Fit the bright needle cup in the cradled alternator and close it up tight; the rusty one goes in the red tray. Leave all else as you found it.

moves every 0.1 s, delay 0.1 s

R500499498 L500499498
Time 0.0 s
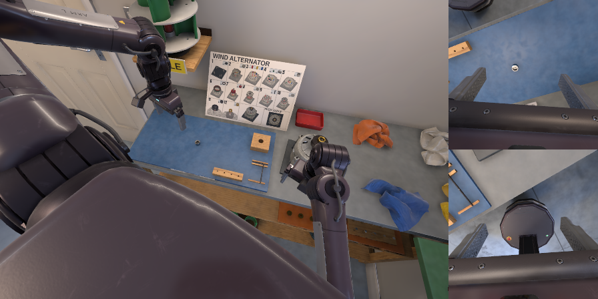C557 R561652310500600500578500437110e552619222 L453632369500600500422500563110e408525322 E539557

R501499499
R502498502502500499500
R505496507504501497500
R508494512507501494500
R510492517510501493500
R512488522512502492500
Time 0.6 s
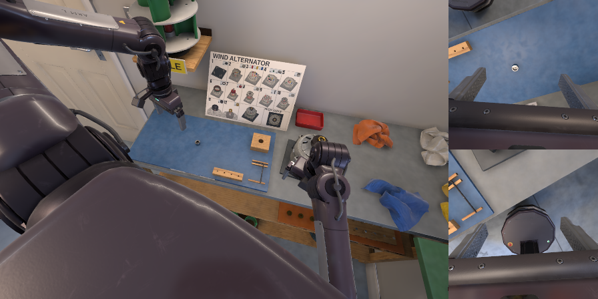C557 R564650314505600506577500436110e554619223 L453632369500600500422500563110e408525322 E539557

R513484528515502490500
R512481531517501490500
R511477534520500490500
R508473536523499491500e523493503
R503469537524497493500e526491503
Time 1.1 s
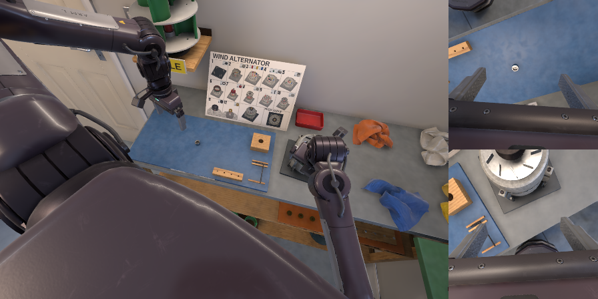C557 R570641330523591534576506435110e565617224 L453632369500600500422500563110e408525322 E539557

R497467537525495495500e529489503
R491466535526492497500e530486503
R484466531525489499500e531484502
R477468526523487502500e532481503
R471471520521484505500e532478503
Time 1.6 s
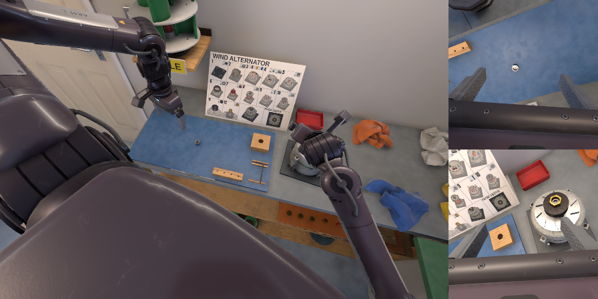C557 R567624351523563574584526452110e581610226 L453632369500600500422500563110e408525322 E539557

R467475514518481507500e532475504
R465480507513478509500e531472505
R466485500508477511500e530468507
R469489495503476511500e528464509
R474493489499476510500e526460510
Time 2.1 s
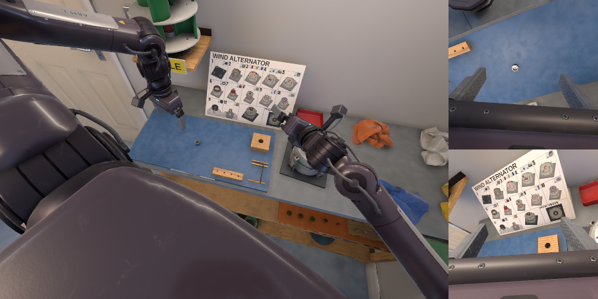C557 R551612358490540591588546490110e599595228 L453632369500600500422500563110e408525322 E539557

R482496484494478510500e523458510
R491499480489480509500e520457509
R500500476485482508500e517456508
R509499472481485508500e514456506
R517497469479489507500e512456502
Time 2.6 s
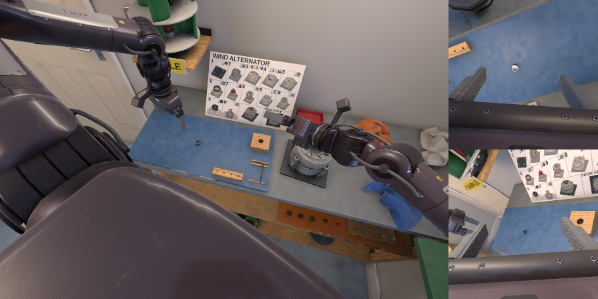C557 R541610350445544571574564518110e611572231 L453632369500600500422500563110e408525322 E539557

R522494467478492507500e510456500
R526491467476494507500e506459499
R529487467476497506500e505462498
R529483468476499505500e503465497
R530480469477501505500e501466496
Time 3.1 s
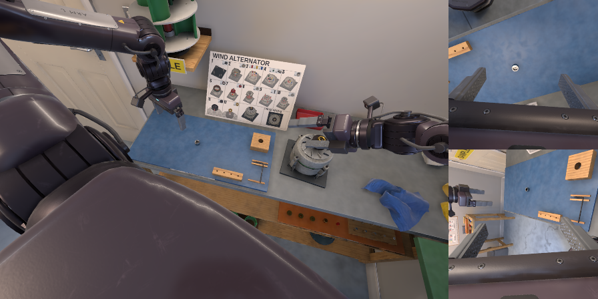C557 R553606333430559540563577497110e617549229 L452632369500600500422500563110e407524322 E539557

R528477470478503505500e500471495
R525475473480504505500e499472495
R522477475482505505500e498476494
R520476478484505505500e498479494
R517478480486504504500e497482497
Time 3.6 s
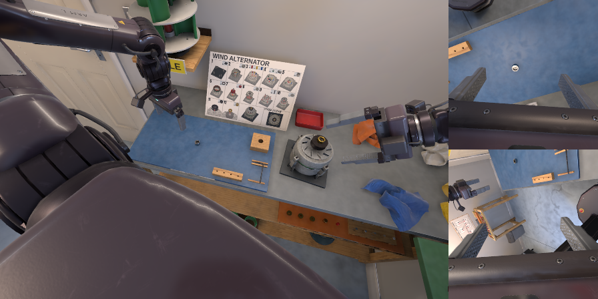C557 R568594318426564520554575462110e617534224 L452632369500600500422500563110e407525322 E539557

R513481483489504504500e497485497
R510484486491503503500
R507487489493502502500
R504491493496502502500
R502495496498501501500
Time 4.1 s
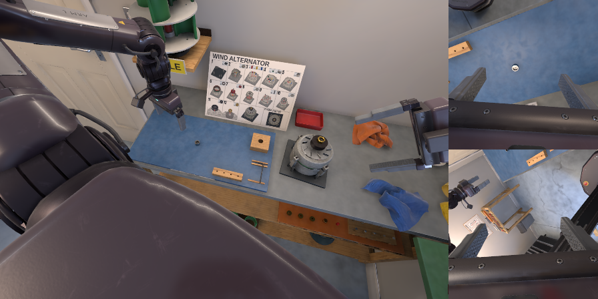C557 R574585311423562513546569445110e617527220 L452632369500600500422500563110e407525322 E539557

hold
hold
R500500498
hold
R500499497
R500499496
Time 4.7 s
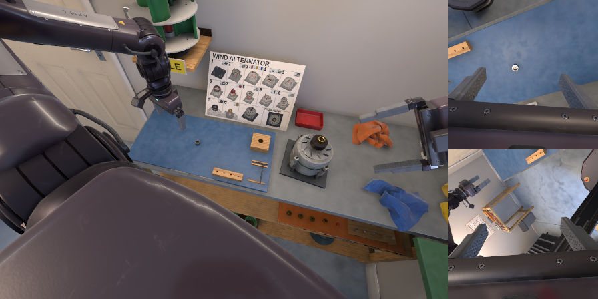C557 R575584310422562512545568442110e617526220 L452632369500600500422500563110e407525322 E539557

hold
hold
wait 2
L500500497500501499500
L501501495e497508500
L503502493499502498500e496510500
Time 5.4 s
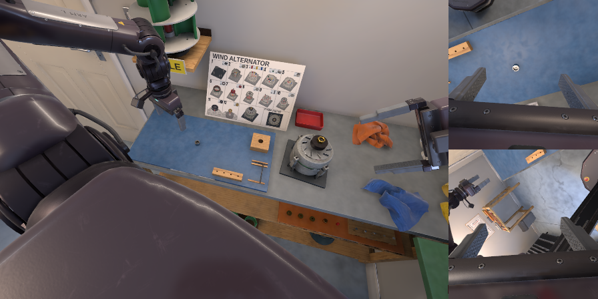C557 R575584309422562512545568442110e617526220 L452632369501600500423501563110e407525322 E539557

L504504491498503497500e496511500
L506506491498505496500e495514500
L510508489497506494500e494518500
L513508487497507493500e494521500
L517509485497508493500e495524501
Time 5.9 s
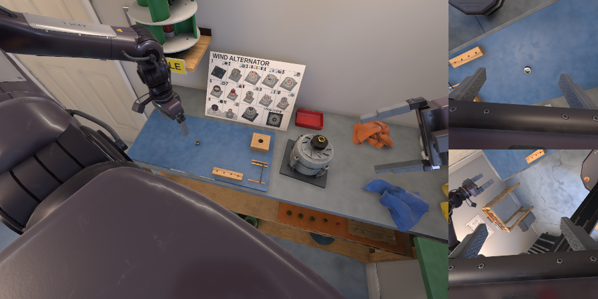C557 R575583309422562512545568442110e617526220 L457636365509599495429510569110e405530321 E539557

L521510483497510492500e495527501
L526510482497512491500e498528503
L532509481497514490500e500531505
L536509479497516489500
L542506477498518488500
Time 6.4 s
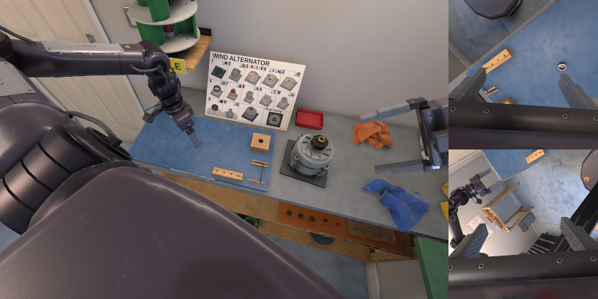C557 R575583309422562512545568442110e617526220 L471641356523596485450525583110e403542322 E539557

L546504475499520488500e511530511
L552501473501524487500e517529514
L561498470503530484500e523530517
L562495466503532484500e529530519
L561490465505533484500e533523520
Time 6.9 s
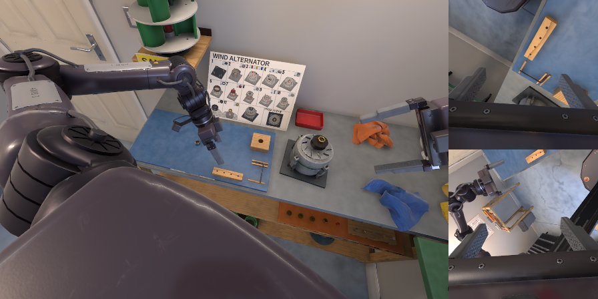C557 R575583309422562512545568442110e617526220 L497643343536589472494532595110e410558328 E539557

L558487463507534484500e535516520
L553485461509535485500e539510521
L548484461510536486500e543504521
L542483462511537486500e546498520
L535483464513537487500e546491518
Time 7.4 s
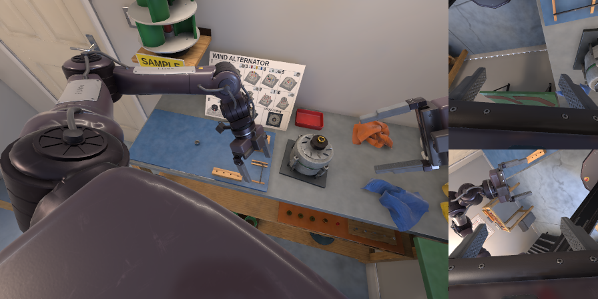C557 R575583309422562512545568442110e616526219 L530636321536583458568507573110e429566339 E539557

L529485467514536489500e545487515
L522487471514535491500e544482512
L516490476515535492500e542477509
L510492481515534493500e539473506
L506494486515532495500e539470504
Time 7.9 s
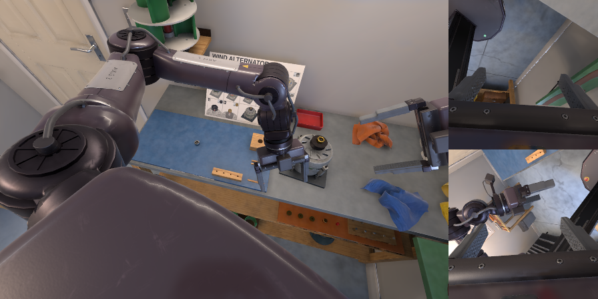C557 R575584309422562512545568442110e616526220 L543629306523589460597479510110e453558347 E539557

L502496491515529497500e535468501
L499497496515527498500e531469497
L498497501514526499500e529471494
L496498505513523501500e525473493
L496497507512520501500e521475492
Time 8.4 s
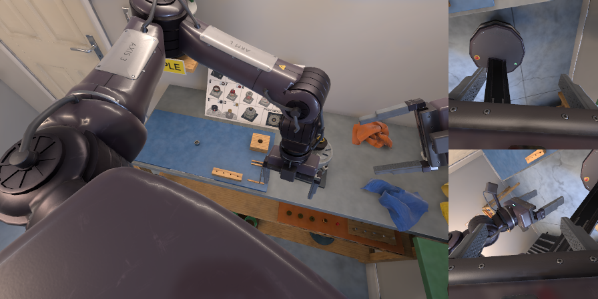C557 R575584309422562512545568442110e616526220 L544627304509597478586481452110e471540347 E539557

L495497509511518502500e519476491
L495498510510515502500e516479491
L496497509509512502500e513482492
L496497508507510502500e511487493
L496498506505507501500e506489495
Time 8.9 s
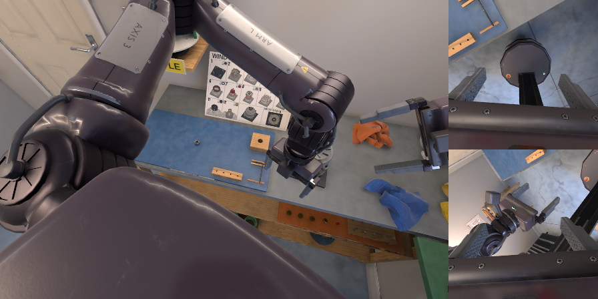C557 R575583309422562512545568442110e616526220 L542626309501600496567496426110e480527342 E539557

L497498504503504501500
L498498502502502500500
L499499501501501500500
hold
hold
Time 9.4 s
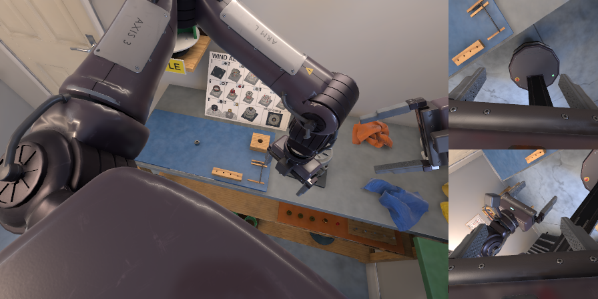C557 R575583309422562512545568442110e616526220 L542626311500600500563500422110e482524340 E539557

hold
hold
hold
L497499498
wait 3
B502497505
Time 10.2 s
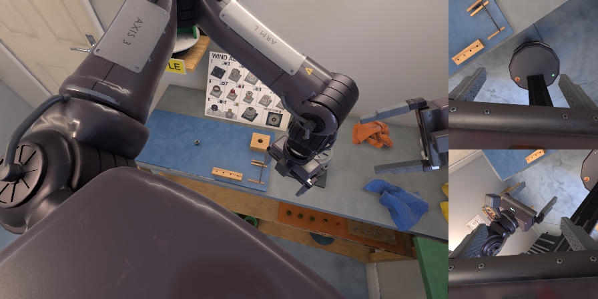C557 R575583309422562512545568442110e616526220 L541626310500600500563500422110e482524340 E539557

B507491516
B513484529
B519478541
B524473551
B528468560
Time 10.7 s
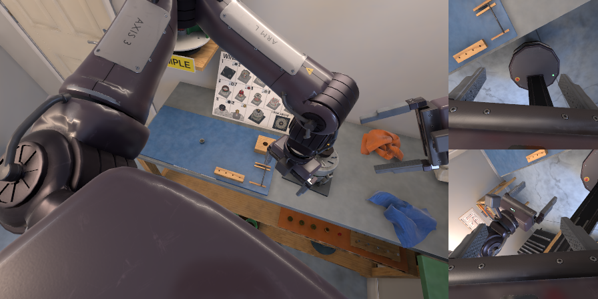C557 R576583310422562513545568442110e617526221 L542626311500600500563500422110e483524341 E539557

B531464567
R498499498 B534463572
B535462574
B534462573
B533464570
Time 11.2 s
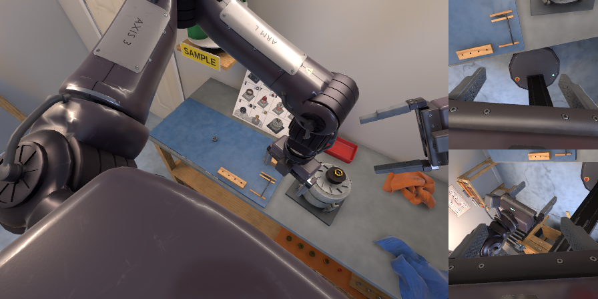C557 R575583309422561512545568442110e616526220 L541626311500600500563500422110e481524341 E539557

B531467565
B527470558
B522474549
B517480538
B511486526
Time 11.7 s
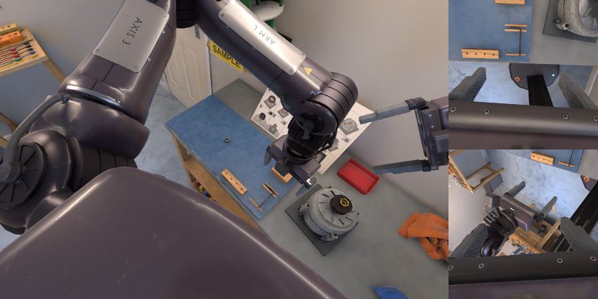C557 R574584309422561512545568442110e613526217 L540626310500600500563500422110e480524340 E539557

B505493513
hold
hold
hold
hold
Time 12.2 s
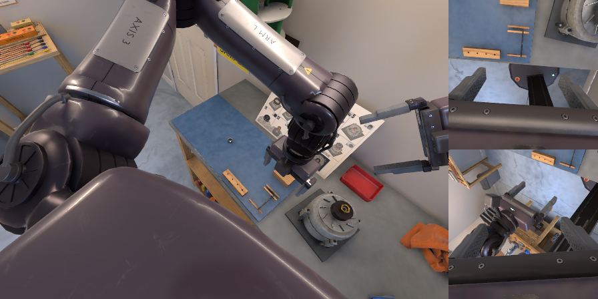C557 R575583309422562512545568442110e616526219 L541625310500600500563500422110e481524340 E539557

hold
hold
hold
hold
hold
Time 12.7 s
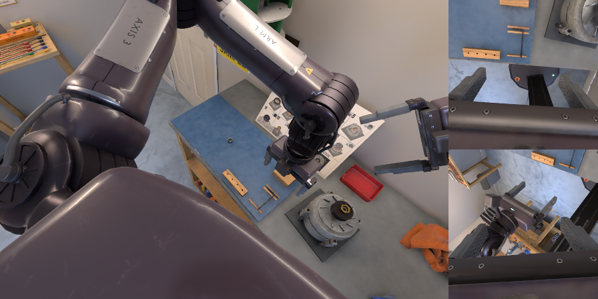C557 R575584309422561512545568442110e616526219 L541626310500600500563500422110e481524340 E539557

hold
R499502500 L499502500
R499508500e499508505 L499508500e501509500
R499515499e499516504 L499515499e501517500
R499521499e499520504 L499521499e502522500
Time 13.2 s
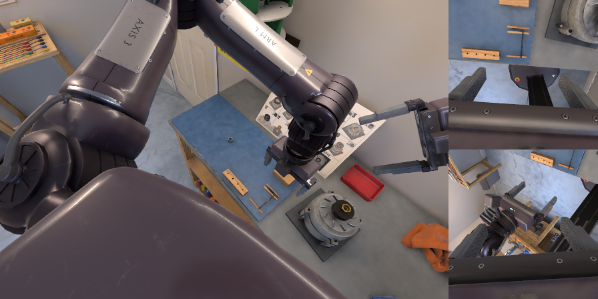C557 R575584309422562512545568442110e616525220 L541626311500600500563500422110e482523340 E539557

R498523499e499521504 L499524500e502523500
R498523499e499522504 L498523499e502523500
R498520499e499521504 L498520499e501522500
R498519499e499520504 L499519499e501521500
R499518499e499519504 L499518499e501520500
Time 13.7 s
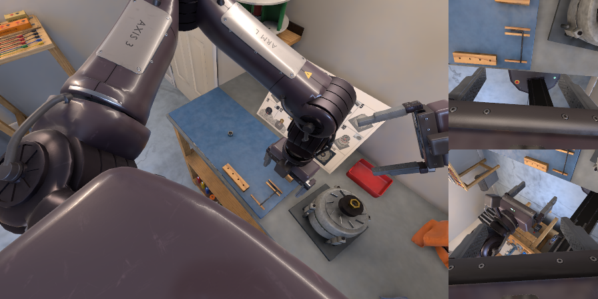C557 R575585309422562512545568442110e616527220 L541627310500600500563500422110e482525340 E539557

R499518499e499519504 L499518499e501520500
R498517500e499519504 L499517500e500519500
R498518500e499519504 L499518500e500519500
R499515499e499518503 L498516500e500518499
R499509499e498513503 L498509499e499513499
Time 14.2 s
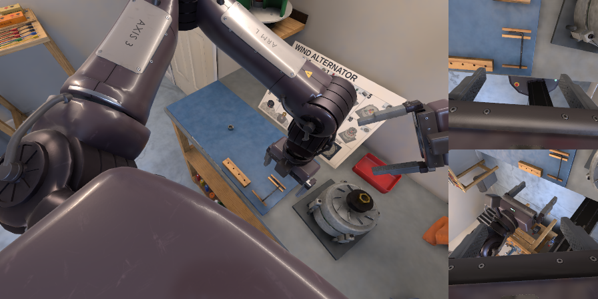C557 R575585309422562512545568442110e616527220 L541627311500600500563500422110e482525340 E539557

hold
hold
hold
hold
hold
E493499
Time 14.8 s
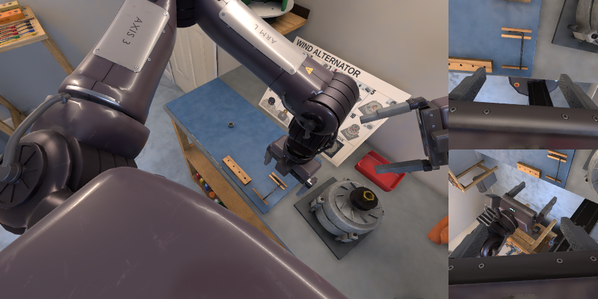C557 R575583309422562512545568442110e616526220 L541625310500600500563500422110e482523340 E539557

E472495
E440490
E408485
E386482
E380481
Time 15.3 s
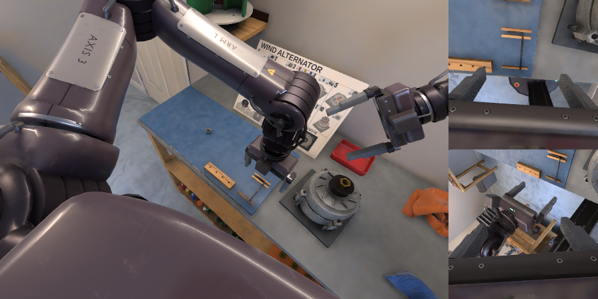C555 R557584323421562496556568453110e617526244 L524626317500600500578500437110e460524333 E527555

E393483
E420487
hold
hold
hold
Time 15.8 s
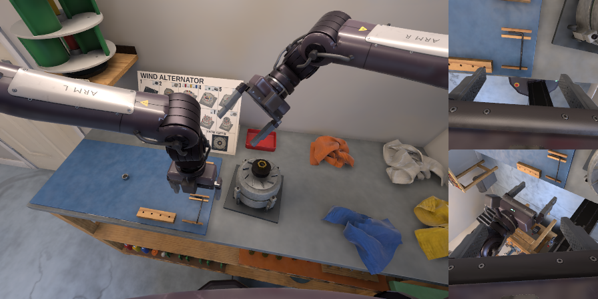C550 R505585338434562457572568487110e596528299 L479627316500600500599500485110e415525298 E497550

hold
hold
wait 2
R498499497500500500460 L500511496501500504460
R497500497500500500460 L501523492501499509460
R498501497500500500460e496505504 L503530490501499513460
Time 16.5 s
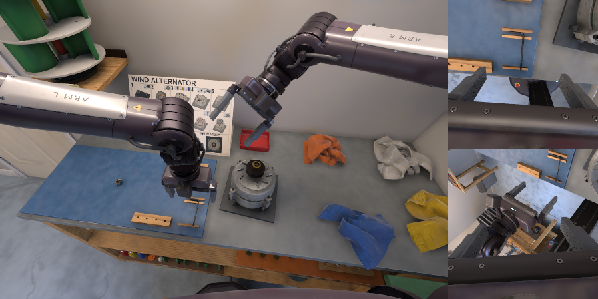C550 R503585338435562455572568489110e595528302 L478629315497600500599503487110e416526297 E495550

R499500497e497506504 L503533489502499514500
R499500497e497504503 L503529490502499512460
R498500497500499500460 L501520492502500508460
R497499497500499500460 L500510495501500504460
R497499498500500500460 L499502497501500501460
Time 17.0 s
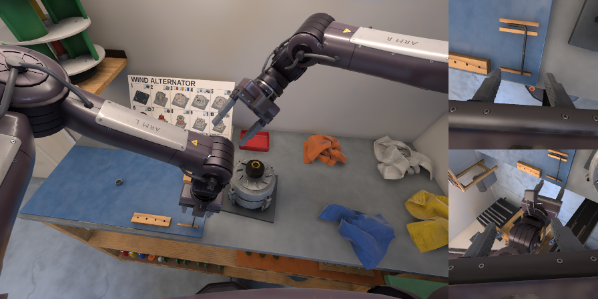C550 R502586337435561455572568489081e594530302 L479644311477597502597524489065e436535304 E495550

R498499498500500500464 L498499499500500500472
L499499499
hold
hold
hold
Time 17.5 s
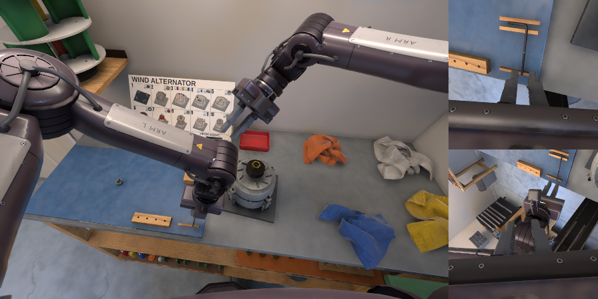C550 R502586337435561455572568489024e594530302 L479646310474597503596526489015e438535305 E495550

hold
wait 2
R498499499 L499500499
R497499499 L498500500
R497499498
hold
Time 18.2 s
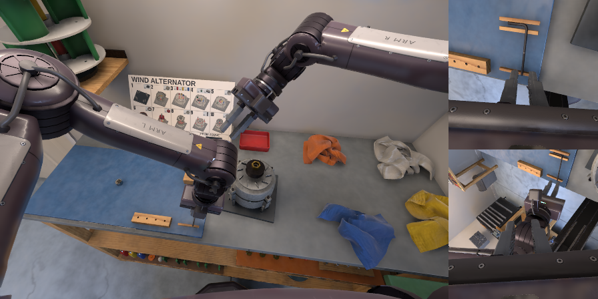C550 R501586337435561455572568489024e594530303 L479646310474597502596526489015e437535305 E495550

hold
hold
L498506498
L496513498501501500500
L494517498
L494518498500501500500
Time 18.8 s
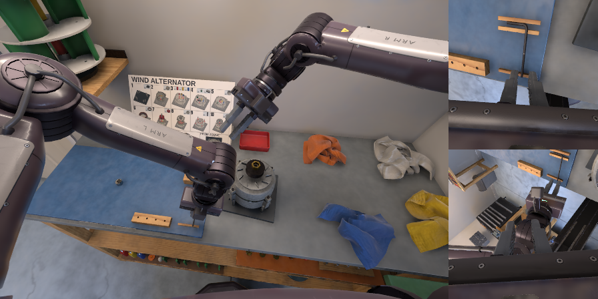C550 R501586337435561455572568489024e594530303 L478649310474597503596526489015e438537305 E495550

L494517499
L495515499
L496511500
L497508499
hold
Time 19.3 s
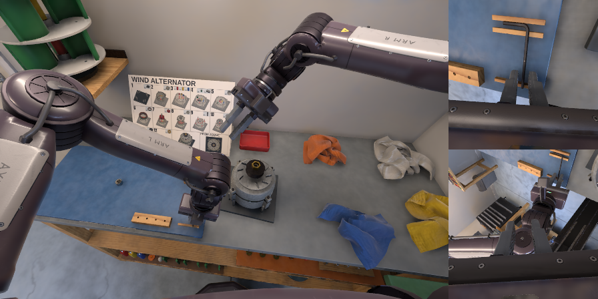C550 R501586337435561455572568489024e594530303 L475658310474597503596526488015e438543306 E495550

hold
L499500499500500500485
L499500499
hold
hold
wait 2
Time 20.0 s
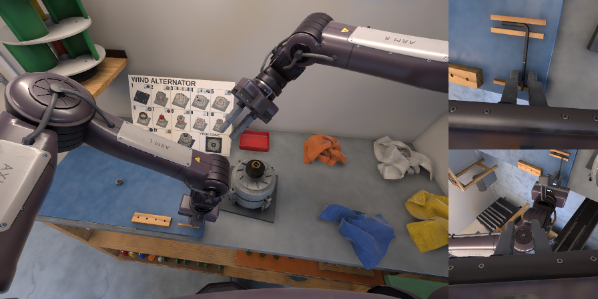C550 R501586337435561455572568489024e594530303 L475659310474597503596526488007e438544306 E495550

hold
hold
R496502497 L499489499
R494504495 L500477500501501499500
R493505494 L500469502502507494500
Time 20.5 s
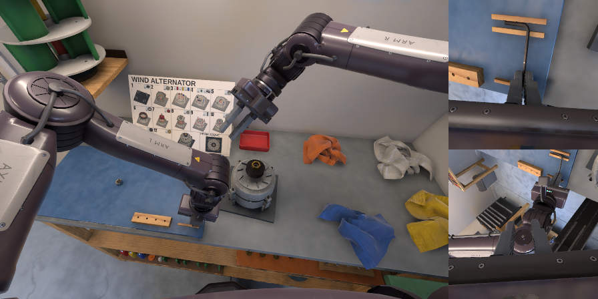C550 R500586337435561455572568489024e593531303 L475657310474597503596526488003e437542306 E495550

R492506493 L499465503503513489500e464469489
R490507492 L499464505504519484500e451468481
R489508492 L500464507507523481500
R489509491 L501464508510524481500
R489509491501501500500 L501463508511524482500
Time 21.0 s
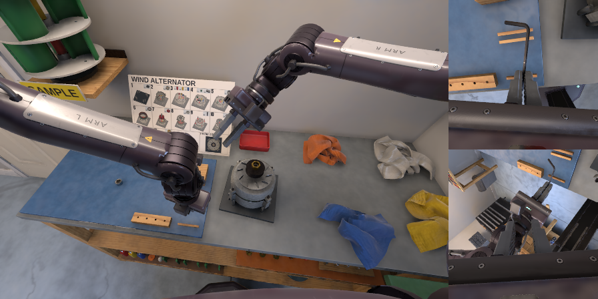C550 R497589334435561455572568489024e593534304 L475640313495599513594509466003e415527297 E495550

R491509492 L501463507513524483500e439504455
R493508493 L501463507515523484500e442516451
R493506494 L500467507515519487500e455518455
R494505495 L500472506514516489500
R496504496e495507504 L501478504511512492500e477517469
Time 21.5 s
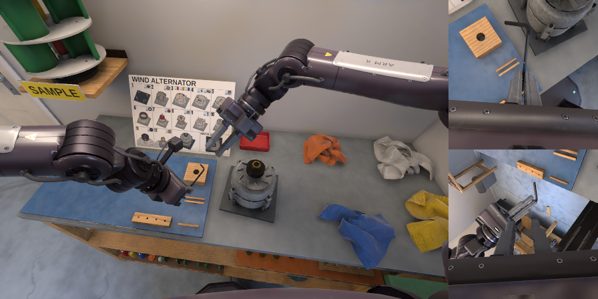C550 R492595330435562455572568489024e594537305 L476618318538587531568496426003e385529273 E495550

R498503496e496508504 L501485502508508495500e485517478
R500502497e497505502 L501492501504504497500
R501500499500500500500e498502502
R501500499
hold
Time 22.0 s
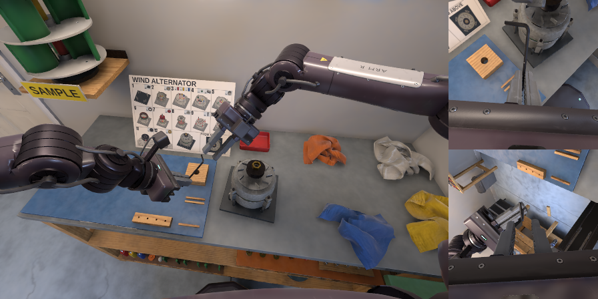C550 R490597329435562455572568489024e593540306 L476612319551579535557500418003e377536262 E495550

hold
hold
R501499499 L501499499
R502499499 L502499499
hold
hold
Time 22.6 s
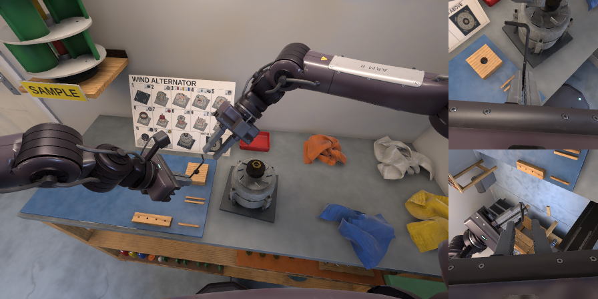C550 R490596329435562455572568489024e593540306 L477611320551579535557500418003e377535262 E495550

hold
R495504494501500499500
R490508489502499498500
R486512486
R484514486501500500500
R484515487501500500500
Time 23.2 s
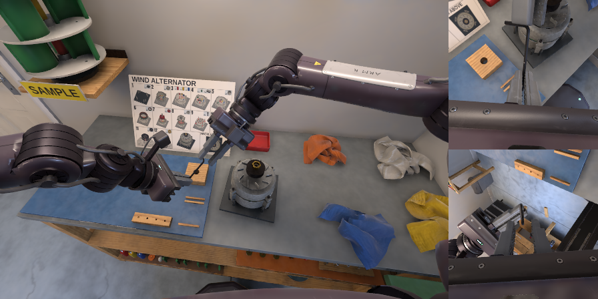C550 R486600326437564456574567491024e591542307 L477611319551579535557500418003e377535263 E495550

R487513489
R491510492
R494506494
R497503496
hold
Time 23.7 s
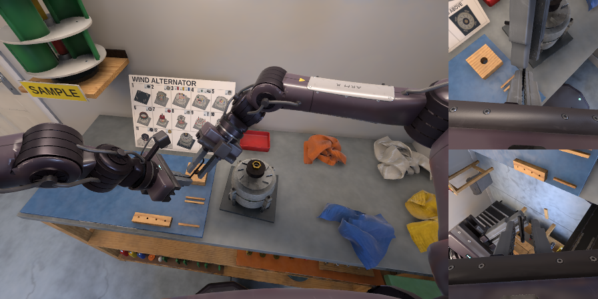C550 R480607321437564456574567492024e588546309 L477611319551579535557500418003e377535263 E495550

hold
R501499499500500500476
hold
hold
hold
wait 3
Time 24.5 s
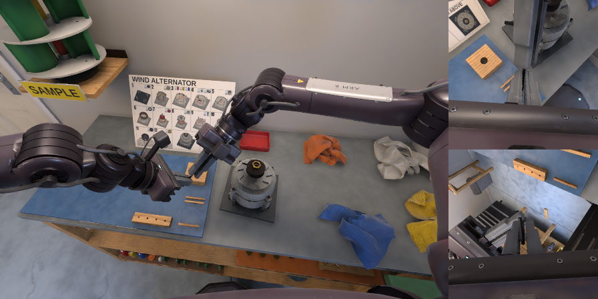C550 R479607321437564456574567492004e588546309 L477611319551579535557500418003e377535263 E495550

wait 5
R502500499
hold
hold
L500499499500500500521
hold
R501500499
hold
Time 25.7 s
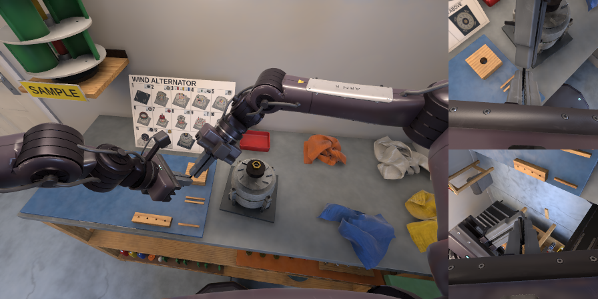C550 R479607321436564456573567491003e588547309 L477612320551579535557500418003e377535263 E495550

hold
hold
L500498498
L494490494
L486482491
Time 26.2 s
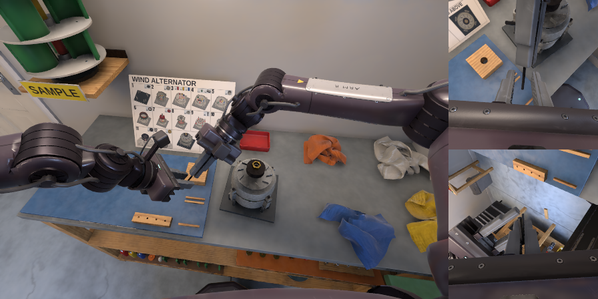C550 R479607321437564456574567491003e588546309 L476611319551579535557500418024e377535262 E495550

L472481493
R502500498502499499500 L459485498
R509502500508496496500 L453492504
R517504503516492492500e494474499 L455498507
R527505505524486486500 L465501506
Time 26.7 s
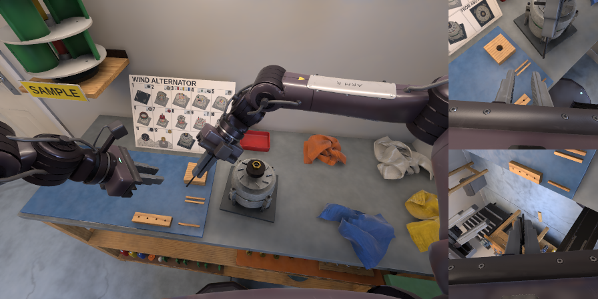C550 R482608322441570459577564501003e588544309 L456603319551578536557500418024e370542242 E495550

R536506506529481482500 L476500504
R542507507531476479500 L489499501
R543507508530474477500 L498499499
R537510507523477477500e472467498
R529515505515483479500e468478502
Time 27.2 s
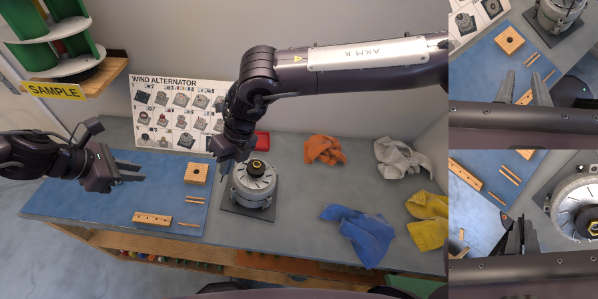C550 R500611325479597487581525554003e582523306 L447603320551579535557500418024e369546234 E495550

R516517503508491487500
R506517501503497495500
R503510499
hold
R501499498 L502499498
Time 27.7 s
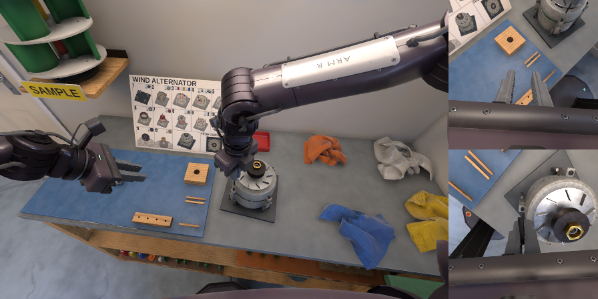C550 R508620327501600500573499568003e573519308 L448604320551579535557500418024e369546234 E495550

hold
hold
hold
hold
L502499500
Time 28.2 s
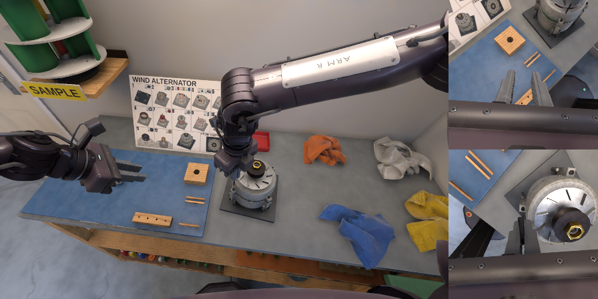C550 R508620327501600500573499568003e573519308 L447604321551579535557500418024e369546234 E495550

hold
L501499499
hold
hold
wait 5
R501508499500498501500
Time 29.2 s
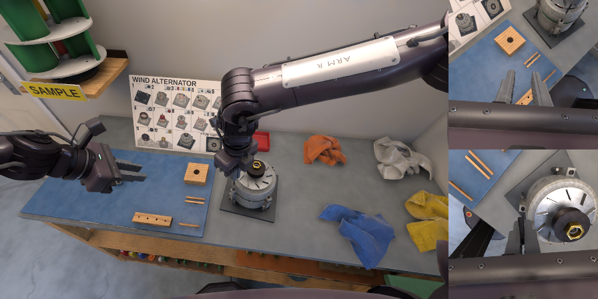C550 R508620327501600500573500568003e573519308 L448604321551579535557500418024e369546235 E495550

R501516499500496501500
R501516500500495500500
R501512499500496500500
R501509499501497500500
R501507498
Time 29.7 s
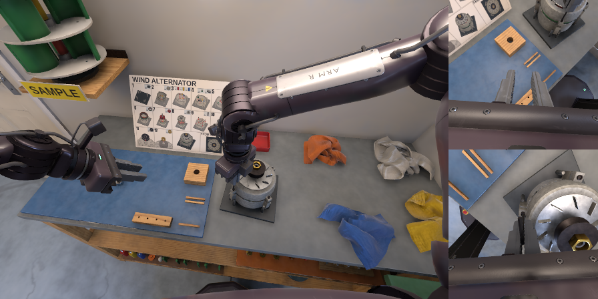C550 R508627327500600500568500573003e572522309 L448604321551579535557500418024e369546235 E495550

hold
hold
hold
R501501499
R501498499
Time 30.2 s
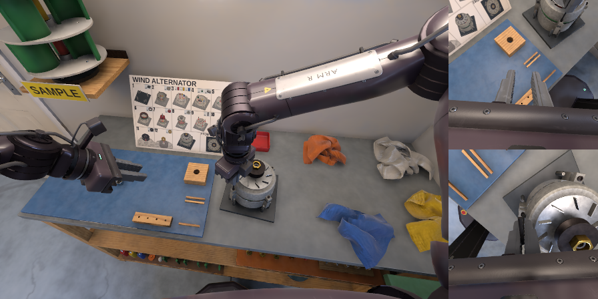C550 R508627328500600501568499573003e572523310 L447604321551579535557500418024e369546235 E495550

hold
R502499498500501500500
R502500497500507500500e499500500
R501501498500510501500
R501501499500495500500
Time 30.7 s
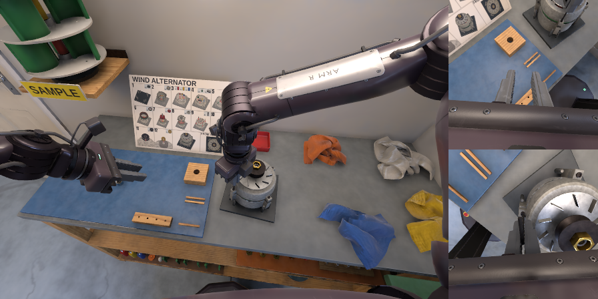C550 R508626327500600500573500569003e572522310 L448604321551579535557500418024e369546235 E495550

R501501499500481500500
R501501499500490500500
R501502499500506500500
R502502499500508500500
R502501499
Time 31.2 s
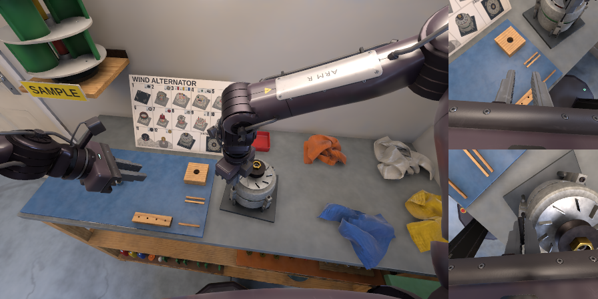C550 R508627327500600500567500574003e572523310 L448604321551579535557500418024e369546235 E495550

hold
hold
R501501499500478500500e494493499
R501501499500456500500
R501501499500450500500
R501500499500449500500e490488496
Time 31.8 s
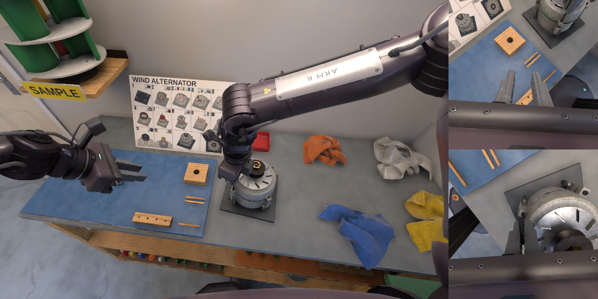C550 R508627327500600500541500591003e571521309 L448604321551579535557500418024e369546235 E495550

R501500499500449500500
R501500499500449500500
R501500499500449500500e495497499
R501500499500449500500
R501500499500450500500e499502501
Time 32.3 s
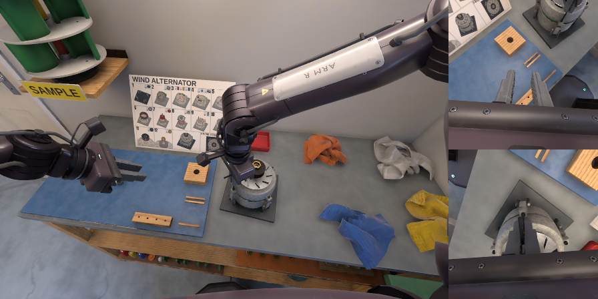C550 R508627327500600500446500584003e567515307 L447604321551579535557500418024e369546235 E495550

R501500499500450500500
R501500499500449500500e500502502
R501500499500449500500
R501500499500450500500e499502501
R501500499500450500500
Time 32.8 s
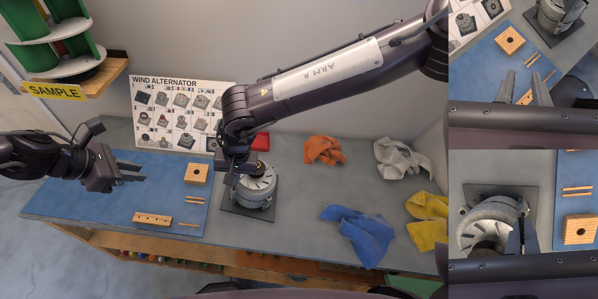C550 R508627327500600500401500512003e566514307 L448604321551579535557500418024e369546235 E495550

R501500498500449500500e500502501
R501500498500449500500
R502500499500449500500e500502501
R502500499500449500500
R502500499500449500500e499503502
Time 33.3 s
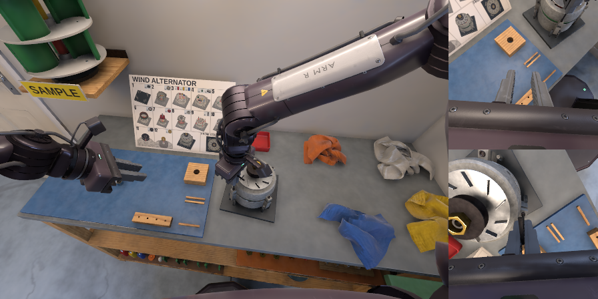C550 R508627327500600501442500418003e567514307 L448604321551579535557500418024e369546235 E495550

R502500499500450499500
R502500499500450499500e498502501
R502500499500449500500
R502500499500449500500e499502501
R502500499500449499500
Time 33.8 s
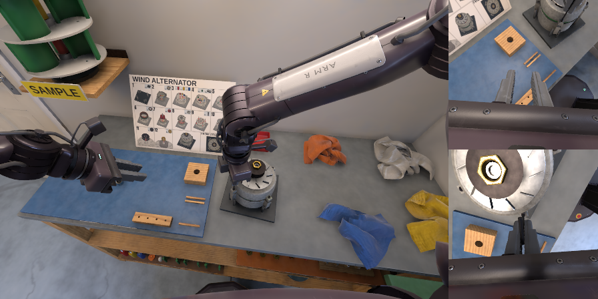C550 R508627327500600500536500407003e567513306 L448604321551579535557500418024e370546235 E495550

R502500499500449499500
R502500499500455500500
R501497499500479500500
R501495499500507499500
R501494499500530500500
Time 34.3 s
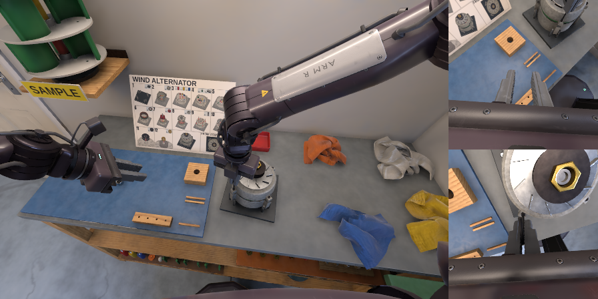C550 R508627327500600500591500459003e565511305 L448604321551579535557500418024e370546235 E495550

R501496499501544500500
R501499499501550500500
R501500499500551500500
R501500500500551501500
R501499499500550501500e505511504
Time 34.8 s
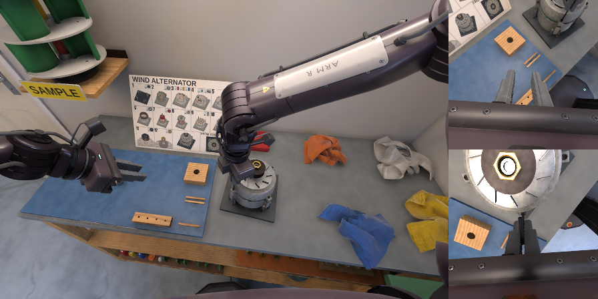C550 R508626327500600500534500406003e569516307 L448604321551579535557500418024e369546235 E495550

R501499499500550500500
R501500499500550500500
R501500499500550500500
R501500499500551500500
R501500499500551500500e503510503
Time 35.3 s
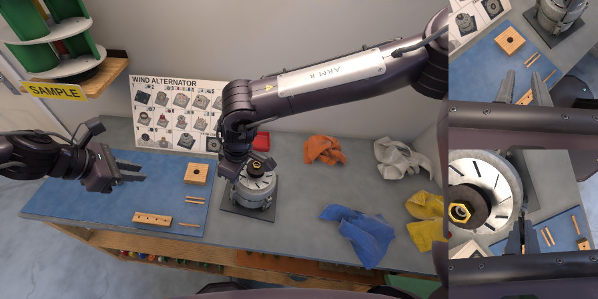C550 R508626327500600500450500414003e573523310 L448604321551579535557500418024e369546235 E495550

R502499499501551500500e500504501
R502499499501551500500
R501499499500550500500
R501500499500550500500e501510503
R501500499500551500500e500506502
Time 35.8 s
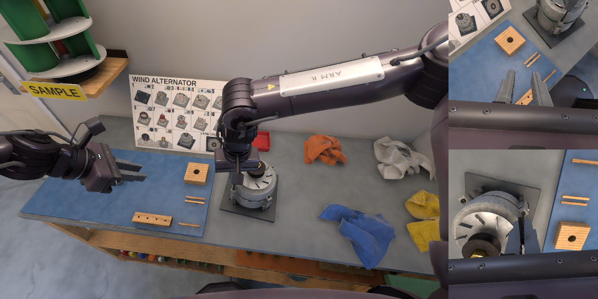C550 R508625327500600500400500504003e575528311 L448604321551579535557500418024e369546235 E495550

R501500499500551500500e499501501
R501499499500550500500e499502501
R501499499500550500500e499499500
R501500498500551500500e499498500
R501499498500551500500
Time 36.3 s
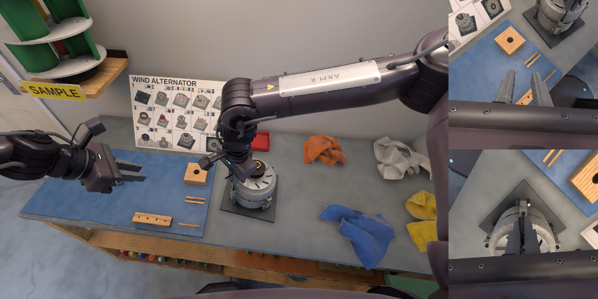C550 R508626327500600500439500579003e575529311 L447604321551579535557500418024e369546235 E495550

R501499499500551500500e500499500
R502500499500550500500e498499500
R501500499501550500500e499503501
R501500499501551500500e499499500
R501499499500549501500
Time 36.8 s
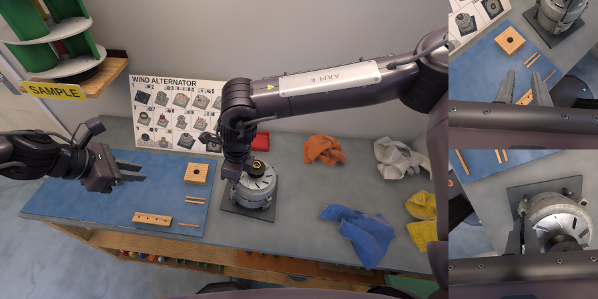C550 R508626327500600500532500595003e575530311 L448604321551579535557500418024e369546235 E495550

R501500499500536501500e501504501
R502501499500523500500
R501503499500511500500
R501504498500503500500
R501503499
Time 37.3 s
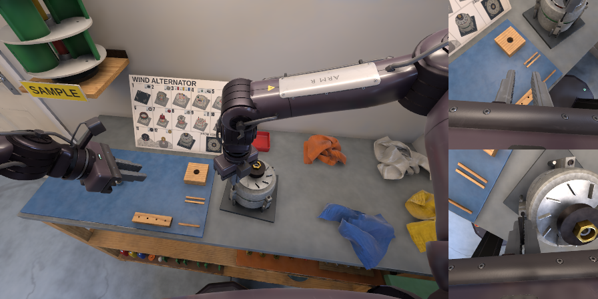C550 R508626327500600500585500553003e575531311 L447604321551579535557500418024e369546235 E495550

hold
hold
R502501499500478500500
R501501499500456500500
R501501499500449500500e495488498
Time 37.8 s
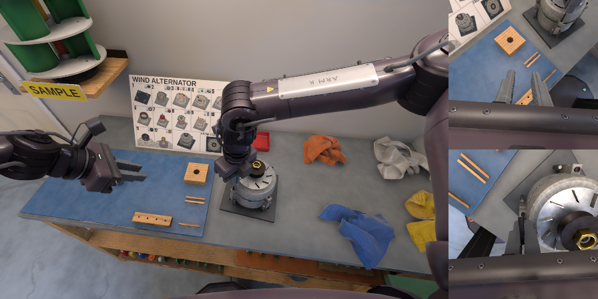C550 R508627327500600500571500570003e575531312 L447604321551579535557500418024e369546235 E495550

R501501499500448500500
R501500499500449500500
R501500499500449500500e493489498
R501500499500448500500
R501500499500448500500
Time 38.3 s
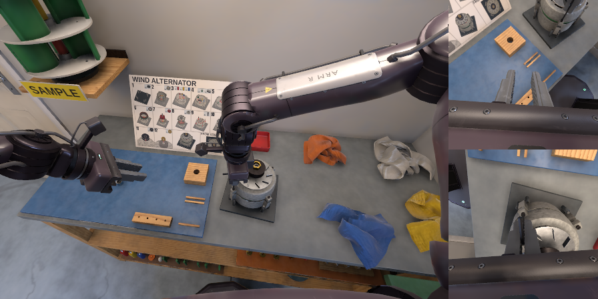C550 R508627327500600500481500598003e572524310 L447604321551579535557500418024e369546235 E495550

R501500499500449500500e491488497
R501500499500450500500
R501500499500449500500
R501500499500449500500e490487495
R501500499500449500500
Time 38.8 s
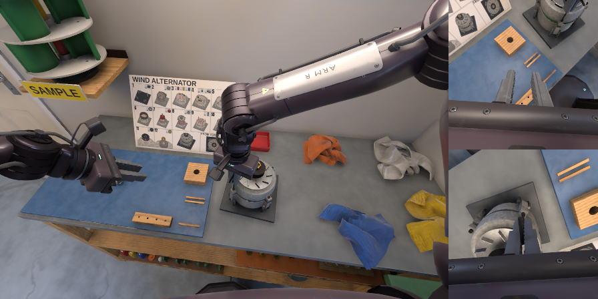C550 R508627328500600500408500538003e569518308 L448604321551579535557500418024e369546235 E495550

R501500498501449500500e496496499
R501500498500450500500
R501500499499450500500e499502501
R501500499499449500500
R501500498500449500500e500502501
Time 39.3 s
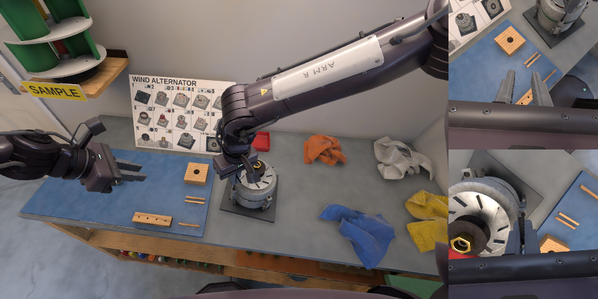C550 R508627327500600500412500453003e567514307 L448604321551579535557500418024e369546235 E495550

R501500498500449500500
R502500499500449500500e500503502
R502500499500449500500
R502500499499454500500e500503502
R501497499500479500500
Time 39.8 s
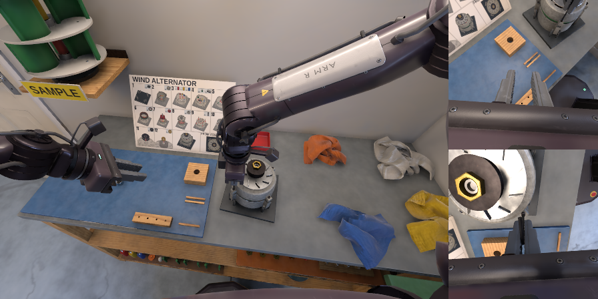C550 R508627327500600500500500400003e567514307 L448604321551579535557500418024e369546235 E495550

R502495499500508500500
R501494499500531500500
R501496499500546500500
R501498499500551500500
R501500500500552500500
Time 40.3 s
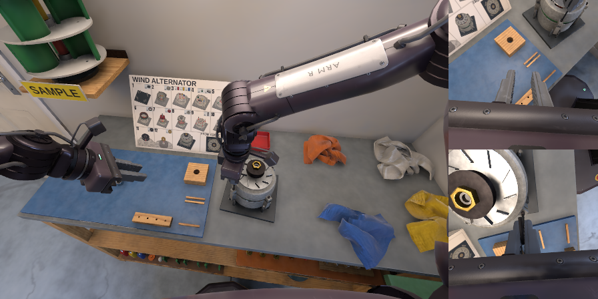C550 R508625327500600500469500405003e569517308 L448604321551579535557500418024e369546235 E495550

R501500500500552500500
R501500499500552500500
R501500499501552500500e503511503
R501500498501553500500e502507502
R502499498500553500500e501506502
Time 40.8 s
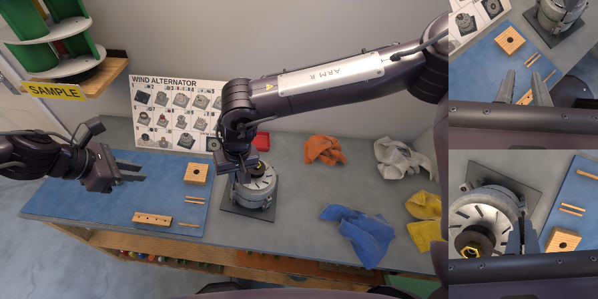C550 R508625327500600500401500486003e573524310 L447604321551579535557500418024e369546235 E495550

R501499499500552500500
R501500499500552500500
R501500499500552500500e503509502
R502500499500552500500e499499500
R501499499500552500500
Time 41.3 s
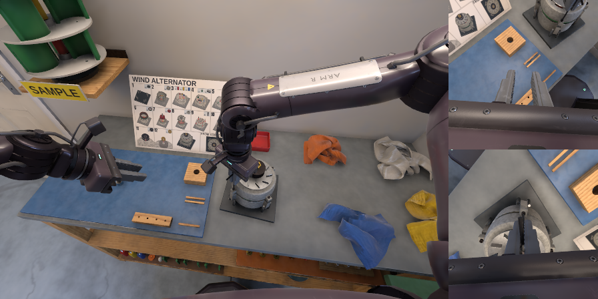C550 R508626327500600500428500570003e575529311 L447604321551579535557500418024e369546235 E495550

R500499498501552500500e500503501
R501500499500553500500e498498500
R502499499500552500500
R501499499500552501500e498499500
R501500499500553501500e497499500
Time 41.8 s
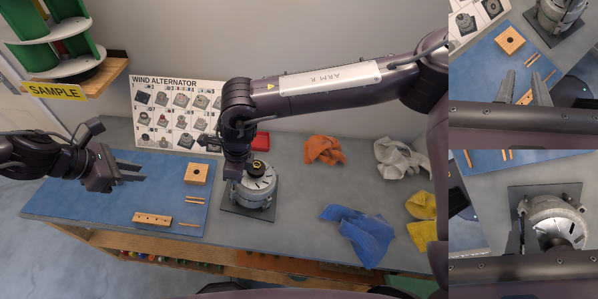C550 R508626327500600500530500595003e575530311 L448604321551579535557500418024e369546235 E495550

R501500499500550500500
R501501498500537500500
R502501499500523500500
R501502499500511500500
R501504499
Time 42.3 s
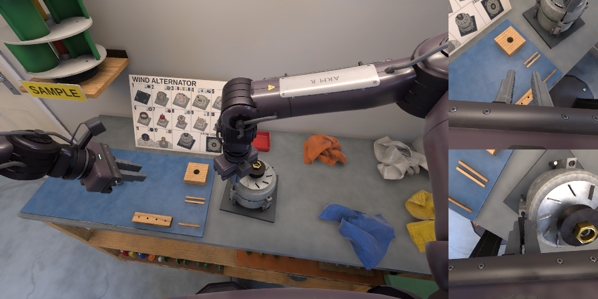C550 R508626327500600500585500553003e576532312 L448604321551579535557500418024e369546235 E495550

R501503499501501500500e499498500
hold
hold
hold
R501501499500477500500
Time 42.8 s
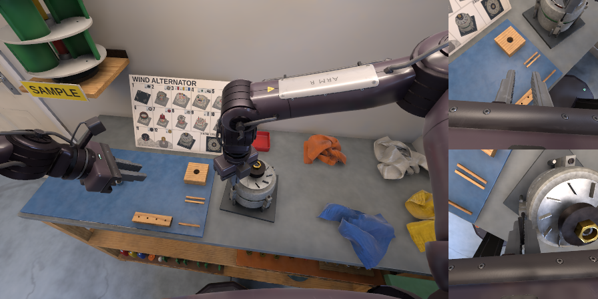C550 R508627327500600500586500552003e575531312 L448604321551579535557500418024e369546235 E495550

R501500499500456500500
R501500499500449500500e496488498
R501500499500449500500
R501500499500449500500
R501500499500449500500e493489498
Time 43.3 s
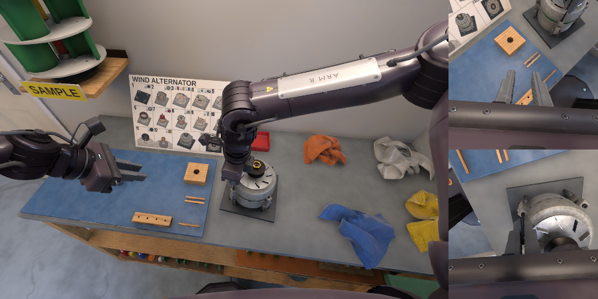C550 R508627327500600500520500598003e574527311 L447604321551579535557500418024e369546235 E495550

R501500499500449500500
R501500499500449500500
R501500499500449500500e492488497
R501500499500449500500
R501500499500449500500
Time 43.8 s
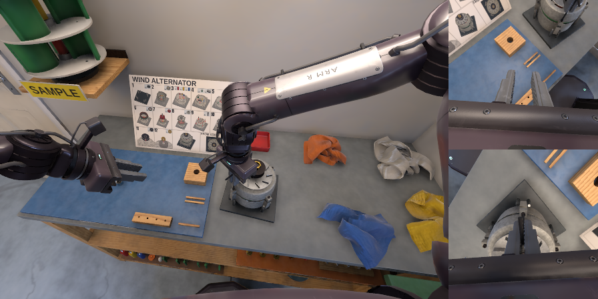C550 R508627327500600500429500571003e571521309 L447604321551579535557500418024e369546235 E495550

R501500499500449500500e491488496
R501500499500450500500
R501500499500450500500
R501500498500449500500e496497499
R501500498500449500500
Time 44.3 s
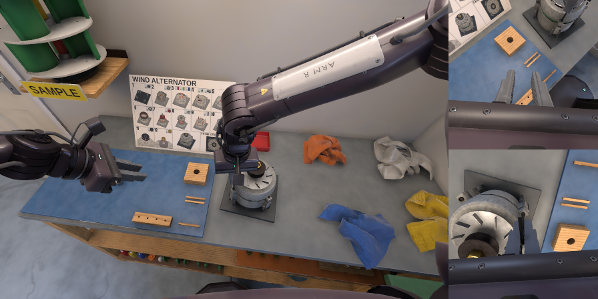C550 R508627328500600500402500481003e567514307 L448604321551579535557500418024e369546235 E495550

R501500499500449500500e499501501
R501500499500449500500e502506503
R501500499500449500500
R501500499500449500500e499502501
R501500499500450500500
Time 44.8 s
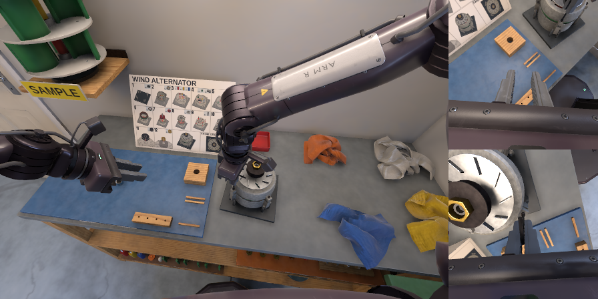C550 R507627327500600500462501407003e566513306 L448604321551579535557500418024e369546235 E495550

R502500499499454500500e500502501
R501497499500478500500e505508504
R502495499500508500500
R502495499500531500500
R501496499500546500500
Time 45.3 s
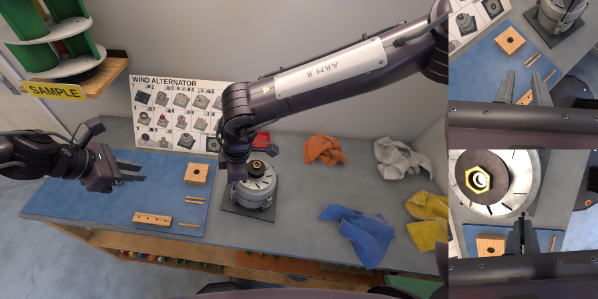C550 R508626327500600500503500400003e569516307 L448604321551579535557500418024e369546235 E495550

R501498499500551500500
R501500499500552500500
R501500499501553500500e504512504
R501500499501553500500
R501500499500552500500
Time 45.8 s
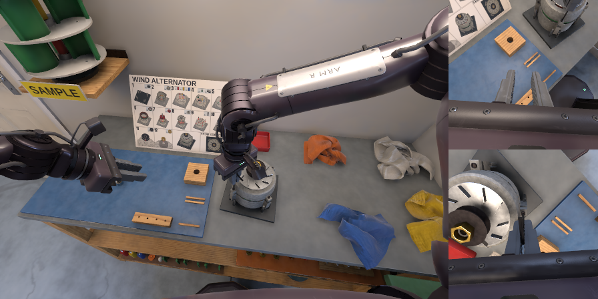C550 R508625327500600500414500448003e572522309 L447604321551579535557500418024e369546235 E495550

R501499499500552501500e502507502
R502499499500552500500
R502499499500552500500e501508502
R501500499500552500500
R501500499500552500500e501508502
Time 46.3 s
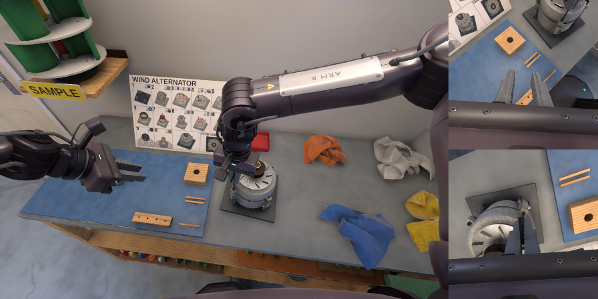C550 R508625327500600500407500536003e575527311 L447604321551579535557500418024e369546235 E495550

R501500499500553500500e500499500
R501499499501552500500
R501499498501552500500e499498500
R501500498500553500500
R501500499500552501500e500503501
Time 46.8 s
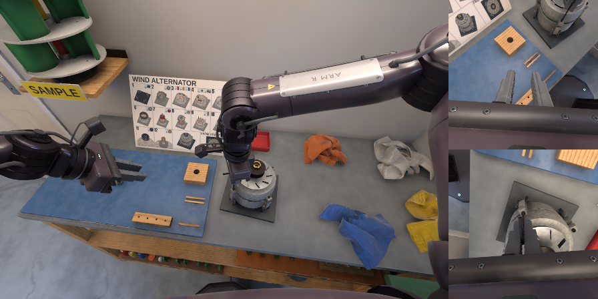C550 R508625327500600501491499600003e575529311 L448604321551579535557500418024e369546235 E495550

R501500499500552501500e498499500
R502499499500552500500e500499500
R501499498500550500500e499502501
R501500499500538500500e498498500
R501501499500523500500
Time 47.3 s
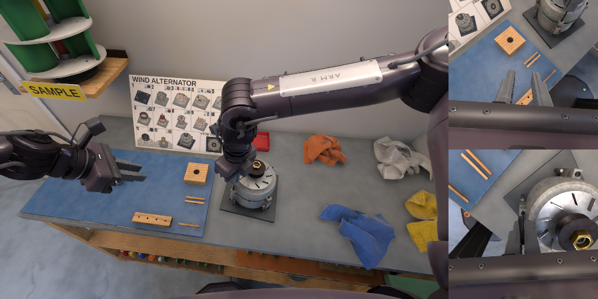C550 R508625327500600500577500564003e575529311 L448604321551579535557500418024e369546235 E495550

R501503499500511501500
R501504499
R501503499
hold
hold
R501500499500478500500e495493499
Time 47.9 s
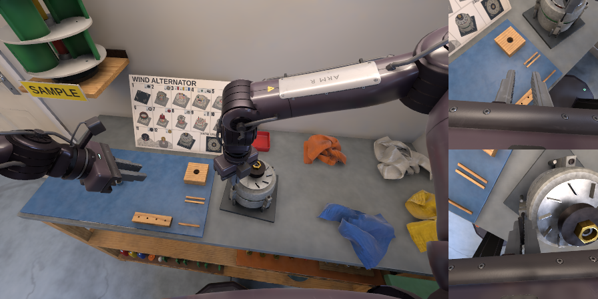C550 R508627327500600500585500552003e575530311 L447604321551579535557500418024e369546235 E495550

R501500499500456500500
R501500499500450500500
R501500499500449500500e493489498
R501500499500449500500
R501500499501449500500
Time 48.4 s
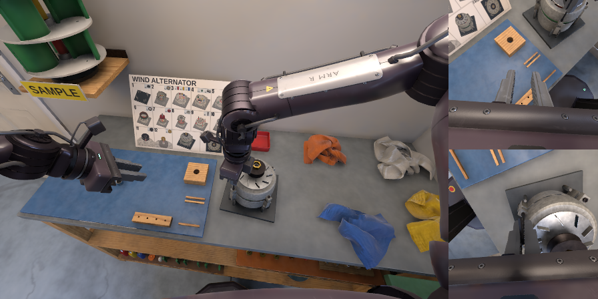C550 R508627327500600500529500596003e573524310 L447604321551579535557500418024e369546235 E495550

R501500499501449500500e492488497
R501500499500449500500
R501500499500450500500e491488496
R501500499500449500500
R501500499500449500500
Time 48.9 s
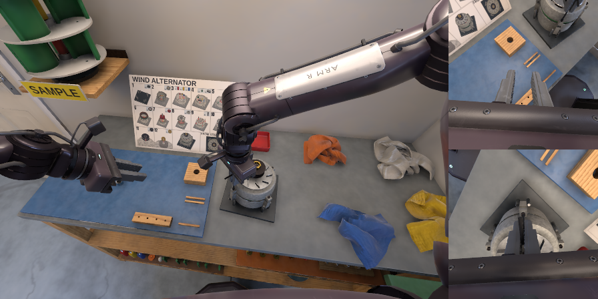C550 R508627327500600500444500583003e569518308 L447604321551579535557500418024e369546235 E495550

R501500499500449500500
R501500499500449500500e495498500
R501500499500450500500e499502502
R501500499500449500500e498501501
R501500499500449500500e499501501
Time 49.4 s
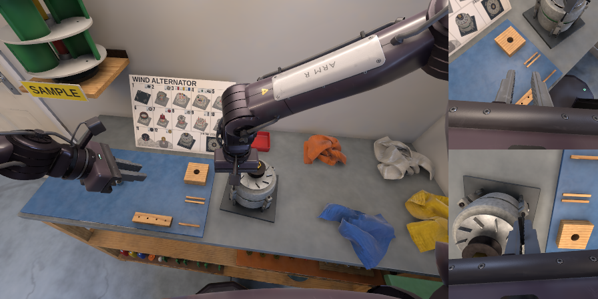C550 R508627327500600500401500490003e567514307 L448604321551579535557500418024e369546235 E495550

R501500498500450500500e498501501
R501500498500450500500e499502501
R501500499500449500500
R501500499499449500500e498501501
R501500499500449500500e499503501
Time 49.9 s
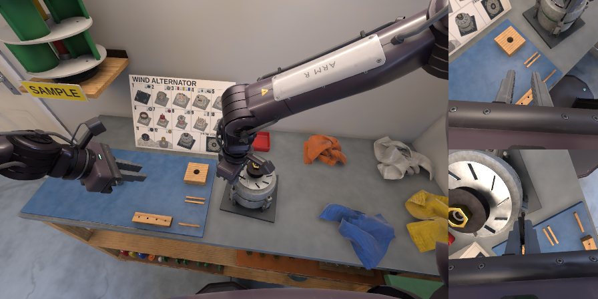C550 R508627327500600500453500412003e566513306 L448604321551579535557500418024e369546235 E495550

R502500499500454500500e500502501
R502497499500479500500e504506503
R502495499500508500500
R502495499500531500500
R501497499500545500500
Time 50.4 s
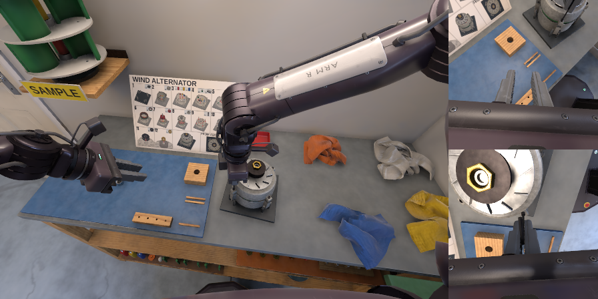C550 R508626327500600500503500400003e569515307 L448604321551579535557500418024e370546235 E495550

R500498499500551500500
R501499499500552500500
R501500499500552500500e505512504
R501500499500552500500
R501499499501553500500
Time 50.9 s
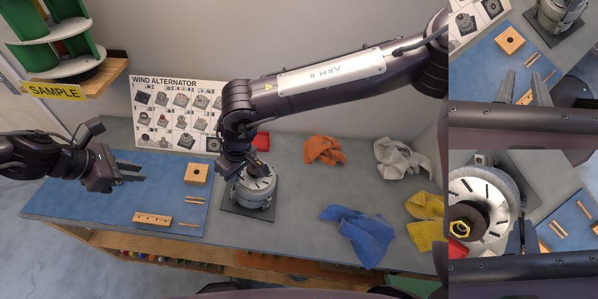C550 R508625327500600500420500439003e572522309 L448604321551579535557500418024e369546235 E495550

R502500499501553500500e502507502
R502500499500552500500
R501499499500552500500e501508502
R501500499500552500500
R501500499500552500500e502508502
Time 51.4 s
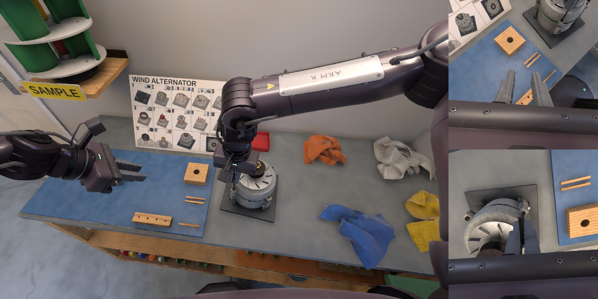C550 R508625327500600500403500526003e574527311 L447604321551579535557500418024e369546235 E495550

R502499499500552500500e500499500
R501499499500552500500
R500500498500553500500e499501501
R501500498501553500500e498498500
R501499499501552500500e501499500
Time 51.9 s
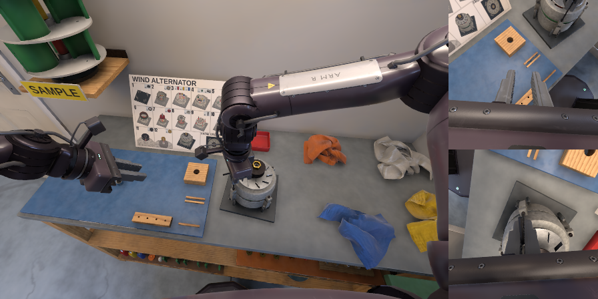C550 R508625327500600500471500596003e575529311 L447604321551579535557500418024e369546235 E495550

R501499499500552501500e499499500
R501500499500552501500
R501500499500550500500e500507502
R501500499500538500500e498501501
R501501499500523500500e497496500
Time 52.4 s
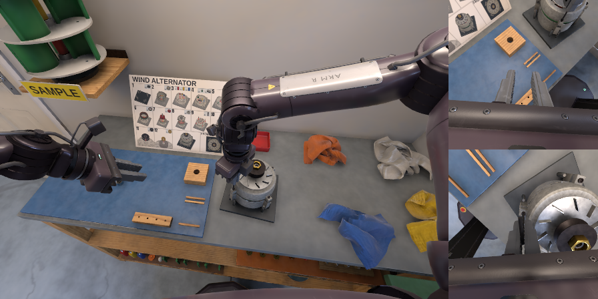C550 R508625327500600500572500570003e575530311 L448604321551579535557500418024e369546235 E495550

R501503498500511500500
R501504498
hold
hold
hold
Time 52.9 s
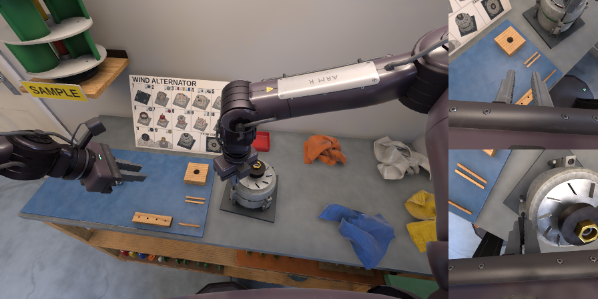C550 R508627327500600500585499552003e575530311 L448604321551579535557500418024e369546235 E495550

hold
R501501499500478500500e496494499
R501500499500456500500
R501500499500449500500e494489498
R501500499500449500500
R501500499500449500500e493488497
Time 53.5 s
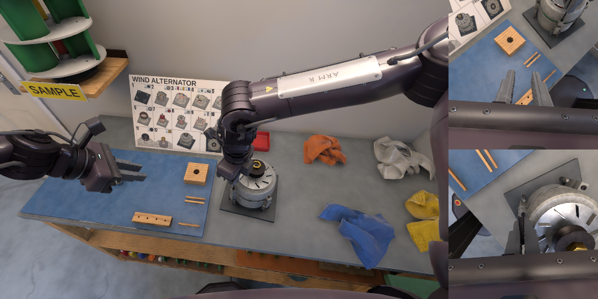C550 R508627327500600500547500588003e573526310 L447604321551579535557500418024e369546235 E495550

R501500499500449500500
R501500499500450500500
R501500499500449500500e492488497
R501500499500449500500
R501500499500449500500
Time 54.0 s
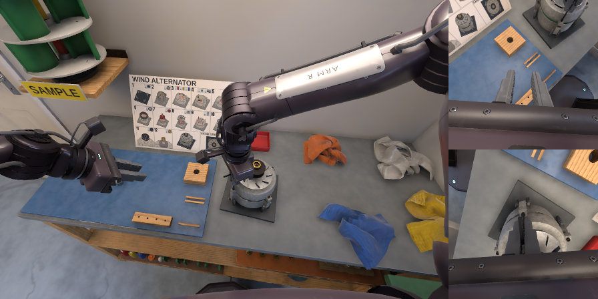C550 R508627327500600500453500588003e570519308 L447604321551579535557500418024e369546235 E495550

R501500499500449500500e490488495
R501500499500449500500e492492497
R501500499500449500500e496498500
R501500499500450500500e499502501
R501500499500450500500
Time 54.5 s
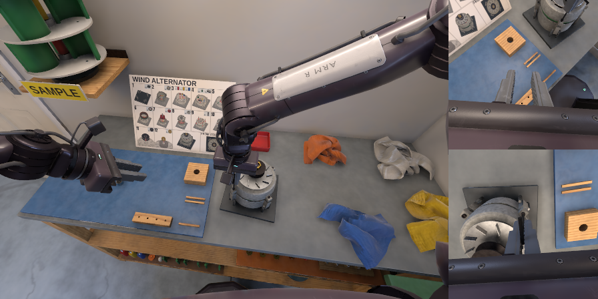C550 R508627327500600500400500509003e567514307 L448604321551579535557500418024e369546235 E495550

R501500499500449500500e498501501
R501500498500449500500e499502502
R501500499500449500500e500502501
R501500499500449500500e498502501
R501500499500449500500e500504502
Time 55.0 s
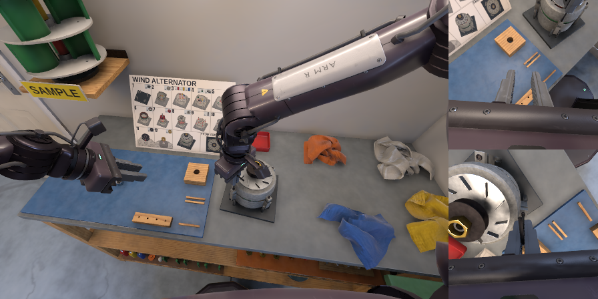C550 R508627327500600501437501422003e567513306 L448604321551579535557500418024e369546235 E495550

R501500499500449500500
R501500499499454500500e500503502
R501497499500479500500
R502495499500508500500
R501494499500531500500
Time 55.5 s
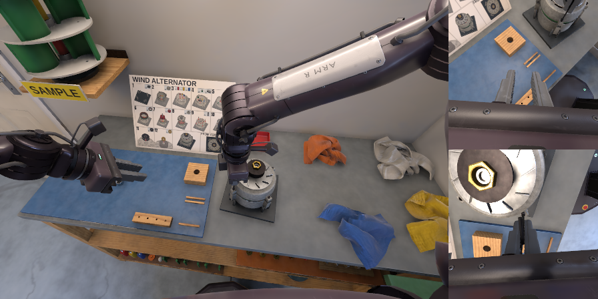C550 R508627327500600500510500401003e567514307 L448604321551579535557500418024e369546235 E495550

R501496499500546500500
R501499499500551500500
R501500499500552500500
R501500499501552500500
R501500499501552500500
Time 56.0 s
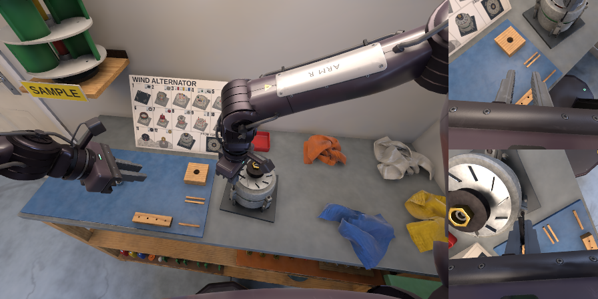C550 R508625327500600500434500425003e571520309 L448604321551579535557500418024e369546235 E495550

R501499499500552500500e504511503
R501499499500552501500e502506501
R502500499500553500500
R501500499500553500500e502509503
R501500499500552500500
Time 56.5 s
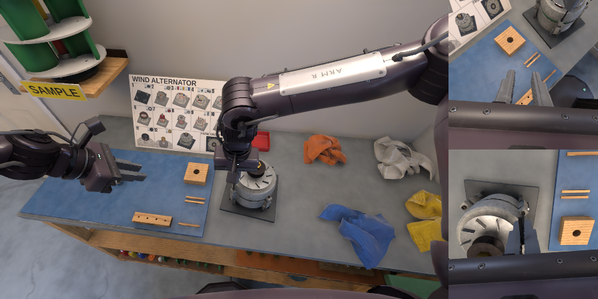C550 R508625327500600500401500516003e574526310 L448603321551579535557500418024e369546235 E495550

R501499499500552500500
R502500499500552500500e499500500
R502500499500552500500
R501499498501552500500e498498500
R501499498500553500500e498498500
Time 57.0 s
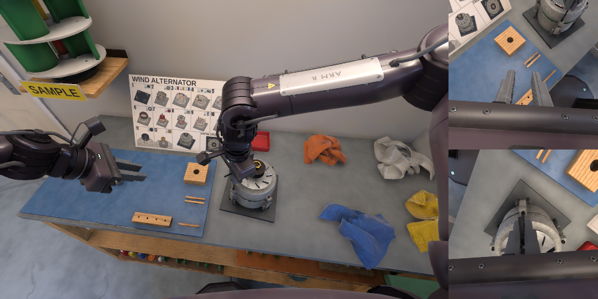C550 R508625327500600500461500592003e575529311 L447604321551579535557500418024e369546235 E495550

R501499499500552500500
R501500499500552500500e499501501
R501500499500552501500e498498500
R501499499500550501500
R501500498500538500500
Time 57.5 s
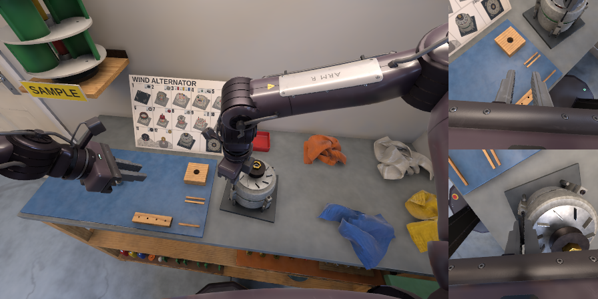C550 R508625327500600500557500582003e575529311 L448604321551579535557500418024e369546235 E495550

R502501499500524500500
R501503499500511500500
R501504499
R501503499
hold
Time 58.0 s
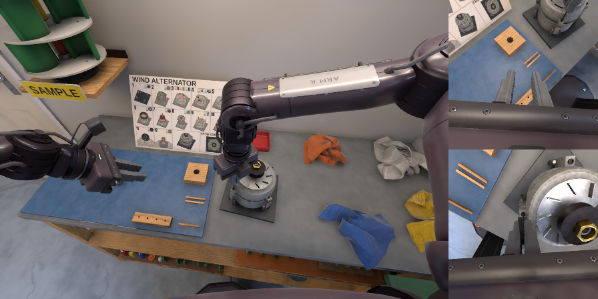C550 R508626327500600500585500552003e576532312 L447604321551579535557500418024e369546235 E495550

hold
R501501499500478500500e498493499
R501500499500456500500
R501500499500449500500
R501501499500448500500e495488498
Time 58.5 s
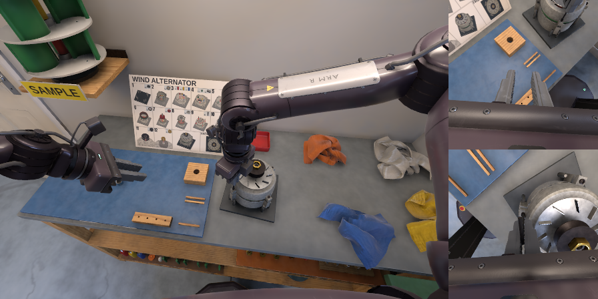C550 R508626327500600500556500583003e575530311 L447604321551579535557500418024e369546235 E495550

R501500499500448500500
R501500499500449500500
R501500499500449500500e494489498
R501500499500448500500
R501500499500449500500e493488497
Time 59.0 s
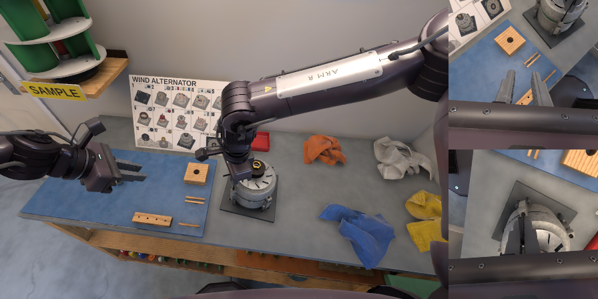C550 R508627327500600500461500592003e572523310 L447604321551579535557500418024e369546235 E495550

R501500499500449500500
R501500499500449500500
R501500499500449500500e491488496
R501500499500449500500
R501500499500448500500
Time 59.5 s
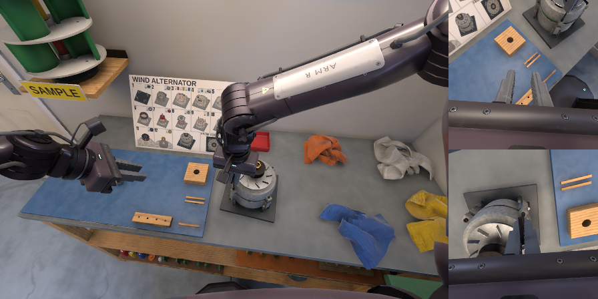C550 R508627327500600500402500518003e568517308 L447604321551579535557500418024e369546235 E495550

R501500499500449500500e496497499
R501500499500449500500
R501500499500449500500e499501501
R501500499500449500500
R501500499500449500500e500502501
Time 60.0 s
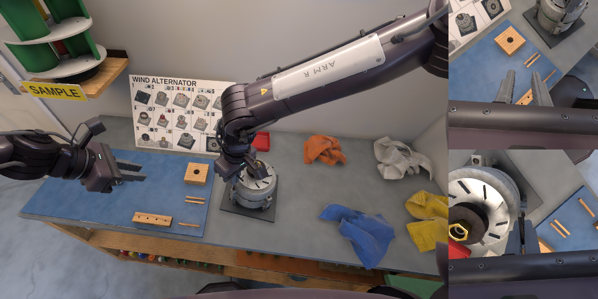C550 R508627327500600500431501427003e566514307 L448604321551579535557500418024e369546235 E495550

R501500499500448500500e502507503
R502500499500449500500
R502500499500449500500e499501501
R501500499500449500500
R501500499500449500500e498502501
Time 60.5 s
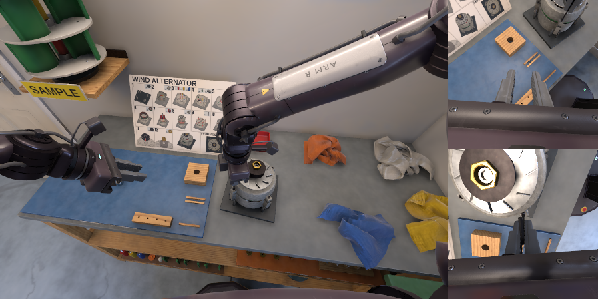C550 R508627327500600500524500403003e567514307 L448604321551579535557500418024e369546235 E495550

R501500499500449500500e499502501
R501500499500452500500
R501500499500470500500
hold
R501500499500499500500
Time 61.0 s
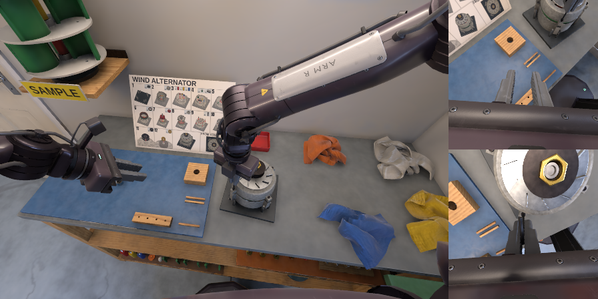C550 R508627327500600500584500446003e565512306 L448604321551579535557500418024e369546235 E495550

hold
hold
R501497499
R501493499
R501489499
R501488499
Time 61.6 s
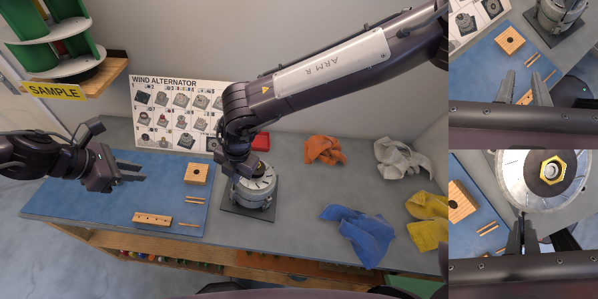C550 R508625327500600500584500446003e566511305 L448604321551579535557500418024e369546235 E495550

R501488499
R502489498500504500500
R503493497500523500500
R503497495500542500500
R506499491500551500500
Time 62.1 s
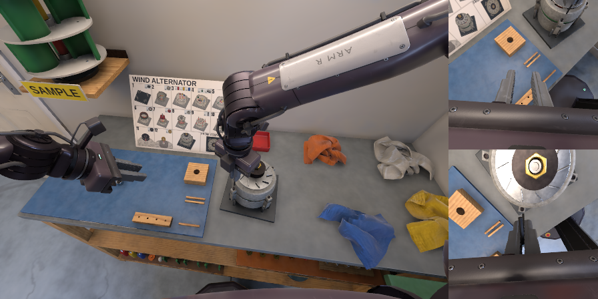C550 R508620327500600500568500427003e568509304 L448604321551579535557500418024e369546235 E495550

R509498487500553500500
R514497485500552500500e518508500
R518498483500552500500e521507497
R523498483501553500500e526509495
R527497485500553500500e530509493
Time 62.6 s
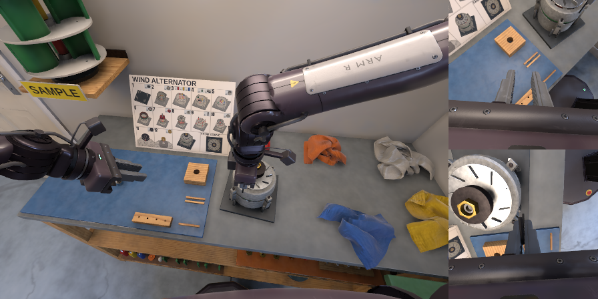C550 R515619319500600500474500403003e578514304 L448604321551579535557500418024e369546235 E495550

R532497490500553500500e532509490
R535498496500553500500e532510487
R537499503500553500500e533510484
R536498510500552500500e529512485
R533499517500552500500e522511488
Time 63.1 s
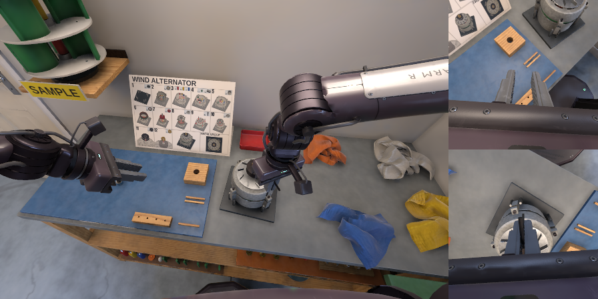C550 R533617318500600500404500473003e597520297 L447604321551579535557500418024e369546235 E495550

R530500523500552500500e514510492
R523501527500552500500e506509498
R516501530500553500500e499507504
R509501531500553499500e493505509
R503501530500552499500e488506513
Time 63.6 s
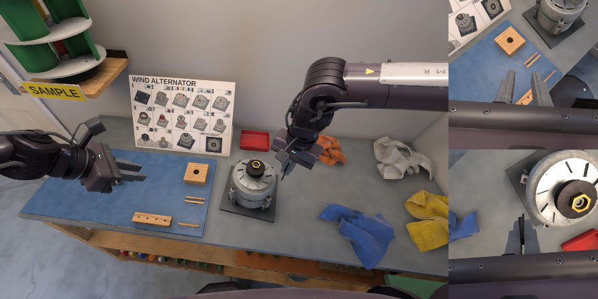C550 R546618333500600500427500568003e605525293 L447604321551579535557500418024e369546235 E495550

R497501526501552500500e487506513
R494501522501553500500e487506513
R493501517501553500500e484500512
R494501513500552500500e486499510
R495500509500552500500e491505508
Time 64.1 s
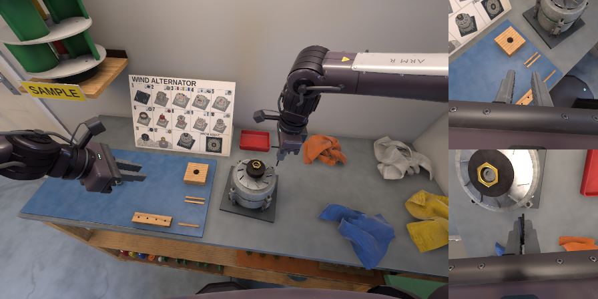C550 R544619345500600500509500600003e598527299 L447604321551579535557500418024e369546234 E495550

R497500504500549500500e493499504
R499499501501530500500e495494501
R500498500501510500500
hold
R501500498
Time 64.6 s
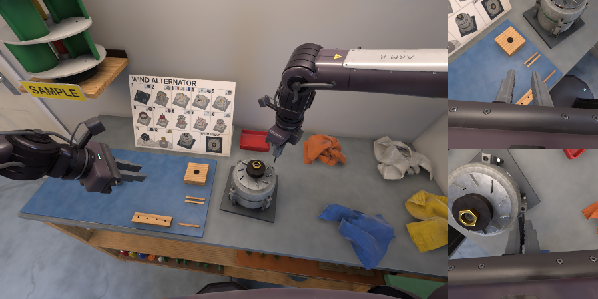C550 R542619348500600500569499572003e595527301 L447604321551579535557500418024e369546235 E495550

hold
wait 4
R501508499
R501516499500499501500
R500516499
R501512499500499500500
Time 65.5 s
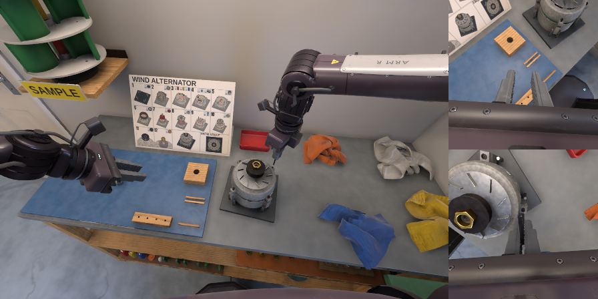C550 R542623348500600500569500573003e595529302 L447604321551579535557500418024e369546235 E495550

R501509499
R500506499
hold
hold
hold
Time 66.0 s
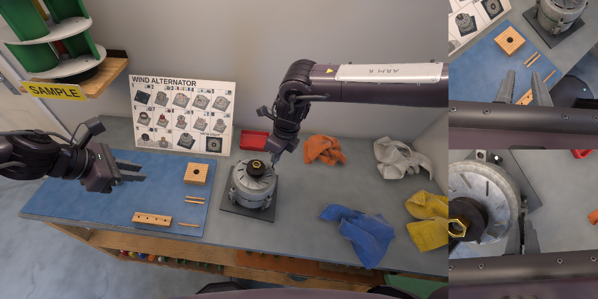C550 R542627348500600500568500573003e595531303 L447604321551579535557500418024e369546235 E495550

R501501499500479500500
R501501499500457500500e494491501
R501501499500451500500
R501501499500450500500
R501501499500450500500e497499501
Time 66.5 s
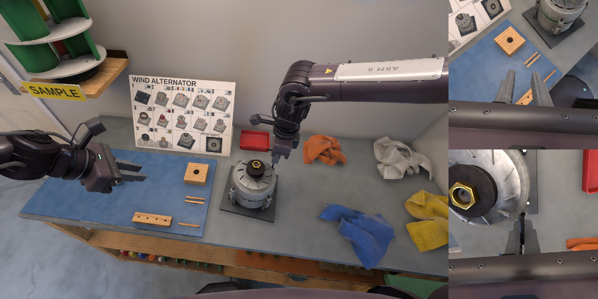C550 R542627348500600500515500599003e594528303 L447604321551579535557500418024e369546235 E495550

R501501499500450500500
R501501499500450500500e499504502
R501501499500450500500
R501501499500450500500e499501501
R501501498500450500500
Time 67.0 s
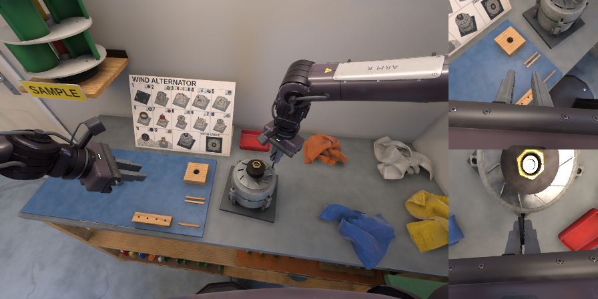C550 R542627348500600500428500569003e593527303 L447604321551579535557500418024e369546235 E495550

R501501498500450500500e499500501
R501501498500450500500e500505502
R501501498500449500500
R501501498500450500500e498500501
R501501498500450500500
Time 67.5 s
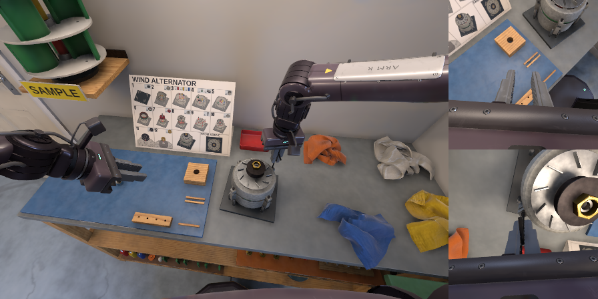C550 R542627348500600500402500480003e593527303 L447604321551579535557500418024e369546235 E495550

R501501499500450500500e497501502
R501501499500450500500e499504502
R501501499500450500500
R501501498500450500500e499504502
R501501498500450500500
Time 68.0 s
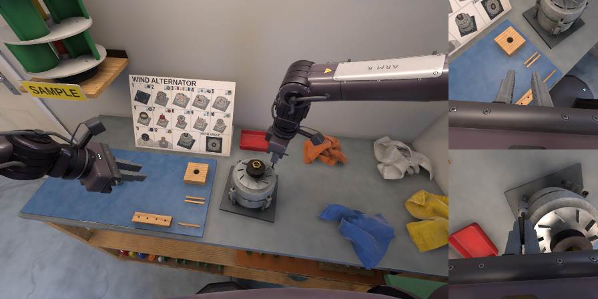C550 R542627348500600500460500408003e593526303 L447604321551579535557500418024e369546235 E495550

R501501499500450500500e499502501
R501501499500450500500
R502501499500450500500
R502500499500455500500
R501498499500479500500
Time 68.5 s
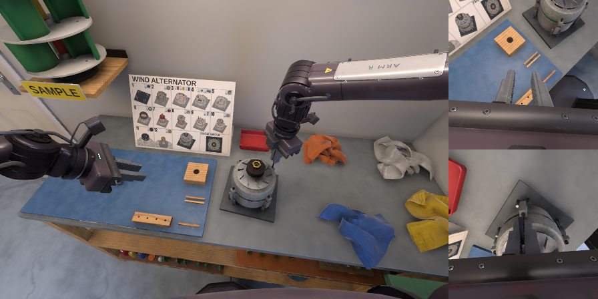C550 R542627348499600500551500414003e593525303 L447603321551579535557500418024e369546235 E495550

R501495499500507499500
R501494499500530500500
R501495499501544500500
R501499498500549500500
R501500499500550500500
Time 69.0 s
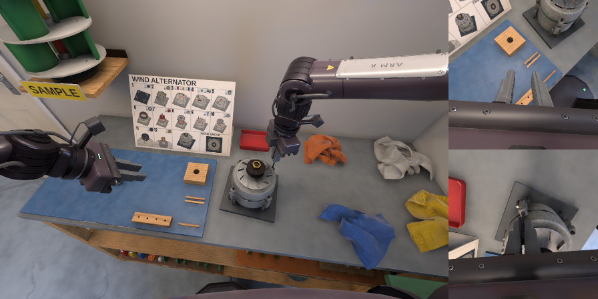C550 R542625348500600500514500401003e593526302 L447603321551579535557500418024e369546235 E495550

R501500499500551500500e501507502
R501499499500551500500
R501499499500551500500
R501500499500551500500
R501500499500550500500e500506502
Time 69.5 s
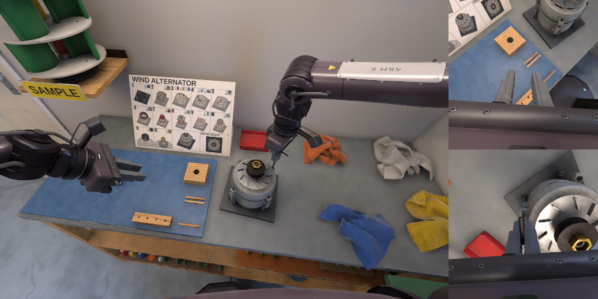C550 R542625348500600500425500434003e595531303 L447604321551579535557500418024e369546235 E495550

R501500499500550500500e497497501
R500499499501551500500
R500499498500551500500e499502501
R501500498500551500500e497496501
R501500499500550500500
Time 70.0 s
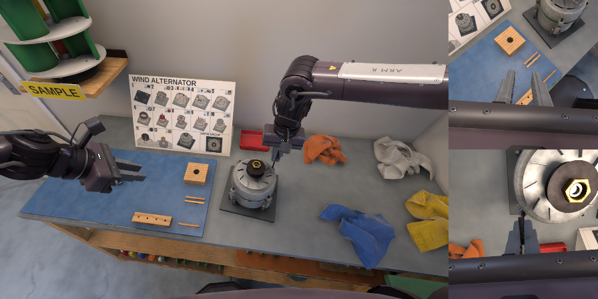C550 R542625348500600500403500525003e596532303 L447604321551579535557500418024e369546235 E495550

R501499499500550500500e499504502
R501499499500551500500e498499501
R501500499500551500500
R501500498500550500500e498500501
R501500499500550500500e497496501
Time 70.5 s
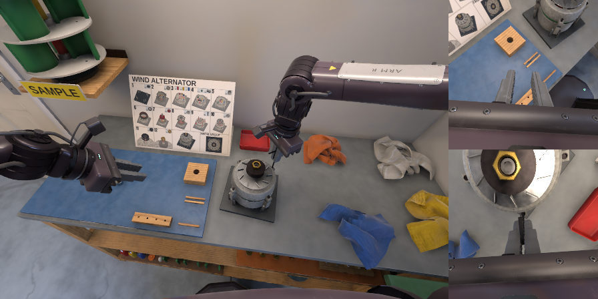C550 R542626348500600500458500591003e596533303 L447604321551579535557500418024e369546235 E495550

R500499499500551500500
R500499499500551500500e499500501
R501500498500551500500
R501499499500550500500e498503502
R501500499500551500500e497497501
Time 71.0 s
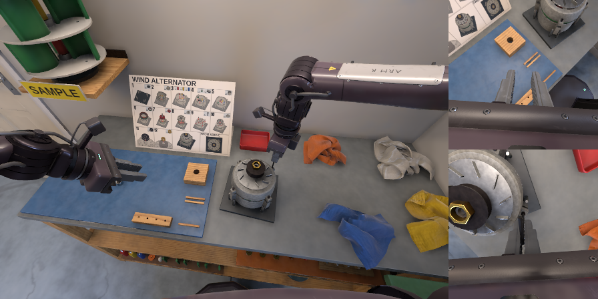C550 R542626348500600500560500580003e596533303 L447604321551579535557500418024e369546235 E495550

R500499499500551501500
R500499498500548500500e501505501
R501500498500536500500
R501501499500523500500
R501503499500512500500
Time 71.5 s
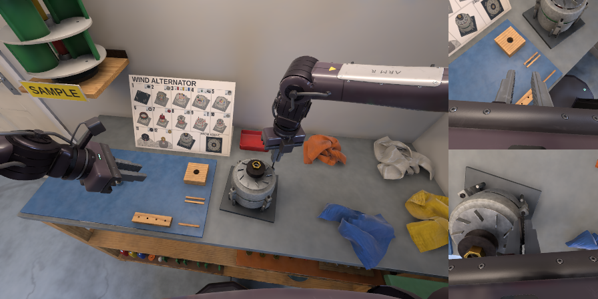C550 R542626348500600500599500511003e596534303 L447604321551579535557500418024e369546235 E495550

R501504499
R501503499
hold
hold
R501501499500478500500e497495501
R501501499500456500500
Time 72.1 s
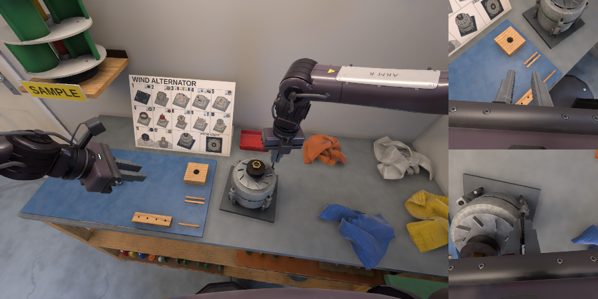C550 R542627348500600500600500504003e596535303 L447604321551579535557500418024e369546235 E495550

R501501499500449500500
R501501499500448500500e494491501
R501501499500448500500
R501501499500449500500
R501501499500449500500e493490501
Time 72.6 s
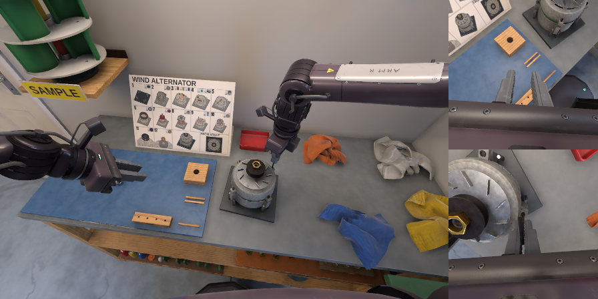C550 R542627348500600500557500582003e595530303 L447604321551579535557500418024e369546235 E495550

R501501499501448500500
R500501499501448500500e497498501
R500501499500448500500
R501501499500448500500
R501501498500448500500e500502501
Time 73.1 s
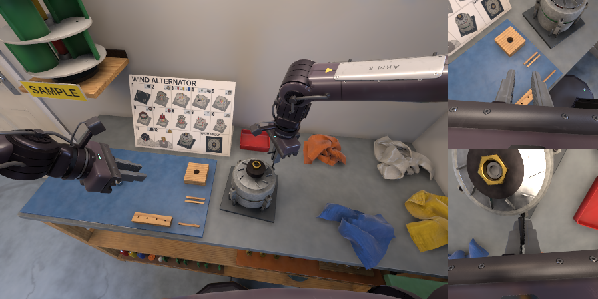C550 R542627348500600500464500593003e593527303 L447604321551579535557500418024e369546235 E495550

R501501498500449500500
R501501499500449500500e499503502
R501501498500449500500
R501501498500448500500e497501502
R501501498500448500500e497502502
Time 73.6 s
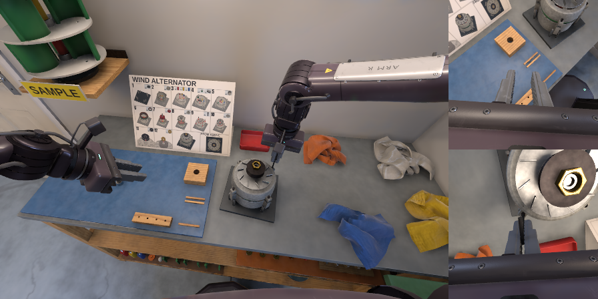C550 R542627348500600500405500531003e593527303 L447604321551579535557500418024e369546235 E495550

R501501498500449500500
R501501498500449500500e499504502
R501501498500448500500
R501501498499449500500e498502502
R501500498500454500500
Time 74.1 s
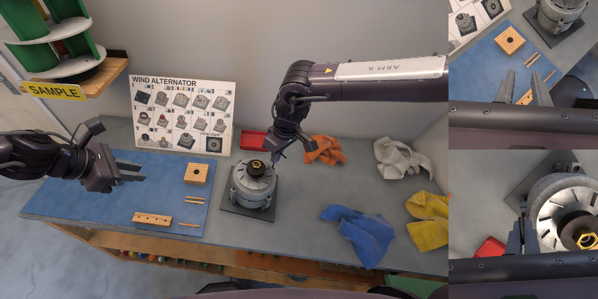C550 R542627348500600501428500430003e593526302 L447604321551579535557500418024e369546235 E495550

R501498498500478500500
R501495499500507500500
R501494499499531500500
R501496499500545500500
R501499499500551500500e501508502
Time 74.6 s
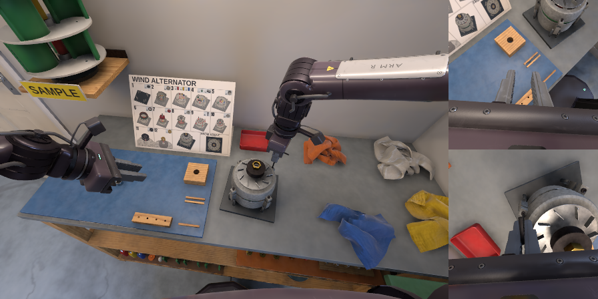C550 R542626348500600500441500419003e594527302 L447604321551579535557500418024e369546234 E495550

R501500499500552500500
R501500499500552500500e501508502
R501499499500552500500
R501499499500552500500
R501500499500552500500e499502501
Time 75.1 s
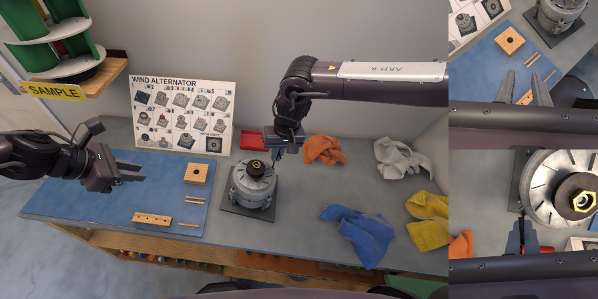C550 R542625348500600500400500506003e596532302 L447604321551579535557500418024e369546235 E495550

R501500498500553500500e497497501
R500499498500552500500
R500499499500552500500e497500502
R501500499500552500500e497497501
R501499499500552500500
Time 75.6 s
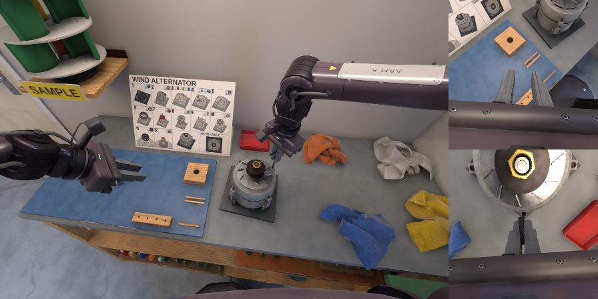C550 R542626348500600500452500588003e596532303 L447604321551579535557500418024e369546235 E495550

R501500498500552500500e498499501
R501500498500553500500
R500499499500553500500e499504502
R501500499500552500500e497500502
R500500499500552500500
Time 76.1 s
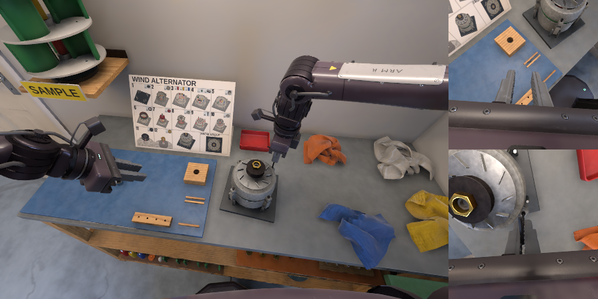C550 R542626348500600500549500587003e596533303 L447604321551579535557500418024e369546235 E495550

R500499499500552500500e498499501
R501499499500550500500e497496501
R500499499500538500500
R501502498500523500500
R501503499500511500500
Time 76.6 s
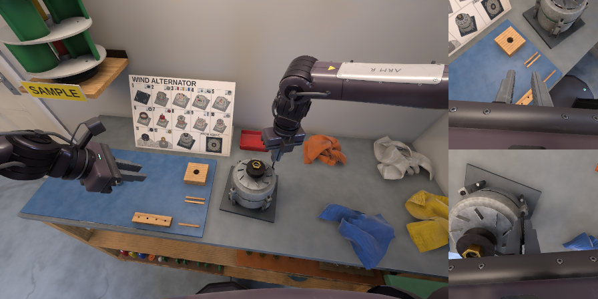C550 R542626348500600500599500514003e596533303 L447604321551579535557500418024e369546235 E495550

R500504499
hold
hold
R501501499500478501500e498495500
R501501499500456501500
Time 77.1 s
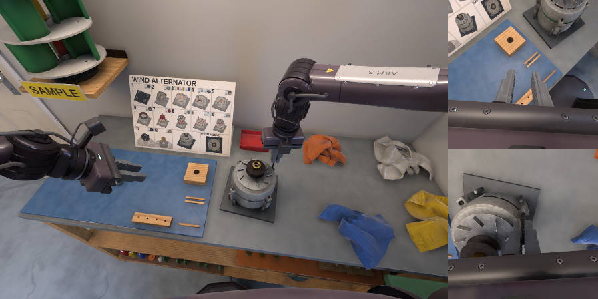C550 R542627348500600500600500504003e596534303 L447604321551579535557500418024e369546235 E495550

R501501499501449500500
R501501499501448500500e494491501
R501501499500448500500
R501501499500448500500
R501501499500449500500
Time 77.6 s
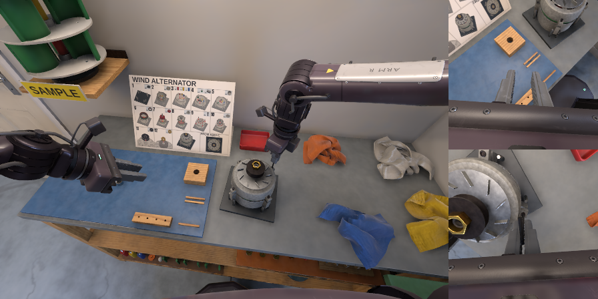C550 R542627348500600500558500582003e594529303 L447604321551579535557500418024e369546235 E495550

R501501499500449500500
R500501499500448500500
R500501499501448500500e499502501
R500501499501448500500
R501501499500448500500e499501501
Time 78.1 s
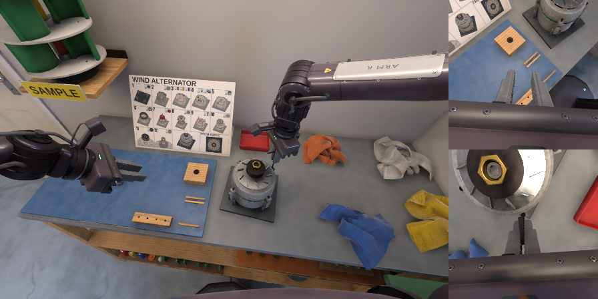C550 R542627348500600500464500593003e593526303 L447604321551579535557500418024e369546235 E495550

R501501499500448500500e501504501
R501501499500449500500
R501501498500449500500e499504502
R501501498500448500500
R501501498500448500500e499501501
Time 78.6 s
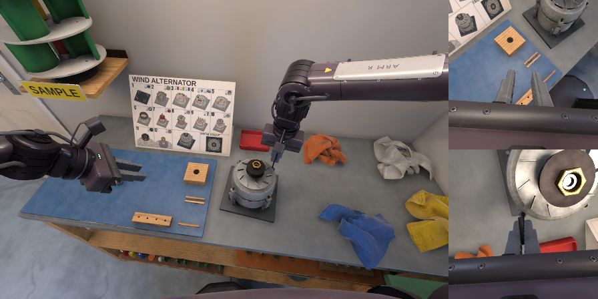C550 R542627348500600500402500522003e593527303 L447604321551579535557500418024e369546235 E495550

R501501498500448500500
R501501498499449500500e498500501
R501501498499449500500e499504502
R501501498500448500500
R501500498500453500500e500503501
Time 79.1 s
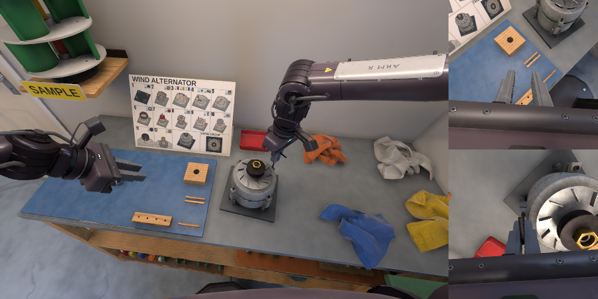C550 R542627348500600500421500438003e593526303 L447604321551579535557500418024e369546235 E495550

R501498499500478500500
R501495499499507500500
R501494499500531500500
R501496498500545500500
R501499499500551501500e500506502
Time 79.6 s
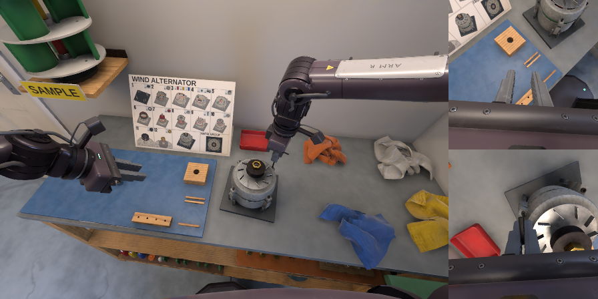C550 R542625348500600500441500419003e594528302 L447603321551579535557500418024e369546234 E495550

R501500499500552500500
R501499499500552500500
R501499499500552500500
R501500499500552500500e498503502
R501500499500552500500e498498501
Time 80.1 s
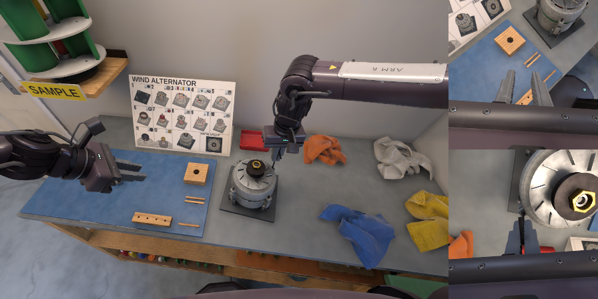C550 R542625348500600500400500506003e596533302 L447604321551579535557500418024e369546235 E495550

R500499499500553500500
R501500498500552500500e498499501
R501500498500552500500
R500499499500552500500e497501502
R501500499500553500500e496498502
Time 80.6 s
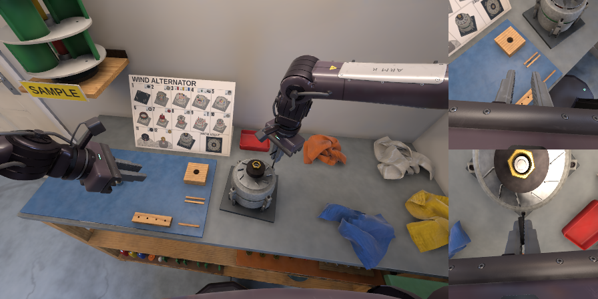C550 R542625348500600500443500582003e596533302 L447604321551579535557500418024e369546235 E495550

R501499499500552500500
R501500498500552500500e498499501
R501500498500553500500e497497501
R500499499500552500500
R500499499500552500500e497500502
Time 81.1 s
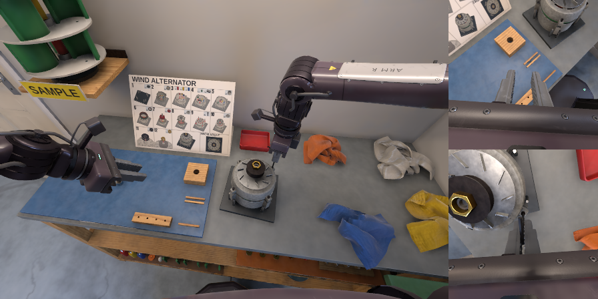C550 R542626348500600500540500592003e596532302 L447604321551579535557500418024e369546235 E495550

R501500499500552500500
R500499499500550500500e500503501
R501501498500538501500
R501500499500523501500
R501503499500511500500
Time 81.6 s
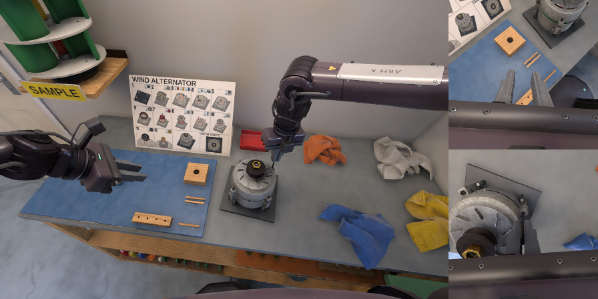C550 R542626348500600500599500514003e596534303 L447604321551579535557500418024e369546235 E495550

R501504499
R501503499
hold
hold
R501501499500478500500
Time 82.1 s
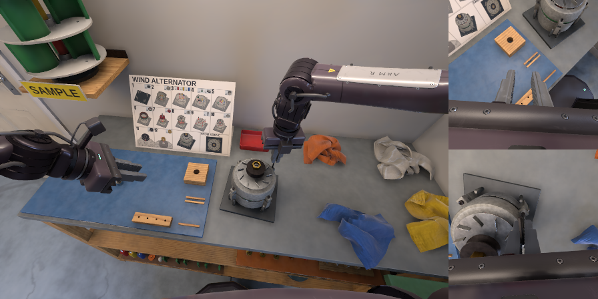C550 R542627348500600500600500504003e596535303 L447604321551579535557500418024e369546235 E495550

R501501499500456500500e495492501
R501501499500449500500
R501501499500449500500
R501501499500449500500e494491501
R501501499501448500500
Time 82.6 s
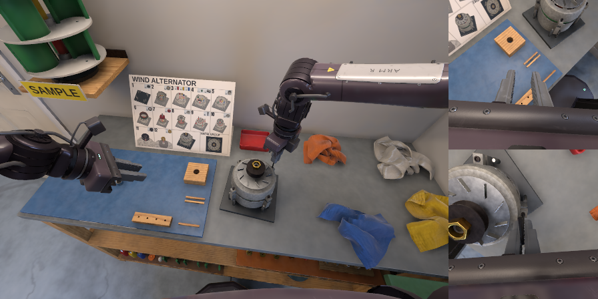C550 R542627348500600500573500569003e595531303 L447604321551579535557500418024e369546235 E495550

R501501499501448500500
R500501499500448500500e492491502
R500501499500448499500e495496502
R500501499500449500500
R501501499500449500500e500502501
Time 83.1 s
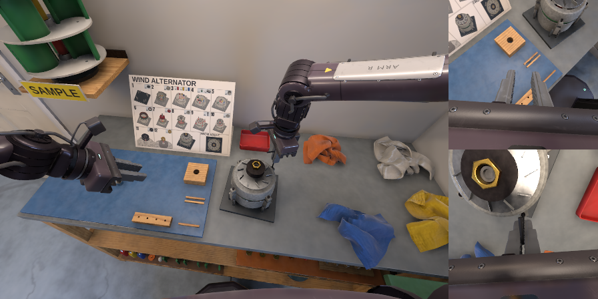C550 R542627348500600500473500596003e593527303 L447604321551579535557500418024e369546235 E495550

R501501498500448500500
R501501499500448500500e499501501
R501501499500449500500e500504501
R501501499500449500500
R501501498500449500500e498500501
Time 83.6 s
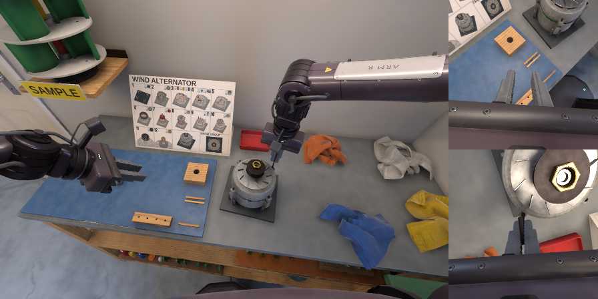C550 R542627348500600500408500540003e593527303 L447604321551579535557500418024e369546235 E495550

R501501498500448500500
R501501499500448500500e499500501
R501501499499449500500e500504502
R501501499499449500500
R501501498500449500500e499502501
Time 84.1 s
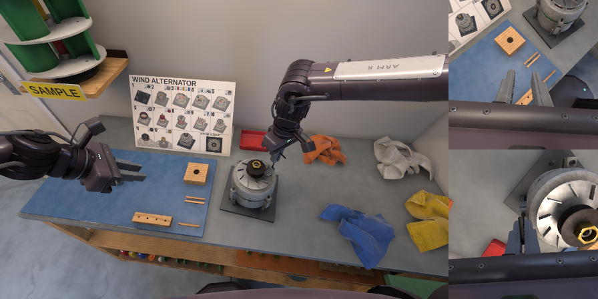C550 R542627348500600500421500438003e593527303 L447604321551579535557500418024e369546235 E495550

R501500498500454500500
R501498498500478500500
R501495499500506500500
R501494499500530500500
R501496498500546501500
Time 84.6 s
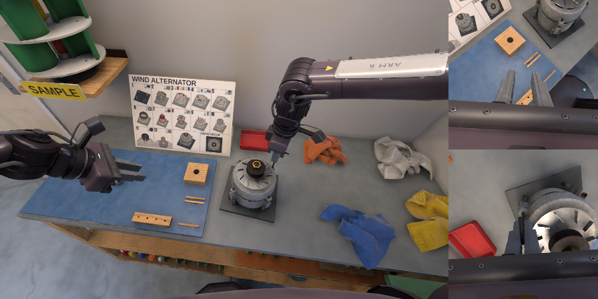C550 R542625348500600500449500414003e593526302 L447603321551579535557500418024e369546234 E495550

R501499499500552500500e502507502
R501500500500552500500
R501500499500552500500
R501500499500552500500e502508501
R501499499500552500500
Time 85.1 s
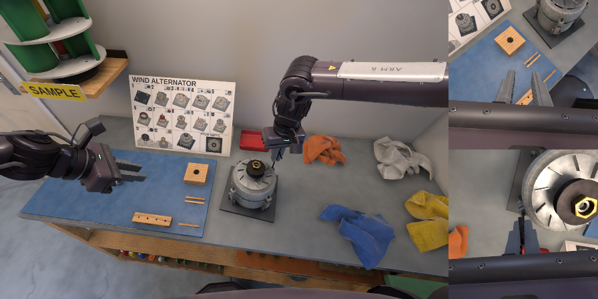C550 R542625348500600500400500496003e595531302 L447604321551579535557500418024e369546234 E495550

R500499499500552500500e499501501
R501500498500552500500e497497501
R501499498500552500500
R500499499500552500500e498503502
R501500499500553500500e497500502
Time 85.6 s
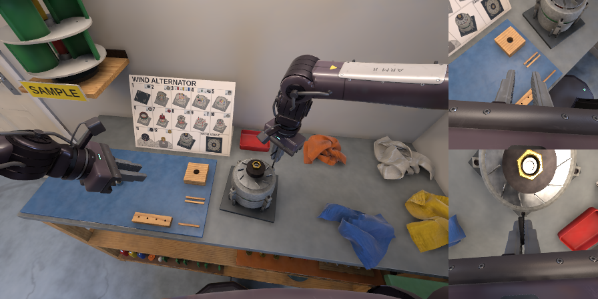C550 R542625348500600500443500582003e596532302 L447604321551579535557500418024e369546235 E495550

R501500499500553500500
R501500498500552500500e498499501
R501499498500552500500
R500498499500552500500e499501501
R501500499500553500500e497497501
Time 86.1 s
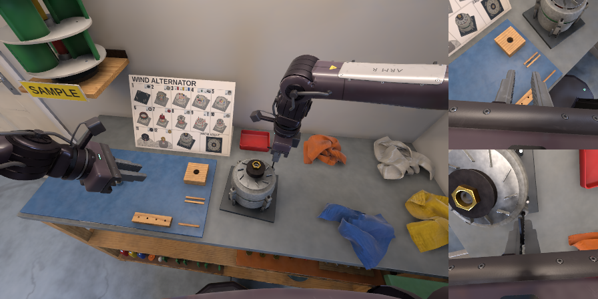C550 R542625348500600500530500595003e596533302 L447604321551579535557500418024e369546235 E495550

R500500499500553500500
R500500498500552500500e499500501
R501500499500550501500e498498501
R501500499500538501500
R501501498500523500500
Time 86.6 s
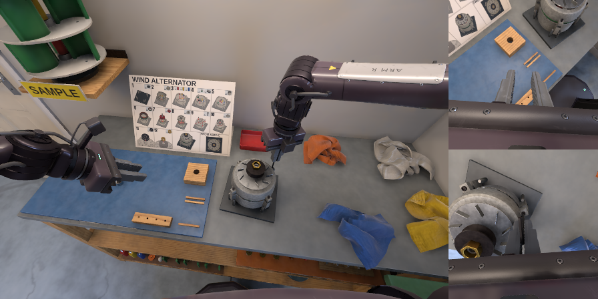C550 R542626348500600500598500519003e596532302 L447604321551579535557500418024e369546235 E495550

R501503499500511500500
R500504500
hold
hold
R501501499500478500500e496495501
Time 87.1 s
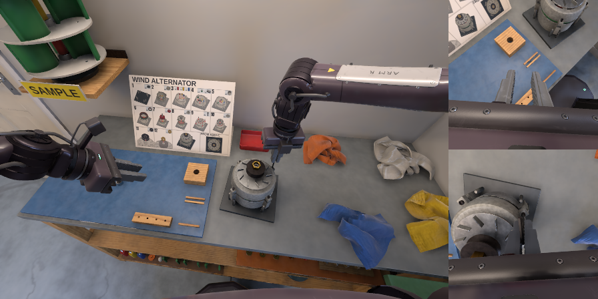C550 R542627348500600500600500504003e596534303 L447604321551579535557500418024e369546235 E495550

R501501499500456500500
R501501499501449500500
R501501499501449500500e494491501
R501501499500449500500
R501501499500448500500
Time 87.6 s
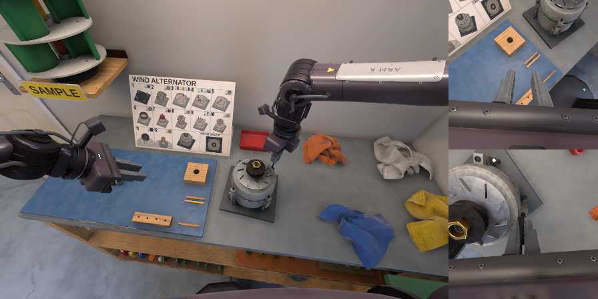C550 R542627348500600500565500576003e595530303 L447604321551579535557500418024e369546235 E495550

R501501499500448500500e493491501
R500501499500449500500e495497502
R500501499500449500500
R501501499500448500500e499501501
R501501499501448500500
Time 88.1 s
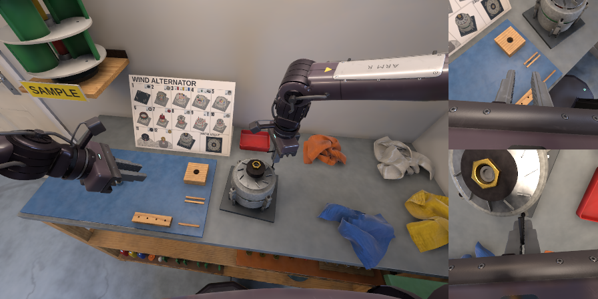C550 R542627348500600500483500599003e593526303 L447604321551579535557500418024e369546235 E495550

R501501499500449500500e499500501
R501501499500449500500e500505502
R501501499500448500500
R501501499500449501500e499502501
R501501498500449500500
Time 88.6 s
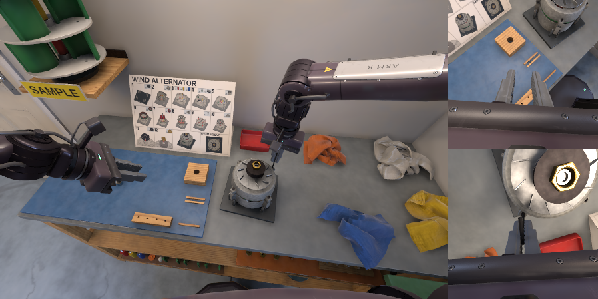C550 R542627348500600500405500531003e593526303 L447604321551579535557500418024e369546235 E495550

R501501498500448500500e499501501
R501501498500448500500e500503501
R501501498500449500500
R501501499500449500500e498502502
R501501499500448500500
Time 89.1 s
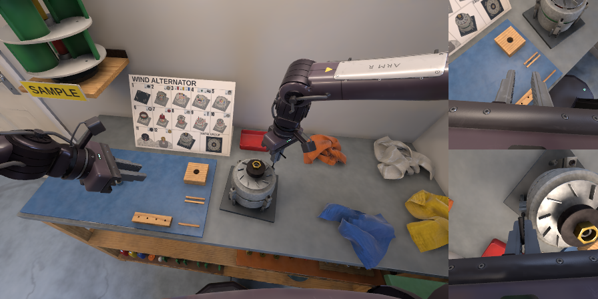C550 R542626348500600500422500438003e593526302 L447604321551579535557500418024e369546235 E495550

R501500499500453500500e499504502
R501498499500478500500
R501495499500508500500
R501494499500531500500
R501496498500545500500
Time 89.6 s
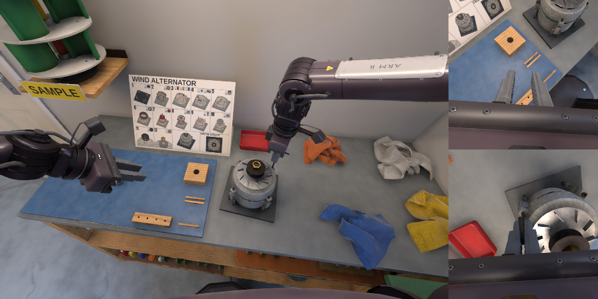C550 R542625348500600500448500414003e594527302 L447604321551579535557500418024e369546234 E495550

R501499499500551500500e502506501
R501500499500552500500
R501499499500552500500
R501499499500553500500
R501500499500553500500e499501501
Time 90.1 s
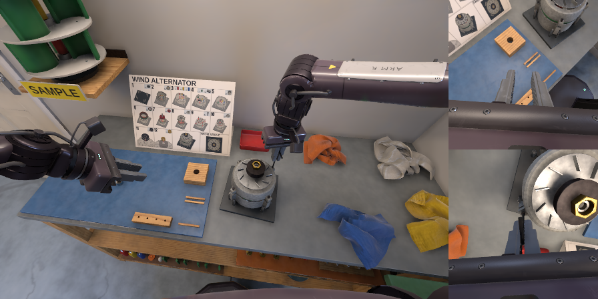C550 R542625348500600500400500496003e596531302 L447604321551579535557500418024e369546235 E495550

R501500499500552500500e497496501
R500499498501552500500
R500500498500552500500e498499501
R501500499500552500500
R501499499500552500500e498502502
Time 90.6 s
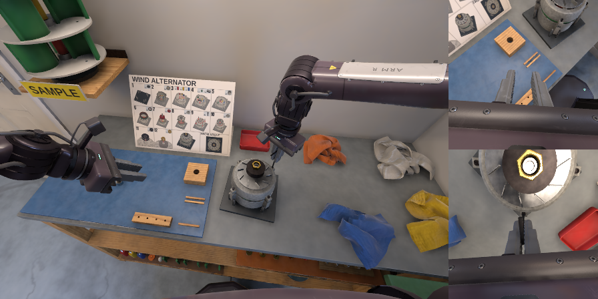C550 R542625348500600500443500582003e596532302 L447604321551579535557500418024e369546235 E495550

R501500498500552500500e498498501
R501499499500552500500
R501499499500553500500e498503502
R501500499500553500500e497497501
R500500499500552501500
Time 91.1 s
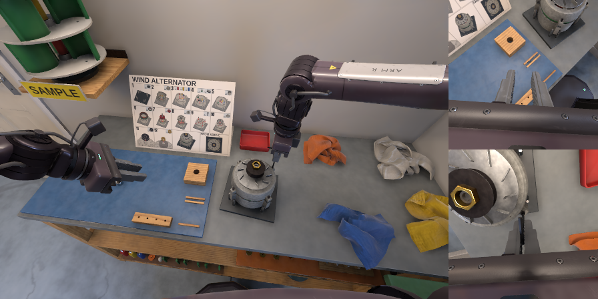C550 R542625348500600500540500591003e596533302 L447604321551579535557500418024e369546235 E495550

R500500498500552500500e499501501
R501499498500552500500e498498501
R500499499500550500500
R501500499500538500500
R501501499500524500500
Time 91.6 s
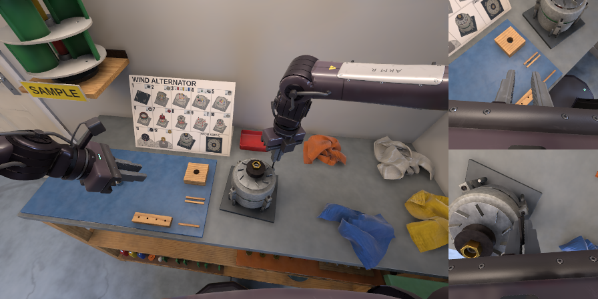C550 R542625348500600500598500519003e596533303 L447604321551579535557500418024e369546235 E495550

R501503499500511500500
R500504499
R501503499e498499501
Re498498501
hold
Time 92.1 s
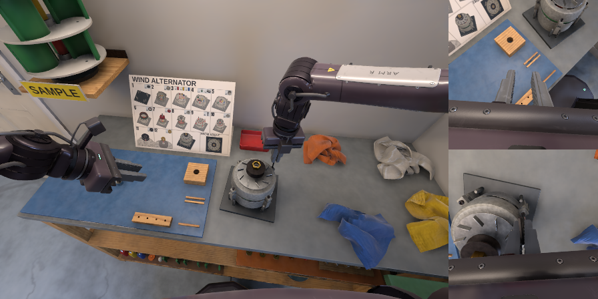C550 R542627348500600500600500504003e596534303 L447604321551579535557500418024e369546235 E495550

hold
hold
R501501499500478500500
R501501499500456500500e497493500
R501501499500450500500
R501501499500449500500
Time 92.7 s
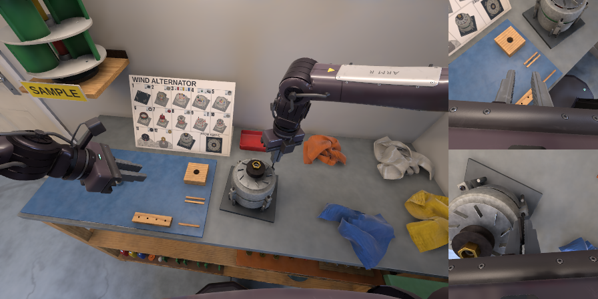C550 R542627348500600500593500536003e596533303 L447604321551579535557500418024e369546235 E495550

R501501499500448500500e495489500
R501501499500448500500
R501501499500448500500
R501501499500449500500
R501501499501449500500
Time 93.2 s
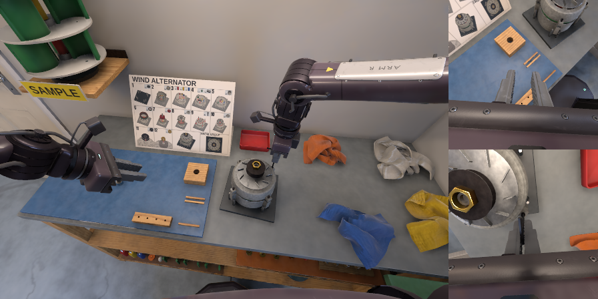C550 R542626348500600500521500598003e594528303 L447604321551579535557500418024e369546235 E495550

R501501499501448500500e497498501
R501501499500448500500e499503502
R501501499500448500500
R501501499500449500500e498500501
R501501499500449500500e499504502
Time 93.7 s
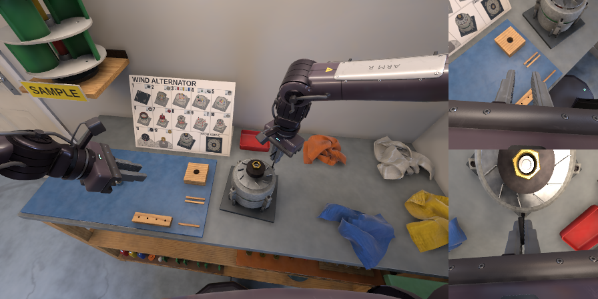C550 R542627348500600500431500572003e593526302 L447604321551579535557500418024e369546235 E495550

R501501499500448500500
R501501498500448500500e499502501
R501501498500448500500
R501501498500449500500e500502501
R501501498500449500500
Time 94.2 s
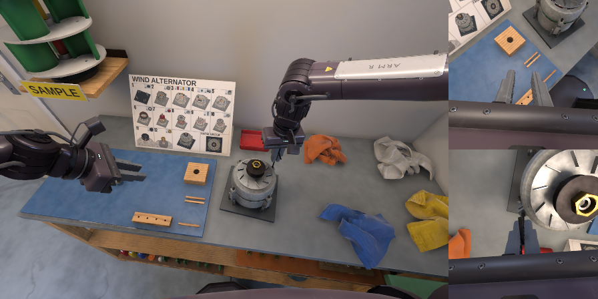C550 R542626348500600500402500482003e593526302 L447604321551579535557500418024e369546235 E495550

R501501498500448500500e498499501
R501501498500448500500e499504502
R501501499500448500500
R501501499499448500500e499503502
R501501499500449500500
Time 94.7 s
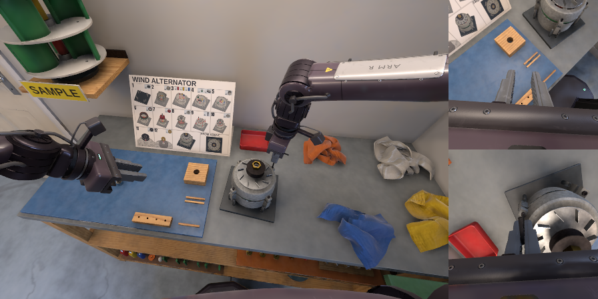C550 R542627348500600500461500408003e593526302 L447604321551579535557500418024e369546235 E495550

R501501499500449500500e499501501
R501501499500448500500e499502501
R502501499500448500500
R502501499500452500500
R501501499500471500500
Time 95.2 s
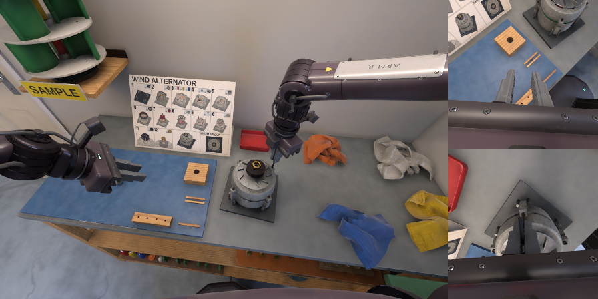C550 R542626348500600500555500417003e593526303 L447604321551579535557500418024e369546235 E495550

R501501499500490500500
hold
hold
R501497499
R501494499
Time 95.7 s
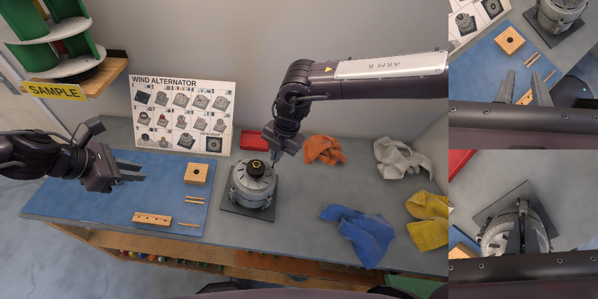C550 R542626348500600500575500433003e592524302 L447604321551579535557500418024e369546235 E495550

R500490499
R500487498
R501487498
R501489498500504500500
R502493498500524500500
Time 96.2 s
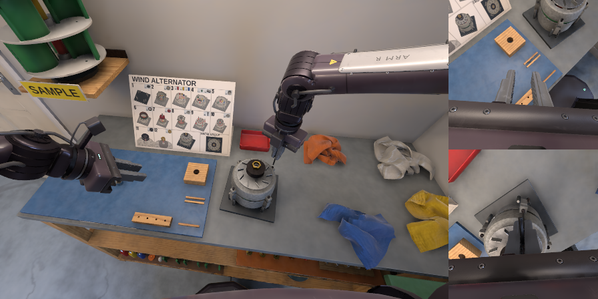C550 R542621348500600500575500434003e593522301 L447604321551579535557500418024e369546235 E495550

R503497498500545500500
R505498495500554500500
R506498492500555500500e508507498
R507497490500556500500e510506496
R507497487500556500500e512509495
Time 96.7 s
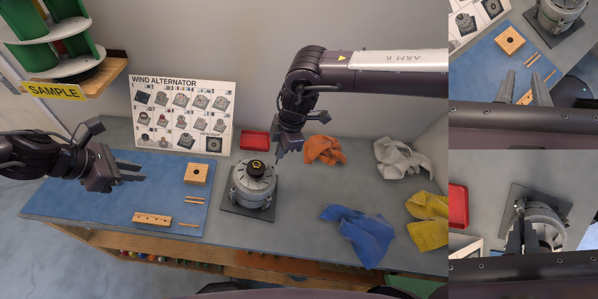C550 R543619346500600500505500400003e597525299 L447604321551579535557500418024e369546234 E495550

R507497484500556500500e511504493
R506497482500556500500e509498492
R505497481500556500500e509499492
R502498479500556500500e507497493
R499499479500556500500e505498495
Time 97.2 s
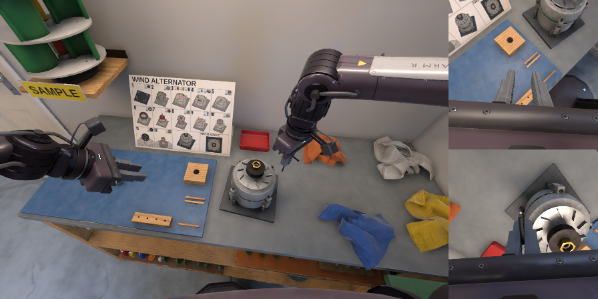C550 R547618338500600500414500449003e604527295 L447604321551579535557500418024e369546235 E495550

R496499479500556500500e504502497
R493500480500556500500e502505500
R491501481499555500500e499503502
R489502483499555501500e495496503
R488501486500556500500e493496505
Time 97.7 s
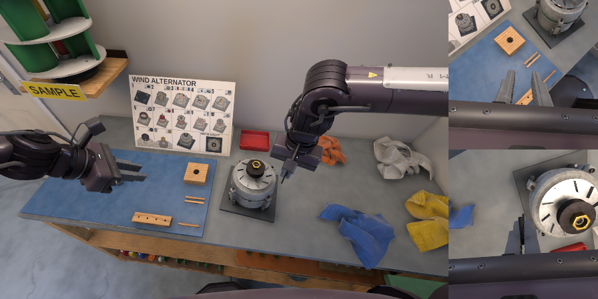C550 R544618327500600500414500551003e606527293 L447604321551579535557500418024e369546235 E495550

R488501488500556500500e490494506
R489502490500556500500e491496506
R490501493500556500500e493501507
R492501495500556500500e496503506
R495501497500556501500e494497503
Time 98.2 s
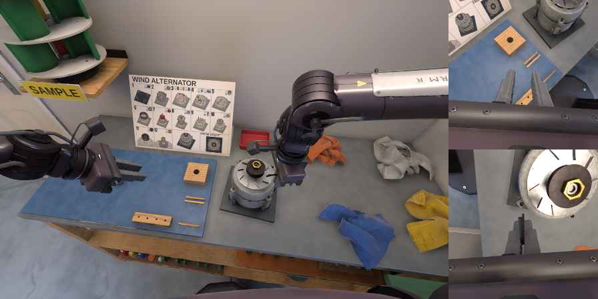C550 R537619321500600500504500600003e602526296 L447604321551579535557500418024e369546235 E495550

R497501497500552501500e495496502
R499499498500533500500
hold
R500500499
hold
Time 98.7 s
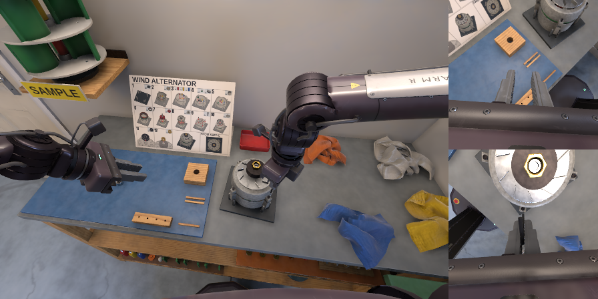C550 R535619320500600500569500572003e601525297 L447604321551579535557500418024e369546235 E495550

hold
R501499499
hold
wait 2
R501508499
R501516499
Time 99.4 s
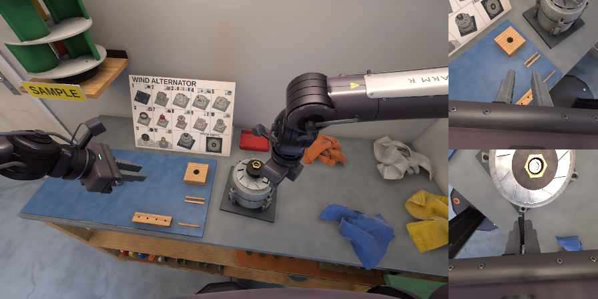C550 R535620321500600500569500572003e601525297 L447604321551579535557500418024e369546235 E495550

R501516499
R501512499
R500508499
R500506499
R501503499
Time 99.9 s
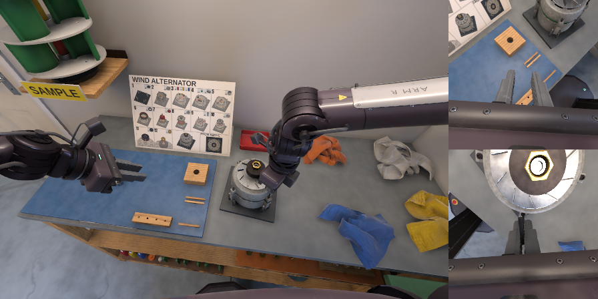C550 R535627320500600500569500572003e600529299 L447604321551579535557500418024e369546235 E495550

hold
R501501499
hold
R501501499500496500500
R501501499500477500500
R501501499500457500500e497493500
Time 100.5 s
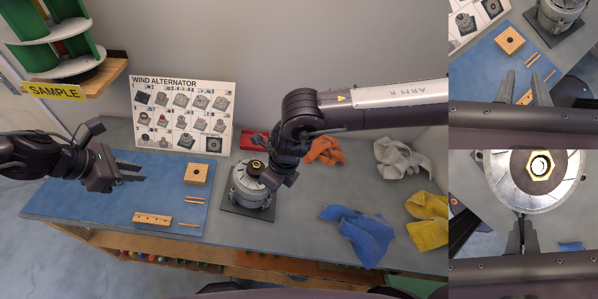C550 R535627321500600500567500574003e600529299 L447604321551579535557500418024e369546235 E495550

R501501499500448500500
R501501499500447500500e496492500
R501501499500447500500
R501501499500446500500
R501501499500446500500e494492500
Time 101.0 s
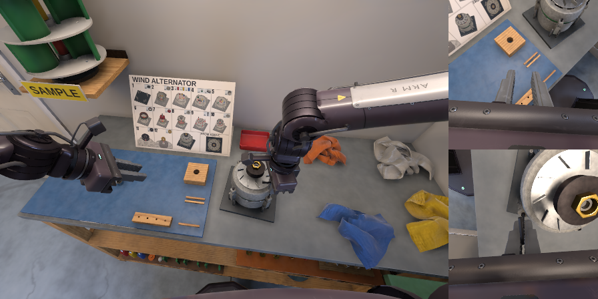C550 R535627321500600500481500598003e598525299 L447604321551579535557500418024e369546235 E495550

R500501499500446500500e498499501
R501501499500446500500
R501501499500446500500
R501501499500446500500e500500501
R501501498500446500500
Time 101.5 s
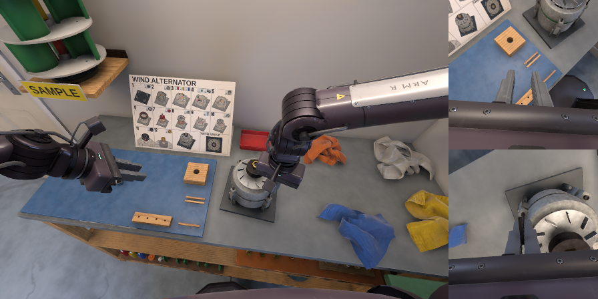C550 R535627321500600500406500534003e597523299 L447604321551579535557500418024e369546235 E495550

R501501498500446500500
R501501498500446501500e499500500
R501501499500446500500e503505501
R501501499500446500500
R501501499500446500500
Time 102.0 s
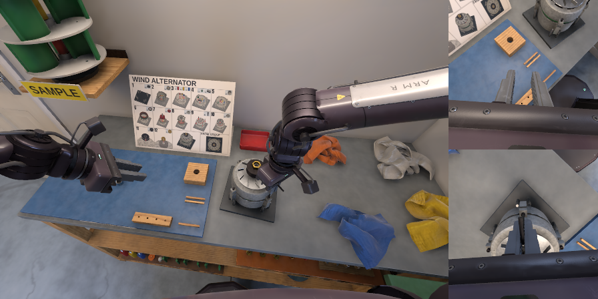C550 R535627321500600500416500445003e597523299 L447604321551579535557500418024e369546235 E495550

R501501499500446500500e500502501
R501501499500447500500
R501501499500446500500
R501501498500446500500e500501501
R501501499500446500500
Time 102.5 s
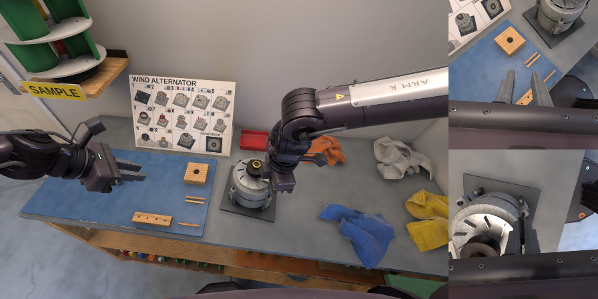C550 R535627321500600500504500400003e596522299 L447604321551579535557500418024e369546235 E495550

R501501499500446500500
R501500499500451501500
R501498499500477500500
R501495499500507500500
R501494499500530500500
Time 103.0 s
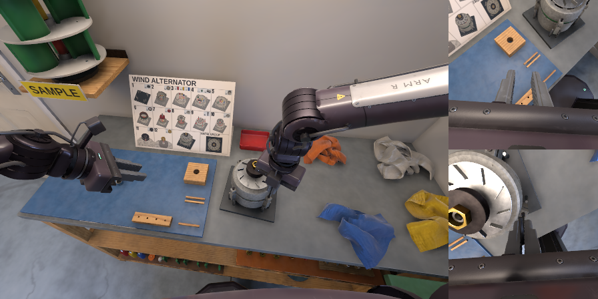C550 R535627321500600500582500443003e596521298 L447604321551579535557500418024e369546235 E495550

R501496499501544500500
R501499498500549500500
R501499499500550500500
R501500500500551500500
R500500499500550500500e502507502
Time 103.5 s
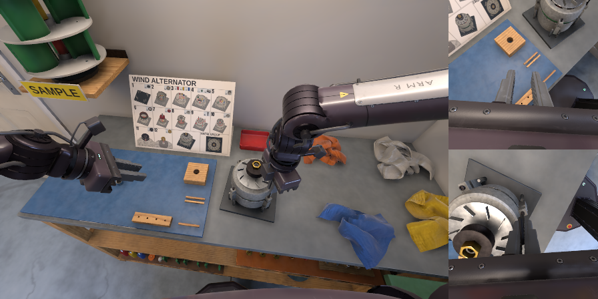C550 R535625321500600500518500402003e598525298 L447604321551579535557500418024e369546235 E495550

R501500499500550500500
R501499499501551500500e500500500
R501500499501551500500
R501499499500550500500
R501500499500551500500e501506502
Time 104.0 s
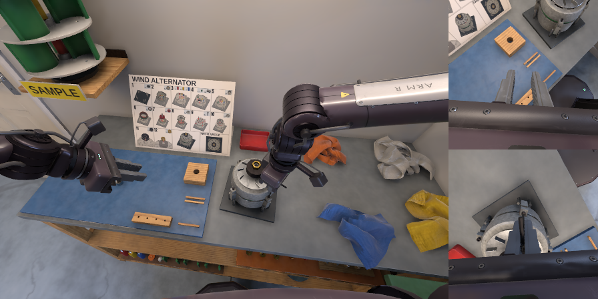C550 R535625321500600500428500431003e600527298 L447604321551579535557500418024e369546235 E495550

R501500499500551500500
R501500499500550500500
R501499499500550500500e501505501
R501500499500551500500
R500499499500551500500e499499501
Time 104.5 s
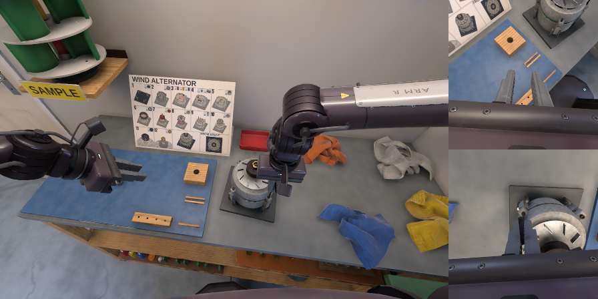C550 R535626321500600500402500521003e601531299 L447604321551579535557500418024e369546235 E495550

R501500499500550500500e498493500
R501500499500550500500
R500499498500551500500
R501499498500551500500e500503501
R501500499500551500500e498493500
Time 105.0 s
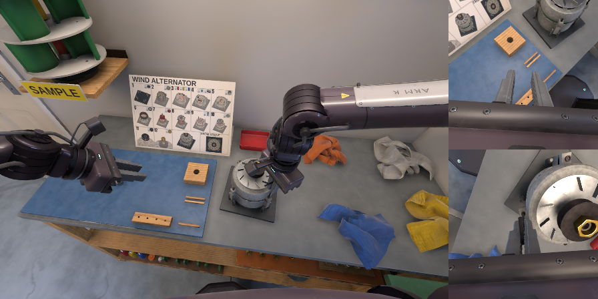C550 R535626321500600500463500593003e601532299 L447604321551579535557500418024e369546235 E495550

R501500499500550500500
R500499499500550500500
R500500498500551500500e499504502
R501500499500551500500e496494501
R501500499500548500500
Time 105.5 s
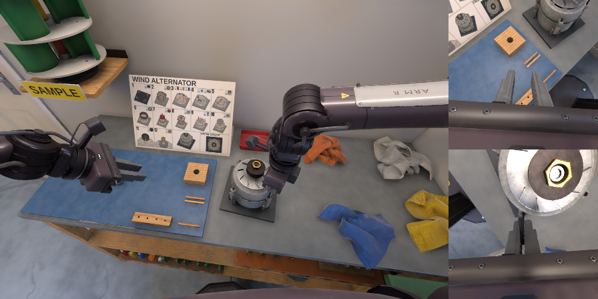C550 R535626320500600500557500582003e601532299 L447604321551579535557500418024e369546235 E495550

R500500499500536501500e500501500
R501501499500523501500
R501502499500512500500
R501504499
hold
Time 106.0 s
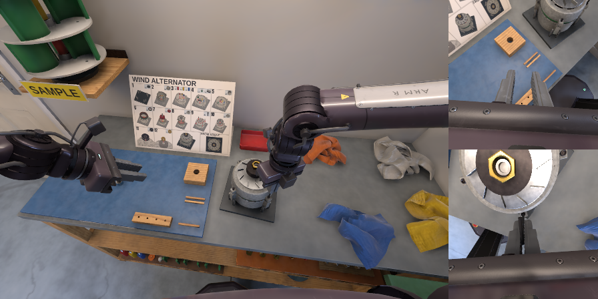C550 R535626321500600500593500537003e601531299 L447604321551579535557500418024e369546235 E495550

hold
R501501499501478500500
R501501499501456500500e498494500
R501501499500449500500
R501501499500449500500
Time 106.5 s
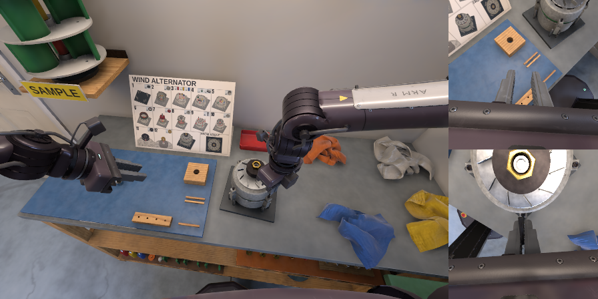C550 R535627321500600500582500557003e600530299 L447604321551579535557500418024e369546235 E495550

R501501499500449500500e495494501
R501501499500448500500
R500501499500448500500
R500501499500449500500e494492501
R500501499500449500500
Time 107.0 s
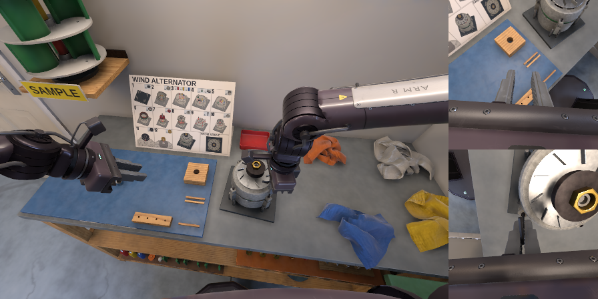C550 R535627321500600500498500600003e599527299 L447604321551579535557500418024e369546235 E495550

R500501499501448500500
R501501498501448500500e496492500
R501501499500449500500
R501501499500448500500e500502501
R501501499500448500500
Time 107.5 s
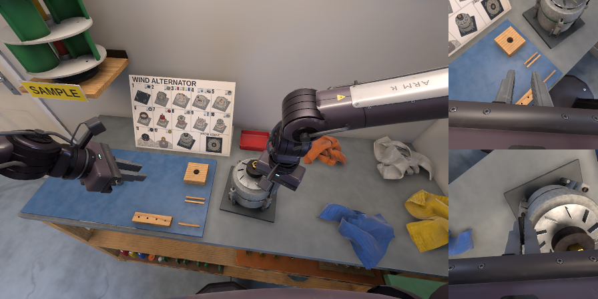C550 R535627321500600500411500546003e597522299 L447604321551579535557500418024e369546235 E495550

R501501499500449500500
R501501498500449500500e500503501
R501501498500448500500
R501501499500448500500
R501501499500449500500
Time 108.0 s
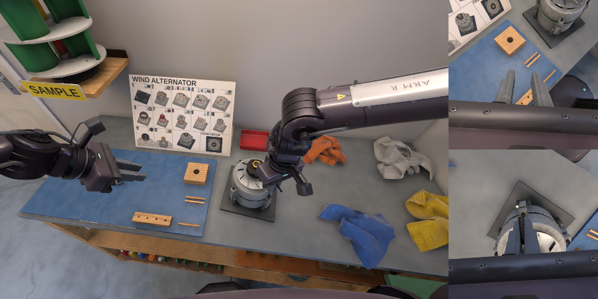C550 R535627321500600500413500451003e597523299 L447604321551579535557500418024e369546235 E495550

R501501498500449500500e501504502
R501501498500448500500
R501500499500453500500
R501498499500478500500
R501495499500507500500
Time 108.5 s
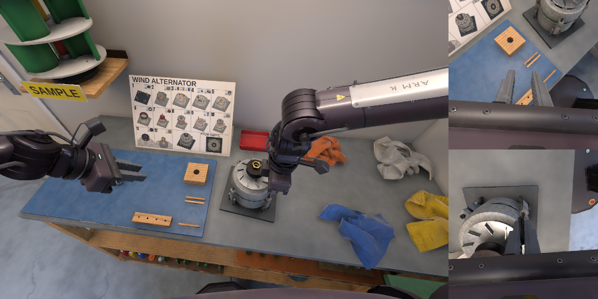C550 R535627321500600500490500401003e597522299 L447604321551579535557500418024e369546235 E495550

R501494499500531500500
R501497499500546500500
R501499499500551500500e502506501
R501499499500552500500
R501499499500552500500
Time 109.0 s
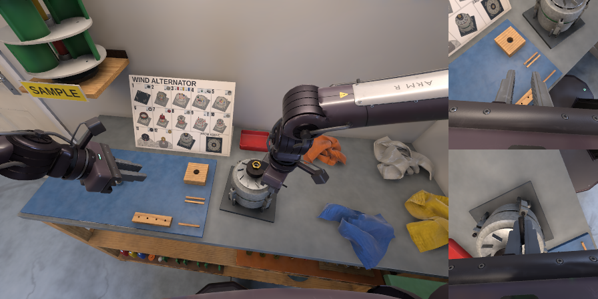C550 R535625321500600500436500423003e598524298 L447604321551579535557500418024e369546235 E495550

R501500499500552500500e501506502
R501500499500552500500e499501501
R501500499500552500500
R500500498500552500500e501504501
R501500498500553500500
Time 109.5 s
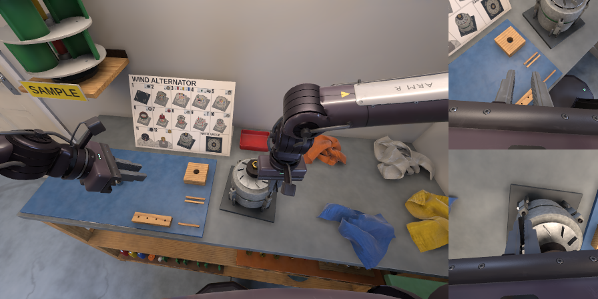C550 R535625321500600500401500513003e600527298 L447604321551579535557500418024e369546235 E495550

R501499499500553500500
R501499499500552500500e500506502
R501500499500552500500
R500500499500552500500
R501500499500552500500e498499501
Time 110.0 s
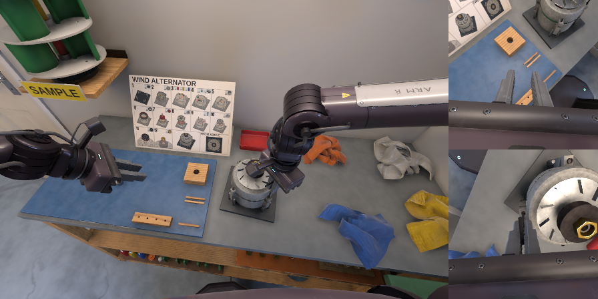C550 R535625321500600500459500591003e601531299 L447604321551579535557500418024e369546235 E495550

R501500499500552500500e497492500
R500499498500552500500
R501499498500553500500
R501500499500553500500e501503501
R501500499500550500500e496494501
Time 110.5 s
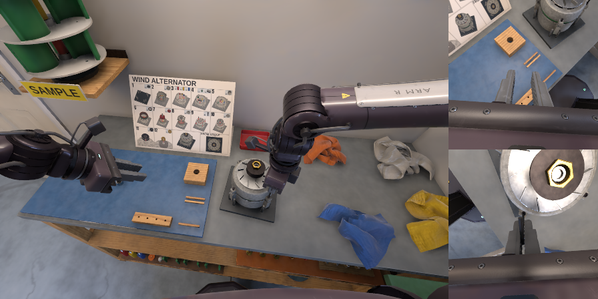C550 R535625320500600500555500583003e601531299 L447604321551579535557500418024e369546235 E495550

R500500499500537500500
R500501499500523501500
R501503499500511500500
R501504499500503500500
hold
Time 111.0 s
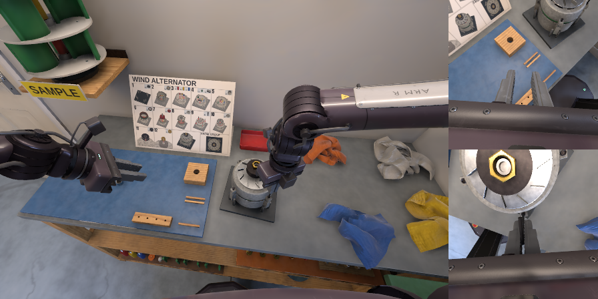C550 R535626320500600500593500537003e601531299 L447604321551579535557500418024e369546235 E495550

R501501499
hold
hold
R501501499500478500500e497495501
R501501499500457500500
R501501499500450500500
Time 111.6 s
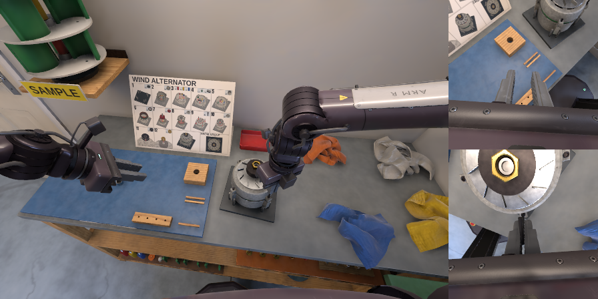C550 R535627321500600500587500549003e600531299 L447604321551579535557500418024e369546235 E495550

R501501499500448500500e497493500
R501501499500448500500
R501501499500448500500
R500501499500449500500e495492501
R500501499500448500500
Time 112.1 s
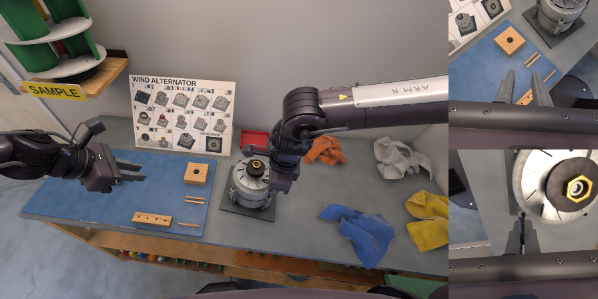C550 R535627321500600500508500600003e599527299 L447604321551579535557500418024e369546235 E495550

R501501499501448500500
R501501499501449500500e495492500
R501501499500448500500
R501501499500448500500e499501501
R501501499500449500500
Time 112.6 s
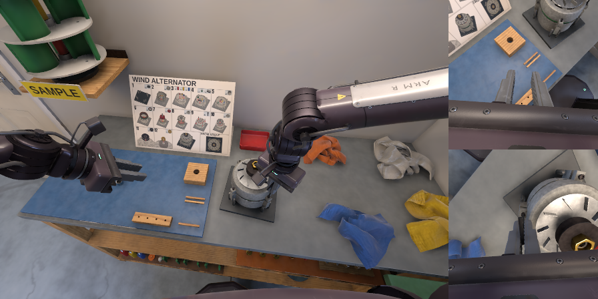C550 R535627321500600500428500570003e597523299 L447604321551579535557500418024e369546235 E495550

R501501499500448500500
R501501498500448500500e500500501
R501501498500449500500e502503501
R501501499500449500500
R501501499500448500500
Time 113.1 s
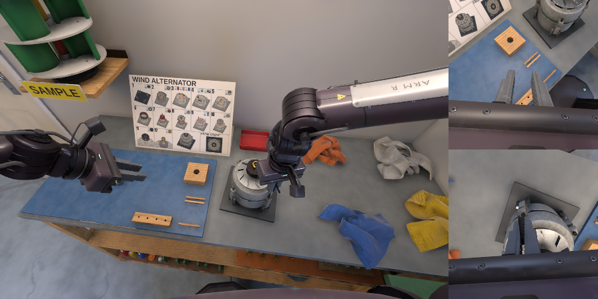C550 R535627321500600500405500470003e597523299 L447604321551579535557500418024e369546235 E495550

R501501498500448500500e501502501
R501501498500448500500
R501501499500448500500
R501500499500454500500e499501501
R501498499500478500500e504508501
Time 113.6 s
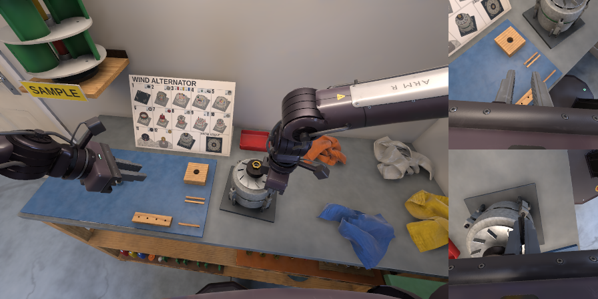C550 R535627321500600500473500404003e597522298 L447604321551579535557500418024e369546235 E495550

R501495499500507500500
R501494499500531500500
R501496499500545500500
R501499498500551500500
R501500499500552500500e501504501
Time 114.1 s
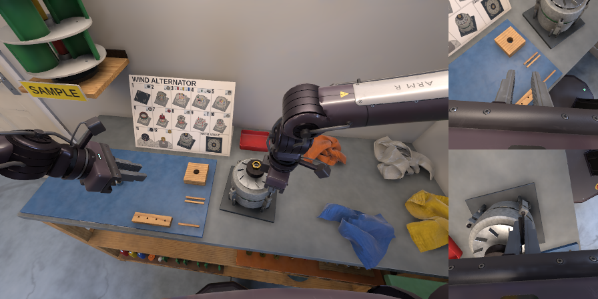C550 R535625321500600500462500408003e599526298 L447604321551579535557500418024e369546235 E495550

R501500499500552500500e499500501
R501500499500552500500
R501500499500552500500
R501500499500552500500e500505501
R501500499500552500500
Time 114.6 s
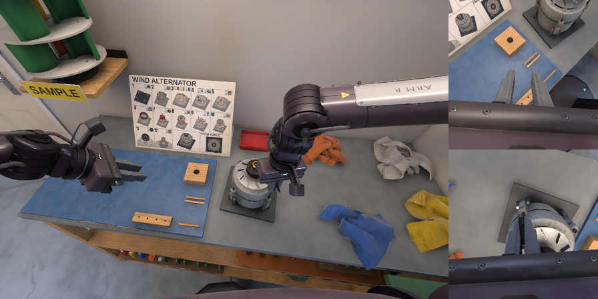C550 R535625321500600500400500493003e600529298 L447604321551579535557500418024e369546235 E495550

R500499499500553500500
R501499499500553500500
R501500499500552500500e498498501
R501500499500552500500e495492501
R500499498500552500500
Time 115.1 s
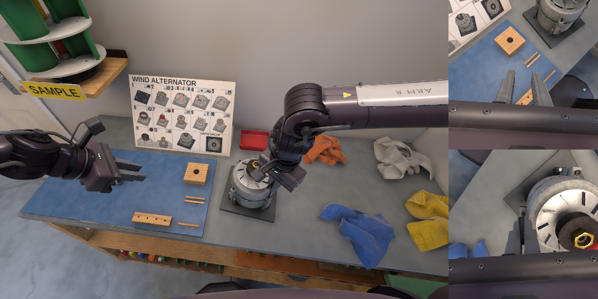C550 R535625321500600500441500581003e601531298 L447604321551579535557500418024e369546235 E495550

R501499498500553500500
R501500499500552500500e498504502
R501500499500552500500e496494501
R501500499500552500500
R500499499500552500500e501503501
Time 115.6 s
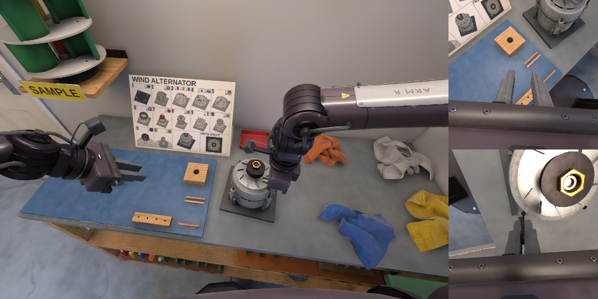C550 R535625321500600500528500596003e601530299 L447604321551579535557500418024e369546235 E495550

R500500498500550500500
R500500499500538500500
R501501499500524501500
R501503499500511501500
R501504499500503500500e497499502
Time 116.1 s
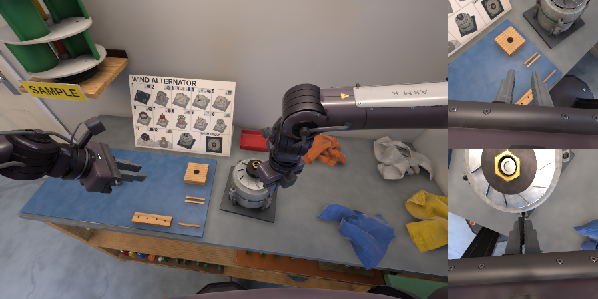C550 R535626320500600500592500539003e602533299 L447604321551579535557500418024e369546235 E495550

hold
hold
R501501499500478500500
R501501499500456500500
R501501499500449500500e496494501
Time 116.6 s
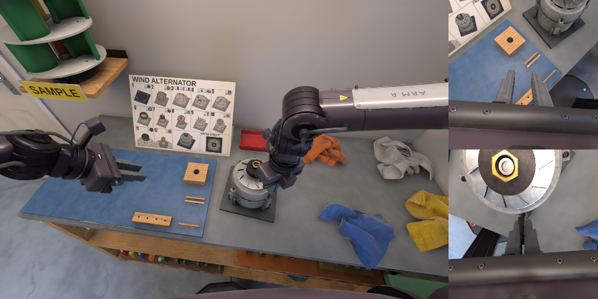C550 R535627321500600500587500549003e601532299 L447604321551579535557500418024e369546235 E495550

R501501499500449500500
R501501499500449500500
R501501499500448500500e497492500
R501501499500448500500
R500501499500448500500
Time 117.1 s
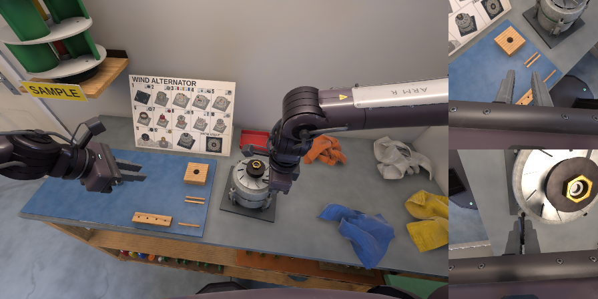C550 R535627321500600500508500600003e600529299 L447604321551579535557500418024e369546235 E495550

R500501499500449500500e496493501
R501501499500449500500
R501501499500449501500
R501501499500449501500e496491499
R500501498501448500500
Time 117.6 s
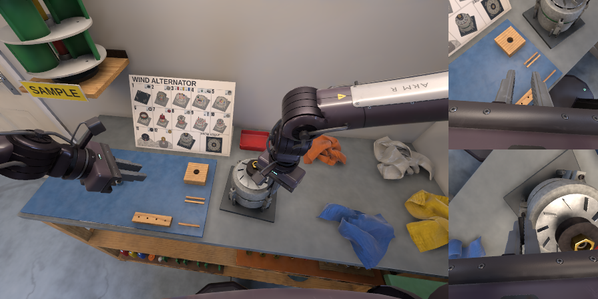C550 R535627321500600500422500562003e599525299 L447604321551579535557500418024e369546235 E495550

R500501498501448500500
R500501499500449500500e499503502
R501500499500449500500
R501500499500448501500
R501501499500448500500e500502501
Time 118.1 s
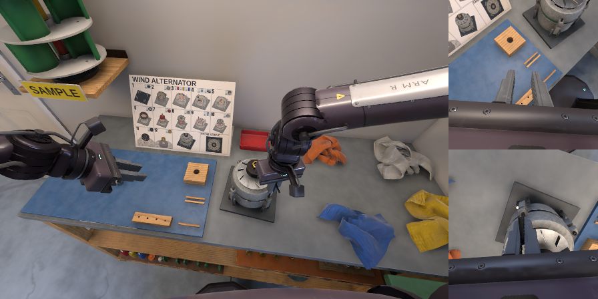C550 R535627321500600500402500479003e597523299 L447604321551579535557500418024e369546235 E495550

R501501498500449500500
R501500499500450500500
R501501499500450500500e499499501
R501500499500454500500e502506502
R501498499500478500500
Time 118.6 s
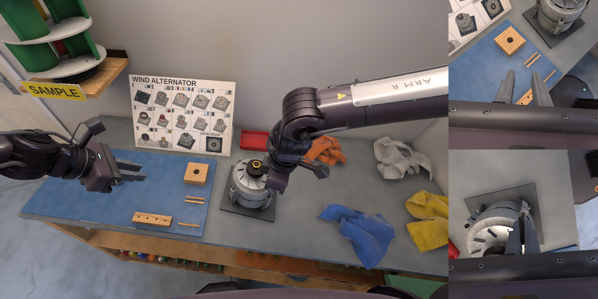C550 R535627321500600500473500404003e597522298 L447604321551579535557500418024e369546235 E495550

R501495499500507500500
R501494499500531500500
R501496499500546500500
R501499499500552500500
R501500499500552500500e500507502
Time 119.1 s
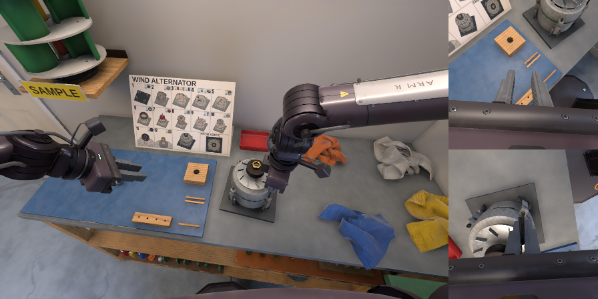C550 R535625321500600500462500407003e599525298 L447604321551579535557500418024e369546235 E495550

R501500499500552500500e498500501
R501500499500552500500
R500499498501552500500
R501499498500553500500e501506501
R501500499500552500500
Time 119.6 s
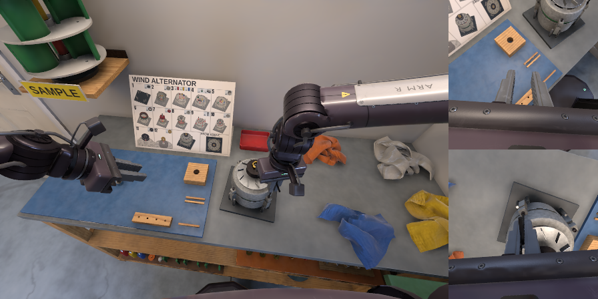C550 R535625321500600500400500493003e600528298 L447604321551579535557500418024e369546235 E495550

R501500499500552500500
R501500499500553500500e499506502
R501500499500553500500
R500499499500552500500e497497501
R501499499500552500500e496495501
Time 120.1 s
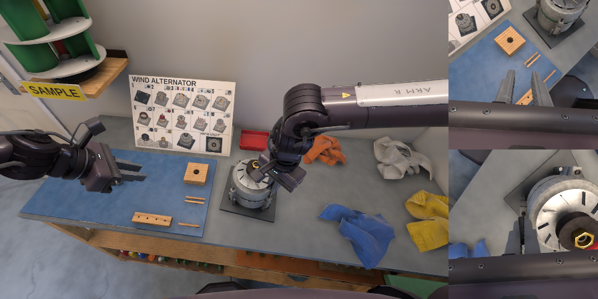C550 R535625321500600500442500581003e601531299 L447604321551579535557500418024e369546235 E495550

R501499499500552500500
R501500498500552500500
R501500499500552500500e498499501
R501500499500552500500e498493500
R500499499500553500500
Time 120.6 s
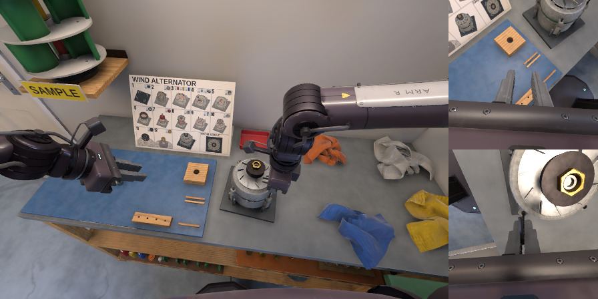C550 R535625320500600500528500596003e601531299 L447604321551579535557500418024e369546235 E495550

R500500498500550501500e499504501
R501501499500537501500
R501501499500523500500
R501502499500512500500
R501504499
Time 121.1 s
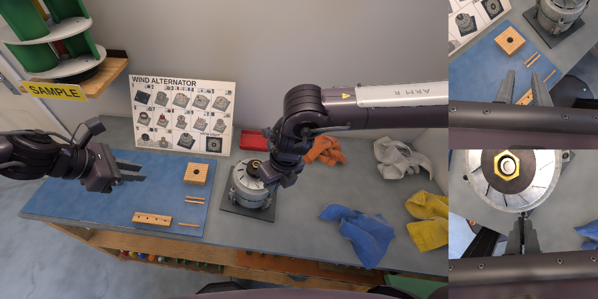C550 R535626320500600500592500539003e601532299 L447604321551579535557500418024e369546235 E495550

hold
hold
R501501499500478500500
R501501499500456500500e496494501
R501501499500449500500
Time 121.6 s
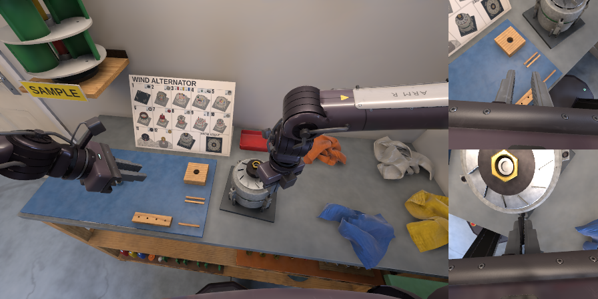C550 R535627321500600500591500541003e601532299 L447604321551579535557500418024e369546235 E495550

R500501499500448500500
R501501499500448500500e496494501
R501501499500448500500
R501501499501449500500
R500501499501449500500e494493501
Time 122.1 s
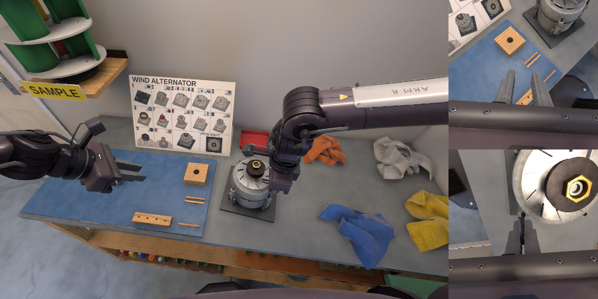C550 R535627321500600500508500600003e600528299 L447604321551579535557500418024e369546235 E495550

R500501499500448500500
R500501499500448500500
R501501499500448500500e496492500
R501501499500448500500
R500501499500448500500
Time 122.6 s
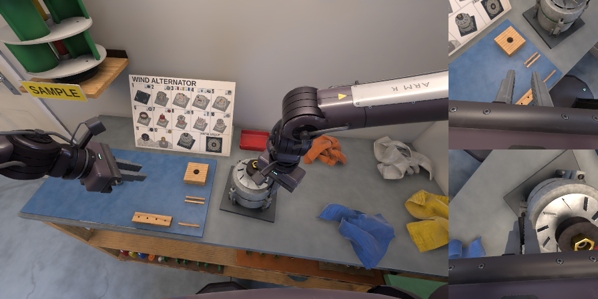C550 R535627321500600500422500562003e598524299 L447604321551579535557500418024e369546235 E495550

R500501499500449500500
R501501498500449501500e500502500
R501501498500448501500
R501501498500448500500
R501501498500448500500e500503502
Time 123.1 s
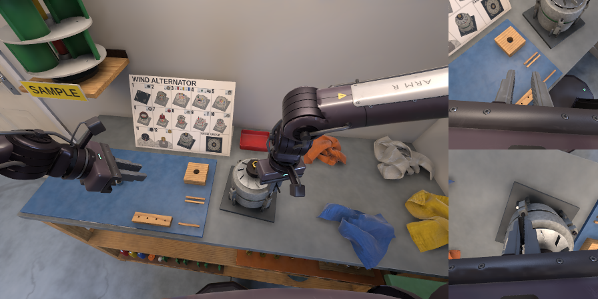C550 R535626321500600500405500469003e597522298 L447604321551579535557500418024e369546235 E495550

R501501499500448500500
R501501499500448500500
R501501499500448500500e499501501
R501500499500454500500
R501498499500479500500e503502500
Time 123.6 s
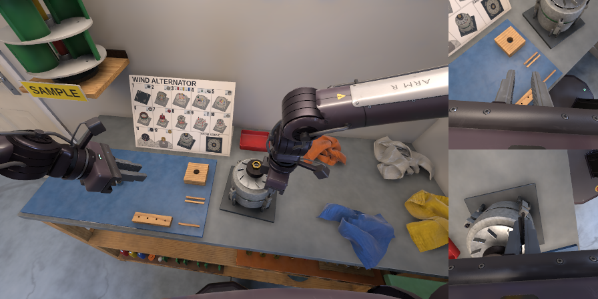C550 R535627321500600500464500407003e597522299 L447604321551579535557500418024e369546235 E495550

R501495499500507500500
R501495499500530500500
R501497499500545500500
R501498499500551500500
R500499499500552500500e503506501
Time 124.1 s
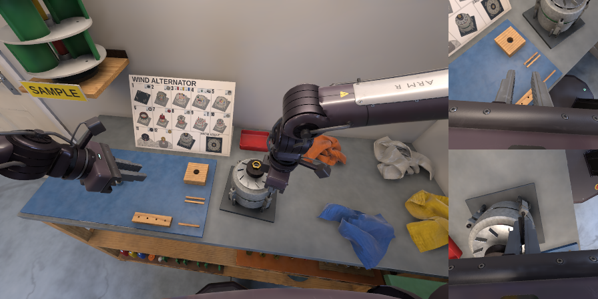C550 R535625321500600500453500412003e599525298 L447604321551579535557500418024e369546235 E495550

R501500499500552500500e500502501
R501500499500553500500e499500501
R501500499500552500500
R501500498500552500500
R501500498500552500500
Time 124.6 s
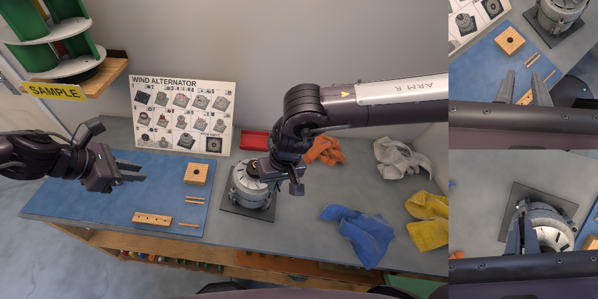C550 R535625321500600500400500493003e600527298 L447604321551579535557500418024e369546235 E495550

R501499499500552500500e500504501
R501499499500553500500
R500500499500552500500
R500500499500552500500e498503502
R501499499500553500500e495494501
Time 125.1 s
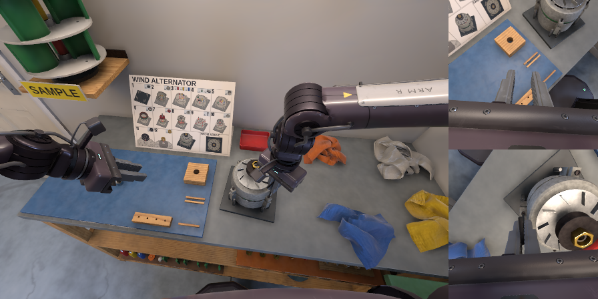C550 R535625321499600500441500581003e601531298 L447604321551579535557500418024e369546235 E495550

R501499499500552500500
R501500498500552500500e500503501
R501500498500552500500e499502501
R500499499500552500500e497496501
R500499499500553500500
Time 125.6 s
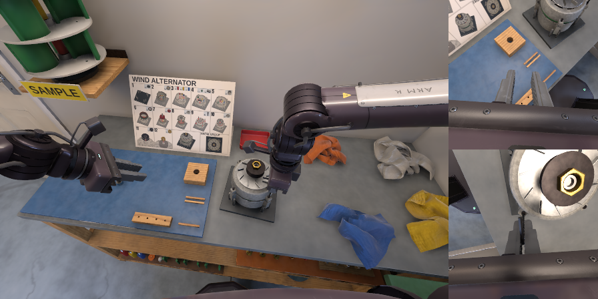C550 R535625320500600500537500593003e601530298 L447604321551579535557500418024e369546235 E495550

R500500499500550500500e500503502
R501501499500538501500
R501501499500524501500
R501503499500511500500
R501504499
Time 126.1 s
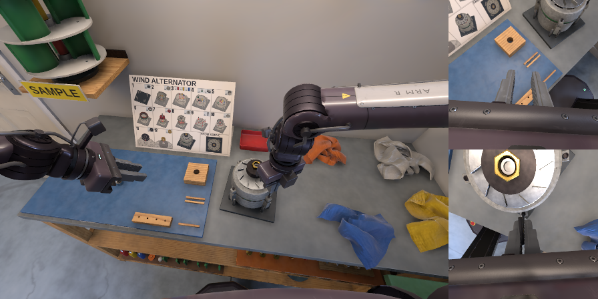C550 R535626320500600500592500539003e601532299 L447604321551579535557500418024e369546235 E495550

R501503499
hold
hold
R501501499500477500500e499495500
R501501499500454500500
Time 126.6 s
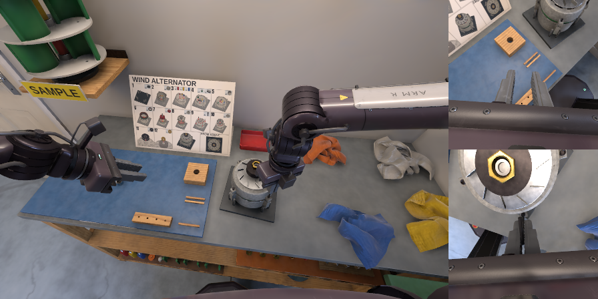C550 R535627321500600500591500541003e601532299 L447604321551579535557500418024e369546235 E495550

R501501499500447500500
R501501499500447500500e495493501
R501501499500447500500
R501501499500446500500
R500501499500446500500e495493501
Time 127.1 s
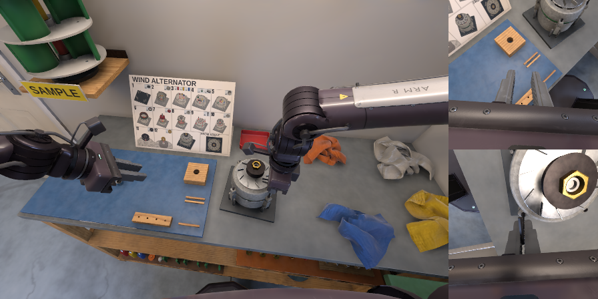C550 R535627321500600500515500599003e600528299 L447604321551579535557500418024e369546235 E495550

R500501499500446500500
R500501499500446500500
R501501499500446500500e496492500
R501501499500446501500
R501501499501446501500e495491499
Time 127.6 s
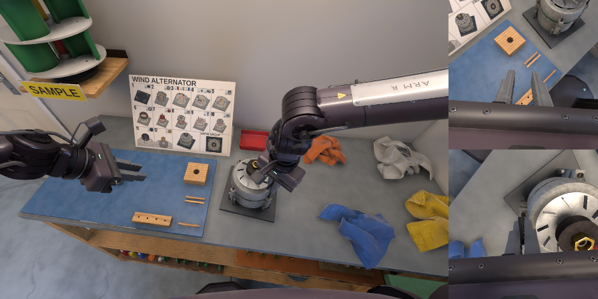C550 R535626321500600500423500564003e598524299 L447604321551579535557500418024e369546235 E495550

R500501499501446500500e497497501
R500501499500446500500
R501501499500446500500
R501501499500446500500e499499501
R501501498500446500500e502506502
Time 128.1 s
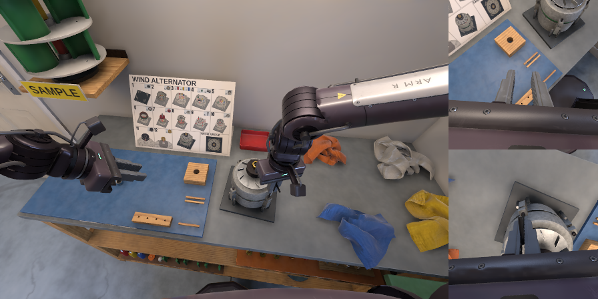C550 R535626321500600500406500467003e597522298 L447604321551579535557500418024e369546235 E495550

R501501499500447500500
R501501499500446501500
R501501499500446501500e499503501
R501501498501447500500
R501501499501447500500
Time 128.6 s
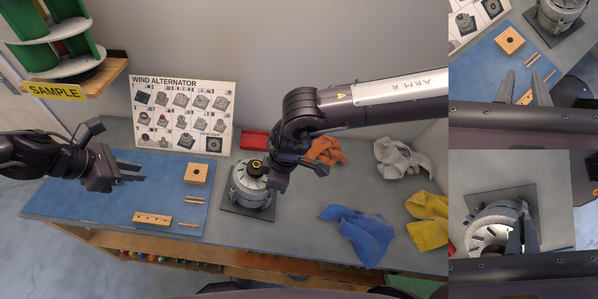C550 R535626321500600500479500402003e597523298 L447604321551579535557500418024e369546235 E495550

R501501499500446500500e499501501
R501501499500446500500e499505502
R501501499500447500500
R501501499500450500500
R501501499500469500500
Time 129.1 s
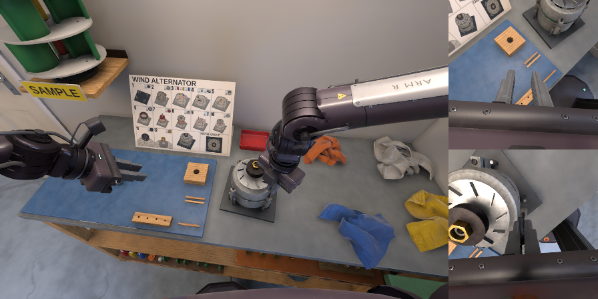C550 R535626321500600500571500430003e597522298 L447604321551579535557500418024e369546235 E495550

R500501499500489500500
hold
hold
R501497499
R501494499
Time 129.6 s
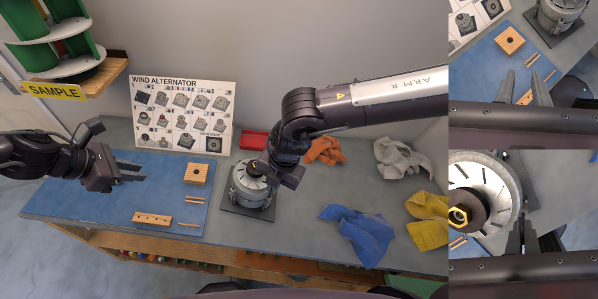C550 R535626321500600500583500444003e596521298 L447604321551579535557500418024e369546235 E495550

R501490499
R500488498
R500487499
R501489499500504500500
R499493498500522500500
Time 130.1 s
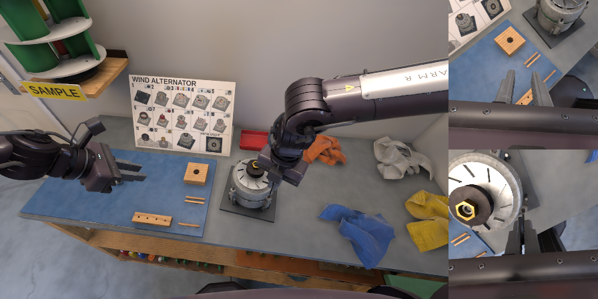C550 R535621321500600500583500444003e597519296 L447604321551579535557500418024e369546235 E495550

R496497496500542500500e499503503
R492499494500551500500e496503505
R488498492500553500500e493504507
R483497492500553500500e490505510
R479498493500552500500e485506513
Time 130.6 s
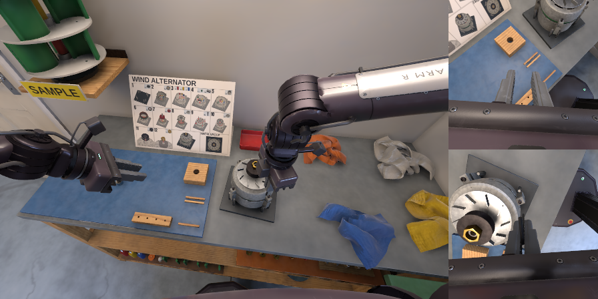C550 R530619318500600500513500401003e596520298 L447604321551579535557500418024e369546235 E495550

R475498496500552500500e481504514
R471497500500553500500e476504515
R469497506501553500500e473506516
R469498512501553500500e469501514
R472498519500553500500e469497511
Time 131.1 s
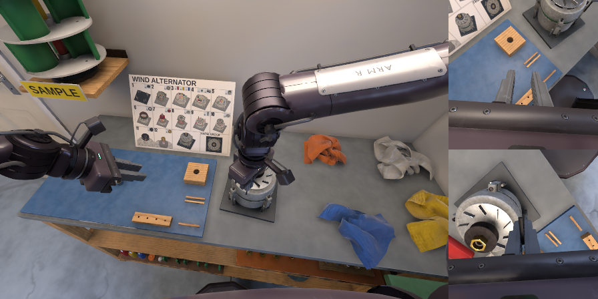C550 R514618319500600500423500437003e585523305 L447604321551579535557500418024e369546235 E495550

R475498525500553501500e473503510
R481499530501553501500e476502507
R489500533501553500500e479501505
R496499535501552500500e484508506
R503501534500552500500e490506504
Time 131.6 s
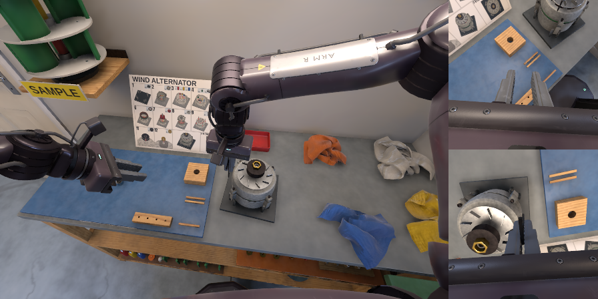C550 R503618335500600500406500533003e570523310 L448604321551579535557500418024e369546235 E495550

R510502531500552501500e494503502
R514501527501553500500
R516501521501553500500e501506502
R517501517500552500500e503504501
R516500512500552500500e504503500
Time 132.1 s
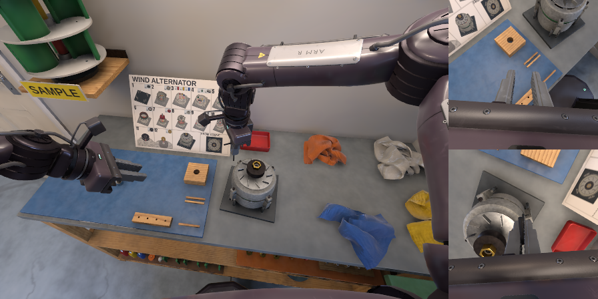C550 R509619351500600500479500598003e568526311 L448604321551579535557500418024e369546234 E495550

R515501507500552500500e504503500
R511500505500553500500e503502500
R507500502500549500500e501501500
R504500500500530500500
hold
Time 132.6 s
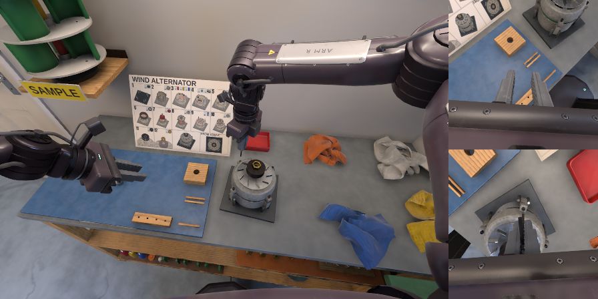C550 R515619354500600500567500574003e571527311 L447604321551579535557500418024e369546234 E495550

hold
R501499499501500500500
hold
hold
R500508498
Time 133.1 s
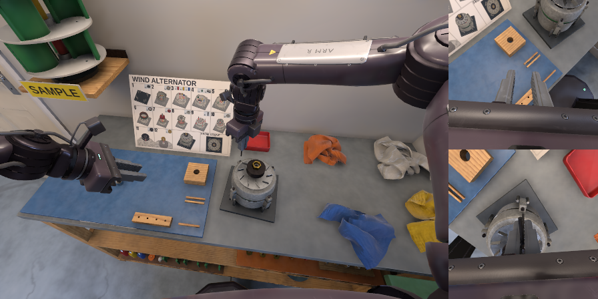C550 R515619355500600500569500572003e572527311 L447604321551579535557500418024e369546234 E495550

R500516498
R501516499
R502512499
R501508498
R501506498
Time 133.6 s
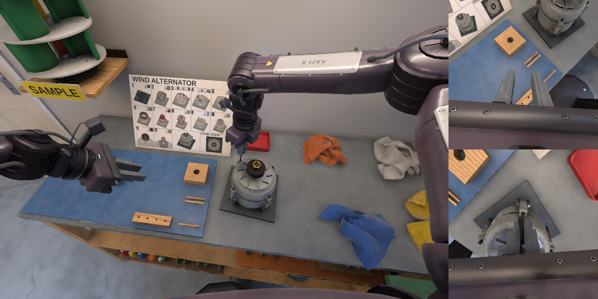C550 R514626354500600500569500572003e571531312 L448604321551579535557500418024e369546234 E495550

R501503499
R501502499
hold
hold
R501500499500479501500
R501500499500457500500e492490499
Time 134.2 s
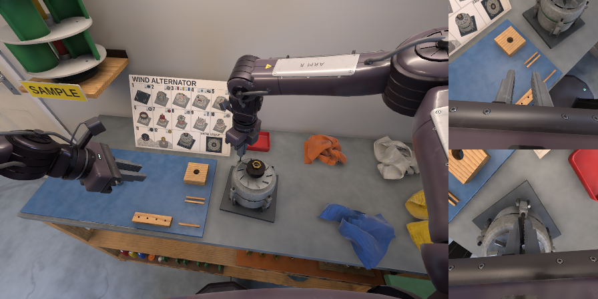C550 R514627355500600500569500572003e571532313 L447604321551579535557500418024e369546235 E495550

R501500499500449500500
R501500499500449500500
R500500499500449500500e490488498
R500500499500449500500e492493499
R500500499500449500500
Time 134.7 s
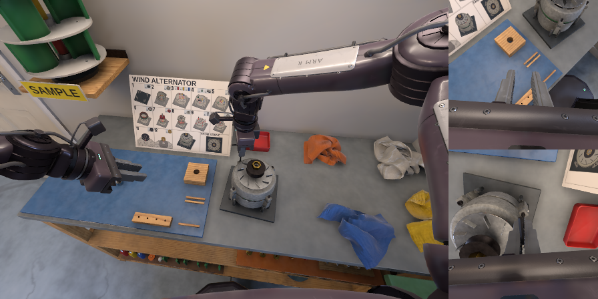C550 R514627355500600500485500599003e568525311 L447604321551579535557500418024e369546235 E495550

R501500498500449500500e499500500
R501500498500449501500e501503501
R501500498500449501500e501503501
R501500498500449500500e499505502
R501500498500450500500e498504502
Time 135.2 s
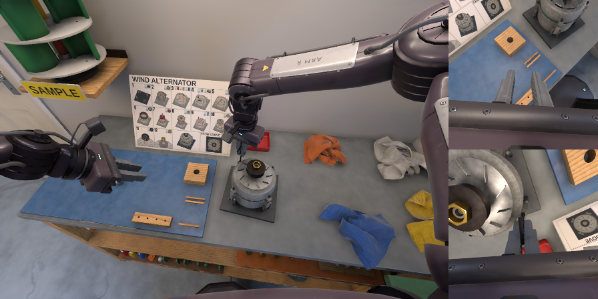C550 R514627355500600500409500542003e567524311 L447604321551579535557500418024e369546234 E495550

R501500499499450500500e497501501
R501500499500449500500e498502501
R501500498500449500500
R501500498500449500500e498500500
R501500498500449500500e499505502
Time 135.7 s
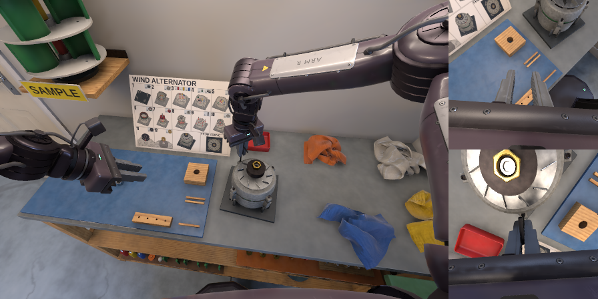C550 R514627355500600500415500448003e567524311 L447604321551579535557500418024e369546235 E495550

R501500499499449500500
R501500499499449500500e498502501
R501500499500449500500e499503501
R501500499500450501500e499502501
R501500499500450500500e499503501
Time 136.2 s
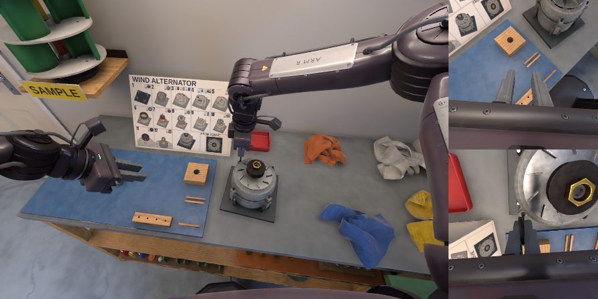C550 R514627355500600500497500400003e567524311 L448604321551579535557500418024e369546235 E495550

R501500499500449500500
R501500499500454500500
R501497499500479500500
R501495499500507500500
R501494499500530501500
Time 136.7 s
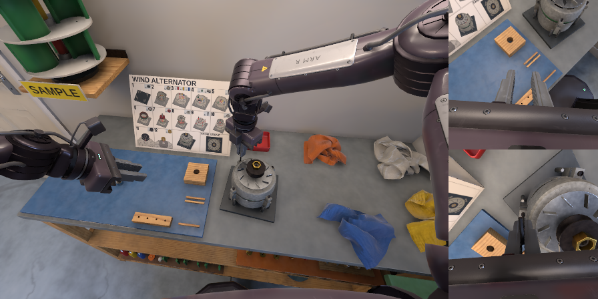C550 R514627355500600500568500427003e566522310 L447604321551579535557500418024e369546235 E495550

R501496499500545501500
R502498499500550500500
R501499499500550500500
R501500499500550500500
R501500499500550500500e501511503
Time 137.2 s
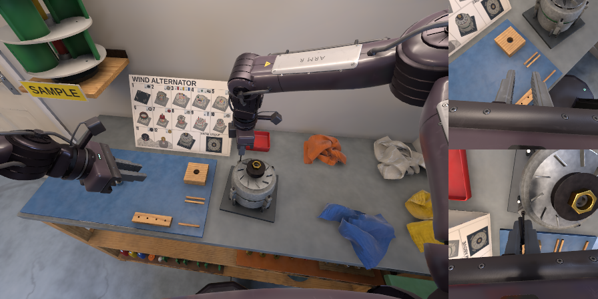C550 R514625355500600500505500400003e569527312 L448604321551579535557500418024e369546235 E495550

R501500499500551500500
R502500499500551500500
R502499499500551500500e499506502
R502499499500551500500e498502501
R500499498500550500500e496501501
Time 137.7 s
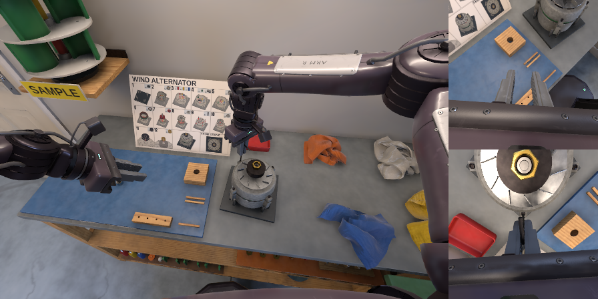C550 R515626355500600500414500449003e572532312 L448604321551579535557500418024e369546234 E495550

R501500498500550500500e497501501
R501499499500550500500e496500501
R501500499500551500500e497502501
R501500499500551500500e497502501
R502499499500551500500e497501501
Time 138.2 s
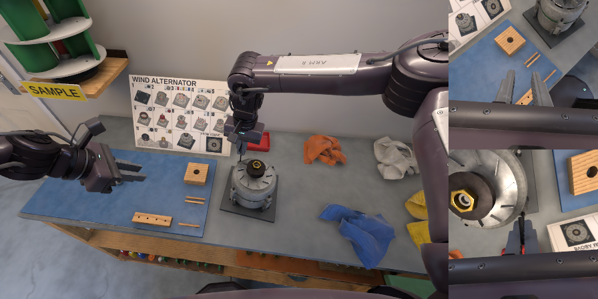C550 R514626355500600500409500542003e571532313 L447604321551579535557500418024e369546234 E495550

R501499498500550500500e498499500
R501499498500551500500e497501501
R501499499500551500500e497501501
R501500499500551500500e498502501
R501500499500550500500e497502501
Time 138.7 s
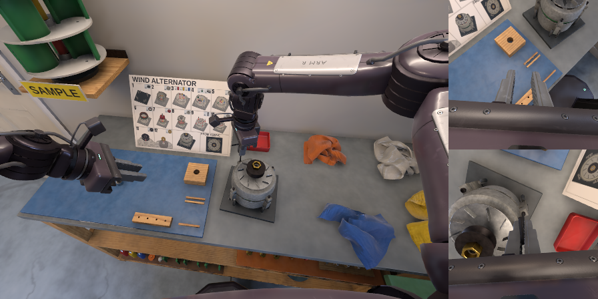C550 R514626355500600500485500599003e572532313 L448604321551579535557500418024e369546234 E495550

R502499499500550500500e499500500
R501499498500551500500e498500500
R501500498500551500500e498502501
R501500499500551500500e497501501
R501499499500548500500e497502501
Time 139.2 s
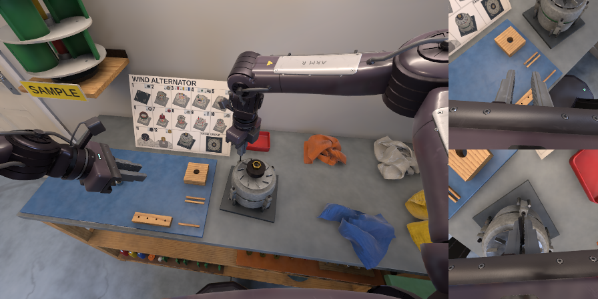C550 R514626354500600500573500568003e572533313 L448604321551579535557500418024e369546234 E495550

R501500499500536500500
R501501499500523501500
R501503498500512500500
R502504499
hold
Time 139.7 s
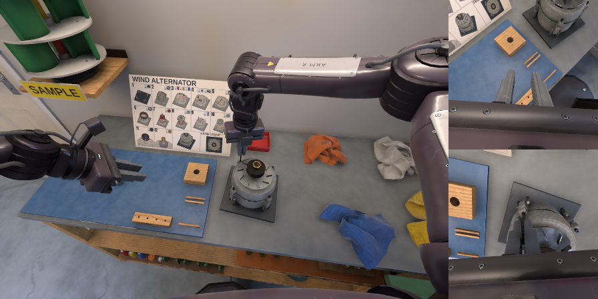C550 R514626354500600500599500515003e572535313 L447604321551579535557500418024e369546234 E495550

hold
hold
R501500499500478501500e497492499
R501500499500456501500
R501500498501449500500
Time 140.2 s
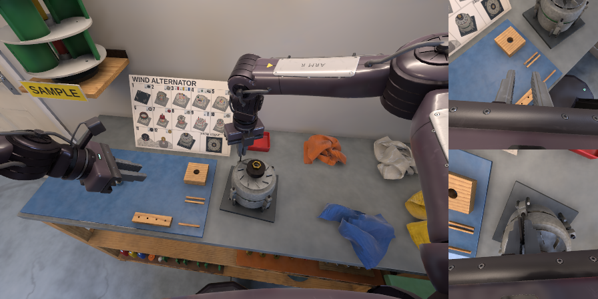C550 R514627355499600499593501537003e571533313 L447604321551579535557500418024e369546235 E495550

R500500499501449500500
R501500499500449500500e491487498
R501500499500449500500
R500500499500449500500
R500500499500450500500
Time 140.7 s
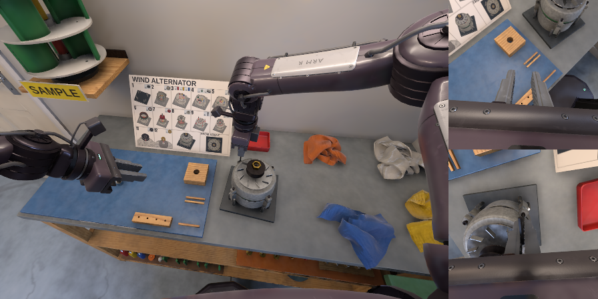C550 R514627355500600500529500596003e569526312 L447604321551579535557500418024e369546235 E495550

R501500499500450500500e496496499
R501500498500449501500e500502501
R501500498500449501500e501505502
R501500498500450500500
R500500498500449500500e498503501
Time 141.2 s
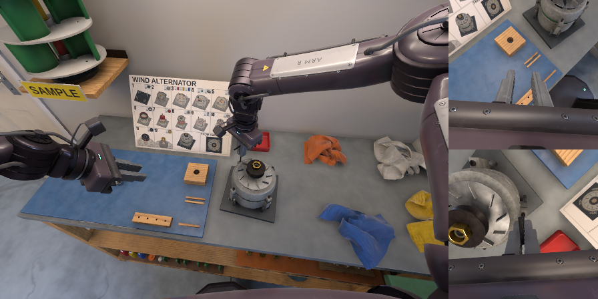C550 R514627355500600500430500571003e567525311 L447604321551579535557500418024e369546234 E495550

R500500498500449500500
R501500499499450501500e499503501
R501500498500449501500e500505502
R501500498500449501500e499502501
R501500498500449500500e498502501
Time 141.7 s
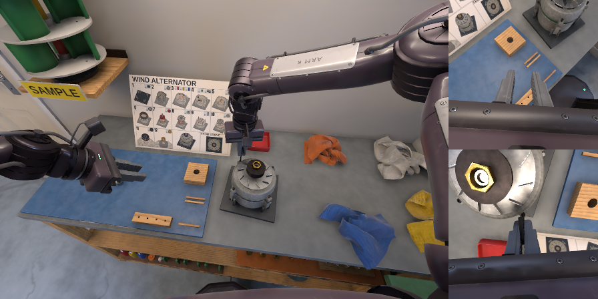C550 R514627355500600500402500481003e567524311 L447604321551579535557500418024e369546234 E495550

R501500498500449500500e497502501
R501500499499450500500e497502501
R501500499499449500500e497503502
R501500498500454500500
R501497498500479501500e499500500
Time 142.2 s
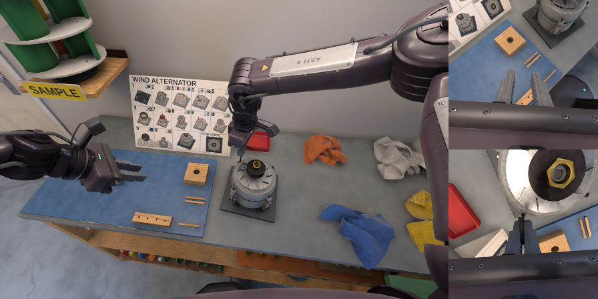C550 R514627355500600500453500412003e567524311 L448604321551579535557500418024e369546234 E495550

R501495499500507500500
R501494499500531500500
R501496499500546501500
R502499499500552501500
R502499499500553500500e501510503
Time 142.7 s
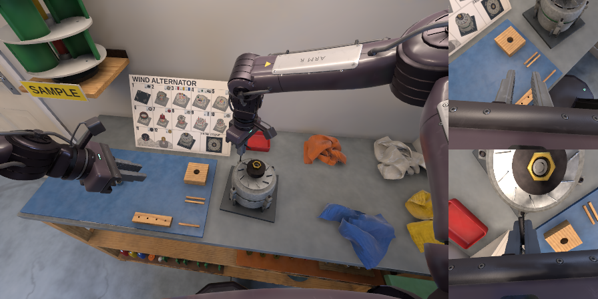C550 R514625355499600500427500431003e569526311 L448604321551579535557500418024e369546235 E495550

R501500499500552500500
R501500499500552500500
R502500499500552500500
R501499499500552500500e498503501
R501499498500552500500e495499501
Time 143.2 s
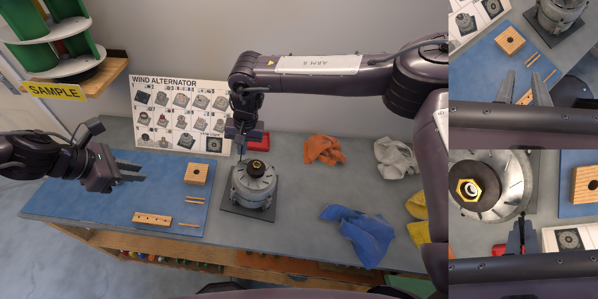C550 R514625355500600500403500525003e572533312 L447604321551579535557500418024e369546234 E495550

R501499498500552500500e495499501
R501500499500552500500
R501499499500552500500e497502501
R501500498500553501500e499499500
R501499498500553501500e498498500
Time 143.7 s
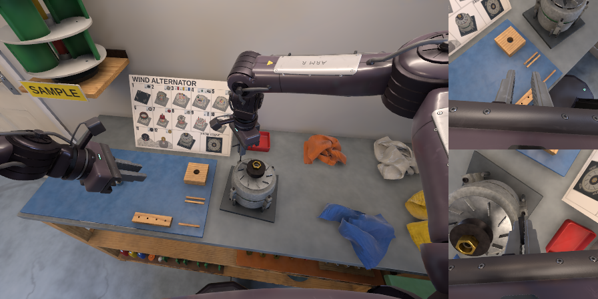C550 R514625355500600500470500595003e572533313 L448604321551579535557500418024e369546234 E495550

R501499499500552500500e497502501
R501499499500552500500e496501501
R501500498500552500500e497501501
R501500499500552500500e496500501
R501500499500552501500e498502501
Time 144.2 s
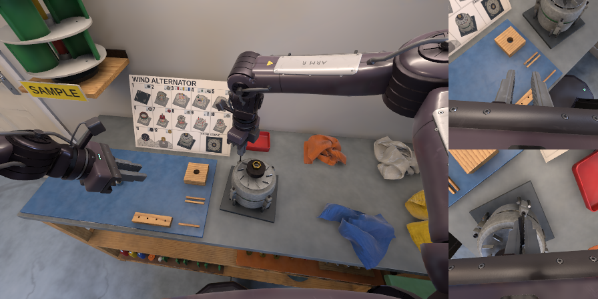C550 R514626354500600500565500576003e572532312 L448604321551579535557500418024e369546234 E495550

R501499499500550501500e497501501
R501500499500538500500
R501501499500523500500
R501503498500511500500
R502504499
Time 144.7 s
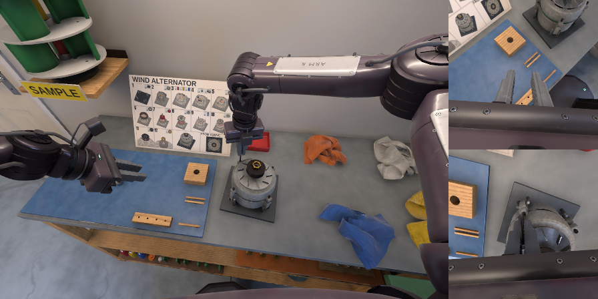C550 R514626354500600500599500516003e572533313 L448604321551579535557500418024e369546234 E495550

hold
hold
hold
R501500499
R501498499
hold
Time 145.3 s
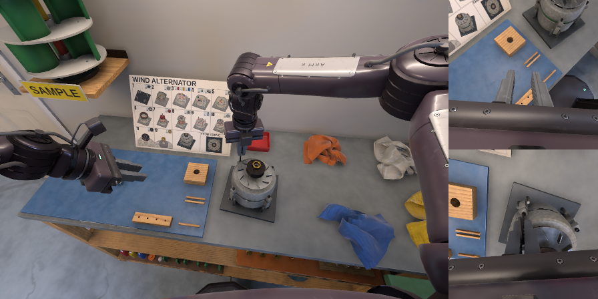C550 R514626355500600500599500515003e572534313 L448604321551579535557500418024e369546235 E495550

R502499498
R502501498
R502503499
R502503499
R501502499
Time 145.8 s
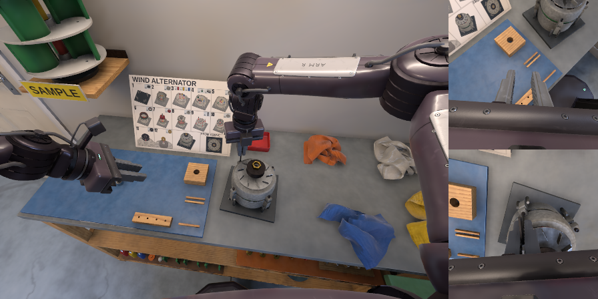C550 R514627355500600500599500515003e572534313 L447604321551579535557500418024e369546235 E495550

hold
hold
R501500499500478501500e497493499
R501500499500456500500
R501500499500450500500
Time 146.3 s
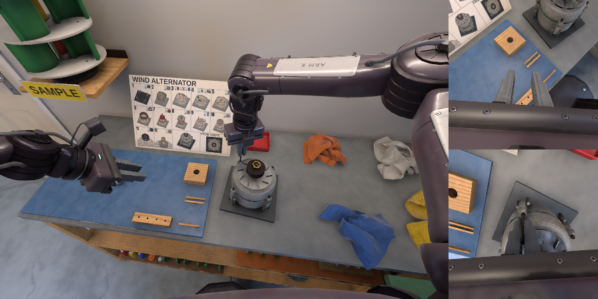C550 R514627355500600500593500538003e571533313 L447604321551579535557500418024e369546235 E495550

R501500499500450500500
R501500499500449500500e492488498
R500500499501449500500
R500500499501449500500
R501500499500449500500
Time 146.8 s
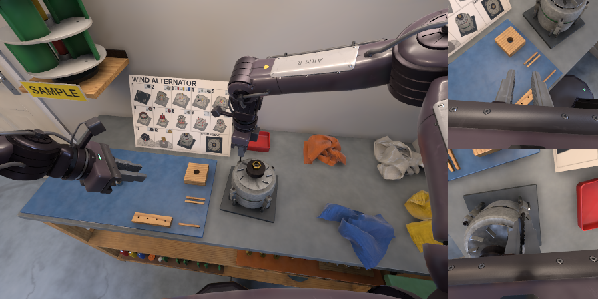C550 R514627355500600500530500595003e568526312 L447604321551579535557500418024e369546235 E495550

R501500499500449500500e496498500
R501500499500449500500e499502501
R501500499500450501500e499503501
R501500499500450501500e499503501
R501500499500449500500e499503501
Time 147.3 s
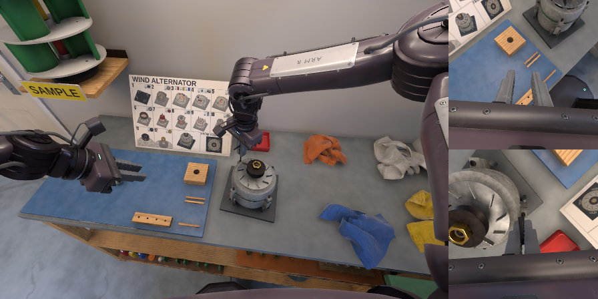C550 R514627355500600500430500571003e567524311 L447604321551579535557500418024e369546235 E495550

R500500499500449500500e500503501
R501500498500449500500
R501500498500449501500e499502501
R501500498500449500500
R501500499500450500500e498502501
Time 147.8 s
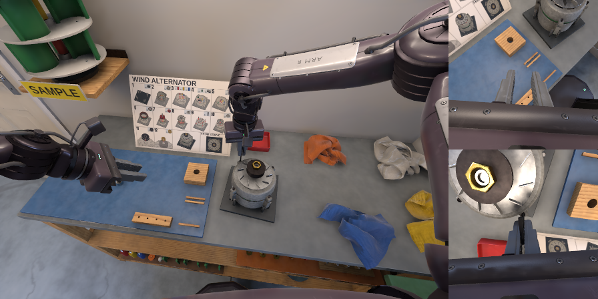C550 R514627355500600500400500490003e567524311 L447604321551579535557500418024e369546234 E495550

R501500499500450500500e499505502
R501500499499450500500e498502501
R501500499499449500500e498502501
R501500499500454500500
R501497499500479501500
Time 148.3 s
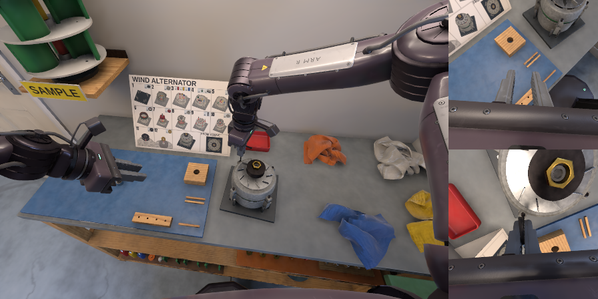C550 R514627355500600500460500408003e567524311 L448604321551579535557500418024e369546235 E495550

R501495499500507501500
R501494499500531500500
R501496499500546500500
R501499498500551500500
R502500499500552500500
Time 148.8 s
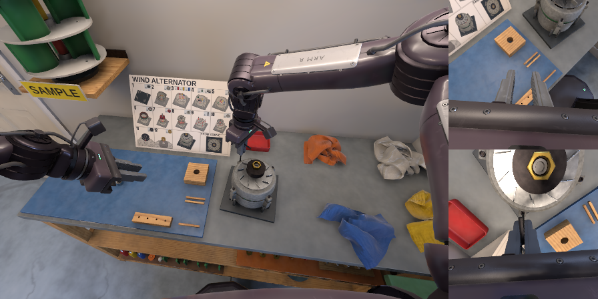C550 R514625355500600500427500432003e569526311 L448604321551579535557500418024e369546235 E495550

R502500499500552500500e501508502
R501499499500552500500
R501499498500552500500
R502500498500552500500e500508502
R502500499500552500500e498503501
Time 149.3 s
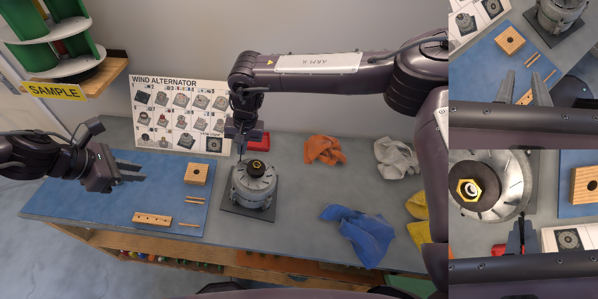C550 R514625354500600500403500525003e572532312 L448604321551579535557500418024e369546234 E495550

R501499499500552500500e497501501
R501499499500553500500e498502501
R500500499500553500500e497501501
R501500498500552500500e497502501
R501499498500552500500e497502501
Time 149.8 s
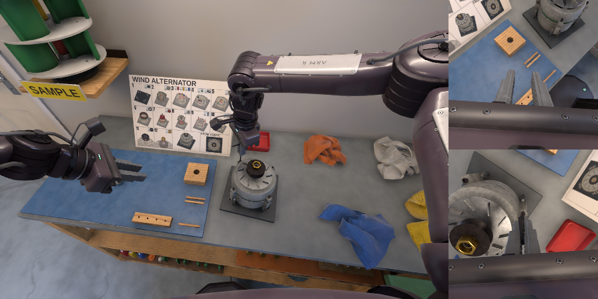C550 R514626355500600500470500595003e572532313 L447604321551579535557500418024e369546234 E495550

R501499498500553500500e497502501
R501499499500553500500e497498500
R501500499500552501500e498501501
R501500499500552501500e497500501
R502500499500552500500
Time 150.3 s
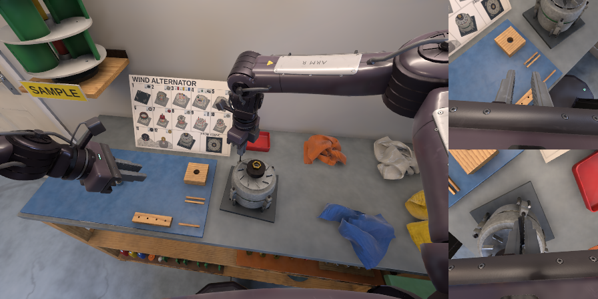C550 R514625355500600500557500582003e572532313 L448604321551579535557500418024e369546234 E495550

R501499498500550500500e496501501
R501500498500538500500
R501500499500523500500
R501503499500511501500
R502504499e497501501
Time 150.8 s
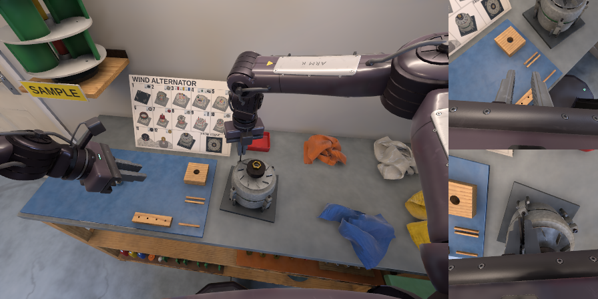C550 R514626354500600500599500516003e572533313 L448604321551579535557500418024e369546234 E495550

R502503499
R502504499500500499500
hold
hold
R501500499
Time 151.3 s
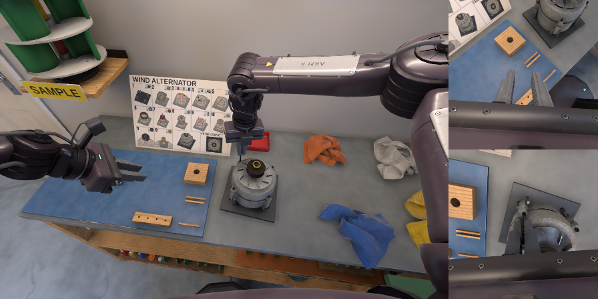C550 R514626355500600500599500515003e571533313 L448604321551579535557500418024e369546235 E495550

R501498499
hold
R502499498
R502501498
R501503499
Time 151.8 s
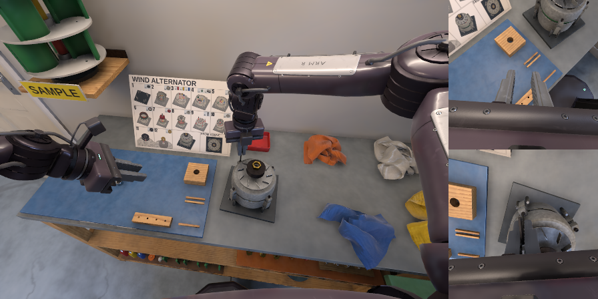C550 R514626354500600500599500515003e571533313 L447604321551579535557500418024e369546234 E495550

R501503499
hold
hold
R501500499500478501500
R501500499500456501500
R501500499500450500500e492487498
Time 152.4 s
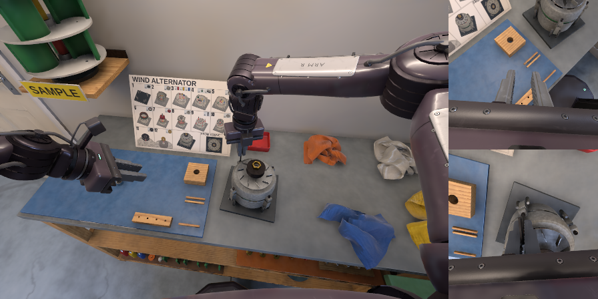C550 R514627355500600500596500529003e571533313 L447604321551579535557500418024e369546235 E495550

R500500499501449500500
R500500499501449500500
R500500499500449500500
R501500499500449500500
R501500499500450501500
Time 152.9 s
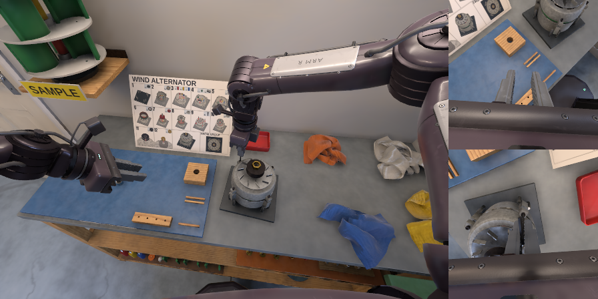C550 R514627355500600500529500596003e568526312 L447604321551579535557500418024e369546235 E495550

R501500499500450500500e497499500
R500500499500449500500
R500500499500449500500e499502501
R500500498500449501500e502506502
R501500499500449501500
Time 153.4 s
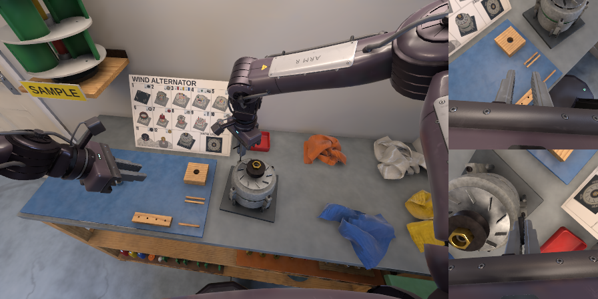C550 R514627355501600500437501578003e567524311 L447604321551579535557500418024e369546235 E495550

R501500499500449501500e500503501
R500500498500450500500
R501500499500450500500e499502501
R501500498500449501500e501505502
R501500499500449501500
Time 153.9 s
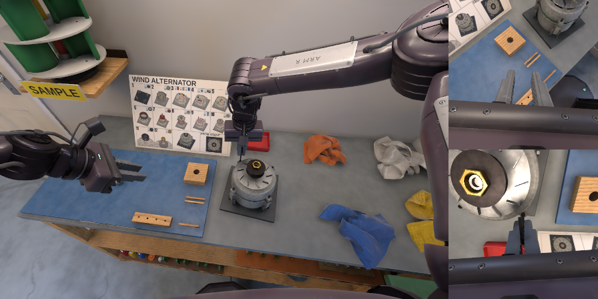C550 R514627355501600500400501491003e567524311 L447604321551579535557500418024e369546234 E495550

R501500499500449500500e498502501
R501500499500449500500
R501500499500449500500e498502501
R501500499500454500500e499504501
R501497499500479501500e502507502
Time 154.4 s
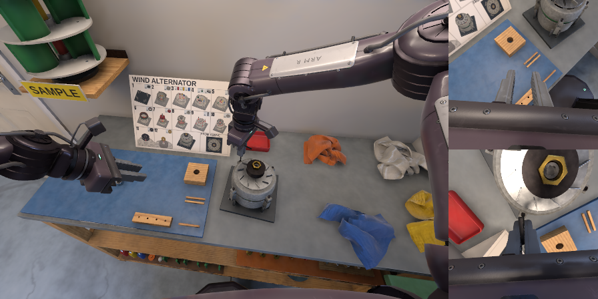C550 R514627355500600500453500412003e567524311 L447604321551579535557500418024e369546235 E495550

R501495499500508501500
R501494499500531500500
R501496499500546500500
R501499499500551500500e503511503
R502500499500552500500
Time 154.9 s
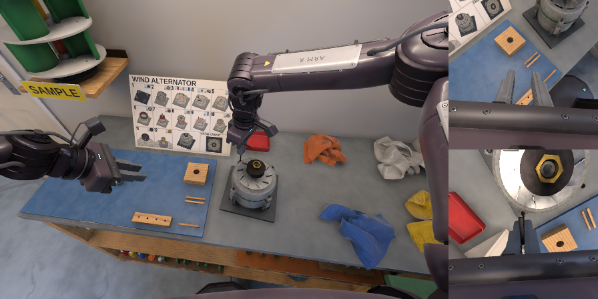C550 R514625355500600500434500425003e570527312 L448604321551579535557500418024e369546234 E495550

R502499499500552500500
R502500498500552500500e502511502
R501500498500552500500e498503501
R500499499500552500500
R500499499500552500500e497501501
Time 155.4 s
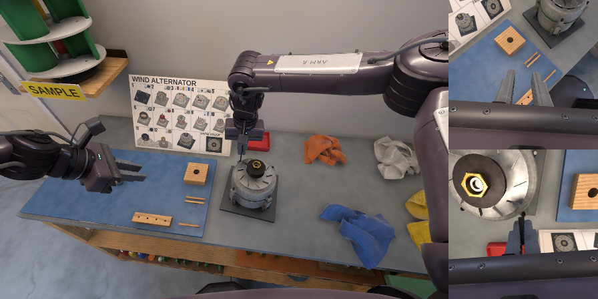C550 R514625354500600500400500505003e572532312 L447604321551579535557500418024e369546234 E495550

R502500498500553500500e499500500
R502499499500552500500e497498500
R501500499500552500500
R500499499500553500500e497501501
R501500498500553500500e497498500
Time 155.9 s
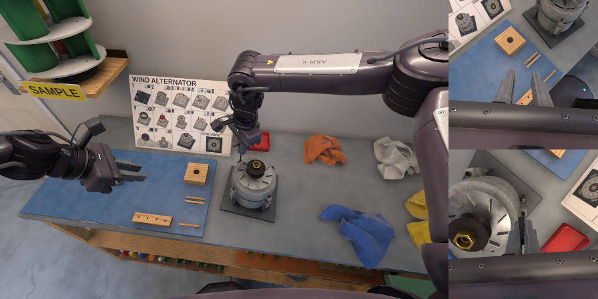C550 R514625355500600500460500592003e572533313 L447604321551579535557500418024e369546234 E495550

R501499498500552500500e497498500
R501499499500552500500e498503501
R501499499500552500500e498502501
R502500499500552501500e498502501
R501500499500552501500e499500500
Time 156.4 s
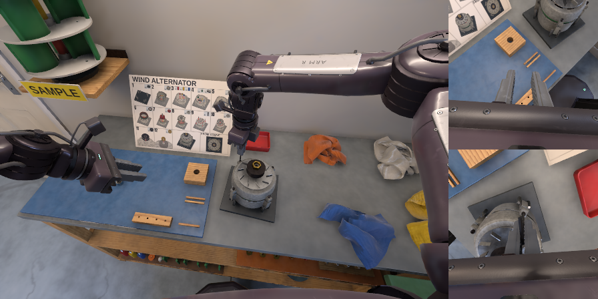C550 R514625355500600500557500582003e571532313 L448604321551579535557500418024e369546234 E495550

R501500498500550500500
R501500498500537500500
R502501499500523500500
R501502500500512500500
R501504499
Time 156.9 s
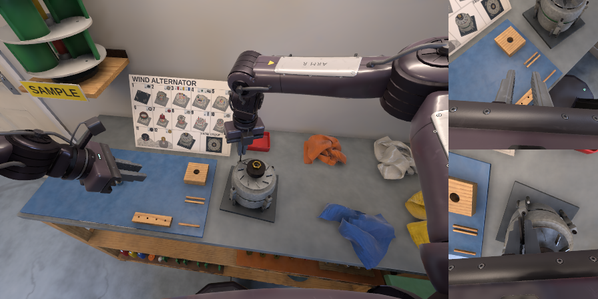C550 R514626354500600500598500518003e572535313 L448604321551579535557500418024e369546234 E495550

R501503498
hold
hold
hold
R501500499500478500500e495494500
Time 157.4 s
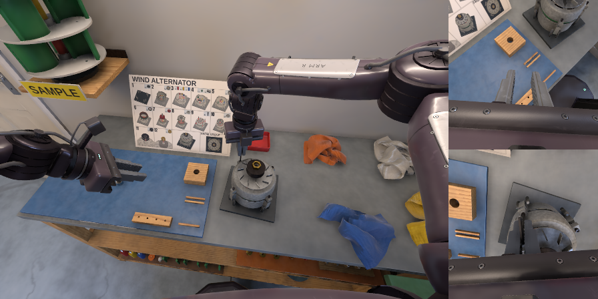C550 R514627355500600500599500514003e572535313 L447604321551579535557500418024e369546235 E495550

R501500499500456500500
R501500499500449500500e494487498
R501500499500449500500
R501500499500449500500
R501500499500449500500e493489498
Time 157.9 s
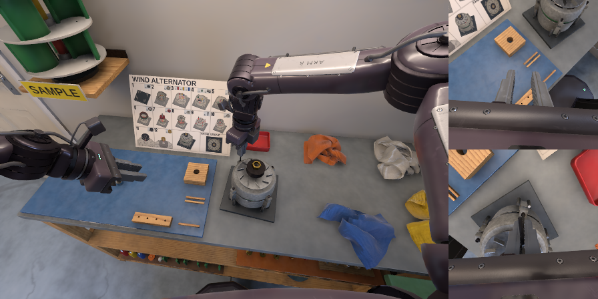C550 R514627355500600500556500583003e570530312 L447604321551579535557500418024e369546235 E495550

R500500499500449501500
R500500499500449501500
R500500499501449500500
R500500499501449500500e496497500
R500500499500449500500e499502501
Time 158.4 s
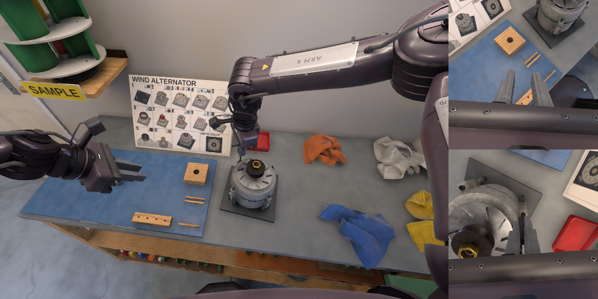C550 R514627355500600500471500596003e567524311 L447604321551579535557500418024e369546235 E495550

R501500499500450501500e500503501
R501500499500450501500e499501500
R501500499500449501500e499502501
R500500498500449500500e500505502
R500500498500450500500
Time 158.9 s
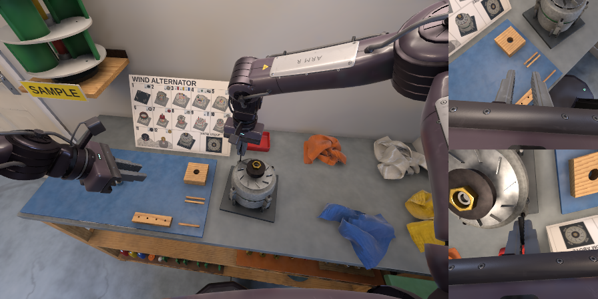C550 R514627355500600500402500520003e567524311 L447604321551579535557500418024e369546235 E495550

R501500499500449501500e499502501
R501500498500449501500e500503501
R501500499500449500500e498503501
R501500499500449500500e498502501
R501500499499450500500e497501501
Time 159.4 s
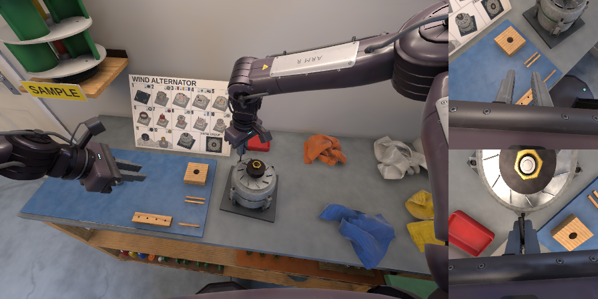C550 R514626355500600500423500436003e567524311 L447604321551579535557500418024e369546235 E495550

R501500499500454500500e498504502
R501497499500479500500
R501495499500508501500
R501494499500531501500
R501496498500545500500
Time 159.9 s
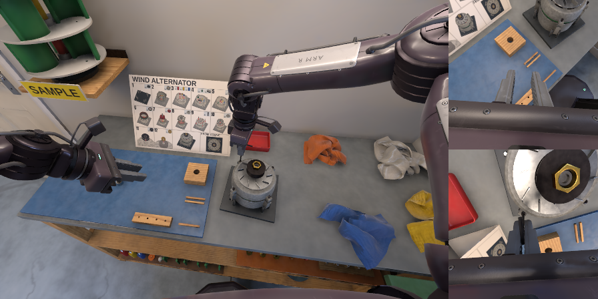C550 R514625355500600500458500409003e568525311 L448604321551579535557500418024e369546234 E495550

R502499499500551500500
R502500499500552500500e501511503
R501500499500552500500
R501499499500552500500
R502499499500552500500e499506502
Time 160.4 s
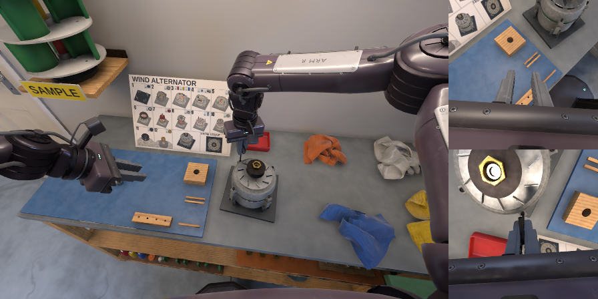C550 R514625355500600500401500485003e571530312 L447604321551579535557500418024e369546234 E495550

R502500498500552500500e498501501
R500499498500552500500e496501501
R501500499500553500500e497502501
R501499499500553500500e497501501
R501499499500552500500e497501501
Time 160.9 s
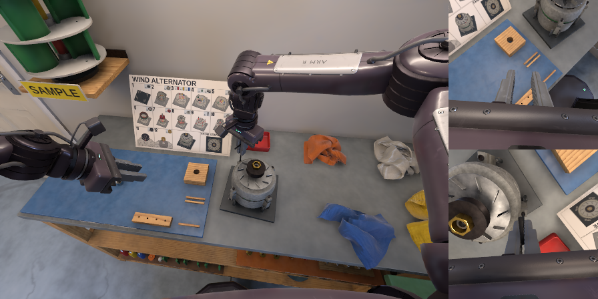C550 R514625355500600500435500576003e572532313 L447604321551579535557500418024e369546234 E495550

R501500499500552500500e497499500
R501500498500552500500
R501499498500552500500e497501501
R502499499500553500500e496499501
R501499499500553500500e498499500
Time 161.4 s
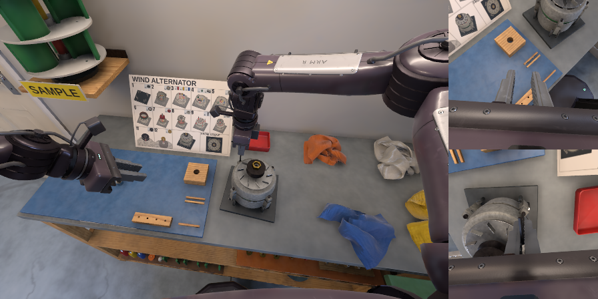C550 R514625354500600500530500595003e572532312 L448604321551579535557500418024e369546234 E495550

R501500499500552500500e498503501
R501500499500552500500e497502501
R501500499500550500500e498503501
R501500498500538501500
R502501498500524501500
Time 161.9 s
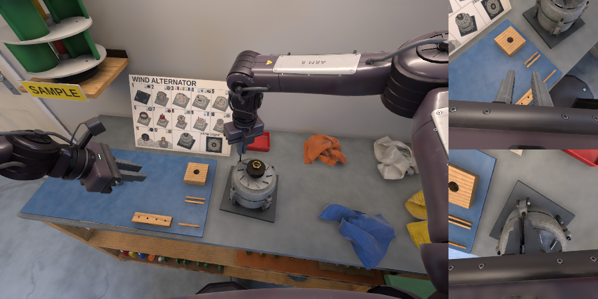C550 R514625355500600500593500536003e571533313 L447604321551579535557500418024e369546234 E495550

R502503499500511500500
R501503500
R501503499
hold
hold
R501500499500478500500e495494500
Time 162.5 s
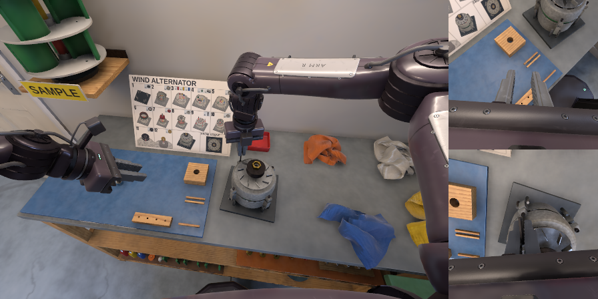C550 R514627355500600500599500515003e572535313 L447604321551579535557500418024e369546235 E495550

R501500499500456500500
R500500499501450500500
R500500499501449500500e493488498
R501500499500449500500
R501500499500449500500
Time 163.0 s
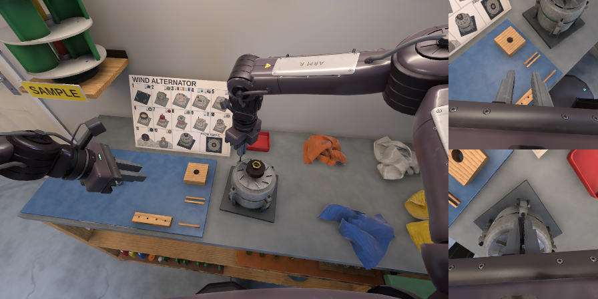C550 R514627355500600500564500577003e570530312 L447604321551579535557500418024e369546235 E495550

R500500499500449500500e492489498
R500500499500449501500
R501500499500449501500e495495499
R500500499500449500500e498500500
R500500499500449500500
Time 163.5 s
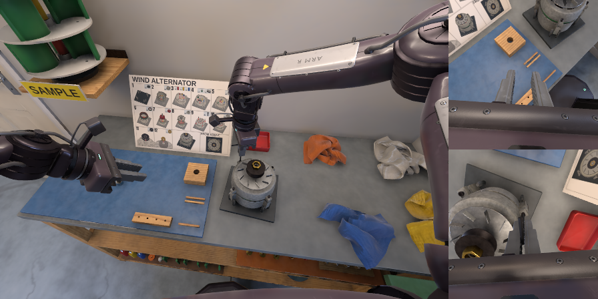C550 R514627355500600500471500596003e567524311 L447604321551579535557500418024e369546235 E495550

R500500499500449501500e499502501
R501500498500450501500
R501500498500450501500e500503501
R500500498500449500500e502507502
R500500498500449500500
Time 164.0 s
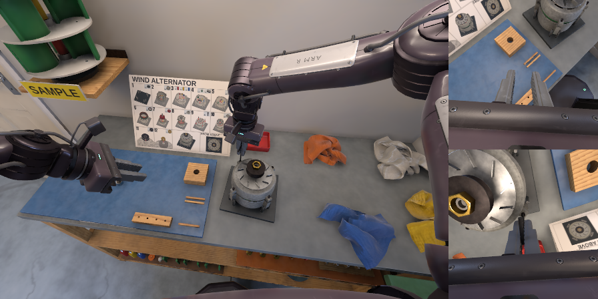C550 R514626355500600500404500530003e567523311 L447604321551579535557500418024e369546234 E495550

R501500499500449501500e499501501
R501500499500449501500e501503501
R501500499499449501500e498502501
R501500499500449500500e498503501
R501500498500449500500e498502501
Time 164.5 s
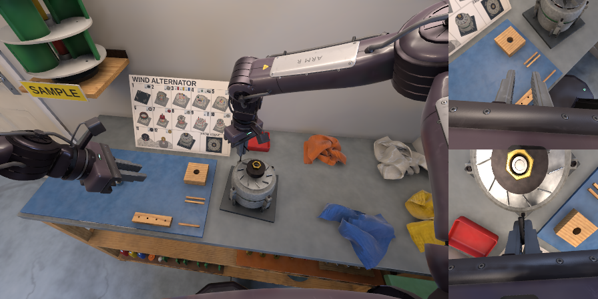C550 R514627355500600500423500437003e567524311 L447604321551579535557500418024e369546235 E495550

R501500499500450500500e498502501
R501500499500449500500e498502501
R501500499500449500500e497499500
R501500499500449500500e498502501
R501500499500449500500
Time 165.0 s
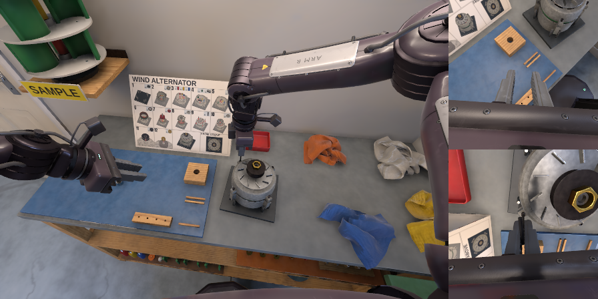C550 R514626355500600500510500401003e567523311 L447604321551579535557500418024e369546235 E495550

R501500499500450501500
R501500499500453501500
R501500499500471500500
R501500499500490500500
hold
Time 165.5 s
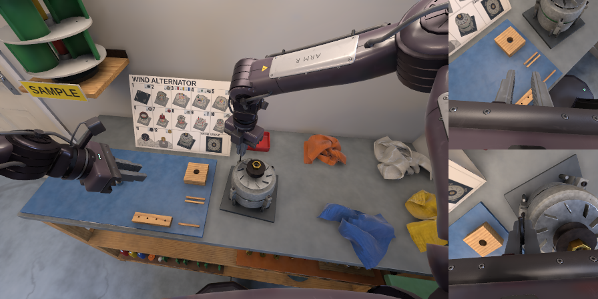C550 R514626355500600500581500441003e565520310 L447604321551579535557500418024e369546235 E495550

hold
R501497499
R501493499
R501489499
R501488499
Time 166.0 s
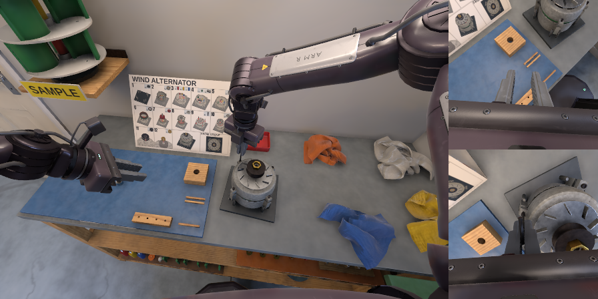C550 R514626354500600500582500442003e565519309 L447604321551579535557500418024e369546234 E495550

R501488499
R501487498500501500500
R500481497499506501500
R498477496498514502500
R496480493497527503500
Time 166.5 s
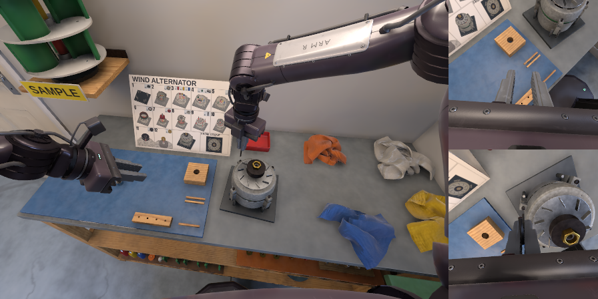C550 R514617354499600500579501439003e566515307 L448604321551579535557500418024e369546234 E495550

R493487491495538503500
R491494489493545504500
R490498489492548504500
R490500489490550503500
R490499488489550502500
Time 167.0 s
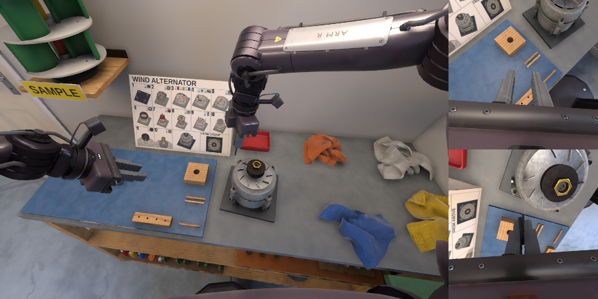C550 R509611350490599493518495402003e573519308 L448604321551579535557500418024e369546235 E495550

R490498488488550501500
R490498488487549500500
R490499488485549499500
R490499488484548499500
R491498489483548498500e504509501
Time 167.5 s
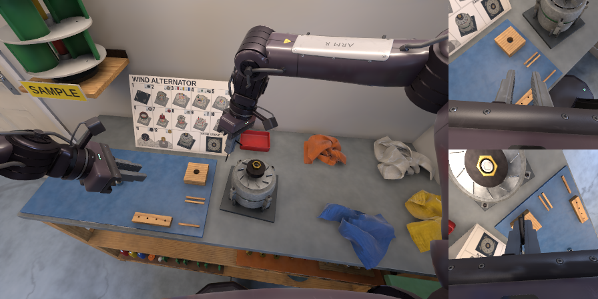C550 R503611344478596484431473433003e578530310 L447604321551579535557500418024e369546235 E495550

R491498488482548497500e504506500
R490498488481547496500e505512501
R490498487479546496500
R490497488478546495500e503512501
R490498489477545494500e502511501
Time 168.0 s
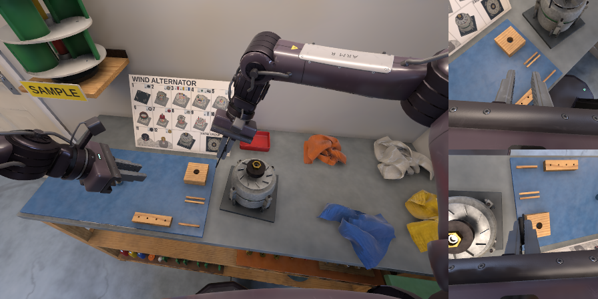C550 R497610338465591476407471524003e582537311 L447604321551579535557500418024e369546235 E495550

R490498488475544493500e501515501
R491498488474544492500
R491497488474543491500
R490497489472542491500e502514501
R490498488471541490500e501510501
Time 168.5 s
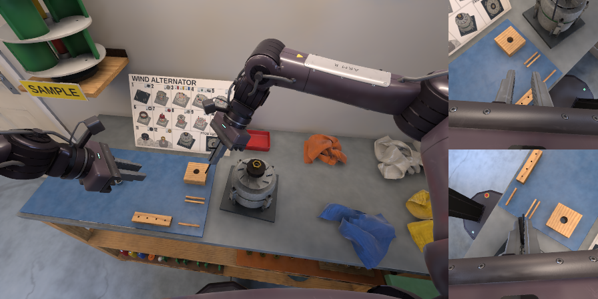C550 R491608333456584469452507588003e585545310 L447603321551579535557500418024e369546234 E495550

R491498488470540489500e501514500 L502499499
R490498489469539489500 L510499496
R490498489468538488500 L519498494
R491497489468537487500 L528497493501500500500
R492497488468535487500 L534496491502500499500
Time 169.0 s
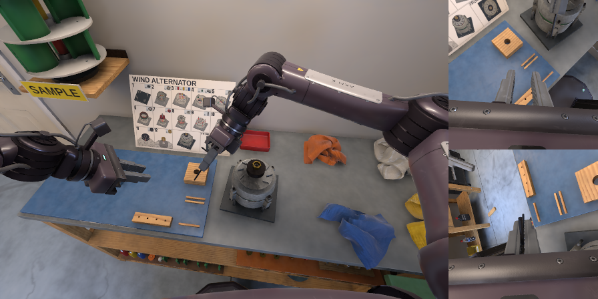C550 R485608326444574461536563569003e586555310 L452603320551579535557500418024e370545237 E495550

R493497489470531488500 L535496490e504485522
R493498491473526489500 L532496491
R494498493479520492500 L525496493501500500500
R496499495486513494500 L517498495501500499500
R499499497493507497500 L509499497
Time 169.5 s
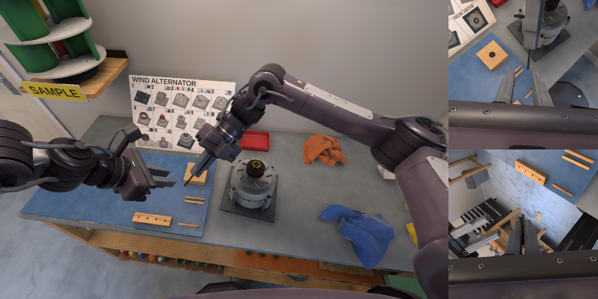C550 R480607321437565457572570500003e585565308 L468602315551578537557501418024e371539248 E495550

R500499498
hold
hold
L506506502
L510513506
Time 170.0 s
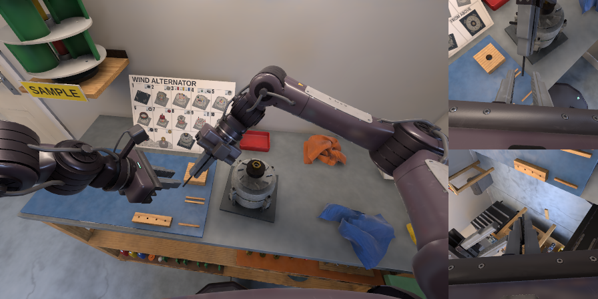C550 R479607321436564457573568491003e585567308 L470602315552577537557501418024e372538249 E495550

L512517507
L513517507
L510513505
L507508503
L504504501
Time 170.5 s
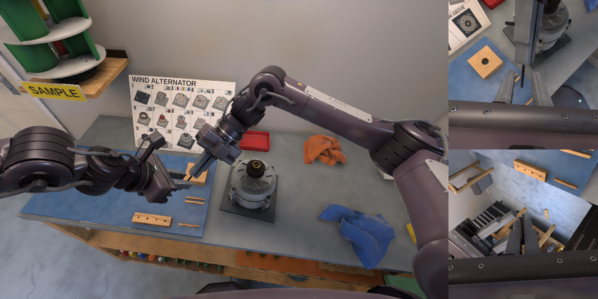C550 R479607321436564456573568492003e585566308 L476610319552577537557501418024e375537259 E495550

hold
hold
L500499499500499500476
Le502496502
hold
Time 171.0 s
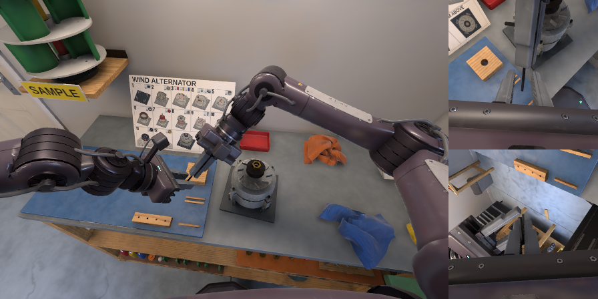C550 R479607321436564457573568492003e585566308 L477612320552577537557501418024e376537261 E495550

hold
hold
hold
hold
hold
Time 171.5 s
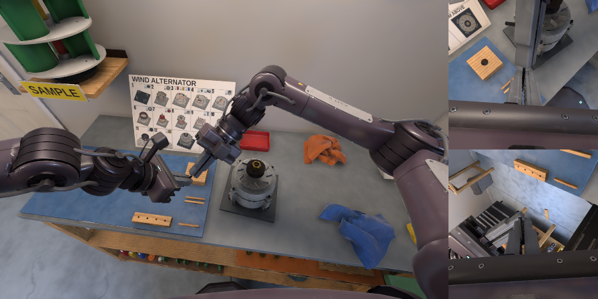C550 R479607321436564457573568492003e585566308 L477611319552577537558501418003e376536261 E495550

hold
hold
R501499498500500500521
hold
hold
L501499499
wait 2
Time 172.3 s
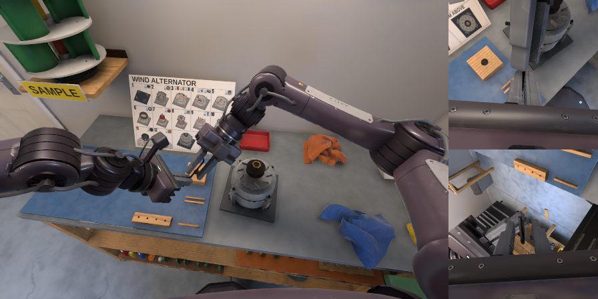C550 R479607321436564457573568492024e585566308 L477611319552577537558501418003e376536261 E495550

R505496502
R512488507e506481502
R521480513503499502508e513476499
R530474519508497507500e520479494
R535481519516492509500
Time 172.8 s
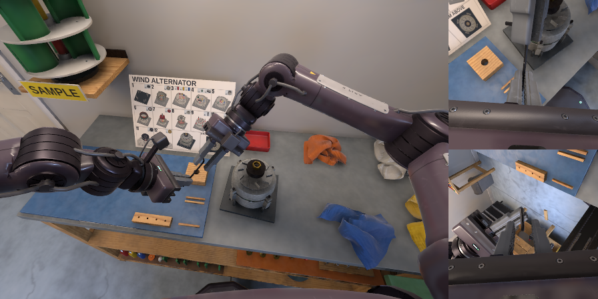C550 R486601325435563458572570495024e589560307 L477611319552577537558501418003e377536261 E495550

R535495517526486508500
R531506513531481507500 L501503498498498502500
R528511511533479505500 L500510497495495504500
R528512511532479502500 L500517496491491506500
R528512511532479501500 L500523494488488508500
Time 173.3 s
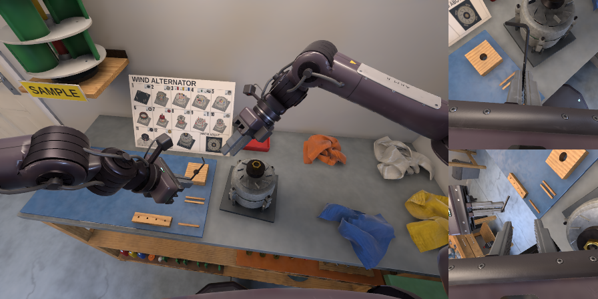C550 R503601335437573474554566553032e601553301 L477614319546581536562499422003e378535265 E495550

R528512511530478499500 L500527493487485511500
R529513510527478496500 L500531491486482513500
R529512510527477494500e508489492 L499535491485479515500e551495549
R528512510528476494500e511491489 L499538490486476517500e561501549
R528512510526476493500e509492490 L498537489488475518500
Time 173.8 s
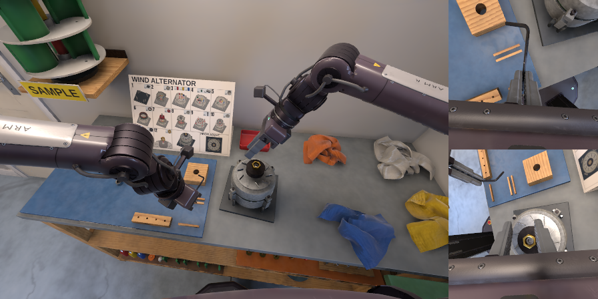C550 R519608341448585493522521595032e608548295 L476632315515596522585498448003e397531287 E495550

R528512510522476489500e503494497 L499534489490476518500
R529514509517474483500e493491507 L499531490492478517500
R529520507510472476500e479479519 L498528492495481515500
R527524506505473474500e467469525 L497526494497487511500
R525525506501476475500e464470524 L497524496499493506500
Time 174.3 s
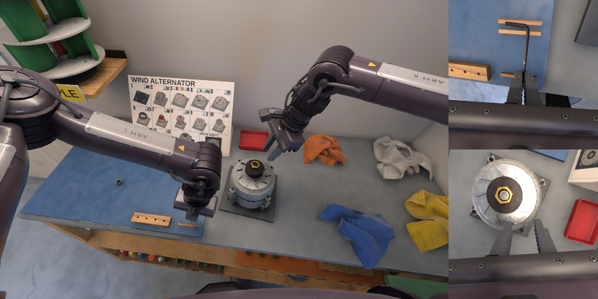C550 R533617346472596502477491597032e606542295 L475649311480598506596520483003e428540305 E495550

R520525504500482481500e470484519 L499520497500497502500
R511522501501489490500 L500514498
R506516499501495497500 L501507499
hold
R500501499 L500500499500500500500
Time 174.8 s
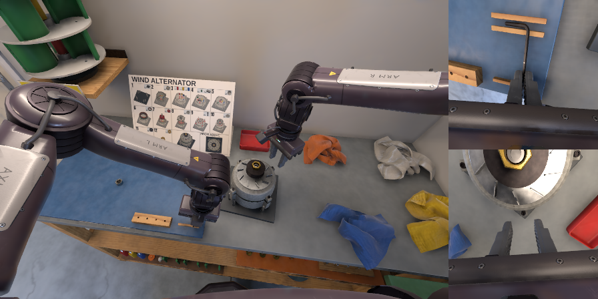C550 R544630348500600500448500586032e596535302 L476659310474597503596526489003e435547306 E495550

hold
hold
hold
R498498499
R497498499
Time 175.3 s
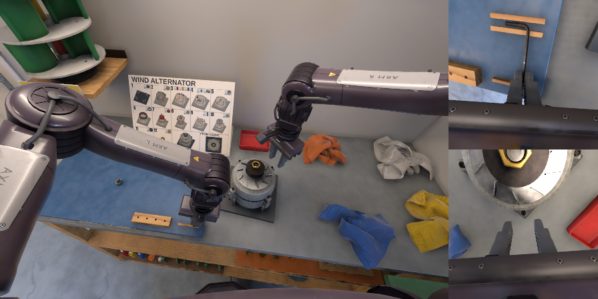C550 R543630349499600500448500586032e596535302 L476659310474597503596526489003e435547306 E495550

hold
R498499499
hold
hold
L499500499500500500512
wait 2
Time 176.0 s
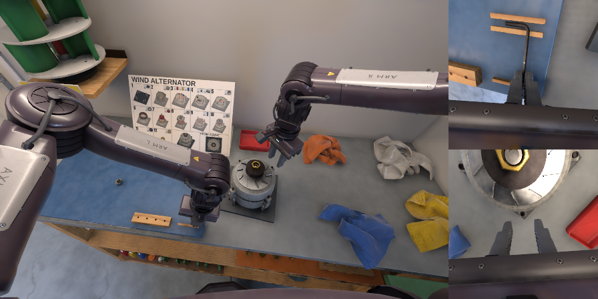C550 R543630349499600500448500586032e596535303 L476659310474597503596526489003e435547306 E495550

hold
L499499499
L499490499500499500500
L500478499500498500517
L505475501502490498500e497483498
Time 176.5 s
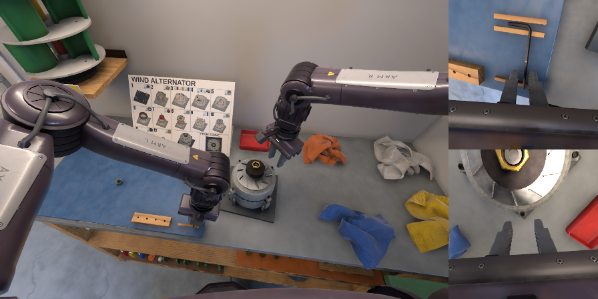C550 R543630349499600500448500586032e596535302 L475657310474597503596526490015e435546306 E495550

L510478504505478497500e501482499
L514481506507470496500e506481499
L515482508508467495500e505483498
L516484508507466495500e503490498
L516483508506465495500e504489498
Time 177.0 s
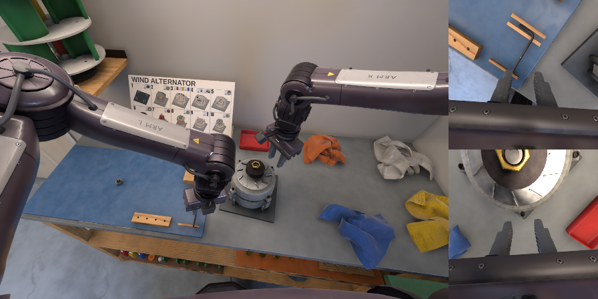C550 R543629349499600500448500586032e596535303 L482644313480598503590517539032e435536305 E495550

L516483508505465495500e502493499
L515484508505465495500e500498500
L515484508505464495500e503493499
L516483508504464495500e504494499
L517483507503465495500e505492498
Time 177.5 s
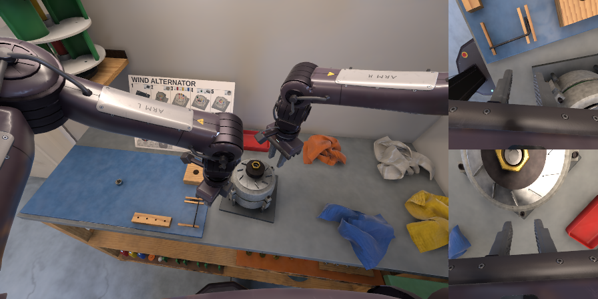C550 R543630349499600500448500586032e596535303 L492636319488599501545504589032e436532304 E495550

L515484507503465496500e505492498
L516485508503465496500e504499500
L516489507502465495500e502507502
L514494507501467496500e503506502
L512498507500470496500e507501501
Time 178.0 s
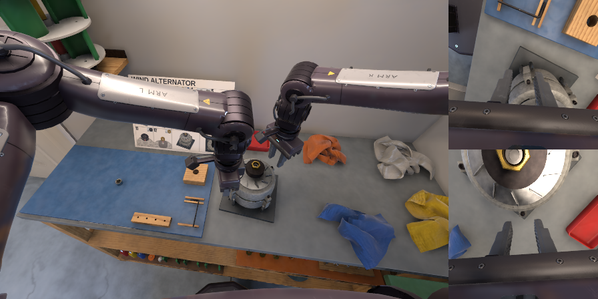C550 R543629349499600500448500586032e596535303 L500628323495600501486499599032e438530304 E495550

L510501505500477497500e506501501
L507504502500484498500
L503504500501490499500
hold
L499499499
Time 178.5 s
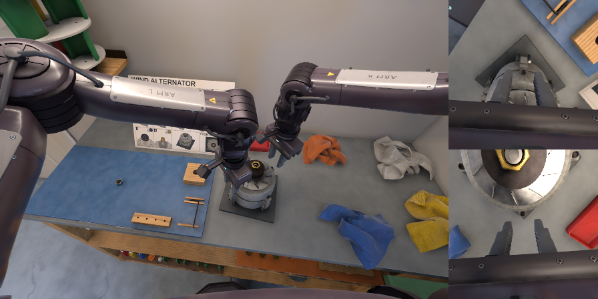C550 R543630349499600500448500586032e596535303 L505630326500600500448500585032e440532304 E495550

hold
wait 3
L498500498
hold
hold
L499499499
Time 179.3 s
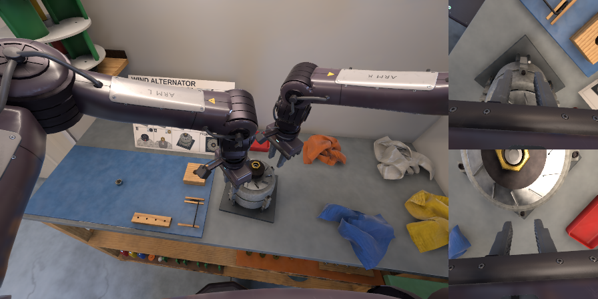C550 R543630349499600500448500586032e596535303 L505630326500600500448499586032e440532304 E495550

hold
R499501498 L499501499
R499507498 L499507499
R499514498 L500514500
R498518499 L500518500
R498519499 L500520500
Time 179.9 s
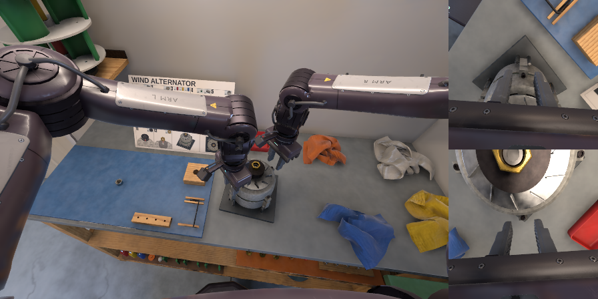C550 R542634348499600500449500586032e595537303 L506634326500600500448500586032e441534305 E495550

R499518498 L500518500
R500515498500500499500 L499515499
R499511498 L499511498
R499506499 L499507498
hold
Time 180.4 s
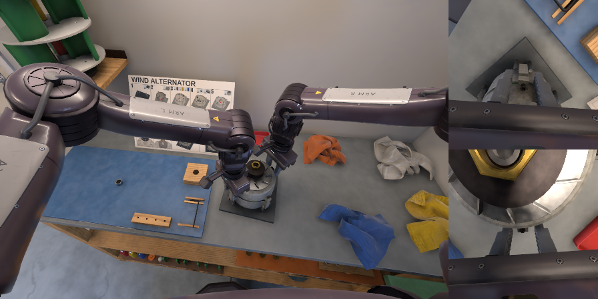C550 R542643348500600500448500586032e593541305 L506643326500600500448500586032e442540306 E495550

R499500499 L499500499
R499499499500500500468 L499499499500500500468
hold
hold
hold
hold
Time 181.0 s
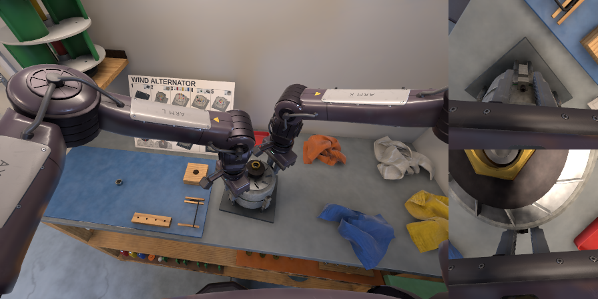C550 R542643348500600499448501586015e593542305 L506643326499600500448500586022e443541306 E495550

hold
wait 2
R499494499 L499494498
R498488499 L499488499
R499483499501500500500 L499483499e499488498
R498480498e499489499 L499481498
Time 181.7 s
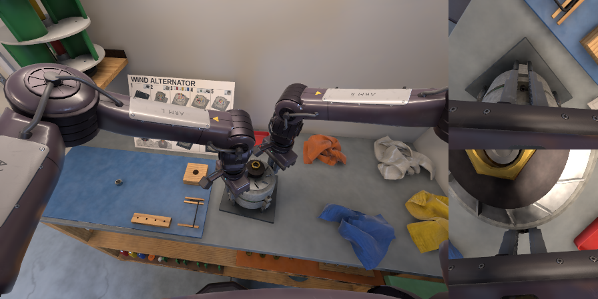C550 R542643348500600499448501586015e593541304 L506643326499600500448500586015e442540305 E495550

L499485497
R498486498
L500490498500500499500
hold
hold
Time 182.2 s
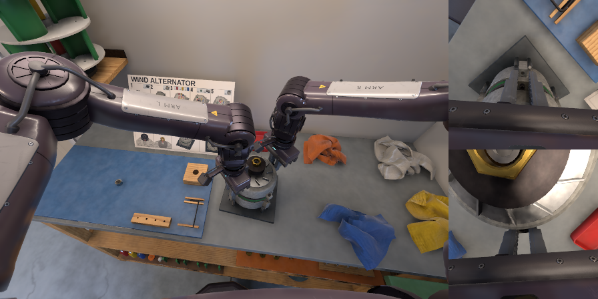C550 R542638348500600500448500586015e594538303 L505638325500600500448500585015e441536304 E495550

hold
hold
R499494497
R499494496 L499493496
hold
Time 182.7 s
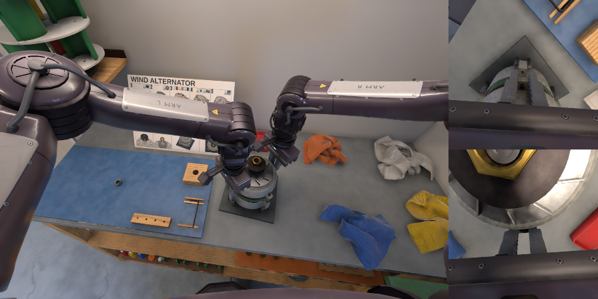C550 R542638348500600500448500586015e594538303 L506638325499600500448500585015e442536304 E495550

hold
hold
R499489498 L499488498
R499482498 L499481498
R499474498 L499473498
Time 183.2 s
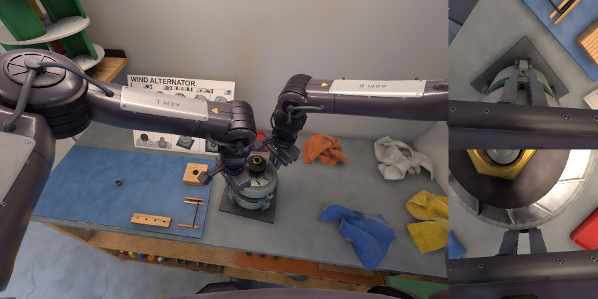C550 R542636347500600500448500586015e595538302 L506636325499600500448500585015e441535304 E495550

R498468497 L499467498
R495462499e495483499 L495461499
R488460501e486476502 L489458501e490475492
R474467505e474478508 L475466505e483473490
R462477509e461481514 L463477509e474481490
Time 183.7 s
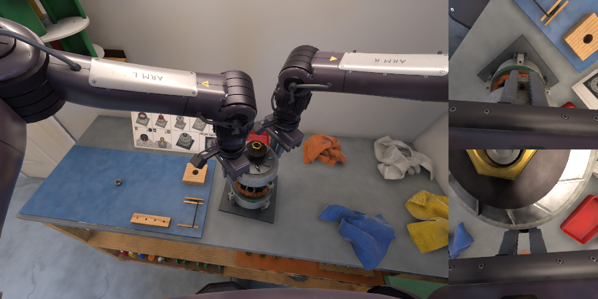C550 R538619348500600500448500586015e593529301 L502619326499600500448500586015e437526302 E495550

R454487512e455488517 L455487512e470492491
R453492514e454497516 L454492513e471496492
R455495513e455503515 L455495512e474498491
R457494512e453504512 L457494512e475498491
R457494510e451505509 L457494510e477499490
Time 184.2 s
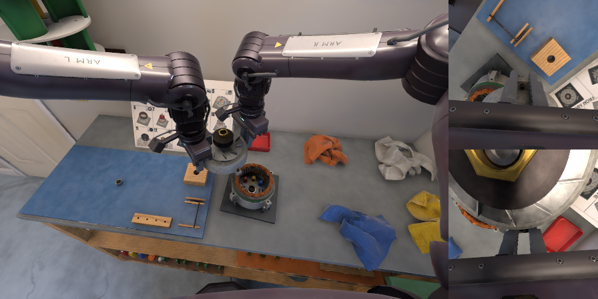C550 R518616355500600499448501585015e573525308 L481616333500600500448500586015e421520296 E495550

R457494510e448507506 L457494510e479500490
R459496510e449509503 L459496509e483501492
R464498509e453511500 L464499509e486506495
R478506505e466514500 L477507506e492511501
R491514501e481515501 L491514501e500512505
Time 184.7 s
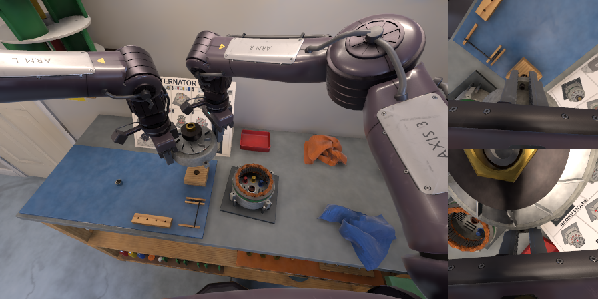C550 R493618363500600499448501585015e548529311 L457617340500600500448500586015e409521290 E495550

R501513499e490513501 L501513499e505510507
R505507498e493509501 L504507498e505508506
R504500497e493505500 L503500497e505504505
R501496496e493503499 Le504501503
Re493501499
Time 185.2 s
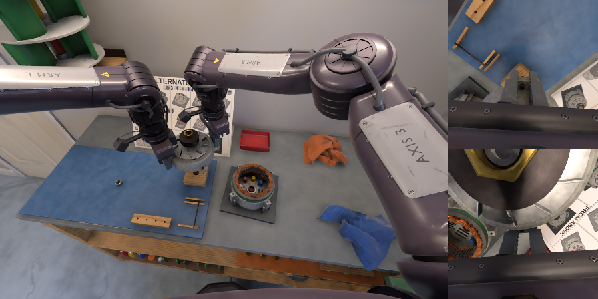C550 R492625363500600499448500585015e544534312 L455625341500600500448500585015e407526291 E495550

hold
hold
hold
R504494498
R505494497
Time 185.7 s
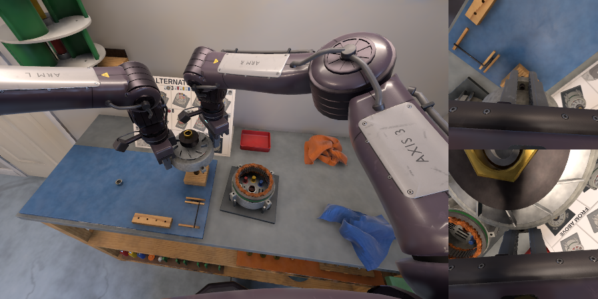C550 R492625363500600500448500585015e544534312 L455625341500600500448500585015e407526291 E495550

R505494497
hold
R504494498 L500494497
hold
hold
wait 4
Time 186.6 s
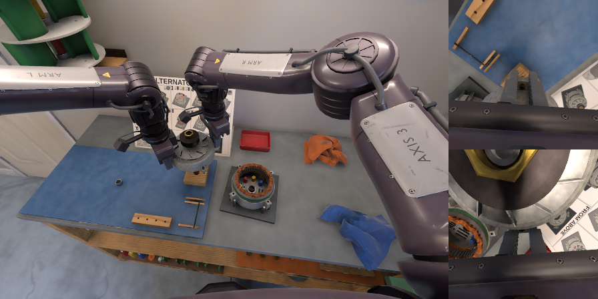C550 R492625363500600500448500586015e545534312 L456625341500600500448500586015e407526291 E495550

hold
R504498497 L500499497
R504503497 L500504497
R504508497 L500509497
R504511498 L500512497
R503514498 L499514497
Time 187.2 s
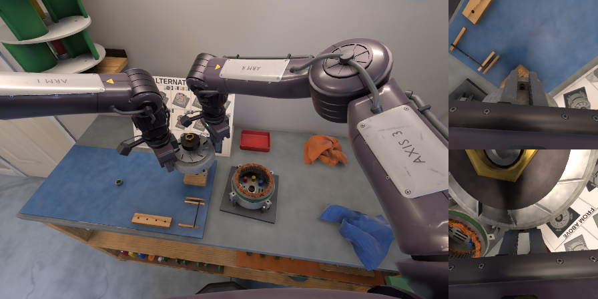C550 R493630363500600500448500586015e545536312 L456630341501600500449500586015e407528292 E495550

R503514498 L499515497e507510507
R503512498 L499513497e507508506
R503509498 L499509497e506507505
R504505497 L500505496e506508505
R504501497 L500502496e505506504
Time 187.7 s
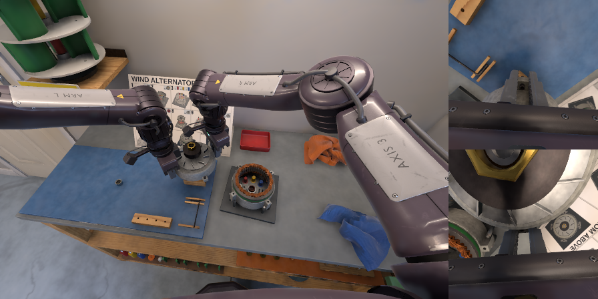C550 R493640363500600500448500586015e544542313 L456639341500600500448500586015e409533294 E495550

R503498497 Le504503503
R503495498 L499496497
hold
hold
L499494497500500500500
R503494498 L499495497
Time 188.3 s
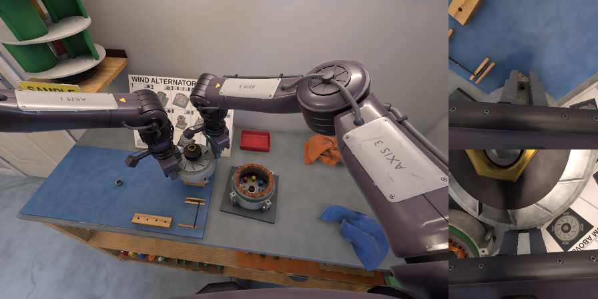C550 R493641363500600500448500586015e543543313 L456641341500600500448500586015e409535294 E495550

R503497498 L499498497
R503500498 L499501497
R503501498 L499502497
R504500498 L500500497
hold
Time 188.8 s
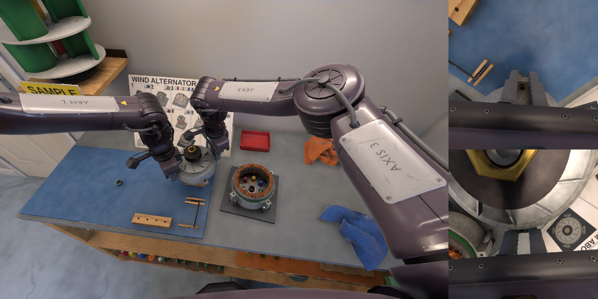C550 R492644363500600500448500586015e542544313 L456643341501600500448500586015e409536295 E495550

L500495497
hold
hold
R503497498 L499498497
R503500498 L499501497
R503500498 L499501497
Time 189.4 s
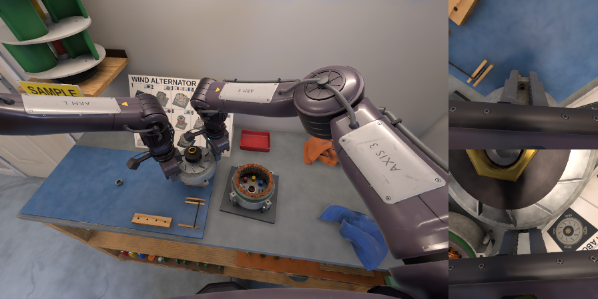C550 R493645363500600500448500586015e542545313 L456644341501600500449500586015e409537295 E495550

R503498498 L499499497
hold
hold
R503496498
hold
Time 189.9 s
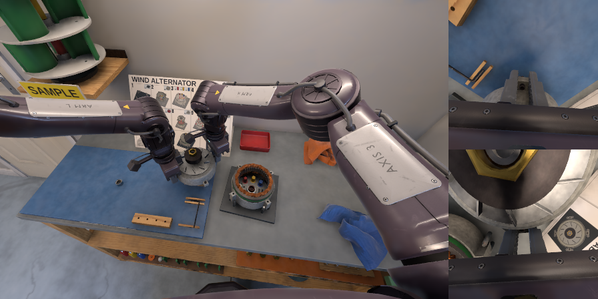C550 R492646363500600500448500586015e542546313 L456646341501600500448500586015e409538296 E495550

R503501498500500500517 L499502497500500501517
hold
R503500497 L499501496
hold
hold
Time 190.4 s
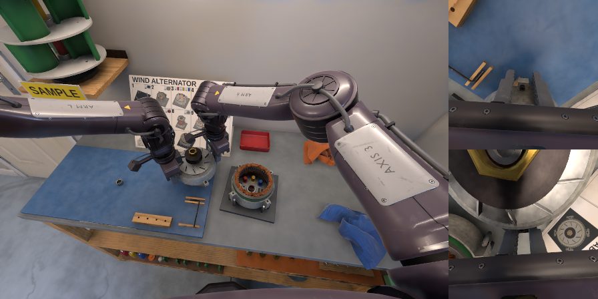C550 R493647364500600500448500586022e541547314 L456647342500600501448500586032e410538297 E495550

hold
R502498497 L501498498e503497501
R502489497 L500487497e501493499
R503477498 L499474498500499500504e498487496
R505466497500503500500 L496465498500495500500e493482492
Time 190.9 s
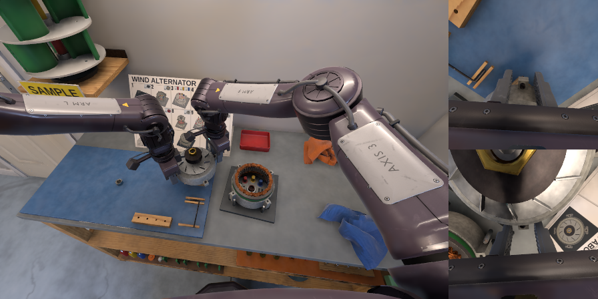C550 R493643364500600500448500586032e542546314 L455643341500600500448500586032e409536296 E495550

R508461494500508500500 L492463498501489500500
R514473487500518501500e522484501 L485476499503479500500
R521489481500527500500e529495502 L478494500504470500500
R524497479499531500500e532501501 L476506501505466500500
R524499480499532501500e533501499 L476511501505466499500
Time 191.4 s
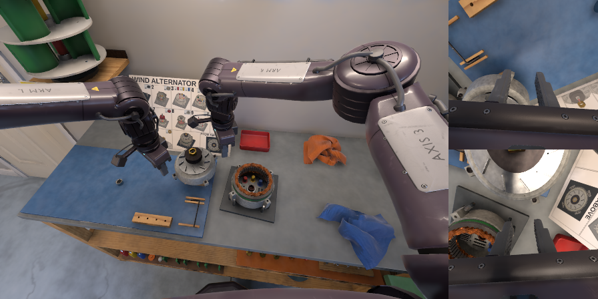C550 R500630359500600501478499598032e554537315 L447632342499600505420496560036e401531290 E495550

R524498480500533500500e529496497 L476512500505466498500
R524497478500533500500e528497496 L476512500505466498500
R524497478500532500500e526497495 L475513499506466497500
R524498479499532500500e523496494 L473513500506468497500
R523498479499532500500e524497493 L462512500504476498500
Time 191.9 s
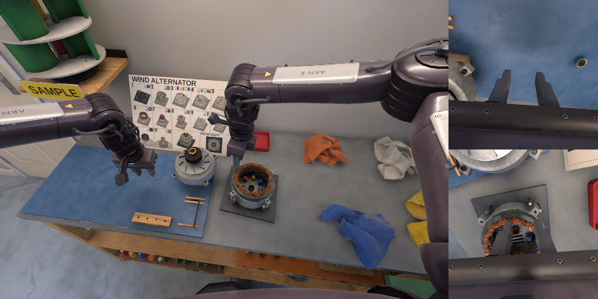C550 R512630349500600501534499594032e572535312 L434639342498599513400497504036e391538283 E495550

R522498480499531500500e522495492 L451511500502486498500e479515478
R520499482500528500500e518497493 L450510499501494499500
R517499484500524500500e518500493 L454508499501498500500
R513498488500518500500 L466504500
R510499492499512500500 L478502499
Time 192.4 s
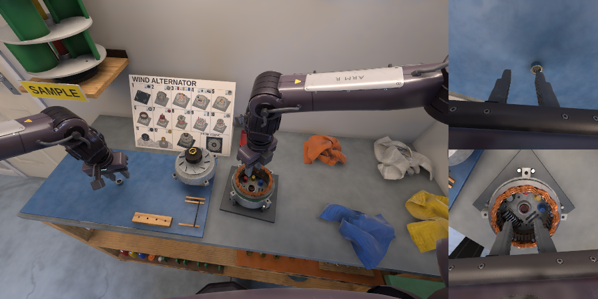C550 R524629338500600501581500559032e586533308 L408646343497599517402500478036e381544272 E495550

R506499495499506500500 L490501499
R503499498500502500500
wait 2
L501498499
hold
R500500499 L501498500
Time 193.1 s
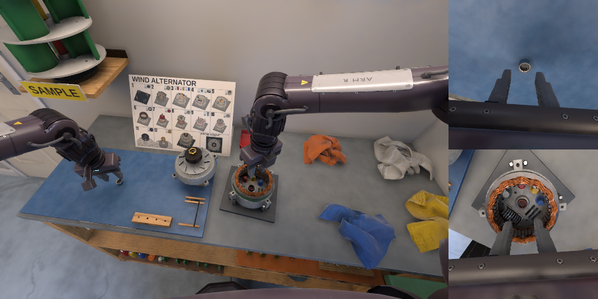C550 R525629337500600500586500552032e588533307 L403646343497598517402500478036e380544269 E495550

R499500500 L502499501
hold
hold
L501498499
hold
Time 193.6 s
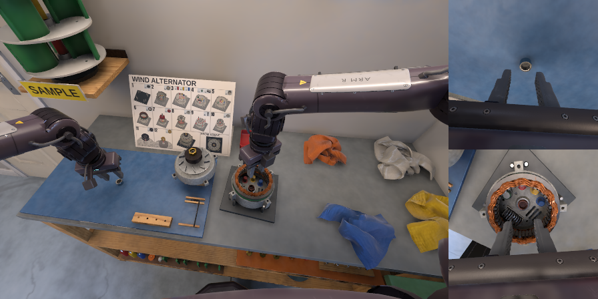C550 R525629337500600500586500552032e588533307 L404646343496598517402500478036e380544270 E495550

R501502499 L501500499
R501510499 L500504499
R501518499 L499508500
R501525500 L498511501
R500530499 L498512502
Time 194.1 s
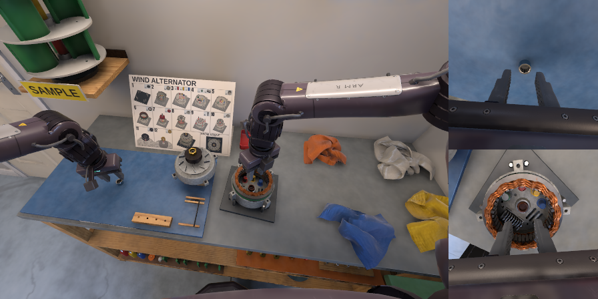C550 R525635337500600500586500552032e587536308 L403649344496598517402500479036e380545271 E495550

R501532499 L499512501
R501531499e492515505 L500511501
R501527499e493512504 L501510500
R501521498e494513503 L500507500
R501515499e495508503 L500505500
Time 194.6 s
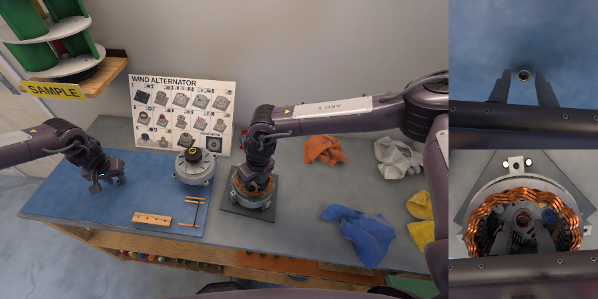C550 R525651337500600500585500552032e584544310 L402655345496598517402500479036e382548273 E495550

R501510499e496505502 L501503499
L501502499
L501500499
R500499499
R500500499500500500468 L501498499500500500464
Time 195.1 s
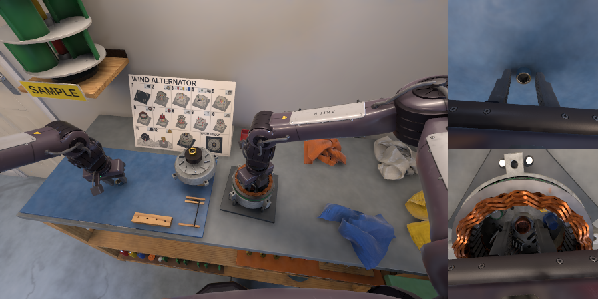C550 R525655337500600500586500552032e583547311 L402657345496598517402500478036e382549273 E495550

hold
R501499499
hold
hold
hold
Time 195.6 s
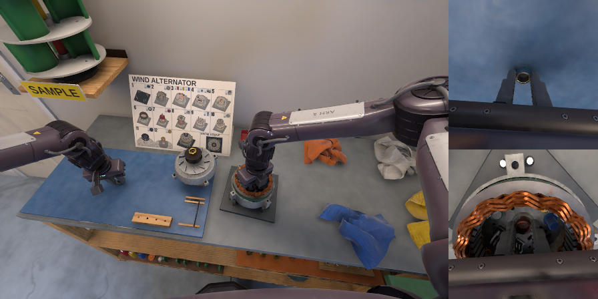C550 R525655337500600500586500552022e583547311 L402657345497598517402500478022e382549273 E495550

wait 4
L501500499
hold
hold
R501491499 L501488496
R501481499 L503476493
R501470499 L511466489
R501461498 L522463484e496485492
R501452498 L536470480e501487500
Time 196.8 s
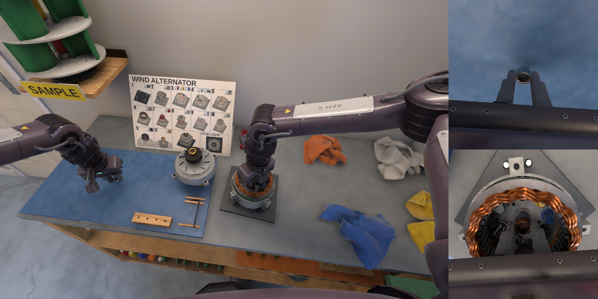C550 R525650337500600500585500552021e585543310 L403650343497598517402500479022e380546269 E495550

R502450502500501500500 L548480477499502501500
R506467521504503501500 L554485476499510501500
R509488541508505503500e502495498 L554486479498518500500
R511499553510507504500e500500500 L551490482497526500500
R511503557512508504500e499506502 L548493485498532500500
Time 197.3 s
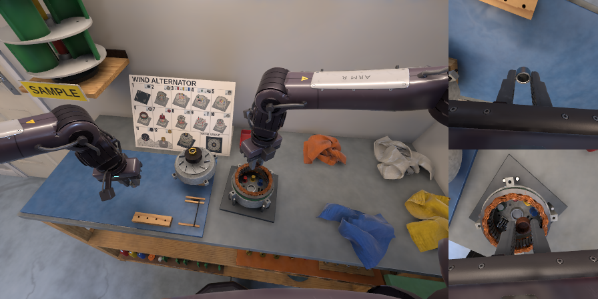C550 R526629347498600506588499548021e588534307 L429637331498599517400499493022e381541272 E495550

R511512555512508504500e497513504 L545493486499534499500
R511521552512507505500e496518505 L544492487499535499500
R510525550512506505500e493520506 L544493486500535499500
R510526548511506504500 L545493487501534499500
R509525542509506504500 L548493490501532499500e524493523
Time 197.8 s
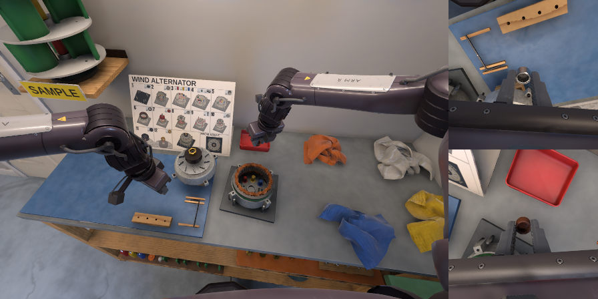C550 R532637377492596527594498535021e586540309 L454633324508599512417500555022e389537281 E495550

R508521536508505504500 L552493494501528498500e533493527
R506516527507503503500 L555494503501519499500e540495530
R504511518505502502500 L557496511501509499500e548500531
R502505508 L557497515e552502528
R500501501501501501500 L556497516e552502523
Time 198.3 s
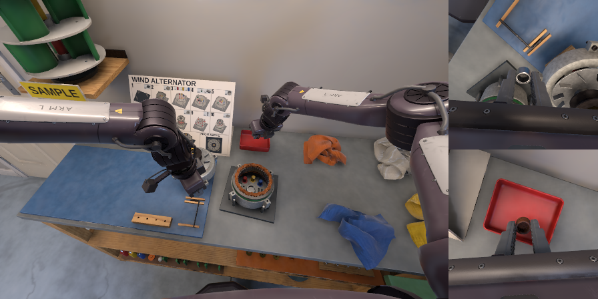C550 R535648395489591540596500527021e581550311 L484630324514599509448500585022e408535296 E495550

L556497516e555505519
L554497517e554505514
L549497516e551505509
L542498513e543503504
L531498509e534503501
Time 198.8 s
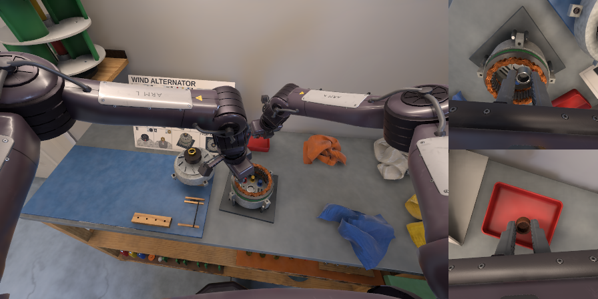C550 R535648396488591541597501526021e581551311 L511629333515599509448500585022e437536305 E495550

L520498506
L509498502
L501499500500501500500
hold
hold
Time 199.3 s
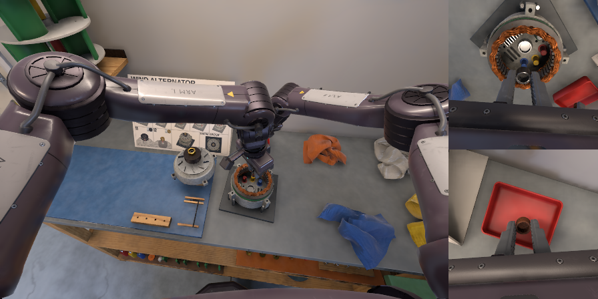C550 R535648396488591541597501526021e581550311 L524628337515598509448500585022e448536305 E495550

hold
hold
L498499498
L497499498
R498498498
hold
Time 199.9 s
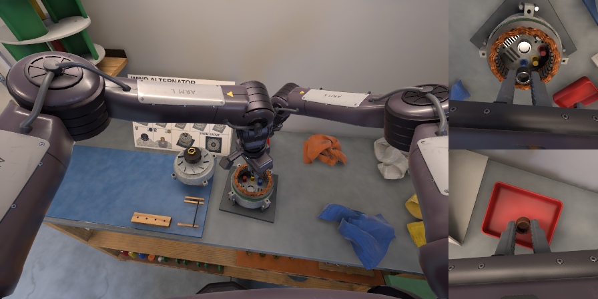C550 R535648396489591541597501526021e581550311 L524628337515599509449500586022e448536305 E495550

L499500499
hold
R499501499 L499503499
R499505499 L499510499
R498508500 L499517499
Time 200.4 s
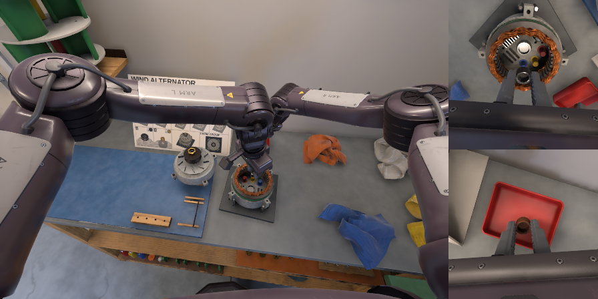C550 R535648396488591541597501526021e581551311 L524630337515599509449500586022e448537305 E495550

R498510500 L500522499
R498511500 L500525499
R498510500 L499527499
R499509499 L499526499
R499508499 L499524499
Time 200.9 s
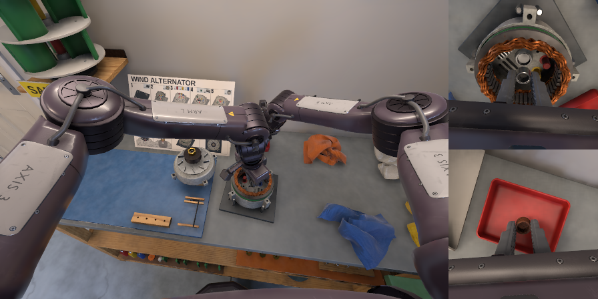C550 R534654397488591540597501526021e578555312 L524644337514599509449500586022e450545306 E495550

R499507499 L500520498e507511499
R499505498 L499517498
R499504498 L499512498
R500503498 L498509499
R500501499 L499505499
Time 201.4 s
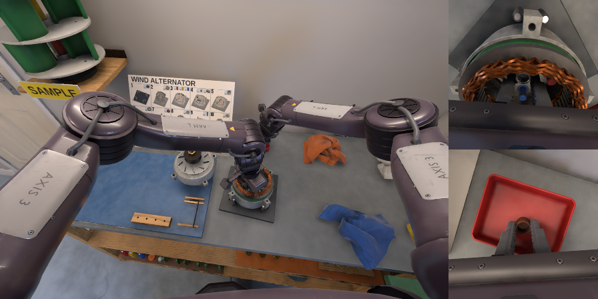C550 R534659397488591541596501526021e577557312 L524654337515599509449500586022e452551306 E495550

R500500499
R499500498500499500500
L499501499
hold
R499499499500500499514 L499501499500499500510
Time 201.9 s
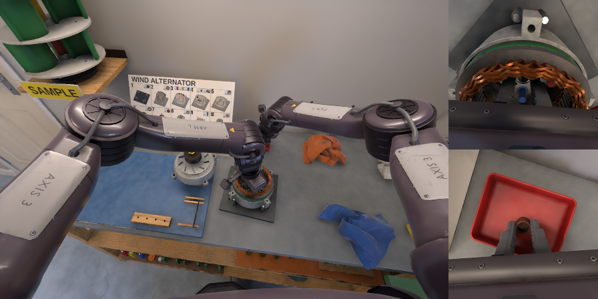C550 R534659397488591540596501527021e577558312 L524655337515599509449500586022e452552306 E495550

L499501499500499500509
hold
R500498498
hold
hold
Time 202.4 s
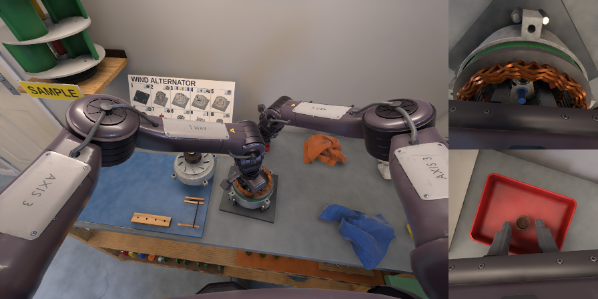C550 R534659397489591540596500527035e576558312 L524655337514599509448500585031e452552305 E495550

R499495498 L499494498
R499489499 L499485498
R500481499 L499474499
R500474499e503485499 L499465499
R499471498e503484499 L500461498
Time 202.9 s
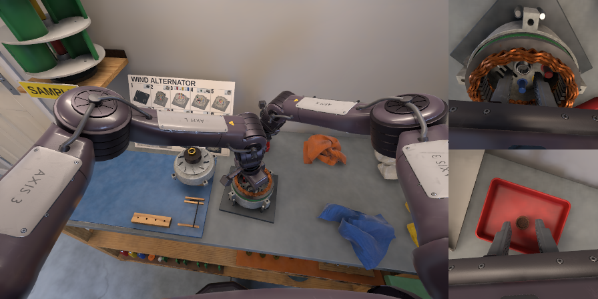C550 R534653397489591541596500527035e578555312 L524647337515599509448500585031e451549306 E495550

R499472498e502487500 L499462498
R499477498500500500500e502490501 L498467499
R499482499e500492500 L499475499
R499488499 L499484499
hold
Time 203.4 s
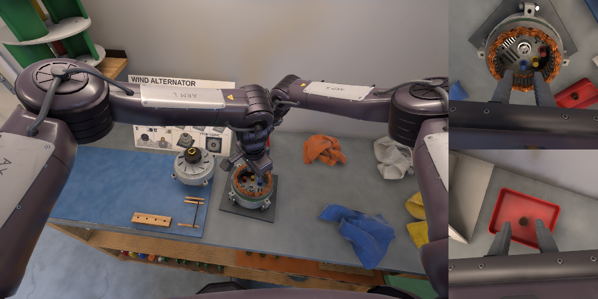C550 R534641397489591541596500527035e581547311 L524630337515599509448500585031e448538305 E495550

R499498499 L499498499
hold
hold
R494498494499494497496 L490497499
R489496490498488494500 L480495500500500501500
R482494487498482491500 L470492501499500501500e482492499
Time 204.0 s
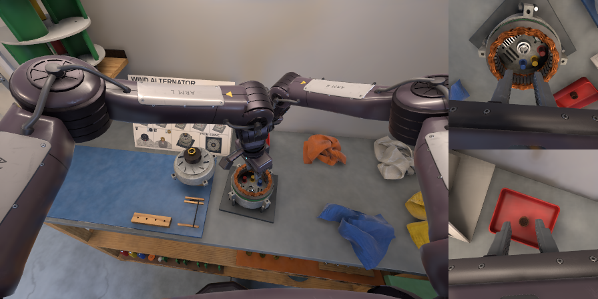C550 R534640396489591540596499528035e580546311 L524629337514599509448500585031e446537305 E495550

R478494483497477489500 L464491501498500502500e477488497
R476494480496473488500 L458490501498501503500
R475493480496470488500 L454489501498501503500
R474492479496470489500 L452488502499500503500
R474493479495470489500 L451488502499500503500
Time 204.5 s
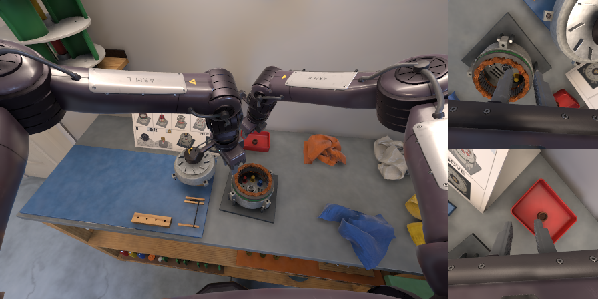C550 R523638388491595531574486566031e572540313 L505624338511599506449500586031e431532303 E495550

R474493479494469490500 L451488501498500503500
R474493479494469491500 L452489502498500503500e476490489
R474492480495469493500 L452494502498500503500
R475492479494468493500e474500500 L452500502498500503500
R476493479494468494500e473503500 L455511501498500504500
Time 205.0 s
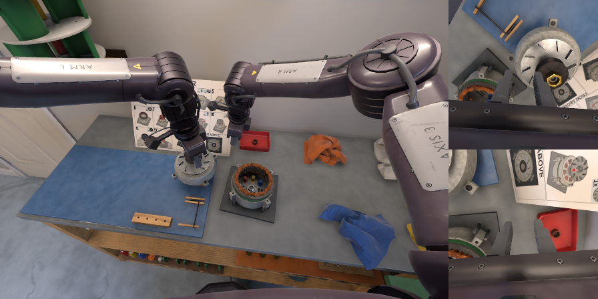C550 R509634377495598517520484597031e558534314 L478618340506600504449500586031e414527296 E495550

R476494479493469495500 L461519501498500503500
R479495482494473496500 L471523501499499502500
R481498485495477497500e476506498 L480523501
R487502488496482498500 L488520499500500501500
R492505490497487499500 L495515499
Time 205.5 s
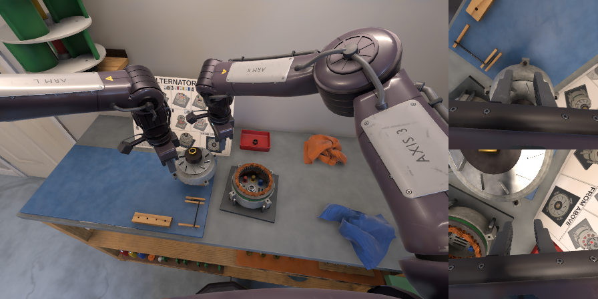C550 R496631367499600504463496593031e545533313 L458627341501600500448500585031e406531293 E495550

R497503494499493500500 L500508499500500501500
hold
L501499499
hold
hold
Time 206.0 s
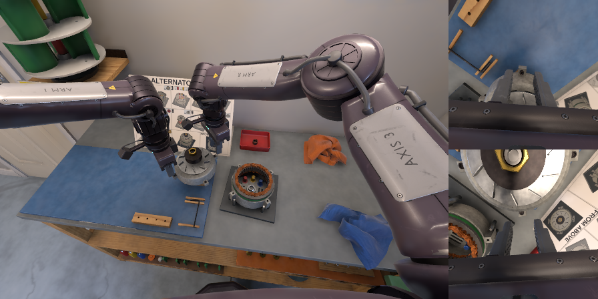C550 R492633364500600500448500585031e542534313 L455633342500600500448500586031e406533294 E495550

hold
R502500499 L502499499
hold
hold
R502499498
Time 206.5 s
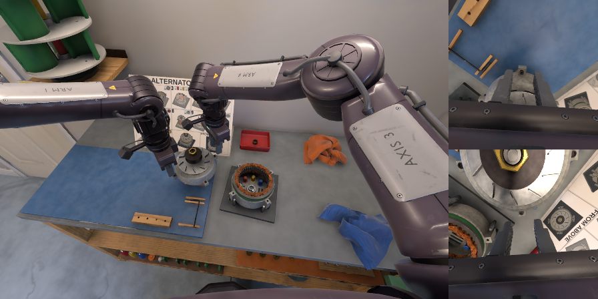C550 R493633364500600500448500585031e542534313 L455633342500600500448500586031e406533294 E495550

hold
hold
R501506498 L502506499
R501513498 L503513499
R501518498 L503518499
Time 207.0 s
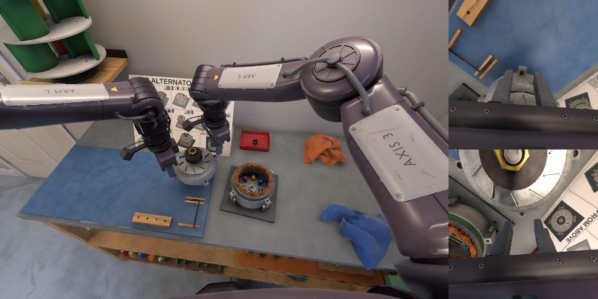C550 R493635364500600500448500586031e542535313 L455635342500600500448500586031e406534294 E495550

R501520498e496521502 L503519500e507509506
R501518497e496521502 L502518500e509508506
R502515498 L501515499
R501511498 L501511498
R501508498 L501508498
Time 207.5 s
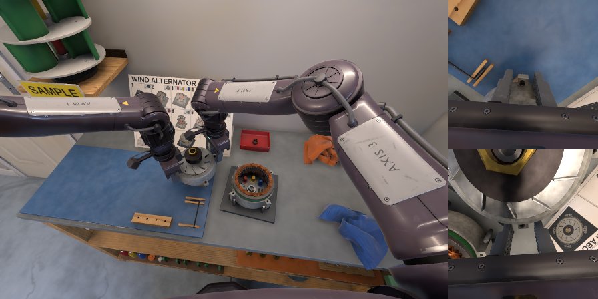C550 R493645364500600500448500586031e541543314 L456645342500600500448500586031e409539296 E495550

R501504499
hold
L501499499
R501499498500500500468 L501499499500500500469
hold
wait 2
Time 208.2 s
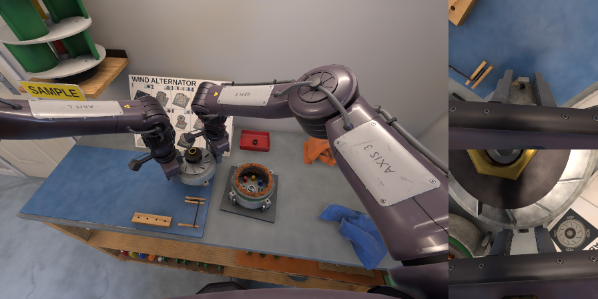C550 R492646364500600500448500585031e540545314 L456646342500600500448500586031e409540297 E495550

hold
hold
hold
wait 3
R501494499 L501494499
R501489499 L501489499
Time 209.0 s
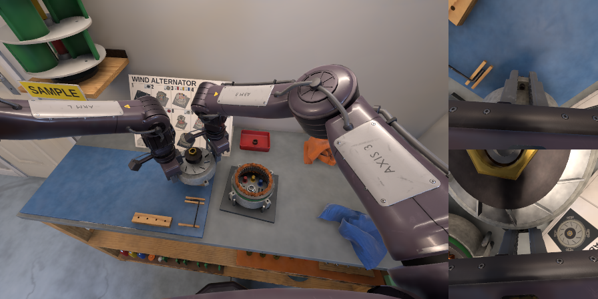C550 R492646364500600500448500585015e540545314 L456646342500600500448500586015e409540297 E495550

R501485499 L501485499
R502481498 L502482498
L502485497
R502486497 L502486497
hold
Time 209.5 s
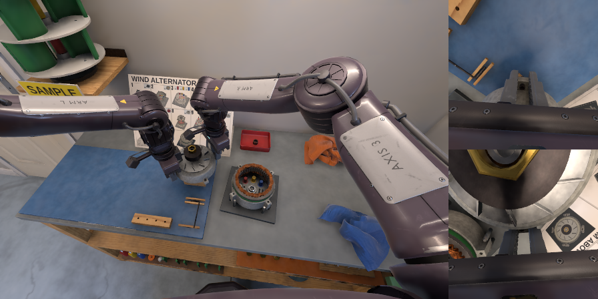C550 R493643363500600500448500585015e542542313 L456642341500600500448500585015e408538295 E495550

hold
hold
hold
hold
R502492497 L502493497
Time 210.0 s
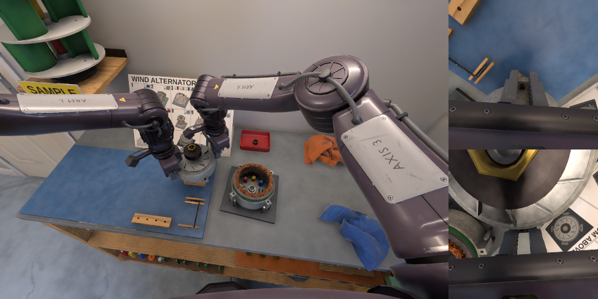C550 R493642363500600500448500585015e542541312 L456641341500600500448500585015e408537294 E495550

R502488497 L502488498
R501482497 L501482498
R501475497 L501475498
R502470497 L501470497
R502464497 L502464497
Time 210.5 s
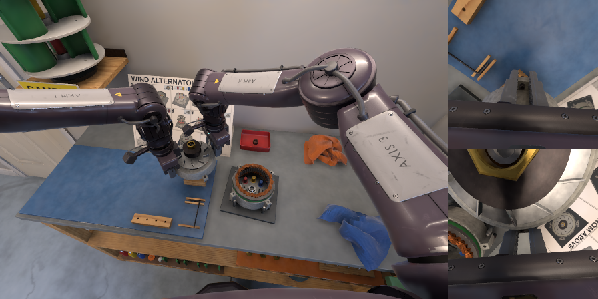C550 R492636363500600500448500585015e543538312 L456636341500600500448500585015e407535293 E495550

R504460496 L504460496e504482497
R513459494 L513459494e508481499
R524462490 L523462491e514482502
R535474487 L534474488e523482506
R542486484 L542486485e528489510
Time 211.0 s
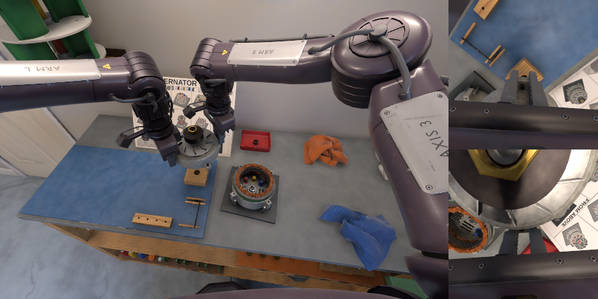C550 R496620362500600500448500585015e552526311 L460620340500600500448500585015e409525291 E495550

R545493484e538493496 L544493485e528496511
R543494485e536494493 L543495486e528499511
R541495484e535496491 L541495485e529501511
R541494483e535497490 L540495484e530502510
R542494483e534497488 L541494484e532502509
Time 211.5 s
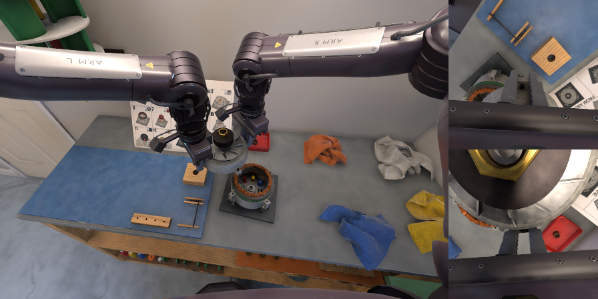C550 R520616355500600501448500585015e574522307 L483616332499600500448500585015e422522297 E495550

R541495484e532498486 L540495484e532503508
R537498485e527501488 L536498486e530504506
R530502488e520504491 L529503489e526506505
R517509492e509507497 L516510493e517509504
R504514496e500508503 L504514496e508511504
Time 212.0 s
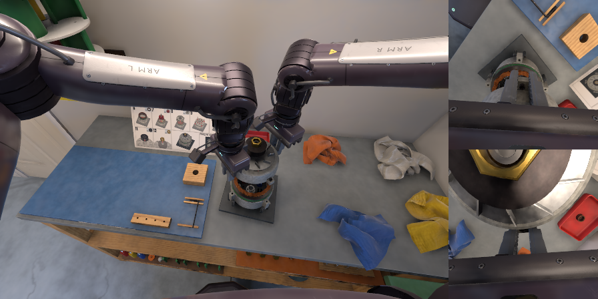C550 R541618348500600500448500585015e592522299 L504618326499600499448500586015e438525301 E495550

R497511498e496508506 L497512498e504509503
R497506498e497506505 L496507498e503506502
R499500497e497503503 L498500498e503502501
Re498501501 Le503500500
hold
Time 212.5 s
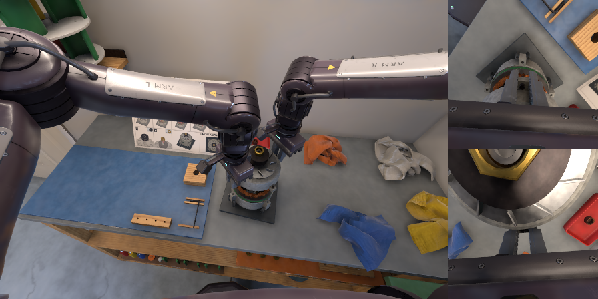C550 R543626347501600500448500585015e593525300 L506626325500600499448500586015e441529302 E495550

L499494497
hold
hold
hold
hold
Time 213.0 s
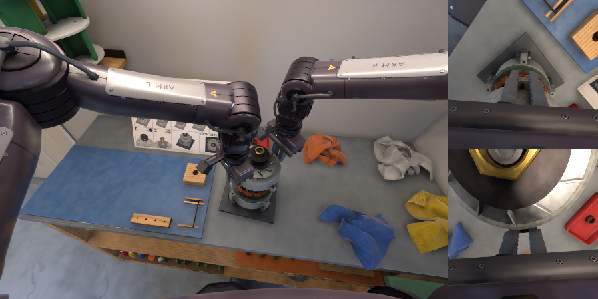C550 R543626348500600500448500586015e592525300 L506626325499600500448500586015e440529303 E495550

hold
hold
hold
hold
hold
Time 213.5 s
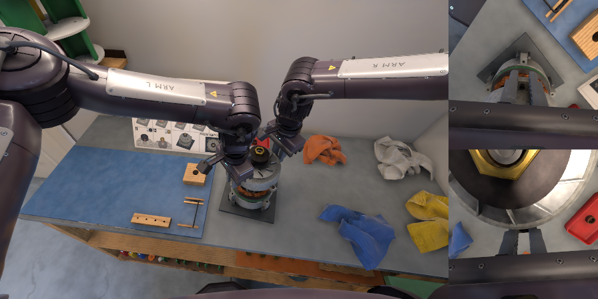C550 R543626348500600500448500586015e593525300 L506626325499600500448500586015e440529303 E495550

R498497497 L497497498
R497500497 L497500497
R498502497 L497502497
R499503498 L498503498
R499503498e499511504 L499503498
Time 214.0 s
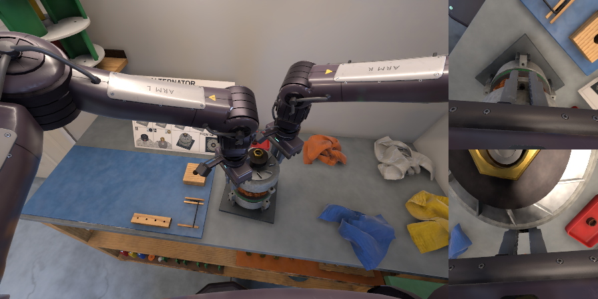C550 R542628347501600500448500586015e592527301 L506629325500600500448500586015e440530303 E495550

R500502498 L499502498
R500500498 L499500498
R499498498 L499499498
R499497497
hold
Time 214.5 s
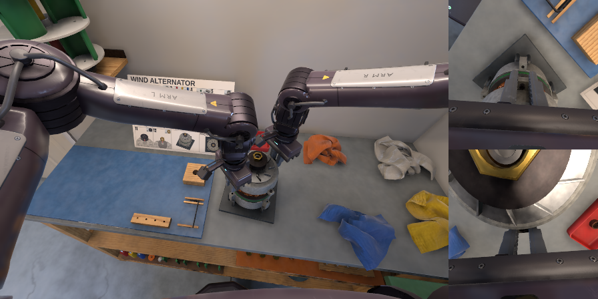C550 R542632348501600500448500585015e593530302 L506632325500600500448500586015e441533303 E495550

hold
hold
R499496498 L499496498
R499499498 L498499498
R499501497 L498501497e502501500
R499501497 L499501497e503503501
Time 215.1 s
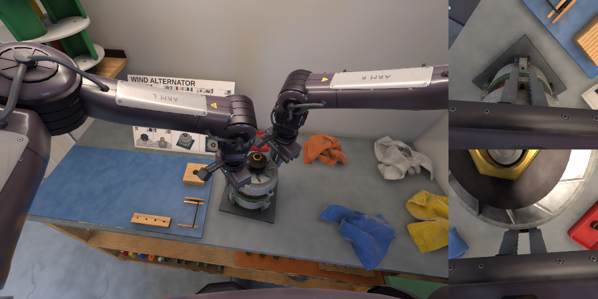C550 R542634347500600500448500586015e592531302 L506633325499600500448500586015e441533304 E495550

R499499498 L499499498e502503501
R499497498 L499497498e502501500
L498496497e502501500
Le501500500
R499494498
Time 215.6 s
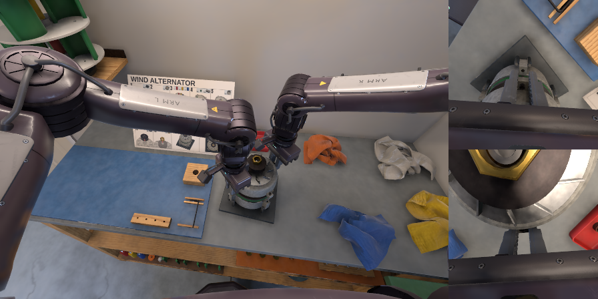C550 R542636347500600500448500586015e592532303 L506636325500600500448500586015e441535304 E495550

hold
hold
R500498498 L499498498
R500501498 L499502498
R499503498 L499504498
R499503498 L499503498
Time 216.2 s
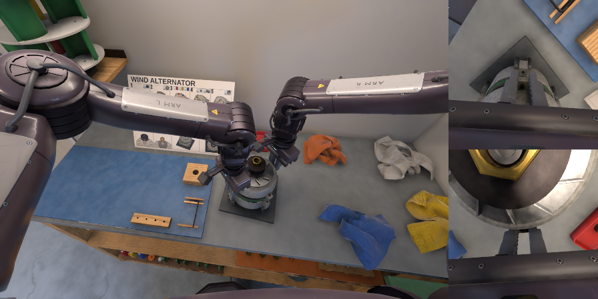C550 R542638347500600500448500586015e592533303 L506638325500600500448500586015e442536304 E495550

R499502498 L499502498
R499500498 L499499498
L499496498
hold
Le502498500
hold
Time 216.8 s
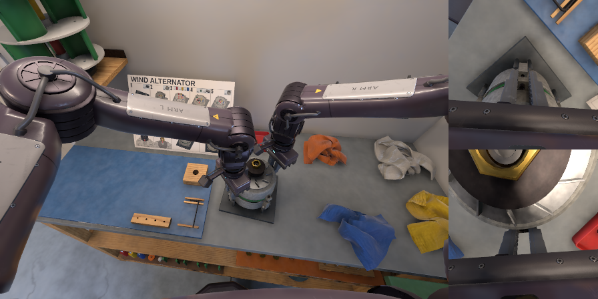C550 R542641347500600500448500585015e591535304 L506641325499600500448500586015e442538304 E495550

hold
hold
R498494497 L498494497
R497493497 L497494497
hold
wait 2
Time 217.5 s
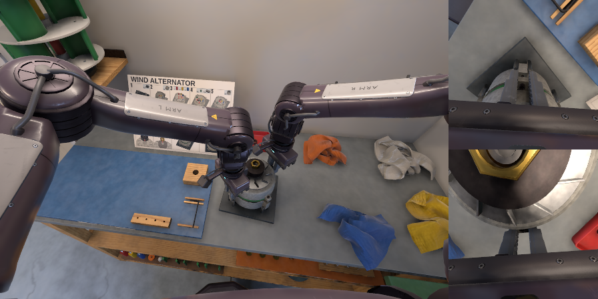C550 R542641347500600500448500586015e591535304 L505641325500600500448500586015e442538304 E495550

R499494498500500501500
hold
hold
R499497498 L498497497
R499499498 L498500497
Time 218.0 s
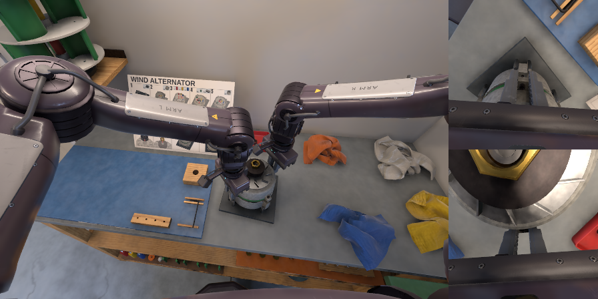C550 R542641347500600500448500585015e591535304 L505641325500600500448500586015e442538304 E495550

R499500498 L499501498
R499501498 L499500498
R499502498 L498499498
hold
L498496497
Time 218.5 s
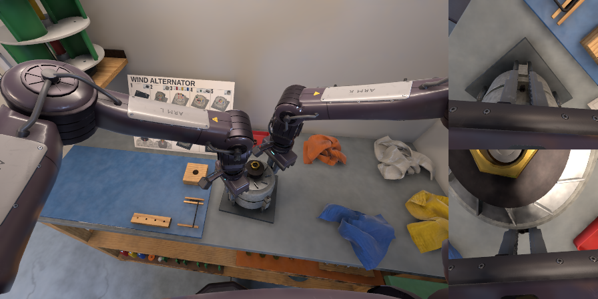C550 R541643348499600500448500586015e591536304 L505643325500600500448500586015e442539305 E495550

hold
R499500498500500500517 L498500497500500500517
hold
hold
hold
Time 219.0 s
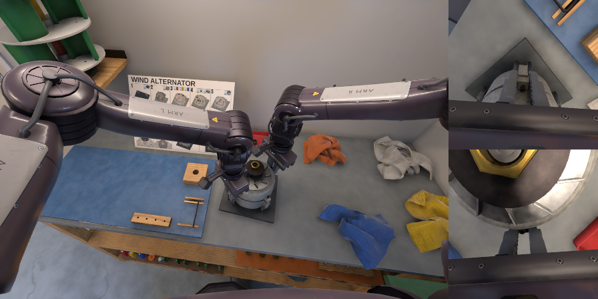C550 R542643348500600500448500585015e591536305 L505643326500600500448500586025e442539306 E495550

R499500498 L499500499
hold
R500497499 L500498499e501498500
R501487499 L499487498e500491499
R500474499500501500492 L497475497500501500483e496484497
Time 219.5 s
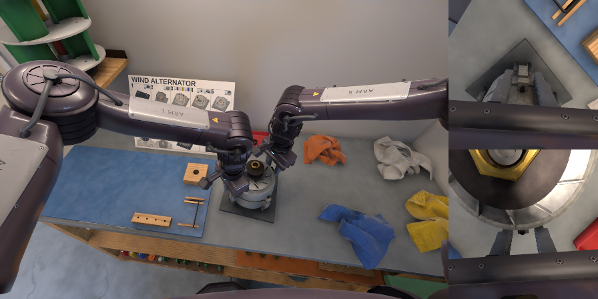C550 R542643348500600499448500585032e591537305 L505643326500600500448500586032e442539306 E495550

R499461498500502500500 L495465496500505500500e493478495
R496452497499505502500 L493462494500511501500
R489455496495516505500 L489474493500521503500
R481465494491525508500e499493499 L487492491500530504500
R477473493489530509500 L485503491499533504500
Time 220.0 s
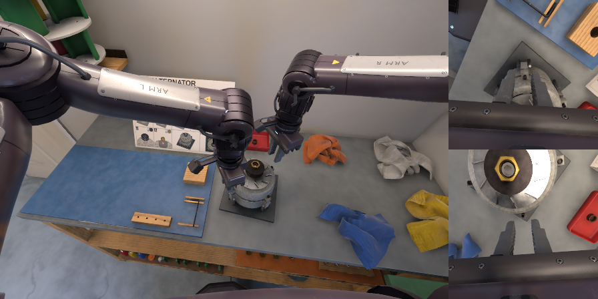C550 R539621348493600496464502593024e595529302 L502627324497600501471499596017e439527304 E495550

R476477493488531508500 L485507491498534504500
R476479492486531507500e497501502 L485509490498534504500
R476478492484531507500e495497502 L485510489498534504500
R476478491483530506500e496501503 L485510490498534504500
R476479492482529505500e497503503 L485510490497533505500
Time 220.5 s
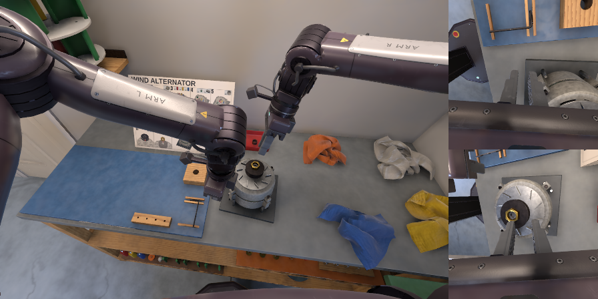C550 R526609344472594480521526594024e595528301 L494632319490599501536503593015e440523302 E495550

R477480492481529504500e496502503 L485511490496533505500
R477479493480528503500e496505504 L486511491495533504500
R476478492478527502500e495509506 L486511490495533504500e510494498
R476478492477526502500e495510506 L485510490495533505500
R477478492476525501500e496506504 L485510490494533505500
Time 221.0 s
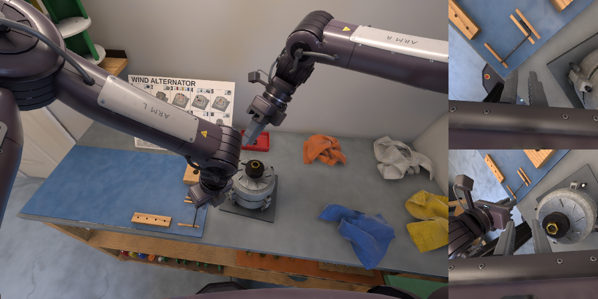C550 R515598340454583468558556559024e594531302 L487638314483598502581513558015e444520301 E495550

R478479492475524500500e494509505 L486511490494533504500
R479480493477520499500e495511506 L487509491494529504500e501506502
R482483494479517499500e495511505 L488507493495524504500e498509504
R486487496484513499500 L491506494495519503500
R490491496489508500500 L494504495497513502500
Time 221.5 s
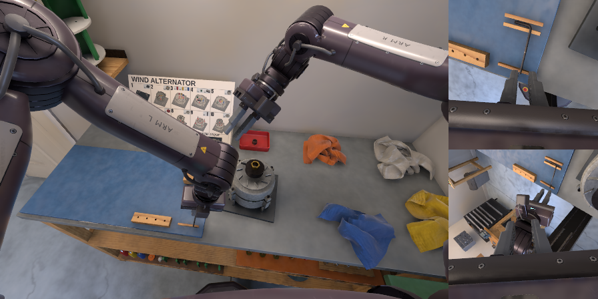C550 R503587338438566457572569502024e593536304 L480644310476597503597524502015e447520301 E495550

R495495496494504500500 L497502496499507500500
hold
hold
hold
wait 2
L499500500
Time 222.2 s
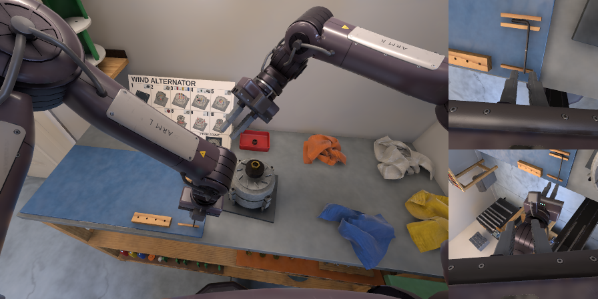C550 R501585337435562455572568489024e593538305 L478645309475597503596525489015e448521301 E495550

R498500499
hold
hold
hold
L499506500
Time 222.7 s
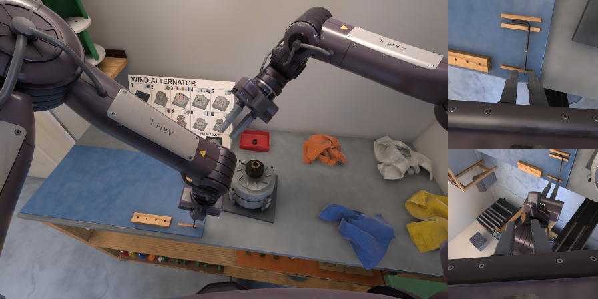C550 R501585337435562455572568489024e593538305 L478645309475597503596525489015e448521301 E495550

L498513500e500516506
L497518500e496523508
L496520500500500500500e497522507
L495518500e495522506
L496515500e491523506
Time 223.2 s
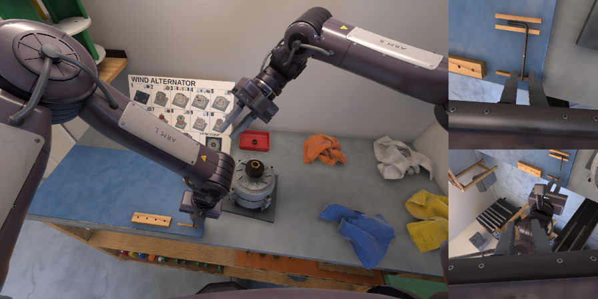C550 R501585337435562455572568489024e593538305 L477653309474597503596526489015e447529303 E495550

L496511499
L497507499
L498504499
hold
hold
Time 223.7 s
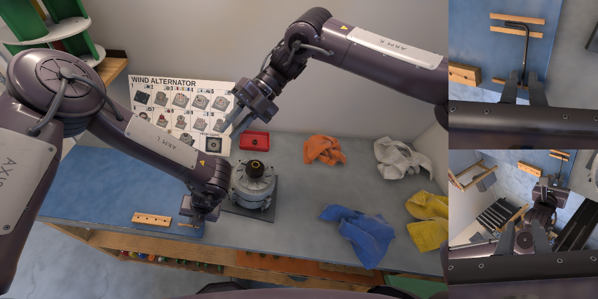C550 R501585337435562455572568489024e593538305 L476659310474597503596526489015e445536305 E495550

L500499499500500500485
R499499498
hold
hold
hold
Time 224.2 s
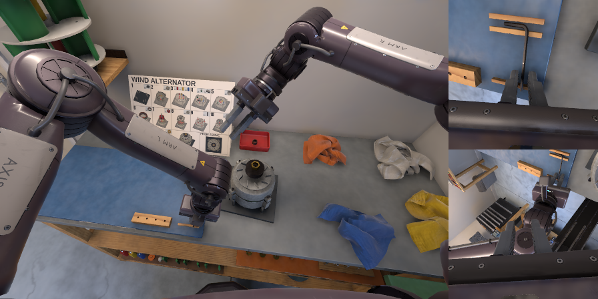C550 R501585337435562455572568489024e593538305 L476659310474597503596526489007e445536305 E495550

hold
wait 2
R497502497 L499489499
R494504495 L499477499500501499500
R493505493 L499469501501507494500
R492506492 L498465504503514489500
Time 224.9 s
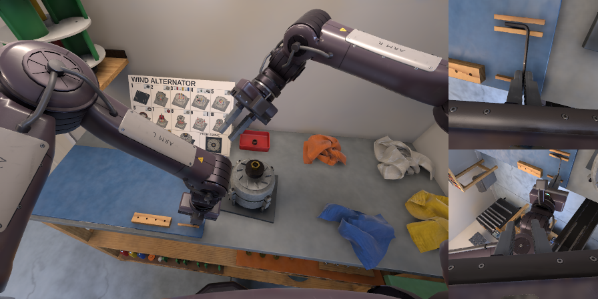C550 R500586336435562455572568489024e593539305 L476654310475597503596525488003e443532304 E495550

R490508492 L499464506505519484500e446473483
R489509492 L500464507507523481500e428488477
R489509492 L500463508510524481500e422500470
R489509492 L499463509512524482500e425510463
R490508492 L500463509514524484500e430518457
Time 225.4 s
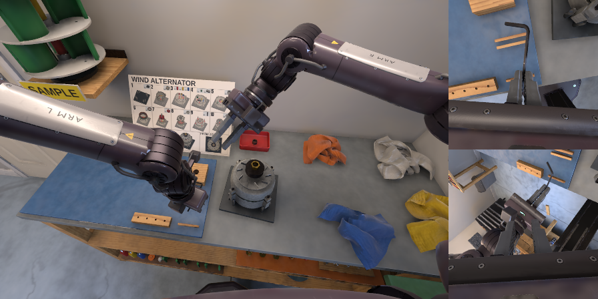C550 R496591333435562455572568489024e593543306 L476636313504599516591503458003e411521293 E495550

R492507493 L500464508515523485500e438522452
R494506494 L500468507514519487500
R495506494 L500472506513516489500
R497505495 L501478504511512492500e476517469
R498503497 L501485503508508494500e484518479
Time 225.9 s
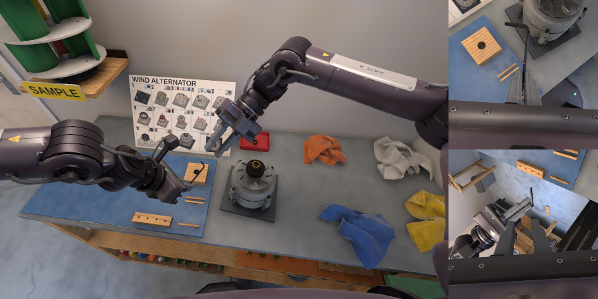C550 R491595330435562455572568490024e592546307 L476615319544584532563497423003e382531269 E495550

R499501498 L501492502505504497500e493510490
Le498503498
L501500499500500500500
hold
hold
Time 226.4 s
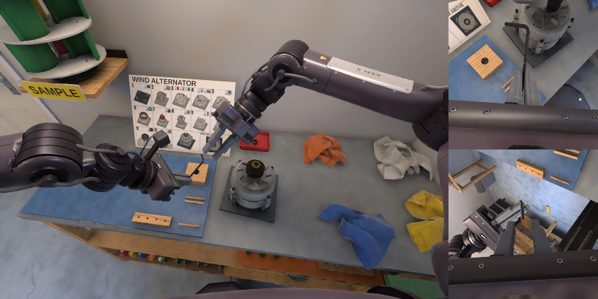C550 R490596329435562455572568489024e592547307 L476611320551579535557500418003e377536262 E495550

hold
hold
R502499499 L501500498
hold
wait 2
R495504494
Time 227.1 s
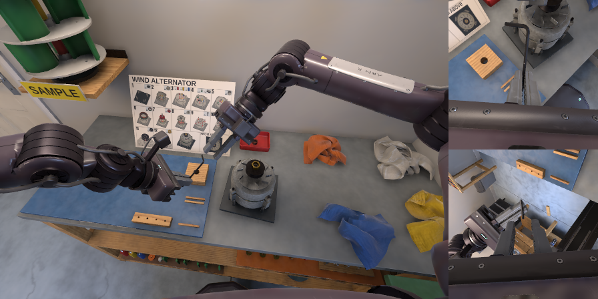C550 R491596329435562455572568489024e592547307 L477612320551579535557500418003e377536263 E495550

R489510489501500500500
R485514486
R484515486501500499500
R485515487
R486513489
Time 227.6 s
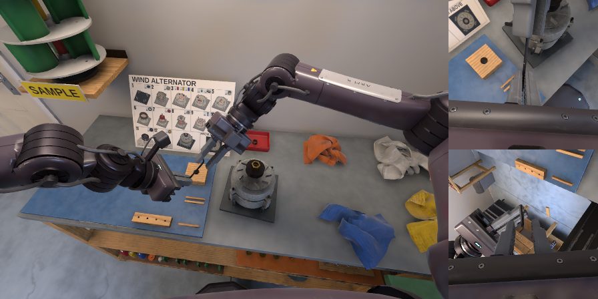C550 R485602324436563456573568490024e590551308 L477612320551579535557500418003e377536263 E495550

R490509492
R494507494
R497503496
hold
hold
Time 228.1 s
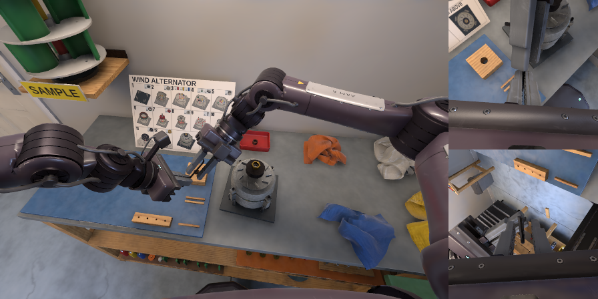C550 R479607321436563456573568490024e588555309 L477612320551579535557500418003e377536263 E495550

R501500499500500500476
hold
hold
hold
hold
hold
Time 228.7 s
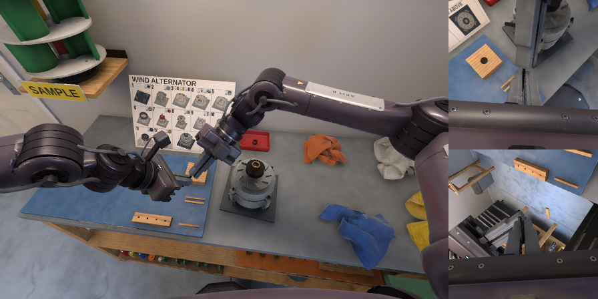C550 R479607321436563456573568490004e588555309 L477612320551579535557500418003e377536263 E495550

hold
hold
L501499499500500500521
hold
hold
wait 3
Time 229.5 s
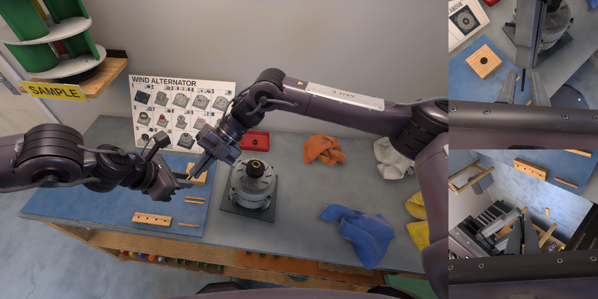C550 R479607321436563456573568490003e588555309 L477612320551579535557500418024e377536263 E495550

L497494496
L491485492
L479481492
L464483496
R501499498504496502500 L455488501
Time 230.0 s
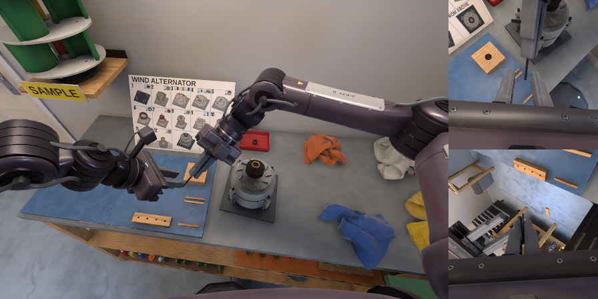C550 R479607321436563456573568490003e588555308 L471607318551579535557500418024e373537254 E495550

R503500499511490505500 L453495505
R505501501519482508500e498485502 L460499506
R507501502526475511500e498479501 L471500505e497507485
R509500501531470513500 L483499503
R511501500533466514500 L494499501
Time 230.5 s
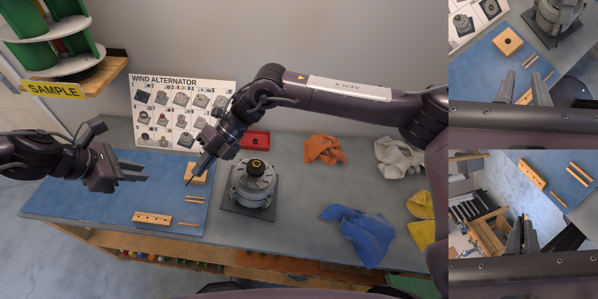C550 R482607321440568458558573536003e588549309 L449603320551578535557500418024e370546235 E495550

R511502500533464514500
R510501501533462513500
R509501501533460512500e494473499
R509501501532459512500e493473498
R510501500530459511500e493475497
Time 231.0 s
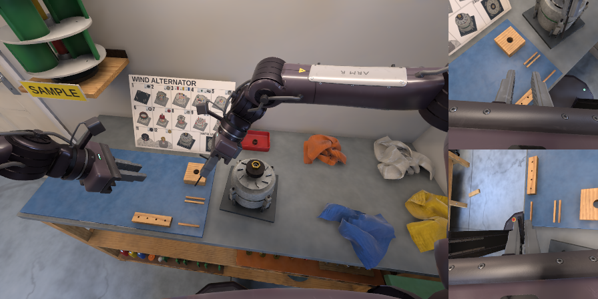C550 R486609323450579465490535593003e587536308 L447604321551579535557500418024e369546234 E495550

R510501500529458510500
R510501501528457510500
R510501501526456509500
R510501501525455508500
R510500501525454507500e488475494
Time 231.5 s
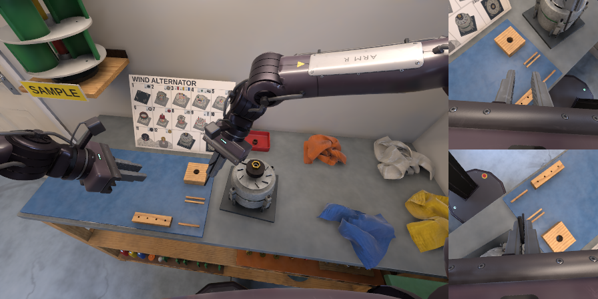C550 R491610324460587472420482557003e584524306 L447604321551579535557500418024e369546234 E495550

R510500501524453506500e486476494
R510500501522453506500e486477493
R510501501521453506500e490483494
R509501501522452508500e499492495
R509501501521451508500e504498497
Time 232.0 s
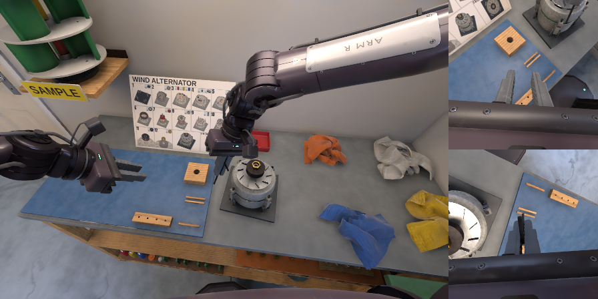C550 R496611325471594481414466462003e578511302 L448604321551579535557500418024e370546235 E495550

R510500501520451505500e502498498
R510500501518451502500e495494498
R510501501516451499500e490493500
R510500501515450496500e485490499
R510500501514449495500e484491499
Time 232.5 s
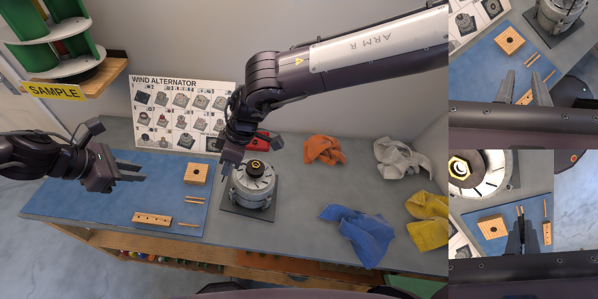C550 R501611326479597490488487402003e578509301 L447604321551579535557500418024e369546235 E495550

R511501501512449495500e484492498
R511500501510449495500e486494499
R511502500508452494500e484494499
R509507500506458494500
R507512500504469495500
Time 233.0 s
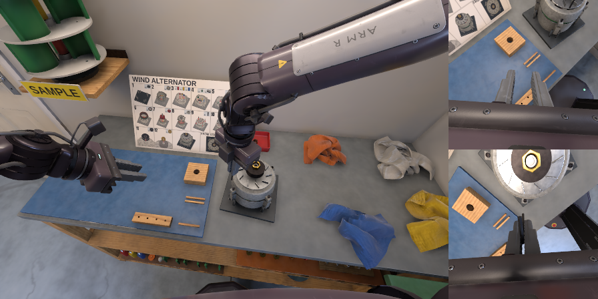C550 R506612327496600498573502432003e570503299 L448604321551579535557500418024e369546235 E495550

R504516500502484497500
R502514499500494499500 L501499499
hold
R502501499
hold
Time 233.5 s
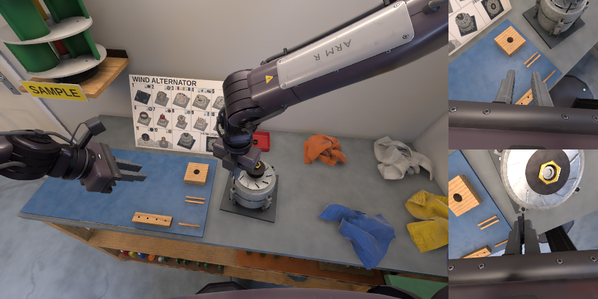C550 R508619327500600500587500450003e564504300 L448604321551579535557500418024e369546235 E495550

hold
hold
hold
L502499500
hold
R501499499
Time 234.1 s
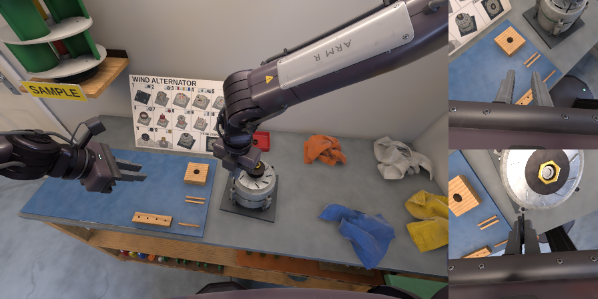C550 R508619327500600500587500450003e565504300 L448604321551579535557500418024e369546235 E495550

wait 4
L501499499
hold
hold
R501508499501502500500
R501516498501505500500e498515511
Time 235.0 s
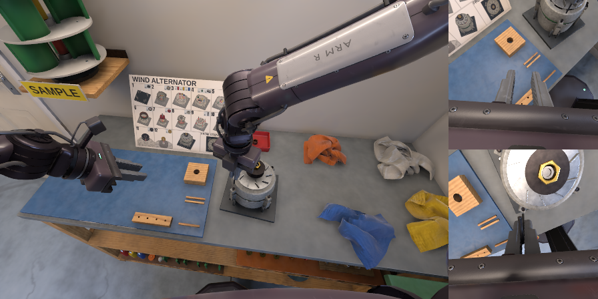C550 R508619327500600500586500450003e564504300 L448603321551579535557500418024e369546235 E495550

R501516498500506500500e501518512
R501512499500506500500e501515509
R501509499
R501506499
R501505499
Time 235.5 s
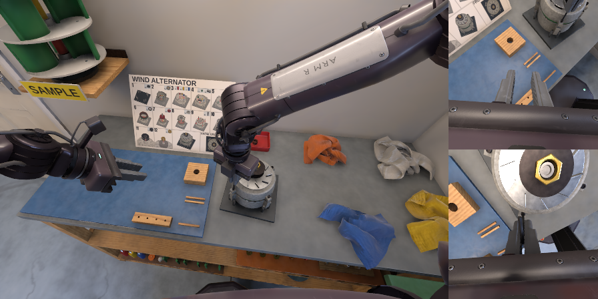C550 R507626327501600500582500442003e564510305 L448603321551579535557500418024e369546235 E495550

hold
hold
R501501499
R502497499
R501495499
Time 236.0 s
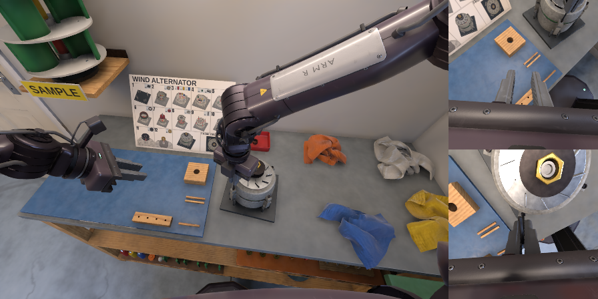C550 R508626327500600500582500442003e564511305 L448603321551579535557500418024e370546235 E495550

R501497499501499500500
R501500498500493500500
R501502499500491500500
R500502499500505501500
R501501499500519501500
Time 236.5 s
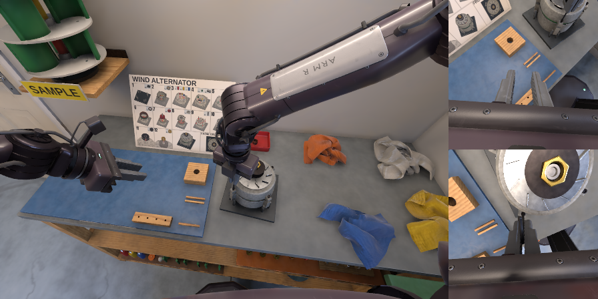C550 R507626327500600500585500448003e564510305 L448603321551579535557500418024e369546235 E495550

R501502499500510500500
R501502499500494500500
R501501499500492500500
hold
hold
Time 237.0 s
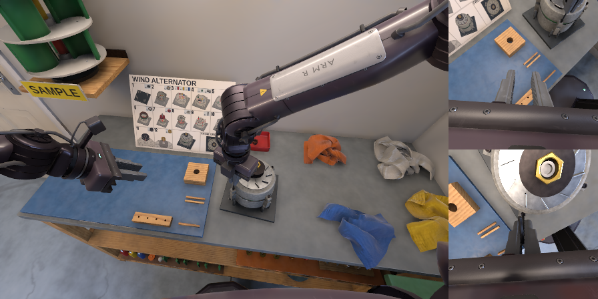C550 R507626327500600500582500442003e564511305 L448603321551579535557500418024e369546235 E495550

hold
R501501499500522501500
R501500499500544501500
R501500499500551500500
R501500499500551500500
R501500499500551501500e506512505
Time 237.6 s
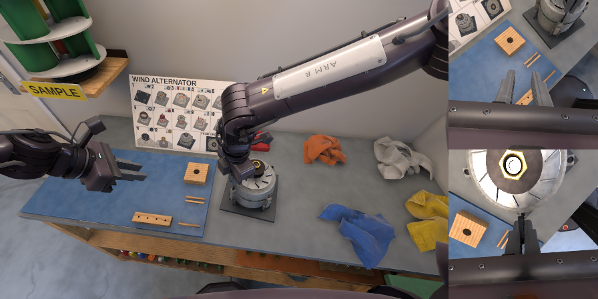C550 R507626327500600500541500409003e567515307 L448603321551579535557500418024e369546235 E495550

R501500499500551501500
R501501499500551500500
R501501499500551500500
R501501499500551500500
R501501498500551501500e504512503
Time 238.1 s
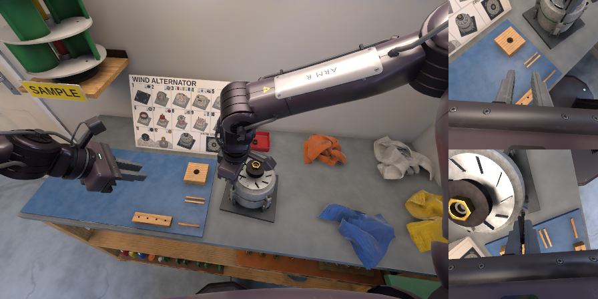C550 R507626327500600500447500415003e571522310 L448603321551579535557500418024e369546235 E495550

R501501498500551501500
R501501498500551500500
R501501498499551500500
R501501498499551501500
R501501498500551501500e501503501
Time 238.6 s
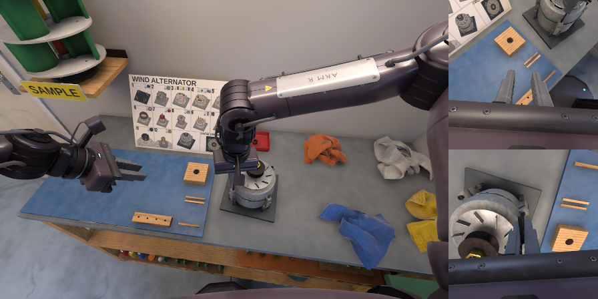C550 R507626327501600500400501497003e574529311 L448603321551579535557500418024e369546235 E495550

R501501498500551501500e498497500
R501501498500551500500
R501501498500550500500e498502501
R501501498499550501500e498500500
R501501498500551501500e501502500
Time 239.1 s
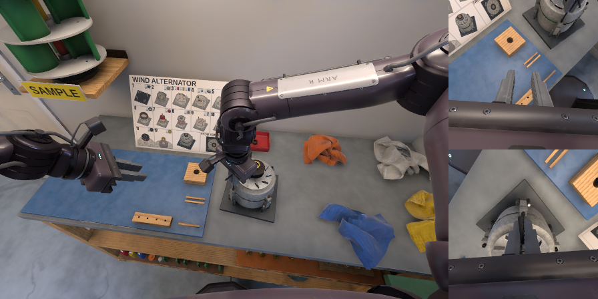C550 R508627327501600501443500582003e575530311 L448604321551579535557500418024e369546235 E495550

R500501498500551501500e498500500
R500501498500551501500
R500501498500551500500e500501501
R500501498499551501500e498498500
R500501499499551501500
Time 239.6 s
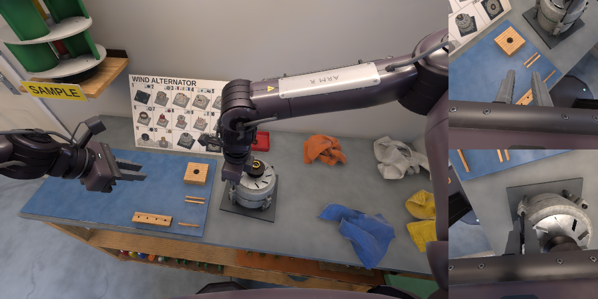C550 R508626327500600501537499593003e575530311 L448603321551579535557500418024e369546235 E495550

R500500499500546501500
R500498499500521501500
R501495499500493500500
R501494499500470500500
R501496499500455500500
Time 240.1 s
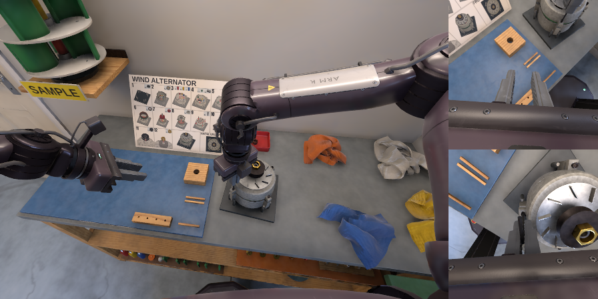C550 R508626327500600500581500559003e575532311 L448603321551579535557500418024e369546235 E495550

R501498498500450500500
R501499499500450501500
R502500500500450500500e495489498
R501500500500450500500
R500499499500449500500
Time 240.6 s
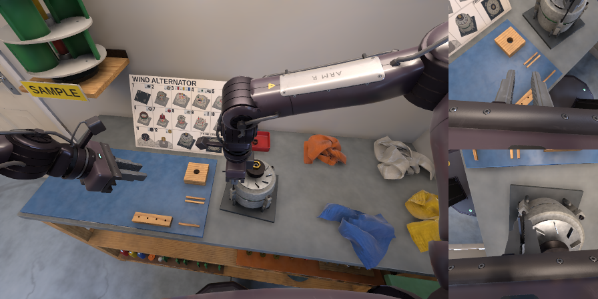C550 R508625327500600500498500600003e574527310 L448603321551579535557500418024e369546235 E495550

R501499499501449500500e494488497
R501499499500449501500
R501499499500449500500
R501500500500450500500e492488497
R501500499500450500500
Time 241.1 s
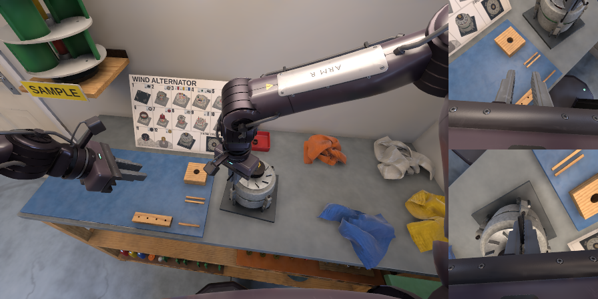C550 R508625327500600500415500553003e572520309 L448603321551579535557500418024e369546235 E495550

R500499499500449500500
R500499499500449500500e491488496
R501499499500450501500
R501499499500450501500
R501500499500450500500e496497499
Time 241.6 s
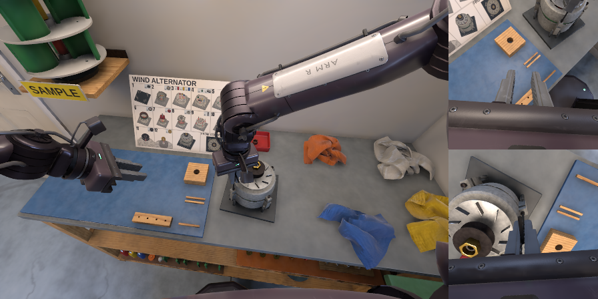C550 R507625327500600500405500469003e567514306 L448603321551579535557500418024e369546235 E495550

R501500499500449500500
R501500498500449500500e499501501
R501499498500450500500
R501499499500450500500e500502501
R501499499500449500500
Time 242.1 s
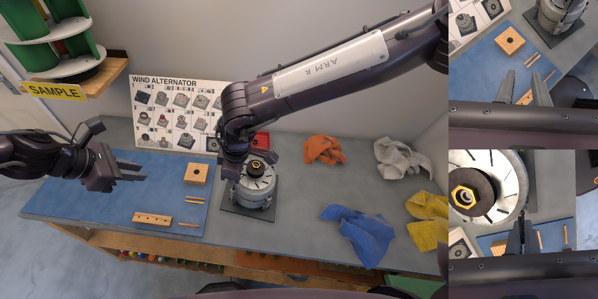C550 R507625327500600500482500402003e566512305 L448604321551579535557500418024e369546235 E495550

R502500499500449500500e499500500
R502500498500449500500e502503502
R501500498500450500500
R501500499500452500500
R501500499500463500500
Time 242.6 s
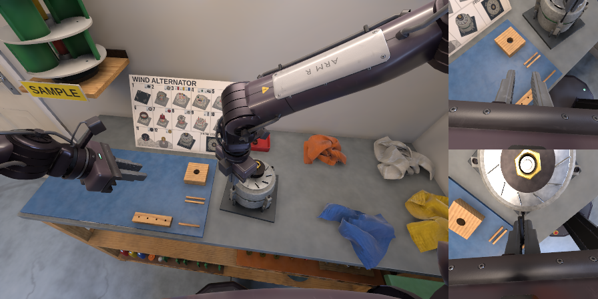C550 R507625327500600500565500424003e566511305 L448603321551579535557500418024e369546235 E495550

R502500499500477500500
R502502499500489500500
R501504499
hold
hold
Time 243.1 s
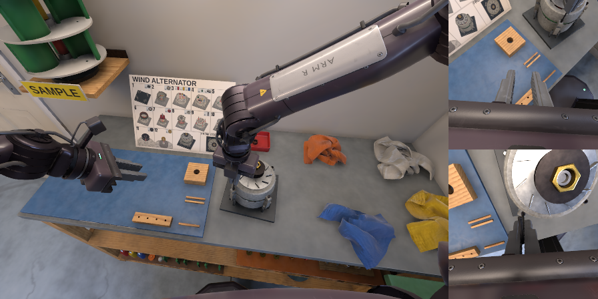C550 R508626327500600500593500464003e563509305 L448603321551579535557500418024e369546235 E495550

hold
R501500499500523501500
R501500499500546501500
R501500499500553500500
R501501499500553500500
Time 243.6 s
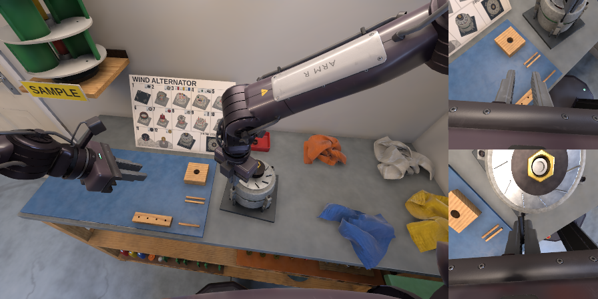C550 R508627327500600500575500434003e566512306 L448604321551579535557500418024e369546235 E495550

R501501499500553500500
R501500499500554501500e506513505
R501501499500554501500
R501501499500553500500
R501501499500553500500
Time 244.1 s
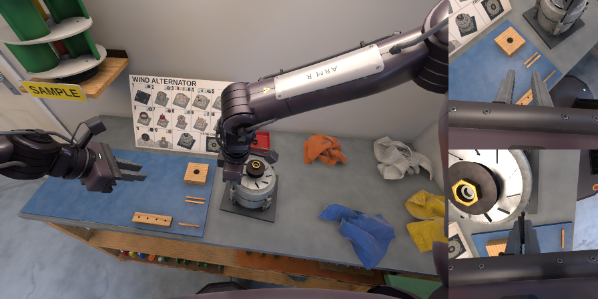C550 R507627327500600500472500404003e570520309 L448604321551579535557500418024e369546235 E495550

R501501498500554501500
R501501498500553501500e505512503
R501501498499553501500
R501501498499554500500
R501501498499553500500
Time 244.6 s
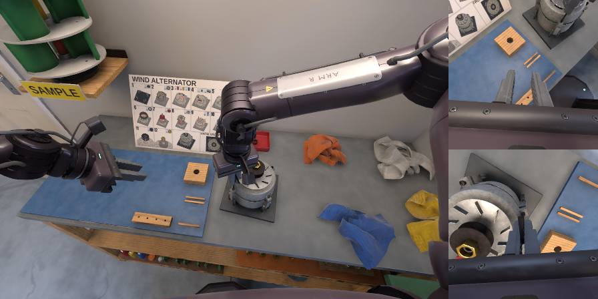C550 R507626327500600500403500475003e573526311 L448603321551579535557500418024e369546235 E495550

R501501498500553501500e502509502
R501501498500553501500e499500500
R501501498500553500500
R501501498499553500500e499502501
R501501498499554501500e499499500
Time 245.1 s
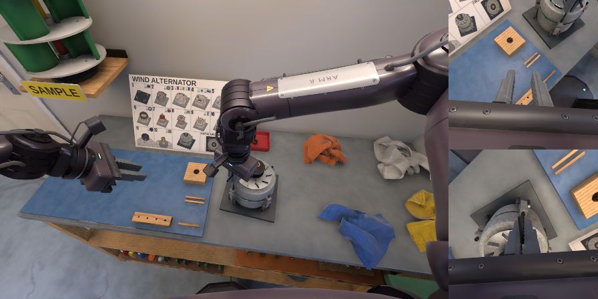C550 R508626327501600501429500570003e575530311 L448603321551579535557500418024e369546235 E495550

R501501498500553501500e499503501
R500501498500553500500e498500501
R500501498500554501500
R500501498500553501500e500501500
R500501498500553501500e498498500
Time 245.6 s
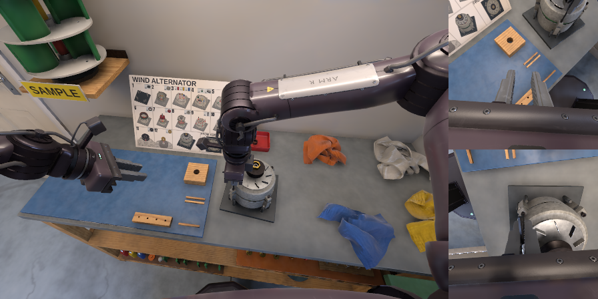C550 R508627327500600501524499597003e575531312 L448604321551579535557500418024e369546235 E495550

R500501498500553501500
R500500498500548501500
R500498499499523501500
R501495499499494500500
R501494499500470500500
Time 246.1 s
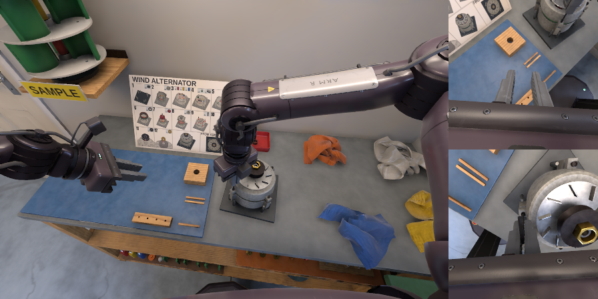C550 R508627327500600500581500559003e576533312 L448604321551579535557500418024e369546235 E495550

R501496499500455500500
R501498499500450500500
R501499499500450500500
R501500500500450500500e495488498
R501500500500450501500
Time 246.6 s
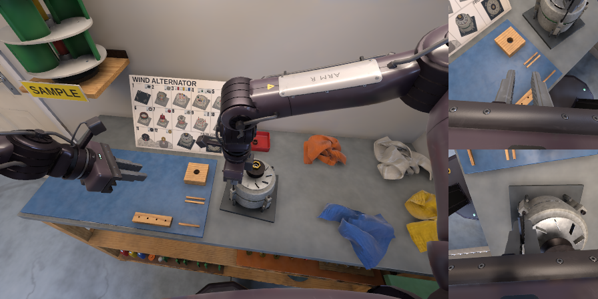C550 R508625327500600500508500600003e575529311 L448604321551579535557500418024e369546235 E495550

R501499499500449500500
R501499499501449500500e494488497
R501499499501449501500
R501499499500450500500
R501500499500450500500e491488497
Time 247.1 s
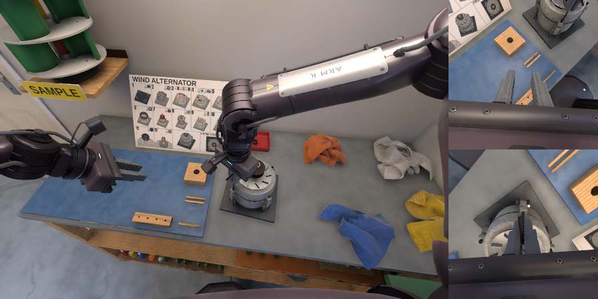C550 R508625327500600500421500562003e573522309 L448603321551579535557500418024e369546235 E495550

R501499500500449500500
R501499499500449500500
R500500499500449500500
R501500499500450500500e490488495
R501499499500450500500
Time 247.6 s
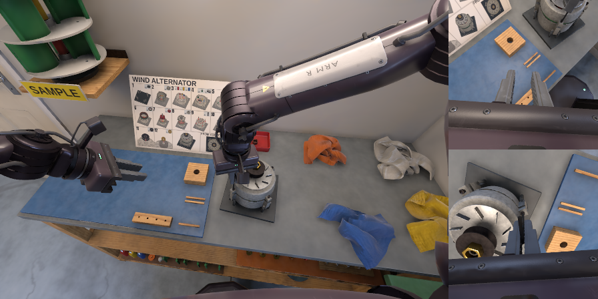C550 R507625327500600500405500469003e568516307 L448604321551579535557500418024e369546235 E495550

R501499498500449500500e496496499
R501499498500449501500
R501500499500450501500e500501501
R501500499500450500500
R501500498500449500500e499502501
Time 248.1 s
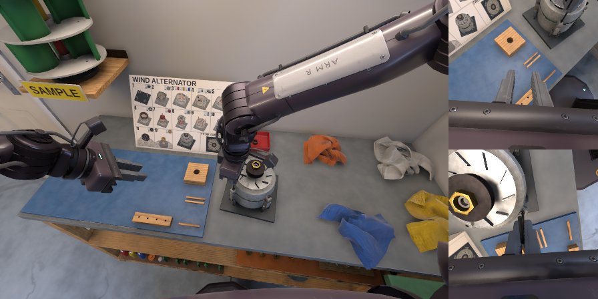C550 R507626327500600500472500404003e566512306 L448604321551579535557500418024e369546235 E495550

R501499498500449500500
R501499499500450500500e499501501
R501499499500449500500e502505503
R502500499500449500500
R502500499500452500500
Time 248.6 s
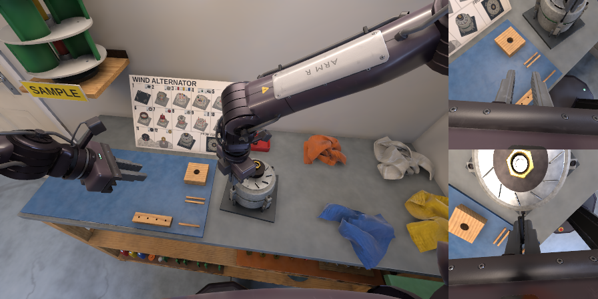C550 R507625327500600500557500418003e567513306 L448604321551579535557500418024e370546235 E495550

R501500499500464500500
R501500499501477500500
R502502498500489500500
R502504499500497500500
hold
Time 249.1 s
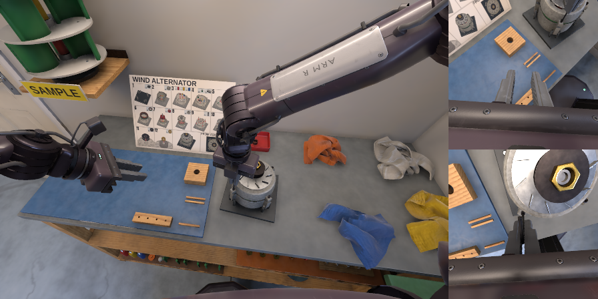C550 R508626327500600500593500464003e564510305 L448604321551579535557500418024e370546235 E495550

R501502499
R501500499500500500500
hold
R501500499500504500500
R501500499500523500500
R501500499500543501500
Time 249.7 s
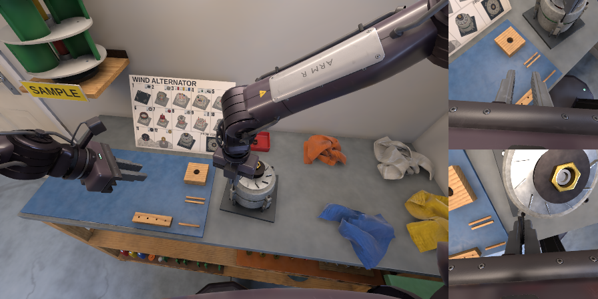C550 R508627327500600500590500457003e564510305 L448604321551579535557500418024e369546235 E495550

R501500499500552501500
R501500499500554500500
R501500499500554500500
R501500499500553500500e506513505
R501500499500553500500
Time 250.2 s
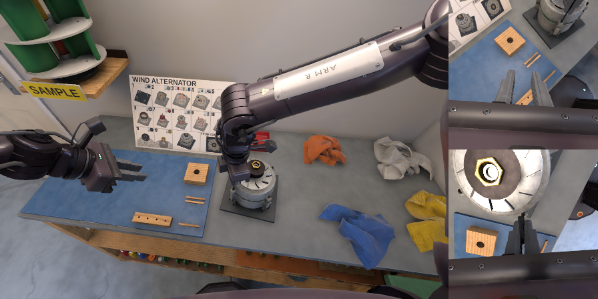C550 R507627327500600500513500401003e569518308 L448604321551579535557500418024e369546235 E495550

R501500499500554501500
R501501498500554501500
R501501498500553500500e504512504
R501501498500553500500
R501501498499553500500
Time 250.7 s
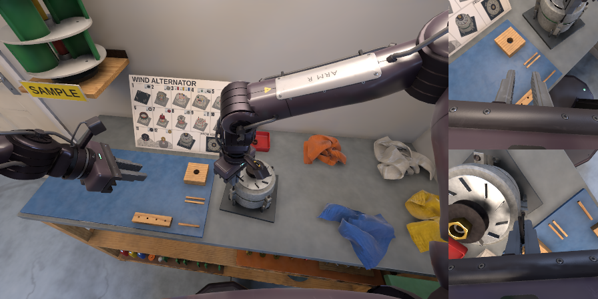C550 R507627327500600501428501430003e572524310 L448603321551579535557500418024e369546235 E495550

R502501498499553501500
R502501498500554501500e504511502
R501501498500554500500
R501501498499553500500e498501501
R501501498499553501500
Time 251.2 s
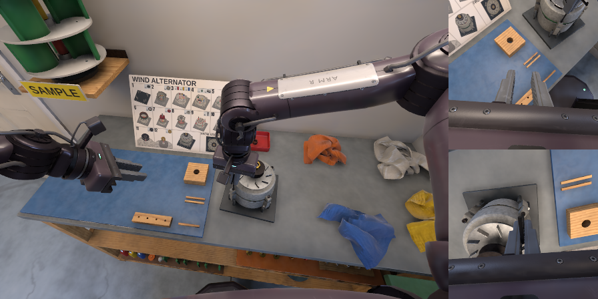C550 R508627327500600501407500536003e575531311 L448603321551579535557500418024e369546235 E495550

R501501497500553500500e498498500
R501501497500553500500
R501501498500553501500e499504501
R500501498499554501500e498499500
R500501498499554501500
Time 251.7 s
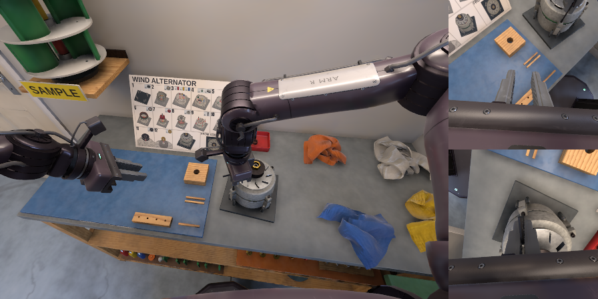C550 R508627327500600501483499599003e575531311 L448603321551579535557500418024e369546235 E495550

R500501498500553501500e498499500
R500501498500553501500
R500501498500553501500
R500500498499548501500
R501498499499523501500
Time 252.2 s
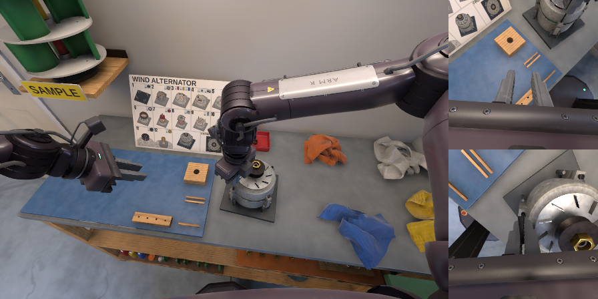C550 R508627327500600501575499566003e576532312 L448603321551579535557500418024e369546235 E495550

R501495499500494500500
R501494499500470500500
R500496499500455500500
R501498499500450500500e496487498
R502499500500450500500
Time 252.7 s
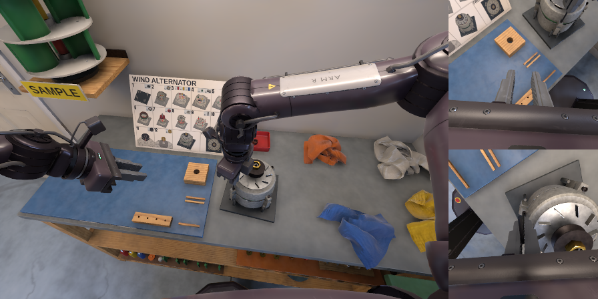C550 R507625327500600500545500590003e576532312 L448603321551579535557500418024e369546235 E495550

R501500500500450500500
R501500499500450500500e495489498
R501499499500449500500
R500499499500449501500
R501499499500450501500e494489497
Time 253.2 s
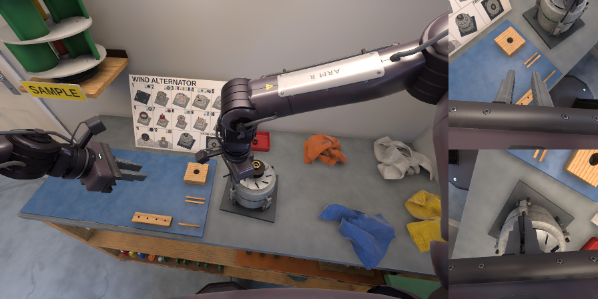C550 R507625327500600500451500587003e573525310 L448603321551579535557500418024e369546235 E495550

R502499499501450500500
R501499500501449500500
R500500499500449500500
R500500499500450500500e491487496
R501499499500450500500
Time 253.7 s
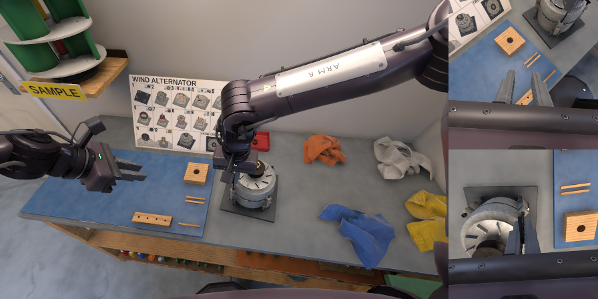C550 R507625327500600500400500508003e570519308 L448603321551579535557500418024e369546235 E495550

R501499499500449500500
R501499499500449500500
R501499499500450500500e496495498
R501500499500450500500
R501500498500449501500e499501501
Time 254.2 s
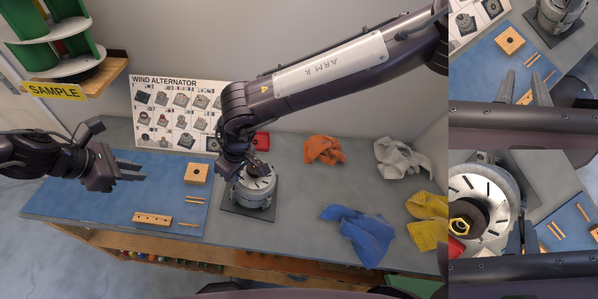C550 R507625327501600500431500428003e567513306 L448603321551579535557500418024e369546235 E495550

R501499498500449500500
R502500498500450500500e500503502
R501500499500450500500
R501500499500449500500e497499500
R501499499500449500500e501503501
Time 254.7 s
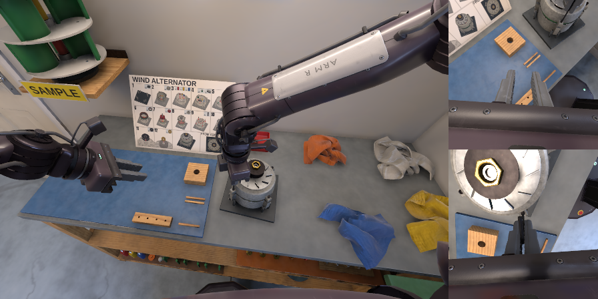C550 R507626327500600500531500405003e566512306 L448604321551579535557500418024e369546235 E495550

R502499498500450500500
R502499499500452500500
R501500499500463500500
R501501499500477500500
R502503499500489500500
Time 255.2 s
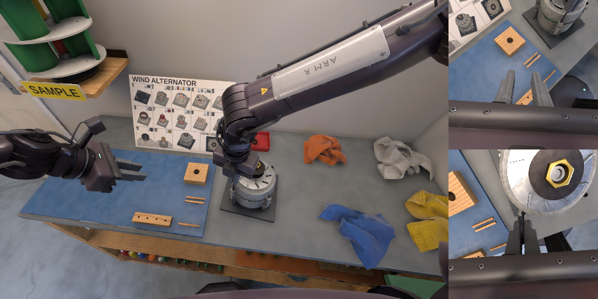C550 R507626327500600500591500458003e564510305 L448603321551579535557500418024e369546235 E495550

R501504499
hold
hold
hold
R501500499500523500500
R501500499500546500500
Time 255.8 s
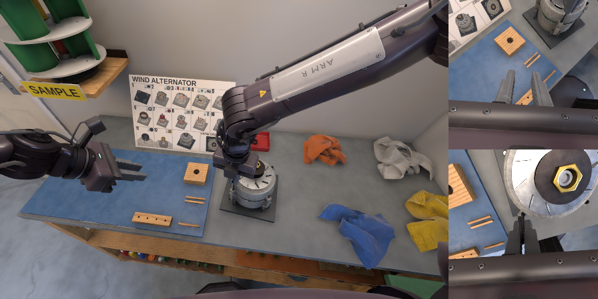C550 R507627327500600500593500464003e563510305 L448603321551579535557500418024e369546235 E495550

R501500499500553501500
R501500499500553501500
R501500499500554500500
R501501499500554500500
R501501499500553501500
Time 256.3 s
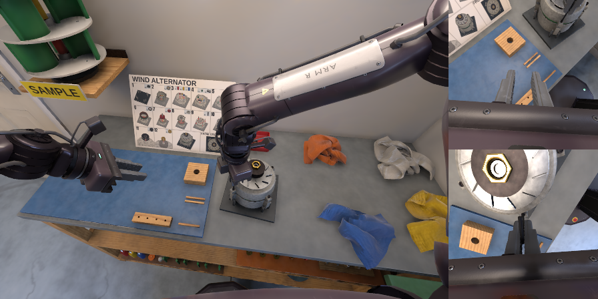C550 R507627327500600500533500406003e568517308 L448603321551579535557500418024e369546235 E495550

R501501499500553501500e506514505
R501501499500554500500
R501501498500554500500
R502501498500553501500
R502501498499553501500e504513503
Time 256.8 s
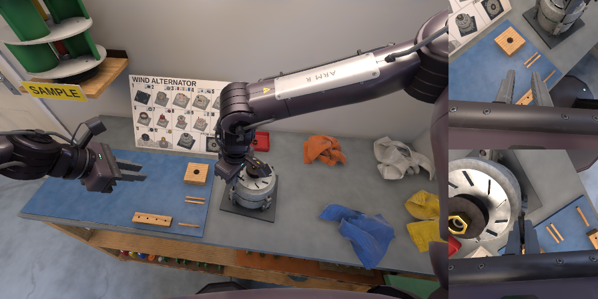C550 R507627327501600501435501424003e572525310 L448604321551579535557500418024e369546235 E495550

R501501498499553501500
R501501498500553500500
R501501498500553500500e501504501
R501501498499554501500e499499500
R501501498499554501500
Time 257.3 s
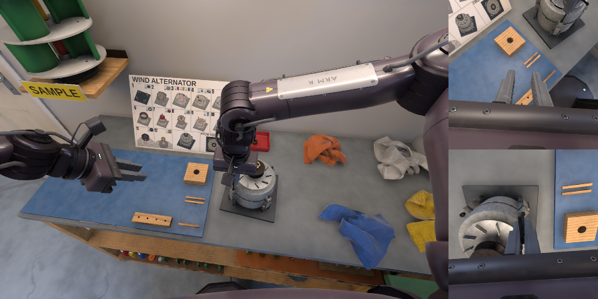C550 R507627327500600501403500526003e574530311 L448604321551579535557500418024e369546235 E495550

R501501498499553500500e499502501
R501501498500553500500e499499500
R500501497500553500500e499498500
R500501498500553501500e500499500
R500501498500553501500
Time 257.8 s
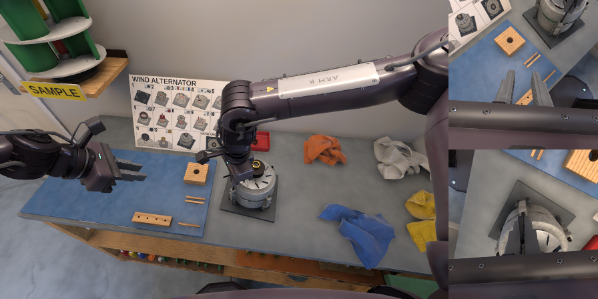C550 R508627327500600501473500596003e575530311 L448603321551579535557500418024e369546235 E495550

R500501498500554501500e499502501
R500501498499554501500e500499500
R500501498499553501500
R500500498500548500500
R500498498500523501500
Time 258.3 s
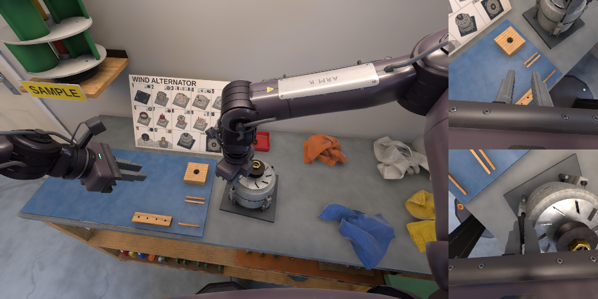C550 R508627327500600500569500572003e575531312 L448603321551579535557500418024e369546235 E495550

R501495499500493501500
R501494499500470501500
R501495499500456500500
R501498499500450500500
R501500500500449500500
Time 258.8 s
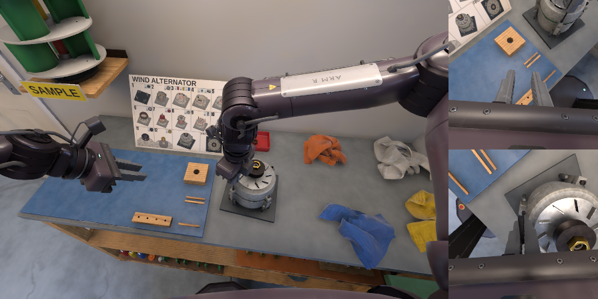C550 R508625327500600500554500584003e576531311 L448603321551579535557500418024e369546235 E495550

R501500500500450500500e494488498
R501499500500450500500
R501499499501449500500
R501500499501449500500
R501499499500450500500e493489498
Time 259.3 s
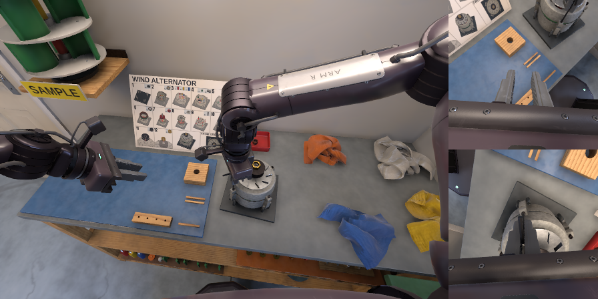C550 R508625327500600500459500591003e574525310 L448603321551579535557500418024e369546235 E495550

R502499499500449500500
R501499499500449500500
R500500499500450500500e491487496
R501500499500450500500
R501499499500449500500
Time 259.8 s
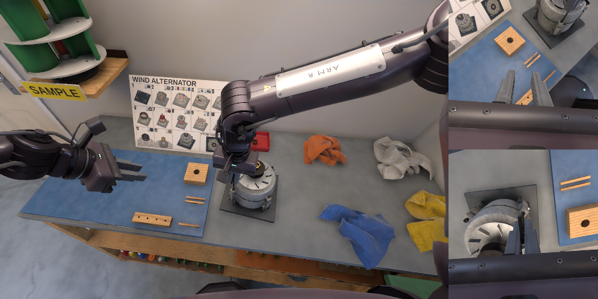C550 R507626327500600500402500517003e570519308 L448604321551579535557500418024e369546235 E495550

R501499499500449500500
R501499499500450501500e491488495
R501499499500450501500e494493497
R501499499500450500500e497498500
R501500498500449500500e498501501
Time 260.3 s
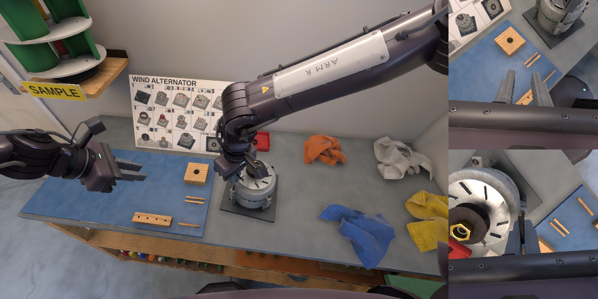C550 R507625327500600500424500435003e567512306 L448603321551579535557500418024e369546235 E495550

R501500499500449500500e498500500
R501500499500450500500e499502501
R501499498500450500500e499501501
R501499498500449500500e498500500
R502500499500449500500e500503502
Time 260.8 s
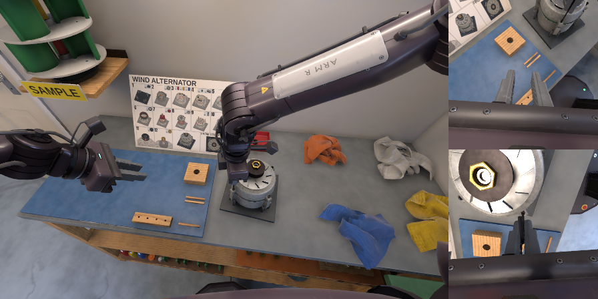C550 R507626327500600500521500402003e566512306 L448603321551579535557500418024e369546235 E495550

R502500499500449500500
R501500499500452500500
R501500498500464500500
R501500499500477500500
R502502499500489500500
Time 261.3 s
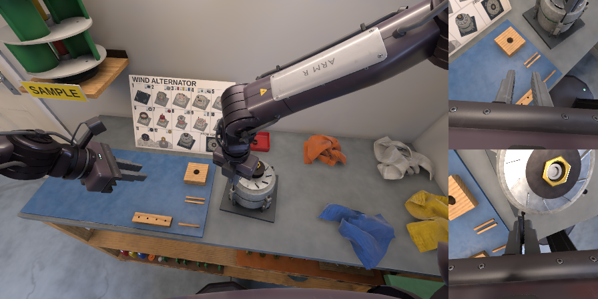C550 R507626327500600500589500455003e564510305 L448604321551579535557500418024e369546235 E495550

R502504499
R501503499
R501501499500500500500
hold
hold
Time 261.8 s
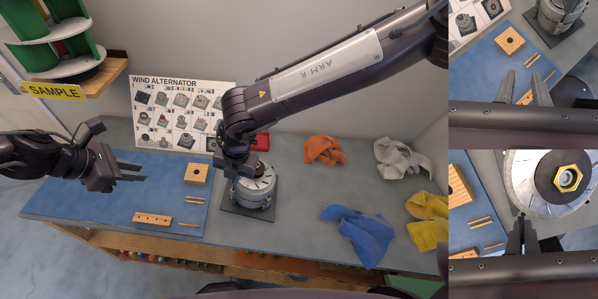C550 R507627327500600500593500464003e563510305 L448604321551579535557500418024e369546235 E495550

R501500499500521500500
R501500499500543501500
R501500499500550501500
R501500499500550500500
R501500499500550500500
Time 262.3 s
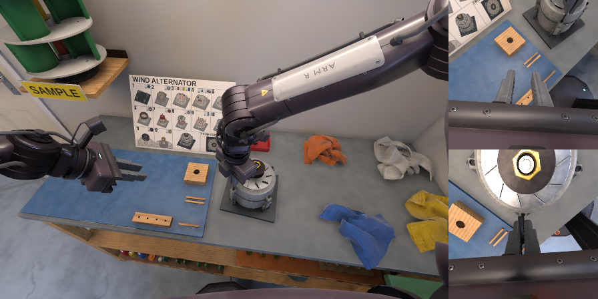C550 R507627327500600500555500417003e567514307 L448604321551579535557500418024e369546235 E495550

R501500499500550500500
R501500499500550501500
R501500499500549501500
R501500498500549500500e503512504
R501500498500550500500
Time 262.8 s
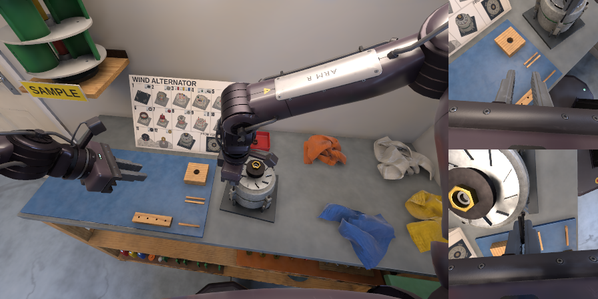C550 R507627327500600500473500404003e571522309 L448604321551579535557500418024e369546235 E495550

R501501498500550500500
R501501498499550501500e504511503
R502501498499550501500
R501501498499550501500
R501501498499549500500
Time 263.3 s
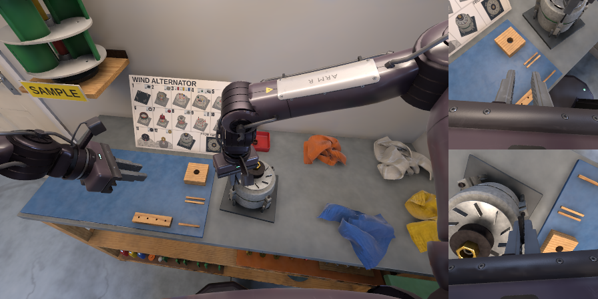C550 R507627327500600501403500477003e574528311 L448604321551579535557500418024e369546235 E495550

R501501498500549500500e499504501
R501501498500550500500e498499500
R501501498500550500500
R501501498499550501500e499499500
R501501498499550501500
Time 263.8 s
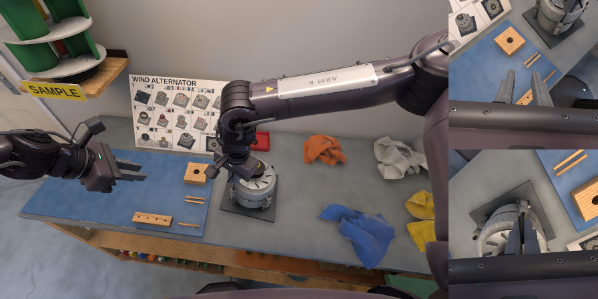C550 R508627327501600501426500567003e575531312 L448603321551579535557500418024e369546235 E495550

R500501497500549500500e500502501
R500501497500549500500e499497500
R500501498500550501500
R500501498499550501500e499502501
R500501498499549501500e499498500
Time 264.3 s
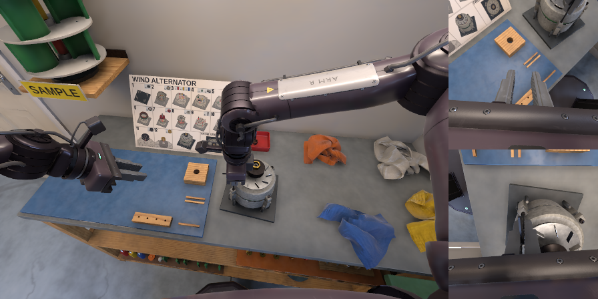C550 R508627327500600501513499599003e575531312 L448603321551579535557500418024e369546235 E495550

R500501498500546501500
R500501498500529500500
hold
hold
hold
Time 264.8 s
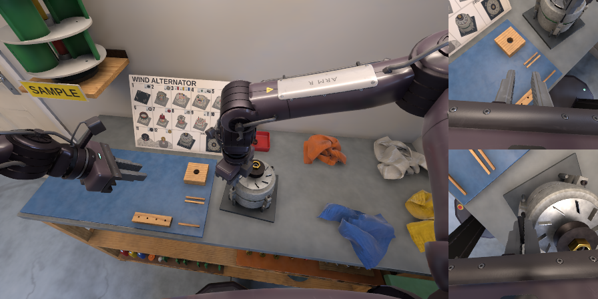C550 R508627327501600500562499579003e575531312 L448603321551579535557500418024e369546235 E495550

R500497498e500494499
R500494498e498490498
R500488498e498488497
R500483498e500485496
R500479498
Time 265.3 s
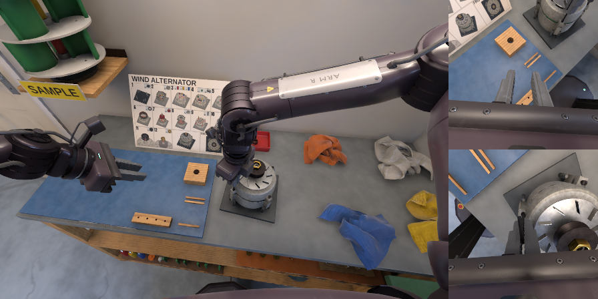C550 R508626326501600500562500579003e574528310 L448603320551579535557500418024e369546234 E495550

R498478497500497501500
R498480495500480502500
R499483491500461502500
R507490486500454500500e505485493
R514498484500453500500e509491493
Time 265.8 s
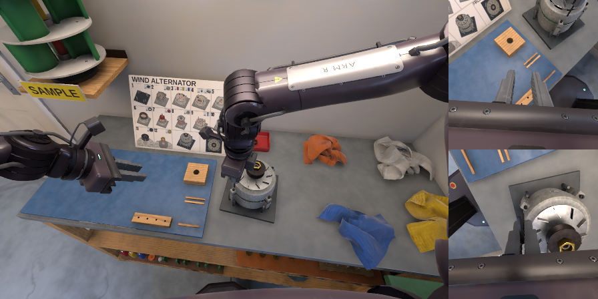C550 R509620324500600500526500596003e576523309 L448603320551579535557500418024e369546234 E495550

R521498484500453500500e518495491
R528498484500453500500e523494488
R534496486500453500500e528492484
R539496489500453500500e531493480
R542496498500452499500e531495478
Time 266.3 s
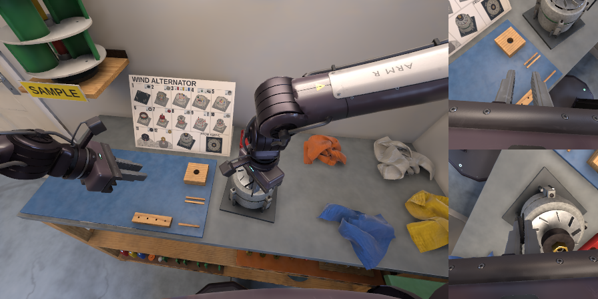C550 R523618316500600500440499580003e587518302 L448604321551579535557500418024e369546235 E495550

R543497510500452500500e529497478
R538498521501453502500
R531499530503453504500
R523500536504452502500e514516496
R515500537503452500500e503520508
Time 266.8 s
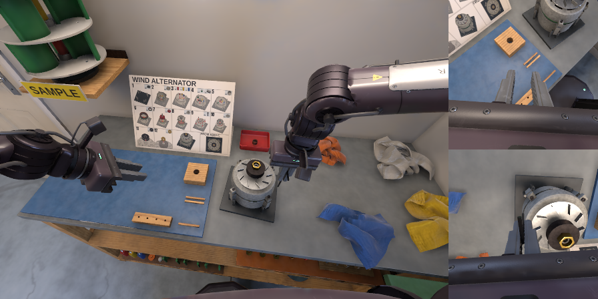C550 R543617327495600501400495501003e603518290 L448604321551579535557500418024e369546235 E495550

R505501535501453497500
R498501532501452495500
R493500525501452496500e474498519
R492500518500453498500e480501515
R494500512500453500500
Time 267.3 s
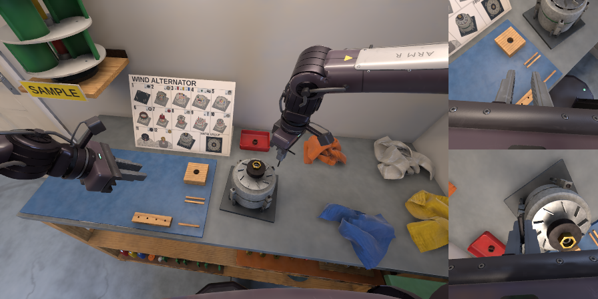C550 R543618345500600500438500421003e597521297 L448603321551579535557500418024e369546235 E495550

R496500507500456500500e490501507
R499500502501473500500e497505504
hold
R501499499500499500500
R500499499
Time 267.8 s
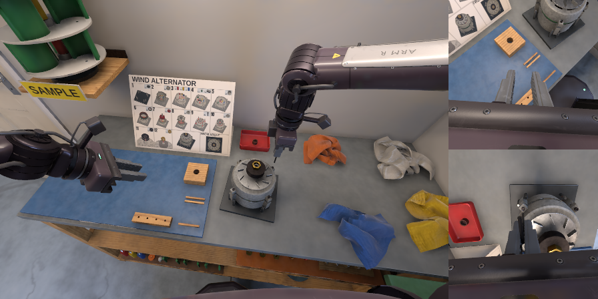C550 R542618348500600500485500401003e593521300 L448603321551579535557500418024e369546235 E495550

hold
hold
hold
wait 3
R501508499500480500500
R501516499500459500500e499510505
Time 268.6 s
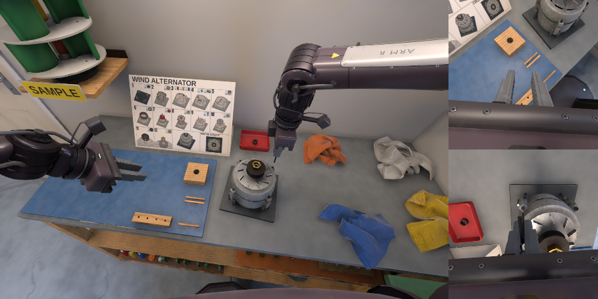C550 R541619348500600500489500401003e593521300 L448603321551579535557500418024e369546235 E495550

R501516499500453501500
R502512499500457501500
R501508499500473500500
R500505498
R500504498
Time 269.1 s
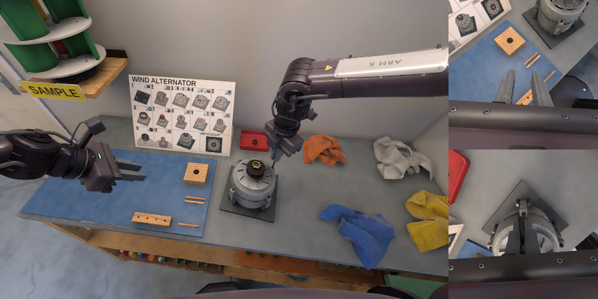C550 R542625348500600500554500416003e592523302 L448603321551579535557500418024e369546235 E495550

hold
hold
R501501498
R501498498
hold
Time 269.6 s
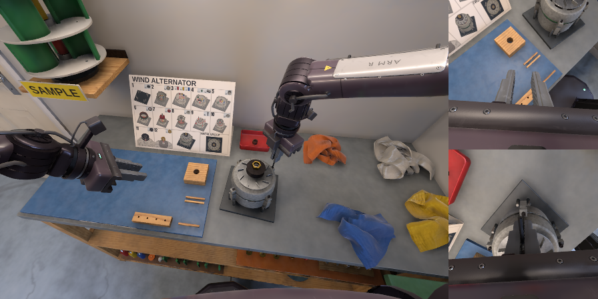C550 R542625348500600500555500416003e591523302 L448603321551579535557500418024e369546235 E495550

R500499498500499500500
R500501498500493500500
R501502498500491500500
R501501499501506500500
R501501499500520500500
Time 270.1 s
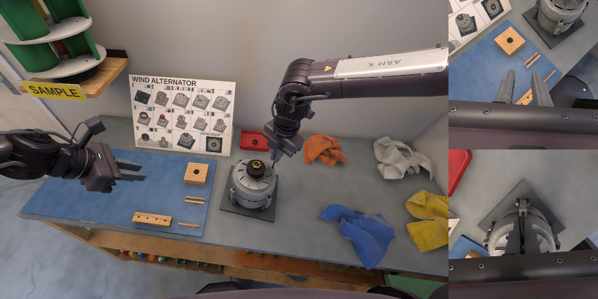C550 R542626348500600500561500421003e591523302 L448603321551579535557500418024e369546235 E495550

R501501499500510500500
R501502499500494500500
R501501499500492500500
hold
hold
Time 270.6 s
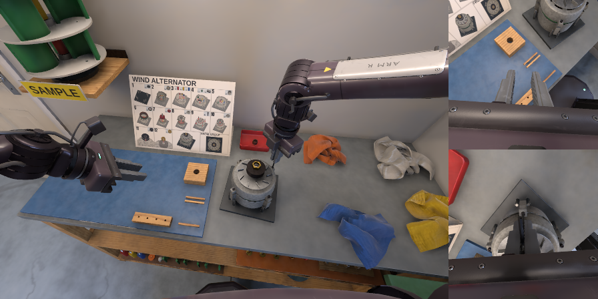C550 R542626348500600500554500416003e592524302 L448603321551579535557500418024e369546235 E495550

R501501499500522500500
R501501499500545500500
R501501499500553501500
R501501499501554501500e502509502
R501501499500554500500
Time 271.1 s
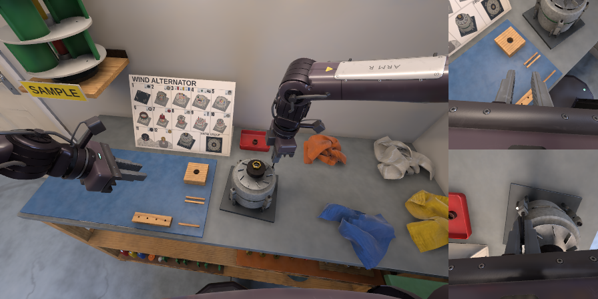C550 R542626348500600500503500400003e594528303 L448603321551579535557500418024e369546235 E495550

R501501499500553500500
R501501499500553500500
R501501498500554500500
R501501498500554501500e501506501
R501501498500553501500e498499501
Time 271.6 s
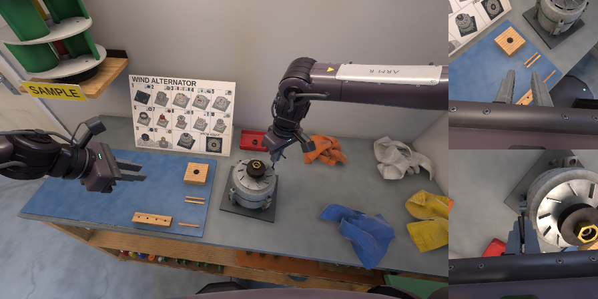C550 R542626348500600500411501455003e595533303 L448604321551579535557500418024e369546235 E495550

R501501498499553500500
R500501498499553500500e497501502
R500501498500553500500e498499501
R500501498500553500500
R500501498500553501500e498500501
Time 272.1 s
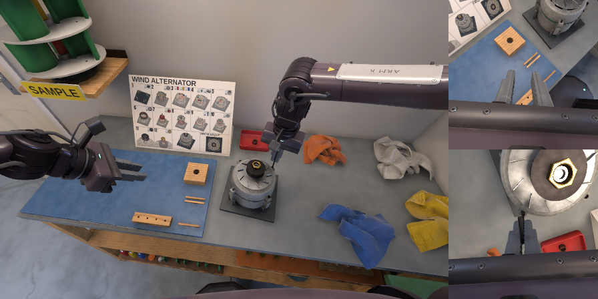C550 R542626348500600500410500544003e595532303 L448603321551579535557500418024e369546235 E495550

R500501498500554501500
R500501498500553501500e499502501
R500501498500553501500e498498501
R500501498500553501500
R499501498499553501500e497500502
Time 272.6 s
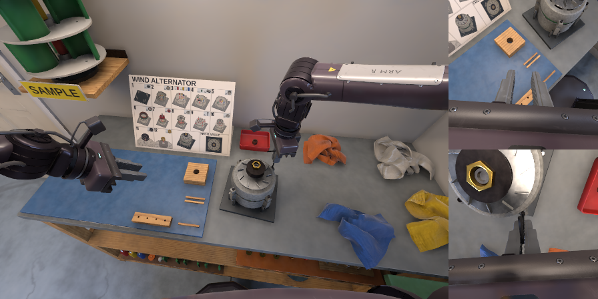C550 R542626348500600501502499600003e596532303 L448603321551579535557500418024e369546235 E495550

R499501498499553501500
R499501498500553500500e499505502
R499501499500553501500e497497501
R499501499500553501500
R499501499500553500500
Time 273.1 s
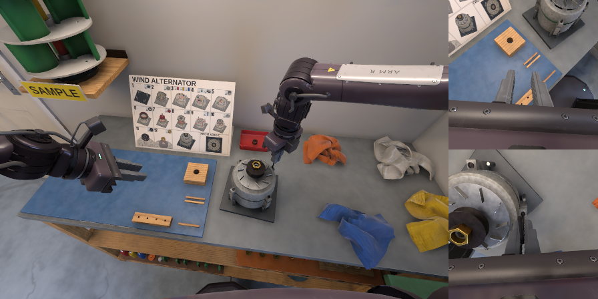C550 R542626348500600500581500559003e596532303 L448604321551579535557500418024e369546235 E495550

R500500499500548501500e501507501
R500498499500523501500
R500495499501493501500
R500494499501470500500
R500495499500456500500
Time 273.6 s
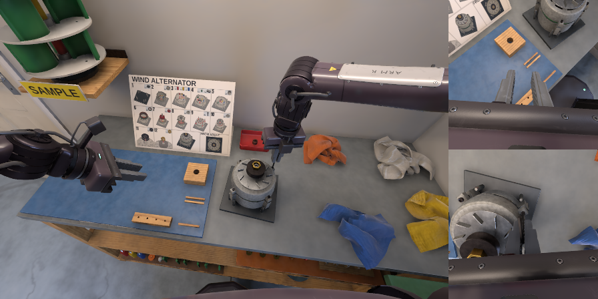C550 R542625347500600500599500514003e596534302 L448603321551579535557500418024e369546235 E495550

R501498499500450500500e494490501
R501499500500449500500
R501500499500449500500
R501500499500450500500
R501499500501450500500
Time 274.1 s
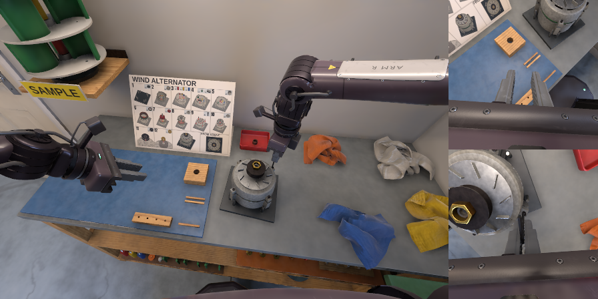C550 R542625348500600500553500585003e595530302 L448603321551579535557500418024e369546235 E495550

R501499499501449500500
R501499499500449500500
R501499499500450500500e493491501
R501500499500450500500e496497501
R500500499500449500500
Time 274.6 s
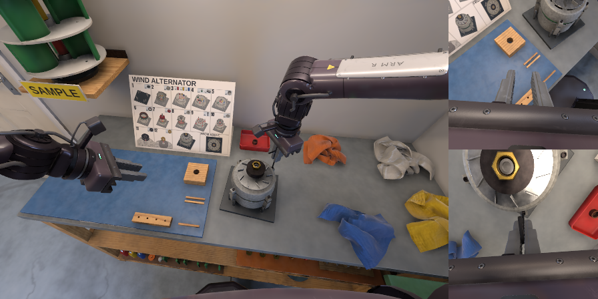C550 R542625348500600500451500587003e593526302 L448604321551579535557500418024e369546235 E495550

R501500499500449500500
R500499500500449500500e498501502
R500499499500449500500
R501500499500450500500e501503501
R500500499500450500500
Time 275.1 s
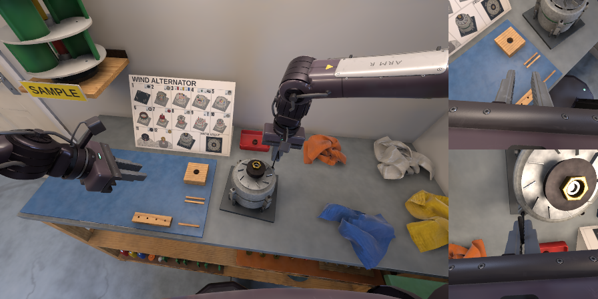C550 R542625348500600500400500508003e592525302 L448603321551579535557500418024e369546235 E495550

R500500498500449500500e499501501
R500499499500449501500
R501499498500450500500e499500501
R501499499501449500500e500503501
R501500498500449500500
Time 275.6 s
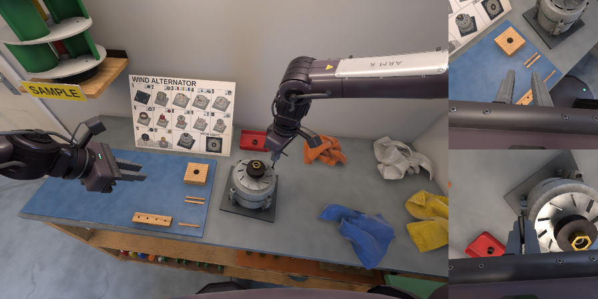C550 R541625348500600500438500422003e593525302 L448604321551579535557500418024e369546235 E495550

R501500498500450500500e497498501
R500499499500450500500e499502502
R501500499500449500500
R501500498500451500500
R501499498500464500500
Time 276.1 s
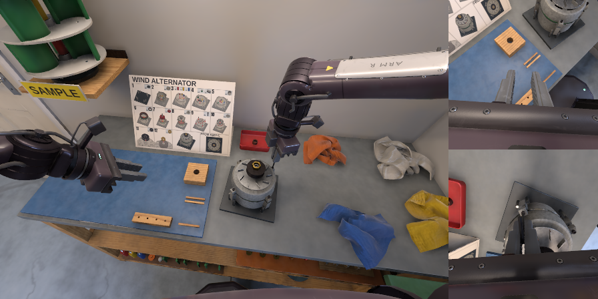C550 R542625348500600500530500405003e593525302 L448604321551579535557500418024e369546235 E495550

R501500499500477500500
R501503499500489500500
R501505499500497500500
hold
hold
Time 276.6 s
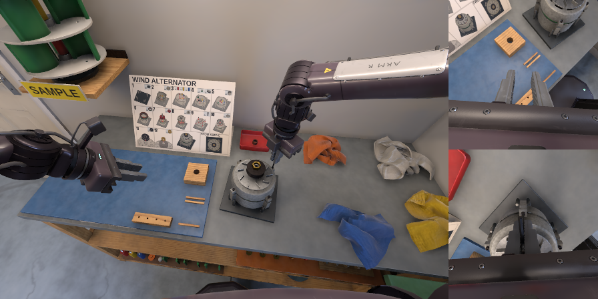C550 R542627348500600500558500418003e592523302 L448604321551579535557500418024e369546235 E495550

R501501499500523500500
R500501499500546500500
R500501499500554500500
R501500499500554501500
R501501499500554501500
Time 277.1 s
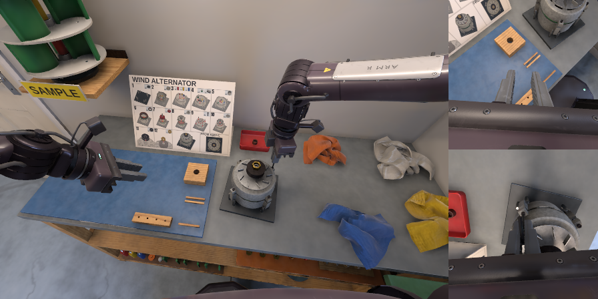C550 R541627348501600500496500400003e593527303 L448604321551579535557500418024e369546235 E495550

R501501499500555501500
R501501498500554500500
R501501498500553500500
R501501498500554500500e500504501
R501501498500554501500e497498501
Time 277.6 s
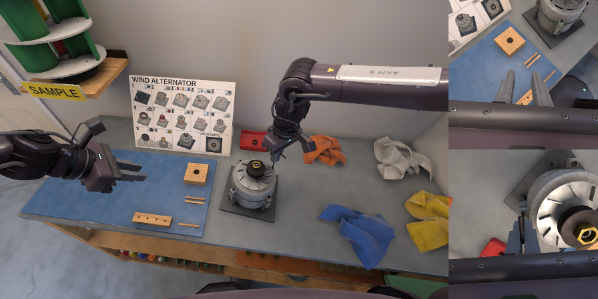C550 R542627348500600501412500452003e596533303 L448604321551579535557500418024e369546235 E495550

R501501498499554501500
R500501498499554500500e497499502
R500501498499554500500
R500501497500554500500e499502501
R500501497500553501500e497498501
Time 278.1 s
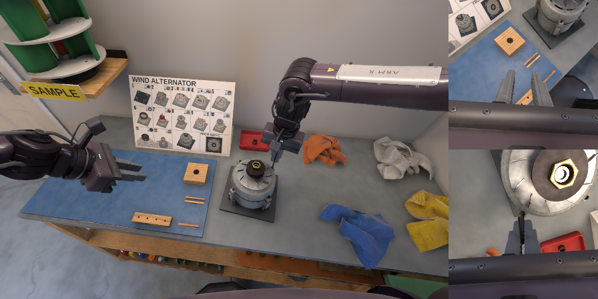C550 R542627348500600500414500552003e596533303 L448604321551579535557500418024e369546235 E495550

R500501498500553501500
R500501498499553501500e498502502
R500501498499554501500e496499502
R499501498500554500500
R499501498500553500500e499501501
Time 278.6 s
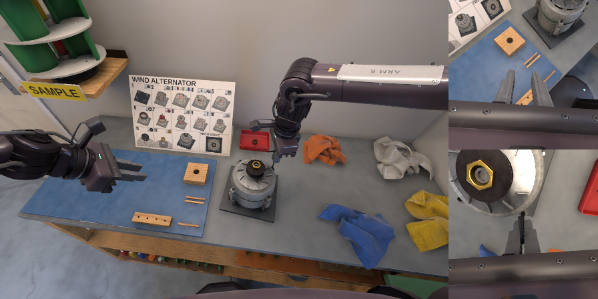C550 R542626348500600500501500600003e596532303 L448603321551579535557500418024e369546235 E495550

R499501498500553501500e498499501
R499501498500554501500
R499501498500554501500e499501501
R499501499500554501500
R499501499500553501500e499506502
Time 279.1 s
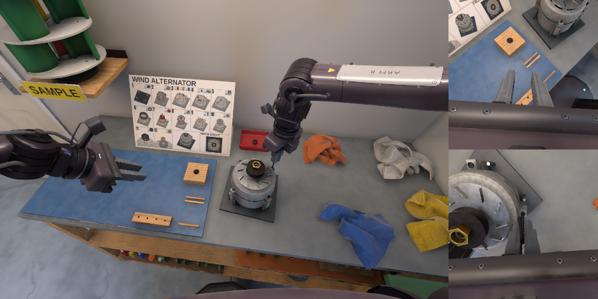C550 R542627348500600500586500551003e596533303 L448604321551579535557500418024e369546235 E495550

R500500499500548501500
R500498499500523501500e499498500
R500495499500494501500e495488500
R500494499501470500500e494486500
R500495499501455500500e495489500
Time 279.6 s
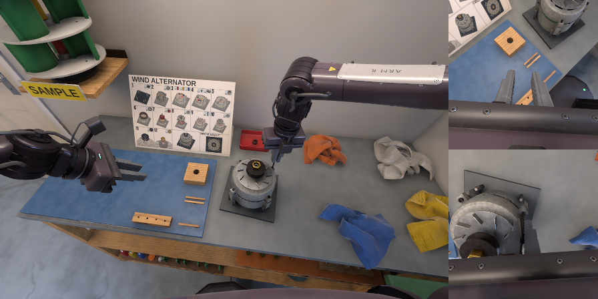C550 R542626347500600500599500514003e596532302 L448603321551579535557500418024e369546235 E495550

R501498499500450500500
R501499499500450500500
R501500500500450500500
R501500499500449500500
R501499499501449500500
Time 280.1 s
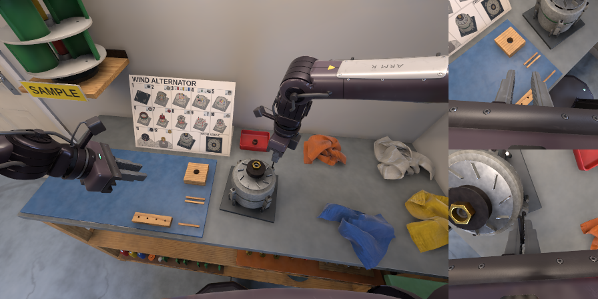C550 R542625348500600499545501589003e594528302 L448603321551579535557500418024e369546235 E495550

R501499499501449500500
R501499499500450500500e495498502
R501499499500450500500
R501500499500450500500e498502502
R500500499500449500500
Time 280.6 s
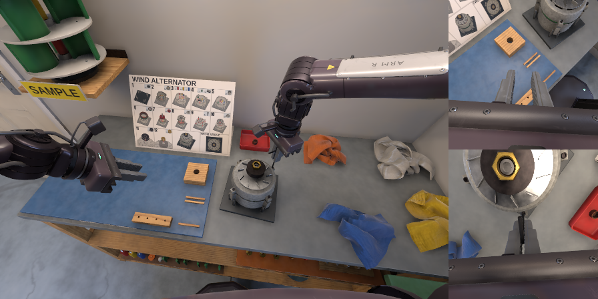C550 R542625348500600500460500592003e593525302 L448603321551579535557500418024e369546235 E495550

R500500499500449500500e498502502
R500499500501450500500
R501500499501450500500e498500501
R501499499500449500500e500502501
R500499498500449500500
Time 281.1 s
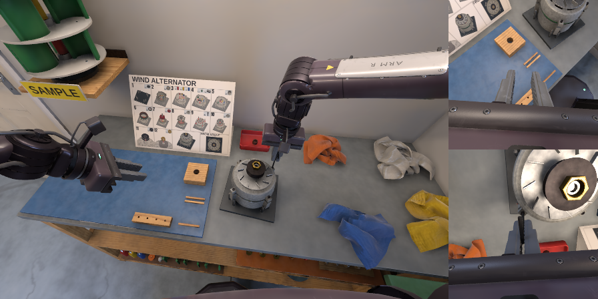C550 R542625348500600500400500508003e593525302 L448603321551579535557500418024e369546235 E495550

R500500499500450500500e499503502
R500500499500449500500
R501500498500449500500
R501499498500449500500e499501501
R500499498500450500500
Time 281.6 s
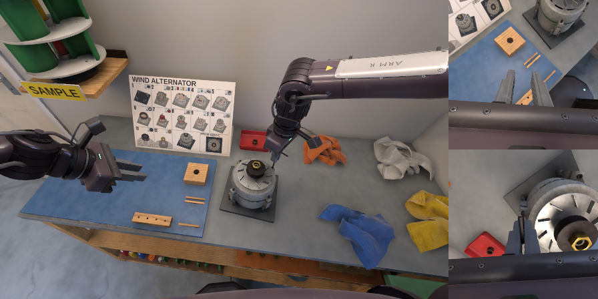C550 R541625348500600500438500421003e592525302 L448604321551579535557500418024e369546235 E495550

R501500499500450500500e498500501
R501499499500449500500e500503501
R501499499500449500500
R501500499500452500500
R501500498500463500500
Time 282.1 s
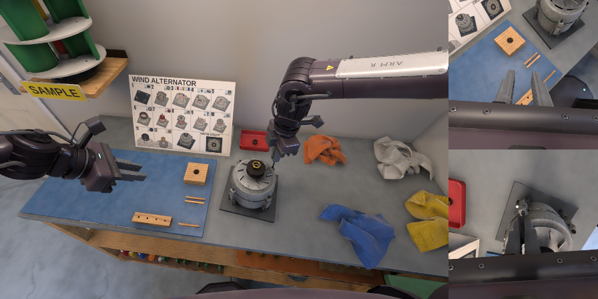C550 R541625348500600500530500405003e593525302 L448603321551579535557500418024e369546235 E495550

R501501498500477500500
R501502499500489500500
R501504499
R501503499
hold
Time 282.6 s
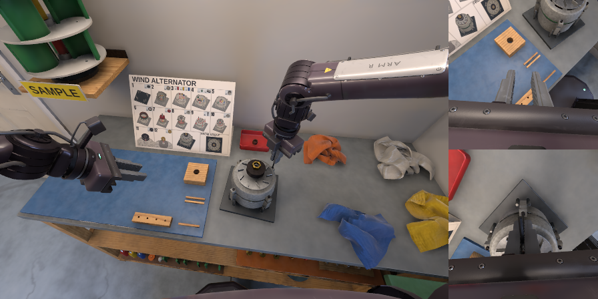C550 R542627348500600500558500418003e592523302 L448603321551579535557500418024e369546235 E495550

hold
R501500499500522500500
R500501499500544500500
R501501499500551500500
R501501499500551501500
R501501499500551501500
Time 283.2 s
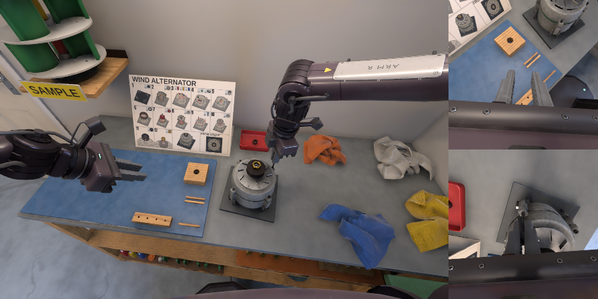C550 R541627348501600500508500400003e593527303 L448603321551579535557500418024e369546235 E495550

R501501499500551500500
R501501498500551500500
R501501498500551501500e502508501
R501501498500551501500
R501501498499551500500e497501502
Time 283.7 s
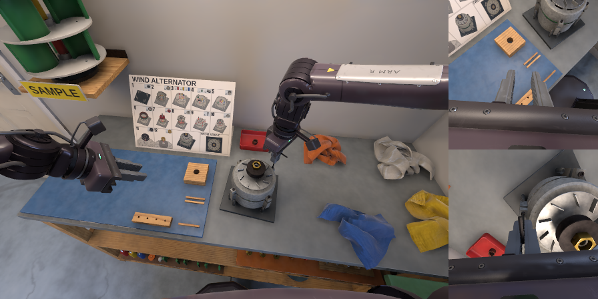C550 R542627348500600501422500438003e596532303 L448603321551579535557500418024e369546235 E495550

R501501498499551500500
R500501498499551500500e498502502
R500501498500551500500e498497501
R500501497500551500500
R500501497500551501500e500504501
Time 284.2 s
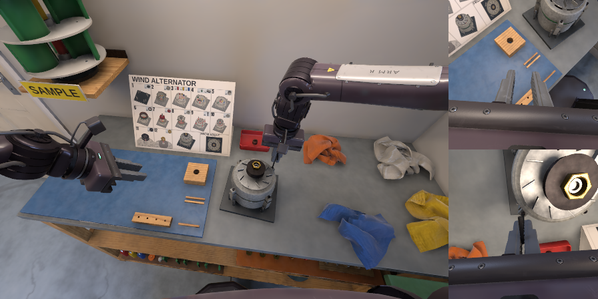C550 R542627348500600500405500531003e595533303 L448603321551579535557500418024e369546235 E495550

R500501498499551501500e498499501
R500501498499551501500
R500501498500551501500e499502501
R500501498500551501500e497497501
R499501498500551500500
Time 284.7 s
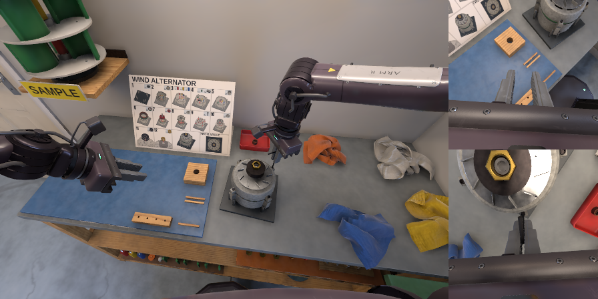C550 R542627348500600500464500593003e596533303 L448603321551579535557500418024e369546235 E495550

R499501498500551500500e497500502
R499500498500546501500
R500498498500521501500
R500495499500492501500e498495500
R500494499499469501500e496490500
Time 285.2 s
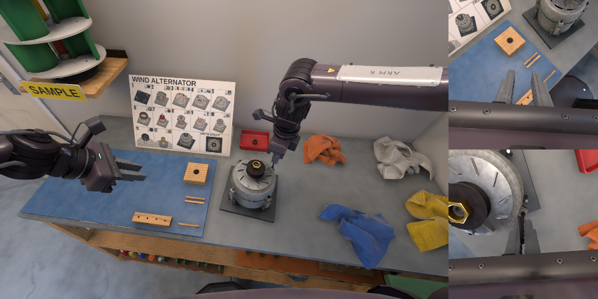C550 R542627347501600500549499587003e596533303 L448603321551579535557500418024e369546235 E495550

R499495499500455500500e494490501
R500498499501449500500
R501499499500448500500
R501500500500448500500
R501500500500448500500
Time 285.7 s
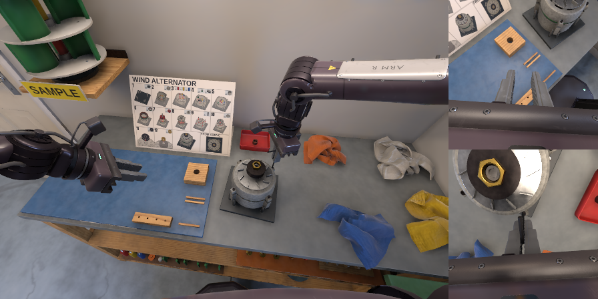C550 R542625348500600500479500598003e595528302 L448604321551579535557500418024e369546235 E495550

R500499499500447500500
R500499499500447500500
R500500499500448500500e498499501
R501499499500448500500
R501500499500448500500e499501501
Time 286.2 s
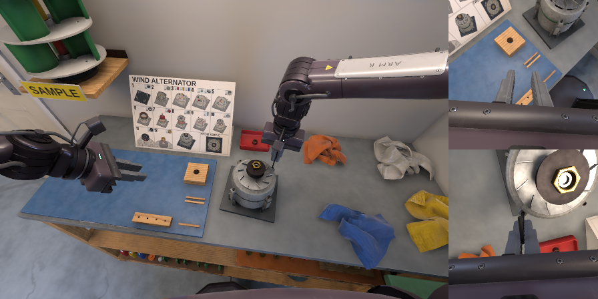C550 R542625348500600500403500524003e593526302 L448604321551579535557500418024e369546235 E495550

R500500499500448501500
R501500498500448501500e500503501
R500499499501447500500
R501500498500447500500e498502502
R501499498500448500500
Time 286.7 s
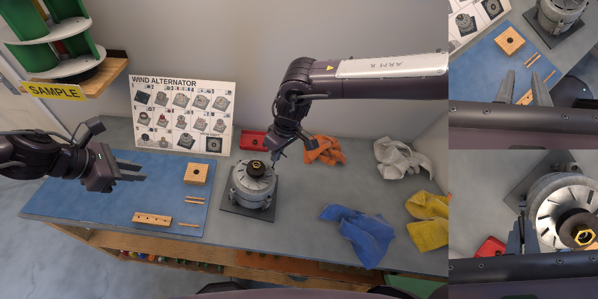C550 R541626348500600500428500431003e593525302 L448604321551579535557500418024e369546235 E495550

R501499498500448500500e498500501
R500499499500448500500
R501500499500448500500e499503502
R501499499500450500500
R501501498500462500500
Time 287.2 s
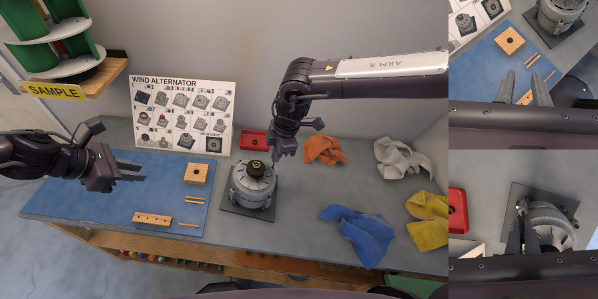C550 R541625348500600500520500402003e593525302 L448604321551579535557500418024e369546235 E495550

R501501498500476500500
R501503499500489500500
R500504499
hold
hold
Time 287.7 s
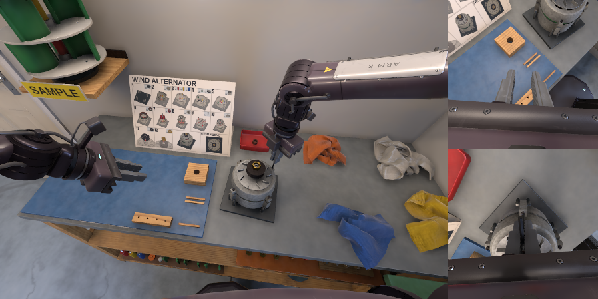C550 R542627348500600500557500418003e592525302 L448604321551579535557500418024e369546235 E495550

hold
R501501499500522500500
R501501499500544501500
R501501499500551501500
R501501499500551500500
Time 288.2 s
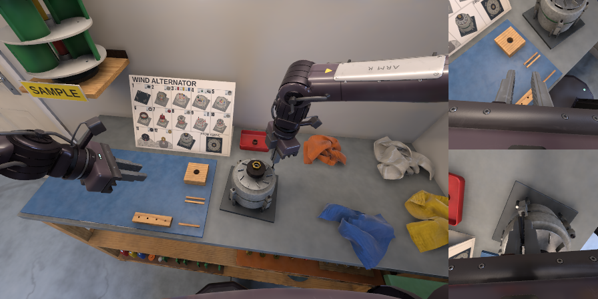C550 R542627348500600500519500402003e593527303 L448604321551579535557500418024e369546235 E495550

R501501499500551500500
R501501499500552501500
R501501499500552501500
R501501498500552501500e499507502
R501501498500552500500e499502501
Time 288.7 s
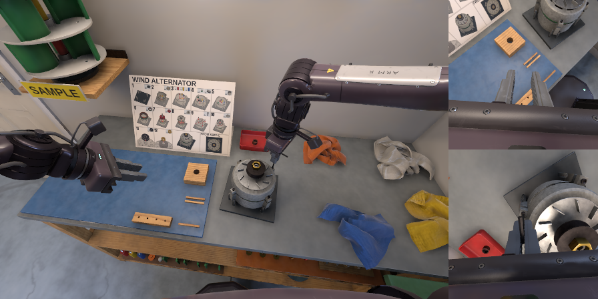C550 R541627348500600500429500430003e595533303 L448604321551579535557500418024e369546235 E495550

R501501498499552500500e497500502
R501501498499552501500
R501501498500552500500e498499501
R501501498500552500500
R500501498499551500500e499505502
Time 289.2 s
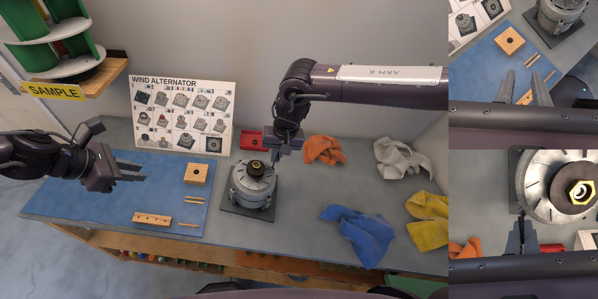C550 R542627348500600501402500521003e596533303 L448603321551579535557500418024e369546235 E495550

R500501498499551501500e498499501
R500501498500551501500
R500501497500551500500e500503501
R500501498500552501500e498498501
R500501498499551501500
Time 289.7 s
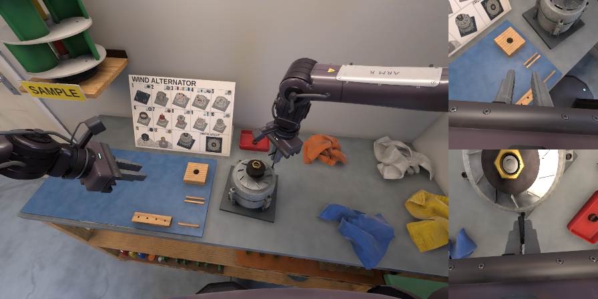C550 R542627348500600501463500593003e596534303 L448603321551579535557500418024e369546235 E495550

R499501498499551501500e497501502
R499501498500551501500e497498501
R499500498500546500500
R499498498500522501500
R500495499500493501500
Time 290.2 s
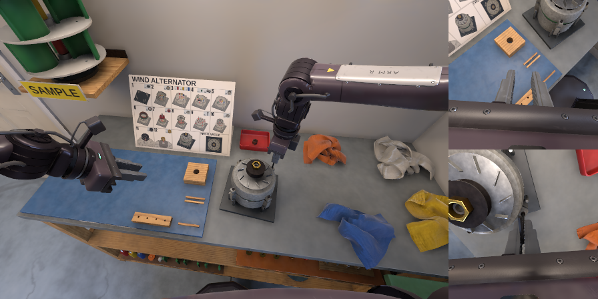C550 R542627348501600500549500587003e596533303 L448603321551579535557500418024e369546235 E495550

R500494499500469501500
R499495499500455500500e495491501
R500498499500449500500e493488501
R500499500500448500500
R501500500500448500500
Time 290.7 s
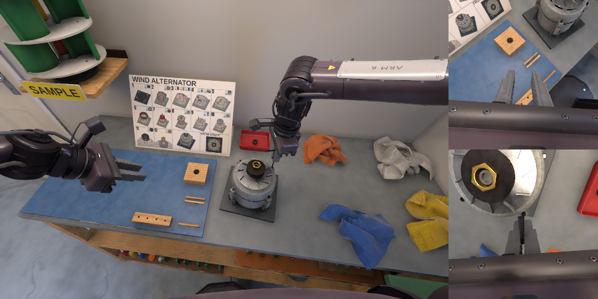C550 R542625348500600500479500598003e595530302 L448603321551579535557500418024e369546235 E495550

R501500499500448500500
R501499499501448500500
R501499499501448500500
R501500499500448500500e497498501
R500499499500447500500
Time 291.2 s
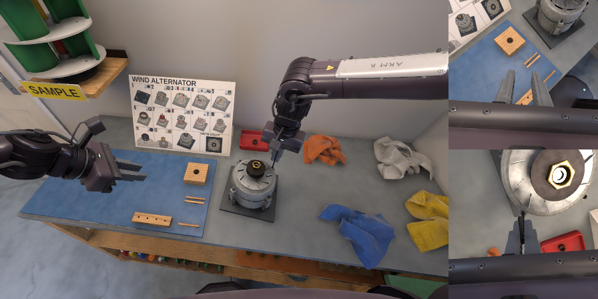C550 R542625348500600500406500535003e593525302 L448603321551579535557500418024e369546235 E495550

R500500499500448500500e498499501
R500500499500448500500e499503502
R501500498500448500500
R501499498500448500500e499501501
R500499498500447500500
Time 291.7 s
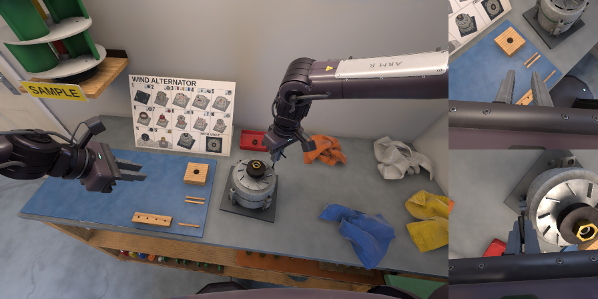C550 R542625348500600500421500439003e593525302 L448603321551579535557500418024e369546235 E495550

R500500499500448500500e499504502
R500499499500448500500
R501500498500448500500e498500501
R501499499500448500500
R501500498500450500500e499503502
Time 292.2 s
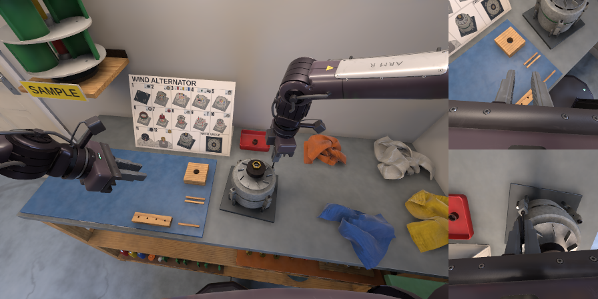C550 R541625348500600500510500401003e593525302 L448603321551579535557500418024e369546235 E495550

R501500499500462500500
R502501499500477500500
R501502499500489500500
R500504498
hold
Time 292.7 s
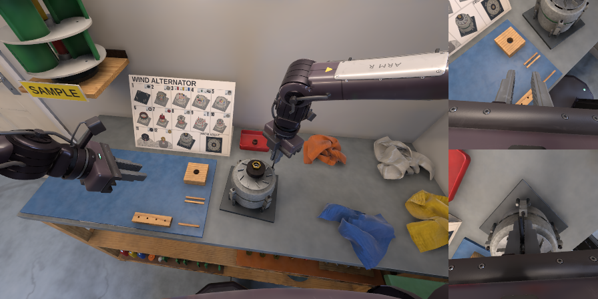C550 R541626348500600500557500418003e593525302 L448603321551579535557500418024e369546235 E495550

R501501499500500500500
hold
hold
R501500499500522500500
R500501499500544500500
R501501499500550501500
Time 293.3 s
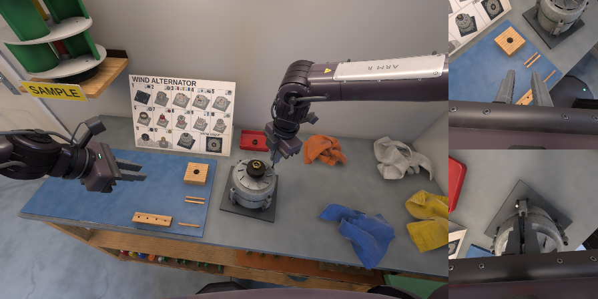C550 R541627348501600500537500407003e593526303 L448604321551579535557500418024e369546235 E495550

R501501499500551501500
R501501499500551501500
R501501499500551500500
R501501499500551500500
R501501498500551500500e501506501
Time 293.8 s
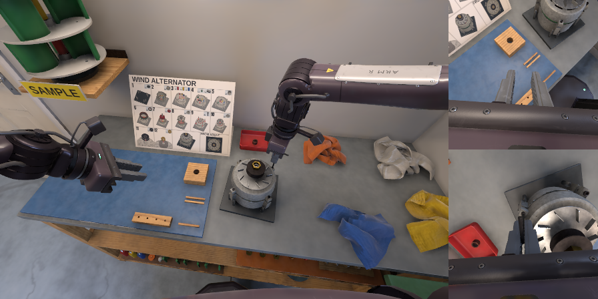C550 R541627348500600500443500418003e595532303 L448603321551579535557500418024e369546235 E495550

R501501498500551501500e497497501
R501501498500551501500
R501501498499551500500e497501502
R501501498499551500500e496499502
R500501498500551500500
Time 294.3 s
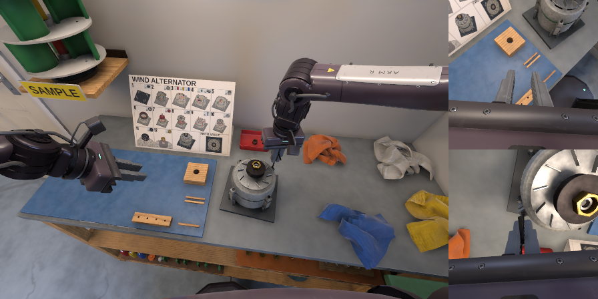C550 R542627348500600500400500501003e596533303 L448603321551579535557500418024e369546235 E495550

R500501498500551500500e497500502
R500501498500551501500
R500501498500551501500e500504501
R500501498499551501500e498499501
R500501498499551501500
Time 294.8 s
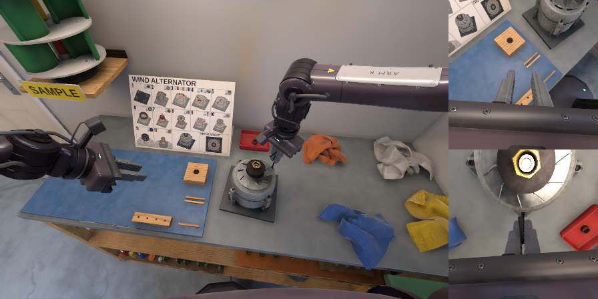C550 R542627348500600501446500584003e596534303 L448603321551579535557500418024e369546235 E495550

R500501498500551500500e499501501
R499501498500551501500e497497501
R499501498500550501500
R499500498500545501500e499502501
R499498499500521501500e497492500
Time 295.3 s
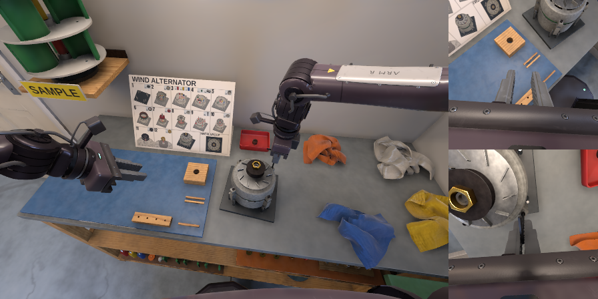C550 R542627348501600500539499592003e596533303 L448603321551579535557500418024e369546235 E495550

R499495499500493501500
R499494499500469500500
R499495499500454500500
R501498499500449500500
R502499500500448500500
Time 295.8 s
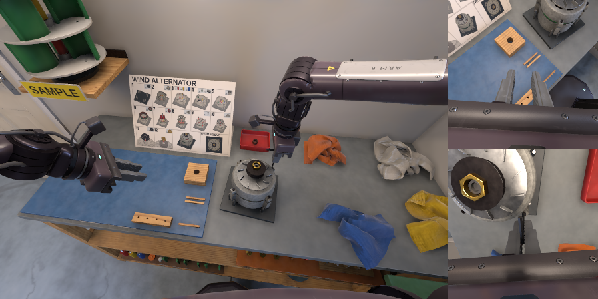C550 R542626347500600500509500600003e595529302 L448603321551579535557500418024e369546235 E495550

R501499500500448500500
R501499499500448500500e494490500
R500499499501448500500e496494500
R500500499500448500500
R500500499500447500500e497500502
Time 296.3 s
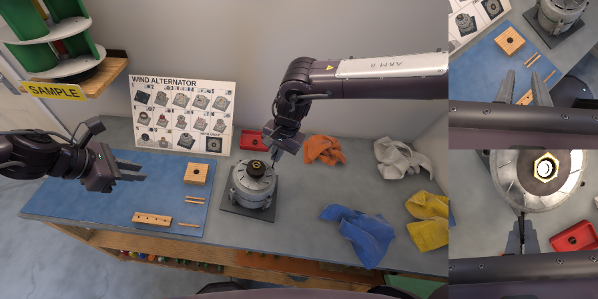C550 R542625348500600500415500553003e593525302 L448603321551579535557500418024e369546235 E495550

R500499499500447501500e500502501
R501500498500448500500e500503501
R501500499500448500500e500505502
R501499499500447500500
R501499499500448500500e498500501
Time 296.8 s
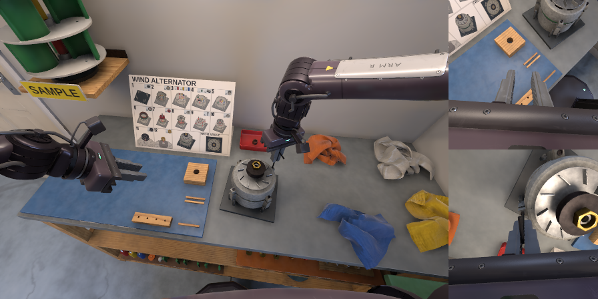C550 R542626348500600500410500456003e593526302 L448603321551579535557500418024e369546235 E495550

R500499498500448500500
R500500498500448500500e499501501
R500500499500448500500
R501500499500447500500e499500501
R501499499500447500500
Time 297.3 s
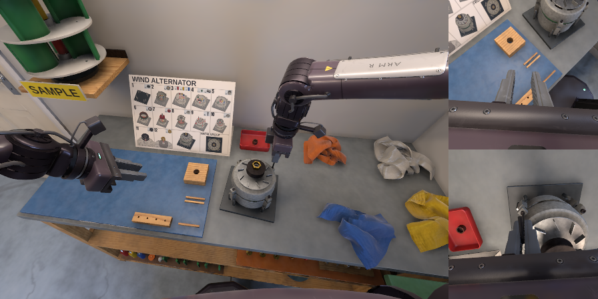C550 R541626348500600500490500401003e592525302 L448603321551579535557500418024e369546235 E495550

R501500498500450500500
R501500498500463500500
R501500498500477500500
R501502499500489500500
R501504499
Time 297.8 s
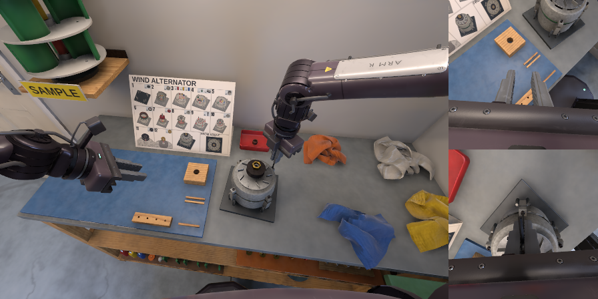C550 R542626347500600500557500418003e592523302 L448603321551579535557500418024e369546235 E495550

R501503499
hold
hold
R500501499500522500500e503512503
R500501499500545500500
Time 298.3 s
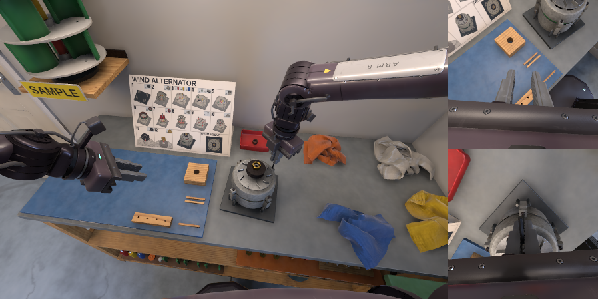C550 R542627348500600500553500415003e591523302 L448604321551579535557500418024e369546235 E495550

R501501499500553501500
R501501499500553501500
R501501499500553501500
R501501499500553501500e501509502
R501501499500554500500
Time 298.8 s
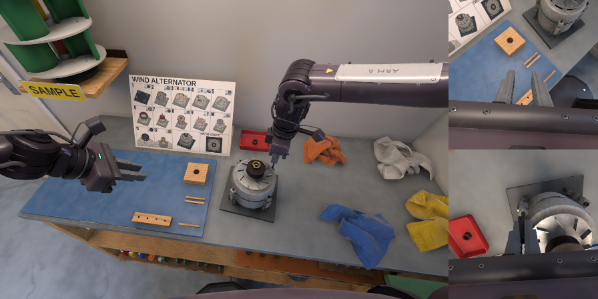C550 R541627348500600500458500409003e595531303 L448603321551579535557500418024e369546235 E495550

R501501498500554500500
R501501498500553501500e500505501
R501501498500553501500
R501501498499553500500e496498502
R501501498499550500500
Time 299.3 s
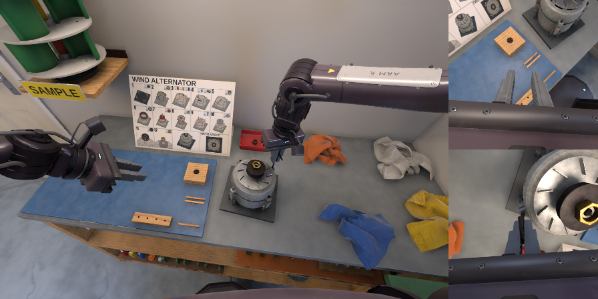C550 R542627348500600501401500489003e596534303 L448603321551579535557500418024e369546235 E495550

R500501498500531500500
hold
hold
hold
R500501498499515501500e499501501
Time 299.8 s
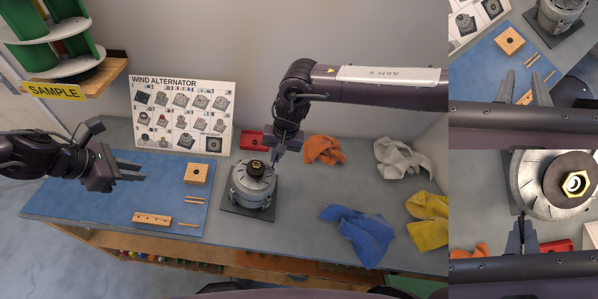C550 R542627348500600501403500526003e596534303 L448603321551579535557500418024e369546235 E495550

R500501498499530501500e497496501
R500501498500534500500
R500501498500531500500
R500501498500520500500
hold
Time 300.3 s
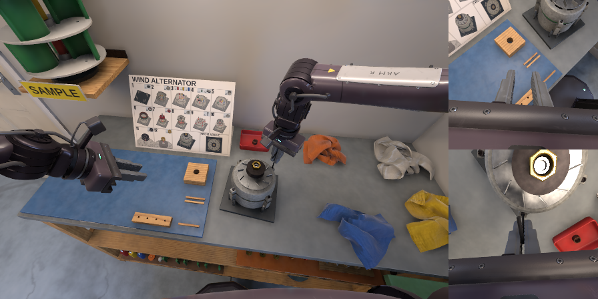C550 R542627348500600500427500568003e596534303 L448604321551579535557500418024e369546235 E495550

hold
hold
R500501498500512500500
R500501498500524500500e497496501
R500501498500527500500e496493501
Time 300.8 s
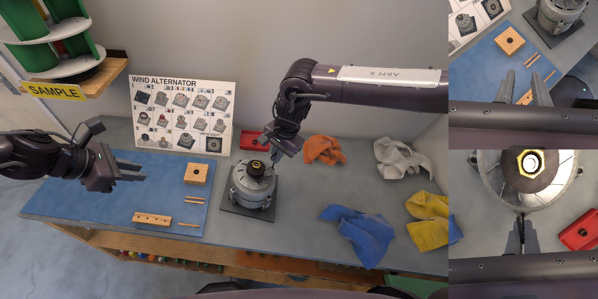C550 R542627348500600500438500579003e596535303 L448603321551579535557500418024e369546235 E495550

R500501498500526500500
R500500498499516500500
R500500498499506500500
hold
hold
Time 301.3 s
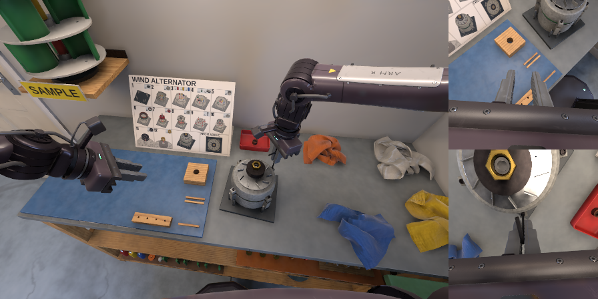C550 R542627348499600500463500593003e596533303 L448604321551579535557500418024e369546235 E495550

R500500498500518500500
R500500498500532500500
R500500498499524499500
Re494500504
hold
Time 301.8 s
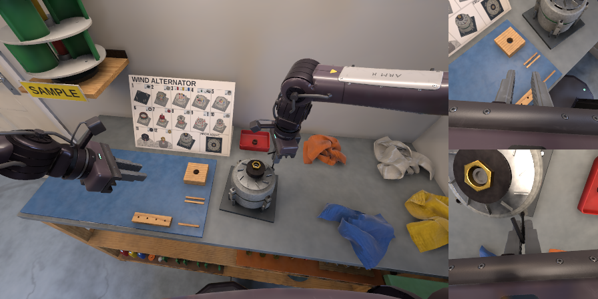C550 R542627348500600501493499600004e597535302 L448603321551579535557500418024e369546235 E495550

hold
R499501498499487500500
R499500498499474500500
R499500498499476500500e494494502
R499499498500483500500
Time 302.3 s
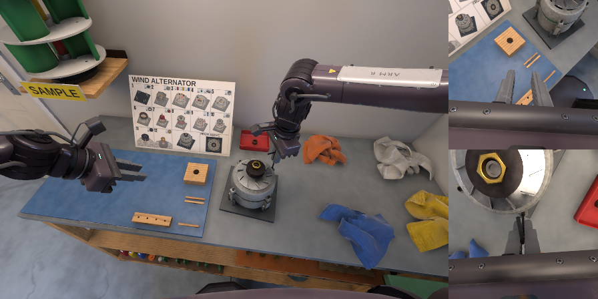C550 R542627348500600500470500595003e596534303 L447604321551579535557500418024e369546235 E495550

R500497498500490500500
R500493498
R500489498
R500487499
R501488499
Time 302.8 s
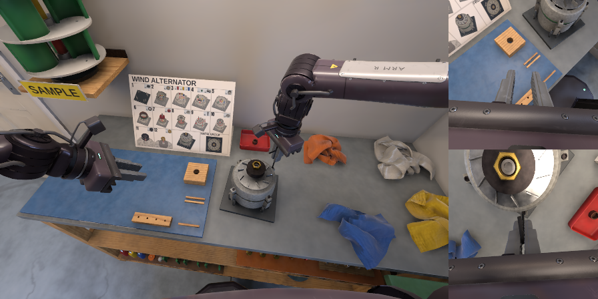C550 R542624348500600500459500591003e596531302 L448603321551579535557500418024e369546235 E495550

R501489499500496500500e496488499
R502493498500477500500e495483498
R504496496500457500500e497486497
R506497492500448500500e503495496
R508496489501446500500e506495494
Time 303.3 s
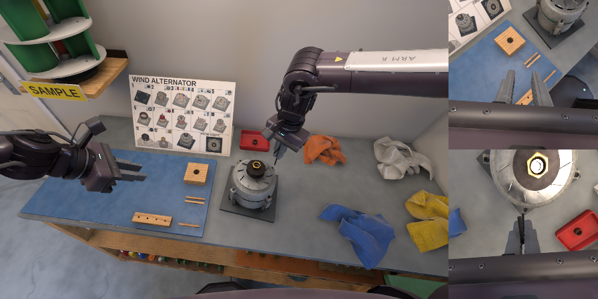C550 R543620347500600499423500564003e595525300 L448604321551579535557500418024e369546235 E495550

R508496485501446500500e508492491
R508496482500447500500e508491490
R506496478500446500500e508491489
R503496476500446500500e507491489
R499497474499446500500e505494492
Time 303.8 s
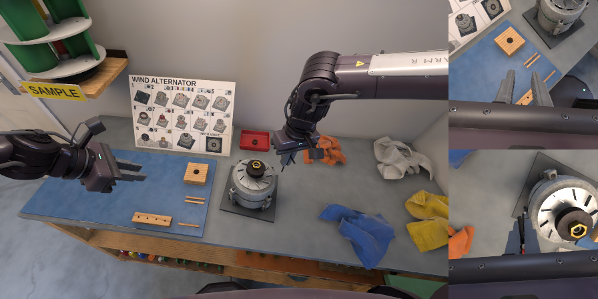C550 R546618337500600501406500465003e600521295 L448603321551579535557500418024e369546235 E495550

R495497474499446500500e504497495
R491499476500447500500e499497499
R488500479500447500500e498501503
R486501482500446500500e495502505
R485501485500446500500e491497506
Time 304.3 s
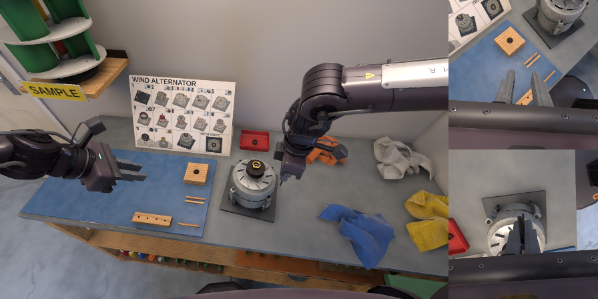C550 R542618325500600500482500402003e603519292 L448604321551579535557500418024e369546235 E495550

R486501489500446500500e488493506
R488501492500446500500e489494506
R492501494500446500500e495503506
R496500497500450500500
R499500498500470500500
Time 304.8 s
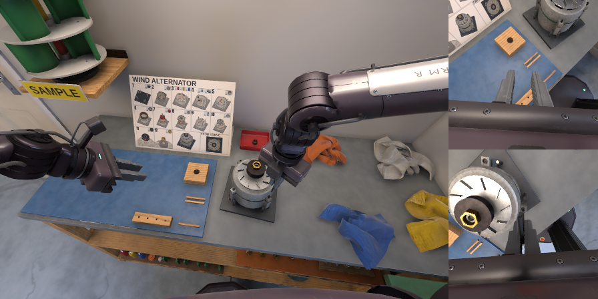C550 R535618320500600500576500435003e599518295 L448604321551579535557500418024e369546235 E495550

R500500499500490500500
R501500499
hold
hold
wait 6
R501508498500505500500
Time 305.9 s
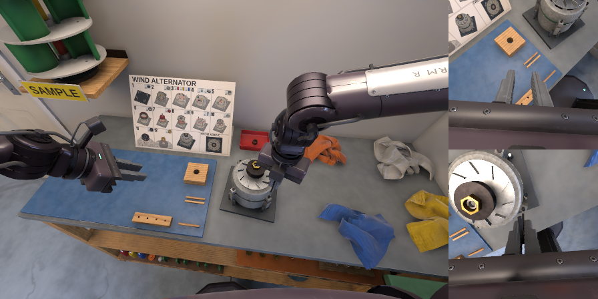C550 R535619320500600500586500449003e598518295 L448604321551579535557500418024e369546235 E495550

R501515498500510500500
R501515499500511500500
R501512500500510501500
R501509499500506501500
R501506498500502500500
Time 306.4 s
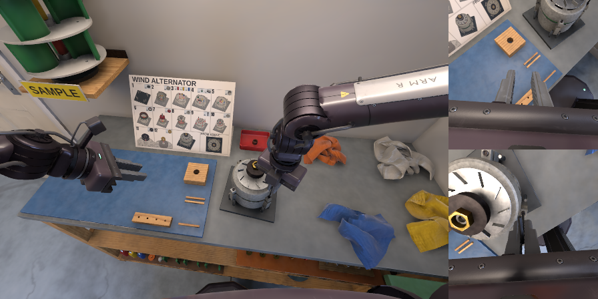C550 R535626320500600500576500436003e597521297 L448604321551579535557500418024e369546235 E495550

hold
R501501499
hold
hold
R501501499500522500500
R501501499500545500500
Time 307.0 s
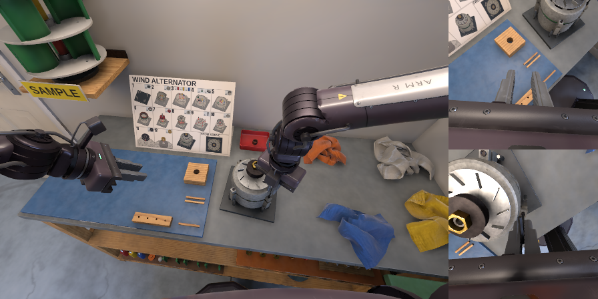C550 R535626320500600500576500435003e597522298 L448604321551579535557500418024e369546235 E495550

R501500499500553500500e502507502
R501500499500553500500
R501501499500553500500
R501501499500553500500e503507501
R501501498500553500500
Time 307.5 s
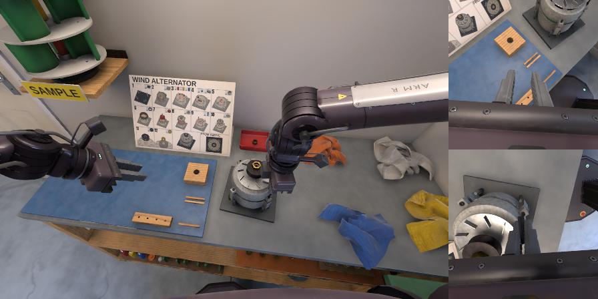C550 R535626320500600500491500400003e599527299 L448604321551579535557500418024e369546235 E495550

R501501498500552500500
R501501498500552500500e501507502
R501501498500553500500
R501501498500553500500
R501501498499553501500e503506500
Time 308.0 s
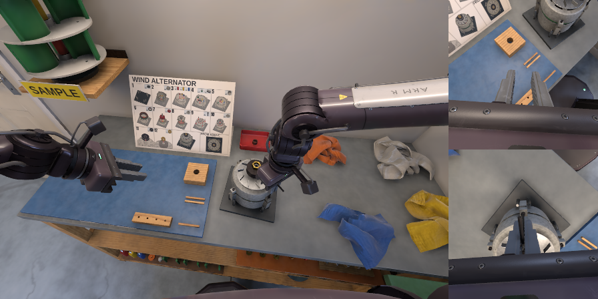C550 R535626321500600501410501456003e600530299 L448604321551579535557500418024e369546235 E495550

R501501498499552501500
R501501498499552500500e498498501
R501501498500553500500e497496501
R501501498500553500500
R501501498499553500500
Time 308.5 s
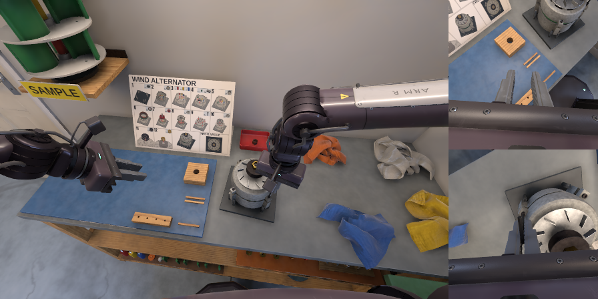C550 R535626321500600500415500553003e601531299 L448603321551579535557500418024e369546235 E495550

R500501498499553501500e498499501
R500501498500552501500e497493500
R500501498500552500500
R500501498500553500500
R500501498500553501500e500500500
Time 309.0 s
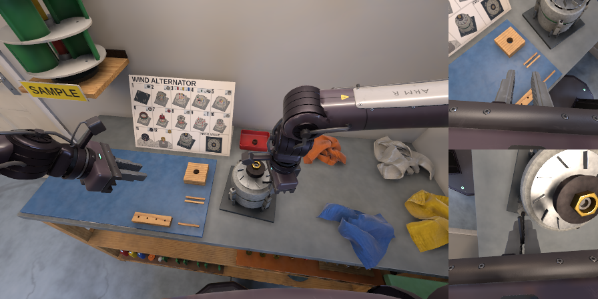C550 R535626321500600500501500600003e601531299 L448603321551579535557500418024e369546235 E495550

R500501498500552501500e498494500
R500501498499552500500
R500501499499553500500e500505502
R500500498500548501500
R500498498500523501500
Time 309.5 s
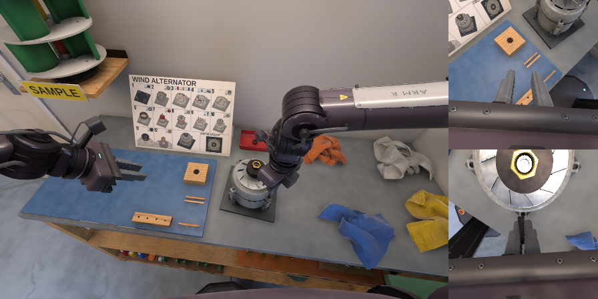C550 R535626320500600500580500560003e601532299 L448603321551579535557500418024e369546235 E495550

R500495499500493500500
R500494499500470500500
R500495499500455500500e499490499
R501498499500450500500e497491500
R501499499500450500500
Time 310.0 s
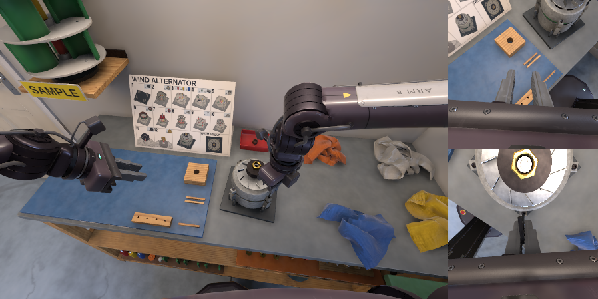C550 R535625320500600500574500567003e601530298 L448603321551579535557500418024e369546235 E495550

R501500499500450500500e497494500
R501500500500449500500
R501500500500449500500
R501500499501449500500e497493500
R500499499501450500500
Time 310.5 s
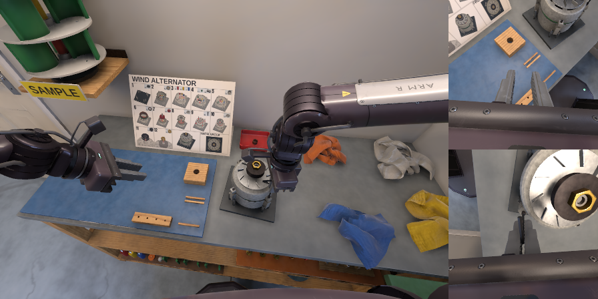C550 R535625320500600499485501599003e600527298 L448603321551579535557500418024e369546235 E495550

R501499499500450500500
R501500499500449500500
R501500499500449500500
R500499499500450500500
R500499499500450500500
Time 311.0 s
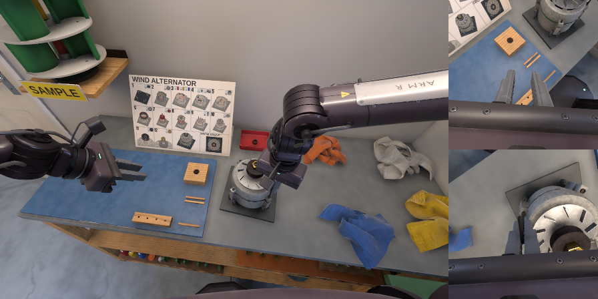C550 R535625320500600500410500543003e599524298 L448603321551579535557500418024e369546235 E495550

R500500499500449500500e496492500
R501500499500449501500
R501499499500449501500
R501499499500450500500e500501501
R500500499500449500500
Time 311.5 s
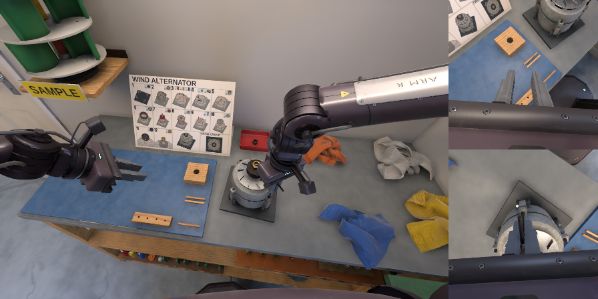C550 R535625320500600500414500449003e597521297 L448603321551579535557500418024e369546235 E495550

R500500499500449500500
R501499499500450500500e499500501
R501499498500450500500
R501500498500449500500
R501500498500449500500
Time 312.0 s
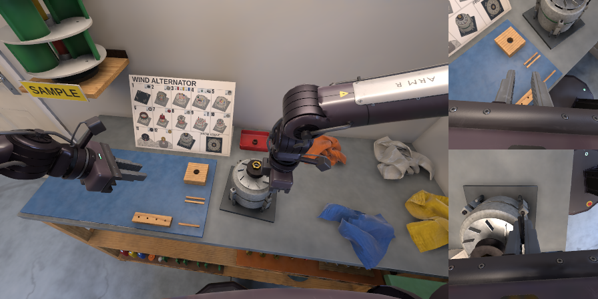C550 R535625320500600500495500400003e597521298 L448604321551579535557500418024e369546235 E495550

R501500499500450500500e500501501
R501499499500452501500
R501500499500463501500
R501501499500477500500
R501503499500489500500
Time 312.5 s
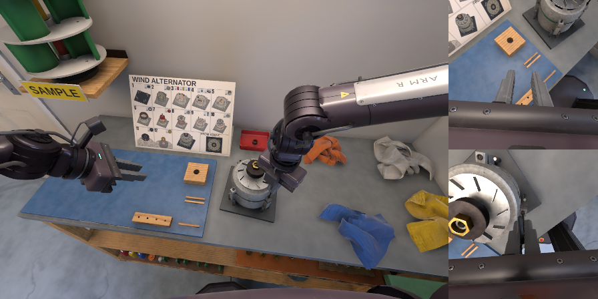C550 R535625320500600500574500433003e597520297 L448604321551579535557500418024e369546235 E495550

R501504499
hold
R501501499500500500500
hold
hold
R501500499500523500500
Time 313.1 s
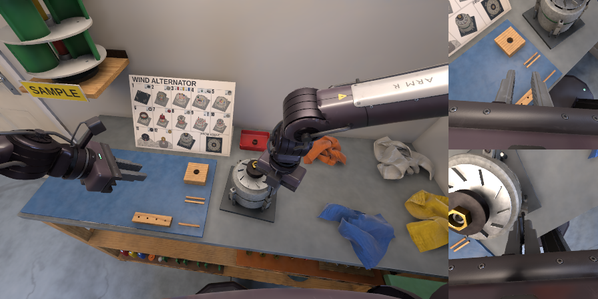C550 R535627320500600500580500441003e596520298 L448604321551579535557500418024e369546235 E495550

R500500499500546500500
R500501499500553500500e500508503
R501500499500553500500
R501500499500553500500
R501501499500554500500
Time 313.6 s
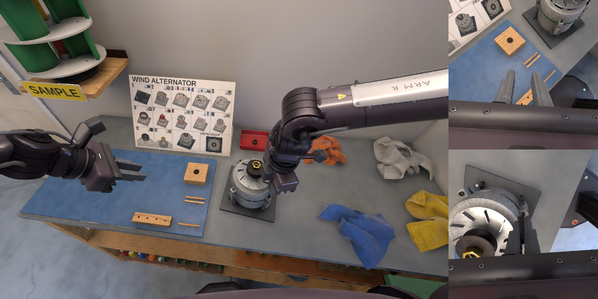C550 R535626320500600500507500400003e598524298 L448603321551579535557500418024e369546235 E495550

R501500498500554500500e501507502
R501500498500553500500
R501501498500553500500
R501501498500554500500e501507502
R501501498500553501500
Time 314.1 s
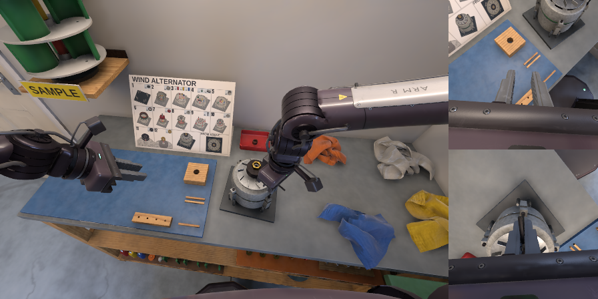C550 R535626320500600500424501435003e600528299 L448604321551579535557500418024e369546235 E495550

R501501498499553501500
R501501498499553500500e500506502
R501501498499553500500
R501501498500554500500
R501501498500554500500e498497501
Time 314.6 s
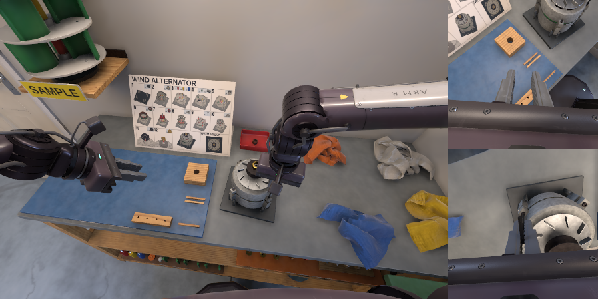C550 R535626321500600500409500541003e601532299 L448603321551579535557500418024e369546235 E495550

R501501498499553501500
R500501498499553500500e499502502
R500501498499553500500
R500501498500553500500e498496501
R500501498500554501500e497494500
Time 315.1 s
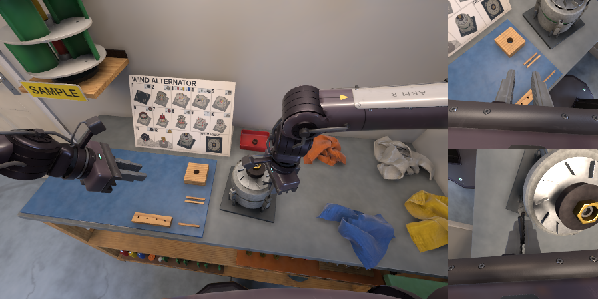C550 R535627320500600500489500599003e601533299 L448603321551579535557500418024e369546235 E495550

R500501498500554500500
R500501498500553500500
R500501498500553501500e500499500
R500501498500553501500e498494500
R500500499499548501500
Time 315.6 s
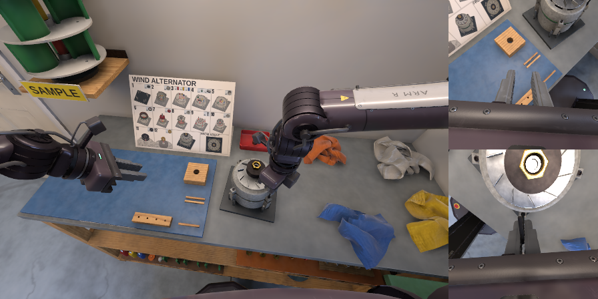C550 R535627320500600501580500560003e601532299 L448604321551579535557500418024e369546235 E495550

R500498499499523500500
R500495499500494500500
R500494499500470500500e499492499
R501495499500455501500e498491498
R501498498500450501500e498493499
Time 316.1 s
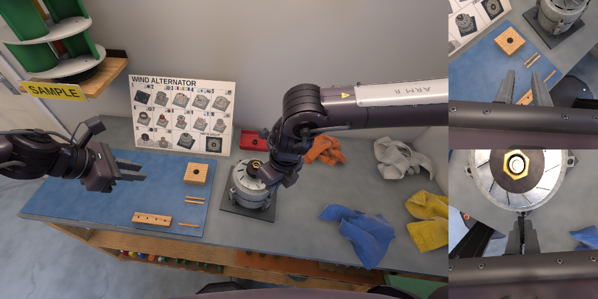C550 R535625320500600500580500560003e601530299 L448603321551579535557500418024e369546235 E495550

R501499499501450500500
R501500500501449500500
R501500500500450500500e495495501
R500499500500450500500
R500499499500449500500
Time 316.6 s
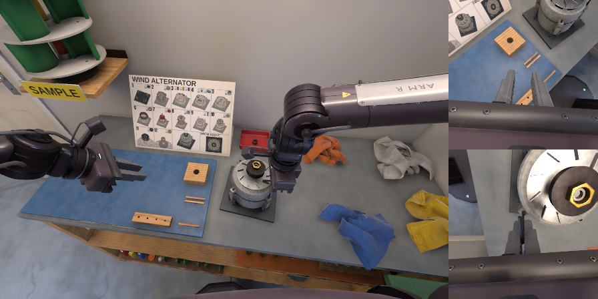C550 R535625320500600500495500600003e600527298 L448604321551579535557500418024e369546235 E495550

R501500499500449500500
R501500499501450500500
R501499499501450500500
R501499499500449500500e495492500
R500500499500449500500
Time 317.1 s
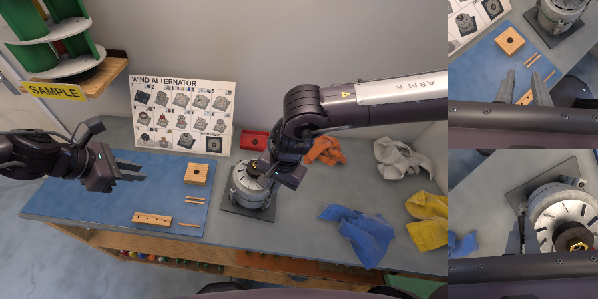C550 R535625320500600500414500552003e599525298 L448603321551579535557500418024e369546235 E495550

R500500499500449500500
R500500499500450500500e495493500
R500499499500450501500e499500500
R501499499500449500500
R502500499500449500500
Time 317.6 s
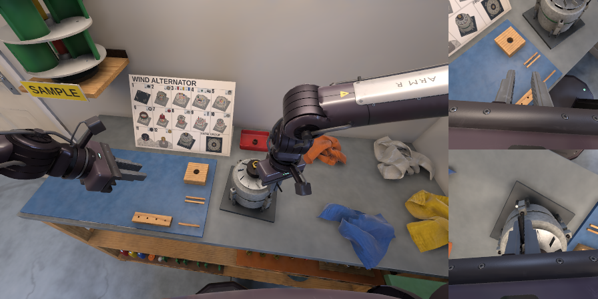C550 R535625320500600500409500458003e597521298 L448603321551579535557500418024e369546235 E495550

R501499499500449500500
R500499498500450500500e501504502
R500500499500450500500
R501500499500449500500
R501499499500449500500
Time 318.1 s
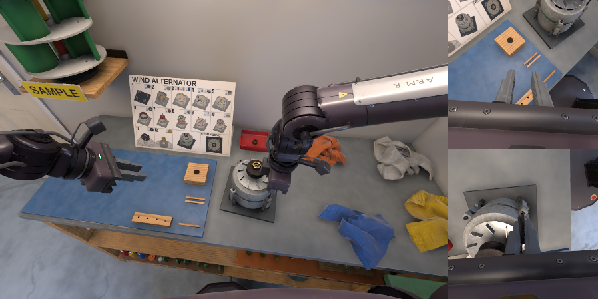C550 R535625320500600500485500401003e597522298 L448604321551579535557500418024e369546235 E495550

R501500498500449500500e500501500
R501500498500450500500e504507501
R501500499500452500500
R501500499500463500500
R501501499500477500500
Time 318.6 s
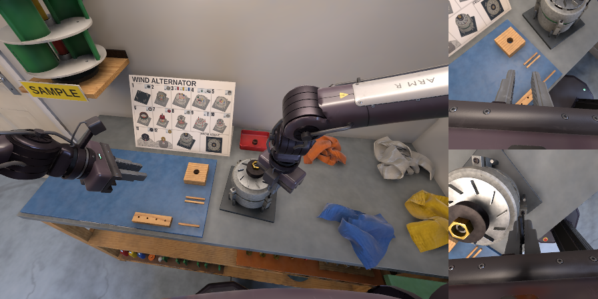C550 R535625320500600500571500429003e597522298 L448603321551579535557500418024e369546235 E495550

R501503499500489500500
R501504499
hold
hold
hold
R501500499500522500500
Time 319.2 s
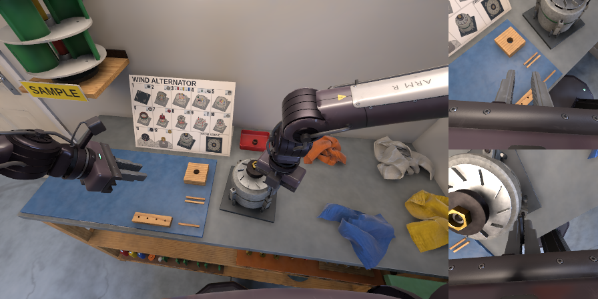C550 R535627320500600500580500440003e597522298 L448604321551579535557500418024e369546235 E495550

R501500499500544500500
R501500499500550501500
R501500499500550501500e502507501
R501500499500551500500
R501500499500551500500
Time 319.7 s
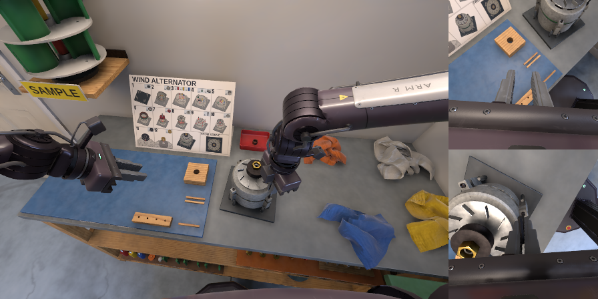C550 R535627320500600500521500402003e598525298 L448604321551579535557500418024e369546235 E495550

R501500499500551500500
R501500499499551500500e500506502
R501500498500550500500
R501500498500551500500
R501500498500551500500e500506502
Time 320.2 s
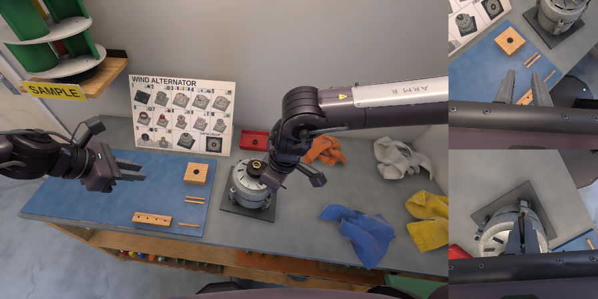C550 R535626321500600500437500422003e600529299 L448603321551579535557500418024e369546235 E495550

R501500498499550500500
R501501498499551500500
R501501498500551501500e500507501
R501500498500551501500e497496500
R501500498499551500500
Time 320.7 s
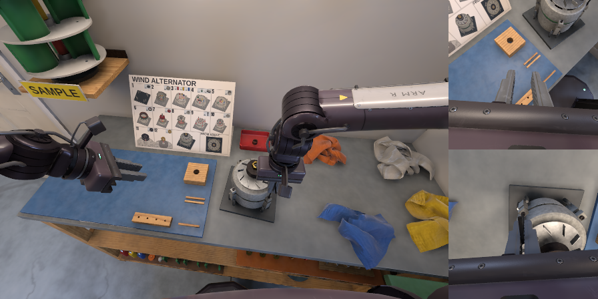C550 R535627321500600501402500518003e601532299 L448604321551579535557500418024e369546235 E495550

R501501498499551500500e500501501
R501501498500551500500
R500500498500551500500e500500501
R500500498499550501500e496497501
R500501498499550501500
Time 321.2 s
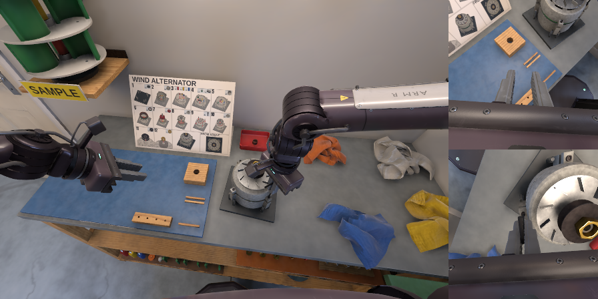C550 R535627321500600501461500592003e601532299 L448604321551579535557500418024e369546235 E495550

R500500498500546500500
R500497498500522500500e501499500
R500495498500493501500
R500494499500469500500
R500496499500454500500
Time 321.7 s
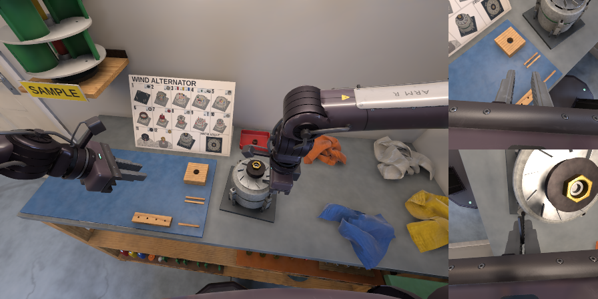C550 R535626320500600500513500599003e601531298 L448603321551579535557500418024e369546235 E495550

R501498500500449500500e496492500
R501500500500448500500
R500500500500447500500
R500500499500447500500e496493501
R501499499500448500500
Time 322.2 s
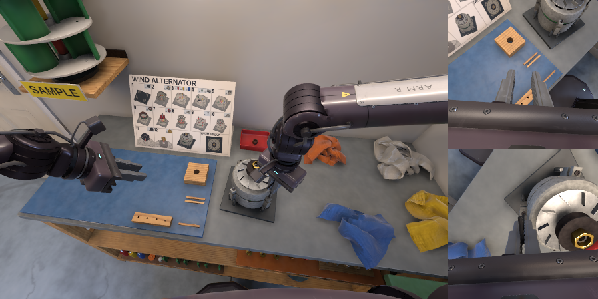C550 R535625320500600500426500567003e600528298 L448603321551579535557500418024e369546235 E495550

R501499499500448500500
R500500498500448501500
R500499499500448501500
R501499499501448500500
R501500499501448500500
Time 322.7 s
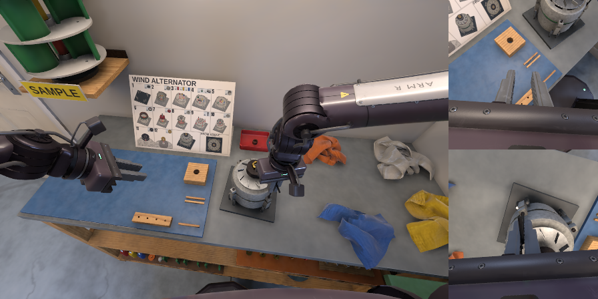C550 R535625320500600500404500473003e599525298 L448604321551579535557500418024e369546235 E495550

R500500499500448500500
R500499499500448500500e494491500
R501499499500447500500
R501500498500447500500e498498500
R501500498500448500500e500503501
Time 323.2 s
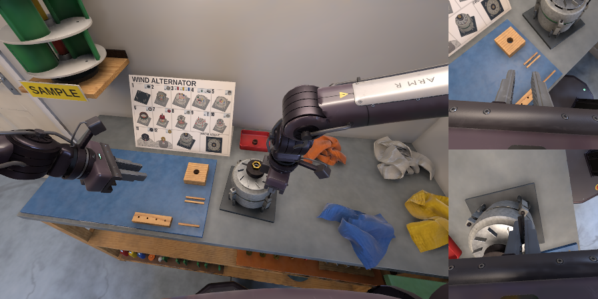C550 R535625320500600500472500404003e597521298 L448604321551579535557500418024e369546235 E495550

R501500499500448500500
R501499499500448500500
R501499499500450500500
R501500499500463500500
R501501499500477500500
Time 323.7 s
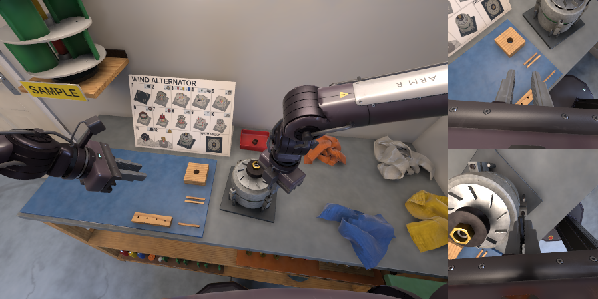C550 R535625320500600500566500424003e596520297 L448603321551579535557500418024e369546235 E495550

R501503499500489500500
R501504499
R501503499e497499502
R501501499500500500500
hold
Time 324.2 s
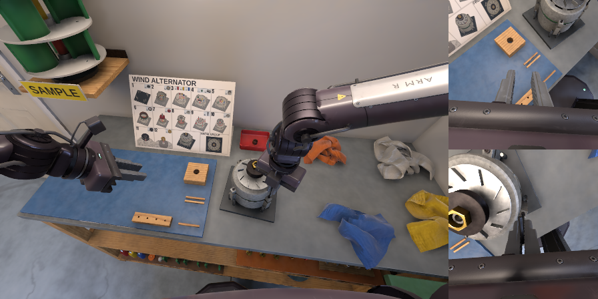C550 R535627320500600500580500440003e596519298 L448603321551579535557500418024e369546235 E495550

hold
R501500499500522500500
R501501499500544500500e508518503
R501501499500550500500
R501501499500551501500
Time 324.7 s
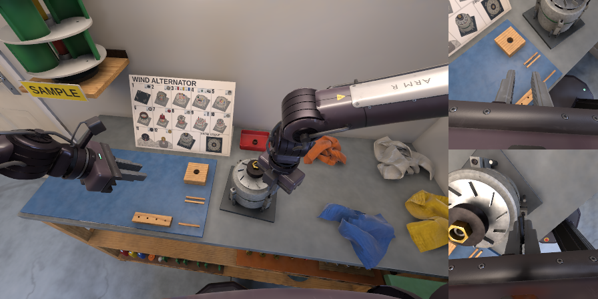C550 R535627320500600500557500418003e597522298 L448603321551579535557500418024e369546235 E495550

R501501499500551501500
R501501499500551500500
R501501498500551500500e501506502
R501501498500551500500e500501501
R501501498500551500500
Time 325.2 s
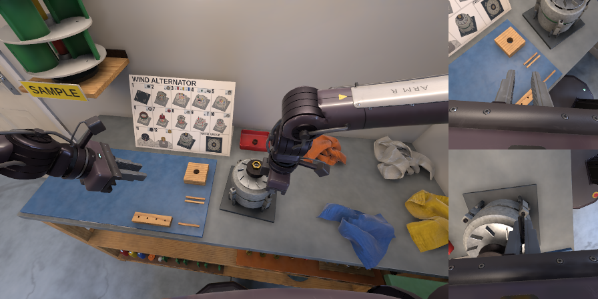C550 R535627321500600500463500407003e600528299 L448603321551579535557500418024e369546235 E495550

R501501498499551500500e500506502
R501501498499550500500
R501501498500550500500
R501501498500551500500e502506501
R501501498500551501500
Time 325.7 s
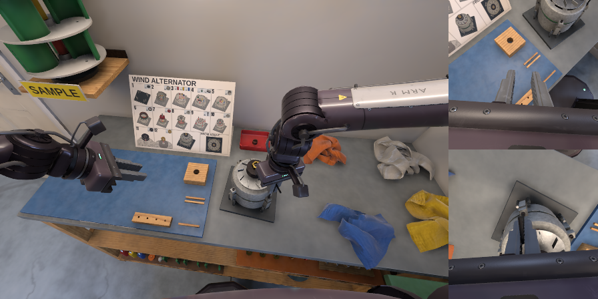C550 R535627321500600500402500479003e600531299 L448603321551579535557500418024e369546235 E495550

R501501498499551501500
R501501498499551500500e499503502
R501501498499551500500e499498501
R500501498500551500500e499498501
R500501498500551500500e497496501
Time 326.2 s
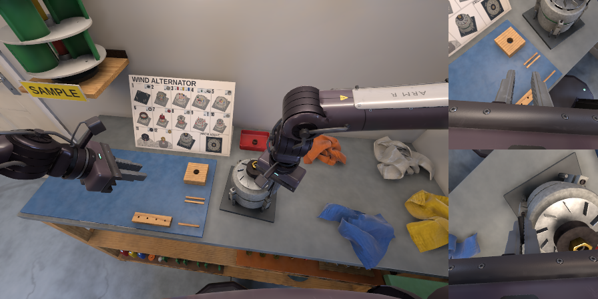C550 R535627321500600500422500563003e601532299 L448603321551579535557500418024e369546235 E495550

R500501498500550500500
R500501498500550501500e500504501
R500500498499546501500
R500498498499522501500
R500495498500493500500e497490499
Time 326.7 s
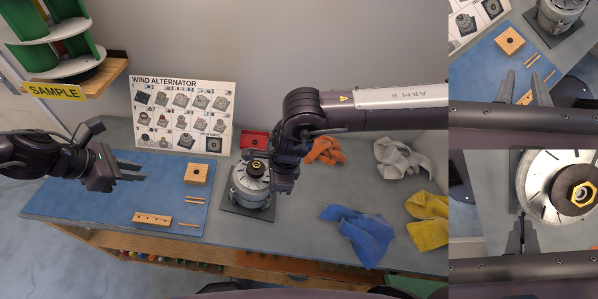C550 R535627320500600500516500599003e601533299 L448604321551579535557500418024e369546235 E495550

R500494498500469500500e493482499
R500495499500454500500e495486499
R500498499500448500500e496491500
R501500500500448500500
R501500500500448500500
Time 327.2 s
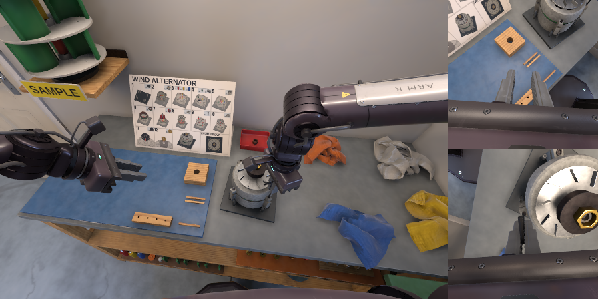C550 R535625320500600500458500591003e600527298 L448603321551579535557500418024e369546235 E495550

R500500500500448501500
R501499499500447500500
R501499498501448500500
R500500498501448500500
R500500499500448500500e496491500
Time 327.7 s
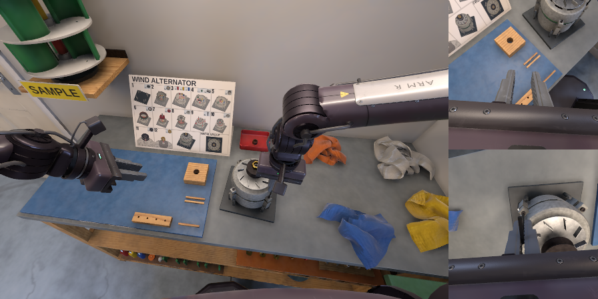C550 R535625320500600500401500513003e599524298 L448603321551579535557500418024e369546235 E495550

R501499500500447500500
R501499500500448500500
R500500498500448500500e501502501
R500500498500448500500
R501500499500448500500
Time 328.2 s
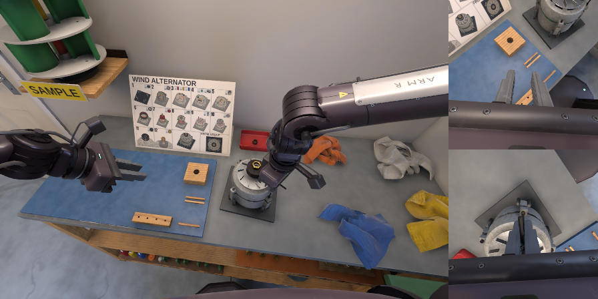C550 R535625320500600500429500430003e597522298 L448603321551579535557500418024e369546235 E495550

R501499499500447500500
R501499499500448500500
R501500499500448500500e503505501
R501500499500447500500
R501500499500450500500
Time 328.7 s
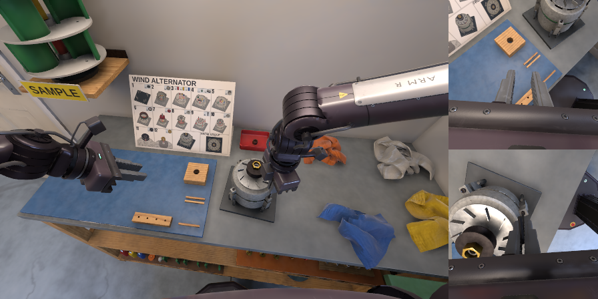C550 R535625320500600500522500402003e597521298 L448603321551579535557500418024e369546235 E495550

R501500499500463500500
R501501498500477500500
R501502498500489500500
R501504499
R501503499500499500500
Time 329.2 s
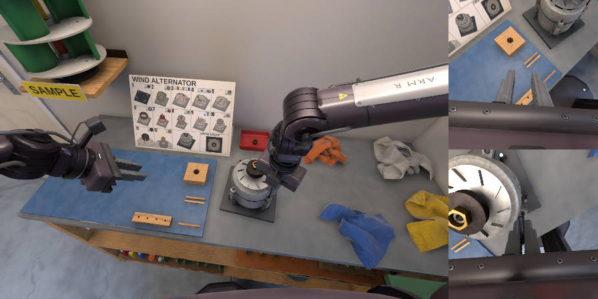C550 R535626320500600500580500440003e596520298 L448603321551579535557500418024e369546235 E495550

hold
hold
R501500499500522500500
R501500499500544500500
R501500499500551500500
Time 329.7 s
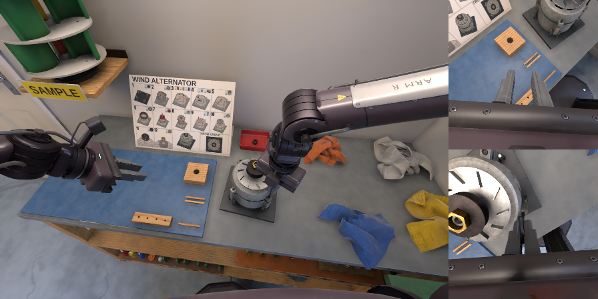C550 R535627320500600500572500430003e597521298 L448603321551579535557500418024e369546235 E495550

R501500499500551500500
R501500499500551501500e502506501
R501501499500551501500
R501501499500550500500
R501500499500551500500
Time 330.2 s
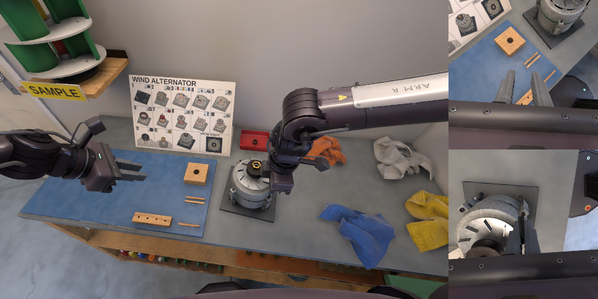C550 R535627320500600500482500402003e599526299 L448603321551579535557500418024e369546235 E495550

R501501499499551500500
R501501498499551500500e501507502
R501500498500551500500
R501500498500550500500
R501501498500550500500e502505501
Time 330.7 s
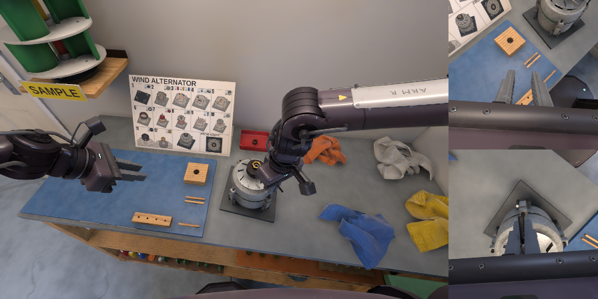C550 R535627321500600500412500452003e600530299 L448604321551579535557500418024e369546235 E495550

R501501498500551500500
R501501498499551500500
R501501498499551501500e499497500
R501501498500551501500
R500501498500550500500e498501502
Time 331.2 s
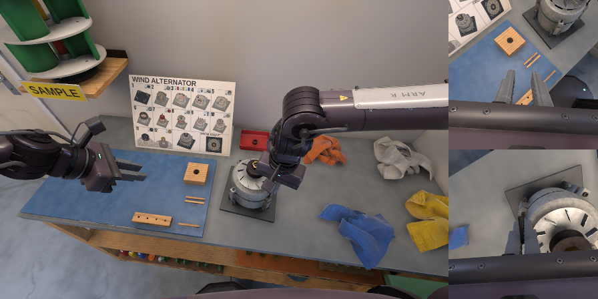C550 R535627321500600500417500555003e601532299 L448604321551579535557500418024e369546235 E495550

R500501498499551500500
R500501498499551500500e499498501
R500501498499550501500e497495500
R500500498500545500500
R500498498500521500500
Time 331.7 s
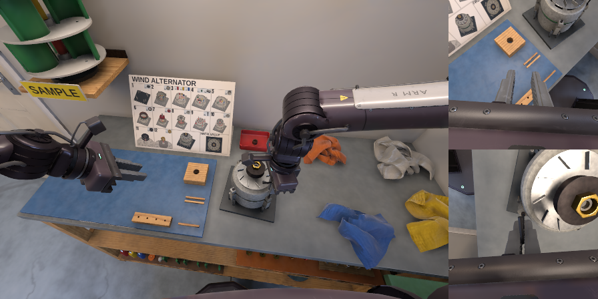C550 R535627320500600500499500600003e601531299 L448603321551579535557500418024e369546235 E495550

R500495499500493501500
R500494499500470501500
R500495499500454500500e496491500
R500498499500448500500e495490501
R500500499500448500500
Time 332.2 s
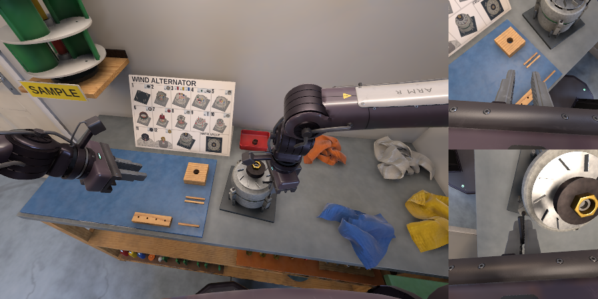C550 R535625320500600500487500599003e601530298 L448603321551579535557500418024e369546235 E495550

R501500500500448500500
R501500500500448500500
R501499499501448500500
R501499499501448500500
R500499499500447500500
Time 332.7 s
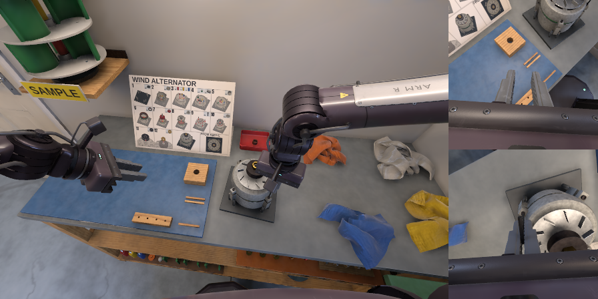C550 R535626320500600500406500533003e600527298 L448604321551579535557500418024e369546235 E495550

R500500499500447500500e495492500
R500500499500448500500
R501499498500448500500
R501499498500448500500e497491499
R501500499500448501500
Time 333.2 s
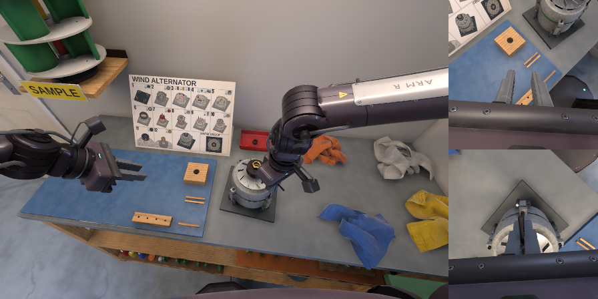C550 R535625320500600500422500437003e598523298 L448603321551579535557500418024e369546235 E495550

R500500499500448500500e498499501
R501499499500448500500
R501500499500447500500
R501500499500447500500e498499501
R501500498500448500500
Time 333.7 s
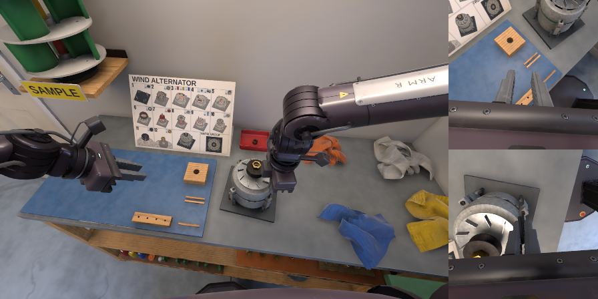C550 R535625320500600500512500401003e597521298 L448603321551579535557500418024e369546235 E495550

R501499499500451500500
R501500499500462500500
R501501499500476500500
R501503499500489500500
R501504499
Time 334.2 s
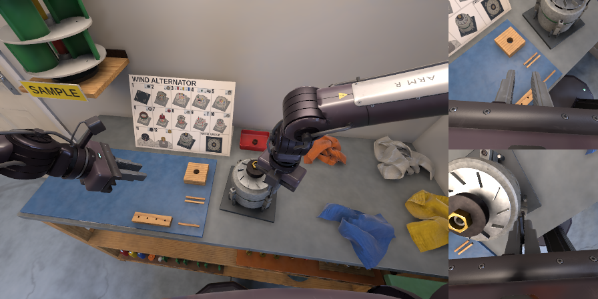C550 R535626320500600500579500438003e596519298 L448603321551579535557500418024e369546235 E495550

hold
hold
hold
hold
R501500499500523500500
R501500499500546500500
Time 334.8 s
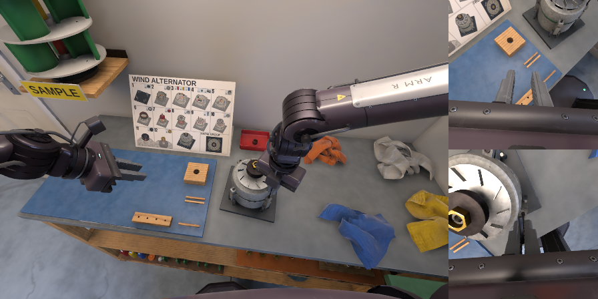C550 R535627320500600500580500440003e596520298 L448603321551579535557500418024e369546235 E495550

R501500499500552500500
R501501499500553500500
R501501499500553500500e502507502
R501501499500553500500
R501501499500554500500
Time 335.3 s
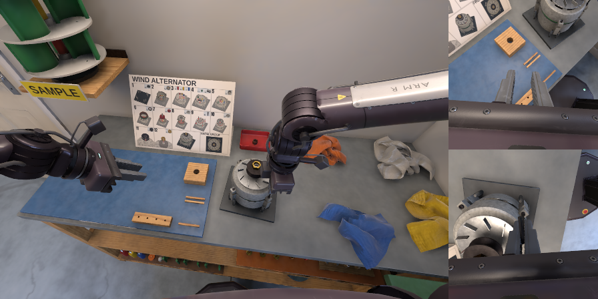C550 R535627321500600500487500401003e598525299 L448603321551579535557500418024e369546235 E495550

R501500498500554500500e502508502
R501501498500553500500
R501501498500553500500
R501501498500553501500e503506500
R501501498500550501500
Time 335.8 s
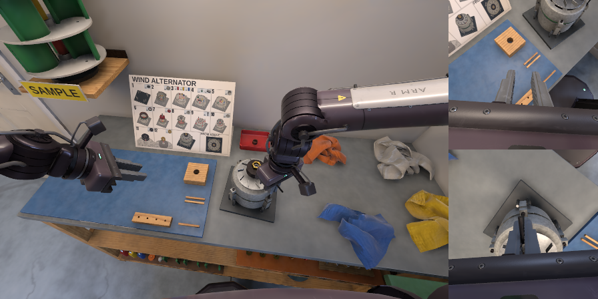C550 R535627321500600501408500461003e600529299 L448604321551579535557500418024e369546235 E495550

R501500498499531500500
R501500498499510500500
hold
hold
R501500498500514500500
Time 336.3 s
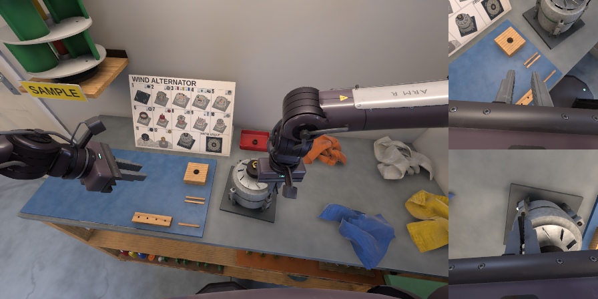C550 R535627321500600500400500498003e601531299 L448603321551579535557500418024e369546235 E495550

R501500498499529500500
R501500498499533500500
R501500498500531500500e500502501
R501500498500520500500
hold
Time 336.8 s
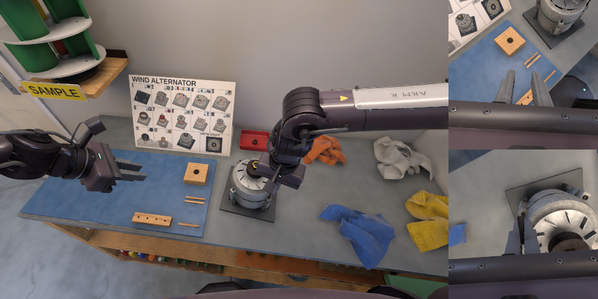C550 R535627320500600501411500545003e601532299 L448603321551579535557500418024e369546235 E495550

hold
R501500498500511500500
R501500498500523500500
R501500498499527500500e497495501
R501500498499525500500
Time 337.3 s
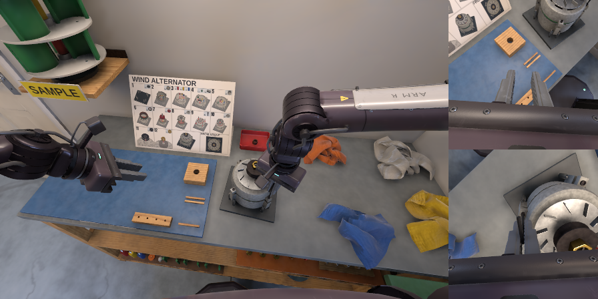C550 R535627320500600500425500566003e601533299 L448603321551579535557500418024e369546235 E495550

R501500498500516500500e497496501
hold
hold
hold
R500500498500490500500
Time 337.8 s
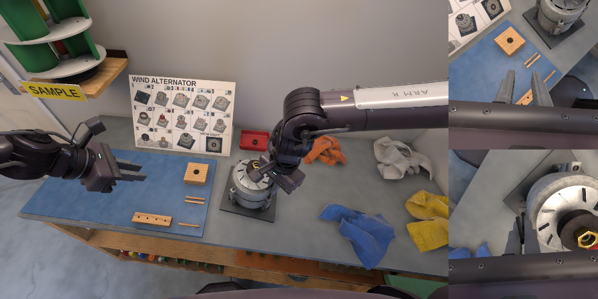C550 R535627320500600500439499579003e601531299 L448604321551579535557500418024e369546235 E495550

R500500498500481500500
R500500498500483500500
R501499498499488500500
R501497499499493500500
R501493499
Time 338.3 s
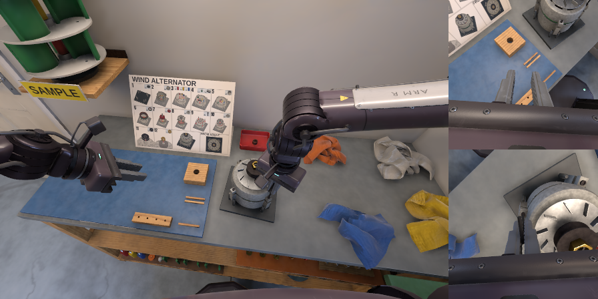C550 R535627320500600500421500561003e601530299 L448604321551579535557500418024e369546235 E495550

R501489498
R500488498
R500488499
R500489500500498500500
R498493498500488500500
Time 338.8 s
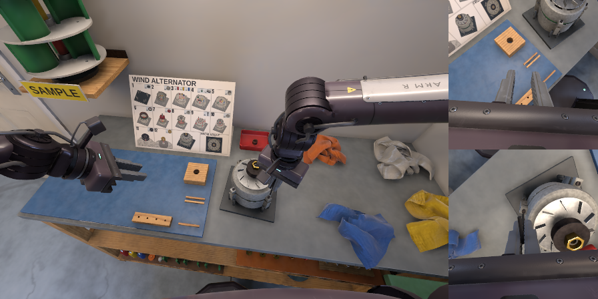C550 R535621320500600500420500560003e601528298 L448603321551579535557500418024e369546235 E495550

R494497496500477500500e493493503
R488497493501473500500e488490505
R482496491501472500500
R475496492500472500500
R469496495500472500500
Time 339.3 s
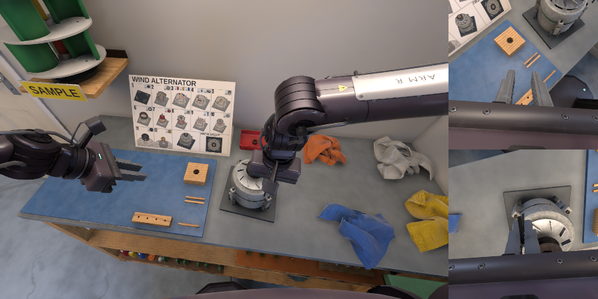C550 R528619317500600500402500519003e597524299 L448603321551579535557500418024e369546235 E495550

R465496502500472500500
R463497509500472500500
R464497519500472501500
R468497528500473501500e464493509
R478498536500473500500
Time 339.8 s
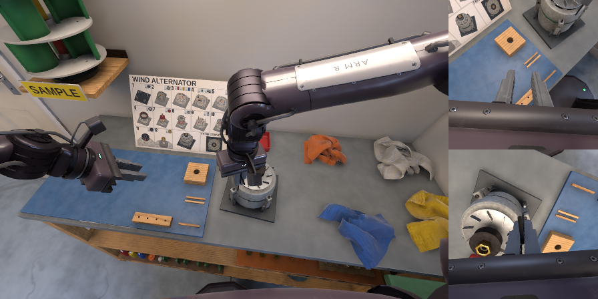C550 R508618323500600500406500465003e578521307 L448604321551579535557500418024e369546235 E495550

R487498540501472501500
R498499541501472501500
R507500539501472500500
R515501533500472500500
R519501527500472501500
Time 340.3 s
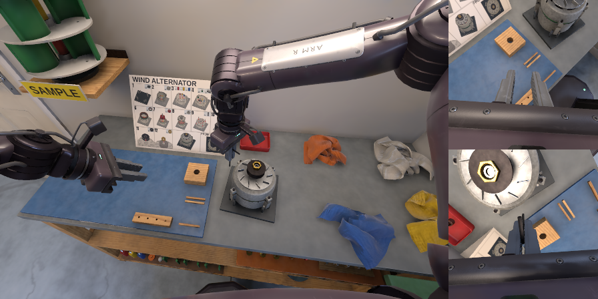C550 R505618345500600500437500422003e565519309 L448604321551579535557500418024e369546235 E495550

R520500520501471501500
R518500513501471500500e502500499
R514500507500472500500e502503501
R510500503500475500500e503505502
R505500501500484500500e502506502
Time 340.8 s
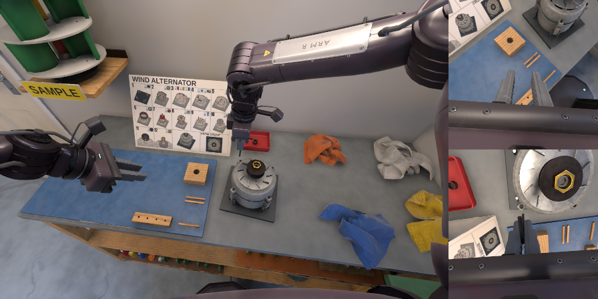C550 R514618354500600500487500401003e567518308 L448603321551579535557500418024e369546235 E495550

hold
hold
hold
hold
hold
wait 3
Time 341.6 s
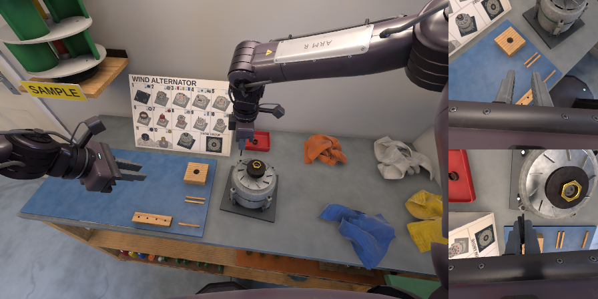C550 R514618354500600500496500400003e568519309 L448603321551579535557500418024e369546235 E495550

R502508499
R502516499
R501515499501499500500
R501511499
R501508498
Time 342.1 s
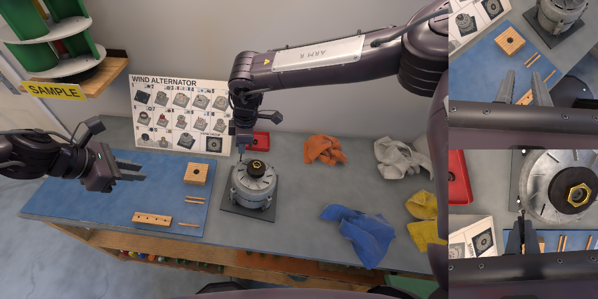C550 R514624354500600500497500400003e567522310 L448603321551579535557500418024e369546235 E495550

R501506498
R501504499
hold
hold
hold
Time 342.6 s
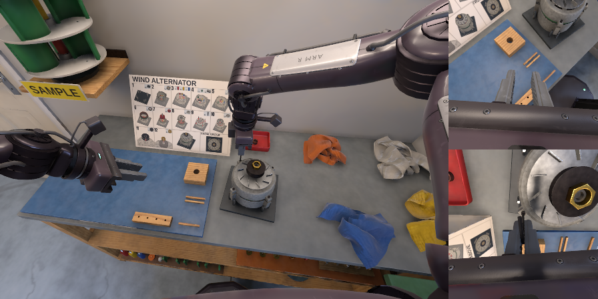C550 R514625355500600501497501400003e567523311 L448603321551579535557500418024e369546235 E495550

R501500499
R501497499
hold
R502498498500499500500
R502500498500493500500
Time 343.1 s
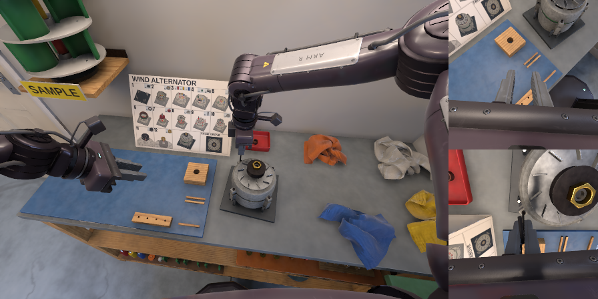C550 R514625354500600500497500400003e567522310 L448603321551579535557500418024e369546235 E495550

R502502499500490500500e498505503
R501502499500505500500
R502501499500520500500e503513504
R502502499500510500500
R501503499500494500500
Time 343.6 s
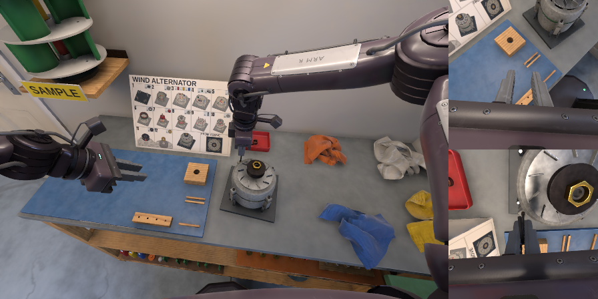C550 R514626355500600500489500401003e569525311 L448604321551579535557500418024e369546235 E495550

R501501499500493500500
hold
hold
hold
R501500499500521500500
R501500499500542500500
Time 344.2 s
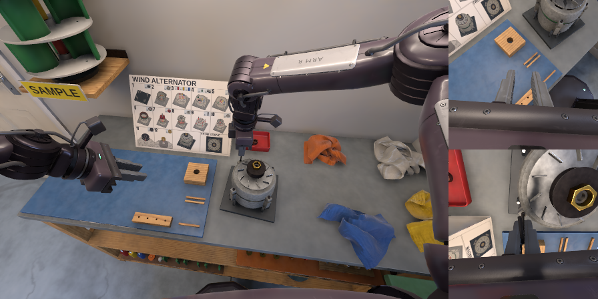C550 R514626355500600500496500400003e568526311 L448603321551579535557500418024e369546235 E495550

R501500499500549501500
R501500499501549501500
R501500499500549500500
R501500499500550500500e501510502
R501500498500550500500e499503501
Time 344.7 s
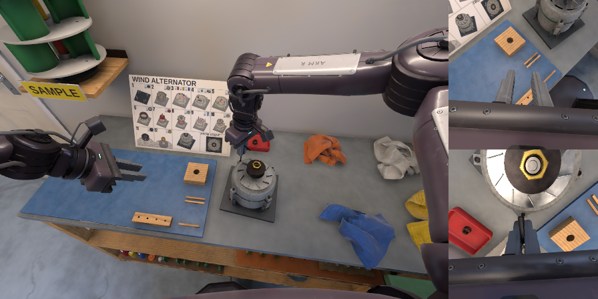C550 R514626355500600500420500439003e571532313 L448603321551579535557500418024e369546235 E495550

R501500498500549500500e498503501
R501500498500549500500e498499500
R501500498500549501500
R501500498500549500500e496500501
R501500498500549500500
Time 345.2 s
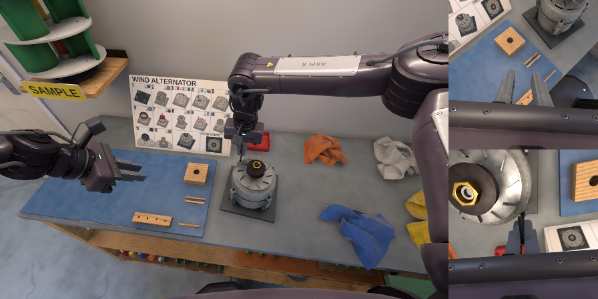C550 R515626355500600500405500530003e572534313 L448603321551579535557500418024e369546235 E495550

R501500498500549500500e496501501
R501500499500549501500e496500501
R501500498500549501500e497501501
R501501498500550501500e498503501
R501500499500550500500e497502501
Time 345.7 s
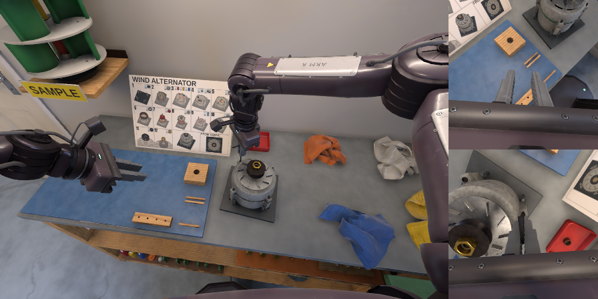C550 R515626355500600501469500595003e572533313 L448604321551579535557500418024e369546235 E495550

R501500499499549500500e497502501
R501500499500549501500e497501501
R501501498500549501500e497501501
R501500498500549501500e497500501
R500500499500550500500e497502501
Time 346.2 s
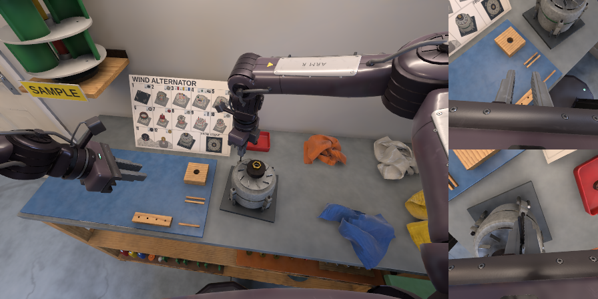C550 R515626354500600500560500580003e572533313 L448603321551579535557500418024e369546235 E495550

R500500499500549500500
R501500499500544501500e500509502
R501497499500521501500e499498500
R501495499500493501500e496488498
R501494499500470500500e493486498
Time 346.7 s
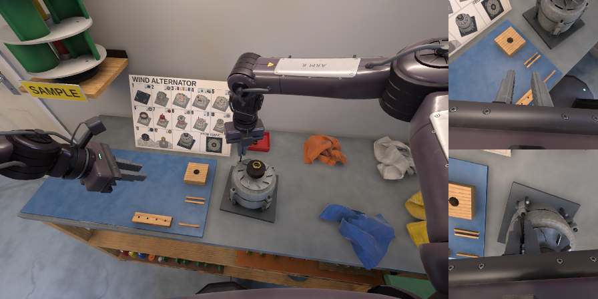C550 R515627354500600500599500516003e572534313 L448604321551579535557500418024e369546235 E495550

R501495499501456500500e493487498
R501498498500450500500e495492499
R502499499500449500500
R502500500500450500500
R501499500500450500500
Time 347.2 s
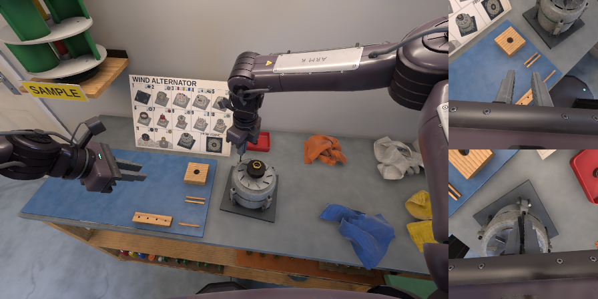C550 R515625354500600500565500576003e570528312 L448603321551579535557500418024e369546235 E495550

R501499499500449500500e490487497
R501499498501449500500e493491498
R501499498501449500500
R501499499500450500500e498502501
R501500500500450500500
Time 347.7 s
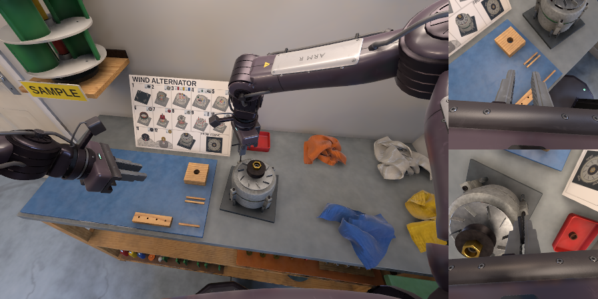C550 R515625354500600500463500593003e567522310 L448604321551579535557500418024e369546235 E495550

R502500500500450500500e498502501
R501499499500449500500e499503501
R501500498500449500500e499503501
R501499499500449500500e498504502
R501499499500450500500e498503502
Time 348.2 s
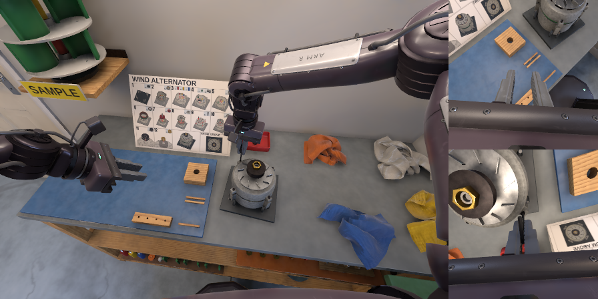C550 R514625354500600500402500522003e567523310 L448603321551579535557500418024e369546235 E495550

R501500499500450500500
R501500499500449500500e497502501
R501499499500449500500
R502500498500450500500e499502501
R501499498500450501500
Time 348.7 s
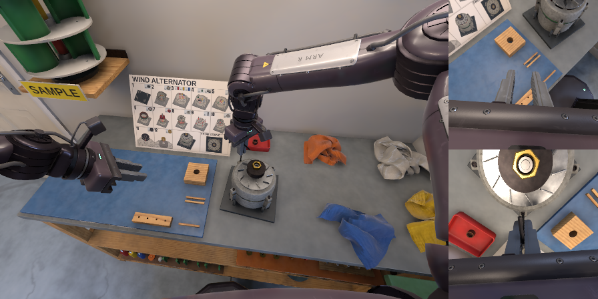C550 R514625355500600500421500439003e567522310 L448604321551579535557500418024e369546235 E495550

R501500498500449500500e498502501
R501499499500449500500
R501499499500450500500e498502501
R501499499500450500500
R502500499500452500500
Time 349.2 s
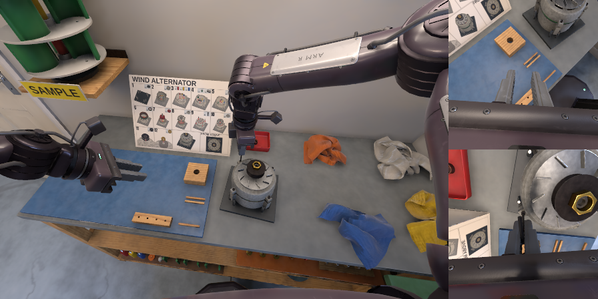C550 R514625354500600500517500401003e567522310 L448604321551579535557500418024e369546235 E495550

R501500498500463500500
R501500498500477500500
R501502499500489500500
R502504499
R502503499
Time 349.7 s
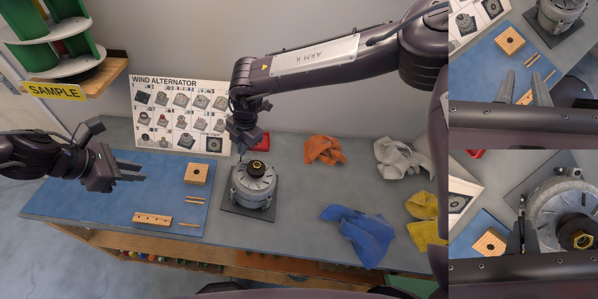C550 R514626354500600500569500428003e565519309 L448603321551579535557500418024e369546235 E495550

hold
hold
R501500499500500500500
R501497499
hold
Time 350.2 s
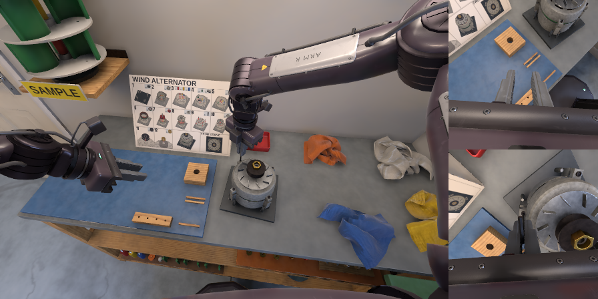C550 R514626354500600500569500428003e565519309 L448604321551579535557500418024e369546235 E495550

R502499499
R502502498
R502504499
hold
R501501499
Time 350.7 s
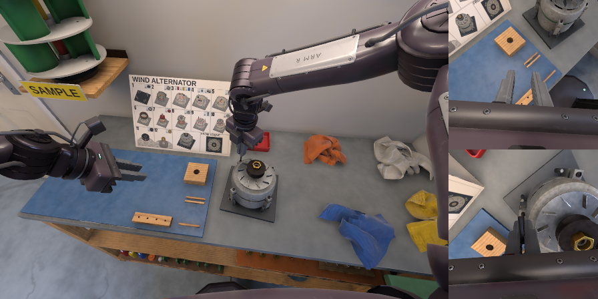C550 R515626354500600500569500428003e565519310 L448603321551579535557500418024e369546235 E495550

hold
hold
R501500499500523500500
R501500499500546500500
R501500499500553501500
R501500499500553501500
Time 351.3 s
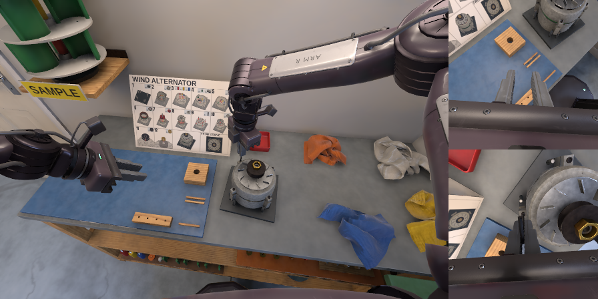C550 R514626354501600500540500409003e566522310 L448603321551579535557500418024e369546235 E495550

R501500499500553500500
R501501499500554500500
R501501499500554501500
R501501499500553501500
R501501498500553500500
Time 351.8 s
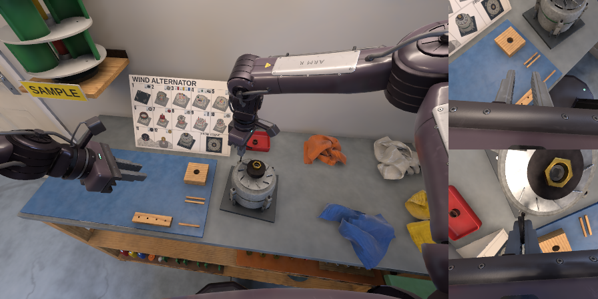C550 R515626355500600500442500419003e571530312 L448603321551579535557500418024e369546235 E495550

R501501498500554500500e499504501
R501501498500553500500
R501501498500553500500e497501501
R501501498500553500500
R501501498500553500500e496501501
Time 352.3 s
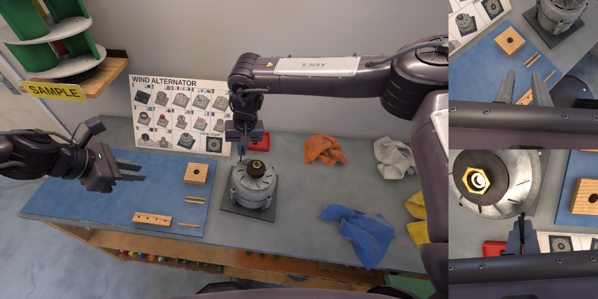C550 R515627355500600500400500508003e572533313 L448603321551579535557500418024e369546235 E495550

R501501498500554501500e497498500
R501501498500553501500e498498500
R501501498500553500500
R501501498499553500500e497502501
R501501498499553501500e496501501
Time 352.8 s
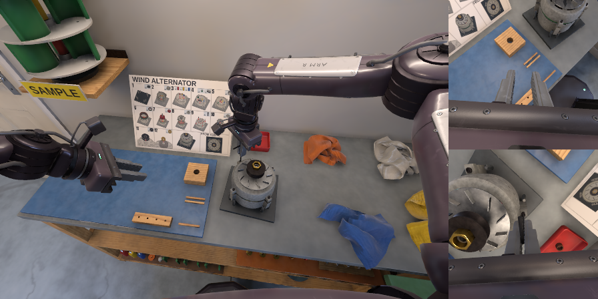C550 R515627355500600501447499585003e572534313 L448603321551579535557500418024e369546235 E495550

R501501498500553500500e497502501
R501501498500554500500e495499501
R501501498500554500500e496500501
R501501498500553500500e497502501
R501501498500553501500e498503501
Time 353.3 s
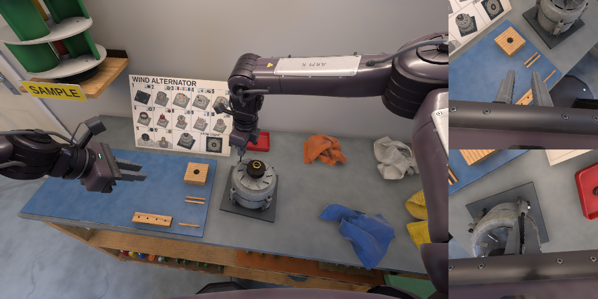C550 R515627355500600500546500589003e572533313 L448603321551579535557500418024e369546235 E495550

R501501499500553501500
R501500499500548500500e498503501
R501498499500523500500
R501495499500493500500e496491499
R501494499500470500500e495487498
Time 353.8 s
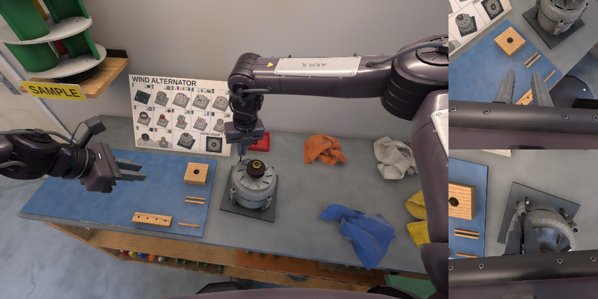C550 R515626354500600500599500516003e572534313 L448603321551579535557500418024e369546235 E495550

R501495499500456500500
R501498498500450500500
R501499499500450500500
R501500499500449500500
R501499500500449500500
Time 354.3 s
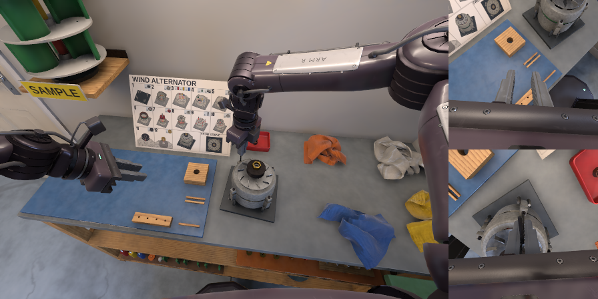C550 R515625354500600500557500582003e570528312 L448603321551579535557500418024e369546235 E495550

R501499499500450500500
R501499499501450500500
R501499499500449500500e496495499
R502499499500449500500e498500500
R501500499500450500500e499503501
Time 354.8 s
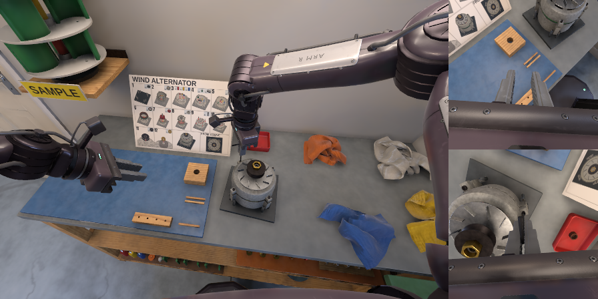C550 R515625354500600500463500593003e567523311 L448604321551579535557500418024e369546235 E495550

R501500499500450500500e499503501
R501499499500449500500e498502501
R501499499500449500500
R501499499500450501500e498501501
R501500499500450501500e499504502
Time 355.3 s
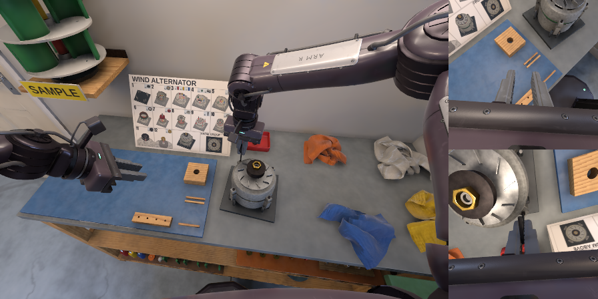C550 R515625354500600500402500522003e567522310 L448603321551579535557500418024e369546235 E495550

R502500499500449500500e498502501
R501499499500449500500e497502501
R500499499500450500500e497501501
R501500499500449500500e498502501
R501499498500449500500
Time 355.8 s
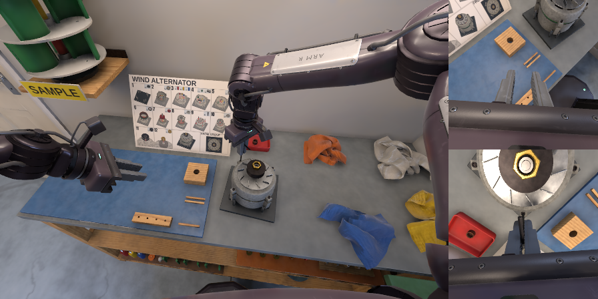C550 R514625354500600500427500431003e567523310 L448603321551579535557500418024e369546235 E495550

R501499498500450500500e497499500
R501499499500450500500e500503501
R502500499500449500500e500503501
R502500499500450500500
R501500499500452500500e494495499
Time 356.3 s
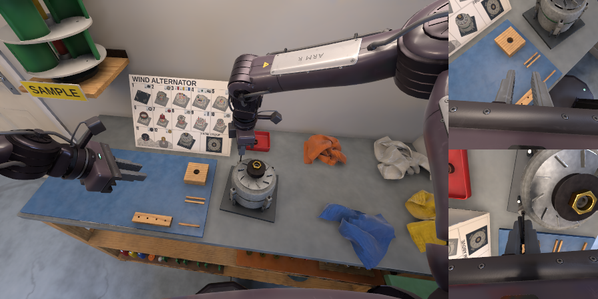C550 R514625354500600500517500401003e567523310 L448603321551579535557500418024e369546235 E495550

R501500498500463500500
R502501498500477500500
R501502499500489500500
R501504499
hold
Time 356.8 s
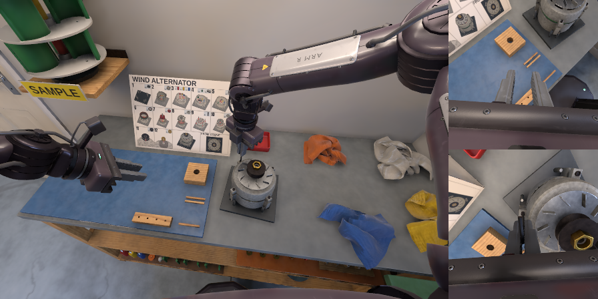C550 R515626354500600500569500428003e565520310 L448603321551579535557500418024e369546235 E495550

hold
hold
R501500499500522501500
R501500499500544501500
R501500499500550500500
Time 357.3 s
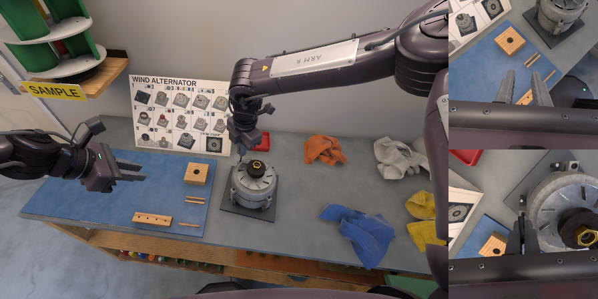C550 R515627354500600500550500414003e566522310 L448603321551579535557500418024e369546235 E495550

R501500499500551500500
R501500499500551501500
R501500499500551501500
R501500499500550500500
R501501499500550500500
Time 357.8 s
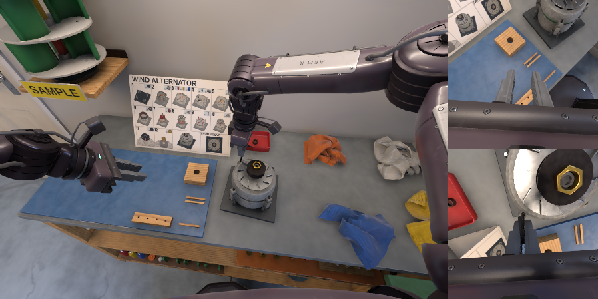C550 R514627354500600500465500406003e570529312 L448603321551579535557500418024e369546235 E495550

R501501498500551501500e503511502
R501501498500551501500e501505501
R501501498500551500500e498503501
R501501498500551500500e497502501
R501501498500550500500e498503501
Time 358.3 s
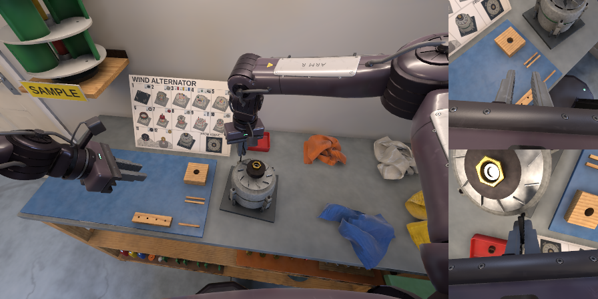C550 R514627355500600500401500487003e572533313 L448604321551579535557500418024e369546235 E495550

R501501498500550500500e497501501
R501501498500551500500e497501501
R501501498500551500500e496501501
R501501498500550501500e497502501
R501501498500550501500e497501501
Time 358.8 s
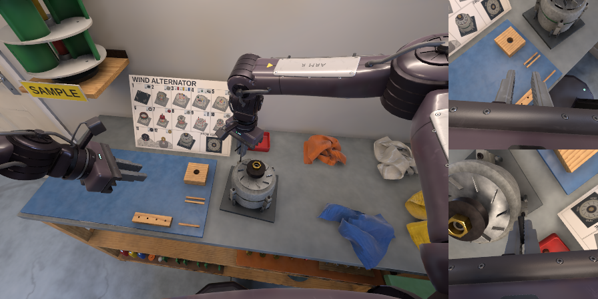C550 R515627355500600500434500575003e572533313 L448604321551579535557500418024e369546235 E495550

R501501498499551500500e497502501
R501501499499551500500e496501501
R501501498500550500500e497502501
R501500498500546500500e497502501
R501498498500521500500e497494499
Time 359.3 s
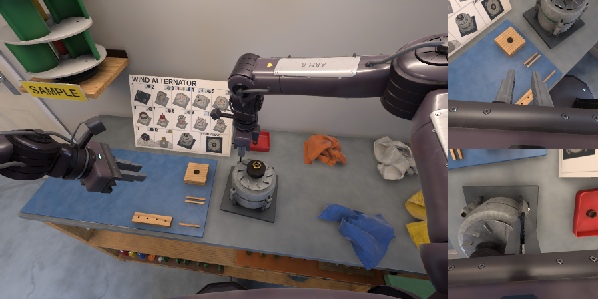C550 R515627355500600500525500597003e572534313 L448604321551579535557500418024e369546235 E495550

R501495499500492500500
R501494499500469500500
R501495499500455500500
R501498498500449500500
R501499499500448500500
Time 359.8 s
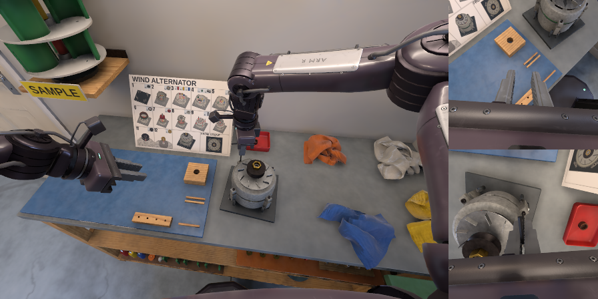C550 R515625354500600500494500600003e571529312 L448603321551579535557500418024e369546235 E495550

R501500500500447500500
R501499500500448501500e491487497
R501499499500448501500e493490498
R501499498501448500500e495496500
R501500498501448500500e497501501
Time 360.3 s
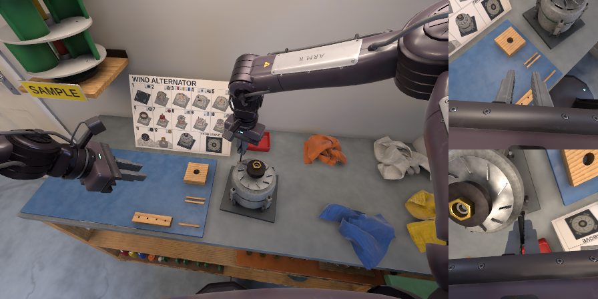C550 R515625354500600500408500539003e568523310 L448604321551579535557500418024e369546235 E495550

R501500499500448500500e499504501
R501500499500448500500e498503501
R501499499500447500500e498502501
R501499499500447500500
R501499499500448500500e497501501
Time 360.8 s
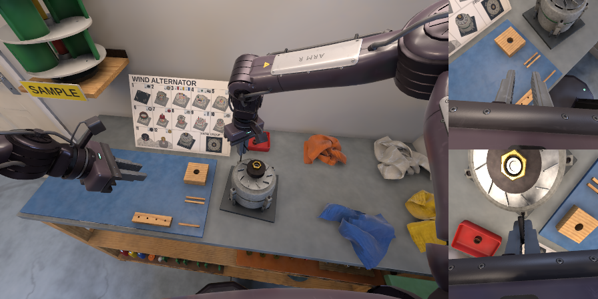C550 R514625354500600500418500442003e568523310 L448603321551579535557500418024e369546235 E495550

R501499498500448500500e499504502
R502500499500448500500
R501500499500448500500e497499500
R501499498500448500500e500503501
R501499499500448500500e500503501
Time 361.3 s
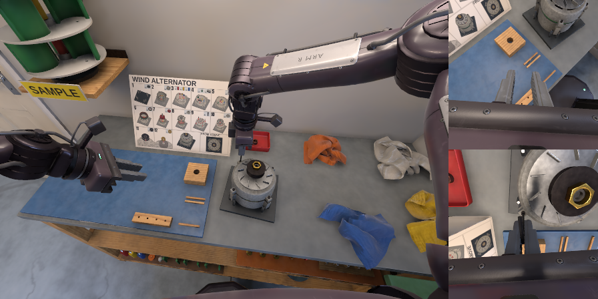C550 R514625354500600500505500400003e567522310 L448604321551579535557500418024e369546235 E495550

R502500499500450500500e497502501
R502501499500462500500
R501501498500476500500
R501502498500489500500
R501504499500497500500
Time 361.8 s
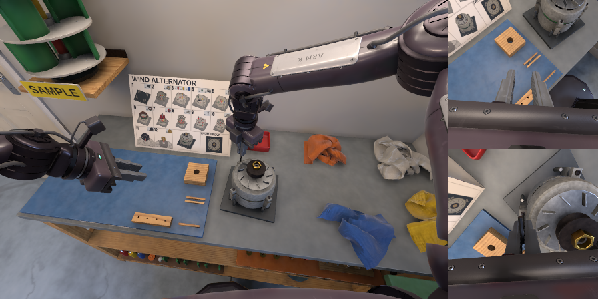C550 R514626354500600500568500427003e567521310 L448603321551579535557500418024e369546235 E495550

hold
hold
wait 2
R501500499500522500500
R501500499500544500500
R501500499500550501500
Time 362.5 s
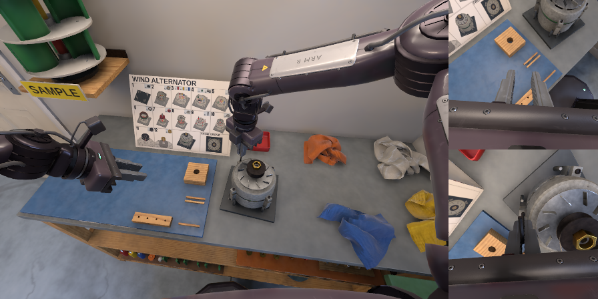C550 R514627354500600500566500424003e567523311 L448603321551579535557500418024e369546235 E495550

R501500499500551501500
R501500499500551501500
R501500499500551500500
R501501499500551500500
R501501499500550500500
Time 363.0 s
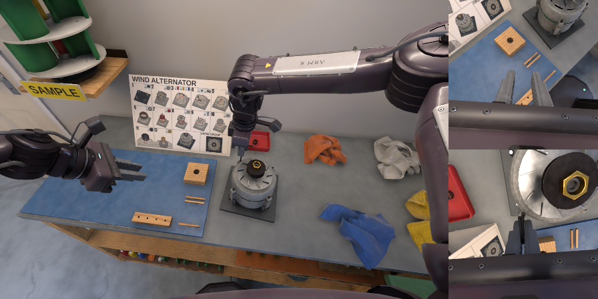C550 R514627355500600500465500406003e570530312 L448603321551579535557500418024e369546235 E495550

R501501499500550501500e502506501
R501501499500551501500e501501500
R501501498500551500500e497501501
R501501498500550500500e497502501
R501501498500551500500e497502501
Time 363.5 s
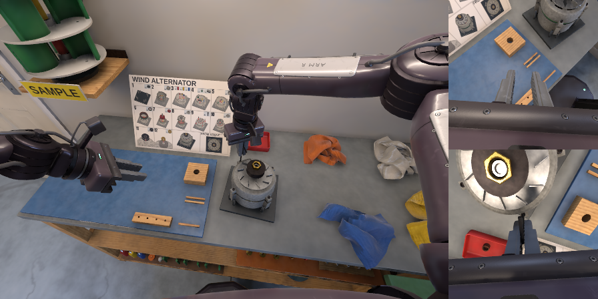C550 R514627355500600500403500477003e571533313 L448604321551579535557500418024e369546235 E495550

R501501498500551500500e498502501
R501501498500551500500e496500501
R501501498500550500500e496501501
R501501498500550500500e496501501
R501501499500551500500e497502501
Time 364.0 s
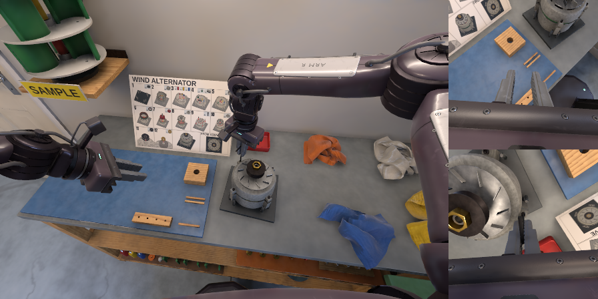C550 R515627355500600500427500568003e572533313 L448604321551579535557500418024e369546235 E495550

R501501498500551501500e498502501
R501501498500550501500e498502501
R501501499500550500500e497502501
R501500499500546500500e496501501
R501498499500522500500
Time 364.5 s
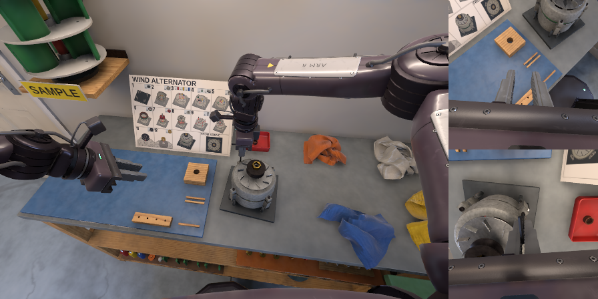C550 R515627355500600500516500599003e572534313 L448603321551579535557500418024e369546235 E495550

R501495499500493500500
R501494499500469500500
R501495499500454500500e494487498
R501498498500449500500e494491499
R501499499500448500500
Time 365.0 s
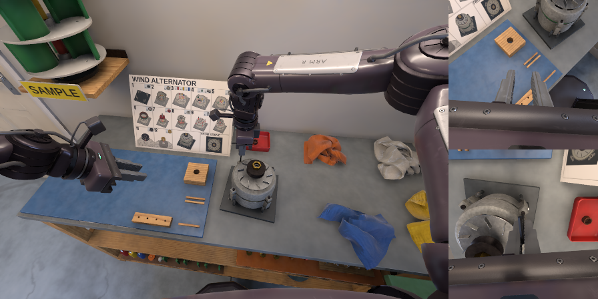C550 R515625354500600500494500600003e571530312 L448603321551579535557500418024e369546234 E495550

R501500500500448500500
R501500499500447501500
R501499499500447501500e492487497
R501499499500448500500e492491498
R501499499501448500500
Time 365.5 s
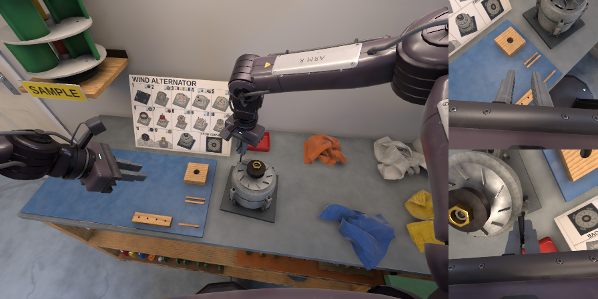C550 R515626354500600499412500548003e568524311 L448604321551579535557500418024e369546235 E495550

R501500499501448500500e498500500
R501499499500448500500e500505502
R501500499499448500500
R501499499500448500500e498501501
R501499498500447500500
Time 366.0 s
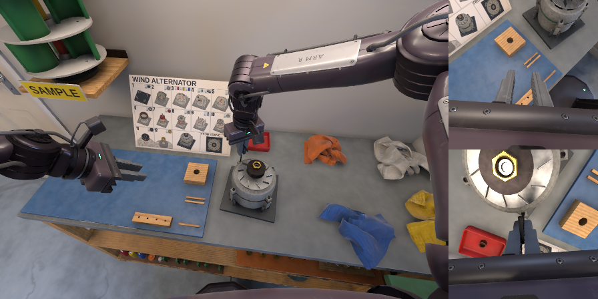C550 R515626355500600500408500461003e567523310 L448603321551579535557500418024e369546235 E495550

R502500498500448500500e499502501
R501499499500448500500e500504501
R501500499500448500500e499503501
R501499499500447500500e497500500
R501499499500447500500e498500500
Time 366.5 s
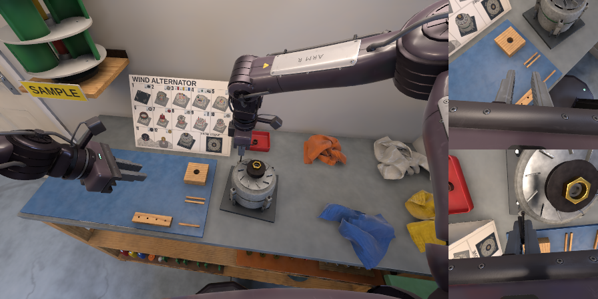C550 R514626354500600500495500400003e567523311 L448604321551579535557500418024e369546235 E495550

R501500498500450500500
R502500498500463500500
R502501499500477500500
R501503499500489500500
R501504499
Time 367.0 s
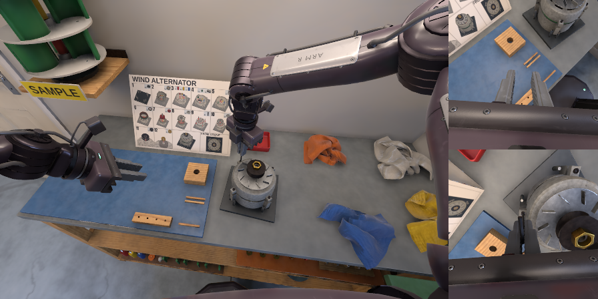C550 R515626354500600500567500426003e566521310 L448603321551579535557500418024e369546235 E495550

hold
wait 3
R502501499
hold
hold
R502501499500522500500
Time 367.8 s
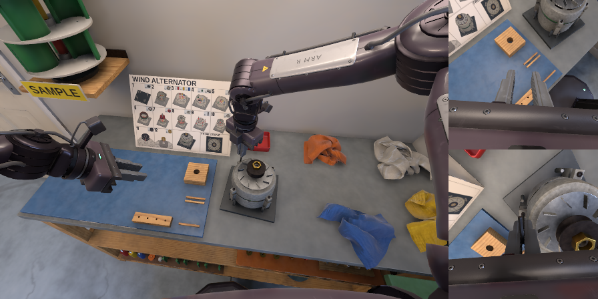C550 R515627355500600500569500428003e566521310 L448603321551579535557500418024e369546235 E495550

R502501499500543500500
R502501499500550500500
R502501499500552500500
R502501499500552500500
R502501499500552501500
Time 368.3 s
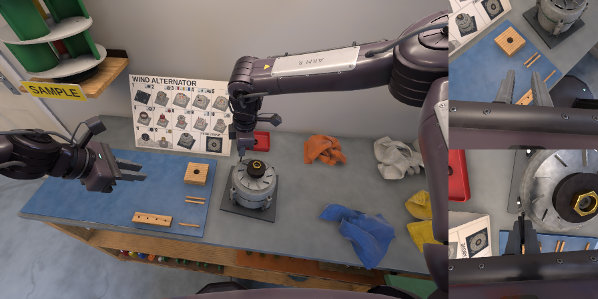C550 R515627354500600500505500400003e569527312 L448603321551579535557500418024e369546235 E495550

R502501499500552500500
R502501499500552500500
R502501499500552500500
R502501499500552500500e499504501
R502501499500551500500
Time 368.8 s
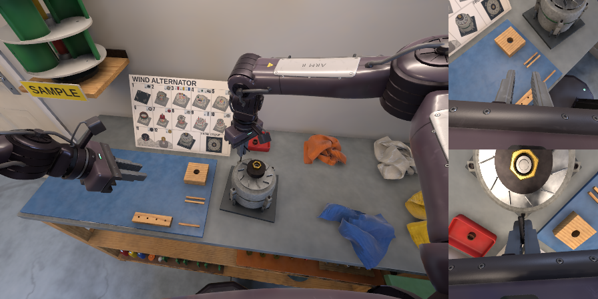C550 R515627355500600500414500449003e572534313 L448603321551579535557500418024e369546235 E495550

R502501499500551500500e496500501
R502501499500552500500
R502501499500552500500e496500501
R502501499500551500500
R502501499500551500500e496500501
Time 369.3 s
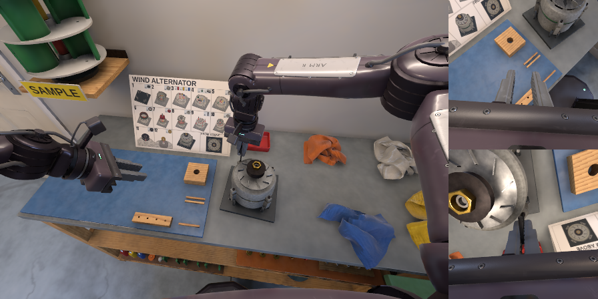C550 R515627355500600500410500544003e572534313 L448604321551579535557500418024e369546235 E495550

R502501499500551500500
R502501499500551500500e496500501
R502501499500551500500
R502501499500551500500e496500501
R502501499500551500500
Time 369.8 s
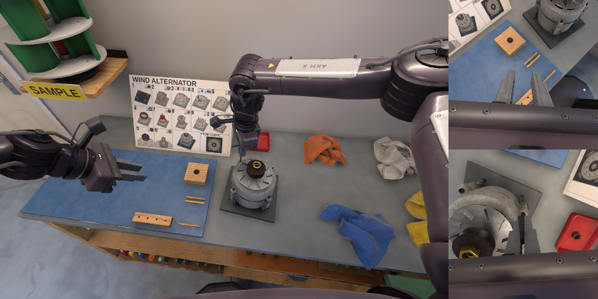C550 R515627355500600500486500599003e573535313 L448604321551579535557500418024e369546235 E495550

R501501499500547499500e497499500
R502498499500522500500
R502495499500493500500
R501494499500470500500e493489499
R501496499501454499500
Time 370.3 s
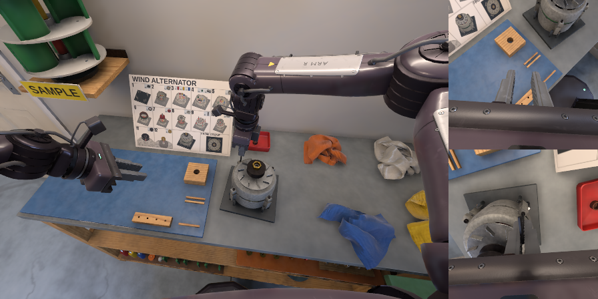C550 R515626354500600499523501597003e572532312 L448603321551579535557500418024e369546235 E495550

R501498499501448500500
R501499499500448500500
R501499499500448500500
R501499499500448500500
R501500499500448500500
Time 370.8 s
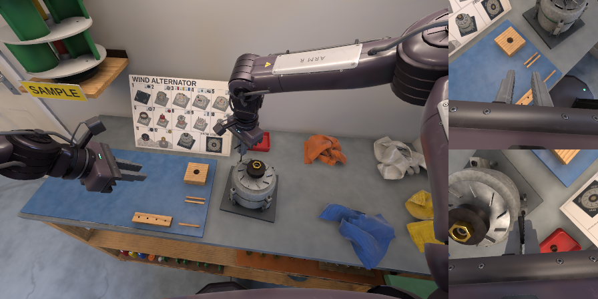C550 R515626355500600500431500572003e569526311 L448603321551579535557500418024e369546235 E495550

R501500499500448500500e495496499
R501499499500448500500e497499500
R500499499500448501500e498501501
R501499499500447500500e499503501
R502500499500448500500e499503501
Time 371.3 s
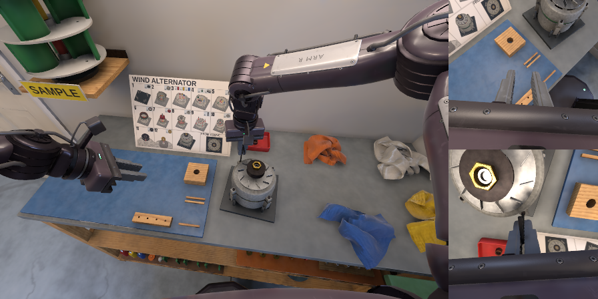C550 R515626355500600500402500480003e567523311 L448603321551579535557500418024e369546235 E495550

R501500499500448500500e497501501
R500499499500448500500e498501501
R501499498500448500500
R501500499500447500500e498500500
R501499499500447500500e499503501
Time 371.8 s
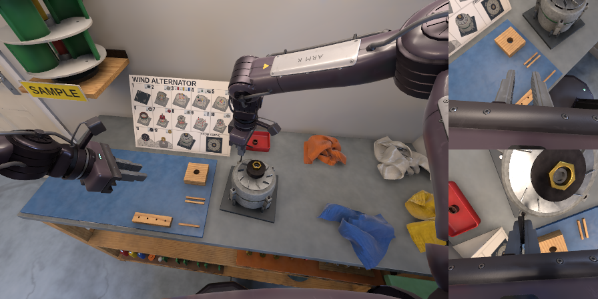C550 R515626355500600500466500406003e567523310 L448604321551579535557500418024e369546235 E495550

R502500499500448500500e500503501
R502500499500448500500
R501500498500450500500
R501499498500463500500
R501500498500477500500
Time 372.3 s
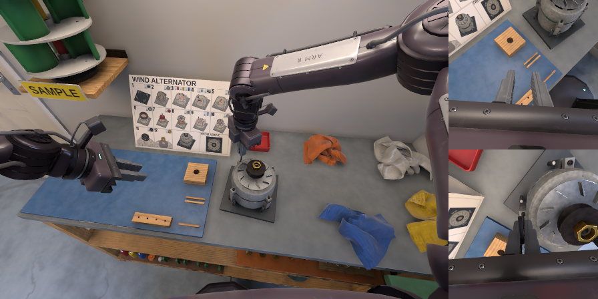C550 R515626354500600500558500418003e566521310 L448603321551579535557500418024e369546235 E495550

R501503499500489500500
R502504499500497500500
R502503499
hold
R502501499500500500500
hold
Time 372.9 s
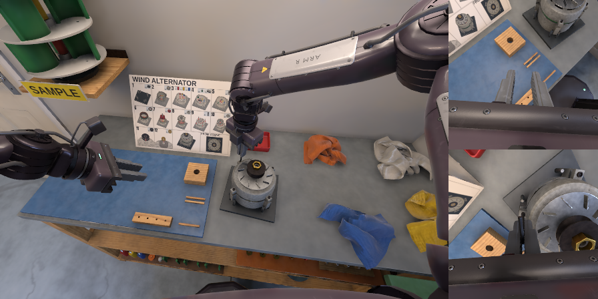C550 R515627354500600500569500428003e565520310 L448604321551579535557500418024e369546235 E495550

R502501499500504500500
R502501499500523500500
R502501499500542500500
R502501499500550500500
R502501499500553500500
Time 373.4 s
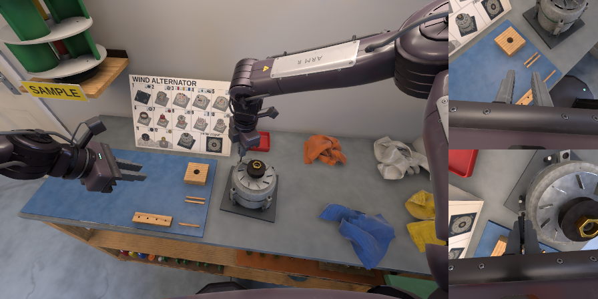C550 R515627355500600500533500406003e567523311 L448604321551579535557500418024e370546235 E495550

R502501499500553500500
R502501499500552500500
R502501499500553500500
R502501499500553500500
R502501499500553500500
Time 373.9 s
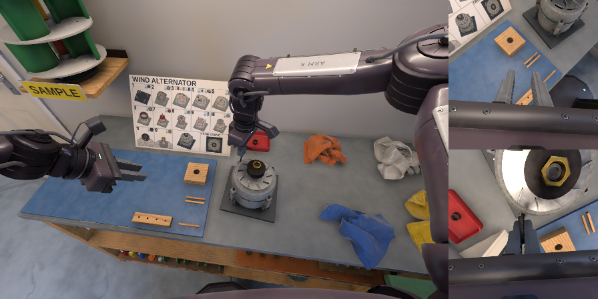C550 R515627355500600500438500421003e571530312 L448604321551579535557500418024e369546235 E495550

R502501499500553500500e501510502
R502501499500552500500e498503501
R502501499500552500500e495499501
R502501499500553500500e496501501
R502501499500553499500e497502501
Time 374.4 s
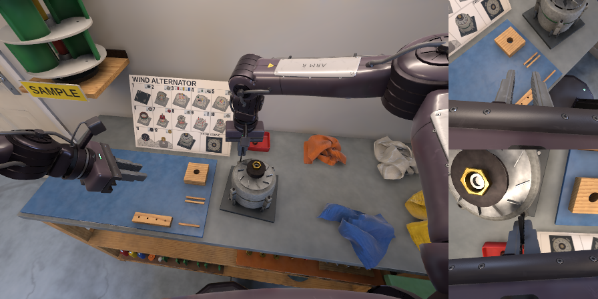C550 R515627355499600500400499510003e572534313 L448604321551579535557500418024e369546235 E495550

R502501499500552500500e497502501
R502501499500549500500e498502501
R502501499500531500500
hold
hold
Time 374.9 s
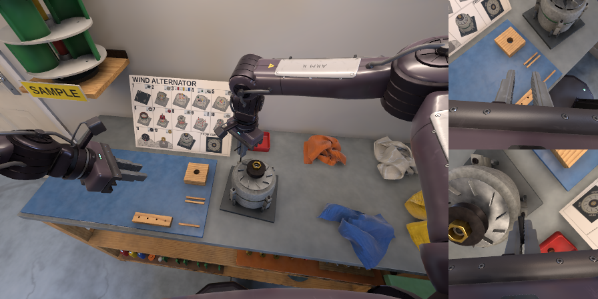C550 R515627355499600500434500575003e572534313 L448604321551579535557500418024e369546235 E495550

hold
R502501499500512499500
R502501499500524499500e495500501
R502501499500527500500e496496500
R502501498501525500500
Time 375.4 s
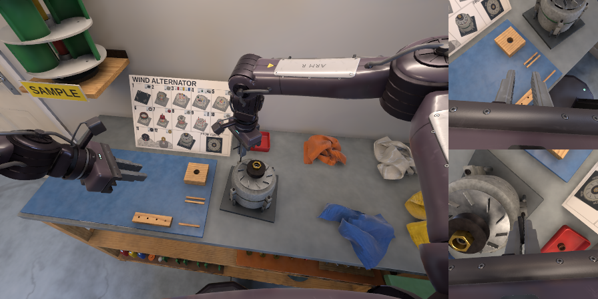C550 R515627355500600500454500589003e572534313 L448604321551579535557500418024e369546235 E495550

R502501498500516499500
R502501499500506499500
hold
hold
R502501499500524500500e496501501
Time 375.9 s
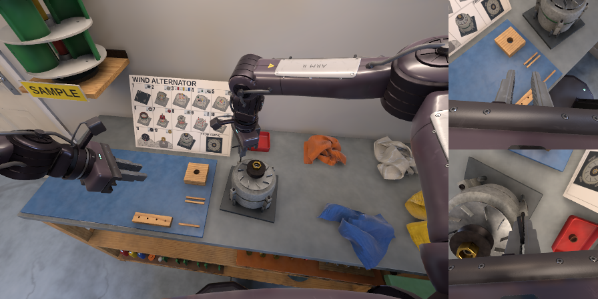C550 R515627355500600500471500596003e572534313 L448604321551579535557500418024e369546235 E495550

R502501498500543500500e497502501
R502501498500531499500
R501501499500512499500
hold
hold
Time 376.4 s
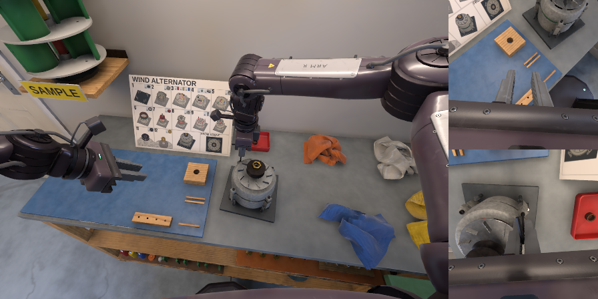C550 R515627355500600500512500599003e572534313 L448603321551579535557500418024e369546235 E495550

R501501499500491500500
R501501499500482500500
R501501499500483499500
R501500499500488499500
R502497499500494500500
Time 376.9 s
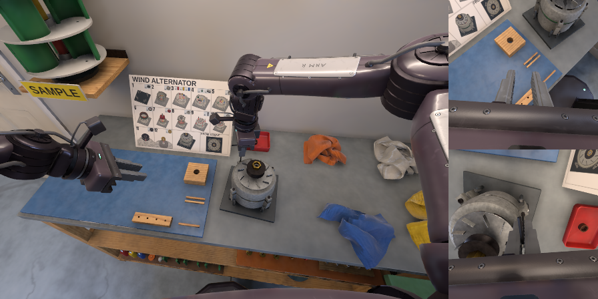C550 R515627355500600500493500600003e572533313 L448603321551579535557500418024e369546235 E495550

R502494499
R502490498
R501487498e497492499
R500487499e496492499
R500489499500496500500e497494499
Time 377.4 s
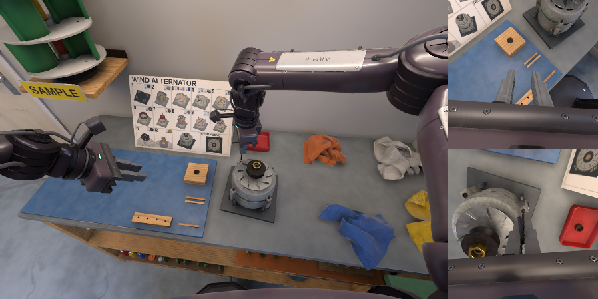C550 R515623355500600500488500599003e572531312 L448604321551579535557500418024e369546235 E495550

R499493498500478500500e494493499
R497496498500459500500e491490499
R493497496500451500500e488489499
R490496494500449500500e487488498
R487496490500449500500e486488498
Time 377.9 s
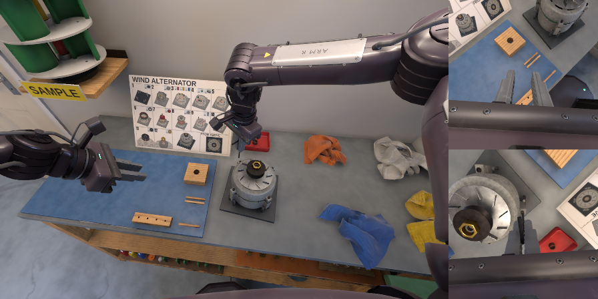C550 R513620354500600500439500579003e569525311 L448604321551579535557500418024e369546235 E495550

R485496487500450500500e487487497
R486496483500450501500e488486496
R488497479500449501500
R491497477500449500500
R494498475500450500500
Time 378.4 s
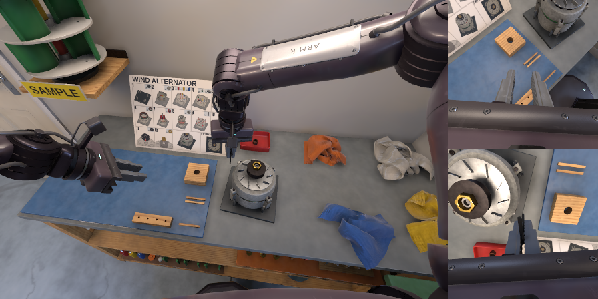C550 R504618345500600500401500483003e564517309 L448604321551579535557500418024e370546235 E495550

R498499474500450500500
R503500475500449500500e498484491
R507501478500450500500e499484490
R508502480500450500500e506493495
R509502483499450500500e509499498
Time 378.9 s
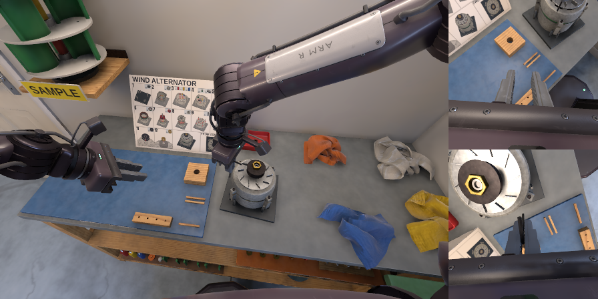C550 R504618333501600500450501413003e563508304 L448604321551579535557500418024e370546235 E495550

R509502487499450500500e508501499
R507501492500449500500e505499499
R505500495500453500500e504501501
R503500496500471500500e502503502
R502500498500490500500
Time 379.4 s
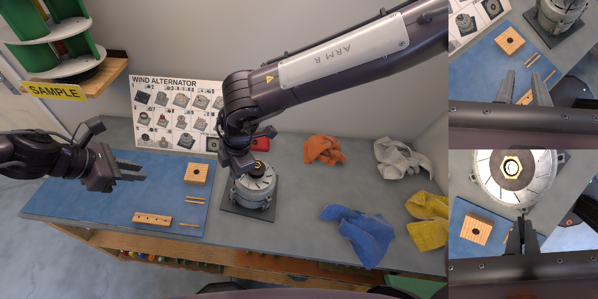C550 R508619327500600500546500411003e567508303 L448604321551579535557500418024e369546235 E495550

R501499499
hold
hold
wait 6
R501508499500501500500
R501516498500502500500
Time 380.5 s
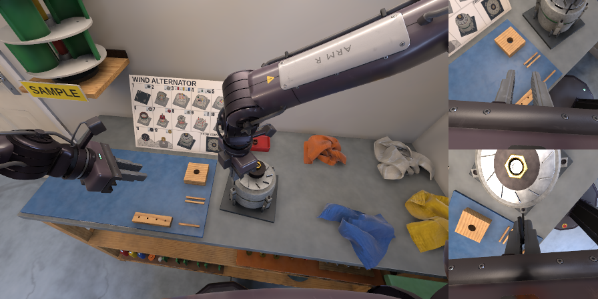C550 R508619327500600500550500413003e567508303 L448604321551579535557500418024e369546235 E495550

R502516499500502500500
R502511499500502500500
R501508499
R501506498e501509505
R501504498
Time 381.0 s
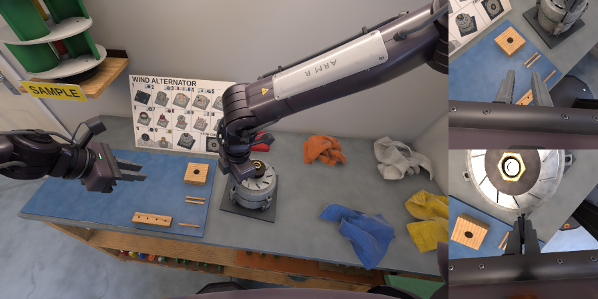C550 R508626327500600500547500412003e566512306 L448604321551579535557500418024e369546235 E495550

hold
hold
R501501499
R502498499
R501498499
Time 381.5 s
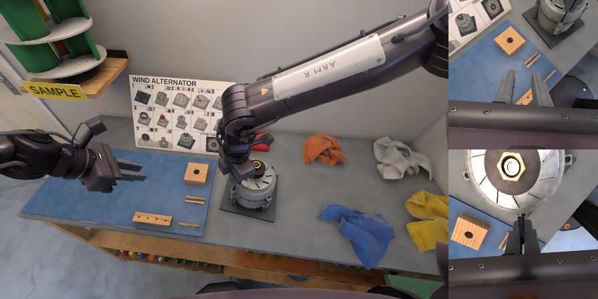C550 R508627327501600500547500412003e566513307 L448604321551579535557500418024e369546235 E495550

R500499498500499501500
R500500498500493500500
R501501498500491500500
R501501499500505500500
R502501499500519500500
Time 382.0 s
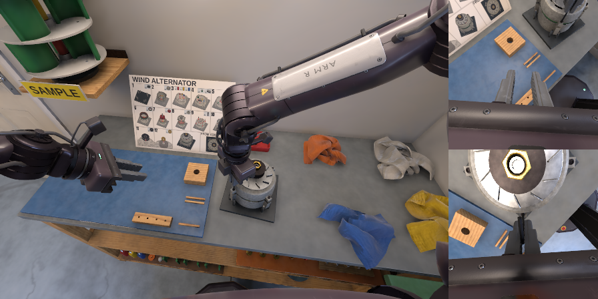C550 R508627327500600500554500416003e566513306 L448604321551579535557500418024e369546235 E495550

R502502499500510500500
R502502499500494500500
R502501499500493500500
hold
R502501499500499500500
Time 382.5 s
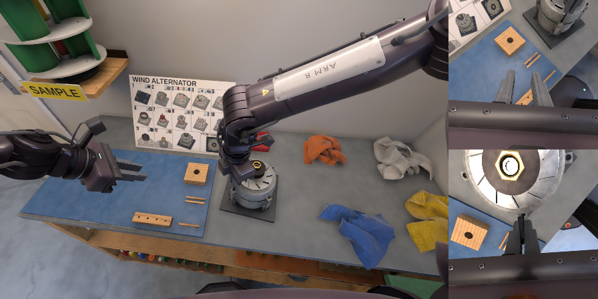C550 R508627327500600500546500411003e567514307 L448604321551579535557500418024e369546235 E495550

hold
hold
R501501499500515500500
R501501499500529500500
R502501499500533500500
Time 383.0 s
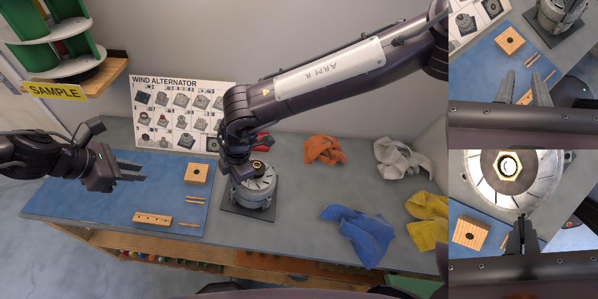C550 R508627327500600500538500408003e568515307 L448604321551579535557500418024e370546235 E495550

R502501499500532500500
R502501499500521500500
hold
hold
R502501499500519500500
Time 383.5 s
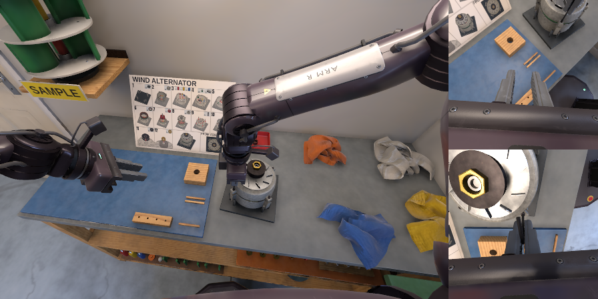C550 R508627327500600500497500400003e570518308 L448604321551579535557500418024e369546235 E495550

R502501499500535500500e501508503
R502501499500525500500
R502501499500509500500
hold
R502501499501502500500
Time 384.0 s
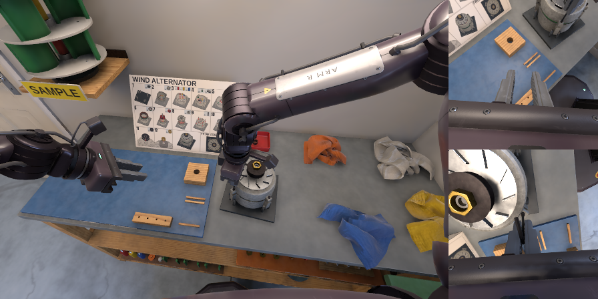C550 R508627327500600499466499406004e571520309 L448604321551579535557500418024e369546235 E495550

hold
hold
R502501499500491500500
R502501499500482500500
R501500499501483500500
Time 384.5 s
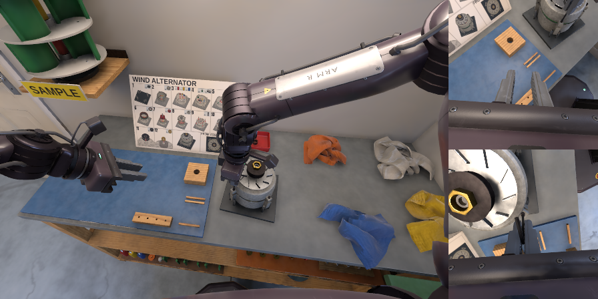C550 R508627327500600500471500404003e571520309 L448604321551579535557500418024e369546235 E495550

R501500499500488500500
R501497499500494500500
R501494499
R501490499
R501488498
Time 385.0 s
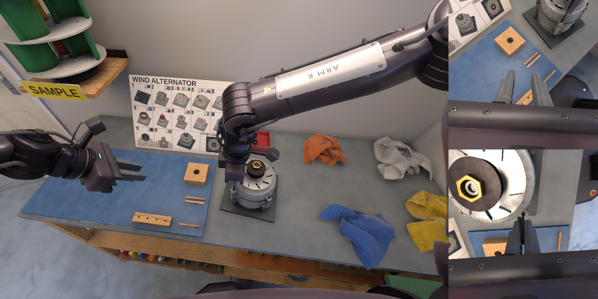C550 R508626327500600500489500401003e570518308 L448604321551579535557500418024e369546235 E495550

R501487499
R501486499
R500481499499505501500
R499476498498512502500
R496479497496525503500
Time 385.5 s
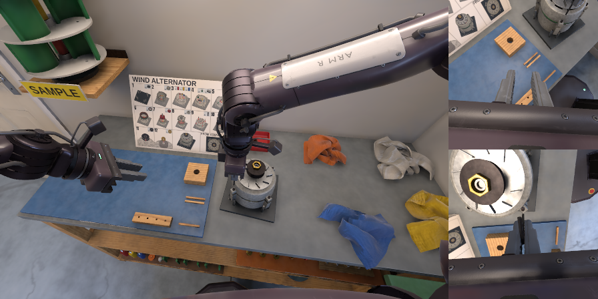C550 R508618327499600500486500401003e572514306 L448604321551579535557500418024e369546235 E495550

R492486497494539505500e510507501
R491493497492547505500e511513503
R490497497490550505500e512518505
R489499497488551504500e511521506
R490499496486551503500e510520505
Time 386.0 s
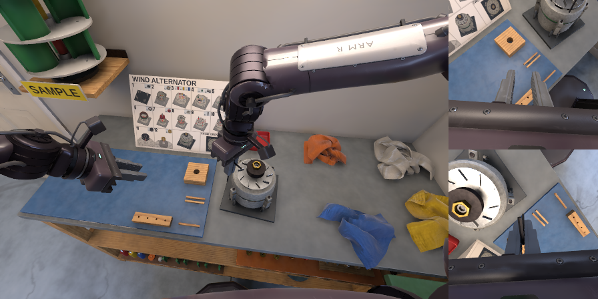C550 R503611326488599491423485438003e579519306 L448603321551579535557500418024e369546235 E495550

R490498496484550502500
R489498496483550501500
R490498496481550499500
R490498497479549498500
R490498497478548497500
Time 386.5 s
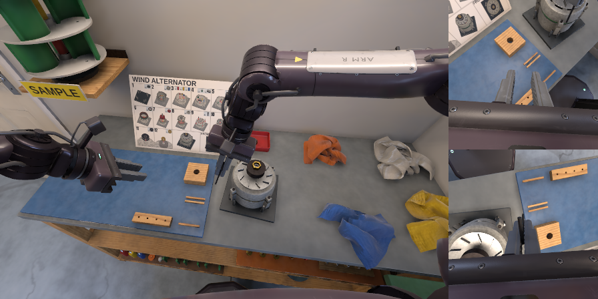C550 R496611324472594480408479534003e584531308 L448603321551579535557500418024e369546235 E495550

R490498496476547496500e503519502
R490498496474546495500
R490497496473545494500
R490497496472544493500
R490497497471543492500 L503499498
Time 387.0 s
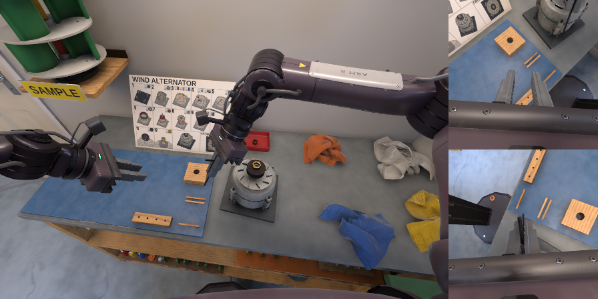C550 R490610323457585470472519594003e587543309 L448604321551579535557500418024e369546235 E495550

R490498497469542491500 L510498497
R490498496467540490500e498519500 L519498495
R490497497466539489500 L528497492
R491496497466537489500 L533497491501500500500
R492497496468533489500 L534497491
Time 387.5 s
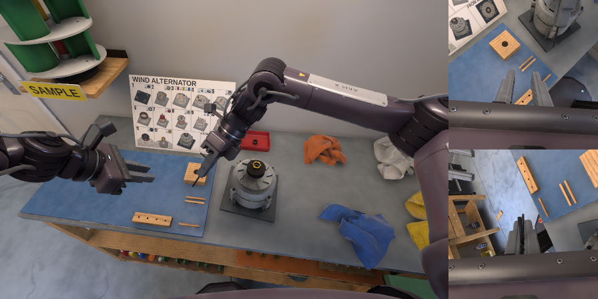C550 R484609322445574462542564564003e587555309 L453603320551579535557500418024e370543239 E495550

R493498497472528490500 L531497492
R494498498478521492500 L525497493501500499500
R496498498484514495500 L518498495
R498499498492507497500 L509498496
hold
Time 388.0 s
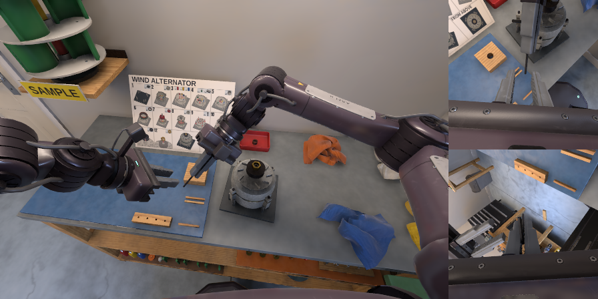C550 R480607321436564456572569496003e586564308 L469602316551578536557500418024e372537249 E495550

R501499498500500500500
hold
hold
hold
L506507502
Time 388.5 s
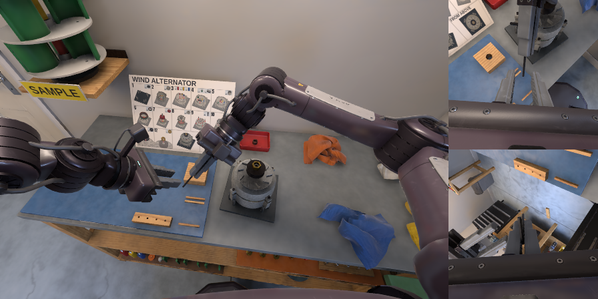C550 R479607321436563456573568490003e586564308 L470602315551578536557501418024e372537250 E495550

L511514505
L513517507
L513517506
L511513505
L507509503
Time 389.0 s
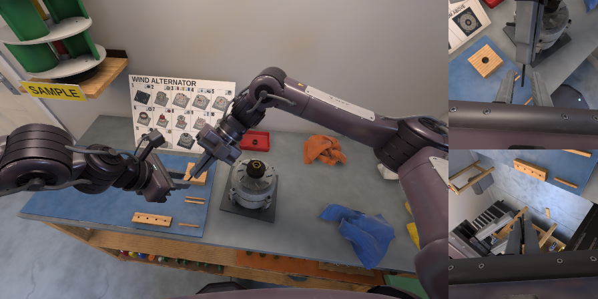C550 R479607321436563456573568490003e586564308 L476610318551578536557500418024e375536259 E495550

L503504501
hold
L501499498
L501499498500500500476e503496503
L501499499
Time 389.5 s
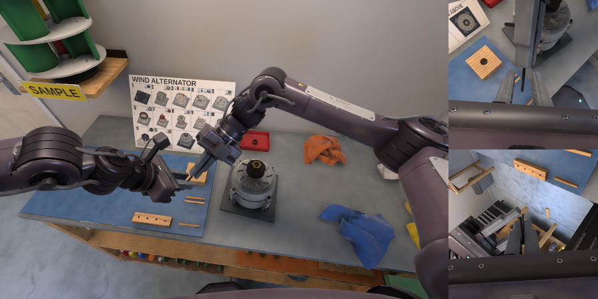C550 R479607321436563456573568490003e586564308 L477612319551578536557500418024e377537262 E495550

hold
hold
hold
hold
hold
hold
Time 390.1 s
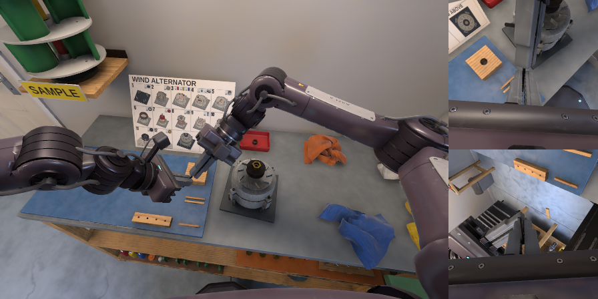C550 R479607321436563456573568490003e586564308 L477612319551578536557500418003e377536262 E495550

R501499499500500500521
hold
hold
hold
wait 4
R504497501
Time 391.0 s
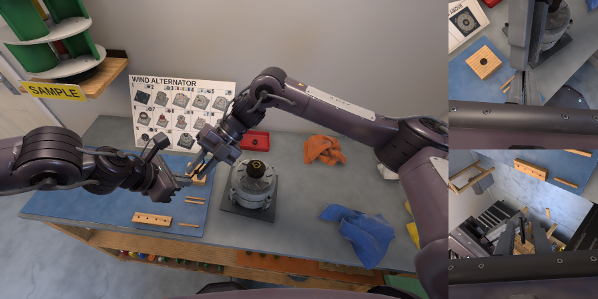C550 R479607321436563456573568490024e586564308 L477612319551578536557500418003e377536262 E495550

R510491505
R516484510
R522478513e507481501
R527474516501500502500e513473498
R529471519502500504500e514474495
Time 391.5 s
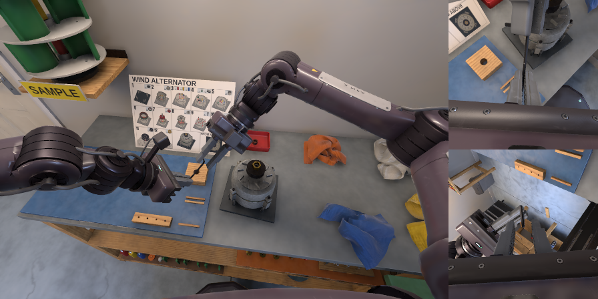C550 R487600326435563456573568490024e589559307 L477612319551578536557500418003e377536262 E495550

R528473519e509474497 L501503498498498502500
R525477517498500499500e500470501 L500510497494495504500
R520481514497500497500e494468502 L500516496491491506500
R514487510e494475501 L500522495489488508500
R509492505e496485500 L500527493487485511500
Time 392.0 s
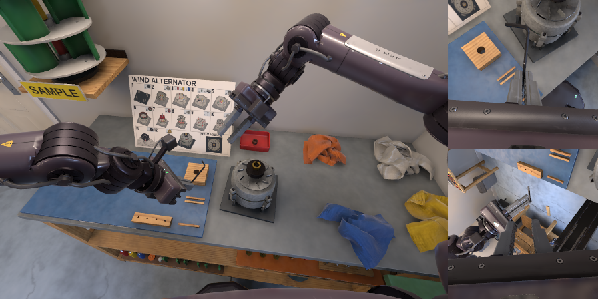C550 R501587336435562456572568489024e594544306 L477617318542585532565496424003e381533268 E495550

Re497492500 L500531491486482513500
R502499499 L500534490486478515500
L499537489486475517500
L499537489488475519500
L499535490491476519500
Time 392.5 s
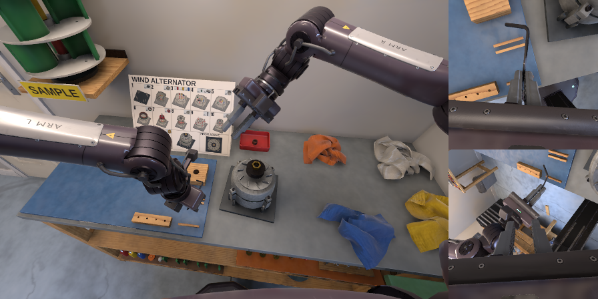C550 R502586337435562456572568489024e593539305 L476636314506598517590502457003e404531293 E495550

L499531491493479517500
L499527492495482515500
L498525493497486511500
L498524495499493506500e523517505
L498520498500497502500
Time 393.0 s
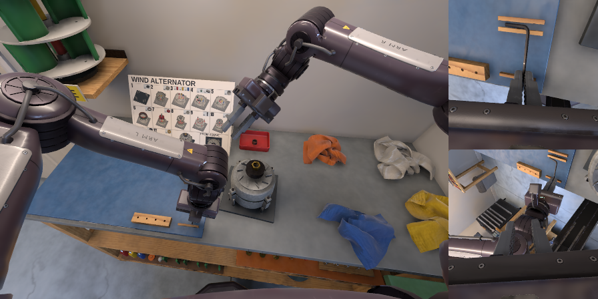C550 R502586337435562456572568489024e593539305 L476652310476597503596524487003e432543305 E495550

L499514499
L499508499
hold
hold
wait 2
R498500498
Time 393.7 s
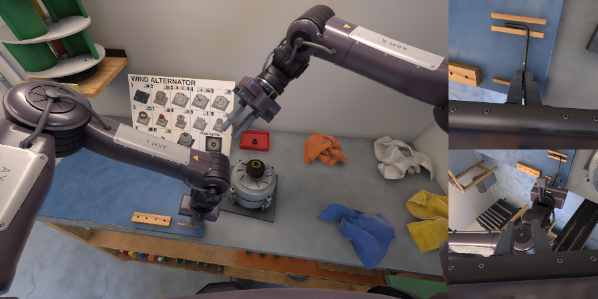C550 R502585337435562456572568489024e593539305 L476658310474597503596526490003e435547306 E495550

R497499497 L498500498
hold
hold
L499500498500500500512
hold
hold
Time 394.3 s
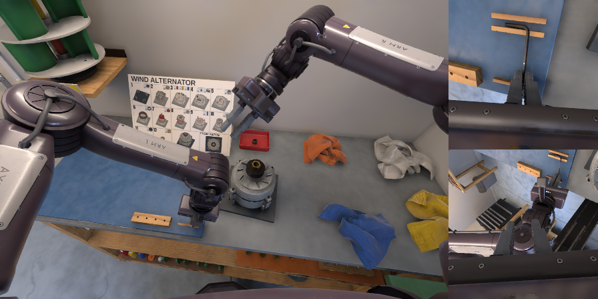C550 R502585337435562456572568489024e593539305 L475658310475597503596526489003e435546306 E495550

hold
hold
hold
R499500499
L499491499
L500480499500500500525
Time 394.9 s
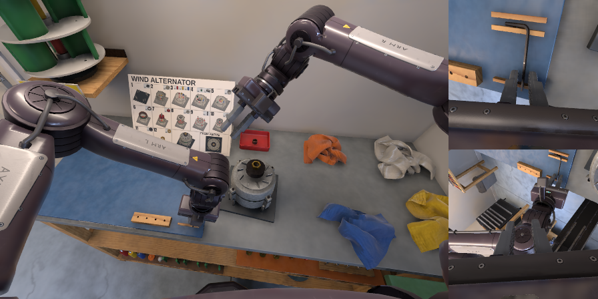C550 R502585337435562456572568489024e593539305 L475658309475597503596526489015e435547306 E495550

L504469499e501476498
L508462498e511460496
L511461498e515458494
L513463497e512465493
L511471497e512471492
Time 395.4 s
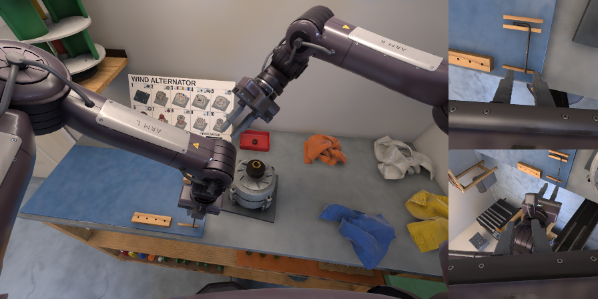C550 R502585337435562456572568489024e593539305 L479642309474597503596526489035e437531304 E495550

L506479498e508478493
L502488499e503491497
hold
hold
L500500499
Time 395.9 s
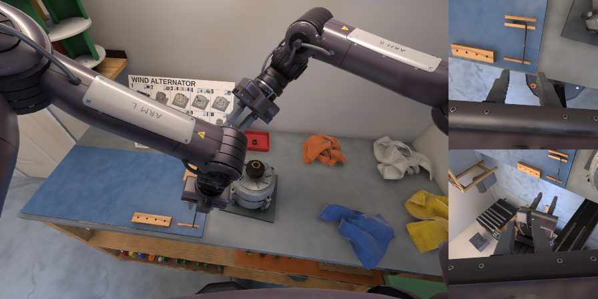C550 R502586337435562456572568489024e593540305 L482632309474597503596526489040e440522301 E495550

hold
hold
hold
hold
hold
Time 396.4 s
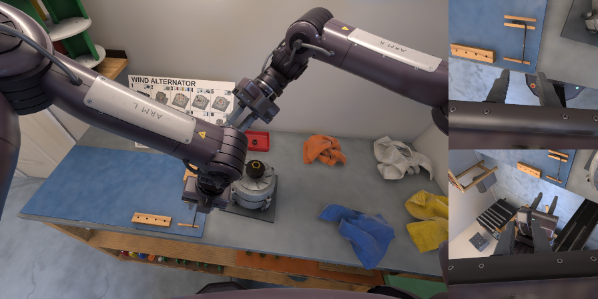C550 R502586337435562456572568489024e593540305 L482632309474597503596526489040e441522301 E495550

hold
hold
hold
hold
hold
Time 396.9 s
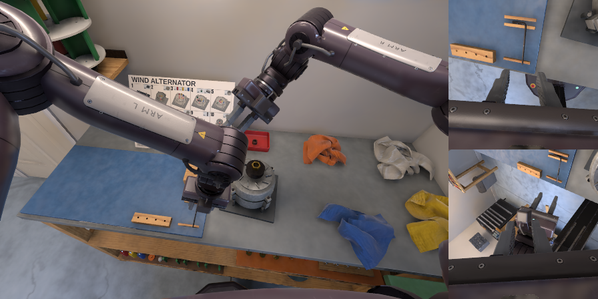C550 R502586337435562456572568489024e593540305 L482632309474597503596526489040e441522301 E495550

done
